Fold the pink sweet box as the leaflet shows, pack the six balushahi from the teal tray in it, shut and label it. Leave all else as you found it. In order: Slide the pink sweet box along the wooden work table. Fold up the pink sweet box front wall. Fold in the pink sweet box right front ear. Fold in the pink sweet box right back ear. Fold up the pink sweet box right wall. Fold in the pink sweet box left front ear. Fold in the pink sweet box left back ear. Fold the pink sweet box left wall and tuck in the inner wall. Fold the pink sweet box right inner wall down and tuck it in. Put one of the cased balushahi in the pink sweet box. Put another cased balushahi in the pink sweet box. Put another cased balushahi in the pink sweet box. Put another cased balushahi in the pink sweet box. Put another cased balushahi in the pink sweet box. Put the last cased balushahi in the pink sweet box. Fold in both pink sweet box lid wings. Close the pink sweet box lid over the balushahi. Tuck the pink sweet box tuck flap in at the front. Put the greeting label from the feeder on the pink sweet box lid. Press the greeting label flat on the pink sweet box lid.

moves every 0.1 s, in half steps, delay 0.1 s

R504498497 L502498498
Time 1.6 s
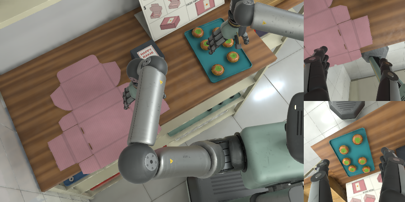C569 R565758409500600500401500486126t500425645i523574647m500574647r477574647e629683364 L480762353500600500599500514126t500576645i523426647m500426647r477426647e484682278

B499504502
B495515509
B490529517
R490498492 B486541524
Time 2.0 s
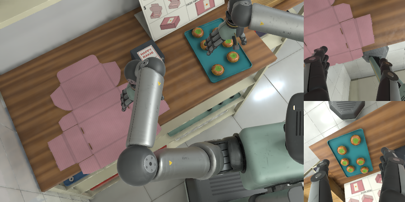C569 R560758407499600499401499484126t500425645i523574647m500574647r477574647e626683363 L476762350499600499599501515126t500576645i523426647m500426647r477426647e482682275

B483549529
B482552531
B482550530
B484544526
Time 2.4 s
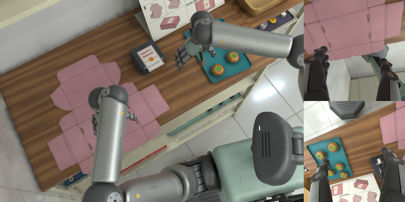C569 R523758389501600500403501474126t500425645i523574647m500574647r477574647e593683352 L446763324500600500597500525126t500576645i523426647m500426647r477426647e459682249

B487535521
B492522514
B497509506
R509500504 L509496504
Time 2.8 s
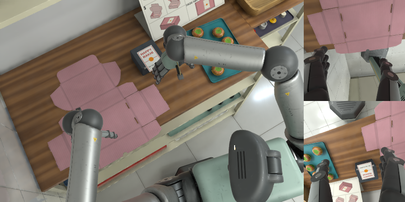C569 R509758380501600500405501470126t500425645i523574647m500574647r477574647e581683346 L434762311500600500596500529126t500576645i523426647m500426647r477426647e451682238

hold
hold
hold
hold
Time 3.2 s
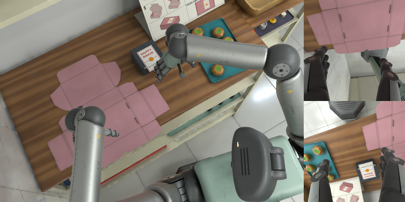C569 R510758381500600499405500470126t500425645i523574647m500574647r477574647e581683346 L436762312500600500596500529126t500576645i523426647m500426647r477426647e451682238

hold
hold
hold
hold
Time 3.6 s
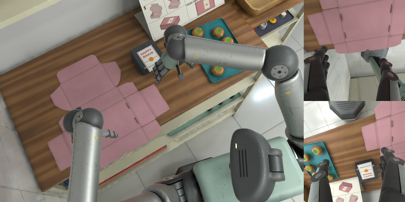C569 R510758381500600500405500470126t500425645i523574647m500574647r477574647e580683346 L435762312500600500596500529126t500576645i523426647m500426647r477426647e451682238

hold
R502492498 L502492498
R502482498e496486499 L502482498e498484502
R504472497e496472503 L504470499e496470503
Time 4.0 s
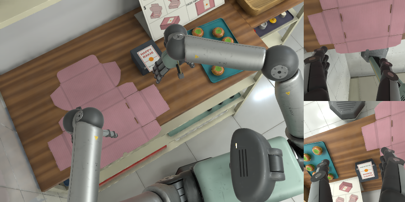C569 R509757381500600500405500470126t500425645i523574647m500574647r477574647e580683346 L435761312500600500596500529126t500576645i523426647m500426647r477426647e451682238

R504462499e496464503 L504462499e496462503
R504454499e493462497 L504454499e501458504
R504448497e493458493 L502448498e503456504
R504450497e493458493 L502448498e503456504
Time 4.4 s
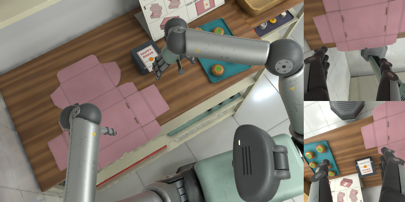C569 R510747381500600499405500470126t500425645i523574647m500574647r477574647e580673345 L435751312500600500596500529126t500576645i523426647m500426647r477426647e452672238

R504456497e493462497 L504454497e501458504
R502462500e496464501 L504462499e497462505
R502462500e496462501 L502462500e497460505
R504458499e496460499 L502458500e499458504
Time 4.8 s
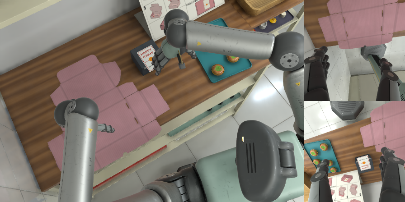C569 R509737381500600500405500470126t500425645i523574647m500574647r477574647e580664345 L435742312500600500596500529126t500576645i523426647m500426647r477426647e452663238

R504456497e496462499 L504454497e500458502
R504458497e496462501 L504458497e498460502
R504460497e496462501 L504458497e496460503
R504460499e494462499 L504458499e497460505
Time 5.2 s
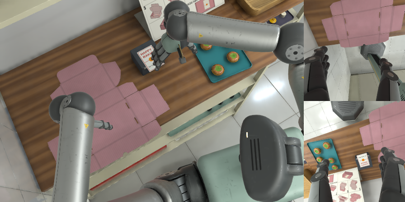C569 R510729381500600500405500470126t500425645i523574647m500574647r477574647e580657345 L435734312500600500596500529126t500576645i523426647m500426647r477426647e452656238

R502458500e494462499 L502458500e499460504
R504456497e494462499 L502456500e499458504
R504458497e496462501 L504458497e498460502
R504460497e496462499 L504458497e498460502
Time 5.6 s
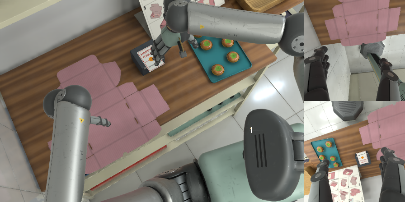C569 R510719381500600500405500470126t500425645i523574647m500574647r477574647e580646345 L435723312500600500596500529126t500576645i523426647m500426647r477426647e452645238

R504460499e496462499 L504458499e499460504
R504458499e494462499 L504458499e499460504
R504464497e496464503 L504464497e494462503
R504472497e498468509 L502472498e490468502
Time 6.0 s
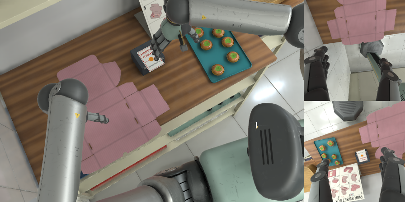C569 R510712381500600500405500470126t500425645i523574647m500574647r477574647e580639345 L435716312500600500596500529126t500576645i523426647m500426647r477426647e452638238

R504486497e497482507 L502486500e493482503
L504494499
hold
R504496499
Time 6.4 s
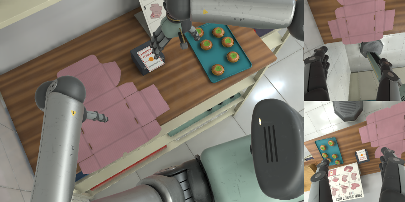C569 R510710381500600499405500470126t500425645i523574647m500574647r477574647e581634346 L435713312500600500596500529126t500576645i523426647m500426647r477426647e451633238

hold
hold
R478540492508496509500 L489524506505460493500e482516499
R452580485516494517500 L476550515511418486500e462538493
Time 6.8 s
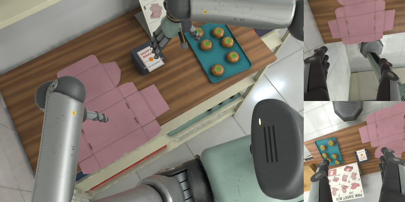C569 R508713380498600502405498469126t500425645i523574647m500574647r477574647e582636349 L434715312502600501591498541126t500576645i523426647m500426647r477426647e450635238

R439596481518492521500 L469562520513404481500
R439594481521492522500 L469562518513406481500
R441594479521492522500 L472560516513404483500
R443594478519492523500e476546521 L476558515513404483500
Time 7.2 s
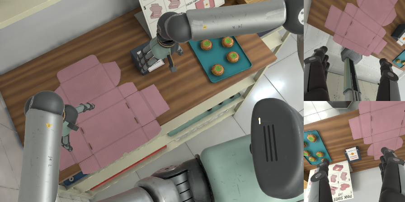C569 R495731377484598514407490464126t500425645i523574647m500574647r477574647e582643357 L428728317510599514548483586126t500576645i523426647m500426647r477426647e441646234

R445594478519490523500e466548515 L477558517511404484500
R445594480521490522500e460554512 L475558517511404484500
R444598484521492522500e452560507 L475562519513404481500e486550478
R442598483519492523500e451576511 L473564519512406477500
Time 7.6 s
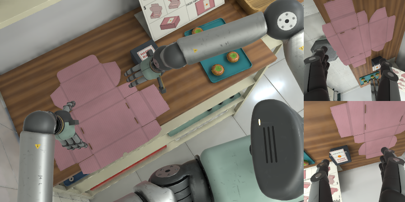C569 R482752373467591526412481456126t500425645i523574647m500574647r477574647e575653360 L422742321507595530476473593126t500576645i523426647m500426647r477426647e433663228

R441598481519490523500e458606524 L473566519513406473500
R444596484520490521500e464626525 L471566520516410468500
R445600490520492521500e472644522 L470570522519412462500
R449596498516494517500e484644513 L469570520522416457500
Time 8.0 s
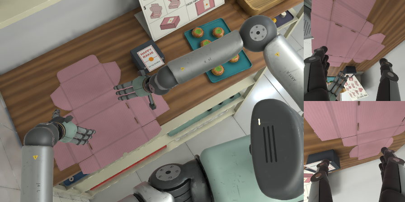C569 R466776370450579537420474446126t500425645i523574647m500574647r477574647e565682366 L414759327503589545412481544126t500576645i523426647m500426647r477426647e431673224

R463588511510496510500e493626505 L469572520524416455500
R476574521505498505500e500604500 L468576523524416455500
R486550521503498504500e504568499 L466582527524420455500
R495530515e502536498 L465586531523428459500
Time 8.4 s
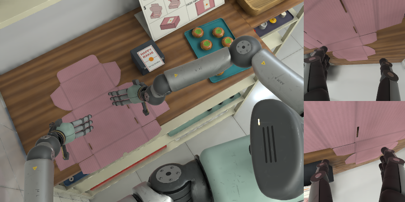C569 R460791374446575539422473444126t500425645i523574647m500574647r477574647e564701367 L408774332499580560401508489126t500576645i523426647m500426647r477426647e430679224

Re499520496 L470584532517450472500
R502502502 L476574533510474488500
L485550525504490497500
L493530516
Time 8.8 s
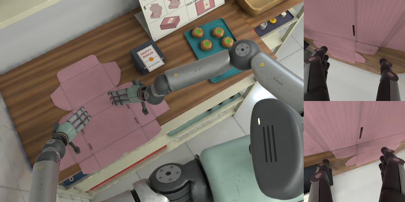C569 R459794375445574539422473444126t500425645i523574647m500574647r477574647e565706367 L401792340493574566412528460126t500576645i523426647m500426647r477426647e424690232

L499512506
L502502500
hold
hold
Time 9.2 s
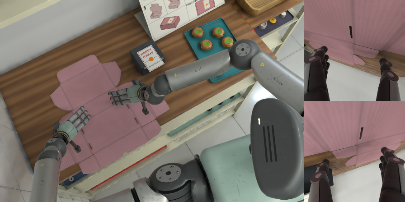C569 R459794375445574539422472444126t500425645i523574647m500574647r477574647e565706367 L400794341493574566412527460126t500576645i523426647m500426647r477426647e423693236

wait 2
R504498497 L504496497
L504494497
R504496497 L504494497
R504496497
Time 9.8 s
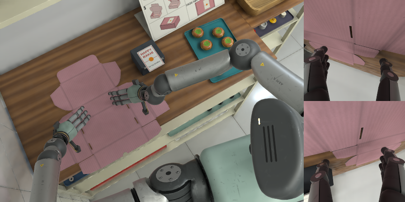C569 R459794375445574539422472444126t500425645i523574647m500574647r477574647e565706367 L400794341493574566412527460126t500576645i523426647m500426647r477426647e423693235

hold
hold
R503504495 L503504495
R506512487 L505512485
R507516482 L505510483
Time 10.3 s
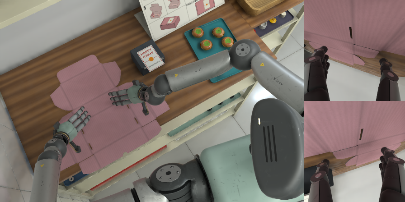C569 R459795374445574539422472444126t500425645i523574647m500574647r477574647e565707367 L400795340493574566412527460126t500576645i523426647m500426647r477426647e423693235

R506514487 L504502491
R503508493 L507498497
R502506489 L510498498
R501504485 L512500498
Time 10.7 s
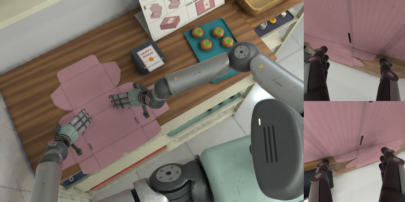C569 R460797373446574540422474443126t500424645i523574647m500574647r477574647e565708366 L401796338493574566412527460126t500576645i523426647m500426647r477426647e423692235

R499502484 L513500495
R509502482 L519498492
R527502481 L530498488
R545502479t500502501 L544498485
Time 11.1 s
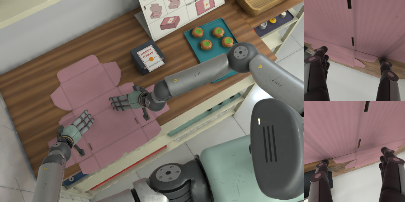C569 R461797369446574540422474443126t500424645i523574647m500574647r477574647e565708366 L406797337493574566412527460126t500576645i523426647m500426647r477426647e424691234

R557502479 L555498481
R563502478 L561498478
R564502475 L561500478500502500500
R561502476498502500500t500498499 L557500479
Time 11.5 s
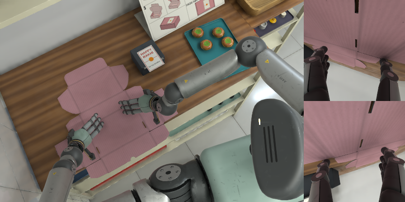C569 R472797365445574540422473443126t500426646i523574647m500574647r477574647e571708370 L416797333493574566412527460126t500576645i523426647m500426647r477426647e425689232

R551502480 L548498483
R536502487 L532498488
Rt500497499 L515500495
hold
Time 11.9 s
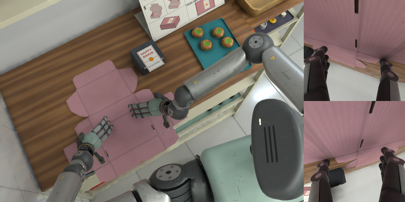C569 R481797362446574540422474443126t500426646i523574647m500574647r477574647e577709374 L425797330493575566412527461126t500576645i523426647m500426647r477426647e426687230

R504502499 L502498500
hold
R507478495494502503500t500497498 L493474503501496494500t500499500
R509434482491504506500e512478510 L476432513501488485500
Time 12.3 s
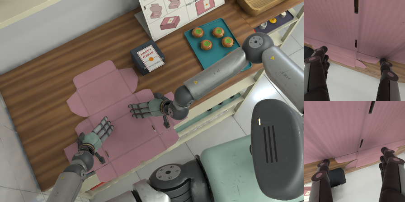C569 R481796361446574540422473443126t500425645i523574647m500574647r477574647e577709374 L425796330494575566412528460126t500576645i523426647m500426647r477426647e426687230

R512422455482510514500t500499499e514484511 L457422521504470467500
R519456419468516523500t500501500e522518510 L439454524507446442500
R522484394457518529500t500501501e532548508 L422484527508432425500t500501500
R523498388455520531500e534564506 L422498527509430423500
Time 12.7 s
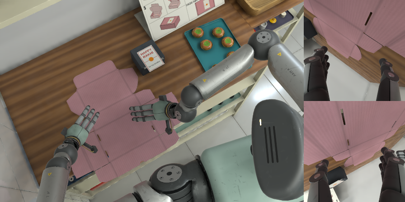C569 R484784348439573531422454457126t500424644i523574647m500574647r477574647e581708376 L413784335498573568442554439126t500575645i523426647m500426647r477426647e428684227

R525500387455520533500e532564498 L422500529509430423500
R527500387455520533500e532564496 L424500527509428421500
R526500393459518530500e523550493 L428498526509428421500
R523498406462516526500e505524493 L428498526509428423500
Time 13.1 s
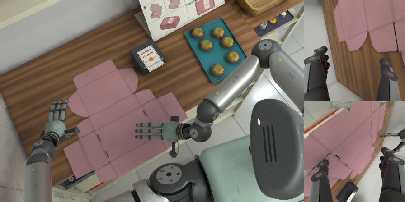C569 R488784324426565517433427489126t500424645i523574647m500574647r477574647e588722376 L396785342502568573518572433126t500576645i523426647m500426647r477426647e425691232

R517498428471512520500 L426502527509428423500
R511500453482506514500 L428508526509428421500
R508498476489504508500 L441526522508434427500
L464550513507446442500
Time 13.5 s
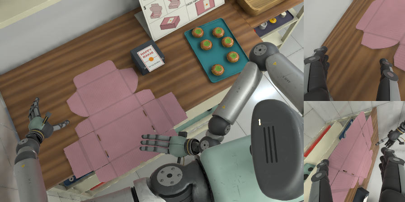C569 R491784310419558512443418510126t500424645i523574647m500574647r477574647e586723375 L378788349500562579588538471126t500576645i523426647m500426647r477426647e421700242

L487554505505462460500
L500542498503476475500
L504522497502486487500
L502508498
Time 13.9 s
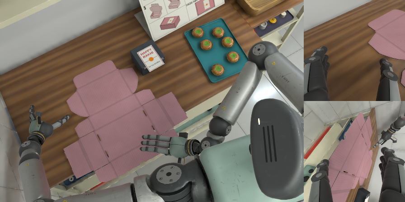C569 R491784310419558512443418510126t500424645i523574647m500574647r477574647e586723375 L376797349497560580598518490126t500576645i523426647m500426647r477426647e421704247

hold
R502500500
L504496499
Rt500507503i500497501m500497501r500497501
Rt500534510i500484506m500484506r500484506
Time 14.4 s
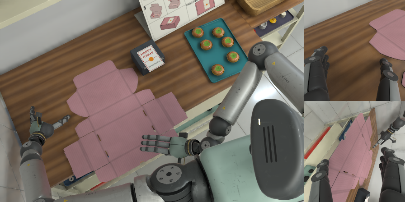C569 R491784310419558512443418510126t500424645i523574647m500574647r477574647e586723375 L376798349496560580598518491126t500576645i523426647m500426647r477426647e420705247

Rt500568508i500462510m500462510r500462510
Rt500594492i500450509m500450509r500450509
Rt500587479i500453504m500453504r500453504
Rt500560477i500470500m500470500r500470500
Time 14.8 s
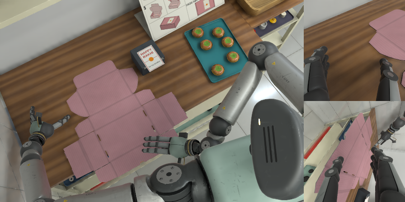C569 R491784310419558512443418510050t500476656i523544656m500544656r477544656e586723375 L376798349496560580598518491126t500576645i523426647m500426647r477426647e421705247

hold
Ri500490499r500490499
Rt500516489m500485499
R500516502t500514489i500495499r500495499
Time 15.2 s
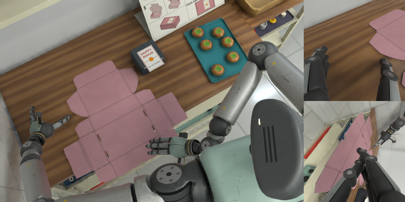C569 R491784310419558512443418510000t500520644i523513656m500531658r477513656e586723375 L376797349496560580598518491126t500576645i523426647m500426647r477426647e421705247

R498544509t500513489m500485499 L504498501
R494560513m500486499e465484488 L504498501500502500500
R493566516t500514488m500486499e471500485
R494558511t500514487m500487499e491526487
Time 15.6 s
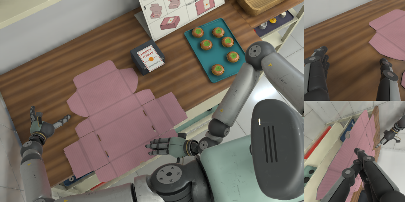C569 R490792311419558512443418510000t500520643i523509655m500531658r477509655e581721373 L376798350497560580598518490126t500576645i523426647m500426647r477426647e420705247

R501540504t500514487m500486499e504534491
R505526503t500517484m500486499e509530492 L504496499
R502522502t500516485m500488500e509528492
R502524500t500516484e509528492
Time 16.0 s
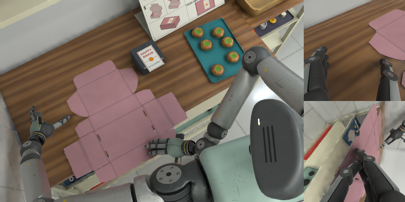C569 R489803313419557512444418510000t500521641i523509655m500532658r477510655e581727371 L376797350497560580598518490126t500576645i523426647m500426647r477426647e420705247

R500526500m500488500e509530492
R500520502t500514486e507522493 L516498511506508499500
Rt500511489m500488500r500498500e503512495 L543498532518526499500
Rt500513487m500489500 L562500545528538497500
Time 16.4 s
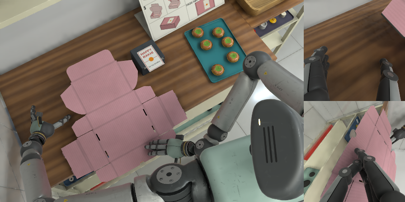C569 R489807314419558512443418510000t500521640i523509655m500534658r477511656e582731370 L377798351499559581598518488126t500576645i523426647m500426647r477426647e420706248

Rt500514487 L565500551530540496500
Rt500513488m500491500 L560498545524534497500
Rr500497499 L552498535516524497500
Rr500497499 L546496530510518498500
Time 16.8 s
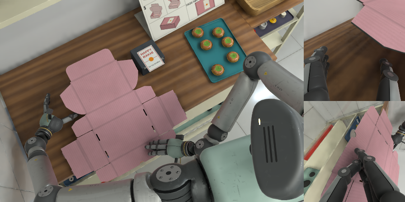C569 R489808314419558512443418510000t500520640i523509655m500533658r477510656e583731370 L391798362524542587592520465126t500576645i523426647m500426647r477426647e421716257

Rt500512489m500492499r500499500 L545496530508516498500
R500488500m500492499r500497499e511506502 L535496522506512499500
R499468504m500491499e528512509 L518498511504506499500
R491460516500504500500t500513489m500491499e537512511
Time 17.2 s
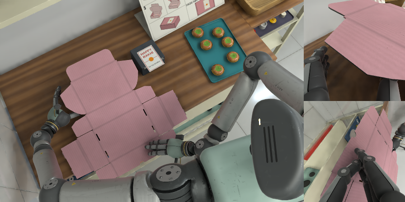C569 R489806314419557512443418510000t500518641i523509655m500533658r477508655e585732371 L400797368536536586587521455126t500576645i523426647m500426647r477426647e422721262

R481466530500508502500m500491498r500501500
R473470540500510502500t500514489m500493498 L502496498
R471474542500512500500t500513490m500494498r500502501
R462484554500514500500t500510492m500491498e508510498
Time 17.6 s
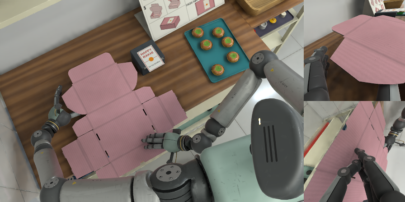C569 R485799320419557516444418513000t500521639i523509655m500531657r477508655e589733372 L400797368536536586587521455126t500576645i523426647m500426647r477426647e422721262

R449502571500516500500t500510492m500487498e494514491
R455514562500512500500t500509492m500489499e490514490 Lt500499500
R483518528
R505518503t500507493m500490500r500502500
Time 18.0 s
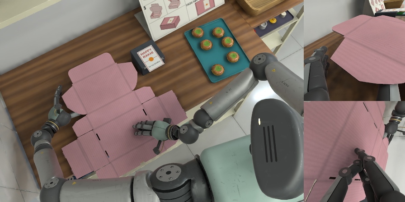C569 R474800334422558524446418519000t500524638i523509655m500532656r477510656e589736371 L400798368536536586587521455126t500575645i523426647m500426647r477426647e422721262

R511520496t500507492r500502500
R513524495t500508492 Lt500501500
R511526496500500500500t500507493m500490500r500494499
R511524496i500495499m500490500r500489498
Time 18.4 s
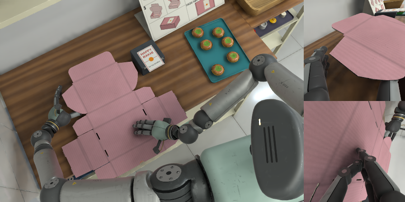C569 R476802334421557525446418519000t500523637i523513656m500532656r477519657e589736370 L400797368536535586587522455126t500575645i523426647m500426647r477426647e422721262

Rt500509491i500494499m500489500r500486497
R506514497t500511489i500489498r500484497
Rt500508493i500487497m500490500r500481496
Rt500509492i500489498m500490499r500477495
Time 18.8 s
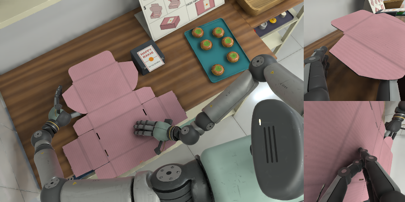C569 R477804334421556525448417519000t500523637i523518657m500533657r477523657e589736370 L400798368536535586587522455126t500576645i523426647m500426647r477426647e422721262

R506514497i500488498r500475495 L503474495
R507518497t500508493i500487497m500490499r500474494 L508438488500500498500
Rt500509492i500486497r500472493 L515416473502500498500
Ri500482496m500489499r500471493 L524414457
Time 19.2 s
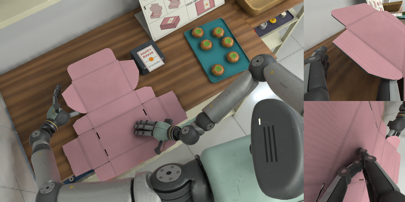C569 R477804334421555525448417519000t500523637i523518657m500532657r477523657e589736370 L402787365536534587587522456126t500575645i523426647m500426647r477426647e420713255

Rt500507494i500483496m500490499r500469492 L534430443
Rt500508493i500482496m500489498r500468491 L540442435
Rt500509493i500481495m500490499r500468491 L545460426t500501499
Rt500512490i500481495m500490499r500469490 L548478419
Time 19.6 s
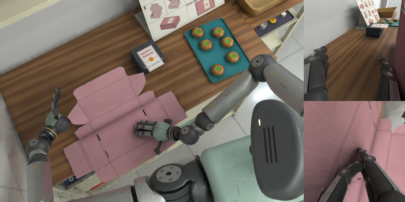C569 R476804334420555525448417519000t500524637i523514657m500532656r477515656e589736370 L409775351536534587587522456126t500575645i523426647m500426647r477426647e422698239

Rt500513489i500481495r500472491 L546504420e513468453
Rt500509492i500481494r500471490 L544528424t500502499
Rt500507493i500480494r500470490 L538538436500502500500
Rt500505495r500469489 L532542443t500503499
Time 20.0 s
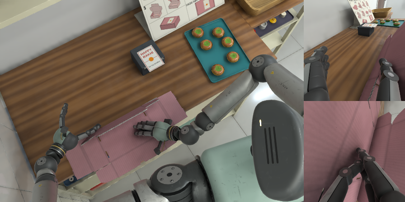C569 R476804334420555525448417519000t500526636i523513656m500534656r477514656e589736370 L418778337536534587587521456126t500575645i523426647m500426647r477426647e424693232

Rt500507493i500479493 L523534459
Rt500506494i500479493r500468488 L515522475
Rt500507493i500478493 L510512486
Rt500506494m500489500r500468487
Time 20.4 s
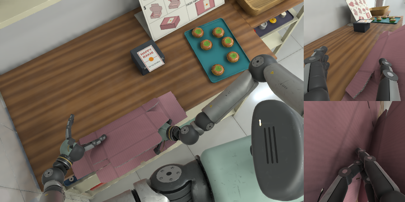C569 R476803334420555525448416519000t500525636i523512656m500533656r477513656e589736370 L422784329536534587587521456126t500574646i523426647m500426647r477426647e424693232

Rt500507493i500478493r500467487 Lt500505498
hold
Rt500510491i500478492r500467487 Lt500506497
Rt500507494m500487499r500467486 Lt500507497
Ri500477492m500489499r500466486
Rt500506495 Lt500508496
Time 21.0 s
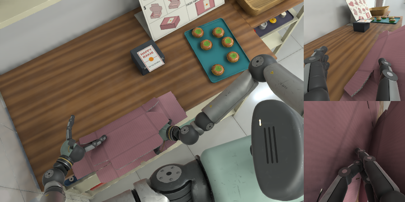C569 R476803334420555525449416519000t500524637i523510656m500533656r477511656e588736370 L422784329536534587587520456126t500574646i523426647m500426647r477426647e424694232

Rt500508493m500488498 L494482513
Rm500489499r500466486 L479450539
Rt500506494r500466485 L464438564
Rt500507494r500466485 L454454580
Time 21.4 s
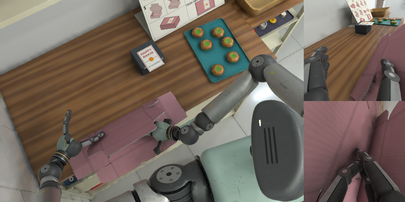C569 R476803334420555525449416519000t500524636i523510656m500532656r477511656e588736370 L419778334536534587587521456126t500579643i523426647m500426647r477426647e425692231

Rt500508493i500477492 L445482586
Rt500506494r500466485 L436506582t500499501
Rt500507493m500489500r500466485 L436520567t500497502
Rt500508493 L444526548t500496502
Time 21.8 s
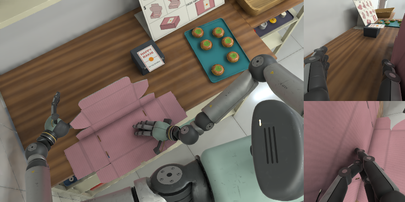C569 R475803334420555525449416519000t500524636i523509655m500533656r477510656e588736370 L406776352537534586587521455126t500580643i523426647m500426647r477426647e422699240

Rt500506494m500489500r500466485 L457524531t500496502
Rt500507494r500465485 L472518516
Rt500508493i500478492 L487510507
Rt500506494m500488499
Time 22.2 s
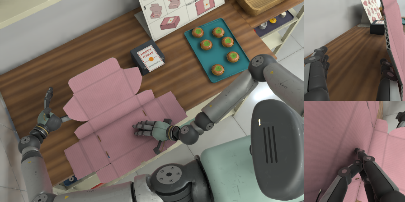C569 R475803334420555525449416519000t500524636i523509655m500533657r477510656e588736370 L397781358537534586587521455126t500576645i523426647m500426647r477426647e420708250

Rt500507494m500489499r500465484
Rt500508493m500488498 L502498500
Rm500490499
R511522496t500507495m500489499
R508516498t500507494m500490499r500465484
R513514502t500508494
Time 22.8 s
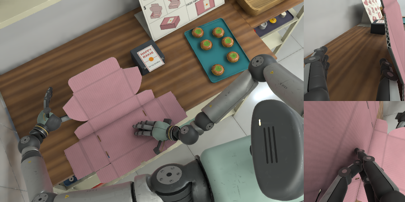C569 R475803334420555525448416518000t500524636i523508655m500532656r477508655e588736370 L397781359537534587587521455126t500576645i523426647m500426647r477426647e420709251

R528516509t500506495i500481493e513498506
R544518518t500506494m500489500r500469486e523492514 L511498504
R554520524t500507493i500485494r500471486e534492516 L529498513500498500500
R559522529t500505494r500473487e540490519 L538496517
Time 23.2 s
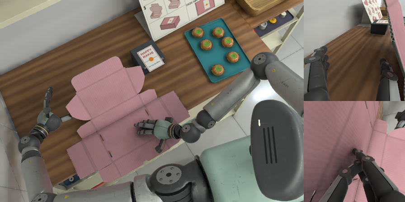C569 R479802336420555524448417518000t500525636i523503654m500533656r477504654e593733373 L398781359536534587587521455126t500576645i523426647m500426647r477426647e420708250

R564522535i500487495m500486499r500474488e543486520 L538496517
R568522536t500508493i500488495m500489499r500475488e547486520 L534498516500498500500
R568522536t500510491i500489496m500489499r500476489e554492516 L529498515
R568522536t500508493i500490496m500490499e569508509 L527498511
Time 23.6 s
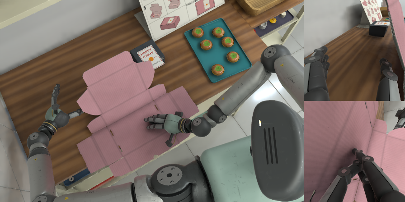C569 R489802342420555524448417518000t500524636i523503654m500532656r477503654e600730377 L405781363535534587587521456126t500576645i523426647m500426647r477426647e420707250

R568520534t500507494i500491497r500477490e576514504 L524498510
R565520532t500508494i500492497r500478491e575518498 L520496508
R561520529t500507495r500479491e569512497 L516498507
R554520528i500493498r500479491e560508496 L513498504500498500500
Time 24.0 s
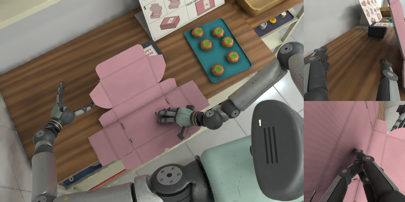C569 R502802349420555524448417518000t500525636i523505654m500533656r477505654e619731378 L410781365535534587588521457126t500576645i523426647m500426647r477426647e420707250

R547518521t500506495m500489499r500479492e555512491 L509498502
R538518515t500507494i500493498r500480492e543514490
Ri500493498
Rt500505496i500493498r500480492
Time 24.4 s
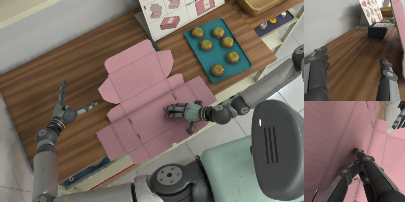C569 R509803353420555524448417518000t500525636i523507655m500533656r477507655e628733377 L411781366534534588588521458126t500576645i523426647m500426647r477426647e420706249

Ri500493498m500489498 L502500500
Ri500494498m500489499
Rm500489499r500480493
Rt500505495i500494498r500481493 L507496495501504504500
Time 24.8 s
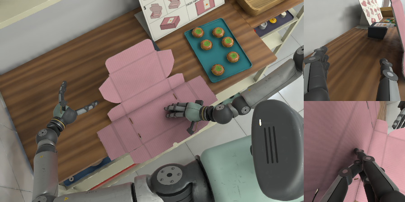C569 R509803353420555524447417518000t500525636i523507655m500533655r477507655e628733377 L411781365534534588588521457126t500576645i523426647m500426647r477426647e420706249

R508514500i500494498 L524488465501518518500
R506512499i500494498m500489500 L542482433503534534500
R506512499t500505495r500481493 L558480420504544544500
L568482420505548548500
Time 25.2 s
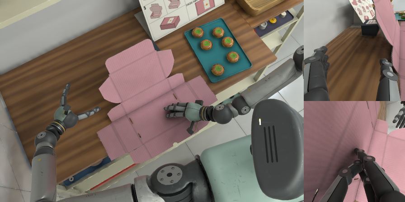C569 R509803353421556525447417518000t500525636i523507655m500533656r477507655e628733377 L416779358541538583578533447126t500576645i523426647m500426647r477426647e421702244

L571482423506548550500
Ri500496499r500483494 L571482425504550550500
L571484423503550548500e520462453
Rt500507494 L569484426503548548500e522460457
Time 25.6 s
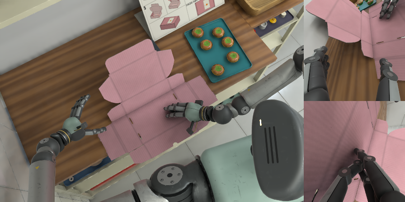C569 R509803353421556525447417518000t500525636i523507655m500533656r477507655e627733377 L431776341551552568538557427126t500576645i523426647m500426647r477426647e424691233

Ri500495499r500484494 L561486435504544542500
Rt500506495m500489499 L551490445503536534500
Ri500495499r500484495 L536492463501524524500
Rt500508494i500496499r500484495 L522494477501514514500
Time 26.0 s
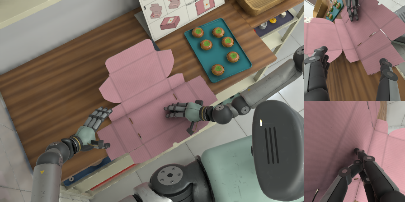C569 R509803353421556525447417518000t500525636i523508655m500533656r477508655e627733377 L444773326551567553494565424126t500576645i523426647m500426647r477426647e429683224

Rt500507494
Rt500506495i500496499r500484495
Rt500507495m500489499r500485495 L502500500
Ri500497499
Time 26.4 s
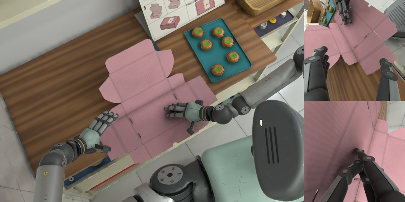C569 R509803353421556525447417518000t500525636i523508655m500533656r477508655e627733377 L446773323550570551485565425126t500576645i523426647m500426647r477426647e430680223

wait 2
Ri500497500 Lt500494503i500503502m500503502r500503502
Rt500506494r500486495 Lt500466510i500516506m500516506r500516506
Lt500433508i500538510m500538510r500538510
Ri500494498m500488500 Lt500406493i500550508m500550508r500550508
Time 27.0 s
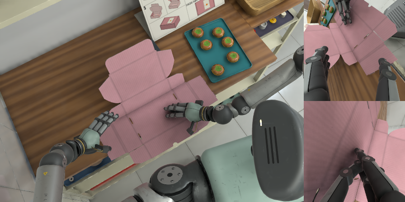C569 R509803353421556525447417518000t500526636i523509656m500534656r477508655e627733377 L446773323550570551485565425122t500569648i523430649m500430649r477430649e430680223

Ri500497499 Lt500408475i500548504m500548504r500548504
Ri500493498 Li500530500m500530500r500530500
Ri500497499m500485498
Ri500499500m500487499r500486496 Li500510499r500510499
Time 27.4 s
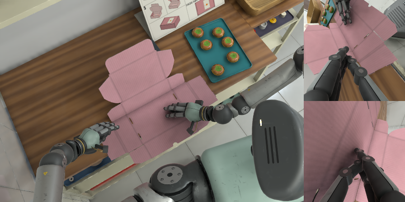C569 R509803353421556525447417518000t500526636i523508656m500534656r477508655e628733377 L446773323550570551485565425000t500482644i523481657m500471658r477481657e430680223

Rm500486498r500487496 Lt500482486m500517499
Rt500506495i500500499m500489499 L519504515498510509500t500485488i500505499r500505499
Ri500499500 L552514539496528519500t500484486m500517499
Ri500500499 L574522557495540525500t500485486m500516499
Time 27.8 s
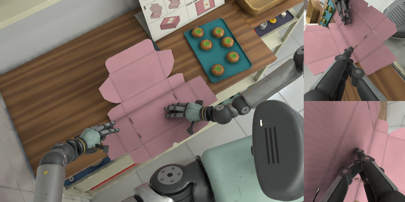C569 R509803353421556525447417518000t500526636i523510656m500533656r477509655e628733377 L448773324550572549482564425000t500478642i523490656m500467658r477490656e429681224

Rt500506494i500498499 L580524564495542527500t500484485
Ri500497499 L581524562495542527500t500483484m500514500
Rm500489500 L581524560496542529500t500484484m500515499
L580528558495540527500t500486486m500514500e488588637
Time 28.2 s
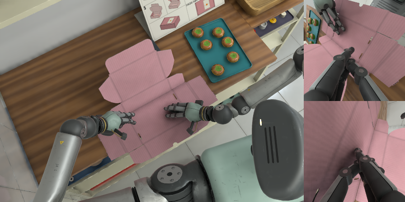C569 R509803353421556525447417518000t500526636i523509656m500533656r477508655e627733377 L466780338546584528444552436000t500478641i523491655m500466658r477491655e420703251

Ri500500499 L576536555495536525500t500487486e505580640
Ri500500499m500488499r500487496 L568548548498528519500t500486485m500513500e515568621
Ri500500499 L557566534498516511500t500486486
Rt500507494i500500498m500486498 L538568517t500486486m500512500
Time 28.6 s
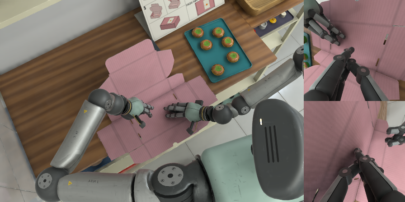C569 R509803353421556525447417518000t500525636i523509656m500534656r477508655e627733377 L480788349538591516423541451000t500479640i523491655m500466658r477491655e421715272

Rt500505496i500501498m500489499r500487496 L519556502m500511500
Rt500506495i500502498m500489499 L503540493t500487487
Ri500501498r500487496 L498528490t500487488m500509500
R514492489t500507494i500507500r500487496 L498518492
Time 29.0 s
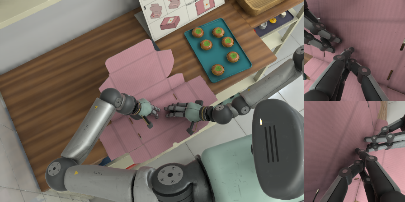C569 R509803353421556525447417518000t500525636i523511654m500533656r477509655e627733377 L485800350537592515421539453000t500480640i523491655m500467658r477491655e423722276

R527456470498500500500t500505495i500501501m500489500 L498518492t500487488
R536448444499498504500i500503503 L501518494
R541474417502496508500i500495501r500504501e537560462 L503518495m500508499
R542502400502496512500t500505496i500496500r500510503e549608427 Lt500488489m500508499
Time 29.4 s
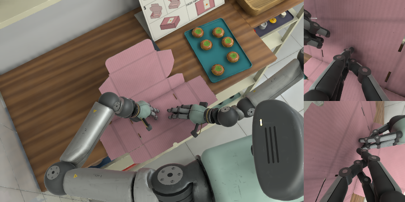C569 R514796347421556524447417518000t500525636i523515655m500534656r477498652e632733376 L484801350537591517421541453000t500481640i523491655m500467658r477487656e423721274

R544512400503496514500i500494499m500488499r500511503e555616404 Lm500509499r500505499
R546512399505496513500t500508494e552602398 Lt500486489m500509498
R546514399504496511500t500507495i500498500m500488498r500504501e550586392 Lt500486489m500507498r500506499
R542520402504496511500t500506495m500489499e547568397 Lm500506498r500507499
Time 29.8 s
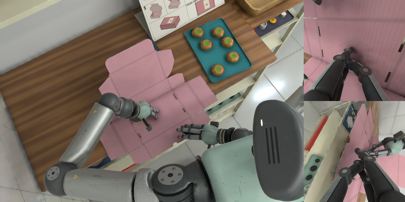C569 R523797325415548523454412514000t500525636i523510655m500533656r477507655e642755358 L484801349537591518421541454000t500482641i523490655m500469658r477487656e423721274

R536530412504496511500t500506495m500489499e543550404 Lm500509498r500508499
R524554432504498509500t500506495e530536423 Lt500492493i500501500m500513498r500509498
R504582467 Lt500491492m500511499r500506499
R486592501 Lt500493493m500510500r500507498
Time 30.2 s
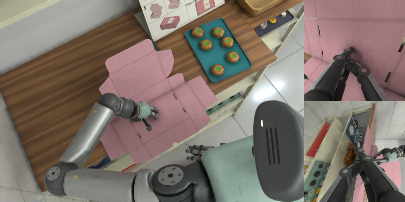C569 R530805306412541522460409511000t500526636i523509656m500534656r477509655e651767338 L484801350537591518421541453000t500477638i523490655m500469656r477488656e423722274

R473584528498498500500m500488499 Lt500491492r500506499
R459554551e465498529 Lt500493493m500510500r500507498
R447516573e462488546 Lm500512499r500506498
R456478566e476482545 Lt500491491m500510500r500509498
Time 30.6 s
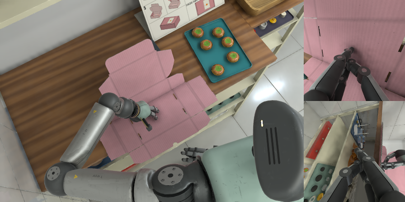C569 R524822311411540521461408511000t500526636i523509656m500533656r477509655e646769338 L484801350537591518421541453000t500477638i523491656m500468657r477488656e423722274

R481448530t500506494e497482529 Lt500489489m500511500r500507498
R497430507m500489500e510484518 Lt500492492m500510500
R497426507e508484519 Lr500506498
R489428518m500489500e501482524 Lt500491492i500498501r500506498
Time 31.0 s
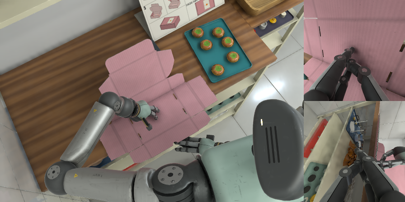C569 R519813320411541521461409511000t500525636i523509656m500533656r477509655e644765345 L485801350537591517421541454000t500477637i523492655m500467657r477491656e423722275

R481432530m500489499e496480529 L501518494t500493493r500505498
R477444541t500507494m500490499e490476534 Lt500491492r500505497
R471458550e485472540 Lt500492493i500497501m500510499
R468472555m500491499e483472538 L501518494494500501500t500490492r500503497
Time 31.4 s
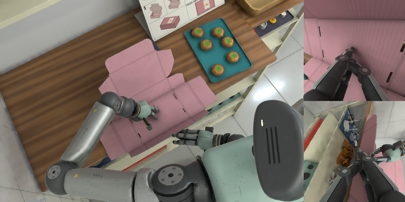C569 R515800325411541521461409511000t500524637i523509656m500531656r477509655e643761352 L485801350537591517421541454000t500477637i523492656m500468657r477490656e423722275

R470486555t500507494m500490500r500503501e484474532 Lt500492493i500498500m500510498r500506496
R476500545t500507494r500507502e486482523 Lt500490492i500499500r500506496
R484504532r500509503e489490514 Lt500492493i500498500m500511498r500507497
R490506520m500488499r500513504 Lt500492493m500510499r500508498
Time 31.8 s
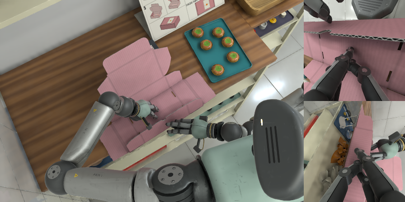C569 R509796335411540521461409511000t500525636i523509656m500534656r477497651e640756359 L484801351537591518421541453000t500476637i523491656m500468656r477487654e423722275

Rm500487498r500512504 Lt500490491m500510500r500509499
Rm500489499r500513503 Lt500493494i500497500r500510499
Rt500507495m500488499r500512503 Lt500493493i500497500
Rm500489499r500510502 Lt500493493i500497500m500513499r500510498
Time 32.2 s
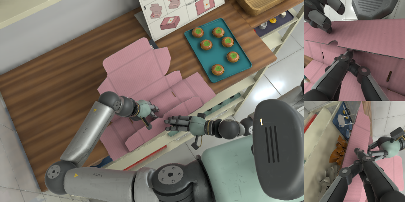C569 R508796337411540521461408511000t500525636i523509656m500533656r477510655e640755359 L484801351537591518422541453000t500476636i523491656m500467656r477488655e423722275

Lt500493494i500496499m500511499r500510498
Rr500505501 Lt500492493r500511498
R502504500r500504500 Li500496499
R519508472r500503500 Lt500493494i500499499
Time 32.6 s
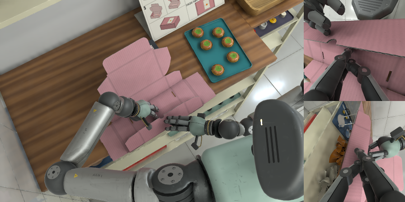C569 R508796337411540521461408511000t500526636i523509656m500534656r477517657e640755359 L484801351537591518421541453000t500476636i523489655m500468656r477488655e423722274

R543512437m500488498 Lt500492493i500504500
R573518435500496498500e550508466 Lr500512497
R594524461501488496500m500488499r500492499e576470491 Lt500494494i500505500m500510500
R595520496503470493500r500490498e588416532 Li500502500r500513497
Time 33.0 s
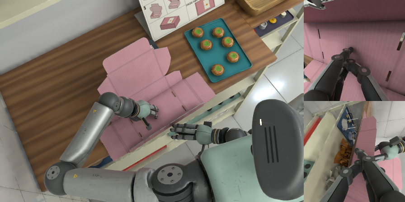C569 R520799326411541519460409510000t500527636i523509656m500534655r477519657e651756353 L484801350537591518421541454000t500476636i523490655m500468656r477487656e423722274

R583510521502450489500t500505495e577372562 Lt500492493i500501500r500513497
R580504533501438484500r500495499e562352565 Lr500514497
R583504537500432480500e539360554 Lt500493495m500511499r500514497
R586504542500430480500e517376546 Lt500493494i500499500m500512498
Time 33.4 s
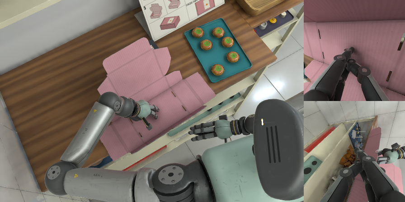C569 R536801329412547492453412494000t500527635i523509656m500534655r477510655e663735363 L484801351537591518421541454000t500476636i523491655m500467657r477489656e423721274

R575502553501444484500 Lt500492493m500510499r500516495
R558500558500466488500 Lt500493494m500511499r500519494
R535500544499484494500 Lt500492493m500510500r500512496
R518500529 Lr500515495
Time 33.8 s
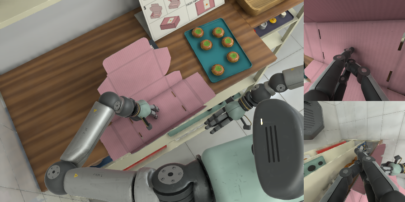C569 R552801339427556460450417474000t500526635i523509656m500534655r477510655e666715369 L484801351537591518421541454000t500476636i523491655m500468656r477491656e423722274

R507500515 Lt500494494r500514495
Lt500493493r500512496
Rt500505496 Lm500513499r500511496
Lt500493494m500511499r500512496
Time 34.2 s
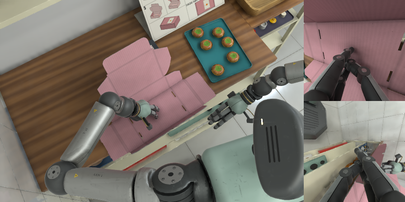C569 R555801343429557458450418473000t500526635i523509656m500534655r477509655e667713369 L484801351537591518421541454000t500476636i523491655m500467656r477490656e423722274

hold
Lt500492494m500512498
R498500498 Lt500494495m500511499
Rt500505495 Lm500510499r500514496
R498500500m500488500 Lt500492493
Lm500511500
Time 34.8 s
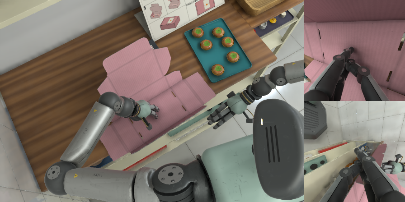C569 R554802343429557458450418473000t500526635i523509656m500534655r477509655e666713369 L484801351537591518421541454000t500475636i523490655m500467656r477490656e423722274

Lt500494494
R500500498 Lt500493493m500511500r500515496
Rt500506495 L504518487494500501500t500493494m500512499
L502516489496500503500t500494494m500511499
Rm500488499 L502514489497502505500i500501500
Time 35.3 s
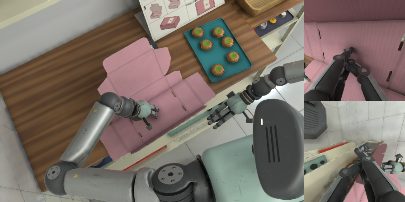C569 R554802343429557458450418473000t500526636i523509656m500534656r477509655e666713369 L484801351537591519421541454000t500475636i523490655m500467656r477490656e423722274

L502512491499502506500t500492494r500513496
Rt500506495 L500510492499502504500t500494495r500514495
L500512490496504503500r500512496
L502512487496506503500t500492494m500511499
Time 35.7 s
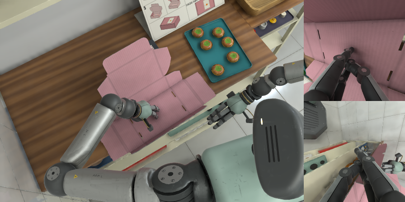C569 R554802343429557458450418473000t500526636i523509656m500534656r477509655e666713369 L485801351535591521420540456000t500475636i523491655m500467656r477493655e423721273

Rm500488498 L503512485496506503500r500510497
L503512483496506501500t500494495
Rt500506496 L503512483496506501500t500493494r500508497
Rt500506496 L504512487t500495496m500512498
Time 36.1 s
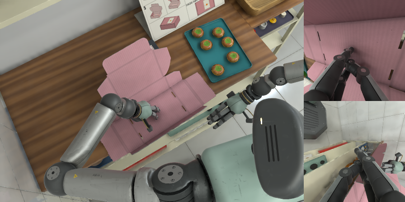C569 R554802343429557458450418473000t500526636i523509656m500533655r477509655e666713369 L485801350535592520418540459000t500475636i523490656m500467656r477494655e423721273

Rt500505495m500488499 L502512491t500494495r500507498
Rt500505495m500488500 Lt500495496r500506498
Lm500511499
Rt500505495 Lt500495495i500502500r500504499
Lm500512500
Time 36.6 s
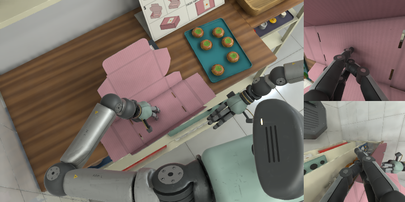C569 R554802343429557458450418473000t500526636i523509656m500534656r477509655e666713369 L485801350535592519417540460000t500474636i523490656m500467655r477495654e423721273

Lr500504499
R495500515500496498500 L501512494m500512500r500503499
R486500543500490500500 L498514492i500503499r500502499
R471498561500490500500m500488499 Lm500511500r500501499
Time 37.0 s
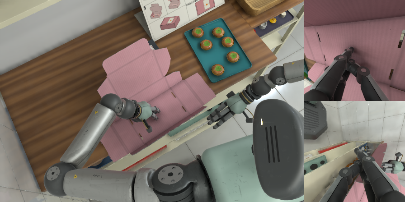C569 R554802344430557458450418472000t500526635i523509656m500534656r477509655e665713370 L485801349535592519417540460000t500475636i523490656m500467656r477494655e423721273

R459498561e447494531 Li500502499r500501500
R449494555502498500500t500506496 L501514494i500502499r500503499
R444492549 Li500503499m500511499
R441492542 Lm500512499r500501500
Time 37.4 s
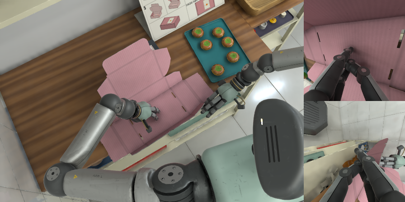C569 R546801357432557454452418470000t500526636i523509656m500534656r477509655e655712376 L485801349535592519417540460000t500475636i523489656m500466656r477493655e423721273

R437492535 Li500504499m500513498r500502500
R431490524t500505495 Lt500494495m500511499
R429488510t500505494 Li500505499r500501500
R429488493m500488500e443504513 Lr500499500
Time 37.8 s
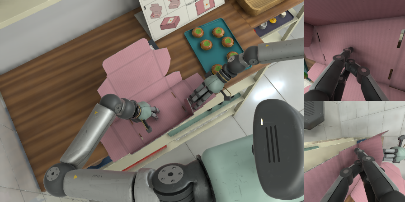C569 R532799365432557454452418469000t500526636i523509656m500534656r477509655e643713380 L485801349535592519417540460000t500475636i523489656m500467656r477493655e423721273

R433488480e447504510 Li500506499
R447490468e460508506
R467494454i500501500e476508503 Lm500511500
R483496456i500502500m500488499 Lr500499500
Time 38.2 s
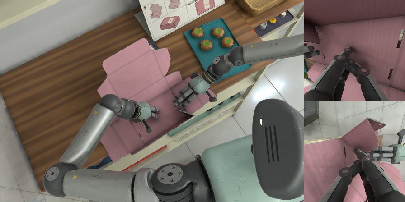C569 R517797361432557454452418469000t500525636i523508655m500534656r477509655e632715382 L484801349535592519417540460000t500475636i523489656m500467656r477492655e423721273

R492498471
R511498502
R539498543m500489499 Lm500513499r500501500
R559498572t500506495 Lm500511499
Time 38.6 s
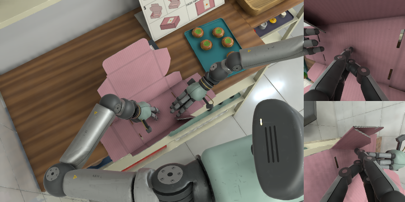C569 R516797357432557455452418469000t500525636i523510655m500533656r477509655e633715382 L484801349535592519418540460000t500475636i523489656m500466656r477492655e423721273

R564498579 Lm500512499
R560500576i500499500m500489499 Lm500513498r500500501
R558506576t500506496e518484499 Li500506498m500512499r500499501
R553510565e510488500 Lm500511499r500498501
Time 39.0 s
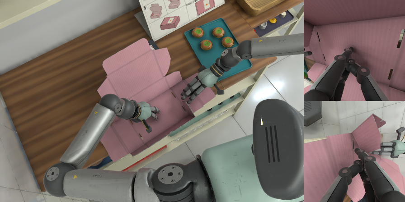C569 R530797374432557455452418469000t500525636i523510655m500533656r477509655e640711381 L484801349535592519417540460000t500475636i523489656m500467656r477493655e423721273

R545512554t500505496m500489498e506494499 Li500507498r500501500
R532512541t500505496 Li500508498r500503499
R521508526m500488499 Li500509498r500496500
R511504512 Lm500511500
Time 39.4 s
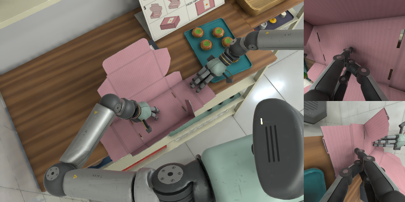C569 R539799385432557455452418469000t500526636i523509655m500533655r477509655e642710381 L485801349535592519417540460000t500475636i523490656m500467656r477494655e423721273

Lt500495494i500508498r500495501
R500500500t500504496 Lr500495501
Rm500488500 Li500509497
Rt500504495 Lt500494495m500511499
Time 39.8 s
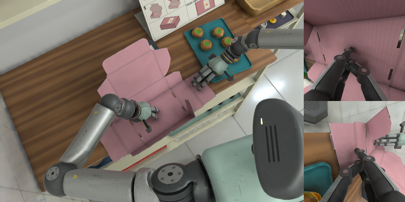C569 R539800386432557454452418469000t500526636i523509655m500534655r477509655e642710381 L484801349535592519418540460000t500476636i523490656m500467656r477492655e423721273

R502504500 Lm500512498r500495501
R500514498t500505495 L501512494t500493494i500510497m500510499
R500520498 Lt500492494m500512498
R500518498m500489499 L501510494t500492494i500511497m500510499r500496501
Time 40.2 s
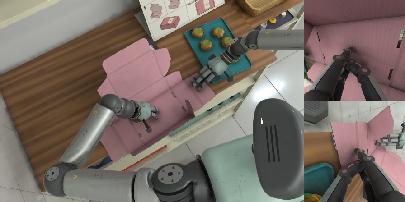C569 R539802386432557454452418469000t500525636i523509655m500533656r477509655e641711381 L484801349535592519418540460000t500476636i523489656m500468656r477492655e423721273

R503510495500502500500t500509493 L501510494496502503500t500494496
R506506491500504500500t500511492 L501510494496504503500t500494495
R510506486498506500500t500510492r500498500 L501510494498508500500t500493494i500512497
R510506480498508498500t500512489 L501510494498508500500m500511500
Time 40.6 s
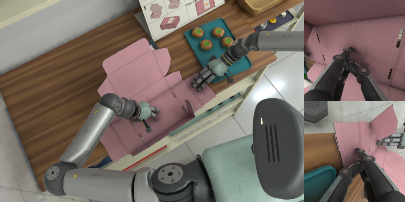C569 R540803386431557456451418470000t500527635i523511656m500534656r477512656e642712381 L484801349535592518417540461000t500475636i523489656m500467656r477491655e423721274

R510504480500506498500t500514491i500497499r500496499 L501510494496508503500t500494494i500512497
R509504482500504500500t500510495m500487499r500498499 Li500513496r500496501
R506504487498504500500t500505495i500496499
Rt500503496i500496499r500494499
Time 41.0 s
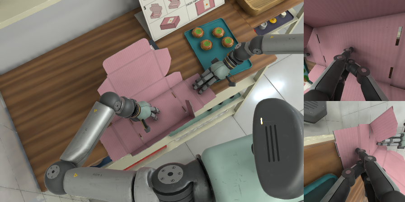C569 R541803383429557459450418472000t500530636i523511656m500538656r477512656e646713379 L484801349536592517415540465000t500475636i523489656m500466656r477491655e423721274

R504490511t500502496i500495499m500480498r500494499 Li500513496m500514498
R504462544500498500500m500482498r500493498 Lt500493494m500512499
R488458576i500497500 Lt500494496i500514496m500511499
R463482591i500501500r500501500 Lt500494495r500497501
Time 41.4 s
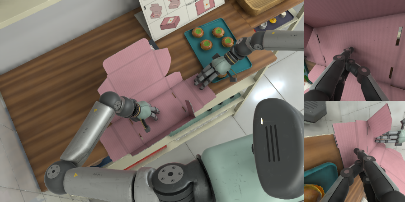C569 R542798390429557459450418473000t500527636i523507655m500534655r477506655e646711379 L484801349536592516415540464000t500475636i523490656m500467656r477490655e423721275

R449504585m500485499 Lt500493495m500511499
R451510573t500505495r500503501
R464508556 Li500514496
R478504535m500485500
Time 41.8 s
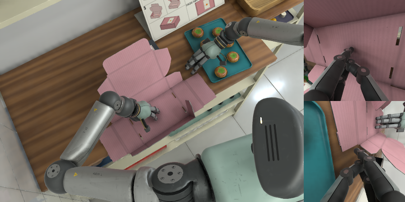C569 R532799407429557458450418473000t500527636i523508655m500534655r477508655e629713383 L484801349536592516415540464000t500474636i523490656m500466656r477488656e423721275

R489502518t500505494 Lt500494495r500501500
R497502507 Lm500512498
Rt500506494m500485499 Lr500501500
Rt500506495 Li500515495m500512499r500501500
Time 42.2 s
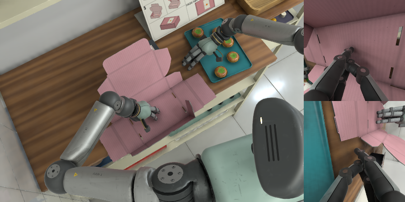C569 R530800411429557458450418473000t500525636i523509655m500534656r477509655e622715383 L484801349536592516415540464000t500474636i523490656m500467655r477489656e423721275

Lr500503499
Rt500506495m500486498 Lr500504499
R495498497t500507495 Lt500495495
R471502489500498500500t500509492 L498514492m500512500r500500499
R445508478500494500500t500506495 L498516492
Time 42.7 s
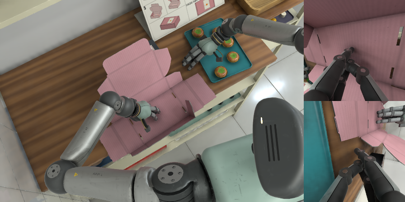C569 R529800411429557459450418473000t500525636i523509655m500533656r477509655e622715383 L485801349536592516415540465000t500474636i523491655m500466655r477490656e423721275

R437510467500492500500t500506495m500486499 Lr500499500
R449508459502494500500 Lr500501500
R483502446e517492503
R516498436500500500500
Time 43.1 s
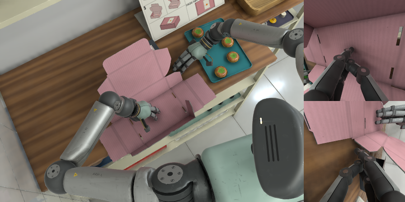C569 R518802405431557455451418470000t500526636i523509655m500534656r477509655e614717383 L484801349537591516416540465000t500474636i523490656m500466656r477489656e423721275

R529492431i500499500 Lt500494495m500512499
R522490426 Lr500503499
R510492427
R500492427i500501501
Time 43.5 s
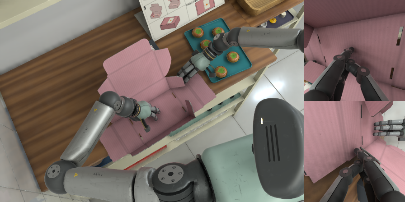C569 R522801388431557456451418470000t500526636i523508655m500533656r477509655e629714383 L485801349537592516416540465000t500474636i523491655m500466656r477490655e423721275

R486490427 Lt500494495r500503500
R473488432i500501500 Lr500504499
R460488441t500506494i500501500e482502501 Lm500512498
R452486454i500499499m500486500e466500504 Lr500503499
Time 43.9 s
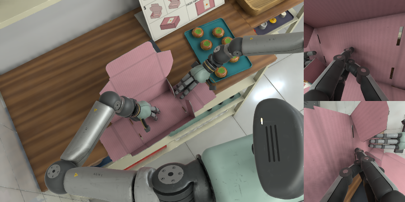C569 R519799375431557456451418470000t500526636i523510656m500533656r477509655e631715382 L485801349537592516416540465000t500474636i523491655m500466656r477490656e423721275

R448490475i500502500
R449496491i500499499m500485499 Lm500512499
R462498501i500505501r500502501 Lm500512500r500504499
R485498507m500482497
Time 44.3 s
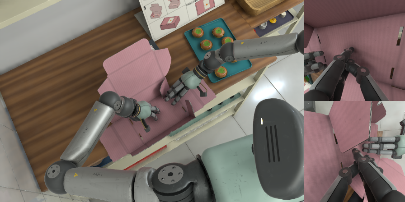C569 R508797368431557455451418470000t500525636i523503654m500534656r477508655e623716383 L485801349537592516416540465000t500474636i523491655m500467655r477490655e423721275

R538496519t500507495m500486498 Lt500495495m500512500
R592494531r500503500
R617492538r500501500e587472495
R619490538t500506494m500486499r500500499e586468490 Lt500494495m500512499
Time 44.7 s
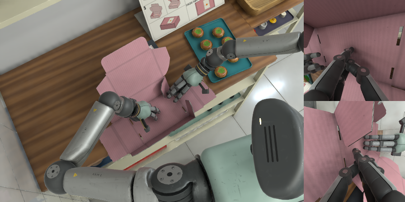C569 R515796373431557456451418470000t500526636i523504655m500533656r477510656e629714383 L484801349537591516416541465000t500474636i523491655m500466656r477490655e423721275

R616490532r500498500e582470484 Li500515496
R617494524498504500500m500486500
R610506499492522502500r500499500
R602522468486544503500i500499499r500500499 Li500513496r500505499
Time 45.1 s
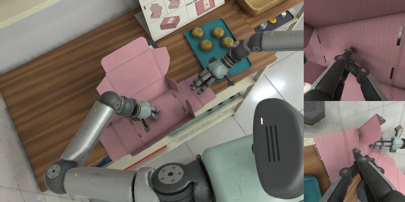C569 R541794380430557457451418471000t500526636i523504655m500534656r477511656e649708379 L485801349537592516416540465000t500474636i523491656m500467656r477490655e423721275

R589534446482562503500i500505501m500485498r500502500 Li500515495
R577536436482572503500m500483497r500502500e617532400 Lt500494495
R570538431480574504500t500507494m500486498r500504501e595524402 Lm500512498
R565540435480572504500t500505496i500506501e569522415 Li500512496
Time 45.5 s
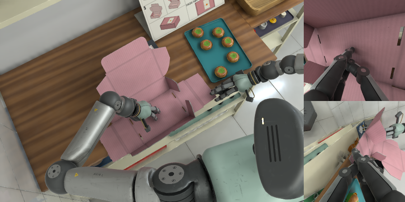C569 R561801371416552484447415503000t500525636i523503654m500533656r477506655e677714360 L485801350537592516415540465000t500474636i523493655m500466656r477492655e423721275

R543552451486558503500 Lm500512499r500503500
R520560468490542502500t500506495i500499499r500504501 Li500511496
R503552483494522501500t500507494i500505501m500487500r500504501 Lr500503500
R493534495
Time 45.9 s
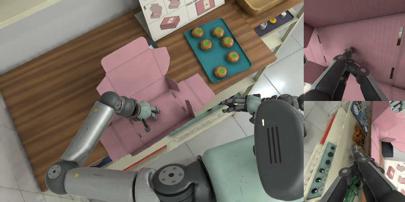C569 R571814360415550517458417537000t500525636i523501654m500533656r477510656e685723348 L485801349537592516416540465000t500474635i523491655m500466655r477491656e423722275

R492516500t500506494 Lt500495495m500512500
Rm500482498r500501500 Lr500502499
Rm500485498 Lr500501499
Rm500483497r500499499 Lr500500499
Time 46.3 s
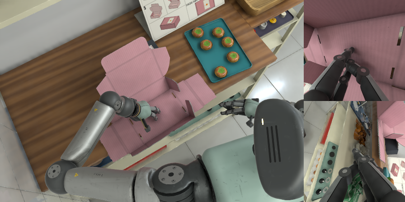C569 R571817360415550518459417537000t500525636i523504655m500533656r477512656e683725349 L485801349537592516415540465000t500474636i523492655m500466656r477493655e423721275

Rt500506495m500487499r500497499 Lt500494495
Rt500506495m500487499 Li500511497r500499499
Lr500498499
R498498500t500508495 Lm500512499
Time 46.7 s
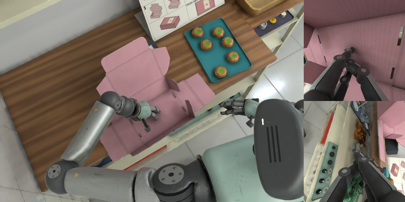C569 R570817360415550518459417537000t500525636i523504655m500533656r477509655e683725349 L485801349537592516415540465000t500474636i523492655m500466656r477493655e423722275

Rt500509493m500486498 Lr500498499
Rt500507495 Lt500494495i500511497
Lr500498500
L500516492m500512498r500497500
R483500507 L500518492i500511497
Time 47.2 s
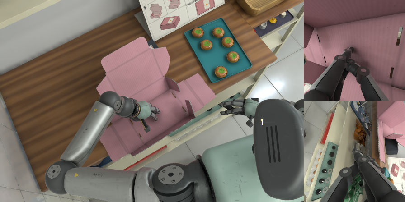C569 R570817360415550518459417537000t500526636i523504655m500533655r477509655e683725349 L484801349537592516415540465000t500474636i523491656m500467656r477490655e423721275

R454500525m500486499 L498522490496500501500i500510497r500502500
R445490533 L498524490r500502501
R462474524500498500500t500506494 Li500510497m500512499r500503501
R482460510500494500500m500485500 Lm500512500r500504500
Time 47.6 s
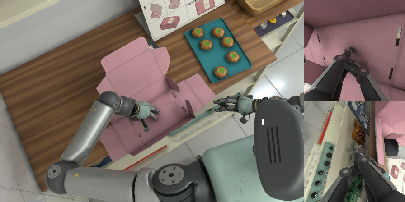C569 R562815365415550518459417537000t500526636i523504655m500534656r477509655e679727353 L484801349538591515416541464000t500474635i523489656m500467655r477488656e423721274

R494454503502492500500m500485499 Li500512496
R490446510508482498500m500485499e506462511 Lt500495495i500513496
R480438522519464494500t500506494 Li500513496
R468430526525452491500m500486499 Lm500512499r500503499
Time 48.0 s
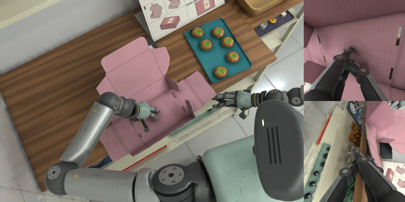C569 R560807366414550512456416531000t500525636i523504655m500533656r477509655e680722354 L484801349538591516416541464000t500474636i523490656m500466656r477489656e423721274

R456424523523446492500t500507495m500485498 L500524488494502503500t500494495r500503499
R447426510518444490500t500507494 L502524487i500513496r500503499
R445430498514448489500t500508494m500486498e442452560
R441436489510456486500m500487499e431450562
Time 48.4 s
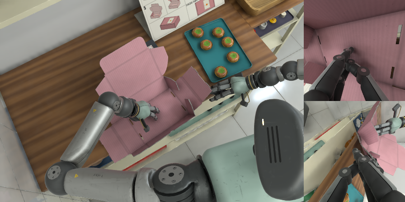C569 R552792370417555488445416498000t500525636i523504655m500532656r477508655e675712362 L484801350538591516416541465000t500474636i523490656m500467656r477490655e423721274

R433444482507462482500t500505495e414454563
R428458473507470482500t500505495e405460559 Li500514496r500504499
R424474468507478482500 Lt500494496
R430492467508486486500
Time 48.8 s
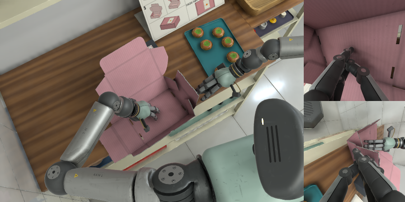C569 R538780366430565470440424476000t500525636i523504655m500532656r477508655e658702376 L484801350538591516416541465000t500474636i523490655m500466656r477490655e423721274

R441506467504494491500 Lm500512498
R458510471503498493500 Lm500512499
R474508483 Lt500495495
R509504502498504502500 Lt500495495
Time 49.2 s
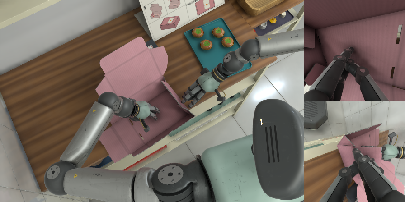C569 R525780359438572468436430469000t500525636i523504655m500532656r477509655e640701382 L484801350538591516416542465000t500473636i523490656m500466655r477490655e423721274

R561500531496510511500e579506475 Li500515495r500505499
R597500548493514518500t500506496e618504455 Lt500495495m500513500
R608504550494518520500i500499499m500487498e625514439
R600494544493520516500e611514434
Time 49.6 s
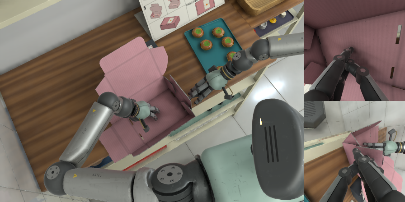C569 R536781365431566470439425475000t500525636i523504655m500532656r477509655e655701377 L484801350538591517416542465000t500473636i523490656m500466656r477490656e423721274

R585472530494520513500t500506495i500506501e597496432 Li500515495m500512499
R547448511507500505500t500505495m500486499e552474463 L494504489494492499500
R492434491525468491500 L488464490493474493500
R452436483537444481500m500486500 L466448480501470482500i500512496
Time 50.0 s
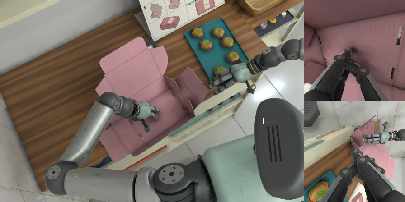C569 R554775371423559476444419481000t500526636i523501654m500533655r477509655e675700364 L484801349538591516417541462000t500474636i523495654m500466656r477492655e423721273

R435450480544432477500t500505495 L434470454514484469500i500494502m500512499r500499500
R432460476546430475500e350406568 L415496429526494464500i500489504r500497501
R434462476546430475500 L409502422530498464500t500494496i500487504
R436472474547428479500t500506495m500483497 L409502422530498466500
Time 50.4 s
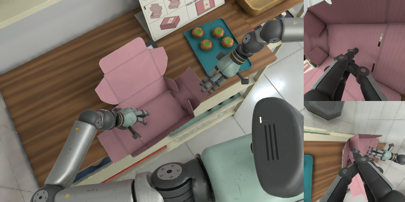C569 R542764368448578467454441434000t500524636i523503654m500533656r477509655e652684377 L472795341552580529434560455000t500474636i523499653m500466656r477493655e420707251

R435488468542424484500m500486498 L410504426528498468500m500512498
R433510458533420492500 L413506427520500476500m500512499
R431536446522418498500e347474487 L413506429510500488500t500495495
R436550441515420501500t500507494m500487499e355492479 L438506424t500495495
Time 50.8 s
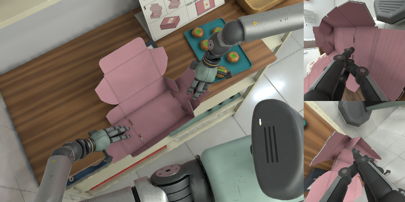C569 R526763359479593472505472404000t500524636i523503654m500532656r477509655e609667380 L450795323569558544451581468000t500473636i523491655m500466655r477491656e422694239

R445546446511430502500e377502475 L483510412502500500500m500513500
R461536455509446502500t500508493m500487500e405504474 L524512404t500495495e511470473
R476522470507464503500t500506495 L551510405500500500500
R489512484502480502500 L559508415m500512499
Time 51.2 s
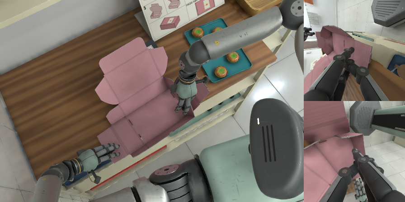C569 R515773348492596472549479415000t500525636i523503654m500533656r477509655e588667375 L447798303569557545452582469000t500474636i523491655m500465656r477491656e425686233

Rt500508493m500486499 L555508426
Rt500510491m500486498 L542508445m500512499
Rt500507494m500484497 L528504464m500512499
Rt500508494m500486498 L514502479
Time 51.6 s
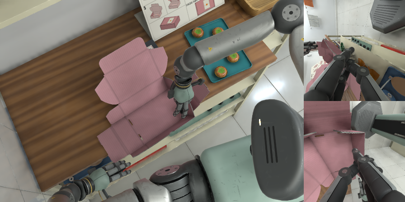C569 R514773347493596472554480418000t500525636i523503654m500533656r477509655e586667374 L457799290569557545452582469000t500474636i523491655m500466656r477491656e426682231

Rt500505496 L507500493
Rt500506496
Rt500507494 Lt500494496
Rt500506494
Rt500506494m500486499 Lm500512498
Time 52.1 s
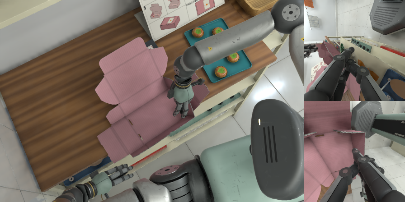C569 R513773347493596472554480418000t500526636i523503654m500533656r477509655e587667374 L459800288569557544452582469000t500474636i523491655m500466656r477491656e426682231

Lm500512499
R506498499 L502500498t500495495
Rt500506495
Lm500513500
R504500497 Lt500495495
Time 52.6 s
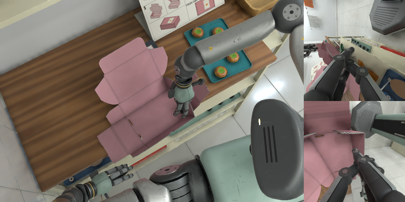C569 R514773347493596472554480418000t500525636i523503654m500533656r477509655e587667374 L458800288569557544452582469000t500473636i523491655m500465655r477491656e426682231

Rt500506496
Rt500507494r500501500
Rt500498501i500509501m500496499r500509501 Lm500512499
Rt500469516i500536503m500514499r500523502
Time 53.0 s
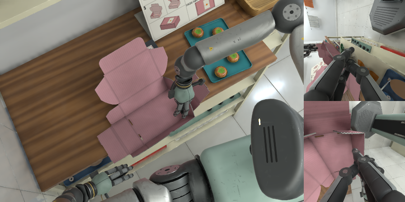C569 R514774347493596472554480418000t500526636i523503654m500533656r477509655e587667374 L458800288569557544452582469000t500474636i523491655m500466656r477491656e426682231

Rt500436520i500557498m500531496r500544499
Rt500407508i500565491m500543491r500552493 Lm500512499
Rt500418495i500549489m500530492r500539492
Rt500446489i500528490m500518493
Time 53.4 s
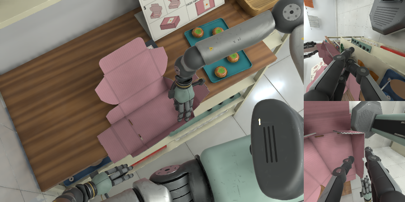C569 R514774347493596472554480418086t500462656i523554655m500566651r477554654e587667374 L458800288569557544452582469000t500474636i523491655m500466656r477491656e426682231

Rr500515494 Lt500495496
Ri500504497m500503498
R502502498i500504497 L504500499m500512498
R488534492500498500500m500499500 L511500502t500494496
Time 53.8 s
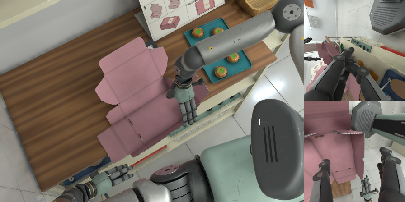C569 R514774347493596472554480418126t500424645i523572648m500576646r477572647e587668374 L458800288569557544452582469000t500474636i523491655m500466656r477491656e426682231

R475572487500496500500t500499500 L515500505500498500500t500494495m500512499
R475590488500496502500m500499500 L515502505
R486592492502496502500 L515502505500498500500t500495495
R499572496t500501500 L517500503500498500500
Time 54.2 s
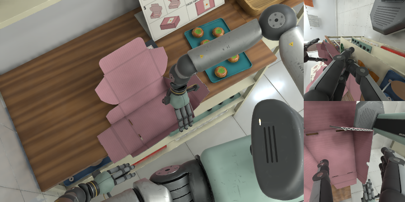C569 R510787345494596471556479420126t500422645i523574647m500575646r477574647e579677374 L461800289569557545453582468000t500473635i523491655m500465655r477491656e426682231

R505546495t500501500 L515500503500498500500m500513500
R507528495t500501500m500499500 L513500502
R506520499 L508500500
R504522499t500502500i500498501e491512498 L504500501500498500500
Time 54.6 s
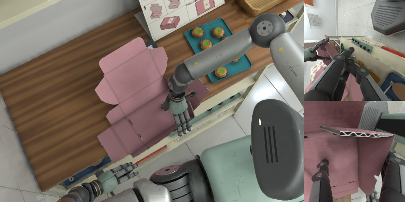C569 R509798344493596473557482420126t500422644i523576645m500575646r477574647e576684374 L464801289568557546453582468000t500474636i523491655m500465656r477491656e426683231

R502522502t500504501i500497502e491512498 L501500504m500512499
Ri500496503e491514498 L501500504
Rt500506502i500494503m500498501
Rt500507503i500491504m500497502
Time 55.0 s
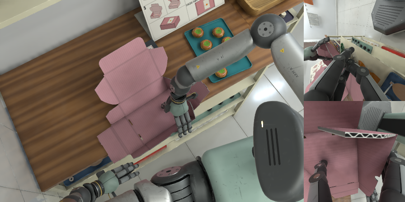C569 R509798344491597475557484419126t500420643i523580644m500576646r477575646e576684374 L464801289568557547453582468000t500474636i523491655m500466656r477491656e426683231

Rt500508503i500489504m500496502 Lm500512499
Rt500509504i500489504r500499500 Lt500495496
Ri500488504m500494502
R503518504t500510505i500488505r500498501 Lm500512498
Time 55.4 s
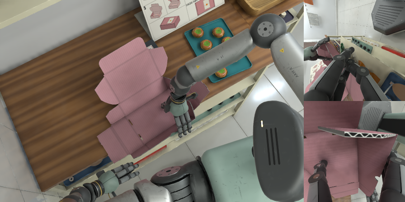C569 R509798344491597475557484419126t500421643i523577645m500576646r477574646e576684373 L464801290568557547453582467000t500474636i523491655m500466656r477491656e426683231

Rt500511505 L498498502t500494496
Ri500489505m500495502 Lm500512499
Rt500512505i500488505 Lt500495495
Rt500513505i500487505
L500500502
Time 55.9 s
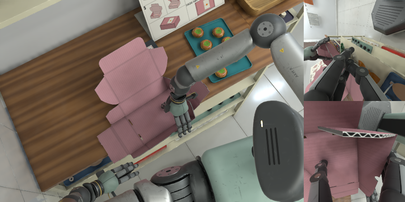C569 R509798344492597475557484419126t500421643i523577645m500575646r477574647e576684373 L464801290568557547453582467000t500473636i523491655m500465655r477491656e426683231

R504518501t500514506i500486506m500495503 L509502513m500513500
R506516499 L527504535t500495495
R506516497t500515506i500485506 L527504554
R506516499m500494502 L500500563m500512499
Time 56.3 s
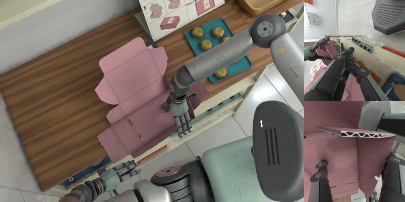C569 R509798344492596475557484419126t500421644i523577646m500575646r477574647e576684373 L466801293568557547454582467000t500474636i523491655m500466656r477491656e425685232

Rt500517506r500500499 L479496569r500498500
Rt500518506i500485505m500494502r500501500 L476492574
Ri500485505 L484490574t500494495r500498500
Rt500517505m500501500 L494488574m500512499
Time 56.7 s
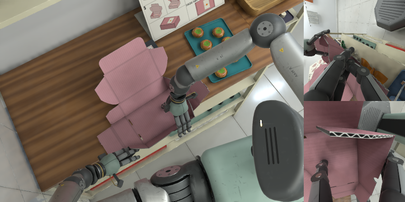C569 R509798344492597476557485419126t500423645i523567649m500570648r477574647e576683374 L463801310568557546454582467000t500474636i523491655m500467656r477491655e423692236

Ri500503499m500503499 L506488574500500502500r500501500
Ri500509497m500504498r500499500 L522488573r500501500
Ri500511497 L532486561
Ri500509497 L538486550
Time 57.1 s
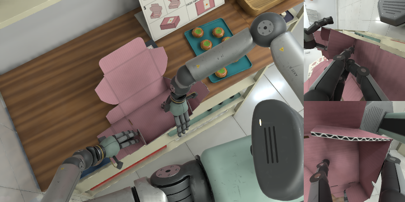C569 R509798345490597477557486419126t500425645i523566650m500572648r477574647e577683374 L465799324568557546453582468000t500474636i523491655m500467656r477491656e422697240

Ri500504498 L537490534
L530494519
L500496498
Rt500513505 L451496477
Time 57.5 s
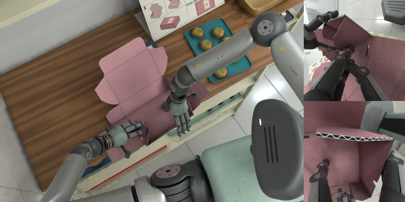C569 R509798345490597477557486419126t500425645i523574647m500574646r477574647e577683374 L472797333568557546453582468000t500474636i523492655m500467656r477491655e421701242

L413496460
L401496454
R509514492 L401498452
L403500454
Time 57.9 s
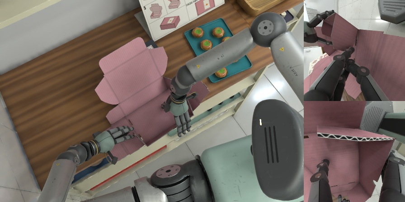C569 R509798344490597477557486419126t500424645i523574647m500574646r477574647e577683374 L456796325568557546453582468000t500474636i523491655m500466656r477491655e422696239

L412502476t500494496
L418504520
L426508559t500494495
L436510582
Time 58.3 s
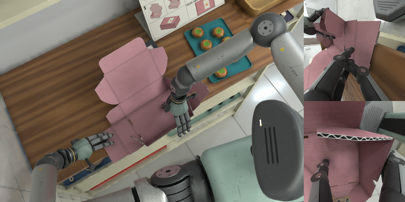C569 R509798344490597477557486419126t500424645i523574647m500574646r477574647e577683374 L434797323568557546453582468000t500474636i523491655m500466656r477491655e421701243

L449510583500498500500
L459506573m500512500e497556580
Rt500513504 L470504555500500500500e498534576
L481502536t500495495
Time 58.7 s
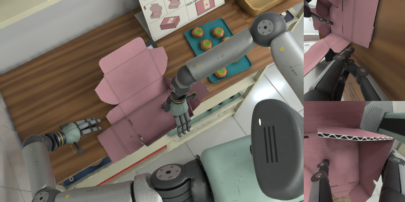C569 R509798344490597477557486419126t500425645i523574647m500574646r477574647e577683374 L423800338568557547453582467000t500473636i523491655m500466656r477491655e420712256

L490502520m500513499
hold
hold
Lt500494495
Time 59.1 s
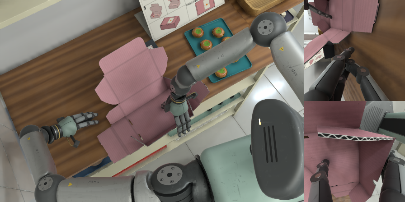C569 R509798344490597477557486419126t500425645i523574647m500574646r477574647e577683374 L420800344568557546453582468000t500474636i523491655m500466656r477491655e420715264

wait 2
Lm500512498
L504498499
L506498497t500494496
L504498497m500512499
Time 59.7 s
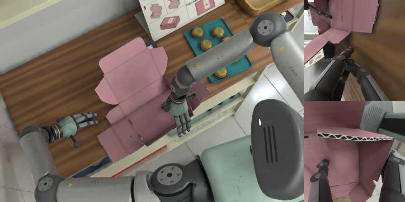C569 R509798344490597477557486419126t500424645i523574647m500574646r477574647e577683374 L420800344568557546453582468000t500474636i523491655m500466655r477491655e420715264

Lt500495495
Rt500513505
L506498501m500512500
R509516492 L525502513
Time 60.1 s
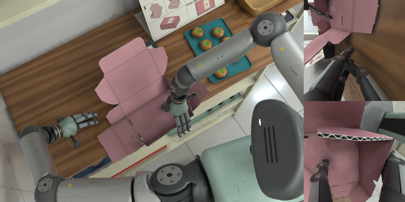C569 R509798344490597477557486419126t500424645i523574647m500574646r477574647e577683374 L420800344568557546453582468000t500473635i523491655m500466655r477491655e420715263

R509520492 L546508528
Rt500513504 L558508525
R509520494 L560508513
L555504487
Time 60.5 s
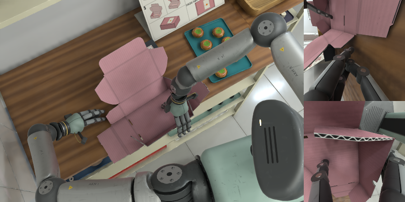C569 R509799344490597477557487419126t500424645i523574647m500574646r477574647e577683374 L430801348568557546453582468000t500474635i523491655m500466656r477491655e421716260

L550498464m500512499
L552494453
L556492454
L560492462500500500500t500494496
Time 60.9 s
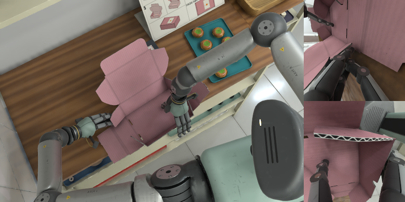C569 R509799344489597478557487419126t500424645i523574647m500574646r477574647e577683374 L442801341568557547453582468000t500474635i523491655m500466656r477491655e421709249

L562492472
L566492481t500494495
Rt500514505 L568490493
L559490501
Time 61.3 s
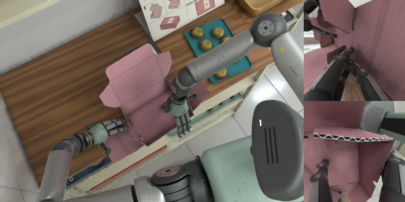C569 R509799344489597478557487419126t500424645i523574647m500574646r477574647e577684374 L453800336568557547453582468000t500474636i523491655m500466656r477491655e421704245

L550490507m500512500
L534492506
L516494501
L475492476m500512499
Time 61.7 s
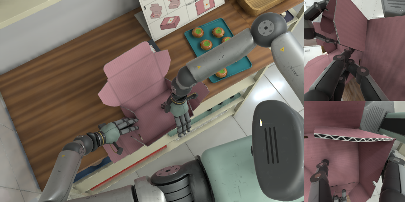C569 R509799344489597478557487419126t500424645i523574647m500574646r477574647e577684374 L464798336568557547454582468000t500474636i523491655m500465656r477492655e421703244

L431488448m500513499r500498500
Rt500514505 L413482429
L418480422500502502500m500512499r500499500
L429482418511506516500
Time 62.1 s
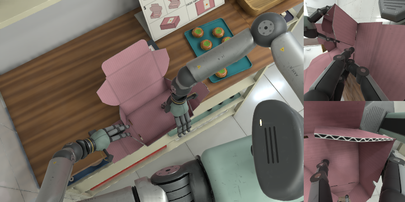C569 R509799344489597478557487419126t500424645i523574647m500574646r477574647e577683374 L452795327568557547454582468000t500474636i523491655m500466656r477491655e422695240

L448484420525512532500e518436466
L472490430537518546500
L495496444546524558500t500494496m500512498
L507502454549526566500
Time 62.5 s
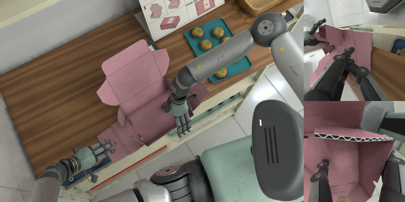C569 R509799344489597478557487419126t500424645i523574647m500574646r477574647e577683374 L440792310559562552434574486000t500474636i523491655m500466656r477490655e426681233

L510504457552524567500
L511504461553524565500
Rt500515505 L510506459553526565500t500496495m500513499
L508506460551526565500t500496495m500513500
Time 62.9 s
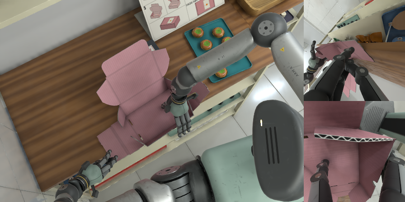C569 R509799344489597477557487419126t500424645i523574647m500574646r477574647e577683374 L441793300538563567408531522000t500473636i523491655m500465655r477490655e429673229

L509506462551524565500
L508504466548522558500
Rt500514505 L509504472540518549500
L506504480530512537500
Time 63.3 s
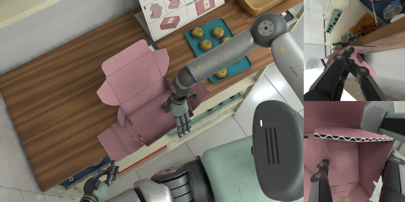C569 R509799344489597478557487419126t500424645i523574647m500574646r477574647e577683374 L442794292525550583412475541000t500474635i523491655m500466656r477490655e427681230

L504502489519508523500m500512499
L503500495510504510500
hold
hold
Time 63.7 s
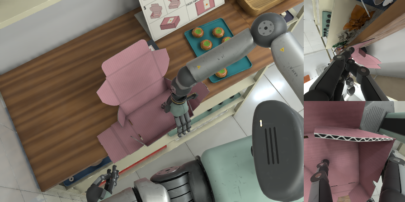C569 R509799344489597478557487419126t500424645i523574647m500574646r477574647e577683374 L443794289522541589422452541000t500474635i523491655m500466656r477490655e425690231

hold
Lt500494496
hold
L498498502
hold
Rt500513504 Lt500495495
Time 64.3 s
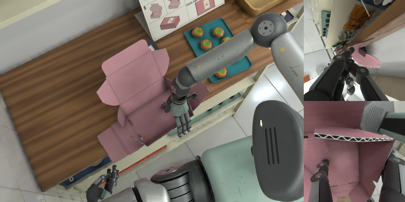C569 R509799344489597478557487419126t500424645i523574647m500574646r477574647e577683374 L443794289522541589422452541000t500473636i523491655m500466656r477490655e425690231

hold
Lm500512500
hold
Lt500504502i500491501m500502500r500492501
Rt500513505 Lt500530515i500476502m500486499r500476502
Lt500566520i500456499m500467495r500454498
Lt500592509i500449493m500463493r500446492
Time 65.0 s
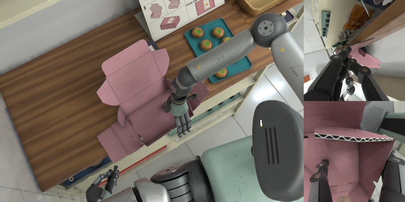C569 R509799344489597478557487419126t500424645i523574647m500574646r477574647e577683374 L443794289522541589422452541008t500486643i523478657m500460656r477477657e425690231

Lt500582495m500468490r500460491
Lt500554489
Lt500526490i500485494m500492496r500488495
Lt500512495m500495497r500493497
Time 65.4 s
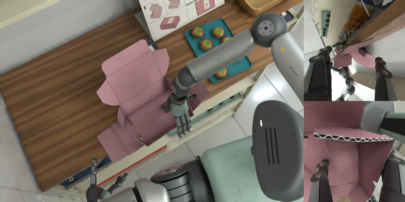C569 R509799344489597478557487419126t500424645i523574647m500574646r477574647e577683374 L443794289522541589422452541126t500570648i523434650m500427649r477432649e425690231

L498504502t500504498i500495497m500499497r500497498
L487538519t500498499i500502499m500503498r500503499
L473572542t500495500i500504500
L464570566i500504500r500504500
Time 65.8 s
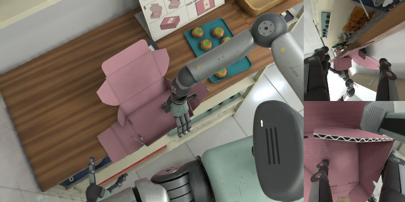C569 R509799344489597477557487419126t500424645i523574647m500574646r477574647e577684374 L441800292522541589422452541126t500574646i523430647m500430648r477430647e424693233

R509518494 L463544581t500497499m500502499
L472498567t500500501m500499500
L485458540496498501500t500494502i500503501m500503501r500504501
L498434519494498499500t500498500i500500499m500502500r500501500
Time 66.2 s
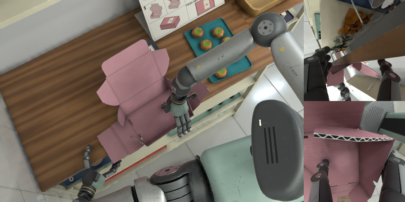C569 R509799344489597478557487419126t500424645i523574647m500574646r477574647e577683374 L434805306522541589422452541124t500572646i523433647m500430647r477432647e423702237

L502426512t500497500i500501500m500502500
L501428516493500495500t500494501i500503501m500503501r500504501e520426466
L501436526488502492500t500490503i500505502m500504502r500507502e524432465
L501450545484504491500t500502499i500498500m500500499r500501500
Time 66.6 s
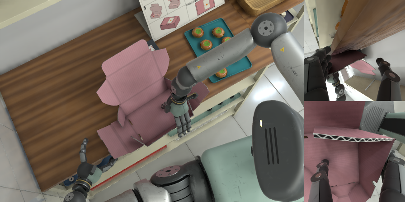C569 R509799344490597477557487419126t500424645i523574647m500574646r477574647e577683374 L433791310522545587421457543115t500566647i523435647m500434648r477433647e426686230

L499462559481506487500r500498500
Rt500513504 L497472568481510485500t500506497r500497499
L495480570483514485500
L493484571487516484500m500499500
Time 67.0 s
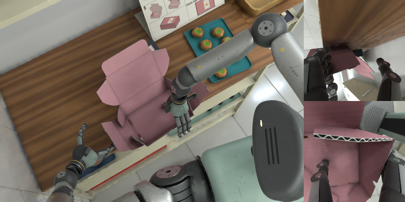C569 R509799344490597477557487419126t500424645i523574647m500574646r477574647e577683374 L433783325534554577421472554117t500568645i523433647m500433646r477431646e427680229

L492484573488518482500
L498486572488520482500
Rt500513505 L509486569488522482500r500502500
L521486567490526482500
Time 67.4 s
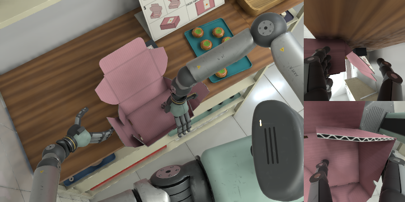C569 R509799344490597478557487419126t500424644i523574646m500574646r477574647e577683374 L433781339551554567427486566118t500568645i523433647m500433647r477431646e424687234

L531486563493526483500r500503500
Rt500514505 L543486555495520487500r500502501
L553486545497512493500r500502501
L557490530493506497500
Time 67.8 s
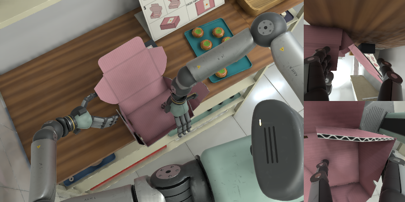C569 R509799344490597477557487419126t500424645i523574646m500574646r477574647e577683374 L440778352567550555438497579118t500569645i523433647m500433647r477432646e421702246

L552494516492500500500
L540498508492498502500
L525500503
hold
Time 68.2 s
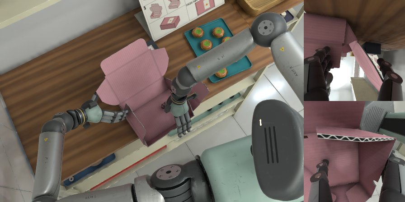C569 R509799344490597477557487419126t500424645i523574646m500574646r477574647e577683374 L450776355568552551439501579119t500569645i523433647m500433647r477434647e420704248

L506500501
Lr500499500
hold
Rt500510503i500498500m500498500r500499500 L506500499498500500500t500502501i500499500m500499500r500497500
R507518497486500490500t500508501i500495500m500495500r500495500 L515506491491500494500i500498500m500498500r500496500
R506516499486500489500t500510501i500492500m500492500r500492500 L523512481485500487500t500502501
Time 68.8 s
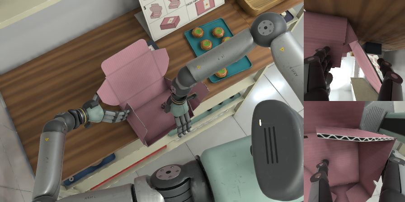C569 R509799344490597477557487419126t500424645i523573647m500573647r477573647e577683374 L451776355568553551439502579120t500570645i523432647m500432647r477433647e420704248

R504516501486498489500t500513501i500490500m500490500r500490500 L526516475480502483500t500501500r500498500
R504516501486498489500t500515502i500494500m500495500r500491500 L525514473480502483500
R504516501i500502500m500496500r500496499 L526514475482502483500
R504516501486500490500t500509503m500496500r500497500 L528516474480500483500
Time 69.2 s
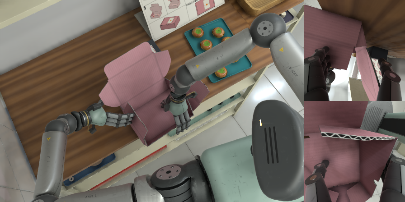C569 R508798345491597476557485419119t500426642i523564647m500563647r477562647e576684374 L456779350574550544441520578124t500572645i523430647m500431646r477430647e420706249

R506516501486500490500t500508503m500500499 L527518472480500483500t500499500
R506516501486498490500t500508502m500501500 L528518474482502483500
R504516501486498489500t500509502r500499500 L524518477483502485500r500501500
R503518504t500509502r500501500 L521516482485502487500
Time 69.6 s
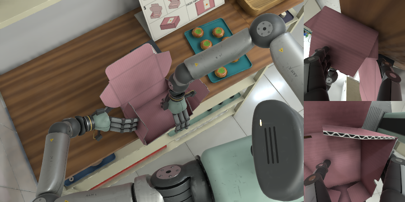C569 R508798346492596474556483419114t500430643i523568646m500562646r477560647e576684373 L461783344581546536445538575124t500572645i523430647m500431646r477430647e420708251

R504518501486500490500t500507503i500497501m500497501r500499500 L516512487490500492500
Rt500515504i500492502m500491501r500494501 L512508489493500495500
Rt500524504i500487503m500486502r500488501 L509504492t500497501
Rt500526503i500487502m500487501r500488501 Lt500496501
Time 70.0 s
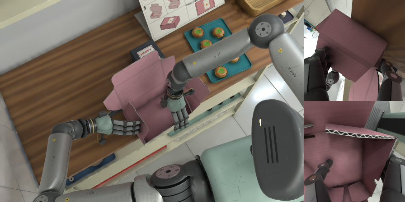C569 R507798347492596473556482419108t500435644i523566647m500561647r477559647e575684373 L464785341585542532449548571125t500574644i523430647m500431646r477431647e420711252

Ri500490501m500490500r500490500
Rt500518501 Lt500495501
Rt500513501i500498500m500498500r500497500
Rt500515500i500497499m500497500r500496500 Lt500496501i500501499
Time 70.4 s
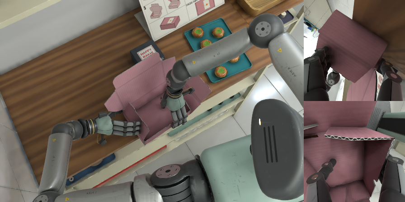C569 R506798348492596473556482419088t500443646i523554649m500549647r477549647e575684373 L464785341585542532449549571124t500572644i523430647m500430646r477430647e420711252

Rt500513500 Lr500501500
Rt500511500i500499499
R512518489488500490500t500508500i500500499 L507500497
R511516492488500488500t500505500m500499499 L511500492
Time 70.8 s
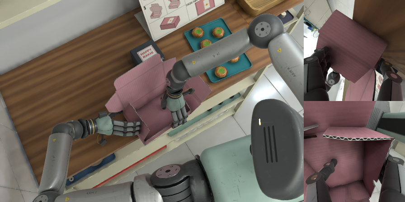C569 R507798348493596472556480420081t500448645i523552648m500547647r477547647e575685373 L464785340585542532449549571123t500571645i523431646m500430646r477430646e420710251

R509516492486500489500t500504500r500499499 L510500490t500497502i500499501m500501501
R509514494t500503501i500501500 Lt500497502m500501501
R511514492488500490500t500502501m500501500 L506500497500500500500r500501501
Rr500499500 L506500499m500501500
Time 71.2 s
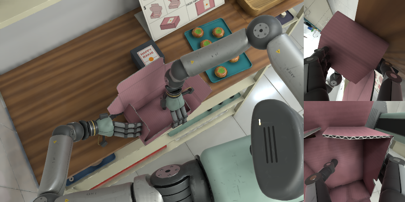C569 R507798348495595469556477420081t500448644i523552647m500546646r477547647e574685373 L465785339585542532449549571123t500572645i523430647m500430647r477431646e420709250

Rt500501501 Li500501500
Ri500501499 Lr500501500
Rr500499500 Lt500496501
R511516494491500494500 L508500498
Ri500501500 L507502497
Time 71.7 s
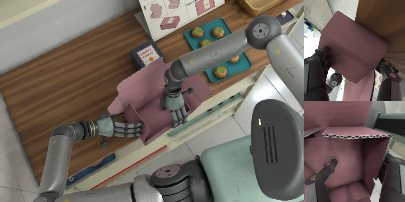C569 R507798348496595469556476421082t500447644i523553646m500547647r477548647e574685372 L465785339585542532449549571123t500572645i523431647m500431647r477431647e421709250

L507502497
L507500497
Lt500495501
hold
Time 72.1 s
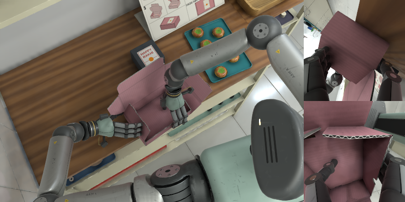C569 R507798348496595468556476421082t500447644i523554647m500547647r477548646e574685373 L465785339585542532449549571123t500572645i523431647m500431647r477431647e420709250

hold
L507502497t500495502
hold
L507500497
L507500497t500494502
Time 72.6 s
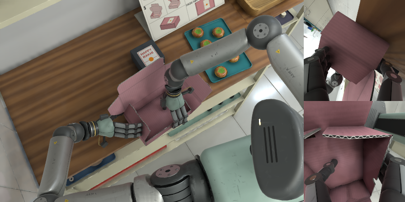C569 R507798348496595468556476421082t500447644i523554647m500547647r477548646e574685373 L466785338585542532449549571123t500572645i523431647m500431647r477431646e421709250

Lm500499500r500500501
hold
hold
R509520492490500492500 L510504498503492504500r500499500
R509522492 L514506497505482505500
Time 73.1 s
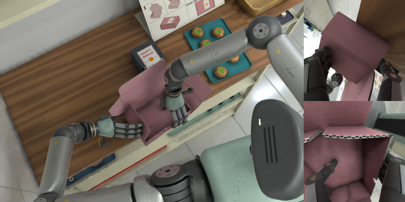C569 R507798348496595468556476421082t500448644i523554647m500547647r477548646e574685373 L466785338585542533448548571123t500571645i523431647m500430647r477431647e421709250

R511522492488500492500 L514506497507478507500m500501500
L514508499508478509500
L510506500504480511500
L508504500501478514500t500498501i500503501
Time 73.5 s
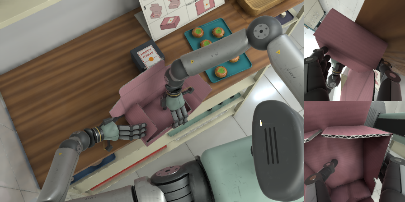C569 R507798347496595468556476421082t500448644i523554647m500548646r477549646e574685373 L467786338577544546437542565120t500569646i523428646m500431647r477430647e421702244

L506500501494476520500
L504498499489476527500t500499500i500505502
L502496500485476529500i500506502
L500496500483476528500t500499500i500507503
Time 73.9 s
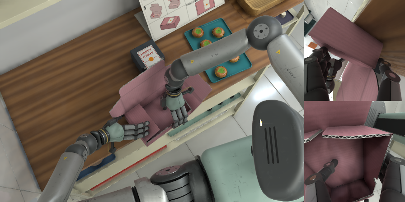C569 R507798348496595468556476421082t500448644i523554647m500548646r477550646e574685373 L468786338559560554420534549120t500569646i523427645m500431647r477430647e422692240

L500496498481476526500
L500496498479478527500t500502500i500507503
L502496498479480527500t500503499i500507502
L504496497479480527500
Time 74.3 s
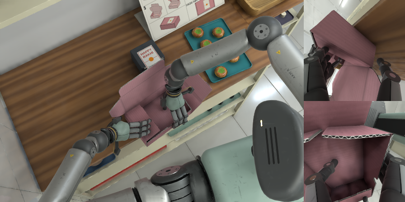C569 R507798348496595468556476421082t500448644i523554647m500548646r477550646e574685373 L468786337541576551410527533121t500569646i523430647m500431647r477430647e422689239

L505496493477480527500
L505496493476484525500
L502496498485490515500
hold
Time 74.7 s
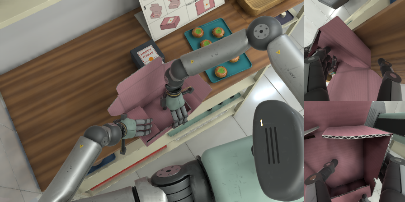C569 R507798348496595468556476421082t500449644i523554647m500548646r477550646e574685373 L468785335522589541403515519122t500571645i523434647m500431647r477430647e421695242

Li500501501
Li500501500
L500500500500498502500t500498500m500501500
L500502500498492502500t500495500i500503499m500505500r500504499
L502502498496484503500t500495500
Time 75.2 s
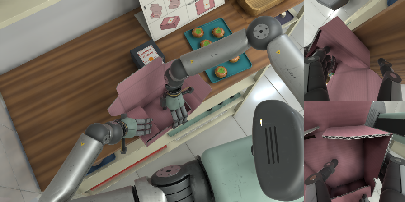C569 R507798348496595468556476421082t500449644i523554647m500548646r477550646e574685373 L468785335520589540402514517122t500571645i523433647m500431647r477430647e421697244

L502502498494480503500t500496500i500505500m500504500r500504500
L500502500494480501500t500497500i500506501m500504500r500505500
L502502500494480501500i500507501m500504500r500505500
L502502500494480503500t500498500m500504500r500505500
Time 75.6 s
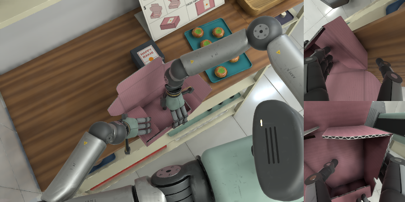C569 R507798348496595468556476421082t500449644i523554647m500548646r477550646e574685373 L468786334514591539401514503111t500565645i523434646m500437647r477435647e420700246

L502502500494480503500t500497500i500506501m500504500r500505500
L502502500494480501500i500506501m500504500r500505500
L504502499492480500500t500497500i500506501m500504500r500505500
L504502501492480500500t500497500i500506500m500504500r500505500
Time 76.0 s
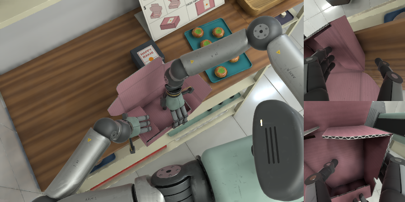C569 R507798348496595468556476421082t500449644i523554647m500548646r477550646e574685373 L468786334508593537402514488103t500563645i523438646m500442647r477442647e420705249

L504504501491480498500t500497500i500505500m500504500r500505500e500524531
L504504501491480496500t500497500i500505500m500504500r500505500
L506504499491480494500t500497500i500506501m500505500r500505500
L508506498490482492500t500496500i500506501m500505500r500505500
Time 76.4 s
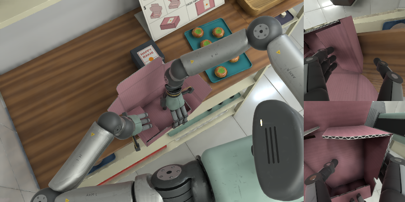C569 R507798348496595468556476421082t500449644i523554647m500548646r477550646e574686373 L469786334506595531405515472095t500559645i523442646m500446647r477448647e420710255

L506504501490484492500t500496499i500506500m500505500r500505500
L506504501488484490500t500496500i500505500m500505500r500505500
L506506501488484490500t500496500i500505500m500505500r500505500
L508506500490484490500t500496500i500506500m500505500r500505500e499498515
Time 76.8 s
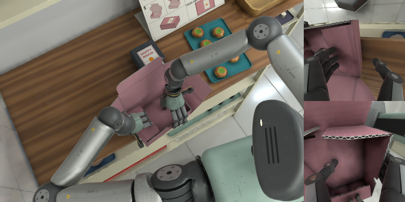C569 R507798348496595468556476421082t500449644i523554647m500548646r477550646e574686373 L470787334509597525411519459086t500555645i523448646m500452647r477453647e420714259

L508504500489486488500t500495500i500506500m500505500r500505500
L506504501489486488500t500495500i500506500m500505500r500505500
L506504501489486488500t500495500i500506500m500505500r500505500
L507504503490486492500t500495500i500505500m500505500r500505500e499498515
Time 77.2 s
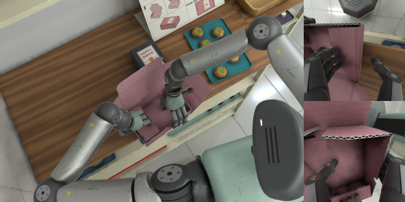C569 R507798348496595468556476421082t500449644i523554647m500548646r477550646e574685373 L472789334517597517419524446075t500550645i523455646m500458647r477460647e420714262

L509506502486490503500t500495500i500505500m500505500r500505500e501502545
L509508504485496515500t500495500i500505500m500505500r500505500e504502575
L509510504485500519500t500496500i500505500m500505500r500505500e504478583
L507510505485502519500t500495500i500505500m500505500r500505500e504460583
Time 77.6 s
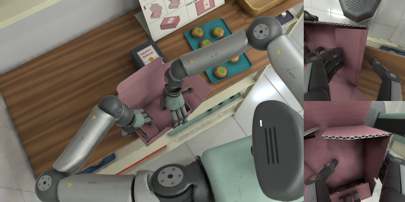C569 R507798348496595468556476421082t500449644i523554647m500548646r477550646e574685373 L473790334513599510422517439066t500546645i523460646m500463647r477463646e421714270

L502506502489500514500t500495500i500505500m500505500r500499500e507464566
L500504500493500507500t500495500i500505500m500501500
Lt500495500i500505500m500499500
Lt500495500i500505500
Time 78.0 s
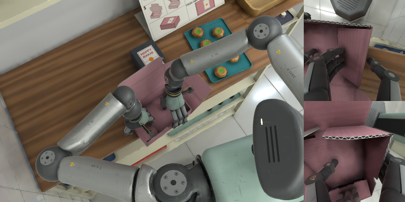C569 R507798348496594468556476421082t500449644i523554647m500548646r477550646e574685372 L474791335503600503421505439057t500541645i523465646m500466647r477465646e421707283

Lt500495500i500500501
Lt500495500
L502506500496500503500t500495500e503496516
L502512500495500507500t500495500e505492527
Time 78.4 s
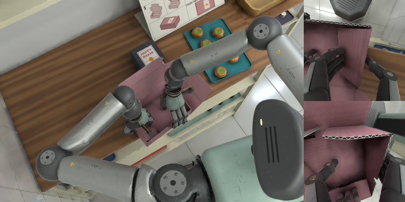C569 R507798348496595468556476421082t500449644i523554647m500548646r477550646e574685373 L473791335503600502421504439053t500535645i523466647m500465647r477464646e422707284

L502516502t500495500i500501500e507496525
L500518500t500494500e504500511
L498516498t500498500e500498502
L498512498t500495498i500504499m500504499r500503500e500494502
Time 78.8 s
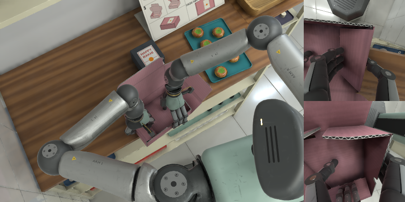C569 R507798348496595468556476421082t500449644i523554647m500548646r477550646e574685372 L473794334501600500421501439048t500531645i523466647m500465647r477464646e422706287

L497510496e500494500
L497510496t500495499i500504500m500504500r500504500e500498498
L497510496e500496500
L495508495t500497500i500503500m500503500e500490500
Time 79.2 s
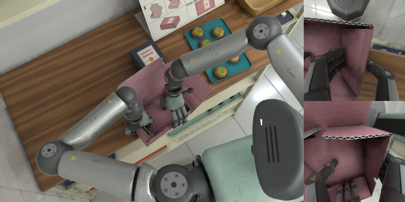C569 R507798348496595468556476421082t500449644i523554647m500548646r477550646e574685372 L473797334501600500421501439041t500527644i523469646m500468646r477467646e422704286

L495506497t500497500i500503500m500503500r500503500e500492500
L495506497t500497500i500503500m500503500e500494500
L495506495t500497500i500504500m500503500r500503500e500494498
L495504495t500497500m500503500r500503500e500492498
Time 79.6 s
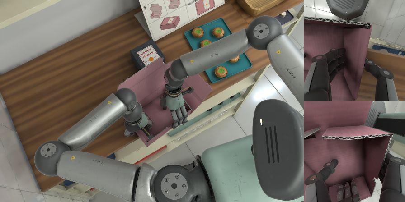C569 R507798348496595468556476421082t500449644i523554647m500548646r477550646e574686372 L472798333501600500421501439036t500524644i523471646m500470646r477469646e422703286

L495504495i500504500m500503500
L495502495t500497500m500503500r500503500
L495502497i500504500m500504500
L497500496t500496499i500505499r500503499
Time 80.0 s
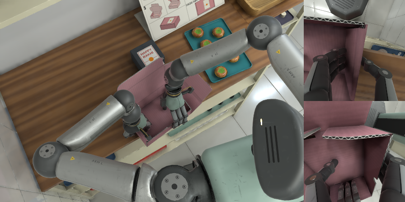C569 R507798348496595468556476421082t500449644i523554647m500548646r477550646e574685372 L470799332501600500421501439032t500521644i523473647m500472646r477471646e421702284

L495500495t500496499i500506499m500505499r500504499
Lt500495499m500506499r500505499
L495500495t500496499i500507499
L495500493t500495499i500507499m500507499r500506500
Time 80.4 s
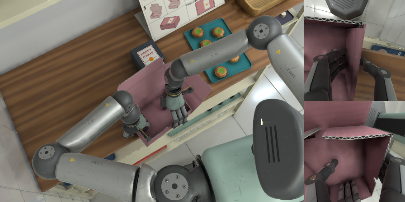C569 R507798348496594468556476421082t500449644i523554647m500548646r477550646e574685372 L470799332501600501421501439026t500517643i523473647m500473646r477472646e421702283

L493500493t500496498i500508498r500506499
L493500493t500496498i500509498m500508498r500507498
Lt500496498
Li500510498m500509498r500508498
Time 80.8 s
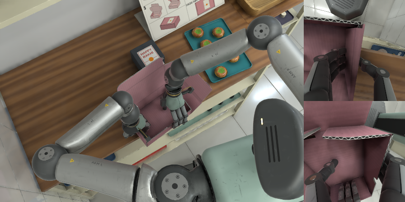C569 R507798348495594468556476421082t500449644i523554647m500548646r477549646e574685372 L470799332501600501421502439023t500513642i523473647m500473647r477472646e421702283

Lt500496499m500510498
Lt500496499i500511498r500509499
Lt500495498i500511497r500509498
L493502493t500494498i500512497m500511498r500510498
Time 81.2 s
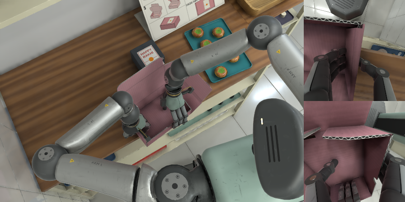C569 R507798348495594468556476421082t500449644i523554647m500548646r477549646e574685372 L470799332501600501421502439022t500512642i523473647m500473647r477472646e421702283

Lt500494497m500511497
L493504493t500493497i500513497m500512497r500511497
Lt500493497
Lt500492496m500513497
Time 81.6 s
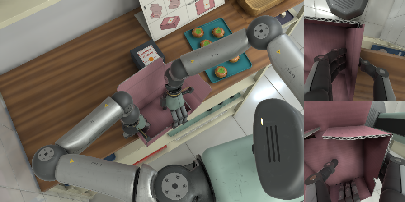C569 R507798348495594468556476421082t500449644i523554647m500548646r477549646e574685372 L470799332501600501421502439021t500512641i523473647m500473647r477473646e421702282

Lt500491496i500514496r500512497
hold
Lt500490495i500514496m500513496
Lt500490495r500511497
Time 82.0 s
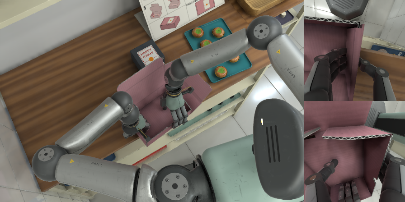C569 R507798348495594468556476421082t500449644i523554647m500548646r477549646e574685372 L469799331501600501421502439019t500511641i523475646m500475646r477474646e421702282

hold
L495504497t500489495i500513496m500513497r500511497
L497504496i500513497r500511498
L497504496
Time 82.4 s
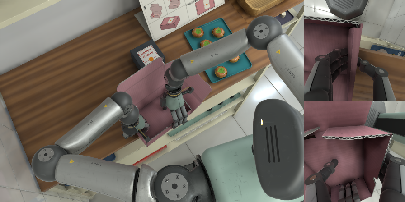C569 R507798348496595468556476421082t500449644i523554647m500548646r477549646e574685372 L469799331501600501421501439014t500509640i523478645m500478645r477477645e421702282

Lt500489496
Lt500489495r500509498
Li500510498m500509498
Lt500489495i500510498m500509498r500508498
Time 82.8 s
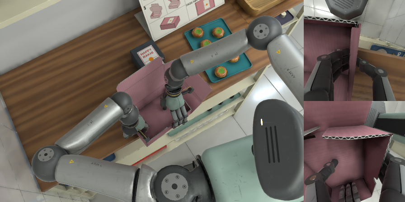C569 R507798348496595468556476421082t500449644i523554647m500548646r477549646e574685372 L469799331501600501421501439007t500507640i523483645m500482645r477482645e421702282

hold
Lt500489495m500508498r500507498
L500504498i500509497m500508498r500507498
Lm500509498
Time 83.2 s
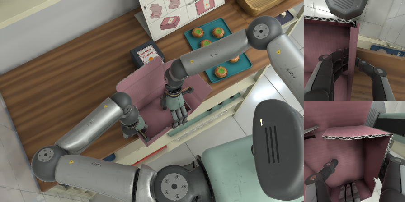C569 R507798348496595468556476421082t500449644i523554647m500548646r477549646e574685372 L469799331501600501421501439004t500506640i523484646m500484645r477483645e421702282

L500504498i500510497r500508498
L498506498
hold
hold
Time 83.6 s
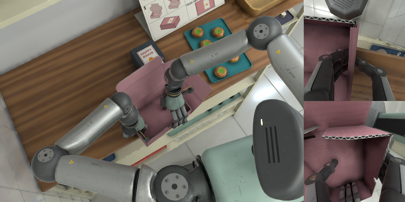C569 R507798348496595468556476421082t500449644i523554647m500548646r477549646e574685372 L469800331501600501421501439004t500505640i523484646m500484646r477483645e421702282

L505508503t500493497i500506498m500506498r500505499
L511508506t500499500i500501500m500501500r500501500
L511510506t500500499i500499500m500499500r500499500
Lt500499500i500499500m500499500r500499500
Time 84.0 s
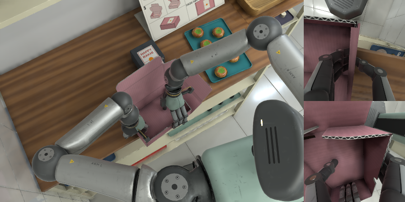C569 R507798348496595468556476421082t500449644i523554647m500548647r477549646e574685372 L469800331500600501421501439005t500507640i523485646m500484645r477484645e421702283

L507506505
Lt500497499
Lt500496499i500501500m500501500r500501500
Lt500495498i500502500m500502500r500502500
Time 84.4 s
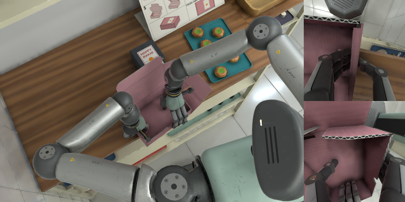C569 R507798348496595468556476421082t500449644i523554647m500548646r477549646e574685373 L469801331500600500421500439008t500509641i523484646m500483646r477483645e421703284

L502500500500500500500r500503500
Lt500494498
L502500502t500494498
Lt500494498m500502500r500503500
L502500500t500493497r500503499
Li500502500
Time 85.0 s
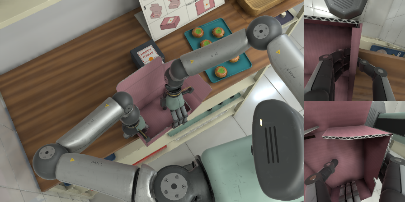C569 R507798348496595468556476421082t500449644i523554647m500548647r477549646e574685373 L469801331500600500421500439006t500508641i523485646m500484646r477484646e421703284

Lt500493497r500504499
Lt500493496m500503499
Lt500492496i500503499m500504499r500505498
L505500503t500495496i500500499m500500499r500502498
L507502505t500498497i500496499m500497499r500499498
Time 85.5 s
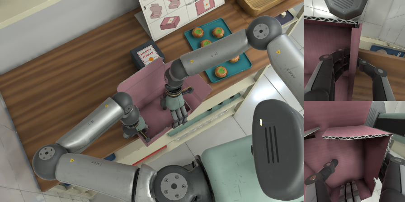C569 R507798348496595468556476421082t500449644i523554647m500548646r477549646e574685373 L469801331500600500421500439005t500507641i523484646m500484646r477484646e421703283

Lt500498497m500496499r500498499
Lt500498497i500496500m500496500r500498499
Lt500498498r500498500
Lt500498498
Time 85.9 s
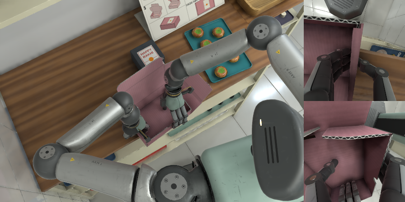C569 R507798348496595468556476421082t500449644i523554647m500548647r477549646e574685373 L469801331500600500421500439011t500509640i523481645m500481645r477483644e421703284

Lr500499501
Lt500498499
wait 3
Lt500498500
hold
hold
L505460503t500501501i500499501m500499501r500499501e498476500
L505420503t500512503i500494501m500495501r500494501e495446497
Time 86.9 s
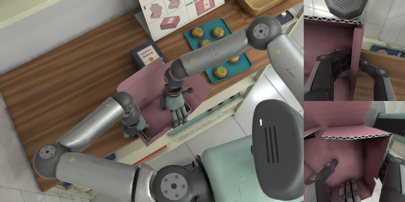C569 R507798348496595468556476421082t500449644i523554647m500548647r477549646e574685373 L469801331500600500421500439013t500511640i523480645m500480645r477481645e421703284

L502410502t500518504i500492501m500493501r500492501e498446492
L498422498t500520503m500493500e495460485
L477450488t500512502r500495500
L459478479t500505501m500498500
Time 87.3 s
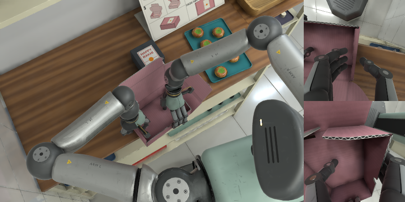C569 R507798348496594468556476421082t500449644i523554647m500548647r477549646e574686372 L469783331500600501421501439036t500527644i523473647m500474646r477474646e420692279

L470504483
L491520496
L500524502
R511522492490500492500 L502524502r500499501
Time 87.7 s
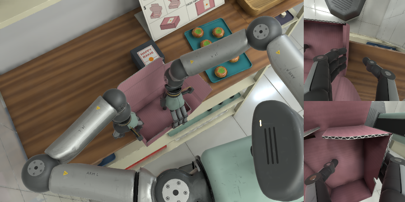C569 R507798348496595468556476421082t500449644i523554647m500548647r477549646e574686373 L464783328501600500421501439039t500530645i523473646m500473646r477473646e419693275

L500532500m500498501
L498536498i500496502m500496502
L495536497i500494503m500495503r500495503
Rr500499500 L495530495i500493504m500493504r500493504
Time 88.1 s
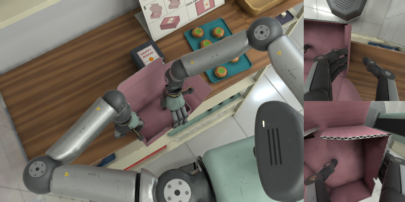C569 R507798347496595468556476421083t500447644i523554647m500548647r477548646e573686372 L465784329502600503421503439036t500530645i523477644m500476644r477476644e419694274

L495508495i500492504m500492504
L495484495496498501500i500491504m500492504r500492504
L490478492509494484500i500493503m500494503r500494503
L485476487524488467500i500500499m500499500r500499500
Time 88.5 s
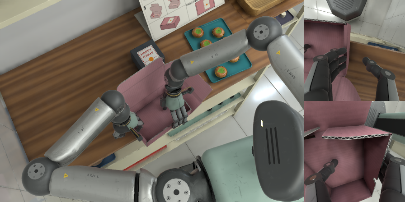C569 R507798348496595468556476421081t500449643i523554647m500548647r477549646e574686372 L464783329503600502421504439042t500530645i523470648m500470648r477471648e419694272

L480478479532482457500i500503498m500503498r500503498
L469482475535470450500i500504498m500504498
R511522492 L454482474535456448500
L447480478528446446500
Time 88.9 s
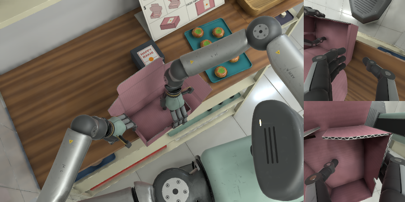C569 R507798348496595468556476421081t500449644i523554647m500548647r477549646e574685372 L459778325531591526438540432041t500530645i523471647m500471647r477471647e423699236

L442482485523440441500
L439478510512440437500
L442474536499444433500
L443472554491446431500
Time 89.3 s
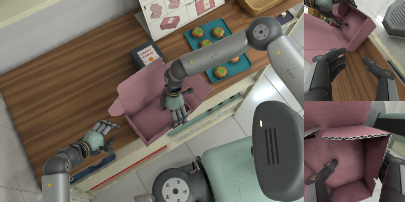C569 R507798348496595468556476421081t500449644i523554647m500548647r477549646e574686372 L447773324548566557495567426041t500530645i523472646m500472647r477472646e435702213

L442470560488448429500e487528525
L445468562488448427500e487532525
L449470563488450429500e492532522
L480478567490462447500e492524522
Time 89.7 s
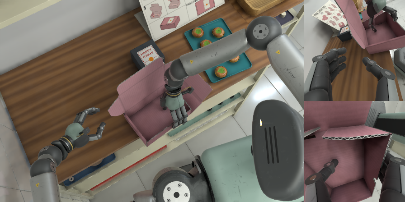C569 R507798348496595468556476421081t500449644i523554647m500548647r477549646e574685372 L434766337552544573557546432041t500530645i523472646m500472647r477472646e432707218

L518486572494476469500e483500530
L533494557497488484500e481486530
L529498533e484478523
L517500515
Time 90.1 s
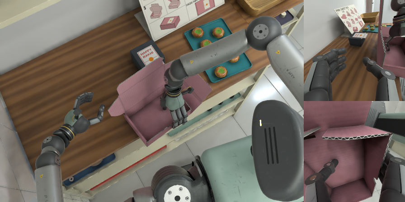C569 R507798348496595468556476421081t500449644i523554647m500548647r477549646e574685372 L435763352548534581580523444041t500530645i523472646m500472647r477472646e428707225

hold
hold
hold
hold
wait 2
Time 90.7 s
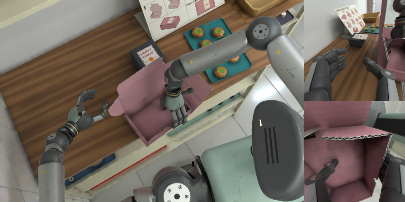C569 R507798348496595468556476421081t500449644i523554647m500548647r477549646e574686372 L436763353547534581580523444041t500530645i523472646m500472647r477472646e428707226

L504500499
hold
hold
L518494478503502504500e512498477
Rt500499501m500501500r500499500 L536490454503502507500e525496452
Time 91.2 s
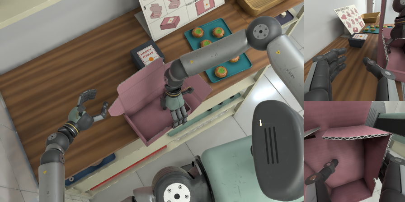C569 R507798348496595468556476421081t500449644i523554647m500548647r477549646e574686372 L437763352547534581579524444041t500530645i523472646m500472647r477472646e428707226

Rt500498501i500499500m500502500r500500501 L542492443504504509500
Rt500497501i500498500m500503500r500502500 L545494447506506509500
Rm500503500 L551498460506510509500
Rt500497502 L560502474503514507500
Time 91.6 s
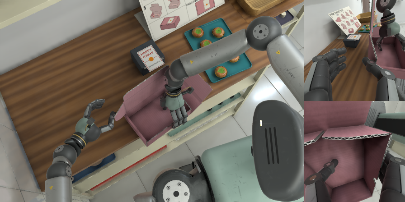C569 R507798348496595468556476421083t500449643i523553646m500550647r477551647e574685372 L446761341548534581576531443040t500529645i523472646m500472647r477472646e434706214

L564502494503516506500
Rt500496502 L563502508502516502500
Rt500496502 L553500522500514498500t500503501
Rt500495502 L538500529497510496500
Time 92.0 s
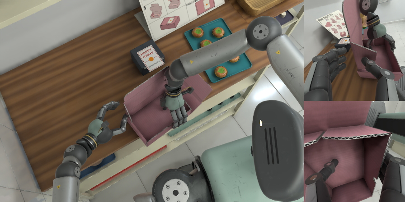C569 R507798348496595468556476420084t500449644i523552646m500551647r477552646e574685372 L460762341556534575567534434038t500527644i523472646m500472647r477472646e433705216

L526498528497506496500t500504501
R511516492t500494502 L507498517497500496500t500504501
R512472489 L471496499492492491500e506508491
R516424489491500494500t500494501 L435494482489484486500e519514472
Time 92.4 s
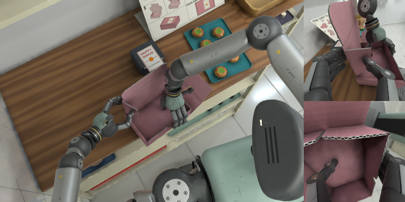C569 R507797347497595467556475421087t500447645i523552646m500551647r477552646e574685372 L462762344559534573567531432041t500531645i523471646m500472647r477472646e430704220

R532394496495504507500t500499500 L425492461494484489500
R560396503500508520500t500503499 L438496443500488500500t500499500
R587422510502512532500e658448539 L490508427510504522500
R601446515506516540500e683468530 L539520417521522543500
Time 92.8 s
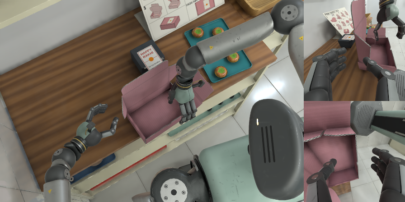C569 R516776347486593467554479419088t500445646i523552646m500551647r477552646e590673377 L447762335553534578574527438042t500531645i523472646m500472647r477472646e436706212

R603458517506516542500e694496515 L555526414524528548500
R597462518506516544500e699514494 L553526414526528548500t500499499
R592474523508516543500 L551526437522530549500
R584492537512514542500 L554528483514532552500
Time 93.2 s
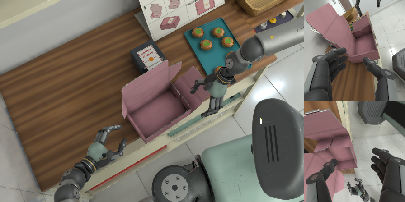C569 R537767352453585476547501412087t500447645i523552646m500551647r477552646e633670380 L458767317554540574545561434041t500530645i523472646m500472647r477472646e446700200

R579508552517512544500 L556532524508532553500
R578520564519512547500 L556532558504532554500
R577526571522512549500 L557532583501532557500
R569534570521512547500 L553528585495532560500
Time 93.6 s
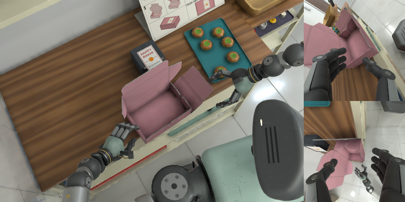C569 R554769364425566492533527409087t500447645i523552646m500551647r477552646e673687366 L470774324551558563500574433040t500530645i523472646m500472647r477472646e439696207

R558546568521512543500 L547524576489532561500
R542552557519510533500 L539520566485530562500
R513550536512506518500 L529514554484524556500
R488548521505502507500e478538523 L522510541484522552500
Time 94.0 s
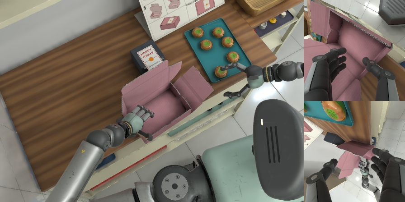C569 R564780379410543507516547413087t500447645i523552646m500551647r477552646e686702352 L480780341529584545448553433040t500530645i523472646m500472647r477472646e420699248

R480544512e476542521 L520518531481520549500e490484691
R485534505500500502500e481534516 L521542516477518549500e514484707
R489524504e486526511 L521566504475518548500e540494706
R494514503e491518506 L520572496479514537500
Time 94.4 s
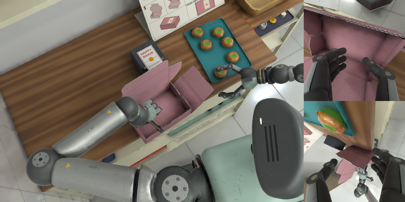C569 R560788382409541507515548413087t500447645i523552646m500551647r477552646e682710356 L484790345502596527425519437040t500530645i523472646m500472647r477472646e423697290

R498504498 L513564491486508523500
L506550489492504512500
L500536492
L499522496
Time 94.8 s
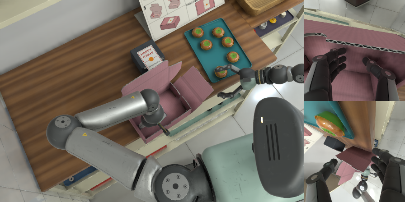C569 R560789381409541507515548413087t500447645i523552646m500551647r477552646e682711356 L485800344492597521421507439040t500530644i523472645m500472647r477472646e429701304

L499518496
L499520496t500500501i500500502
Lt500498501m500502500r500501500
Lt500495499i500501501m500503499r500503499
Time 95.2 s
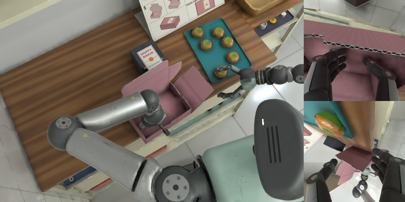C569 R560789381409541507515548413087t500447645i523552646m500551647r477552646e682711356 L485800344492597521421506439040t500530644i523472645m500472647r477472646e429702303

Lt500493499m500504499r500504499
Lt500494499
Lt500495500m500501500r500501500
Lt500496500
R496498501
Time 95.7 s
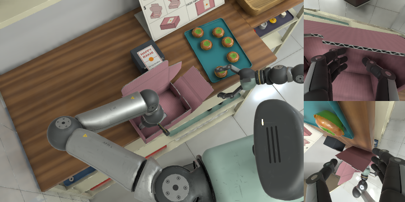C569 R560789381409541507515548413087t500447645i523552646m500551647r477552646e682711356 L485801344492597521421506439036t500529644i523471645m500475646r477475646e428702303

Lt500497500m500499500
Lr500499500
hold
Lt500498500
R492498502498502500500
R466492513494508499500 L499516496t500497500
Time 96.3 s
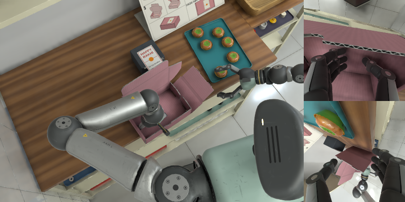C569 R560789382409541507515548413087t500447645i523552646m500551647r477552646e682711356 L485801344492597521421506439037t500529644i523471645m500474646r477474646e429702304

R443486521487510494500 L499514496
R443482521468510490500 Lt500496500r500501500
R455482519451508487500
R463488511442508485500
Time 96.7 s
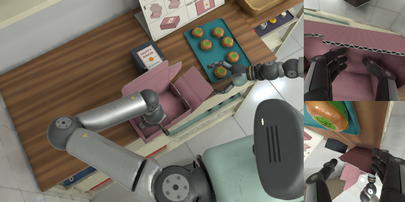C569 R550786386411545507510535407087t500447645i523552646m500551647r477552646e676711362 L485800344492598521421506439037t500529644i523471645m500474646r477474646e428702303

R467492506440508483500e453480540
R470494502442508483500e450482538
R471496497444510482500 Lt500497500r500499500
R470498494443512480500 Li500501501
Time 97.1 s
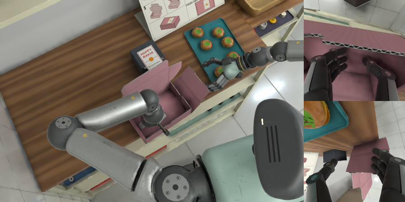C569 R543785387417554490506491401087t500447645i523552646m500551647r477552646e666707370 L485800344492597521421506439037t500529644i523471645m500474646r477475646e428702303

R469498488444514476500 Lt500498500
R470494483448518473500
R470490479452520471500
R467490476453522466500e442486527
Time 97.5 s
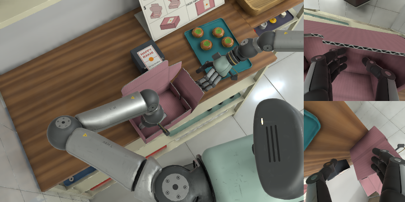C569 R537784385424560474491451413087t500447645i523552646m500551647r477552646e656707376 L485800344492598521421506439037t500529644i523471645m500474646r477474646e428701303

R464490472456524464500
R461486469462526461500
R461486467468528459500
R461488469478526459500r500501501
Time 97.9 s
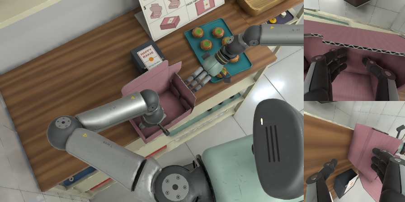C569 R530782379436569465461432438087t500447645i523552646m500551647r477551646e644704381 L485800344492597521421506439037t500529644i523471645m500474646r477474646e428702303

R464492470487520464500
R473494477493514475500
R483496485497508484500
R493498493500504492500
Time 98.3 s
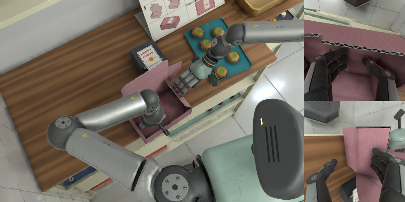C569 R522780372450580466434440455087t500447645i523552646m500551647r477550647e629700385 L485800344492597521421506439036t500528644i523471645m500474646r477474646e429702304

Rr500503500
Rr500504499 Lt500497500
R498502498
R495502497502500498500t500502500i500498500m500498500r500500499
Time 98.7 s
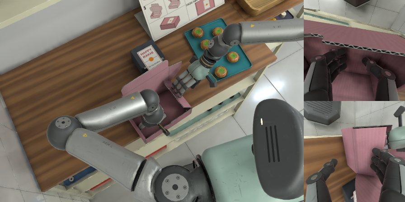C569 R522780372452581466433441455087t500447645i523552646m500551647r477550647e628699385 L485800344492597521421506439037t500529644i523471645m500474646r477474646e429702304

R486504489506498491500t500505500i500495500m500495500r500496500
R476506482511498484500i500495500r500495500
R471510479514500479500t500504500i500494500m500495500r500494500
R473514479516500477500i500495500m500495500r500495500
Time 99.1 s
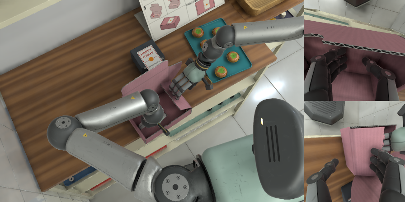C569 R518781369460587472428451451078t500451645i523547646m500546646r477546646e618697385 L485800344492597521421506439036t500528644i523471645m500474646r477474646e428702303

R476516480518500476500t500502500i500495500m500495500r500495500e416472496
R481520485518500476500t500502500i500495500m500495500r500495500e415474490
R488526490514500477500t500503500i500495500m500495500r500495500
R495526495512500479500t500504500i500495500m500495500r500495500
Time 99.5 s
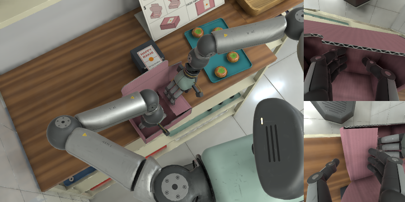C569 R514785366474595482422468447071t500452645i523542646m500541646r477540646e605692384 L485800344492597521421506439036t500528644i523471645m500474646r477474646e429701304

R497518496514500479500t500504500i500495500m500495500r500495501
R497512496516500479500t500505500i500495500m500495500r500495501 Lt500498500
R495510497518500478500t500505500i500495500m500495500r500495500
R495510497516500479500t500505500i500495500m500495500r500495500
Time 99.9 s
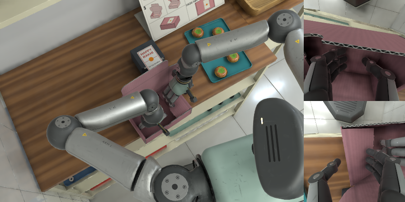C569 R513789366489599492418487445062t500456645i523537646m500536646r477536647e591690381 L485800344492598521421506439036t500528644i523471645m500474646r477474646e429701304

R497512496511500484500t500505500i500495500m500495500r500495500
R500516498506500489500t500505500i500495500m500501500r500501500
R504518501t500505500i500495500 Lt500499500
R504518501t500505500i500499500
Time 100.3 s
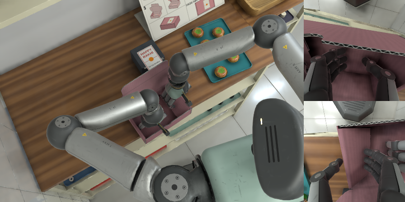C569 R512792365500600499417500444053t500462645i523531646m500533646r477533646e579689376 L485800344492598521421506439036t500528644i523471645m500474646r477474646e429701304

R504514501t500505500i500501500
R506514501t500505500
R507512503t500505500 Lt500498500
R507510505t500505499
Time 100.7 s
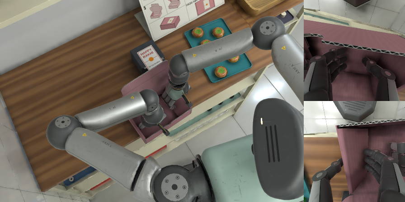C569 R513795366500600499417500444050t500467645i523532646m500534646r477535646e579691376 L485801344492598521421506439036t500528644i523471645m500474646r477474646e429701304

R507510505t500505499
R507508505t500505500
R509506504t500504500
R509506504t500504500i500500501
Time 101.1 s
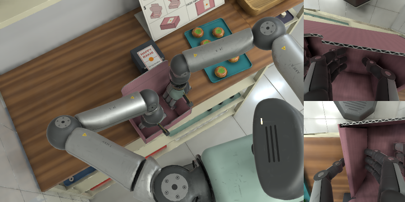C569 R514796367500600499417500444045t500472645i523533646m500535646r477535646e580692376 L485801344492598521421506439036t500528644i523471645m500474646r477474646e429701304

R507506505t500504500
R507506503t500504500
R507504503t500504500i500499500
Rt500504500
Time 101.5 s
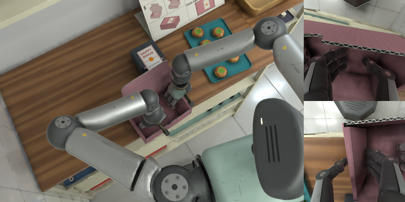C569 R515797367500600499417500444041t500476645i523534647m500535646r477535646e581693377 L485801344492598521421506439036t500528644i523471645m500474646r477474646e429701304

R505502503t500504500
R507502503t500504500
R507500503t500504500
R507500503t500504500
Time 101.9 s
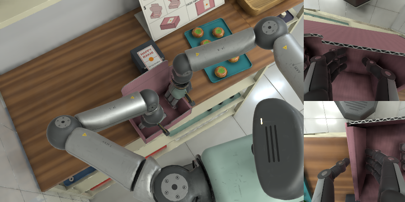C569 R516798368500600499417500444037t500480645i523534647m500535646r477535646e582693377 L485801344492598521421506439036t500528644i523471645m500474646r477474646e429701304

R507500503t500504500i500499499
R507500503t500504500
Rt500504500i500499500
R505498503t500504500i500499500r500500501
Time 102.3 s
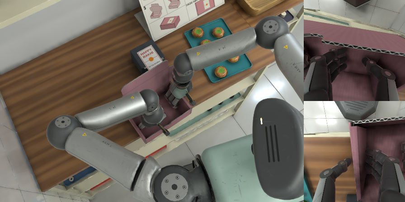C569 R517798369500600499417500444034t500484645i523535646m500536646r477536646e582693378 L485801344492598521421506439036t500528644i523471645m500474646r477474646e429701304

Rt500504500i500500501m500499500r500500501
Rt500504500i500499500m500499500r500499500
Rt500504501i500499500m500499500r500499500
R502500500t500504500m500499500r500499499
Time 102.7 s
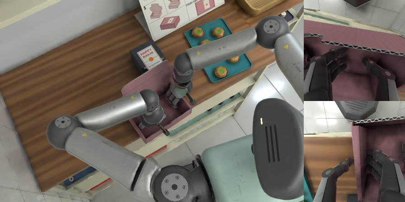C569 R517798369500600499417500444030t500489645i523537647m500537647r477537647e583693378 L485801344492598521421506439036t500528644i523471645m500474646r477474646e429701304

Rt500504500
Rt500502499r500498500
R504500501t500507496i500494499m500495499r500494499
R504502501t500514492i500490498m500490499r500490499
Rt500519489i500486498m500486498r500486498
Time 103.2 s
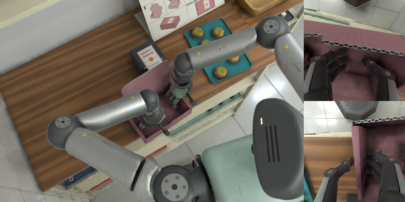C569 R518798369500600499417500444024t500494643i523536647m500536646r477536647e583693378 L485801344492598521421506439036t500528644i523471645m500474646r477474646e429701304

R504502501t500517490i500487498
Ri500487498m500487498r500487498e498496498
hold
hold
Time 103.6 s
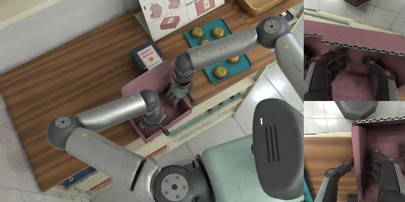C569 R518798369500600499417499444020t500496642i523534646m500534646r477534646e583693378 L485801344492597521421506439036t500528644i523471645m500474646r477474646e429701304

Rm500488498
hold
R504502501
R505502503
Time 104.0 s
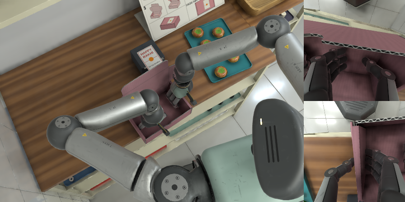C569 R518798369500600499417499444020t500496642i523533646m500533646r477534646e583692378 L485801344492598521421506439036t500528644i523471645m500474646r477474646e429701304

R507504503
hold
R507504503
hold
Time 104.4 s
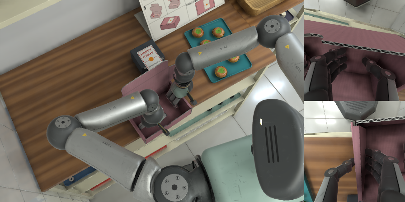C569 R518798369499600499417499444020t500496642i523533646m500533646r477534646e583692378 L485801344492597521421506439036t500528644i523471645m500474646r477474646e429701304

hold
R507506505
hold
R507506505t500515492
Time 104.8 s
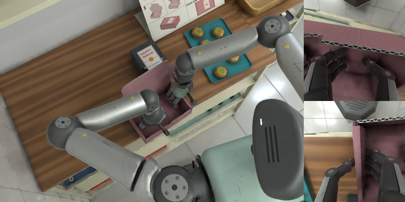C569 R518798369499600499417499444019t500497642i523533646m500533646r477533646e584692378 L485801344492597521421506439036t500528644i523471645m500474646r477474646e429701304

R507508505
hold
hold
R507506505502500500500
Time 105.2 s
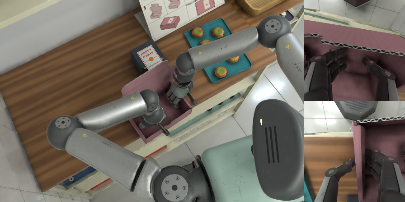C569 R518798369499600499417498444018t500497642i523533646m500533646r477533646e584693378 L485801344492597521421506439036t500528644i523471645m500474646r477474646e429701304

R509504504500500500500
R509502504498500500500t500513493m500488498
R507500505498500502500
R507498503498502502500
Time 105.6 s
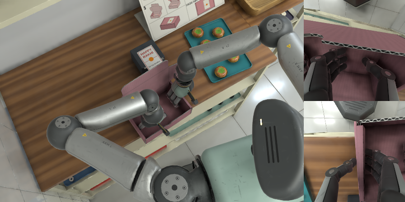C569 R518798369498600497418497443016t500499641i523533646m500533646r477533646e586693379 L485801344492598521421506439036t500528644i523471645m500474646r477474646e429701304

R507496503
R505496503500500500500t500513493i500488497m500488497r500488497
Rt500512494i500488497m500488497r500488497
Rt500512494
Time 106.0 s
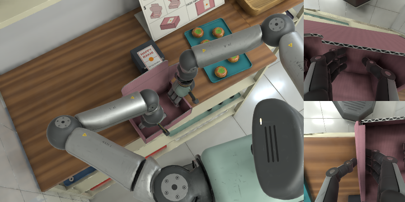C569 R519798370496600496417495444011t500500641i523529646m500530646r477530646e587693380 L485801344492598521421506439036t500528644i523471645m500474646r477474646e429701304

Rt500512494i500490498m500490498r500490498
Rt500512494i500491498m500491498r500491498
Rm500492498r500492498
Rt500512494i500492498m500492498
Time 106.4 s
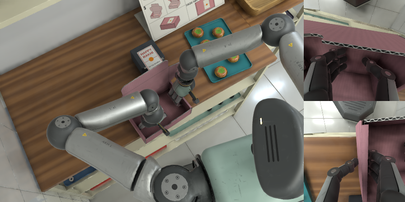C569 R519799370497600497417495444004t500503641i523525645m500525645r477525645e587693380 L485801344492598521421506439036t500528644i523471645m500474646r477474646e429701304

R502496500m500491498r500491498
R502494500
R504494499t500512493i500491498
Rt500513493
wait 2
R500498498502500498500i500490498m500489498r500490498
R497500496503500495500
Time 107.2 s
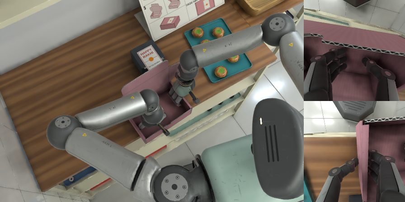C569 R519798370497600497417496444004t500504642i523525646m500525646r477525646e587693379 L485801344492598521421506439036t500528644i523471645m500474646r477474646e429701304

R495502495503500495500
R495504495503500495500
hold
hold
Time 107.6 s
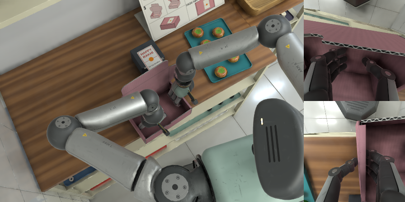C569 R519798370500600499417500444004t500503643i523524646m500524646r477524646e584692378 L485801344492597521421506439036t500528644i523471645m500474646r477474646e429701304

R490506492t500511494i500493498m500493498r500493498
R483506487t500504498i500498499m500498499r500498499
R483508487t500501500i500501500m500501500r500501500
R486510489t500502499m500501500r500501500 Lt500497500
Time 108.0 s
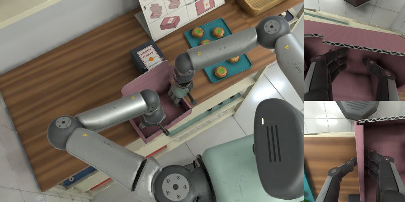C569 R518798369501600500417500444005t500500643i523523645m500523646r477523645e583693378 L485801344492597521421506439037t500529644i523472645m500474646r477474646e429701304

Rt500503499
Ri500500501
R494506491i500499500m500499500r500499500
Rt500506497i500498500m500498500r500498500 Lt500499501
R500500500500500500500t500507496i500497499m500497500r500497500
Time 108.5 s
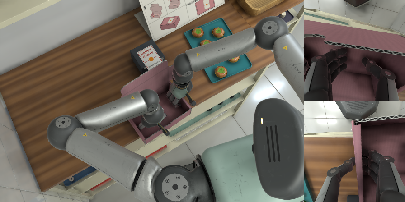C569 R517799369501600500417501444009t500497645i523524646m500524646r477524645e582693377 L485801344492597521421506439036t500528644i523473644m500474646r477474646e429701304

Rt500509496i500497500m500497500r500497500
Rt500509496i500497500m500497500r500497500 Li500500502
Rt500509496i500497500m500497500r500497500
R497500496t500510496m500497500r500497500
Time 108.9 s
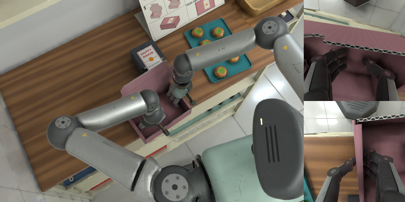C569 R518799369501600500417501444005t500499644i523522646m500522646r477522646e582693377 L485800344492597521421506439036t500528644i523472645m500474646r477474646e429701304

R500500500500500500500t500510495i500497500m500496500r500496500
Rt500511495i500496500
Rt500511494i500496499m500495499r500495499
Rt500512494i500495499
R502500500t500512494
Rt500513493m500494499r500494499
Rt500513492i500494498m500494498r500494498
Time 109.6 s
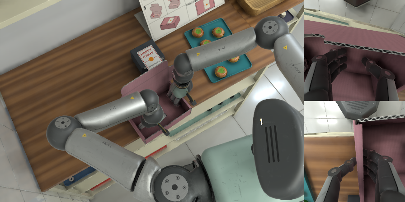C569 R518799369501600500417501444004t500500644i523522646m500522647r477522646e582693377 L485800344492598521421506439035t500527644i523472645m500474646r477474646e429701303

Rm500493498r500493498
R500500500t500515492i500492498m500492498r500492498 Lm500499500
R497502496t500512492i500495498m500495498r500495498
R494506491498500502500t500508492i500499498m500499498r500499498 Lt500500501r500499501
R492506489t500498494i500504499m500504499r500504499 Lt500501501i500499502
Rt500494495i500506500m500506500r500506500 Lm500499501
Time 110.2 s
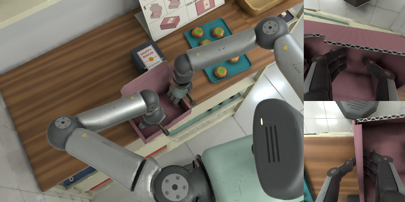C569 R517799369500600500417500445005t500498643i523521645m500522645r477522645e582693377 L485800344492597521421506439037t500528644i523473645m500474646r477473646e429701304

R495502493500498500500t500489497i500507501m500507501r500507501 Lr500499500
Rt500483499
Rt500483500i500502501m500502501r500502501
Rt500487503i500500501m500500501r500500501
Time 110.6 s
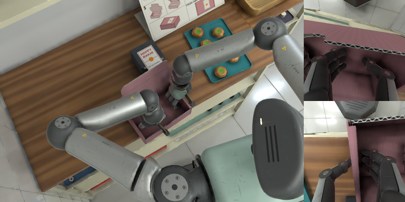C569 R516800368500600500417500444025t500486640i523528646m500528646r477529646e581694377 L485800344492597521421507439038t500528644i523473645m500472647r477473647e429701304

Rt500493504i500498500m500498500r500498500 Li500499501
R502500500m500497500
Ri500497500m500497500r500497500
Ri500497500m500497500r500497500
Rt500501501i500497500m500497500r500497500
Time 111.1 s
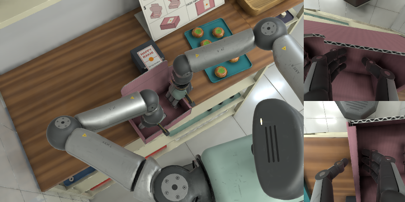C569 R516800368500600500417500444032t500476644i523526646m500526647r477527646e581694377 L485800344492598521421506439037t500528644i523472645m500472647r477472647e429701304

Ri500497500m500497500r500497500
Rr500497500
Ri500498500m500498500
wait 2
R502500500
R502502500
hold
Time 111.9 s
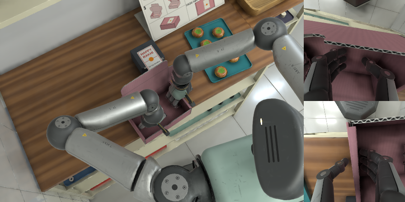C569 R516800368500600500417500444028t500477645i523522646m500522646r477522646e581694377 L485800344492597521421506439037t500528644i523472645m500472647r477472647e429701304

hold
R500500500
hold
R500484500t500497500i500503500m500503500r500503500
R500448498t500494500i500506500m500506500r500506500
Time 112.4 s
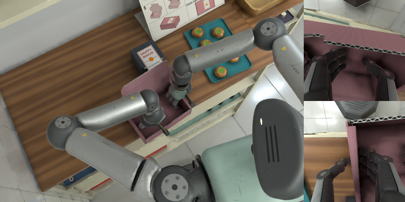C569 R516800368500600500417500444028t500477645i523522646m500522646r477522646e581694377 L485800344492598521421506439037t500528644i523472645m500472647r477472647e429701304

R499420496
R500416498e512444500
R507430507e511436496
R525458524e520452500
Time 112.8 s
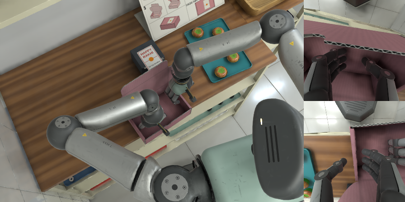C569 R516782368500600500417500444039t500471645i523528646m500528647r477528646e584681377 L485800344492597521421506439037t500527644i523472645m500472647r477472647e429701304

R532486530e528478507
R520510521e513502506
R507522505
R502526498
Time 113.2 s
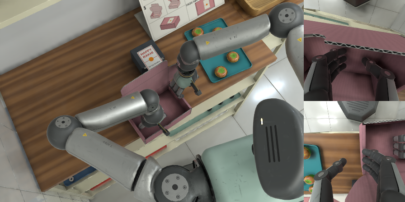C569 R521783373500600499417500444039t500471645i523528646m500527646r477528646e587680378 L485800344492598521421506439038t500528644i523473645m500472647r477472647e429701304

R500524498
R502530500i500502501m500502501
R504534501i500503502r500503502
Ri500504503m500505503
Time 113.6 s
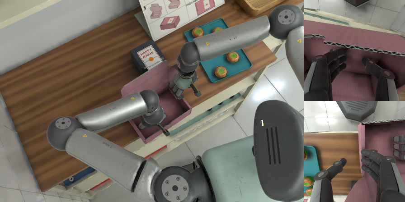C569 R520783372498600499417498444036t500471645i523525644m500525644r477525644e588680378 L485800344492597521421506439037t500528644i523472645m500472647r477472647e429701304

R507522503i500505503m500506503r500505503
R507498503i500506504r500506504
R509478502494502503500i500506503m500507503r500506503
R513470506479510527500m500504502r500504502
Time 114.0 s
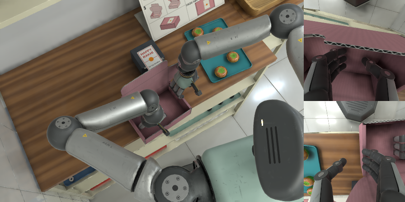C569 R521782372498600498417497444040t500471645i523529647m500529647r477529647e589680379 L485800344492598521421506439037t500528644i523472645m500472647r477472647e429701304

R525470512464518548500i500499499m500499500r500499499
R540466517460532555500i500498499m500497499r500497499
R549458519459548551500
R545452522451558544500
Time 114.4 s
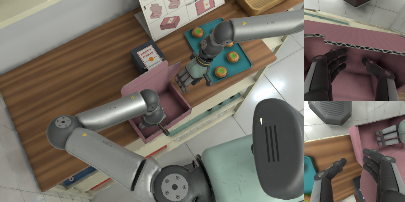C569 R526775375463590477416457466041t500471645i523529647m500529647r477529647e619688385 L485800344492598520421506439038t500528644i523473645m500473647r477472647e429701304

R537452525446558537500
R525458532438552526500
R513462536428544520500
R506464540424540519500
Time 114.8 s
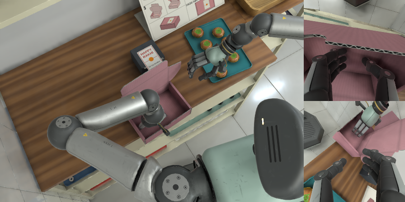C569 R533764381432565466427436524040t500471645i523529647m500528647r477528647e651701379 L485800344492597521421506439038t500528644i523473645m500473647r477472647e429701304

R502466542422538517500
R500468541422538517500
R493468538426536516500e516562477
R472474532440528514500
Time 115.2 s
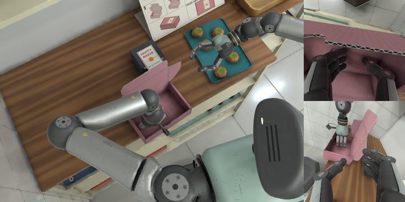C569 R533756390414532460449458575040t500471645i523529647m500528647r477528647e658714374 L485800344492597521421506439038t500528644i523473645m500473647r477472647e429701304

R450482528459520510500
R450492516478510504500
R465498507492504502500
R480498502
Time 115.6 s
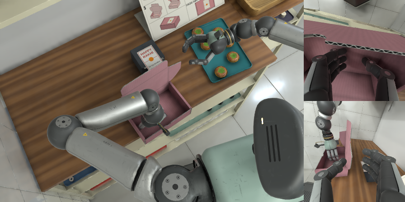C569 R524753396408517464461478589040t500471645i523529647m500528647r477528647e652724373 L485800344492598521421506439038t500528644i523473645m500472647r477472647e429701304

hold
hold
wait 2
R498500498
hold
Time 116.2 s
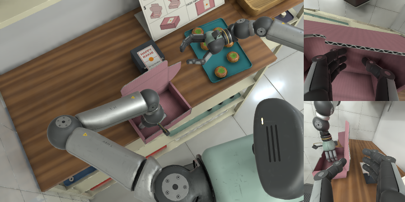C569 R523753396408517465462477590040t500471645i523529647m500528647r477528647e652725373 L485800344492597521421506439038t500528644i523473645m500473647r477472647e429701304

R498500498
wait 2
R469500477502500500500t500501500i500497500m500498500r500497500
R438500455t500505500i500494500m500494500r500494500
R424498445502498502500
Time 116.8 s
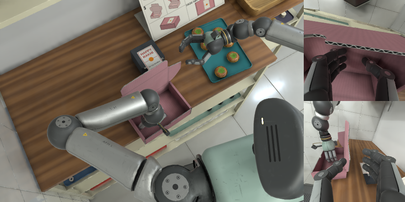C569 R520753394408517465462477589040t500471645i523528647m500528647r477528647e651725374 L485800344491597521421506439038t500528644i523473645m500473647r477472647e429701304

R425498449507498503500t500505500i500494500m500494500r500494500e454510513
R435494460524496510500t500501500i500498500m500499500r500498500
R447490469544492516500t500505499i500496499m500497499r500496499
R468490480557490522500t500501500i500498500m500498500r500499500
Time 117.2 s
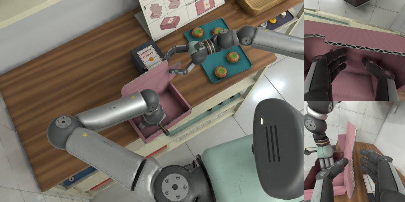C569 R504752384408517464461468586029t500476645i523522647m500522647r477521647e641728376 L485800344492597521421506439038t500528644i523473645m500472647r477472647e429701304

R486490489566488526500t500502499i500498499r500498499
R498492492568488527500t500505499i500496499m500496499r500497499
R502494489568488527500t500501500i500499500m500499500r500500499e503476507
R504498487570486527500t500502500m500499500r500499500
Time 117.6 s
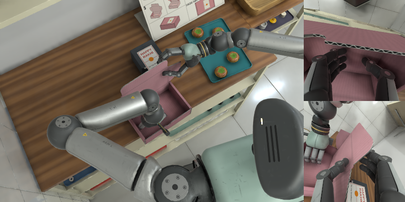C569 R500750381408517464464426557025t500477645i523521647m500520647r477519646e639725378 L485800344492597521421506439038t500528644i523473645m500472647r477472647e429701304

R502502489572486527500t500506499i500495499m500498500r500498500
R502506487573486529500t500508498i500492498m500497499
R502508487570488527500
R502512487570488527500t500505498i500492498e499480506
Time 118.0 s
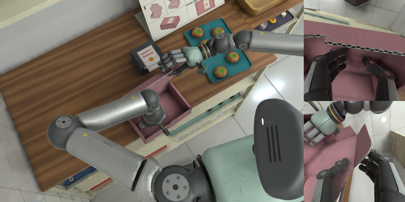C569 R501750378408517464479403508022t500477645i523525648m500518646r477517646e640721379 L485800344491597521421506439038t500528644i523473645m500472647r477472647e429701304

R504516487572486527500t500503499m500501500e499480506
R505522485566488526500t500501500i500493498r500501500e500492502
R507526484555490522500t500499500
R506526489540492515500t500498501i500494499
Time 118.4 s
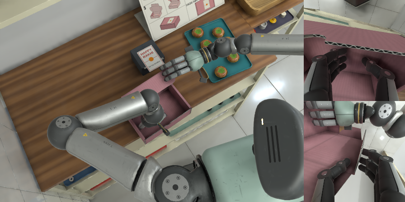C569 R502753375408517464500409458019t500482643i523524647m500519646r477517646e641717380 L485800344492597521421506439038t500528644i523473645m500473647r477472647e429701304

R503524495524496508500t500497501r500501500
R502518498511498502500t500497501i500495499m500499500
Rt500497501i500496499m500499500r500501500
hold
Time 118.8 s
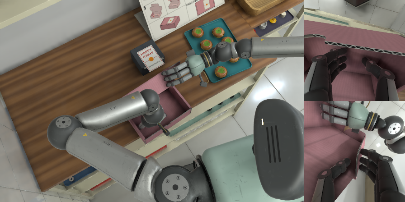C569 R503756373408517464508420441022t500480644i523523647m500520647r477518646e641717380 L485800344491597521421506439038t500528644i523473645m500473647r477472647e429701304

hold
R539494531478504490500t500497500i500497499m500499500r500501500
R577484560451510479500t500495500i500500499m500503500r500504500
R587482573430514473500t500493501i500504500m500506500r500508501
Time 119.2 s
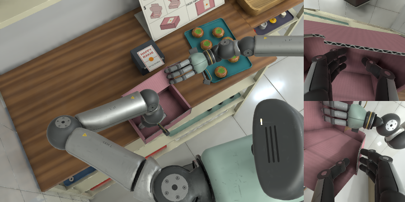C569 R508755377408518465503414450025t500478644i523524647m500521647r477519646e644717379 L485800344492597521421506439037t500527644i523472645m500473647r477472647e429701304

R575488571414516468500t500493501i500504500m500507500r500508501e542498484
R544496561410520465500t500495500r500506500e520504490
R512502553414526464500e503512495
R491510549415532461500e490516500
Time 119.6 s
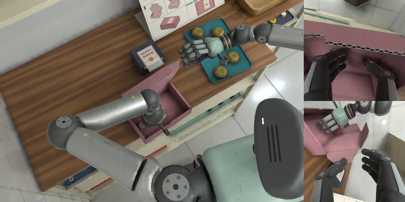C569 R522753392408518467477404512038t500472645i523527647m500527647r477527647e654716375 L485800344491597521421506439038t500528644i523473645m500473647r477472647e429701304

R476514545417534461500t500499500e475516507
R470516545417534461500e463514511
R465518539419534463500e456510515
R443520523433530468500
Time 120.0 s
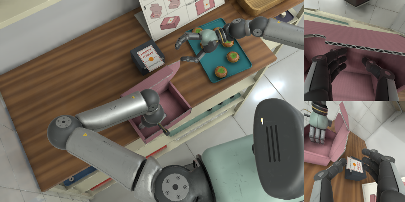C569 R516757403407528476464447577039t500471645i523527647m500528647r477528646e647720377 L485800344492597521421506439038t500528644i523473645m500473647r477472647e429701304

R431518501450522475500
R466512474477510486500
R516504456497502496500
R543500447506498501500
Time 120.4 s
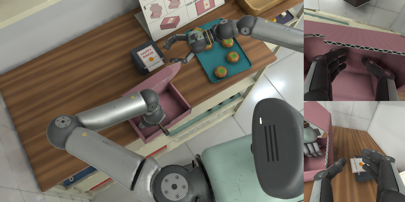C569 R508760401408534478468470590039t500471645i523527647m500528647r477528646e640722379 L485800344492598521421506439037t500527644i523472645m500473647r477472647e429701304

R542500445509496502500
R525502440511490504500
R506504436509486502500e513498495
R486504438504484501500t500498500e491498504
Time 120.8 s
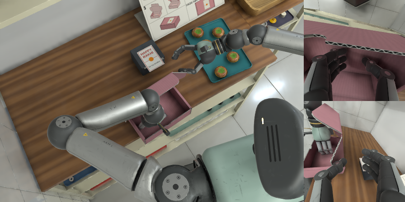C569 R515761389409534476464463586038t500472645i523527647m500528647r477528646e650723375 L485800344491597521421506439038t500528644i523473645m500473647r477472647e429701304

R471504445502484502500e471504510
R461502457500486500500t500496501e460504514
R459498469496490499500
R468498484t500495501
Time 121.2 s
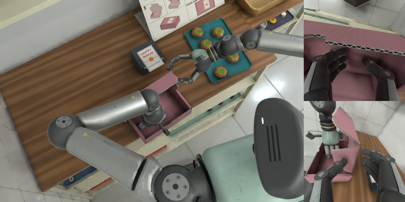C569 R510761378412534467455462581038t500472644i523527647m500528647r477528646e646723376 L485800344492597521421506439038t500528644i523473645m500473647r477472647e429701304

R478498492498498498500t500496501
R489500496498500498500i500500499
hold
R498500500i500500499
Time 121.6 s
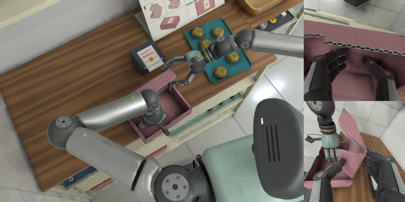C569 R506761377413534465454465581041t500469645i523528647m500528647r477528646e642724378 L485800344492597521421506439038t500528644i523473645m500473647r477472647e429701304

Rt500499500
R503500504t500498500i500502500m500503500r500502500
R527498521498506500500t500494500i500506500m500506500r500506500 L499510496t500502501m500499500
R553498543496512499500t500490499i500509500m500509499r500509500 L499506496t500503501i500498502m500498500r500498500
R567498550498514498500t500486499i500512500m500511500r500511500 Lt500504501i500498502
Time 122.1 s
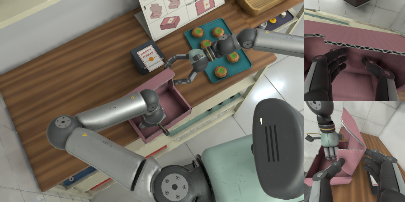C569 R512761382411534468457466584051t500464645i523533646m500532647r477533646e647723376 L485800344492598521421506439038t500528644i523473645m500472647r477472647e429701304

R570498548504510499500t500485499i500512500m500511500r500511500 L500506498i500497502m500498500
R563502539531494494500t500493500i500508500m500508500r500508500e534458497 L490506500t500505501
R555506534559480487500t500498500e516434511 L478506502i500495502
R551506533570472482500 L465506507500502500500t500505500
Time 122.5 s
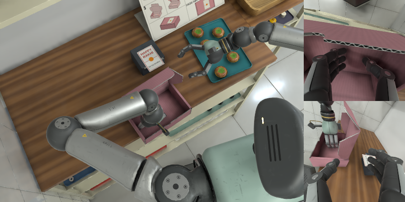C569 R526762391414544475453450573072t500453645i523544646m500543647r477543646e656715375 L483800344492598521421506440042t500530645i523471646m500470647r477471647e427701301

R553510531572470480500t500502500 L459506510i500497501
R559512533571470478500 L457506510500502502500t500504500i500497501
R566514536569470476500 L455506511502502502500t500504500
R580520544558472473500 L457506510
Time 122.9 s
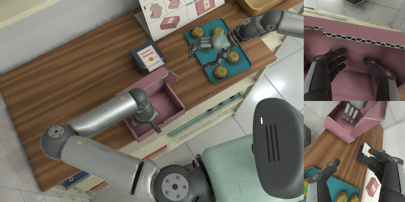C569 R537765398426565485434432533072t500454645i523544646m500543646r477543646e658705375 L476800347492598521420506441044t500532645i523470646m500470647r477470647e425701297

R589526548543476467500e506454501 L459506508500502500500i500497502
R593530551528480464500e494456503 L465506507
R596530553519484462500e487462507 L469506506
R593530551515486462500e479470508 L480506502500502502500t500501501
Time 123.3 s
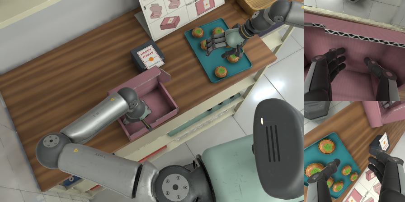C569 R561772411449586496414449499072t500454645i523544646m500543646r477543646e660694375 L468800349493598521419507442046t500533645i523469647m500470647r477470647e423700289

R591532550515488462500e480474510 L492504500i500499501
R593532549515488462500e478480510 L495492497t500498500i500501500m500501500r500501500
R591532550513488463500e476480511 L499474496502500500500t500494498i500504499m500503499r500502499
R584530543512490467500 L507438495514504487500t500498500i500502500m500500499r500499500
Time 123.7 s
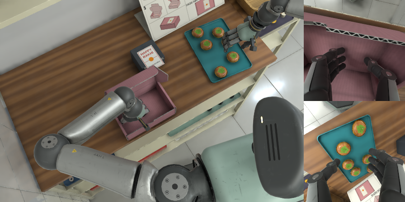C569 R579778421471596501405471488072t500454645i523544646m500544646r477543646e657690376 L467799349493598521418506442045t500533645i523469647m500470647r477471647e422699289

R570522535511490471500 L510410488523510473500t500499500i500501500m500499500r500499500
R547512520508494480500 L497412474527506462500
R526506509506496489500 L481430463526502456500
R513504506503498493500 L465442456527498458500
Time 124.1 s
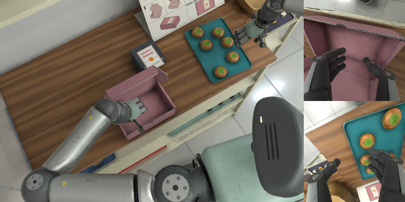C569 R593783428489599506403490480072t500454645i523544646m500544646r477543646e654688377 L467781345519590538422537449044t500531645i523470647m500470647r477470646e419697254

R507504505 L444454444523494463500
L428466432516494468500e551516356
L423478429510494478500e550514390
L426488433508494486500e546508420
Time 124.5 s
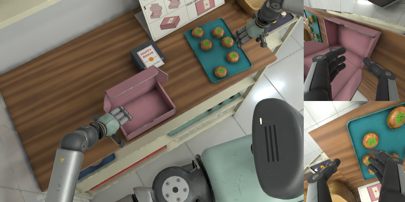C569 R594784429491599506402492480072t500454645i523544646m500544646r477543646e653688378 L455773334535579550435559453044t500531645i523470647m500470647r477470646e426699227

L436492441504494491500
L451492457503496493500
L468496472501498496500
L482496483502498498500
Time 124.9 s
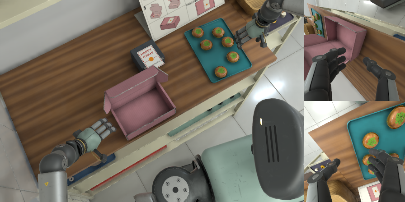C569 R594784429491599506402492480072t500454645i523544646m500544646r477543646e653688378 L442771323539574555441565453044t500531645i523470647m500470647r477470646e435700213

L494498491
hold
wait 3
R504498497
hold
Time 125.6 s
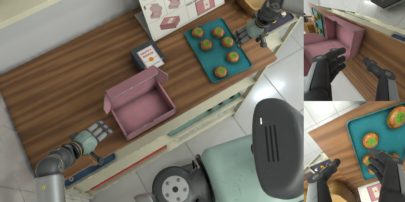C569 R594784429491599506402492480072t500454645i523544646m500544646r477543646e653688378 L440771322539574555442566453044t500531645i523470647m500470647r477470646e436700211

R504498499
hold
L502498498
hold
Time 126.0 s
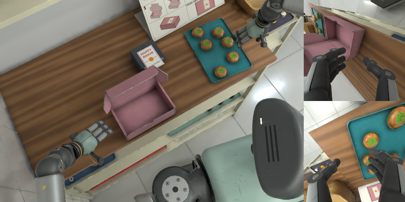C569 R594784429491599506402492480072t500454645i523544646m500544646r477543646e653687378 L440771322539574555442566453044t500531645i523470647m500470647r477470646e436700211

B500499503
B502497514
B504493531
L502498500 B506489547
B507487558
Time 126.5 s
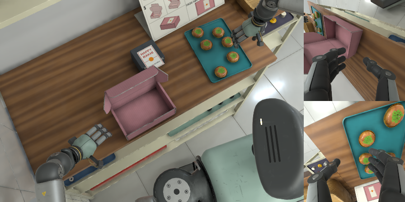C569 R588783431490599506403492475072t500454645i523544646m500544646r477543646e649688383 L439771317536574557444566450044t500531645i523470647m500470647r477470646e439700207

R504500499 B507486562
B507487560
R504498497502500500500 B506489551
B505492539
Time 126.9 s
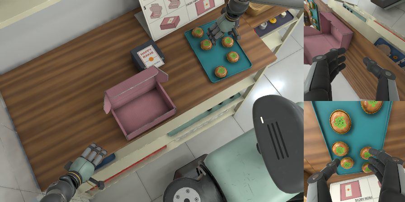C569 R562784437489599504410492458072t500454645i523544646m500544646r477543646e631688400 L436771298525574562454566441044t500531645i523470647m500470647r477470646e457700189

B503495521
hold
hold
R502498498
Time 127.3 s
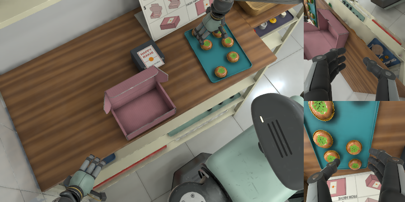C569 R550784439489599504413493451072t500454645i523544646m500544646r477543646e622687407 L435771290520574564458566437044t500531645i523470647m500470647r477470646e465700183

hold
hold
hold
R498536490496498489500t500502500i500498500m500498500r500498500
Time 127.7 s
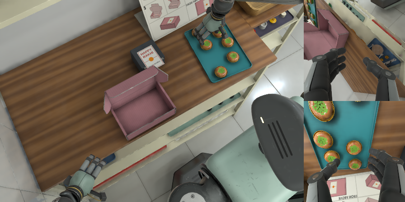C569 R550784438489599504413493451072t500454645i523544646m500544646r477543646e622687407 L435771290521574564458566437044t500531645i523470647m500470647r477470646e464700183

R496570480492498477500t500506500i500495500m500495500r500495500
R495572485495498483500t500509500i500491500m500491500r500491500
R499550496t500511500i500489500m500489500r500489500
R506532499500500500500t500512500i500488500m500488500r500488500
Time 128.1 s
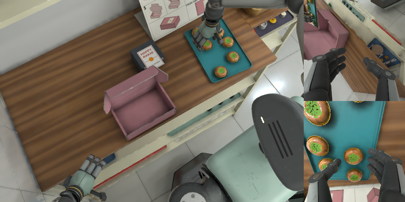C569 R549795436500600500413500450063t500458645i523540646m500539646r477539646e611692408 L435771290521574564458566437044t500531645i523470647m500470647r477470646e464700183

R506516499t500505500i500497500m500498500r500498500
Ri500501500r500501500
R502504498t500502500i500502500m500498500r500502500
hold
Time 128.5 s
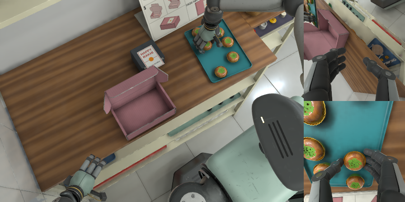C569 R550800436500600500413500451052t500465645i523532646m500534647r477532647e610695408 L436771290520574564458566437044t500531645i523470647m500470647r477470646e465700183

R500500500t500505499i500497500m500495500r500497500
Rt500505499
Rt500505499i500497500r500496500
Rt500505499i500497499m500495499
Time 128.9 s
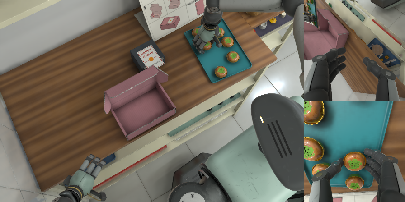C569 R550800436500600500413500450049t500467645i523531646m500533647r477531647e610695408 L435771290521574564458566437044t500531645i523470647m500470647r477470646e464700183

Ri500498500m500494499
Ri500498500r500498500
Rt500505500m500494499
R502490498500500502500
R500444488505500513500i500499500m500493499
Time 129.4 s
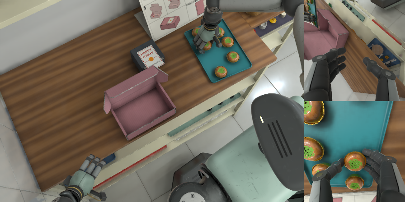C569 R550800436500600500413500450047t500468644i523528646m500533647r477528647e610695408 L435771290521574564458566437044t500531645i523470647m500470647r477470646e464700183

R497402472510500522500e580452495
R485414434510500520500t500505499i500498500m500492499r500498500
R469448394505500517500
R458470378505500513500
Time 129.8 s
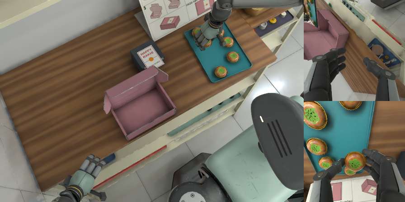C569 R547785429488599506414492450046t500469645i523527646m500532647r477527647e623688407 L436771290521574564458566438044t500531645i523470647m500470647r477470646e465700183

R456478376504500511500
R458480376502500512500e470492502
R458478376502500512500e458490504
R459478373502500512500e442488503
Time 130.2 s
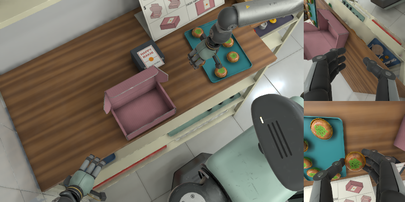C569 R536779398477597510415485450045t500469645i523526646m500532647r477526647e620687407 L435771290521574564458566437044t500531645i523470647m500470647r477470646e464700183

R457480374502500512500
R450480379504502509500
R438484392503502507500
R409494418504500501500e351480466
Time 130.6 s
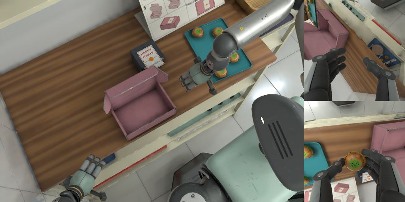C569 R525774371470594513416480450044t500469645i523526646m500531647r477526647e597684406 L436771290521574564458566437044t500531645i523470647m500470647r477470646e464700183

R386504449505500493500e340462441
R375510467506500489500e349470427
R370510472506500487500
R373512474506500487500
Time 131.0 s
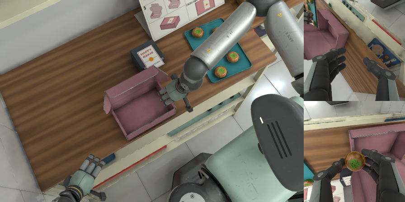C569 R499776360476596517415487449044t500469645i523526646m500531647r477526647e564679391 L435771290521574564458566437044t500531645i523470647m500470647r477470646e464700183

R377514475506500489500
R389528485506500489500
R405546496504500491500
R438560506501500496500
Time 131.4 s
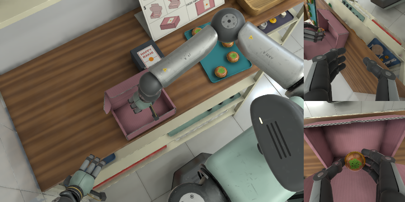C569 R475780356485597520414497450044t500470645i523526646m500531647r477526647e546683375 L435771290521574564458566437044t500531645i523470647m500470647r477470646e464700183

R470566512500500498500
R492560512
R501546504
R502530502
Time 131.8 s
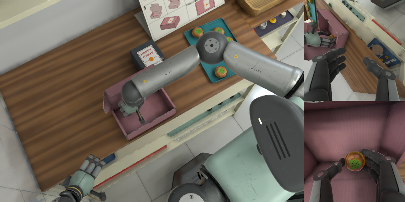C569 R466794357488597520414500450044t500470645i523526646m500531647r477526647e538694366 L435771290521574564458566437044t500531645i523470647m500470647r477470646e464700183

R502516500
R504506499
hold
hold
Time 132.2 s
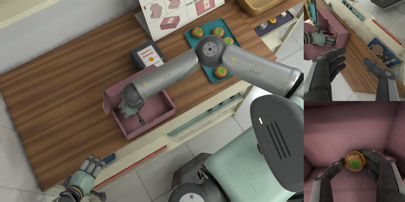C569 R466799357488597521414500450044t500470645i523526646m500531647r477526647e538697365 L435771290521574564458566437044t500531645i523470647m500470647r477470646e464700183

hold
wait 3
R504496499
hold
hold
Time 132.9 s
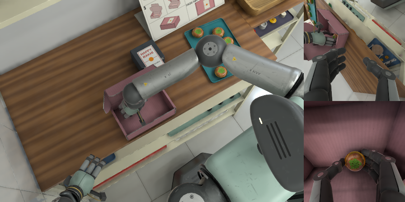C569 R466799358488597521414500450044t500470645i523526646m500531647r477526647e538697366 L435771290521574564458566437044t500531645i523470647m500470647r477470646e464700183

hold
Rt500502500m500496500 Lt500497500i500504500m500504500r500503500
R502496500t500499500m500500501 Lt500493500i500508500m500507500r500507500
Ri500501500m500501500r500501500 Lt500490500i500510500m500510500r500510500
R504494499t500499500 Lt500488500i500511500m500511500r500511500
Rt500499500i500502500m500501499r500502500 Lt500488500i500511500m500512500r500512500
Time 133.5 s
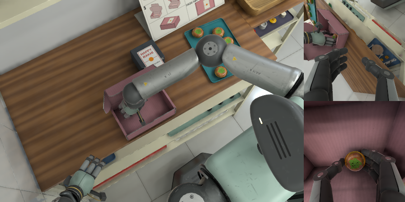C569 R466798358488597521414500450046t500469645i523526646m500532648r477526647e538697366 L435771290521574564458566437033t500526645i523476647m500476647r477476646e464700183

R502496500t500498500i500502500r500502500 Lt500497499i500503499m500502499r500501500
R502496500t500494500i500506500m500505500r500506500 Lt500490496i500507498m500506498r500505498
R506486499t500491500i500510500m500508500r500511500 Lt500498500i500503500m500502500r500502500
R513440495500500502500t500489500i500513500m500510500r500513500 Lt500499500i500501500m500500501r500501500
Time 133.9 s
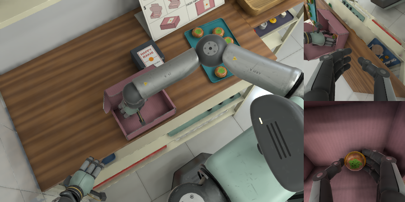C569 R466798358488597521414500450050t500467645i523529646m500534647r477528647e538697366 L435771290521574564458566437015t500517644i523485646m500484646r477484646e464700183

R527398493501498504500t500490500i500512500m500509499r500512500 Lt500493498i500503499m500503499r500504499
R563402500500498508500m500505499r500508500 Lt500501501i500501500m500501500r500500501
R598432514498496513500m500501500e584470596 Li500499500r500499500
R619462534497494517500e611496611 Lt500496498i500503499m500504499r500503499
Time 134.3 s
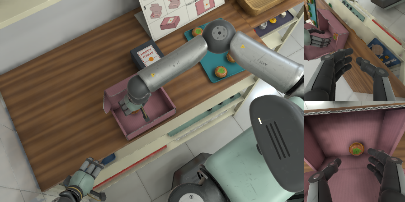C569 R475779357483596521415496448071t500456645i523543646m500544646r477543647e551685381 L435771289521574564458566438008t500513643i523488646m500487646r477486646e464700183

R625488547497494517500e628504606 Lt500501501i500500501m500500501r500501500
R628498553495492517500e644504592 Lt500498500i500501500m500501500
R628498553495492517500 Lt500494498i500502499m500502499r500503499
R625500555496494513500 Lt500501501i500499500m500500501r500500501
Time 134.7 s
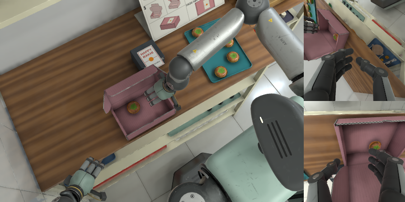C569 R498776366470594518418484445071t500455645i523543646m500544647r477543647e573685398 L436771290521574564458566437007t500513644i523489646m500488646r477487646e464700183

R619504558497494505500 Lt500501500i500500501m500501500r500500501
R613510568495494495500 Lt500498500i500502500m500502500r500501500
R606516575496496489500e627508506 Lt500502501i500499500m500499500r500501500
R607520577495496485500e617504496 Li500499500m500499500r500501500
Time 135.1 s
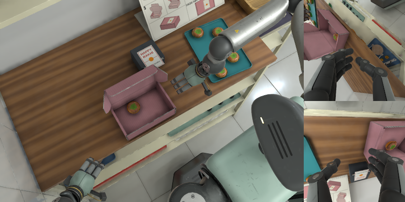C569 R524777380465593514422479441071t500455645i523543646m500544647r477543647e609689407 L436771290521574564458566438005t500512644i523489646m500489646r477488647e464700183

R607518577495496485500e610500487 Lr500499500
R607518577497496486500 Lt500502501
R605516578497496486500
R607516577495496485500
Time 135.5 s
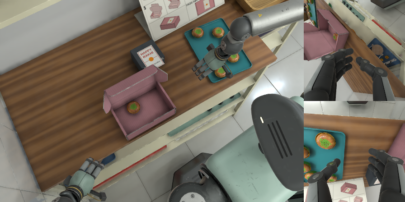C569 R547781397474596510422485439071t500455645i523543646m500544647r477543647e635690405 L435771290521574564458566437007t500513644i523489646m500488646r477488646e464700183

R605518578497496484500
R593516568497496486500e551500480
R580514558498496488500e538498485
R557508540498498492500e520500490 Le496500501
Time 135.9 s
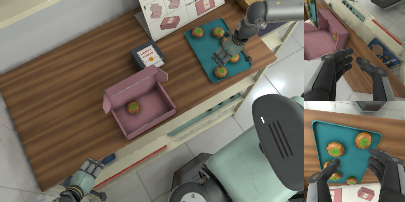C569 R570785413485599506423492437071t500455645i523543646m500544647r477543647e650692399 L436771290521574564458566437008t500513645i523488646m500488646r477488646e464700183

R535506524499498494500
R516500511
R505498503
hold
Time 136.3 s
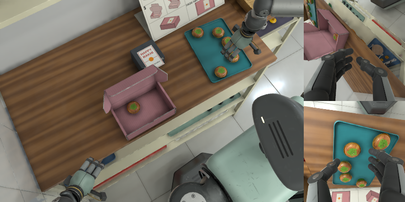C569 R579787420489599504424494436071t500455645i523543646m500544647r477543647e653692397 L436771290521574564458566437008t500514645i523488646m500488646r477488646e464700183

hold
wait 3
R500500498
hold
hold
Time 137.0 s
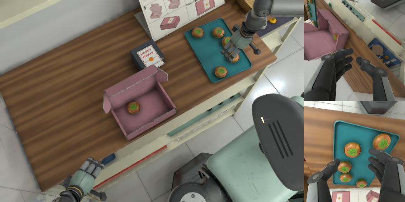C569 R578787420489599505424494436071t500455645i523543646m500544647r477543647e653692398 L436771290521574564458566437008t500514645i523488646m500488646r477488646e464700183

hold
R506528497496502489500t500504500i500496500m500497500r500497500
R509556494492502477500t500507500i500493500m500493500r500493500
R507556497493500483500t500510500i500490500m500490500r500490500
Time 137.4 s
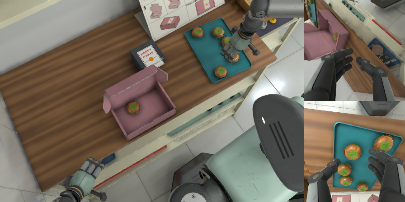C569 R579793419497600501423499436067t500457645i523541646m500541647r477541647e646693401 L436771289520574564458566437008t500514645i523488646m500488646r477488646e464700183

R502540500t500512500i500488500m500489500r500488500
R504524497t500512500i500488500m500488500r500488500
R506512497500500500500t500502500i500499500m500499500r500499500
R504506497t500503499i500502500m500498499r500501499
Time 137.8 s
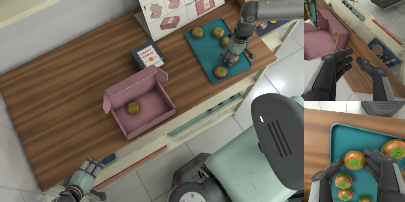C569 R580800419500600500423500436050t500466645i523529646m500534647r477529647e644696402 L436771290521574564458566437008t500514645i523488646m500488646r477488646e464700183

Ri500503500
Rt500506499i500497500m500494499r500497500
Rr500497500
hold
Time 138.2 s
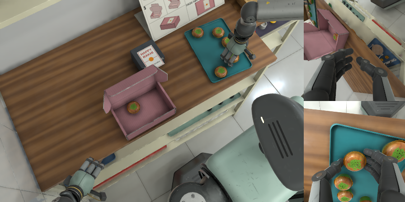C569 R579800419500600500423500436048t500467645i523531646m500533646r477531646e643696402 L435771290521574564458566437008t500514645i523488646m500488646r477488646e464700183

Rm500494500r500498500
Ri500499500
Ri500499500m500493499r500498500
Rt500505500
hold
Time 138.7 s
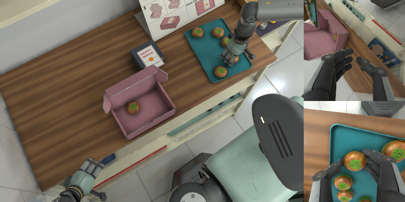C569 R579800419500600500423500436047t500468645i523528646m500532647r477527646e643696402 L436771290521574564458566437008t500514645i523488646m500488646r477488646e464700183

R502492498502500502500
R497448493506500511500t500505499i500498500m500493499r500499500
R485406485508500521500e558466474
R454414462506502519500 Le500500502
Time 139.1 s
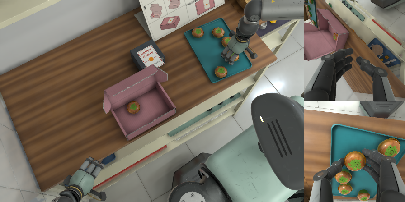C569 R578793418494600503423497436046t500469645i523527646m500532647r477527646e647694401 L435771290521574564458566437008t500514645i523488646m500488646r477488646e464700183

R421446440501504514500
R403470431498504511500
R397478430498502509500e422484527
R400482428497502507500
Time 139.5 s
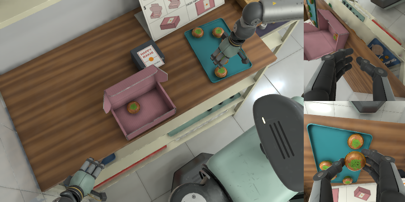C569 R560782405484599504422490438045t500469645i523526646m500532647r477526646e645690401 L436771290521574564458566437008t500514645i523488646m500488646r477488646e464700183

R402480427498504509500
R404480427498504509500
R402480425498502509500e396488512
R400480428498502509500e393486504
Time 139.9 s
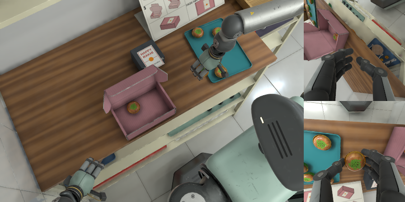C569 R538778389479598503421485440044t500469645i523526646m500532647r477526646e624688407 L436771290521574564458566437008t500514645i523488646m500488646r477488646e464701183

R400480428500504508500e389488497
R400484428499504506500
R401488430501504504500
R400494428504506501500
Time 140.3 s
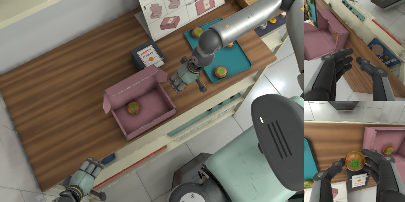C569 R515774373474597503421481442044t500469645i523526646m500531647r477526646e599685406 L435771290521574564458566437008t500514645i523488646m500488646r477488646e464700183

R398500426506506501500e362494449
R398502426506506499500e365492434
R399504430507508497500
R403512431505508493500e381490411
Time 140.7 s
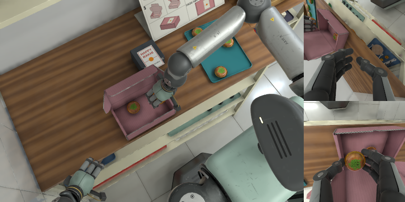C569 R489775356477597509417485446044t500469645i523526646m500531647r477526646e562684391 L435771290521574564458566437008t500514645i523488646m500488646r477488646e464701183

R410524436500506488500e392494403
R437548457492502479500e414524415
R461572477486500472500e430552424
R480574494488500478500e452554444
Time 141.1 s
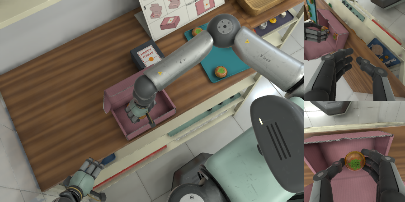C569 R475783346490599506414495449044t500470645i523526646m500531647r477526646e546685376 L435771289521574564458566437008t500514645i523488646m500488646r477488646e464700183

R491566498491500485500e467548457
R500552500495500493500e483538473 Le498498502
R502538500
R504524501
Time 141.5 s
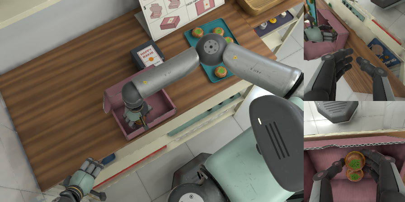C569 R473798345500600500414500449044t500470645i523526646m500531647r477526646e538697366 L435771290520574564458566438008t500514645i523488646m500488646r477488646e464700183

R504516499
R502504500
hold
hold
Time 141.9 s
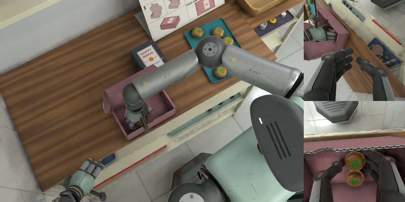C569 R473800345500600500414500449044t500470645i523526646m500531647r477526646e538698365 L435771290521574564458566437008t500514645i523488646m500488646r477488646e464700183

hold
hold
R504498501
hold
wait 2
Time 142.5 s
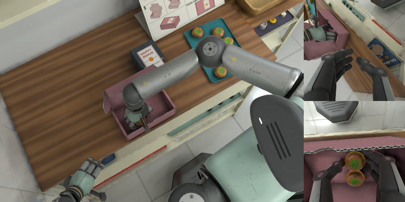C569 R473800345500600500414500449044t500470645i523526646m500531647r477526646e538698366 L435771290521574564458566437008t500514645i523488646m500488646r477488646e464700183

R504496499t500502500m500496500
Rt500499500m500499500
R504494499i500501500m500501500r500501500
Rt500499500
R502496500t500499500i500502500m500501500r500502500
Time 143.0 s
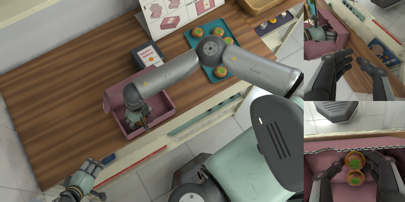C569 R473800345500600500414500449046t500468645i523526646m500532647r477527646e538698366 L435771290521574564458566437008t500514645i523488646m500488646r477488646e464700183

R502496500t500499500i500502500m500501500r500502500
R502494500t500495500i500506500m500505500r500506500
R506486501500500502500t500491500i500511500m500509499r500510500 L507498507500502500500
R517444505503500507500t500489500i500513500m500510499r500513500 L527500544498510502500
R531404514509500515500t500490500i500512500m500509499r500512500 L547502583497520505500
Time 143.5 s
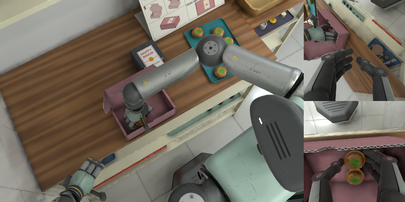C569 R473798345500600500414500449055t500465645i523532646m500537647r477532646e538697367 L436771290521574564458566438008t500514645i523488646m500488646r477488646e464700184

R552408529513500524500m500504500e566434577 L551502596495522507500
R571430539514498530500e583444584 L548502591495520507500
R587450548510496529500i500502500e600462587 L550502590497520507500
R601472558502494520500e619484589 L553504596497522505500
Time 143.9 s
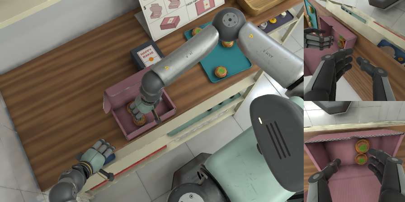C569 R483780351483598509415490448071t500456645i523543646m500544646r477543646e553684383 L445772309527577558446562443008t500514645i523488646m500488646r477488646e449698197

R609488567496492511500e632498582 L556504599495524507500
R614496572496490509500e646502572 L557504603495524507500
R609498579495492507500e649506555 L564504600494522511500
R598502585496494501500e640512538 L573506592492516522500
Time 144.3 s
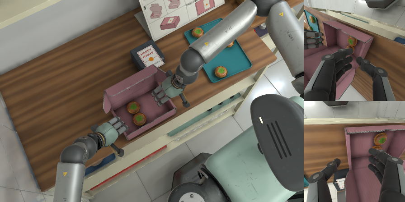C569 R508776368469595507421479443072t500455645i523544646m500544647r477544646e591682404 L459774334534581549432557453008t500514645i523488646m500488646r477488646e432696229

R587506593497494496500e622510521 L581508584488510533500e472476660
R579512603499496494500e606504510 L589512579485506540500e489478685
R572514608500498492500 L583520570483504538500e511492695
R570514611500498490500 L572534555479502529500
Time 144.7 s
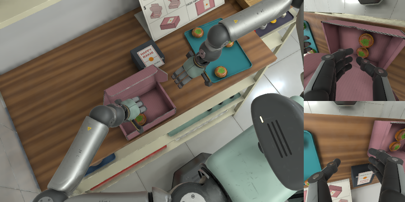C569 R526778390471596505422479441072t500455645i523544646m500544647r477544646e616684407 L476777351516591538418533454008t500514645i523488646m500488646r477488646e429693267

R570514611500498490500e558506497 L550536537479500518500
R568512609502496491500e548502497 L526530517483500507500
R569514605502496489500e532500496 L511520502490500502500
R567512603502498489500 L503508495
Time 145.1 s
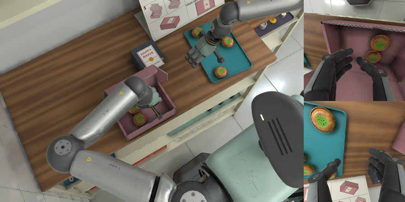C569 R542782414478597504422485439072t500455645i523544646m500544647r477544646e628685406 L484784359505597524415517451008t500514645i523488646m500488646r477488646e435693288

R566510607502498491500
R567514605502496491500
R564514602502496491500
R556510589502498491500e480498504 L500500498
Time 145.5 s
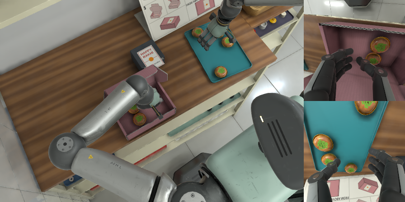C569 R557785438485599504423491437072t500455645i523544646m500544647r477544646e631686405 L485785358505597524414516451008t500514645i523488646m500488646r477488646e435693288

R541506565503500493500
R526502542503500495500
R516502519
hold
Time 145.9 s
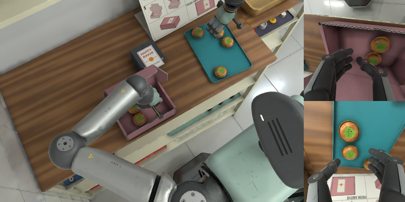C569 R565787451489599505423494436072t500455645i523544646m500544647r477544646e628686406 L484785358505597524414516451008t500514645i523488646m500488646r477488646e435693288

hold
hold
hold
hold
R497498496 L497498496
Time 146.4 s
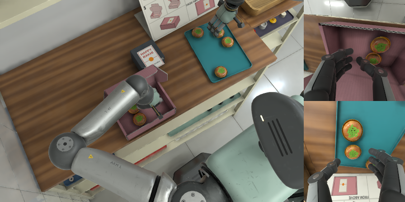C569 R566787452489599505423495436072t500455645i523544646m500544647r477544646e628686406 L484785358505597524414516451008t500514645i523488646m500488646r477488646e435693288

R495498495
hold
hold
hold
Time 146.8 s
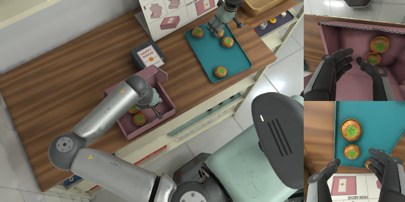C569 R565787452489599505423495436072t500455645i523544646m500544647r477544646e628686406 L484785358505597524414516451008t500514645i523488646m500488646r477488646e435693288

R500528502493498487500t500503500i500497500m500497500r500497500 L498536502494500499500
R499556504490498478500t500506500i500494500m500494500r500494500 L497570505488500500500
R494556503493500483500t500509500i500491500m500491500r500490500 L484568499
R498538500t500511500i500489500m500489500r500489500 L473542487
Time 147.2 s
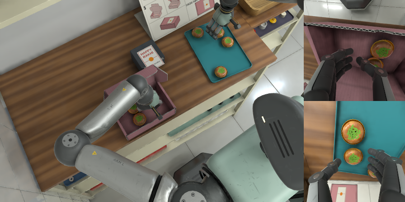C569 R565797453500600499423499436062t500459645i523539646m500539647r477539646e615690408 L482796359505598518414513450008t500514645i523488646m500488646r477488646e437699291

R503518495t500512500i500488500m500488500r500488500 L468518474
R505508493t500501500i500499500m500499500r500499500e496520501 L466502470
Rt500503499i500500499m500499500r500501500e496518501 L467498476
Rt500504499i500501500m500498499r500501500 L472498483
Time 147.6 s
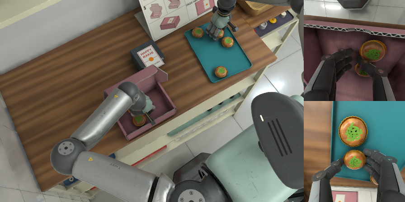C569 R565800452500600500423500436052t500465645i523531647m500535647r477531646e615693408 L476799354505598519414514450008t500514645i523488646m500488646r477488646e434700285

R498502500t500506499i500498500m500495499r500498500 L480500490
L486500492
Ri500498500m500495500r500497500
Rt500504500i500498500m500494500 L501498496
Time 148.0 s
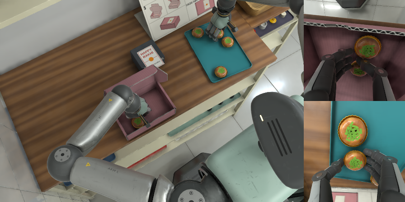C569 R565800452500600500423500436049t500467644i523531646m500534646r477530646e615694408 L472799352505598519414514450008t500514645i523488646m500488646r477487646e433700281

Ri500498500r500498500
R502498498t500504500i500498500r500498500
Rt500505499i500498500m500494499
Rr500498500 L500498498
Rt500505499m500493499
hold
R502498498
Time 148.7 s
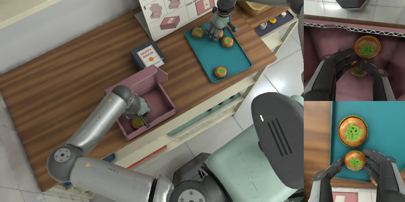C569 R565800452500600500423500436046t500469645i523528646m500532647r477527646e615694408 L472799352505598519414514450008t500514645i523488646m500488646r477487646e433700281

R504498497
hold
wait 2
R498448490506500511500 L486498489494500513500
R491402475510500520500 L470498479488500525500
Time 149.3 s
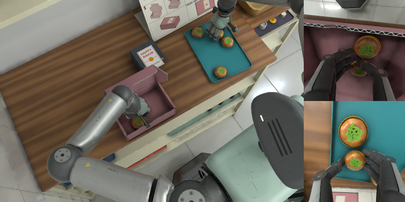C569 R565800452500600500423500436045t500469645i523528646m500532647r477527646e615694408 L472799352505598519414514450008t500514645i523488646m500488646r477487646e433700281

R473410442508502521500 L471496479489500527500
R450450410505502515500 L476498480492498522500
R435472394502502512500e509490496 L479500488495498515500
R430480393502504510500i500499500r500499500 L487500494496500509500
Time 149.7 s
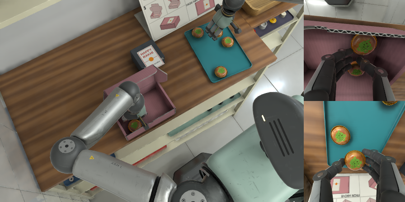C569 R559784441486599506423493436045t500469645i523527646m500532647r477527646e631688405 L466798348487599511414495449008t500514645i523488646m500488646r477487646e435697287

R432484391502504510500 L502492502r500501500e508488523
R436484390502504510500 L518478507504500497500
R441484395500504508500 L522450498519502480500e476478437
R441484397500502508500 L520426486535504461500e455482352
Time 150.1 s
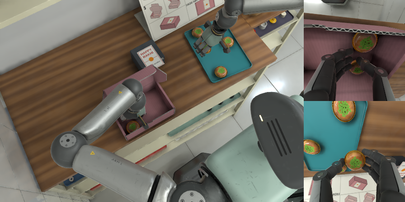C569 R542780415478597509422488439045t500469645i523527646m500532647r477526646e627685406 L467795349486598512414494450008t500514645i523488646m500488646r477488646e434694284

R440482400502502510500 L501418473541502449500e458498304
R442484399502502508500 L482426461538498444500e481514296
R440482402502504508500 L458434453532496447500
R442488399502504508500 L440450440526494454500
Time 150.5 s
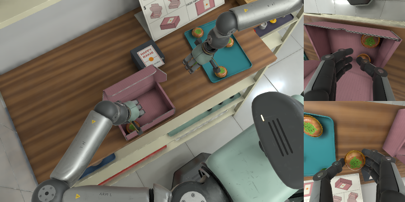C569 R529776393473596511421484440045t500469645i523527646m500532647r477526646e613685407 L466779343522590539421539453008t500514645i523488646m500488646r477488646e429695242

R434486403502504508500e394488490 L424462435518494466500
R423488407503504504500 L418478432510494478500
R409492422503506495500 L423486438506494487500
R393498439506510489500e335484438 L432490446504494489500
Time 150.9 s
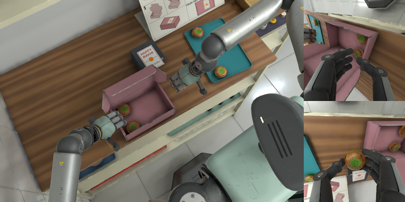C569 R515774375469594513420482442045t500469645i523527646m500531647r477526646e594682405 L452772331538578549433560456008t500514645i523488646m500488646r477488646e434697223

R387508455507510484500e337470413 L450494461503496493500
R387516463507510482500e350482401 L468496474501496496500
R406532475505508485500e386516414 L487496486
R433556493502504491500e421542438 L499496496
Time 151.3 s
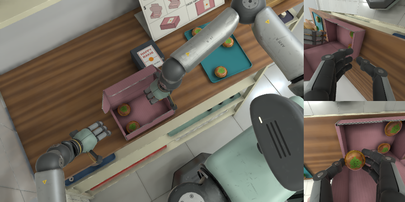C569 R490776364482596519415494448044t500469645i523527646m500531647r477526646e560678388 L440771322541574553439565455008t500514645i523488646m500488646r477488646e438697215

R461570510501500496500
R480568512
R491560506500500500500e484556489
R498546500
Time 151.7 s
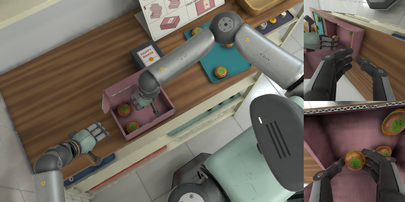C569 R479790364488597521414500449044t500469645i523527646m500531647r477526646e548688378 L439771322541574553439565455008t500514645i523488646m500488646r477488646e438697215

R502532500
R504518499
R504510501
hold
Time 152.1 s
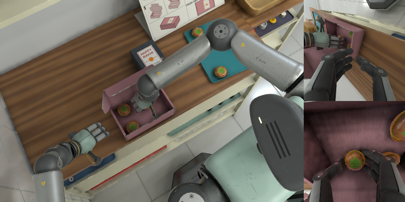C569 R479798364488597521414500450044t500469645i523527646m500531647r477526646e547694378 L439771322541574553439565455008t500514645i523488646m500488646r477488646e438697214

hold
hold
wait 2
L504496499
R504496501t500505500i500499500m500493499 L506496501
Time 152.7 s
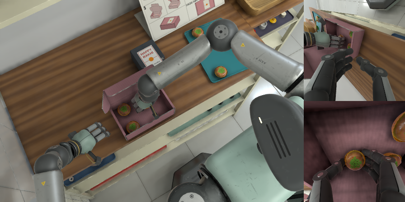C569 R479799364488597521414500450044t500469645i523527646m500531647r477526646e547695378 L439771322541574553439565455008t500514645i523488646m500488646r477488646e438697215

hold
R504498499
hold
hold
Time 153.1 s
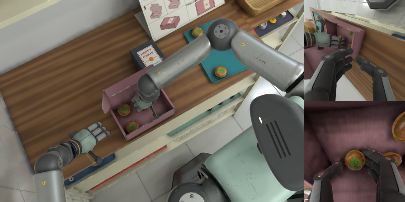C569 R479799364488597521414500450044t500470645i523527646m500531647r477526646e547695378 L440770322541574553439565455008t500514645i523488646m500488646r477488646e438697214

Rt500502500m500496500
R504496499t500499500m500500501
Ri500501500m500501500r500501500
R502494500t500499500
Rt500499500i500502500m500501499r500502500
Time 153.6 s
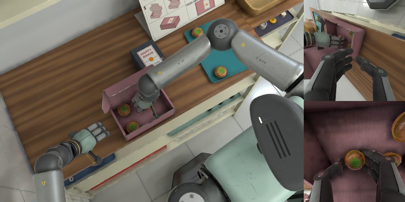C569 R479798364488597521414500450046t500468645i523527646m500533647r477526646e547694378 L440770322541574553439565455008t500514645i523488646m500488646r477488646e438697214

R502496500t500498500i500502500m500501500r500502500
R504496499t500495500i500506500m500505500r500506500
R506486499t500492499i500510500m500508499r500510500
R511442496t500490499i500512500m500510499r500513500
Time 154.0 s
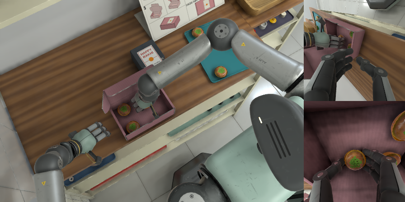C569 R479798364488597521414500450050t500467645i523529646m500534647r477528646e547694378 L439770322541574553439565455008t500514645i523488646m500488646r477488646e438697214

R525400493501498504500t500490499i500512500m500510499r500512500
R559400499502488510500t500493500m500506500e558432548
R593428508505474513500m500502500r500505500e593438570
R617460526505462517500m500499500
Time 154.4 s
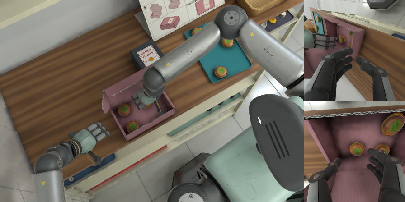C569 R487779364481596521417496444072t500456645i523543646m500545646r477542646e560680389 L439770322541574553439566455008t500514645i523488646m500488646r477488646e438697215

R626486541505454517500
R622500552503456514500t500499500
R615504559502460508500e678514555
R604508574502470498500e659508530
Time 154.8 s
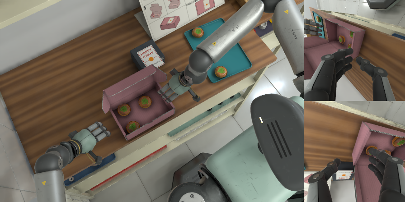C569 R510776372465592517437490423072t500455645i523544646m500545646r477544646e588680403 L440770322541574553439565455008t500514645i523488646m500488646r477488646e438697215

R592512586502478489500e629506512
R585514592501482485500e613510503
R585514593499482486500e601510495
R587514593499482486500e586506490
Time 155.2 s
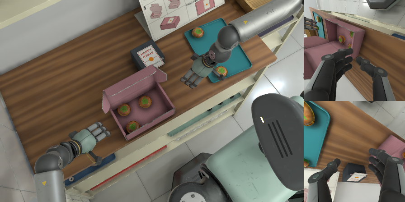C569 R531779390467594511453494412072t500455645i523544646m500544646r477544646e619682406 L440770322541574553439565455008t500514645i523488646m500488646r477488646e438697214

R587514593501482485500e571504488
R587516593501482485500e555502487
R588516595501482485500
R587514593501482485500
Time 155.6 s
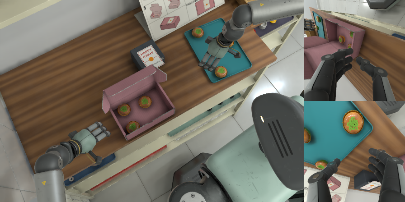C569 R550782411476597507465498406072t500455645i523544646m500544646r477544646e636683403 L440770322541574553439565455008t500514645i523488646m500488646r477488646e438697215

R587514591501484485500
R577512581502486487500e518518497
R564510567502486489500e510512498
R546508546502490491500
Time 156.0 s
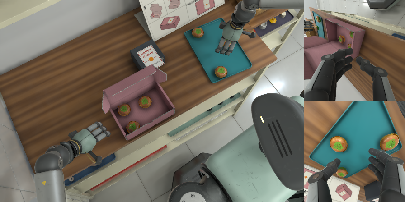C569 R569786431485599505477501403072t500455645i523544646m500544646r477544646e643685401 L440770322541574553439565455008t500514645i523488646m500488646r477488646e438697215

R526502528
R510500510502498498500
R504500501
hold
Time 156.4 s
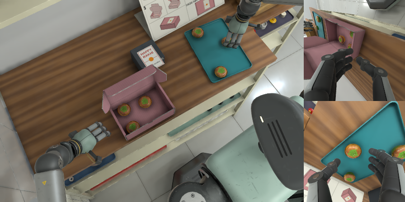C569 R576787438489599505482503402072t500455645i523544646m500544646r477544646e644686401 L440770322541574553439565455008t500514645i523488646m500488646r477488646e438698214

hold
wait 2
R500498498
hold
hold
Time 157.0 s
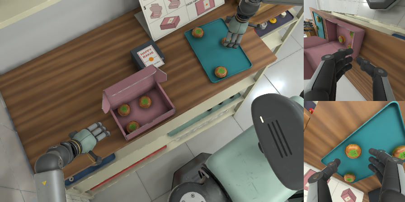C569 R575787438489599505482503402072t500455645i523544646m500544646r477544646e643686401 L440770322541574553439565455008t500514645i523488646m500488646r477488646e438698214

R502500498
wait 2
R503528504494500489500t500503500i500496500m500496500r500496500
R502556508490500478500t500507500i500493500m500493500r500493500
R499558506493500483500t500510500i500490500m500490500r500490500
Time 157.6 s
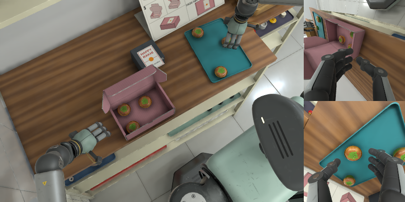C569 R576792438495600502482501402069t500456645i523542646m500543646r477542646e640686403 L440770322541574553439565455008t500514645i523488646m500488646r477488646e438698214

R500540502t500512500i500489500m500489500r500489500
R506522499t500512500i500488500m500488500r500488500
R506510497502500500500t500502500i500499500m500499500r500499500
R504506497t500503499i500501500m500498500r500501500
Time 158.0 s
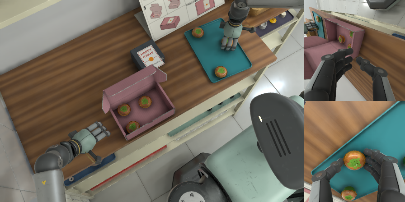C569 R576800439500600500482500402051t500465645i523530647m500534647r477530647e631690406 L440770322541574553439565455008t500514645i523488646m500488646r477488646e438698214

Rt500503499i500502500r500502500
R500500500t500506499i500497500m500495500r500497500
hold
Rm500494499
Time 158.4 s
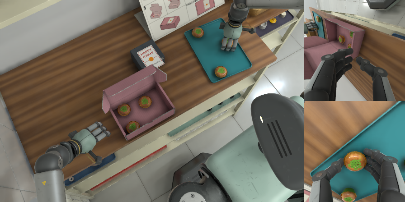C569 R576800439500600500482500402049t500467645i523531647m500534647r477531647e631690406 L440770322541574553439565455008t500514645i523488646m500488646r477488646e438698214

Ri500498499m500493499r500498499
Rt500505500i500498500r500498500
R502500500t500505499
Ri500499500r500499500
Ri500499500m500493499r500499500
hold
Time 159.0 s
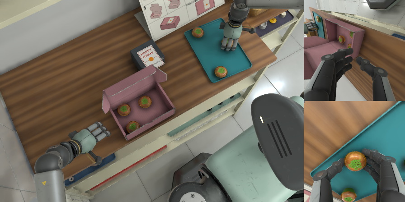C569 R576800439500600500482500402046t500469645i523527646m500533647r477527646e631690406 L440770322541574553439565455008t500514645i523488646m500488646r477488646e438698214

hold
R496446489504500511500
R485398474508504523500
R457408445506510521500e550468482
R431450416499514515500e496482499
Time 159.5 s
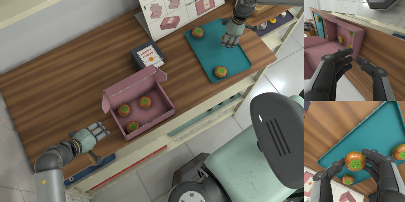C569 R571785433488599504479502402046t500469644i523527646m500533647r477527646e642685402 L440770322541574553439565455008t500514645i523488646m500488646r477488646e438697214

R413474407496516509500e469492510
R408482406495518507500e450492514
R410482401495518507500
R415480400493518507500
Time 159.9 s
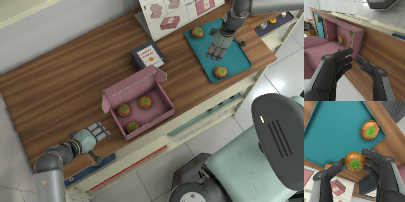C569 R553781415484599504468498405045t500469644i523527646m500532647r477527646e636684404 L439771322541574553439565455008t500514645i523488646m500488646r477488646e438697215

R415480400494518509500
R416482402496516509500e420492509
R414482401496518509500e409488505
R412480403496518509500e400492499
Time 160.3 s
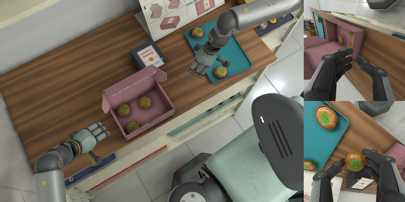C569 R534777393478598503456493411045t500469644i523527646m500532647r477527646e620682406 L440770322541574553439565455008t500514645i523488646m500488646r477488646e438697214

R412482403495520507500e391496493
R412486405495524507500e387496485
R407492410497532505500e368498471
R400498415498542500500e353504455
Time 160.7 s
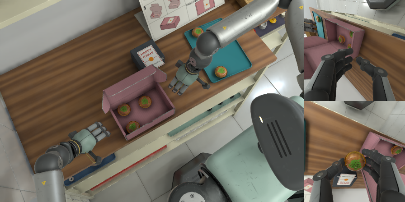C569 R513774372474596504442488420045t500469644i523527646m500532647r477527646e596680405 L439771322541574553439565455008t500514645i523488646m500488646r477488646e438697215

R397508418498548498500e347510436
R402518425497548494500t500504500i500499500m500493499r500499500e361516425
R424544443492534481500e381530423
R450570465486518472500e407532428
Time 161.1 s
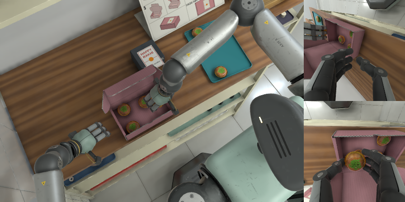C569 R489780354484598509416491446044t500469645i523526646m500532647r477526646e558684387 L439771322541574553439565455008t500514645i523488646m500488646r477488646e438697215

R475578485485508474500e434534444
R487570496488502482500e455540458
R498558498494500491500
R502544498498498498500
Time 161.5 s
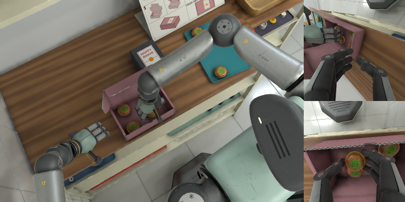C569 R485794351500600500414500450044t500470645i523526646m500531647r477526646e548690379 L440771322541574553439565455008t500514645i523488646m500488646r477488646e438697215

R504528499
R504516501500500500500
R502506502
hold
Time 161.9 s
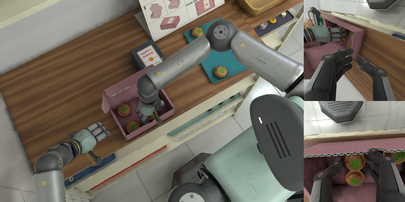C569 R486800351501600500414500449044t500470645i523526646m500531647r477526646e547695378 L440770322541574553439565455008t500514645i523488646m500488646r477488646e438698214

R502498500
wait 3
R504498499
R506498501
hold
hold
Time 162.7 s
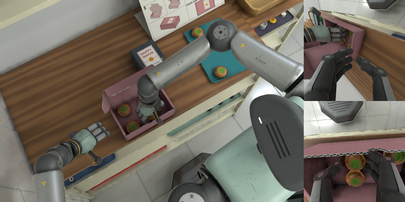C569 R486800351500600500414500449044t500470645i523526646m500531647r477526646e547695378 L439770322541574553439565455008t500514645i523488646m500488646r477488646e438698214

hold
Rt500502500m500496500
R502496500t500501500m500500501
Rt500499500i500501500m500501500r500501500
R502496500
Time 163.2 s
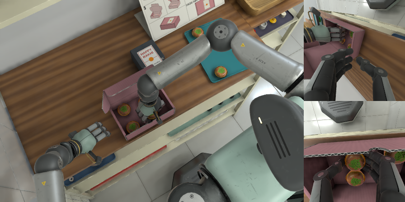C569 R486800352500600500414500449045t500469645i523526646m500532647r477526646e547695378 L439770322541574553439565455008t500514645i523488646m500488646r477488646e438698214

R504496499t500498500i500502500m500501499r500502500
R504494499t500498500i500502500r500502500
Rt500494500i500506500m500505500r500506500
R504488499500500502500t500492500i500510500m500508500r500510500 L509498504
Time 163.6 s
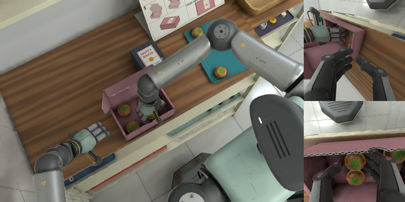C569 R486799352500600500414500449049t500467645i523528646m500534647r477528646e547695378 L439770322541574553439565455008t500514645i523488646m500488646r477488646e438698214

R508444500504500509500t500490500i500513500m500510500r500513500 L540504529497504507500
R517400505510500518500t500490500i500512500m500509500r500512500 L574510555496508511500
R543396524514504530500m500505500e572428557 L591510568495508515500e471490569
R567418540511508537500m500502500 L587510569491506518500
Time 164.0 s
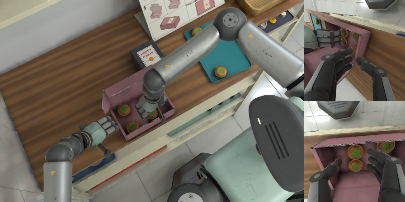C569 R488785353490599505414494449069t500458645i523541646m500544647r477541646e552688383 L449772330539578550434561456008t500514645i523488646m500488646r477488646e435697220

R588450554502514532500m500499500 L577514573486506533500
R600482566492516520500m500499500 L565524573479506551500
R607498571486516511500e651512564 L549532562475506550500
R607504569487516507500e647512545 L535540544474504536500
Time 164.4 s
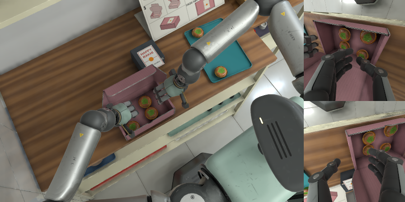C569 R507776366471595507412476459072t500455645i523543646m500544647r477543646e580681400 L465777345517591537418534454008t500514645i523488646m500488646r477488646e429694246

R606510563492514500500e627512526 L523536522479502520500
R609516558496512491500e609510514 L513526506485500507500
R606520555497512486500e597508506 L504512497
R605522557497512486500e591514499 L501504496498500500500
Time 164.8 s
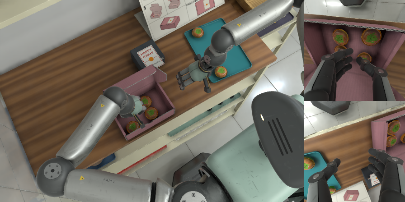C569 R534780382475597505407477471072t500455645i523543646m500544647r477543646e614684407 L468785349505597524414516451008t500514645i523488646m500488646r477488646e430692271

R607522559497512486500e590510493
R609524560497512486500
R596522553500510488500
R580518544500508488500
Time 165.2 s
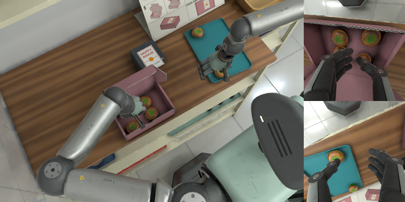C569 R554785394483598505403485479072t500455645i523543646m500544647r477543646e631686405 L468785349505597523414516451008t500514645i523488646m500488646r477488646e430692272

R557512530
R534506516499504494500
R516502507
hold
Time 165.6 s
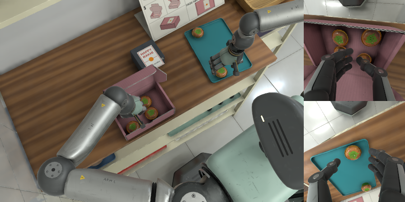C569 R565787400489599504402490483072t500455645i523543646m500544647r477543646e641688403 L468785349505597523414516451008t500514645i523488646m500488646r477488646e430692272

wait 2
R502498498
hold
L498498498
hold
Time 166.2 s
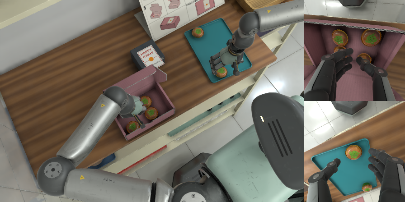C569 R565787400489599505402490483072t500455645i523543646m500544647r477543646e641688403 L468785349505597523414516451008t500514645i523488646m500488646r477488646e430692272

hold
hold
R496528501496500489500t500503500i500497500m500497500r500497500 L502542500494502501500e505516526
R492556502492500477500t500506500i500493500m500494500r500493500e413508525 L507578503490502500500e510530549
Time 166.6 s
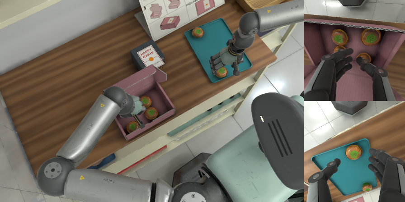C569 R565787400489599505402490483072t500455645i523543646m500544647r477543646e641688403 L468785350505597523414516451008t500514645i523488646m500488646r477488646e430692271

R493558503493500483500t500510500i500490500m500491500r500490500 L519570513492500500500
R496540503t500512500i500488500m500489500r500488500 L532538520
R504522497500500500500t500512500i500488500m500488500r500488500 L547514520
R507510495t500501500i500499500m500499500r500499500 L549498521
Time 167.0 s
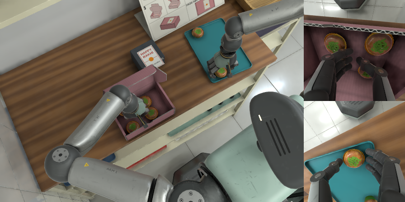C569 R564799401500600500401500483056t500462645i523534646m500536647r477535646e629691406 L471799352505598518414513451008t500514645i523488646m500488646r477488646e433698281

Rt500503499i500501500m500499499r500501500 L545496522
R500502500t500503499i500502500m500498499r500502500 L536498519
R498500500t500506499i500497500m500495500r500497500 L525500513
Rm500495500 L514500508
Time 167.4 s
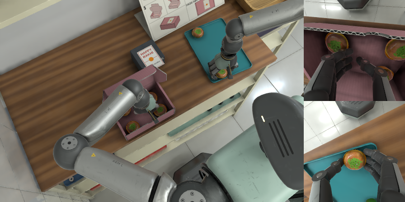C569 R564800400500600500401500483050t500466645i523531646m500534647r477532646e628692406 L481798357505598518414513451008t500514645i523488646m500488646r477489646e436699290

Rt500505499
Rt500505499i500498499m500495499r500498499 L504498499r500499501
Rt500505499i500498500m500494499r500498500
hold
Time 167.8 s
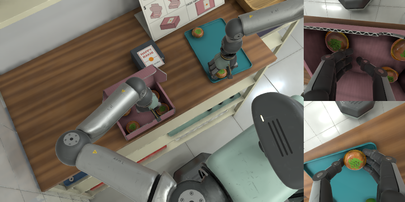C569 R564800400500600500401500483047t500468645i523528646m500533647r477528646e629692406 L483799358505598518414513451008t500514645i523488646m500488646r477489646e437699292

hold
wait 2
R499500496
hold
hold
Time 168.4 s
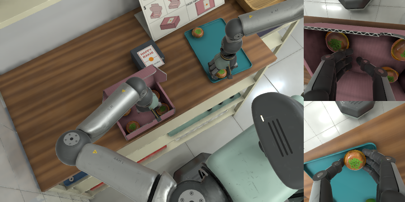C569 R564800400500600500401500483045t500469644i523527646m500532646r477527646e628692406 L483798358505598518414513451008t500514645i523488646m500488646r477488647e437699292

R500500498
hold
R499490496502500502500 L497498496
R492446491506500511500t500505500i500499500m500494500r500499500 L490490492
R477402484510498520500 L483476485504500499500
R444412462510496522500e501462496 L475442468515498495500e469474426
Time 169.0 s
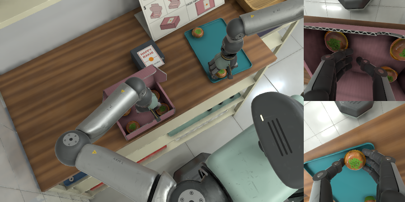C569 R563796400496600502402497483045t500469645i523527646m500532647r477527646e631690406 L482798358505598518414513451008t500514645i523488646m500488646r477488647e437699291

R409450440509494517500t500505499i500498500m500493499r500499500e435474511 L467412454526498489500e456464370
R391474433508492511500e399486515 L449418445530498476500e461476330
R392482437506490509500e392490511 L436436441526496464500e483498308
R394484437506490511500e388492501 L426448435523494459500e504512312
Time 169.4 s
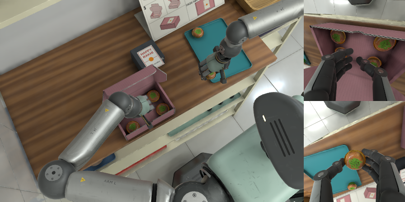C569 R546783389483598508404485478044t500470645i523527647m500531647r477525646e622684406 L475783350513593534417529453008t500514645i523488646m500488646r477488647e429693264

R394484435507492513500e385494494 L419456428519494460500
R391484433507492513500e383496486 L413468427514494469500
R391484433506490511500e383492476 L411478428510494480500
R386484439507488505500 L418486432506494487500
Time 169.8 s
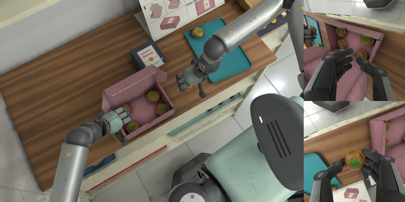C569 R521779375474596512407478471043t500470645i523526647m500531647r477525646e597683405 L457773335536580548431557456008t500514645i523488646m500488646r477488647e432696228

R381484444511484496500 L428490443504494489500
R376488451513480485500t500505499i500498499m500493499r500499500 L447492457503494493500
R376492459516478477500e352486396 L468496472501496496500
R391514472514482479500e372502394 L485496487
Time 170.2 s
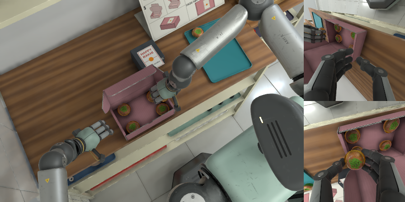C569 R491777362478596516411487456043t500470645i523526646m500531647r477525646e558679387 L440771322540574553439565455008t500514645i523488646m500488646r477488647e438697214

R416546488509490484500e406528412
R449570502504496491500
R473572509502498498500
R491564508
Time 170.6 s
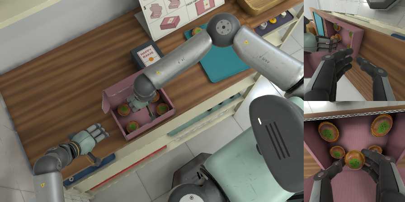C569 R475786359488597521414500450043t500470645i523526646m500531647r477524646e544685374 L439771321541574553439566455008t500514645i523488646m500488646r477488647e438697214

R501550504
R502534500
R502520498
R504508499
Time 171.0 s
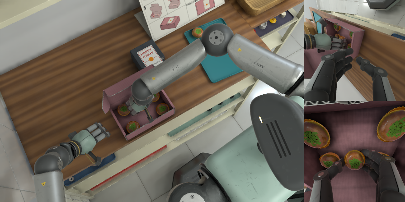C569 R474797360488597521414500449043t500470645i523526646m500530647r477524646e542693372 L439770321541574553439565455008t500514645i523488646m500488646r477488647e438697214

hold
hold
hold
hold
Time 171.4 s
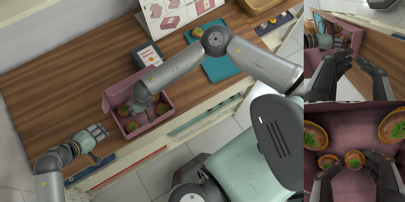C569 R474799360488597521414500449042t500470645i523525646m500530647r477524646e542694372 L439770321541574553439565455008t500514645i523488646m500488646r477488647e438697214

R502498498
hold
L504496501
hold
L504498499
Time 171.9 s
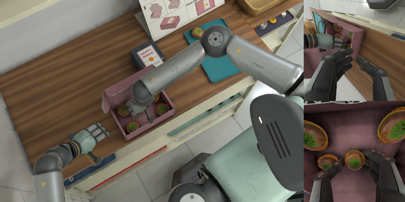C569 R473799360488597521414500449042t500470645i523525646m500530647r477524646e542694372 L439770321541574553439566455008t500514645i523488646m500488646r477488647e438697214

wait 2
Rt500503500i500499500m500496499
R504496499t500501500i500499500m500499500
Rt500499500i500501500m500501500
R502494502r500501500
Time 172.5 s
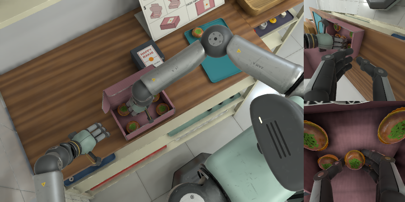C569 R474799360488597521414500449044t500469645i523526646m500531647r477524646e542694372 L439770321541574553439565455008t500514645i523488646m500488646r477488647e438697214

Rt500499500i500502500m500501500r500502500
R502496500t500499500m500501500
R504496497t500496500i500504500m500504500r500505500
R504486497t500491499i500509500m500508499r500510500
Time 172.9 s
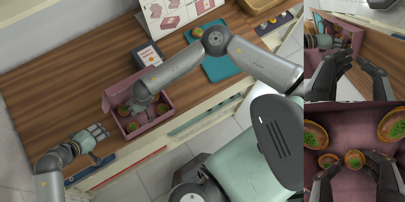C569 R473798360488597521414500449047t500468645i523527646m500533647r477526646e542694372 L439770321541574553439565455008t500514645i523488646m500488646r477488647e438697214

R509440492507500505500t500489499i500512500m500509499r500513500
R520398486517500513500t500488500i500513500m500510499r500514500e514428508
R552404494518500519500t500492500i500510500m500506500e536424530
R587434508512500522500m500503500r500506500
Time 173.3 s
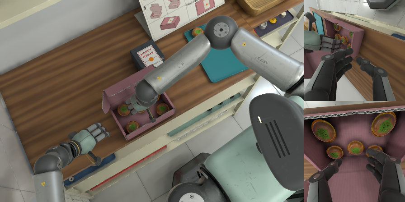C569 R476783358481594528414498449067t500457645i523540646m500543646r477540646e544685374 L439770321541574553439566455008t500514645i523488646m500488646r477488647e438697214

R612462529502498520500
R623486547490498514500
R629498556483498509500e647496598
R629498556481498508500e667502586
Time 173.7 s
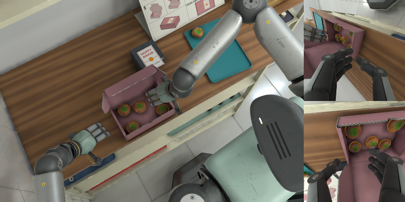C569 R500776366468591527415486448072t500455645i523544646m500544647r477543646e564677391 L439770321541574553439566455008t500514645i523488646m500488646r477488647e438697214

R620498560483496507500e680514567
R610502572484498503500e686522547
R579508595487498496500e649522522
R549514617492500491500e595518506
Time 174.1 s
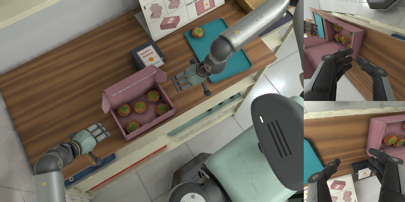C569 R524777381464592515417476449072t500454645i523544646m500544647r477543646e604679406 L440770321541574553439565455008t500514645i523488646m500488646r477488647e438697214

R533518630493500487500e559508501
R529518631495500485500
R529516629495500485500
R531518626495500487500
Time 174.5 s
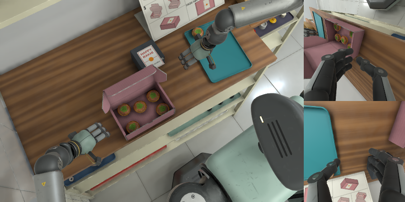C569 R532781409474596511415482450072t500454645i523544646m500544647r477543646e619682406 L439771321541574553439565455008t500514645i523488646m500488646r477488647e438697214

R531518630495500487500
R531518626497500486500e458504502
R529514617497500486500e449504502
R524510601498500488500e443510501
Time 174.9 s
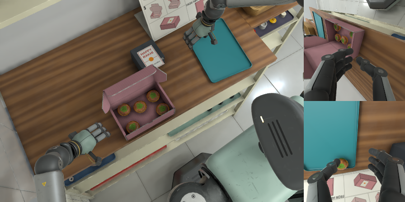C569 R539786437484598506414489450072t500454645i523544646m500544647r477543646e615683407 L439770321541574553439565455008t500514645i523488646m500488646r477488647e438697214

R518508570498500492500e451510499
R512504542
R508500521502500498500
hold
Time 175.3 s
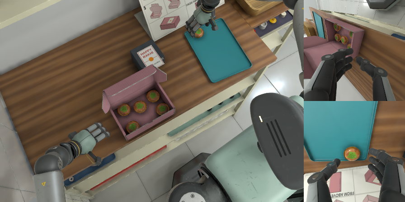C569 R542787451489599505414493450072t500454645i523544646m500544647r477543646e606685407 L439770321541574553439565455008t500514645i523488646m500488646r477488647e438697214

hold
hold
R497528507496500489500t500502500i500498500m500499500r500498500e440532495
R494556511490500478500t500505500i500495500m500495500r500495500e390558491
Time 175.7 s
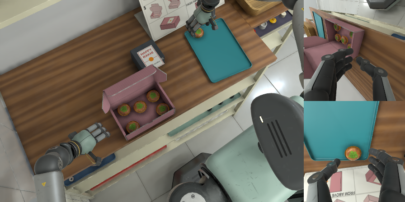C569 R542788452491599505414494450072t500454645i523544646m500544647r477543646e605685407 L439770321541574553439565455008t500514645i523488646m500488646r477488647e438697214

R493558505493500483500t500509500i500491500m500492500r500492500
R498538500t500511500i500489500m500489500r500489500
R506522497t500512500i500488500m500488500r500488500
R506512499t500508500i500494500m500493500r500494500
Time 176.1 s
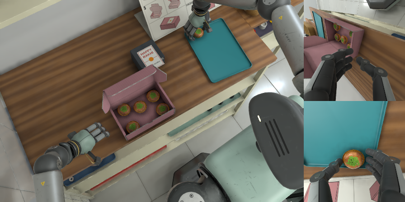C569 R540799453501600500413501450055t500463645i523535646m500536647r477535647e590695405 L439771321541574553439566455008t500514645i523488646m500488646r477488647e438697214

Rt500502500i500501500m500499500r500501500
R504504497t500503499i500501500m500497499r500502500
Ri500501500
Rt500506499i500497499m500495499r500497499
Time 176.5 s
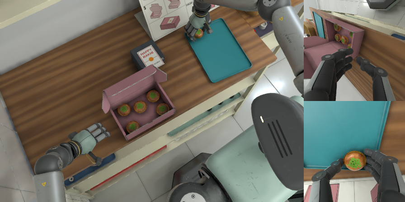C569 R541800453500600500413500450050t500466645i523532646m500534646r477532647e590696405 L439770321541574553439565455008t500514645i523488646m500488646r477488647e438697214

Ri500497500r500497500
Rm500495500
Rm500494500r500498500
Ri500498500r500498500
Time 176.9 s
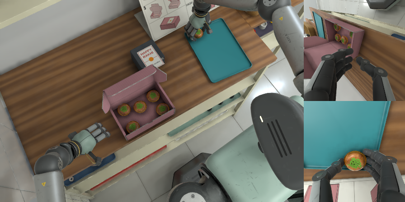C569 R541800453500600500413500450049t500468644i523529646m500534647r477530646e590696405 L439770321541574553439565455008t500514645i523488646m500488646r477488647e438697214

Rm500493499
hold
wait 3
R504500499
hold
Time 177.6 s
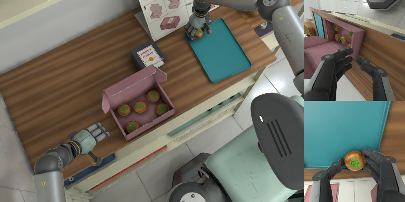C569 R541800453500600500413500450047t500468644i523528646m500533647r477528646e590696405 L439770321541574553439565455008t500514645i523488646m500488646r477488647e438697214

hold
R504498499
hold
R505472493501500506500
R503422485505500517500t500505500i500499500r500499500
R496406458508500521500
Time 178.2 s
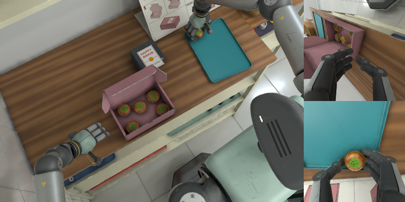C569 R541798453499600501413499450046t500468644i523528646m500532647r477528646e593694406 L439771321541574553439566455008t500514645i523488646m500488646r477488647e438697214

R486428415505500517500
R476462388500498512500e555476500
R469476382498498509500t500505499i500499500m500493499r500499500
R468482376497500507500
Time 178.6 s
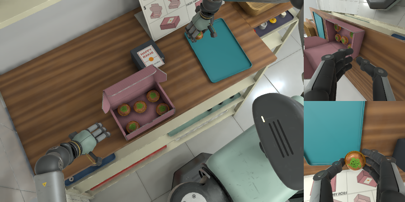C569 R538783437486599505414490450046t500469645i523527646m500532647r477527646e612684407 L440770321541574553439565455008t500514645i523488646m500488646r477488647e438697214

R472482375497500507500
R474480377498498509500
R474480377498498509500e485492499
R474480377498500509500e475490499
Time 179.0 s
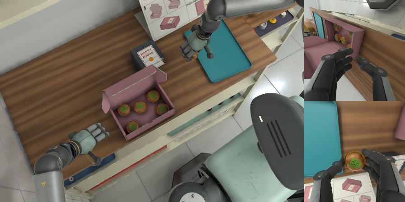C569 R530779410480598504415485449045t500469645i523526646m500532647r477526646e615684407 L439770321541574553439566455008t500514645i523488646m500488646r477488647e438697214

R472480377497500507500e463496499 L502498500
R465484384497498507500e446494496
R454488387499500506500
R436490400502500502500
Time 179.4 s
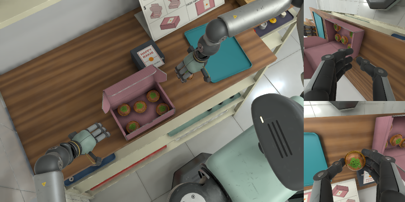C569 R523775384475597503416480449045t500469645i523526646m500532647r477526646e607681406 L439770321541574553439565455008t500514645i523488646m500488646r477488647e438697214

R418498412506500499500
R403502421507500497500e356494452
R400502426507500497500e362490437
R403506429507500495500
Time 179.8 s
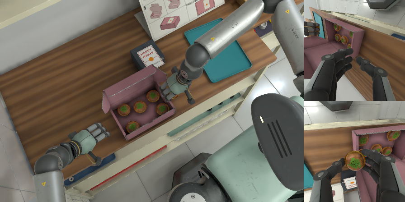C569 R505774363475597507416482449045t500470645i523526646m500532647r477526646e579680399 L439770321541574553439565455008t500514645i523488646m500488646r477488647e438697214

R410518434504500491500
R424538445497500484500
R453562468489500474500
R475574487484500472500
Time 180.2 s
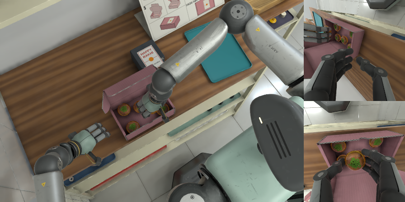C569 R484781348487599508415493449044t500470645i523526646m500532647r477526646e549686380 L439770321541574553439565455008t500514645i523488646m500488646r477488647e438697214

R487572494488500482500
R496560499494500491500e474534472
R502546500497500496500e484524483
R502530500e492522491
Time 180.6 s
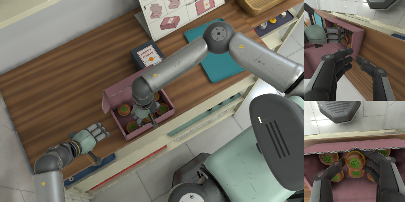C569 R481795347500600500414500449044t500470645i523526646m500532647r477526646e544693374 L439770321541574553439565455008t500514645i523488646m500488646r477488647e438697214

R502520500
R504510499
hold
hold
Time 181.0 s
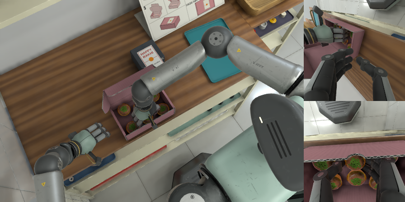C569 R481800347500600500414500449044t500470645i523526646m500532647r477526646e543697373 L439770321541574553439565455008t500514645i523488646m500488646r477488647e438697214

hold
R502496500t500502500m500497500
Rt500499500m500499500
R502496500i500501500m500501500r500501500
R504496499t500499500
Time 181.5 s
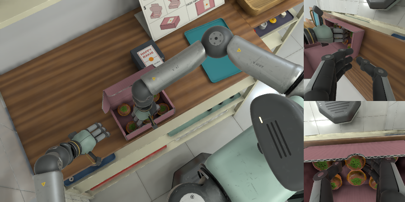C569 R481800347500600500414500449045t500469645i523526646m500532647r477526646e543697373 L439770321541574553439565455008t500514645i523488646m500488646r477488647e438697214

R504494499t500499500i500502500m500501500r500502500
Rt500499500i500502500m500501500r500502500
R502496500t500495500i500506500m500505500r500506500
R502492500t500491500i500510500m500510500r500510500
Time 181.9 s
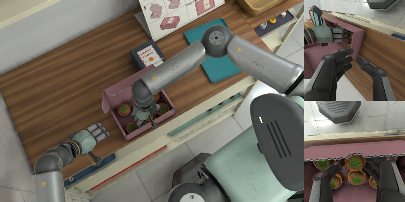C569 R481800347500600500414500449048t500468645i523528646m500534647r477528646e543696373 L439770321541574553439565455008t500514645i523488646m500488646r477488647e438697214

R504476499t500491500i500511500r500511500
R504464499m500505500
R504472499m500501500
Rm500498500
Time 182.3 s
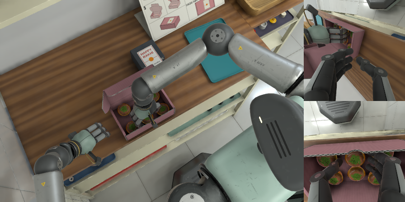C569 R481795347500600500414500449065t500460645i523538646m500542647r477538646e544694374 L439770321541574553439566455008t500514645i523488646m500488646r477488647e438697214

hold
Rm500498500
R506496501500500502500t500502500i500498500r500498500 Lt500502500i500498500m500498500r500498499
R526474507497502517500t500505500i500495500m500496500r500495500e547504554 Lt500505500i500494500m500495500r500495499
R546450516495502536500t500509500i500491500m500492500r500491500e599502603 Lt500509500i500491500m500491500r500492500
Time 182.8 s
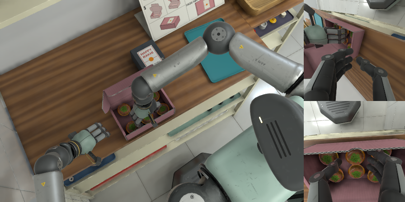C569 R482793347498600500414498449064t500459645i523539646m500541647r477539646e548693379 L439770321541574553439566455009t500514645i523488646m500487646r477487646e438697214

R560438525490504545500t500511500i500489500m500489500r500489500 Lt500511500i500489500m500489500r500489500
R569434529485510548500t500510500i500494500m500488500r500494500 Lt500510500i500490500m500490500r500490500
R574440533478516545500t500505500i500495500m500495500r500495500 Lt500507500r500493500
R575458539466526537500t500504500i500496500m500495500r500496500
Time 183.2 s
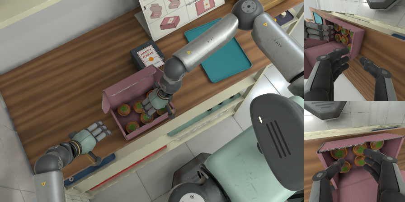C569 R492781352469595494416470454045t500468645i523530646m500531647r477530646e572693398 L440770322541574553439565455028t500524645i523477646m500477646r477478646e438697214

R573474549457534529500t500505499i500497500m500498499r500497500 L500498498500500498500
R574482557450538526500t500502500i500499500m500498500r500499500e702550514 L494494509497490474500
R577484560446540527500t500503499i500499500m500498499r500499500e703542487 L488486523493478444500
R567484562441540524500t500499500m500499500 L483484530490472429500
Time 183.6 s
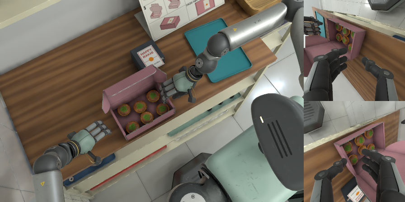C569 R507774362443580479420441488036t500473645i523527646m500527647r477527646e615702408 L439770322545571554446570453035t500527645i523474646m500474646r477474646e437697215

R551482565437538520500 L480482532489468423500
R525480566432532515500 L480484532489468421500
R496480566429524512500 L482484532489470421500
R478480565427520510500 L481484538481474422500
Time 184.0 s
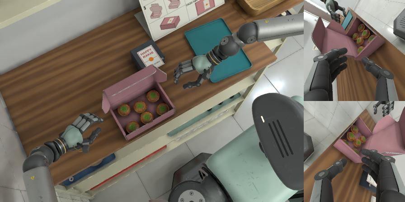C569 R518769376425557466434436540036t500472645i523526646m500526646r477526646e646709400 L435766329565544562503580440036t500527645i523474646m500474646r477474646e433700225

R472478565427518510500 L480486547469482424500
R467480549436516508500 L484490554462496438500
R462484534451512508500 L489494557457510455500
R464490515469508506500 L493492548462516471500
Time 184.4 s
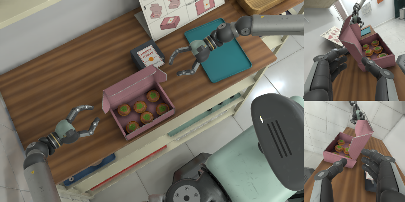C569 R510764390416527453447467578036t500472645i523526646m500526646r477526646e641719399 L430763341576520562549545426036t500527645i523474646m500474646r477474646e430708244

R473496499 L496494531475512485500
R486496490 L501496514487508494500
R497496493
L501496496500500500500
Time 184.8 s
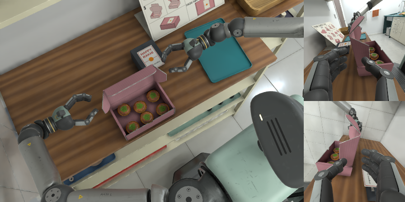C569 R505763391414520453449474582036t500472645i523526646m500526646r477526646e638722400 L429763347583521552547526416036t500527645i523474646m500474646r477474646e429706256

L502498498
hold
hold
hold
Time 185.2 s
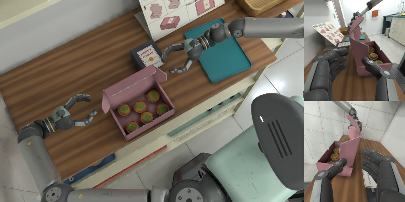C569 R504763391414521453449473582036t500472645i523526646m500526646r477526646e638722400 L429762347583521552547526416036t500527645i523474646m500474646r477474646e429706256

R502500500
hold
hold
R479500488502500502500e475498509 L523500512503500504500
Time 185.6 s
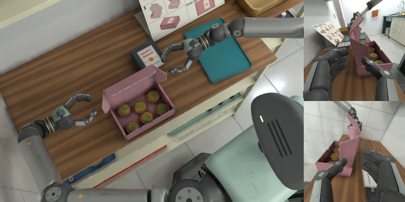C569 R504763391414521453449473582036t500472645i523526646m500526646r477526646e638722400 L429762347583521552547526416036t500527645i523474646m500474646r477474646e429706256

R457500476507498503500e459504510 L546502526507502505500
R449498469514496508500e453510509 L552502529514504508500
R453500468520496510500 L550502527519504513500
R464500470527494515500 L547500520526506517500
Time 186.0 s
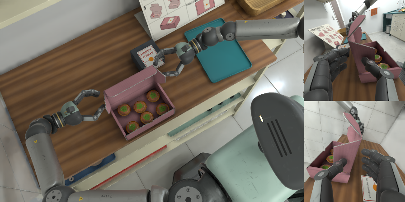C569 R494764386414521453449463578036t500472645i523526646m500526646r477526646e630723402 L439763353583521552543537417035t500527645i523474646m500474646r477474646e429709254

R476498470534492520500 L543498510533508522500t500501500
R490500471539492521500 L532500498537508523500
R503502473541492523500 L526502485539508523500
R513506471541490523500t500500501 L524506475539510525500e500490478
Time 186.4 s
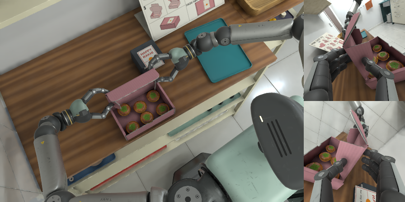C569 R491764381414521454451439563036t500472644i523527646m500526646r477526646e627723402 L445763353583521552531561427036t500528645i523474646m500474646r477474646e429709252

R516512466539490521500 L523510471539510525500e502488477
R518516468539490523500 L521514473539508525500
R516518468541490523500 L521518473537508525500
R516522468541490523500i500497500e502500500 L521522473539510525500i500502500
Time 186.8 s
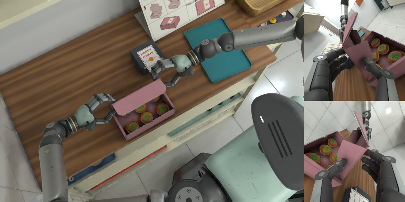C569 R494767373414521454461414533036t500473645i523528647m500526646r477526646e630723402 L450767347582521552510586449036t500528645i523473646m500474646r477474646e429707244

R515524471539490521500 L520524476539510523500i500502501
R512524475534492520500i500496500 L517524480535508522500
R510520480530494517500i500495500 L513520485528506519500
R508514486521494512500 L510514490519506513500i500502500
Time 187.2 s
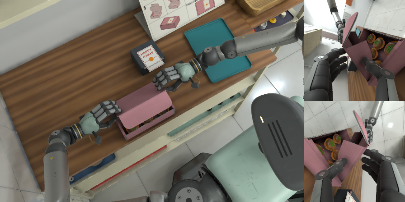C569 R497771369414521454472405510036t500473645i523528647m500526646r477526646e630723402 L453771342582521553494595471036t500528645i523473647m500474646r477474646e430707242

R504510491514496508500 L507508495512504508500
L506502497507502503500
R501502496i500495499 L504498499
Li500502499
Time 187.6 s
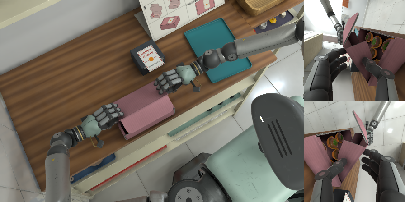C569 R497773367414521454476403501036t500472645i523527647m500526646r477526646e630724401 L453773341583521552489597479037t500528645i523474647m500474646r477474646e430707242

R502500498 Lt500499500
R502500498502498498500t500499500i500497499m500502500r500501500 L502498500t500501500i500499499m500498500r500498500
R500498502510490488500t500498500r500502500 L491498498502502502500t500505500i500495499m500494500r500494500
R501494506517480474500 L480498492t500510500i500490499m500491500r500491500
R502492508524470465500t500498499e440422528 L465494486500502500500t500513500i500488500m500490500r500490500
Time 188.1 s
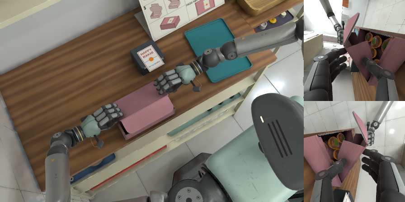C569 R498773367416526452472404497038t500471645i523527647m500527647r477527646e629722402 L453773341583521552488597479040t500530645i523473646m500472646r477472646e430707242

R502492508527464460500i500497498e421410525 L456486484498502502500t500513500
R502490508525466461500e414412517 L464462491505508517500t500508500i500495501
R503492506522474465500 L481440498513518534500t500501500r500498500
R505494503514484479500i500498499 L516438497518526551500t500498500e500418510
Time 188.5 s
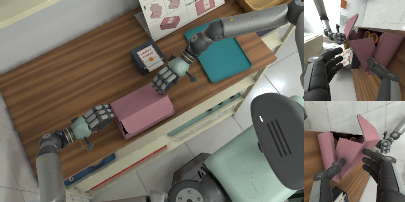C569 R498772369440555442452417472041t500469645i523529646m500528647r477528646e614704407 L444770338583525550482597482062t500542645i523462646m500463646r477463646e429703243

Rt500503500i500498500m500498500r500498500 L548452493522530561500t500497500e503432493
Rt500505499i500497500m500497499 L564462485523534567500e506450480
Ri500497500 L564464485524538571500e506462478
Rt500499500i500499500m500501500r500501500 L564466492519548568500e505454513
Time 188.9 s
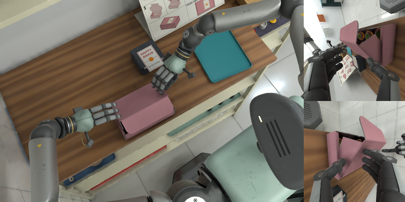C569 R498772369450564441446424463038t500471644i523529646m500527646r477527646e608699408 L451759337576553538441581505061t500541645i523461647m500463646r477463646e430688240

Rt500498501 L564472502512556561500
Ri500500501 L562482516502564551500
Ri500499501 L560488527492572540500
L559492533486576535500
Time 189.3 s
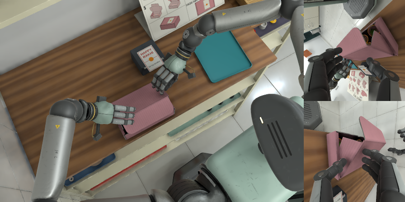C569 R498772369450564441446424463038t500471644i523529646m500527646r477527646e608699408 L464754336557581518422546542060t500540645i523462647m500463646r477463646e431676249

Rm500501500 L562496535484576536500
L559504531486566531500e577432656
L554516526488552525500e576456628
L536524517495532515500
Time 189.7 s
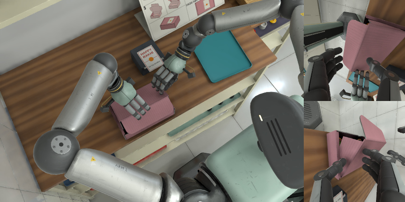C569 R498772370450563441447424463039t500471645i523529647m500528646r477528646e608699408 L476755344530593480447534578060t500540645i523462647m500463646r477463646e447657290

Ri500498499 L518526509
L504518501500502500500
Ri500497499
hold
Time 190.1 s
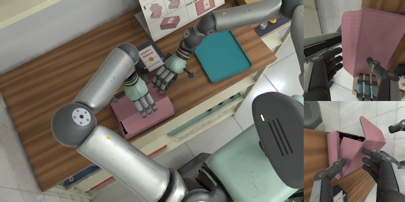C569 R498772369450564441447424463040t500471645i523528646m500528646r477528646e608698408 L480759346524594475454533582060t500540645i523462647m500463646r477463646e450657296

hold
R486490535498508498500 L505508493512500508500
R468482565497516494500 L506516487525500513500
R441490554497516494500 L505518483529500515500
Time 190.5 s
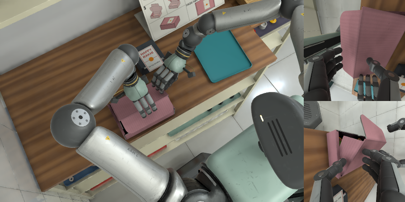C569 R497771373449563442445424465040t500471645i523528646m500528646r477528646e608699408 L480760346522595478453530583060t500540645i523462647m500463646r477463646e448658294

R418506528499514496500i500501500 L505518483527502515500
R407516512499514496500 L506516487523502514500
R407520504497512496500 L506514489520500510500t500499500
R415534492498510498500e413522474 L504510491514500508500i500501500
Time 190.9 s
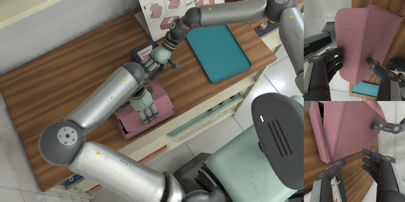C569 R481772381445564446439425473040t500471645i523527646m500528646r477528646e594701406 L481764343511599498452507587060t500540645i523461647m500463646r477463646e443658285

R428544483500508500500e423528472 L503506493507500505500
R450552475
R470552469 L502502500504500501500
R486536472502502500500 L500510502514500508500i500501499
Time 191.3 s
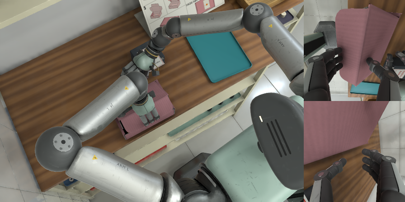C569 R465781378443564448437426478040t500471645i523527646m500528646r477528646e578707400 L481766342507600505452499588060t500540645i523461647m500463646r477463646e442659282

R498516480 L497518505523500514500e495506495
R504506487 L496520511525500513500
L492520520518500509500i500502500e488528502
L488522525e485540509
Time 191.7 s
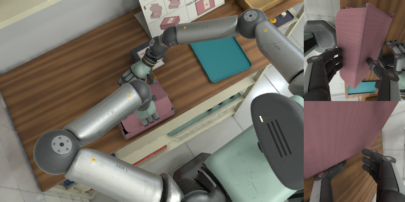C569 R463787374443565449436426478040t500471645i523527646m500528646r477528646e576710398 L480769345499598521453481586060t500540645i523461646m500462646r477463646e440662281

L488522525e491534516
L493526518504500501500i500503500
L499528506507500505500
L503526495509500506500
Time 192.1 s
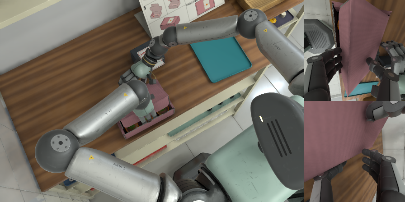C569 R462787374443565449436426478039t500471645i523527646m500528646r477528646e576710398 L478774349498597523453479586060t500539645i523461646m500461646r477462646e439667283

Rt500499500 L506520491509500506500
L506514491507500503500i500503501
L505508493504500501500
Lt500499500i500504501
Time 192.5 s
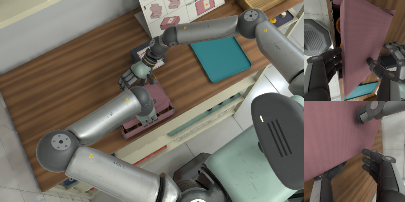C569 R463787374443565449436426477040t500471645i523527646m500528646r477528646e576710398 L478779347494596529454472584062t500541645i523461647m500461646r477461647e438670283

L504502497
hold
Lt500498500i500504500m500502501
Rt500501500i500499500m500499500r500499500 L504500499498500498500t500499500i500502500m500501500
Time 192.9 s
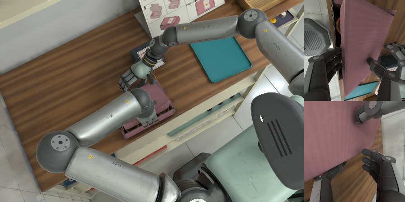C569 R463787374443565449436426477040t500471645i523527646m500528646r477528646e576710398 L479779347494595529454471584062t500541645i523461647m500461647r477461647e437670283

Rt500502500 L506502497486500492500i500501500
R505492503t500506499i500497500m500497500r500497500 L507502495475500487500t500501500i500499500m500500499r500499500
R521462524t500509498i500496499m500496499r500495499 L510502490470500483500m500499500
R540430549t500510498i500495499m500495499r500495499 L512504488470500483500
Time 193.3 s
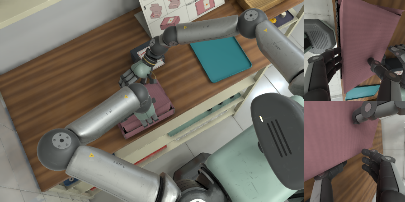C569 R463786375443565449436426477035t500473644i523526646m500526646r477526646e576710399 L479779346500598518452484586066t500544645i523459647m500460646r477460647e438670284

R564422557t500498501i500501501m500500501r500501501 L512504488468500484500
R579430552500502502500i500502501m500502501r500503501 L509502492468500484500t500497500e517502537
R575438559502518508500e601472527 L506502497468500482500t500496500e521504543
R558446566505534513500 L504502499468502482500
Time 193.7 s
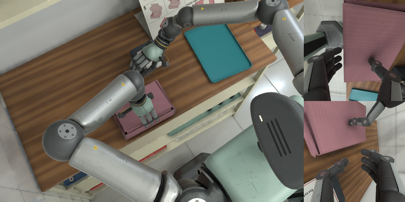C569 R477770387441564451437426479033t500475645i523525647m500525647r477525647e590701405 L480780345512599497451509587068t500545645i523460647m500460647r477460647e440670290

R531460563508546519500t500498500 L504502499473502485500t500495500
R505474556510554520500 L504504499477500486500t500495500
R492484554510556522500 L502504498484500489500
R490490553510556522500e532536496 L499502496491500494500
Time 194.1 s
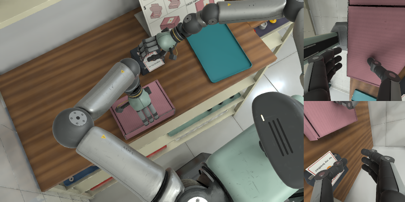C569 R482762402420556481443418496036t500473645i523525647m500526647r477526647e612702408 L481780345522595479454529584064t500542645i523460647m500460647r477460647e444672298

R490496553510558522500e519540494 L501502494
R488500553513558524500e503546493 L503500493496500499500
R488506553513558524500e484554491 L503490493t500499501
R487510549512556522500e465560488 L501476496
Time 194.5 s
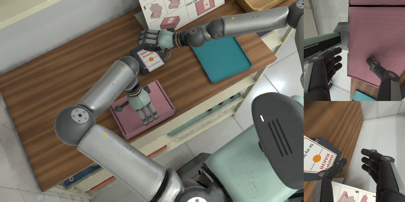C569 R479761415412542522460409510036t500472645i523526647m500526647r477526647e618711406 L481780345523594476454532583063t500540645i523460647m500460647r477460647e445673300

R489512547510552520500e453558487 L500452498t500501500
R489512539510544518500e446550486 L500436498
R493508526509532513500e455534488 L501456496
R494504513505520507500 L504484497t500501500
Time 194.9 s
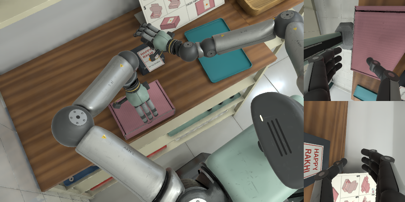C569 R477764426421528555477404516036t500472645i523526647m500526647r477526647e611722404 L480770345523594476454532583063t500541645i523460647m500460647r477460647e446667297

R497502505
Li500500499
L502500498
hold
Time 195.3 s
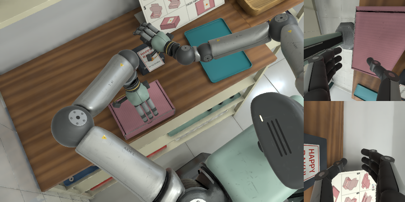C569 R477764428424525560480403516036t500472645i523526647m500526647r477526647e607724403 L481769345524594475454533583064t500541645i523460647m500460647r477460647e446666297

hold
hold
R500498498 L500500498
R499496496 L499500496
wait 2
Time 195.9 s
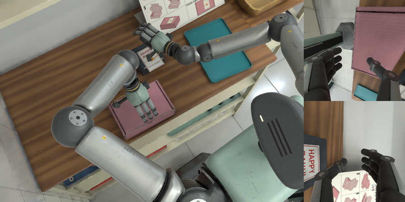C569 R477764428424525560480403515036t500472645i523526647m500526647r477526647e606724403 L480770345524594475454533583064t500541645i523460646m500460647r477460647e446666297

hold
B496501500
B486502499
B472505497
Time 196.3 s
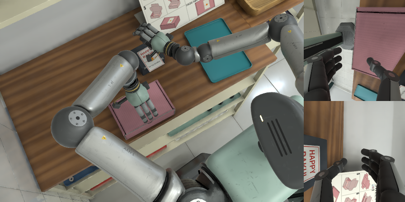C569 R477764427424525560480403516036t500472645i523526647m500526647r477526647e607724403 L481770344524594475454533583064t500541645i523460646m500460647r477460647e446666296

B458508496
B448509495
B444510495
B444510494
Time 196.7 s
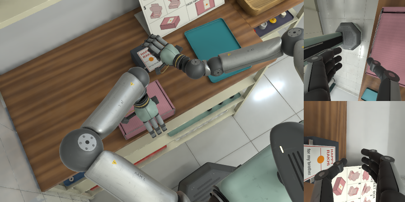C569 R489763406425525561481403515036t500472645i523526647m500526647r477526647e619724381 L492769324523594475456533583064t500541645i523460646m500460647r477460647e456666276

B450509495
B457507496
B470505497
B483503498
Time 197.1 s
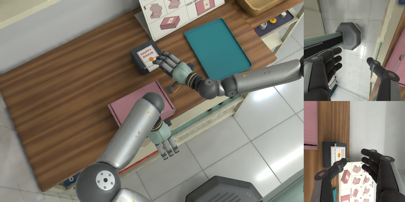C569 R498764391426525562481403516036t500472645i523526647m500526647r477526647e626724365 L500769308523594475457533584064t500541645i523460646m500460647r477460647e463666264

hold
hold
hold
hold
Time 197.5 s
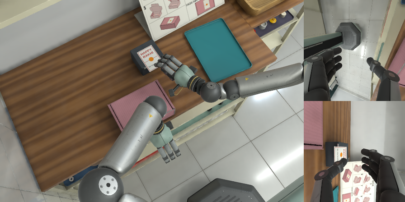C569 R499765391426525562480403516036t500472645i523526647m500526647r477526647e628724361 L500770308523594474457533584064t500541645i523460646m500460647r477460647e465667260

hold
hold
hold
hold
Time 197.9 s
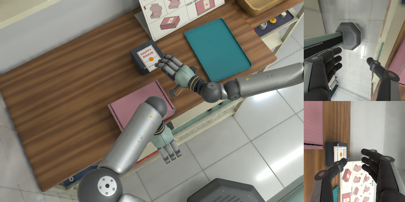C569 R499763389426525562481403516036t500472645i523526647m500526647r477526647e628724361 L501769306523594475457533584064t500541645i523460646m500460647r477460647e465666260

hold
hold
R505530493
R508562490500502502500
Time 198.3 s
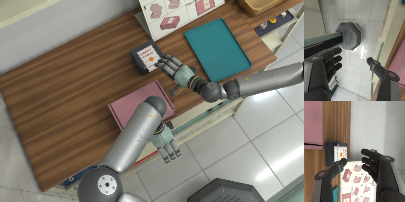C569 R499764390426525562481403516036t500472645i523526647m500526647r477526647e628724361 L501770307523594475457533584064t500541645i523460646m500460647r477460647e465666260

R508578488e477536484
R505574493502502500500e475532485
R497562505502502500500e475530485
R490544514e475524487
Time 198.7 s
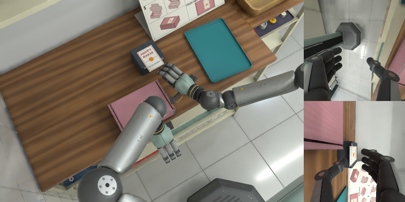C569 R500782389427524564481403516036t500472645i523526647m500526647r477526647e623733358 L501770307523594475457533584064t500541645i523460646m500460647r477460647e465666260

R491526516
R492512514
hold
hold
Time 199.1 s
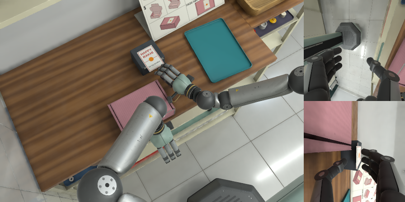C569 R498786392427524564481403516036t500472645i523526647m500526647r477526647e621734356 L501770307523594475457533584064t500541645i523460646m500460647r477460647e465666260

hold
hold
hold
R502498500
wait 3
R496498511t500503500i500496500m500496500r500496500
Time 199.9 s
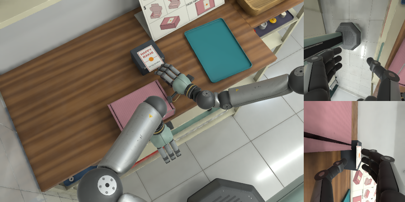C569 R498786392427524564481403516036t500472645i523526647m500526647r477526647e621735356 L501770307523594475457533584064t500541645i523460646m500460647r477460647e465666260

R488498523t500505500i500495500m500495500r500495500
R483496526i500495500m500495500r500495500
R484498523t500505500i500495500m500495500r500495500
R488498521t500505500i500495500m500495500r500495500
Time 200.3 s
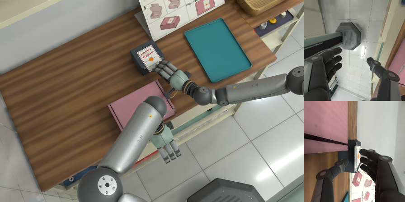C569 R495786397427524564481403516027t500476645i523521647m500521647r477522647e619735356 L501770307523594475457533584064t500541645i523460646m500460647r477460647e465666260

R493496516t500505500i500495500m500495500r500495500
R496496509t500505500i500495500m500495500r500495500e486496501
R497498507t500505500i500495500m500495500r500495500
Rt500505500i500495500m500495500r500495500
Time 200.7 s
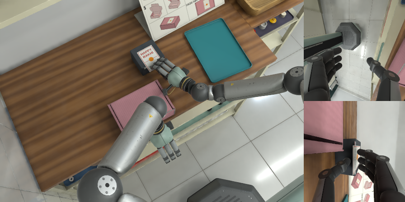C569 R493786400427524564481403516017t500482645i523515647m500516647r477516647e617734356 L501770307523594475457533584064t500541645i523460646m500460647r477460647e465666260

Rt500505500i500495500m500495500r500495500
Rt500505500i500495500m500495500r500495500
Rt500505500i500495500m500495500r500495500
Rt500505500i500495500m500495500r500494500
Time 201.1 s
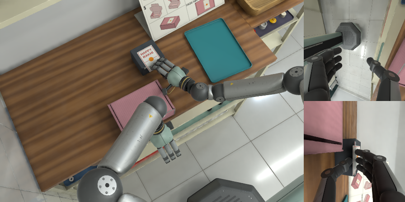C569 R493786401427524564481403516006t500487645i523510647m500510647r477510647e616734356 L501770307523594475457533584064t500541645i523460646m500460647r477460647e465666260

Rt500505500i500495500m500494500r500494500
Rt500505500m500496500
Rt500501499i500498499m500499499r500499499
Rt500504498i500497498m500498498r500497498
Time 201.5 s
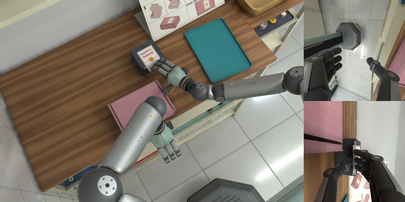C569 R493786401427524564481403516000t500490646i523507648m500507648r477506648e616734356 L501770307523594475457533584064t500541645i523460646m500460647r477460647e465666260

Rt500507496i500496497m500496497r500496497
Rt500509496i500495498m500495498r500495498
hold
R502494498 L496498503502498500500t500498500i500502500m500502500r500502500
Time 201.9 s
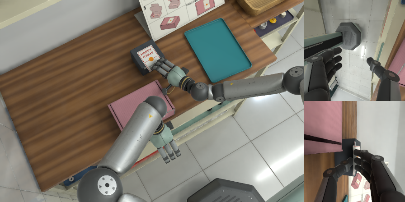C569 R493786401427524564481403516000t500490645i523506647m500506646r477506646e616734356 L501770307523594475457533584064t500541645i523460646m500460647r477460647e465666260

R500478500 L472494532511482496500t500495500i500505500m500505500r500505500
R498462502 L445488564522464490500t500491500i500509500m500508500r500509500
R500454500r500498499 L432486578526458489500t500489500i500511500m500511500r500511500
R501452496t500506497i500498499r500499499 L430488579528458488500t500488500i500512500m500512500r500512500
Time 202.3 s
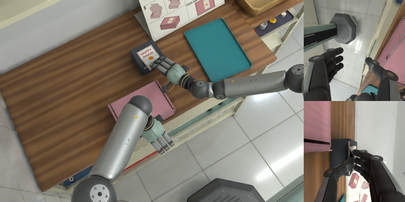C569 R492781401427524564482403516000t500492644i523504646m500506647r477502645e617732357 L492768317531595490444527578054t500536645i523466646m500465647r477466647e461669255

R505452495t500505498i500498499m500495498e509474513 L432488578528458488500t500488500i500512500m500512500r500512500
R507450495 L434488580528456488500t500488500i500512500m500512500r500512500
R510438486 L434488580526456489500t500488500i500512500m500512500r500512500
R515430473500502500500 L434488578526456489500t500496500i500501500m500502500r500501500e484536483
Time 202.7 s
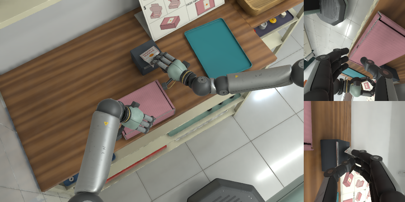C569 R493770400427524564481403516000t500493644i523502645m500507647r477502645e621727360 L477766335537591520423518561027t500523645i523480647m500479647r477480647e455676248

R526446446 L434488580528456488500t500493498i500503499m500504499r500504499e487536486
R536476424500502502500m500493498 L440488577529458490500t500498500i500501500m500502500r500502500
R542494414e519498502 L446490568525462491500t500495500i500504500m500505500r500505500
R542500412500502500500e506498501 L456492555521470492500i500504500m500505500r500504500
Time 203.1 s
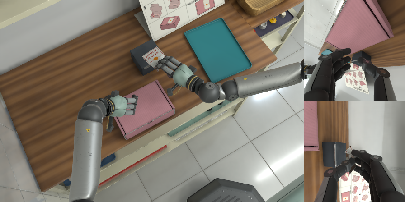C569 R499761387428524565482403516000t500493644i523502645m500507647r477502645e627724361 L463764353533581549408516537016t500517644i523483646m500484647r477484647e452684244

R540498411500504500500e492500500 L469494541515478495500t500498500i500502500m500501500r500501500
R532502410e469500498 L484496523510486498500t500492497i500504499m500505498r500505498
R500504416e435506492 L496496509t500499500i500500501m500501500r500501500
R467508423502502500500e407510483 L500498502502498500500t500499500i500500501m500501500
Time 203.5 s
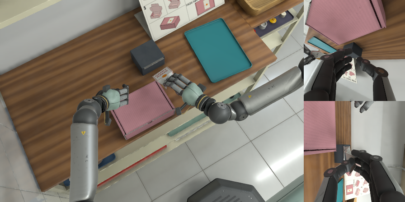C569 R505762366429524566482403517000t500493644i523502645m500506647r477502645e622723361 L456763361528575560405516525006t500512644i523487646m500489646r477489646e451690244

R438510435e401518474 Lt500495498i500502499m500503499r500502499
R425510447e412528466 L502500498t500501500i500501499m500500501r500499500
R428508457e432528466 Lt500502501i500501500
R442508462e445526468 Lm500498501r500499501
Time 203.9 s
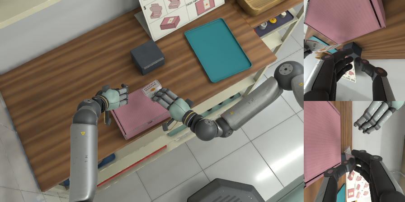C569 R492764355429524566482403516000t500493644i523502645m500506647r477502645e606726357 L456763362528574561405516525004t500511643i523488646m500489646r477489646e451690244

R460504473e465520476 L506496499
R479500484
R493500493
R502500498i500499500m500493496r500499500
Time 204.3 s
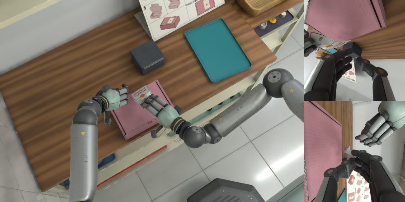C569 R484765351430524567482403516000t500493644i523502645m500506647r477502645e597729351 L456763361528574561405516525008t500514645i523488647m500488647r477488647e451690244

hold
hold
hold
hold
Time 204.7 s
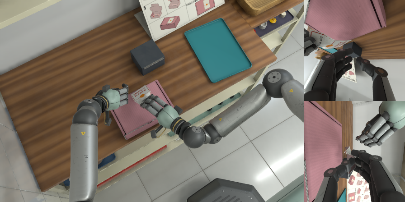C569 R484765350429524566482403516000t500493644i523501645m500507647r477501645e597729351 L456763361528574561405516525008t500514645i523488647m500488647r477488647e451690244

L504498499
R506498499 L506496501
hold
hold
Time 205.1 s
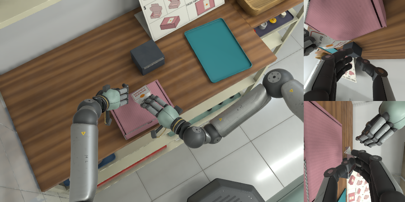C569 R484765351429524566482403516000t500493644i523501645m500507647r477501645e597729351 L457763362528574561405516525008t500514645i523488647m500488647r477488647e451690244

hold
R502510500
R500520500
R502526498498502500500
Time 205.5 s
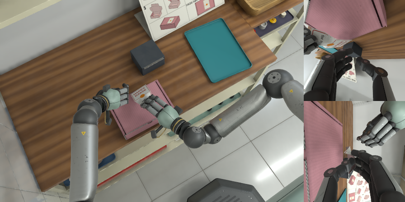C569 R484768351429524566482403516000t500493644i523501645m500507647r477501645e597730351 L457763362528574561405516525008t500514645i523488647m500488647r477488647e451690244

R503526495498502498500
R505524493495500493500
R506522491490500490500 L506500501
R508522490488500488500 L526514509
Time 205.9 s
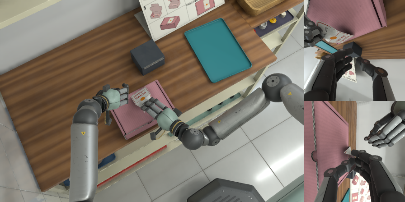C569 R484774350431531566478405521000t500493644i523501645m500507647r477501645e598735349 L457763362528574561405516525008t500514645i523488647m500488647r477488647e451690244

R508520490488500488500 L547530521
R507518493490500490500 L554536528
R507514495490500492500 L552536527
R505508495493500493500 L545536522
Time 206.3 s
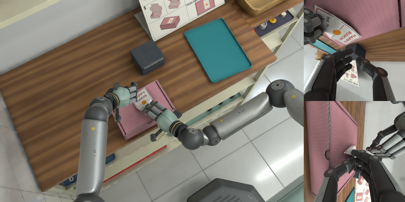C569 R485778348434540563471409528000t500493644i523501645m500507647r477501645e602741347 L466769367528574561405516525008t500514645i523488647m500488647r477488647e453693248

R505504495m500491496 L538538515500502500500
R504502497 L522534510
L509528504
L504522499
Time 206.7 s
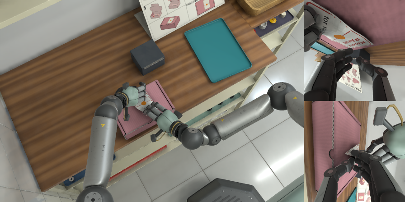C569 R485779348435543562469410530000t500493644i523501645m500507647r477501645e604744346 L472777370529574560405516526008t500514645i523488647m500488647r477488647e455698253

L502516498
L502510500
L502506500
hold
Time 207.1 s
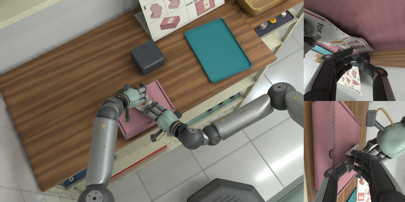C569 R485779348435543562469410530000t500493644i523501645m500507647r477501645e604744346 L472781370529574560405516526008t500514645i523488646m500488647r477488647e455700254

hold
R500498500t500502499m500495498 L502506498
R502496498t500500499m500499500 L504508497
R504494497t500499500i500501500m500501500r500501500 L504508497i500501500
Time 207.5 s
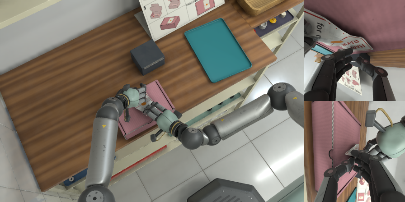C569 R485779348435543562469410530000t500493644i523501645m500507647r477501645e604745346 L472781370529574561405516526008t500514645i523488646m500488647r477488647e455700254

R504492497 L502508498
R503492495t500499500i500502500m500502500r500502500
R503492495i500502500m500502500r500502500
R503494493t500496499i500506500m500505500r500506500 Li500501501
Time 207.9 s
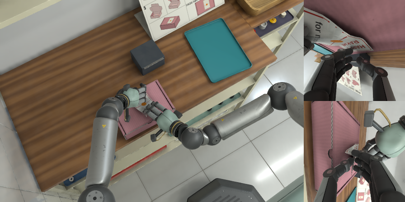C569 R485778348435543562469410530001t500490645i523502645m500509647r477502644e604744346 L472781370529574560405517526008t500514645i523488646m500488647r477488647e455701254

R505496493t500491499i500512501m500508500r500512501
Rt500490499i500512501r500512502
R505496493t500492499i500509501r500510502
Rt500495499i500505501
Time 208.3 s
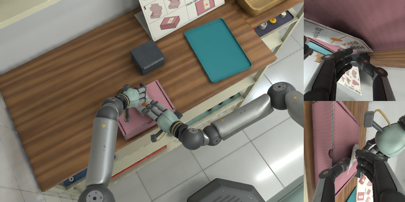C569 R486778347435543562469410530020t500478645i523514646m500516647r477514646e604744346 L472781370529574560405517526008t500514645i523487646m500488647r477488647e455700254

R505496493
R505496493
R504496491t500502499i500501500 Li500502501
R506496491t500503499
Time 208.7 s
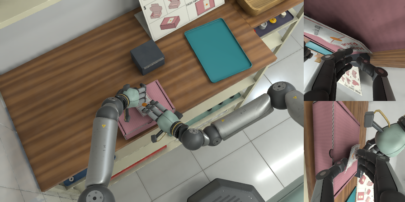C569 R486778347435543562469410530024t500475645i523516647m500517647r477516646e604744346 L472781370530574560405517526008t500514645i523487647m500488647r477488647e455700254

Rt500504499
R505498493t500505499
R505498493t500505499 Li500502500
hold
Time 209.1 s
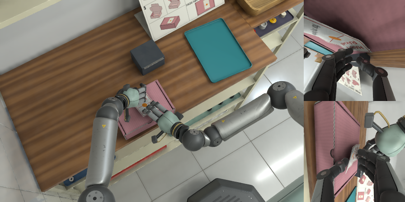C569 R486778346435543562469410530021t500478645i523517647m500517647r477516646e604743346 L472781370529574560405517526008t500514645i523488647m500488647r477488647e455700254

R505496493t500504499
R505496493t500504499
R504496491
Re502500502 Li500502499
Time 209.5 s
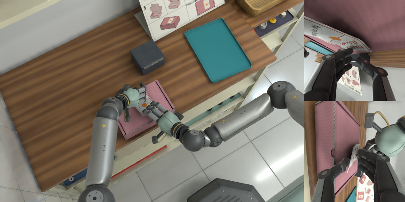C569 R486778346435543562469410530019t500480645i523517647m500517647r477516646e603743347 L472781370530574560405517526008t500514645i523488647m500488647r477488647e455700254

R505498493
hold
R503496495
hold
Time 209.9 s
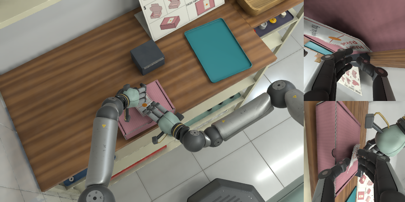C569 R487778345435543562469410530018t500481645i523517647m500517647r477516646e603742347 L472781370530574560405517526008t500514645i523488646m500488647r477488647e455701254

hold
R505498493t500501500 L502508498
hold
R504498497
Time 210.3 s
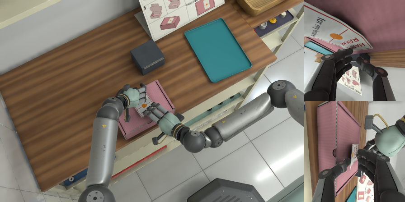C569 R487778344435543562469410530017t500482644i523517647m500517647r477516646e603742347 L472781370529574560405517526008t500514645i523488646m500488647r477488647e455701254

hold
R504498497 Li500502501
hold
hold
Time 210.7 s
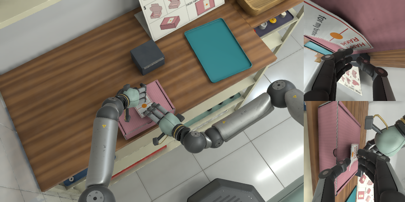C569 R487777344435543562469410530017t500482645i523517647m500517647r477516646e603742347 L472781370529574560405517526008t500514645i523488647m500488647r477488647e456701254

hold
Li500502500
R502500500
hold
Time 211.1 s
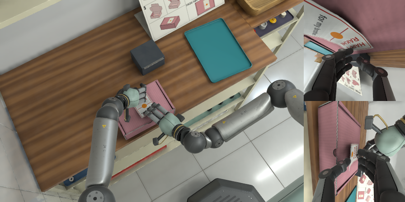C569 R487777344435543562469410530017t500482645i523517647m500517647r477516646e603742347 L472781370529574560405517526008t500514645i523488647m500488647r477488647e455701254

R500500500
hold
R502500502
hold
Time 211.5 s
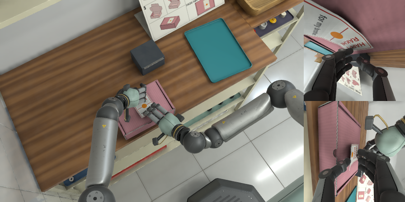C569 R487778344435543562469410530017t500482645i523517647m500517647r477516646e603742347 L472781370529574560405517526008t500514645i523488647m500488647r477488647e456701254

R508498500500498498500
R536488507500492498500
R567480518500486500500 L502506498i500502499
R581476531500482502500e621502525 L505492495e500490500
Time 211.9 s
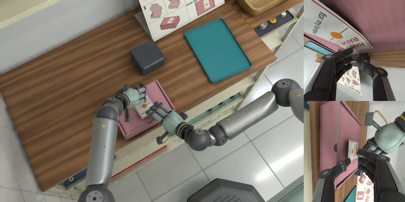C569 R492776345433544560467410529017t500482645i523517647m500517647r477516646e608743349 L472781370530574560405517526008t500514645i523488647m500488647r477488647e456701254

R583476539498482502500e634504517 L508478486
R582474543e622498509 L517474462500498502500i500501500
R578476546500496500500e605488504 L523486441i500499500
R576474546e596478502 L515510452
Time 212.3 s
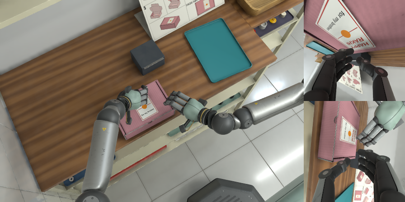C569 R510771355427544552465410526017t500482645i523517647m500517647r477516646e634742353 L474778365528575560404516525008t500514645i523490646m500488647r477488647e453698250

R574478545e587472499 L507530482
R566482544e573470500 L504526499
R554486538 L503510504
R539488525 L500506498i500499501
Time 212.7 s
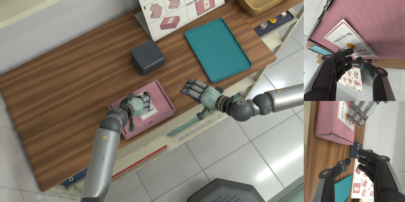C569 R525767364427544552464410525017t500482645i523517647m500517647r477516646e654736353 L476781361528574560405516525008t500514645i523489645m500488647r477488647e452699246

R523492514 L500504498
R509496506 L501490496i500498502
L506476487
L518472466
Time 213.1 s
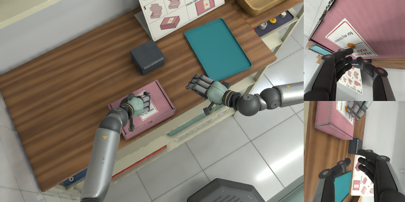C569 R529765368427544552464410526017t500482645i523517647m500517647r477516646e661733353 L476779360528575560404516525008t500514645i523487647m500488647r477488647e451698244

L531486447
L523510459i500501499
L507528484
L502524500
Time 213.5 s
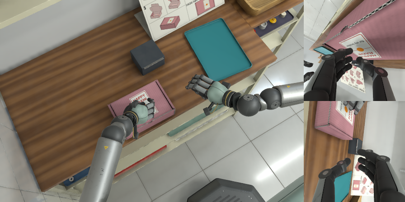C569 R529765367427544552464410525017t500482645i523517647m500517647r477516646e661733353 L480781352528575560404516525008t500514645i523488647m500488647r477488647e449699238

L500510502
L500504498
Li500500501
hold
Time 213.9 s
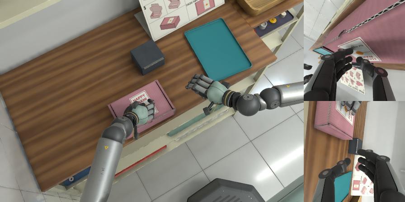C569 R529765367427544552465410525017t500482645i523517647m500517647r477516646e660733353 L480781353529574561405516525008t500514645i523488646m500488647r477488647e449700239

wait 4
R500498498
hold
hold
hold
Rt500496500i500504500m500504500r500504500 L497464494t500504500i500496501m500497500r500496500e497478496
Rt500492500i500507500m500507500r500508500 L490428490t500507500i500491501m500493500r500493500e495458485
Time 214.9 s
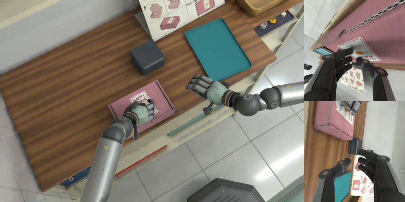C569 R529765367427544552464410525017t500482645i523517647m500517647r477516646e660733353 L480781352529575560405517525009t500514645i523488647m500488647r477488647e449700239

Rt500489500i500510500m500510500r500511500 L467420478t500510500i500489500m500490500r500490500
Rt500488500i500511500m500511500r500512500 L445442460t500512500i500489500m500489500r500489500
Rt500488500i500511500m500512500r500511500 L429458451t500512500i500489500m500488500r500488500
Ri500508500m500508500 L425466449t500510500i500491500m500491500r500490500
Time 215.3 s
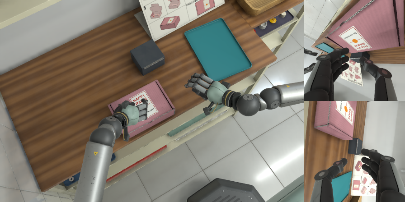C569 R529765367427544552465410525042t500469645i523529647m500529647r477530647e660733353 L469766345528575560404516525032t500526645i523475647m500476647r477476647e447692228

R500500498t500495500 L423468450
Rr500502500 L425470451r500497500e495486454
L436474455e500484467
L446478462
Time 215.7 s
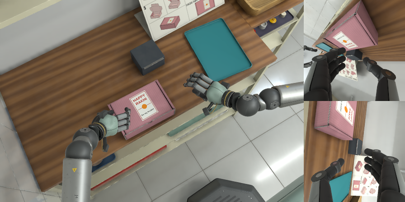C569 R528765367427544552464410525051t500465645i523533647m500533647r477533647e660733353 L454760336529574561405516525044t500532645i523469647m500470647r477470647e446690219

L464484474
L479490484
L493494493
hold
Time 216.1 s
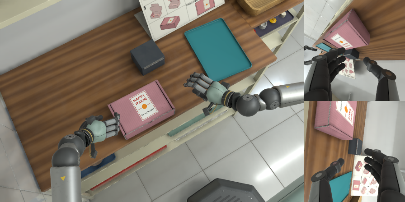C569 R528765367427544552464410525051t500465645i523534647m500533647r477534647e660733353 L446757331529574560405516525044t500532645i523469647m500470647r477470647e446688214

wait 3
L502498498
R504498499
hold
hold
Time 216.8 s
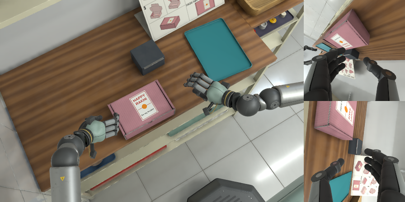C569 R529765367427544552464410525051t500465645i523534647m500533647r477534647e660733353 L446757331529575560405516525044t500532645i523469647m500470647r477470647e446688214

hold
hold
hold
hold
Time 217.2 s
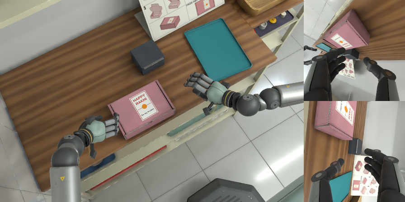C569 R529765367427544552464410525051t500465645i523534647m500533647r477534647e660733353 L446757331528575560405516525044t500532645i523469647m500470647r477470647e446688214

hold
hold
hold
hold
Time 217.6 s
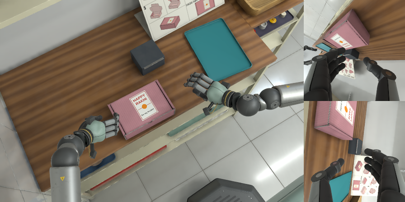C569 R529765367427544552464410525051t500465645i523534647m500533647r477534647e660733353 L446757331528575560405516525044t500532645i523469647m500470647r477470647e446688214

done
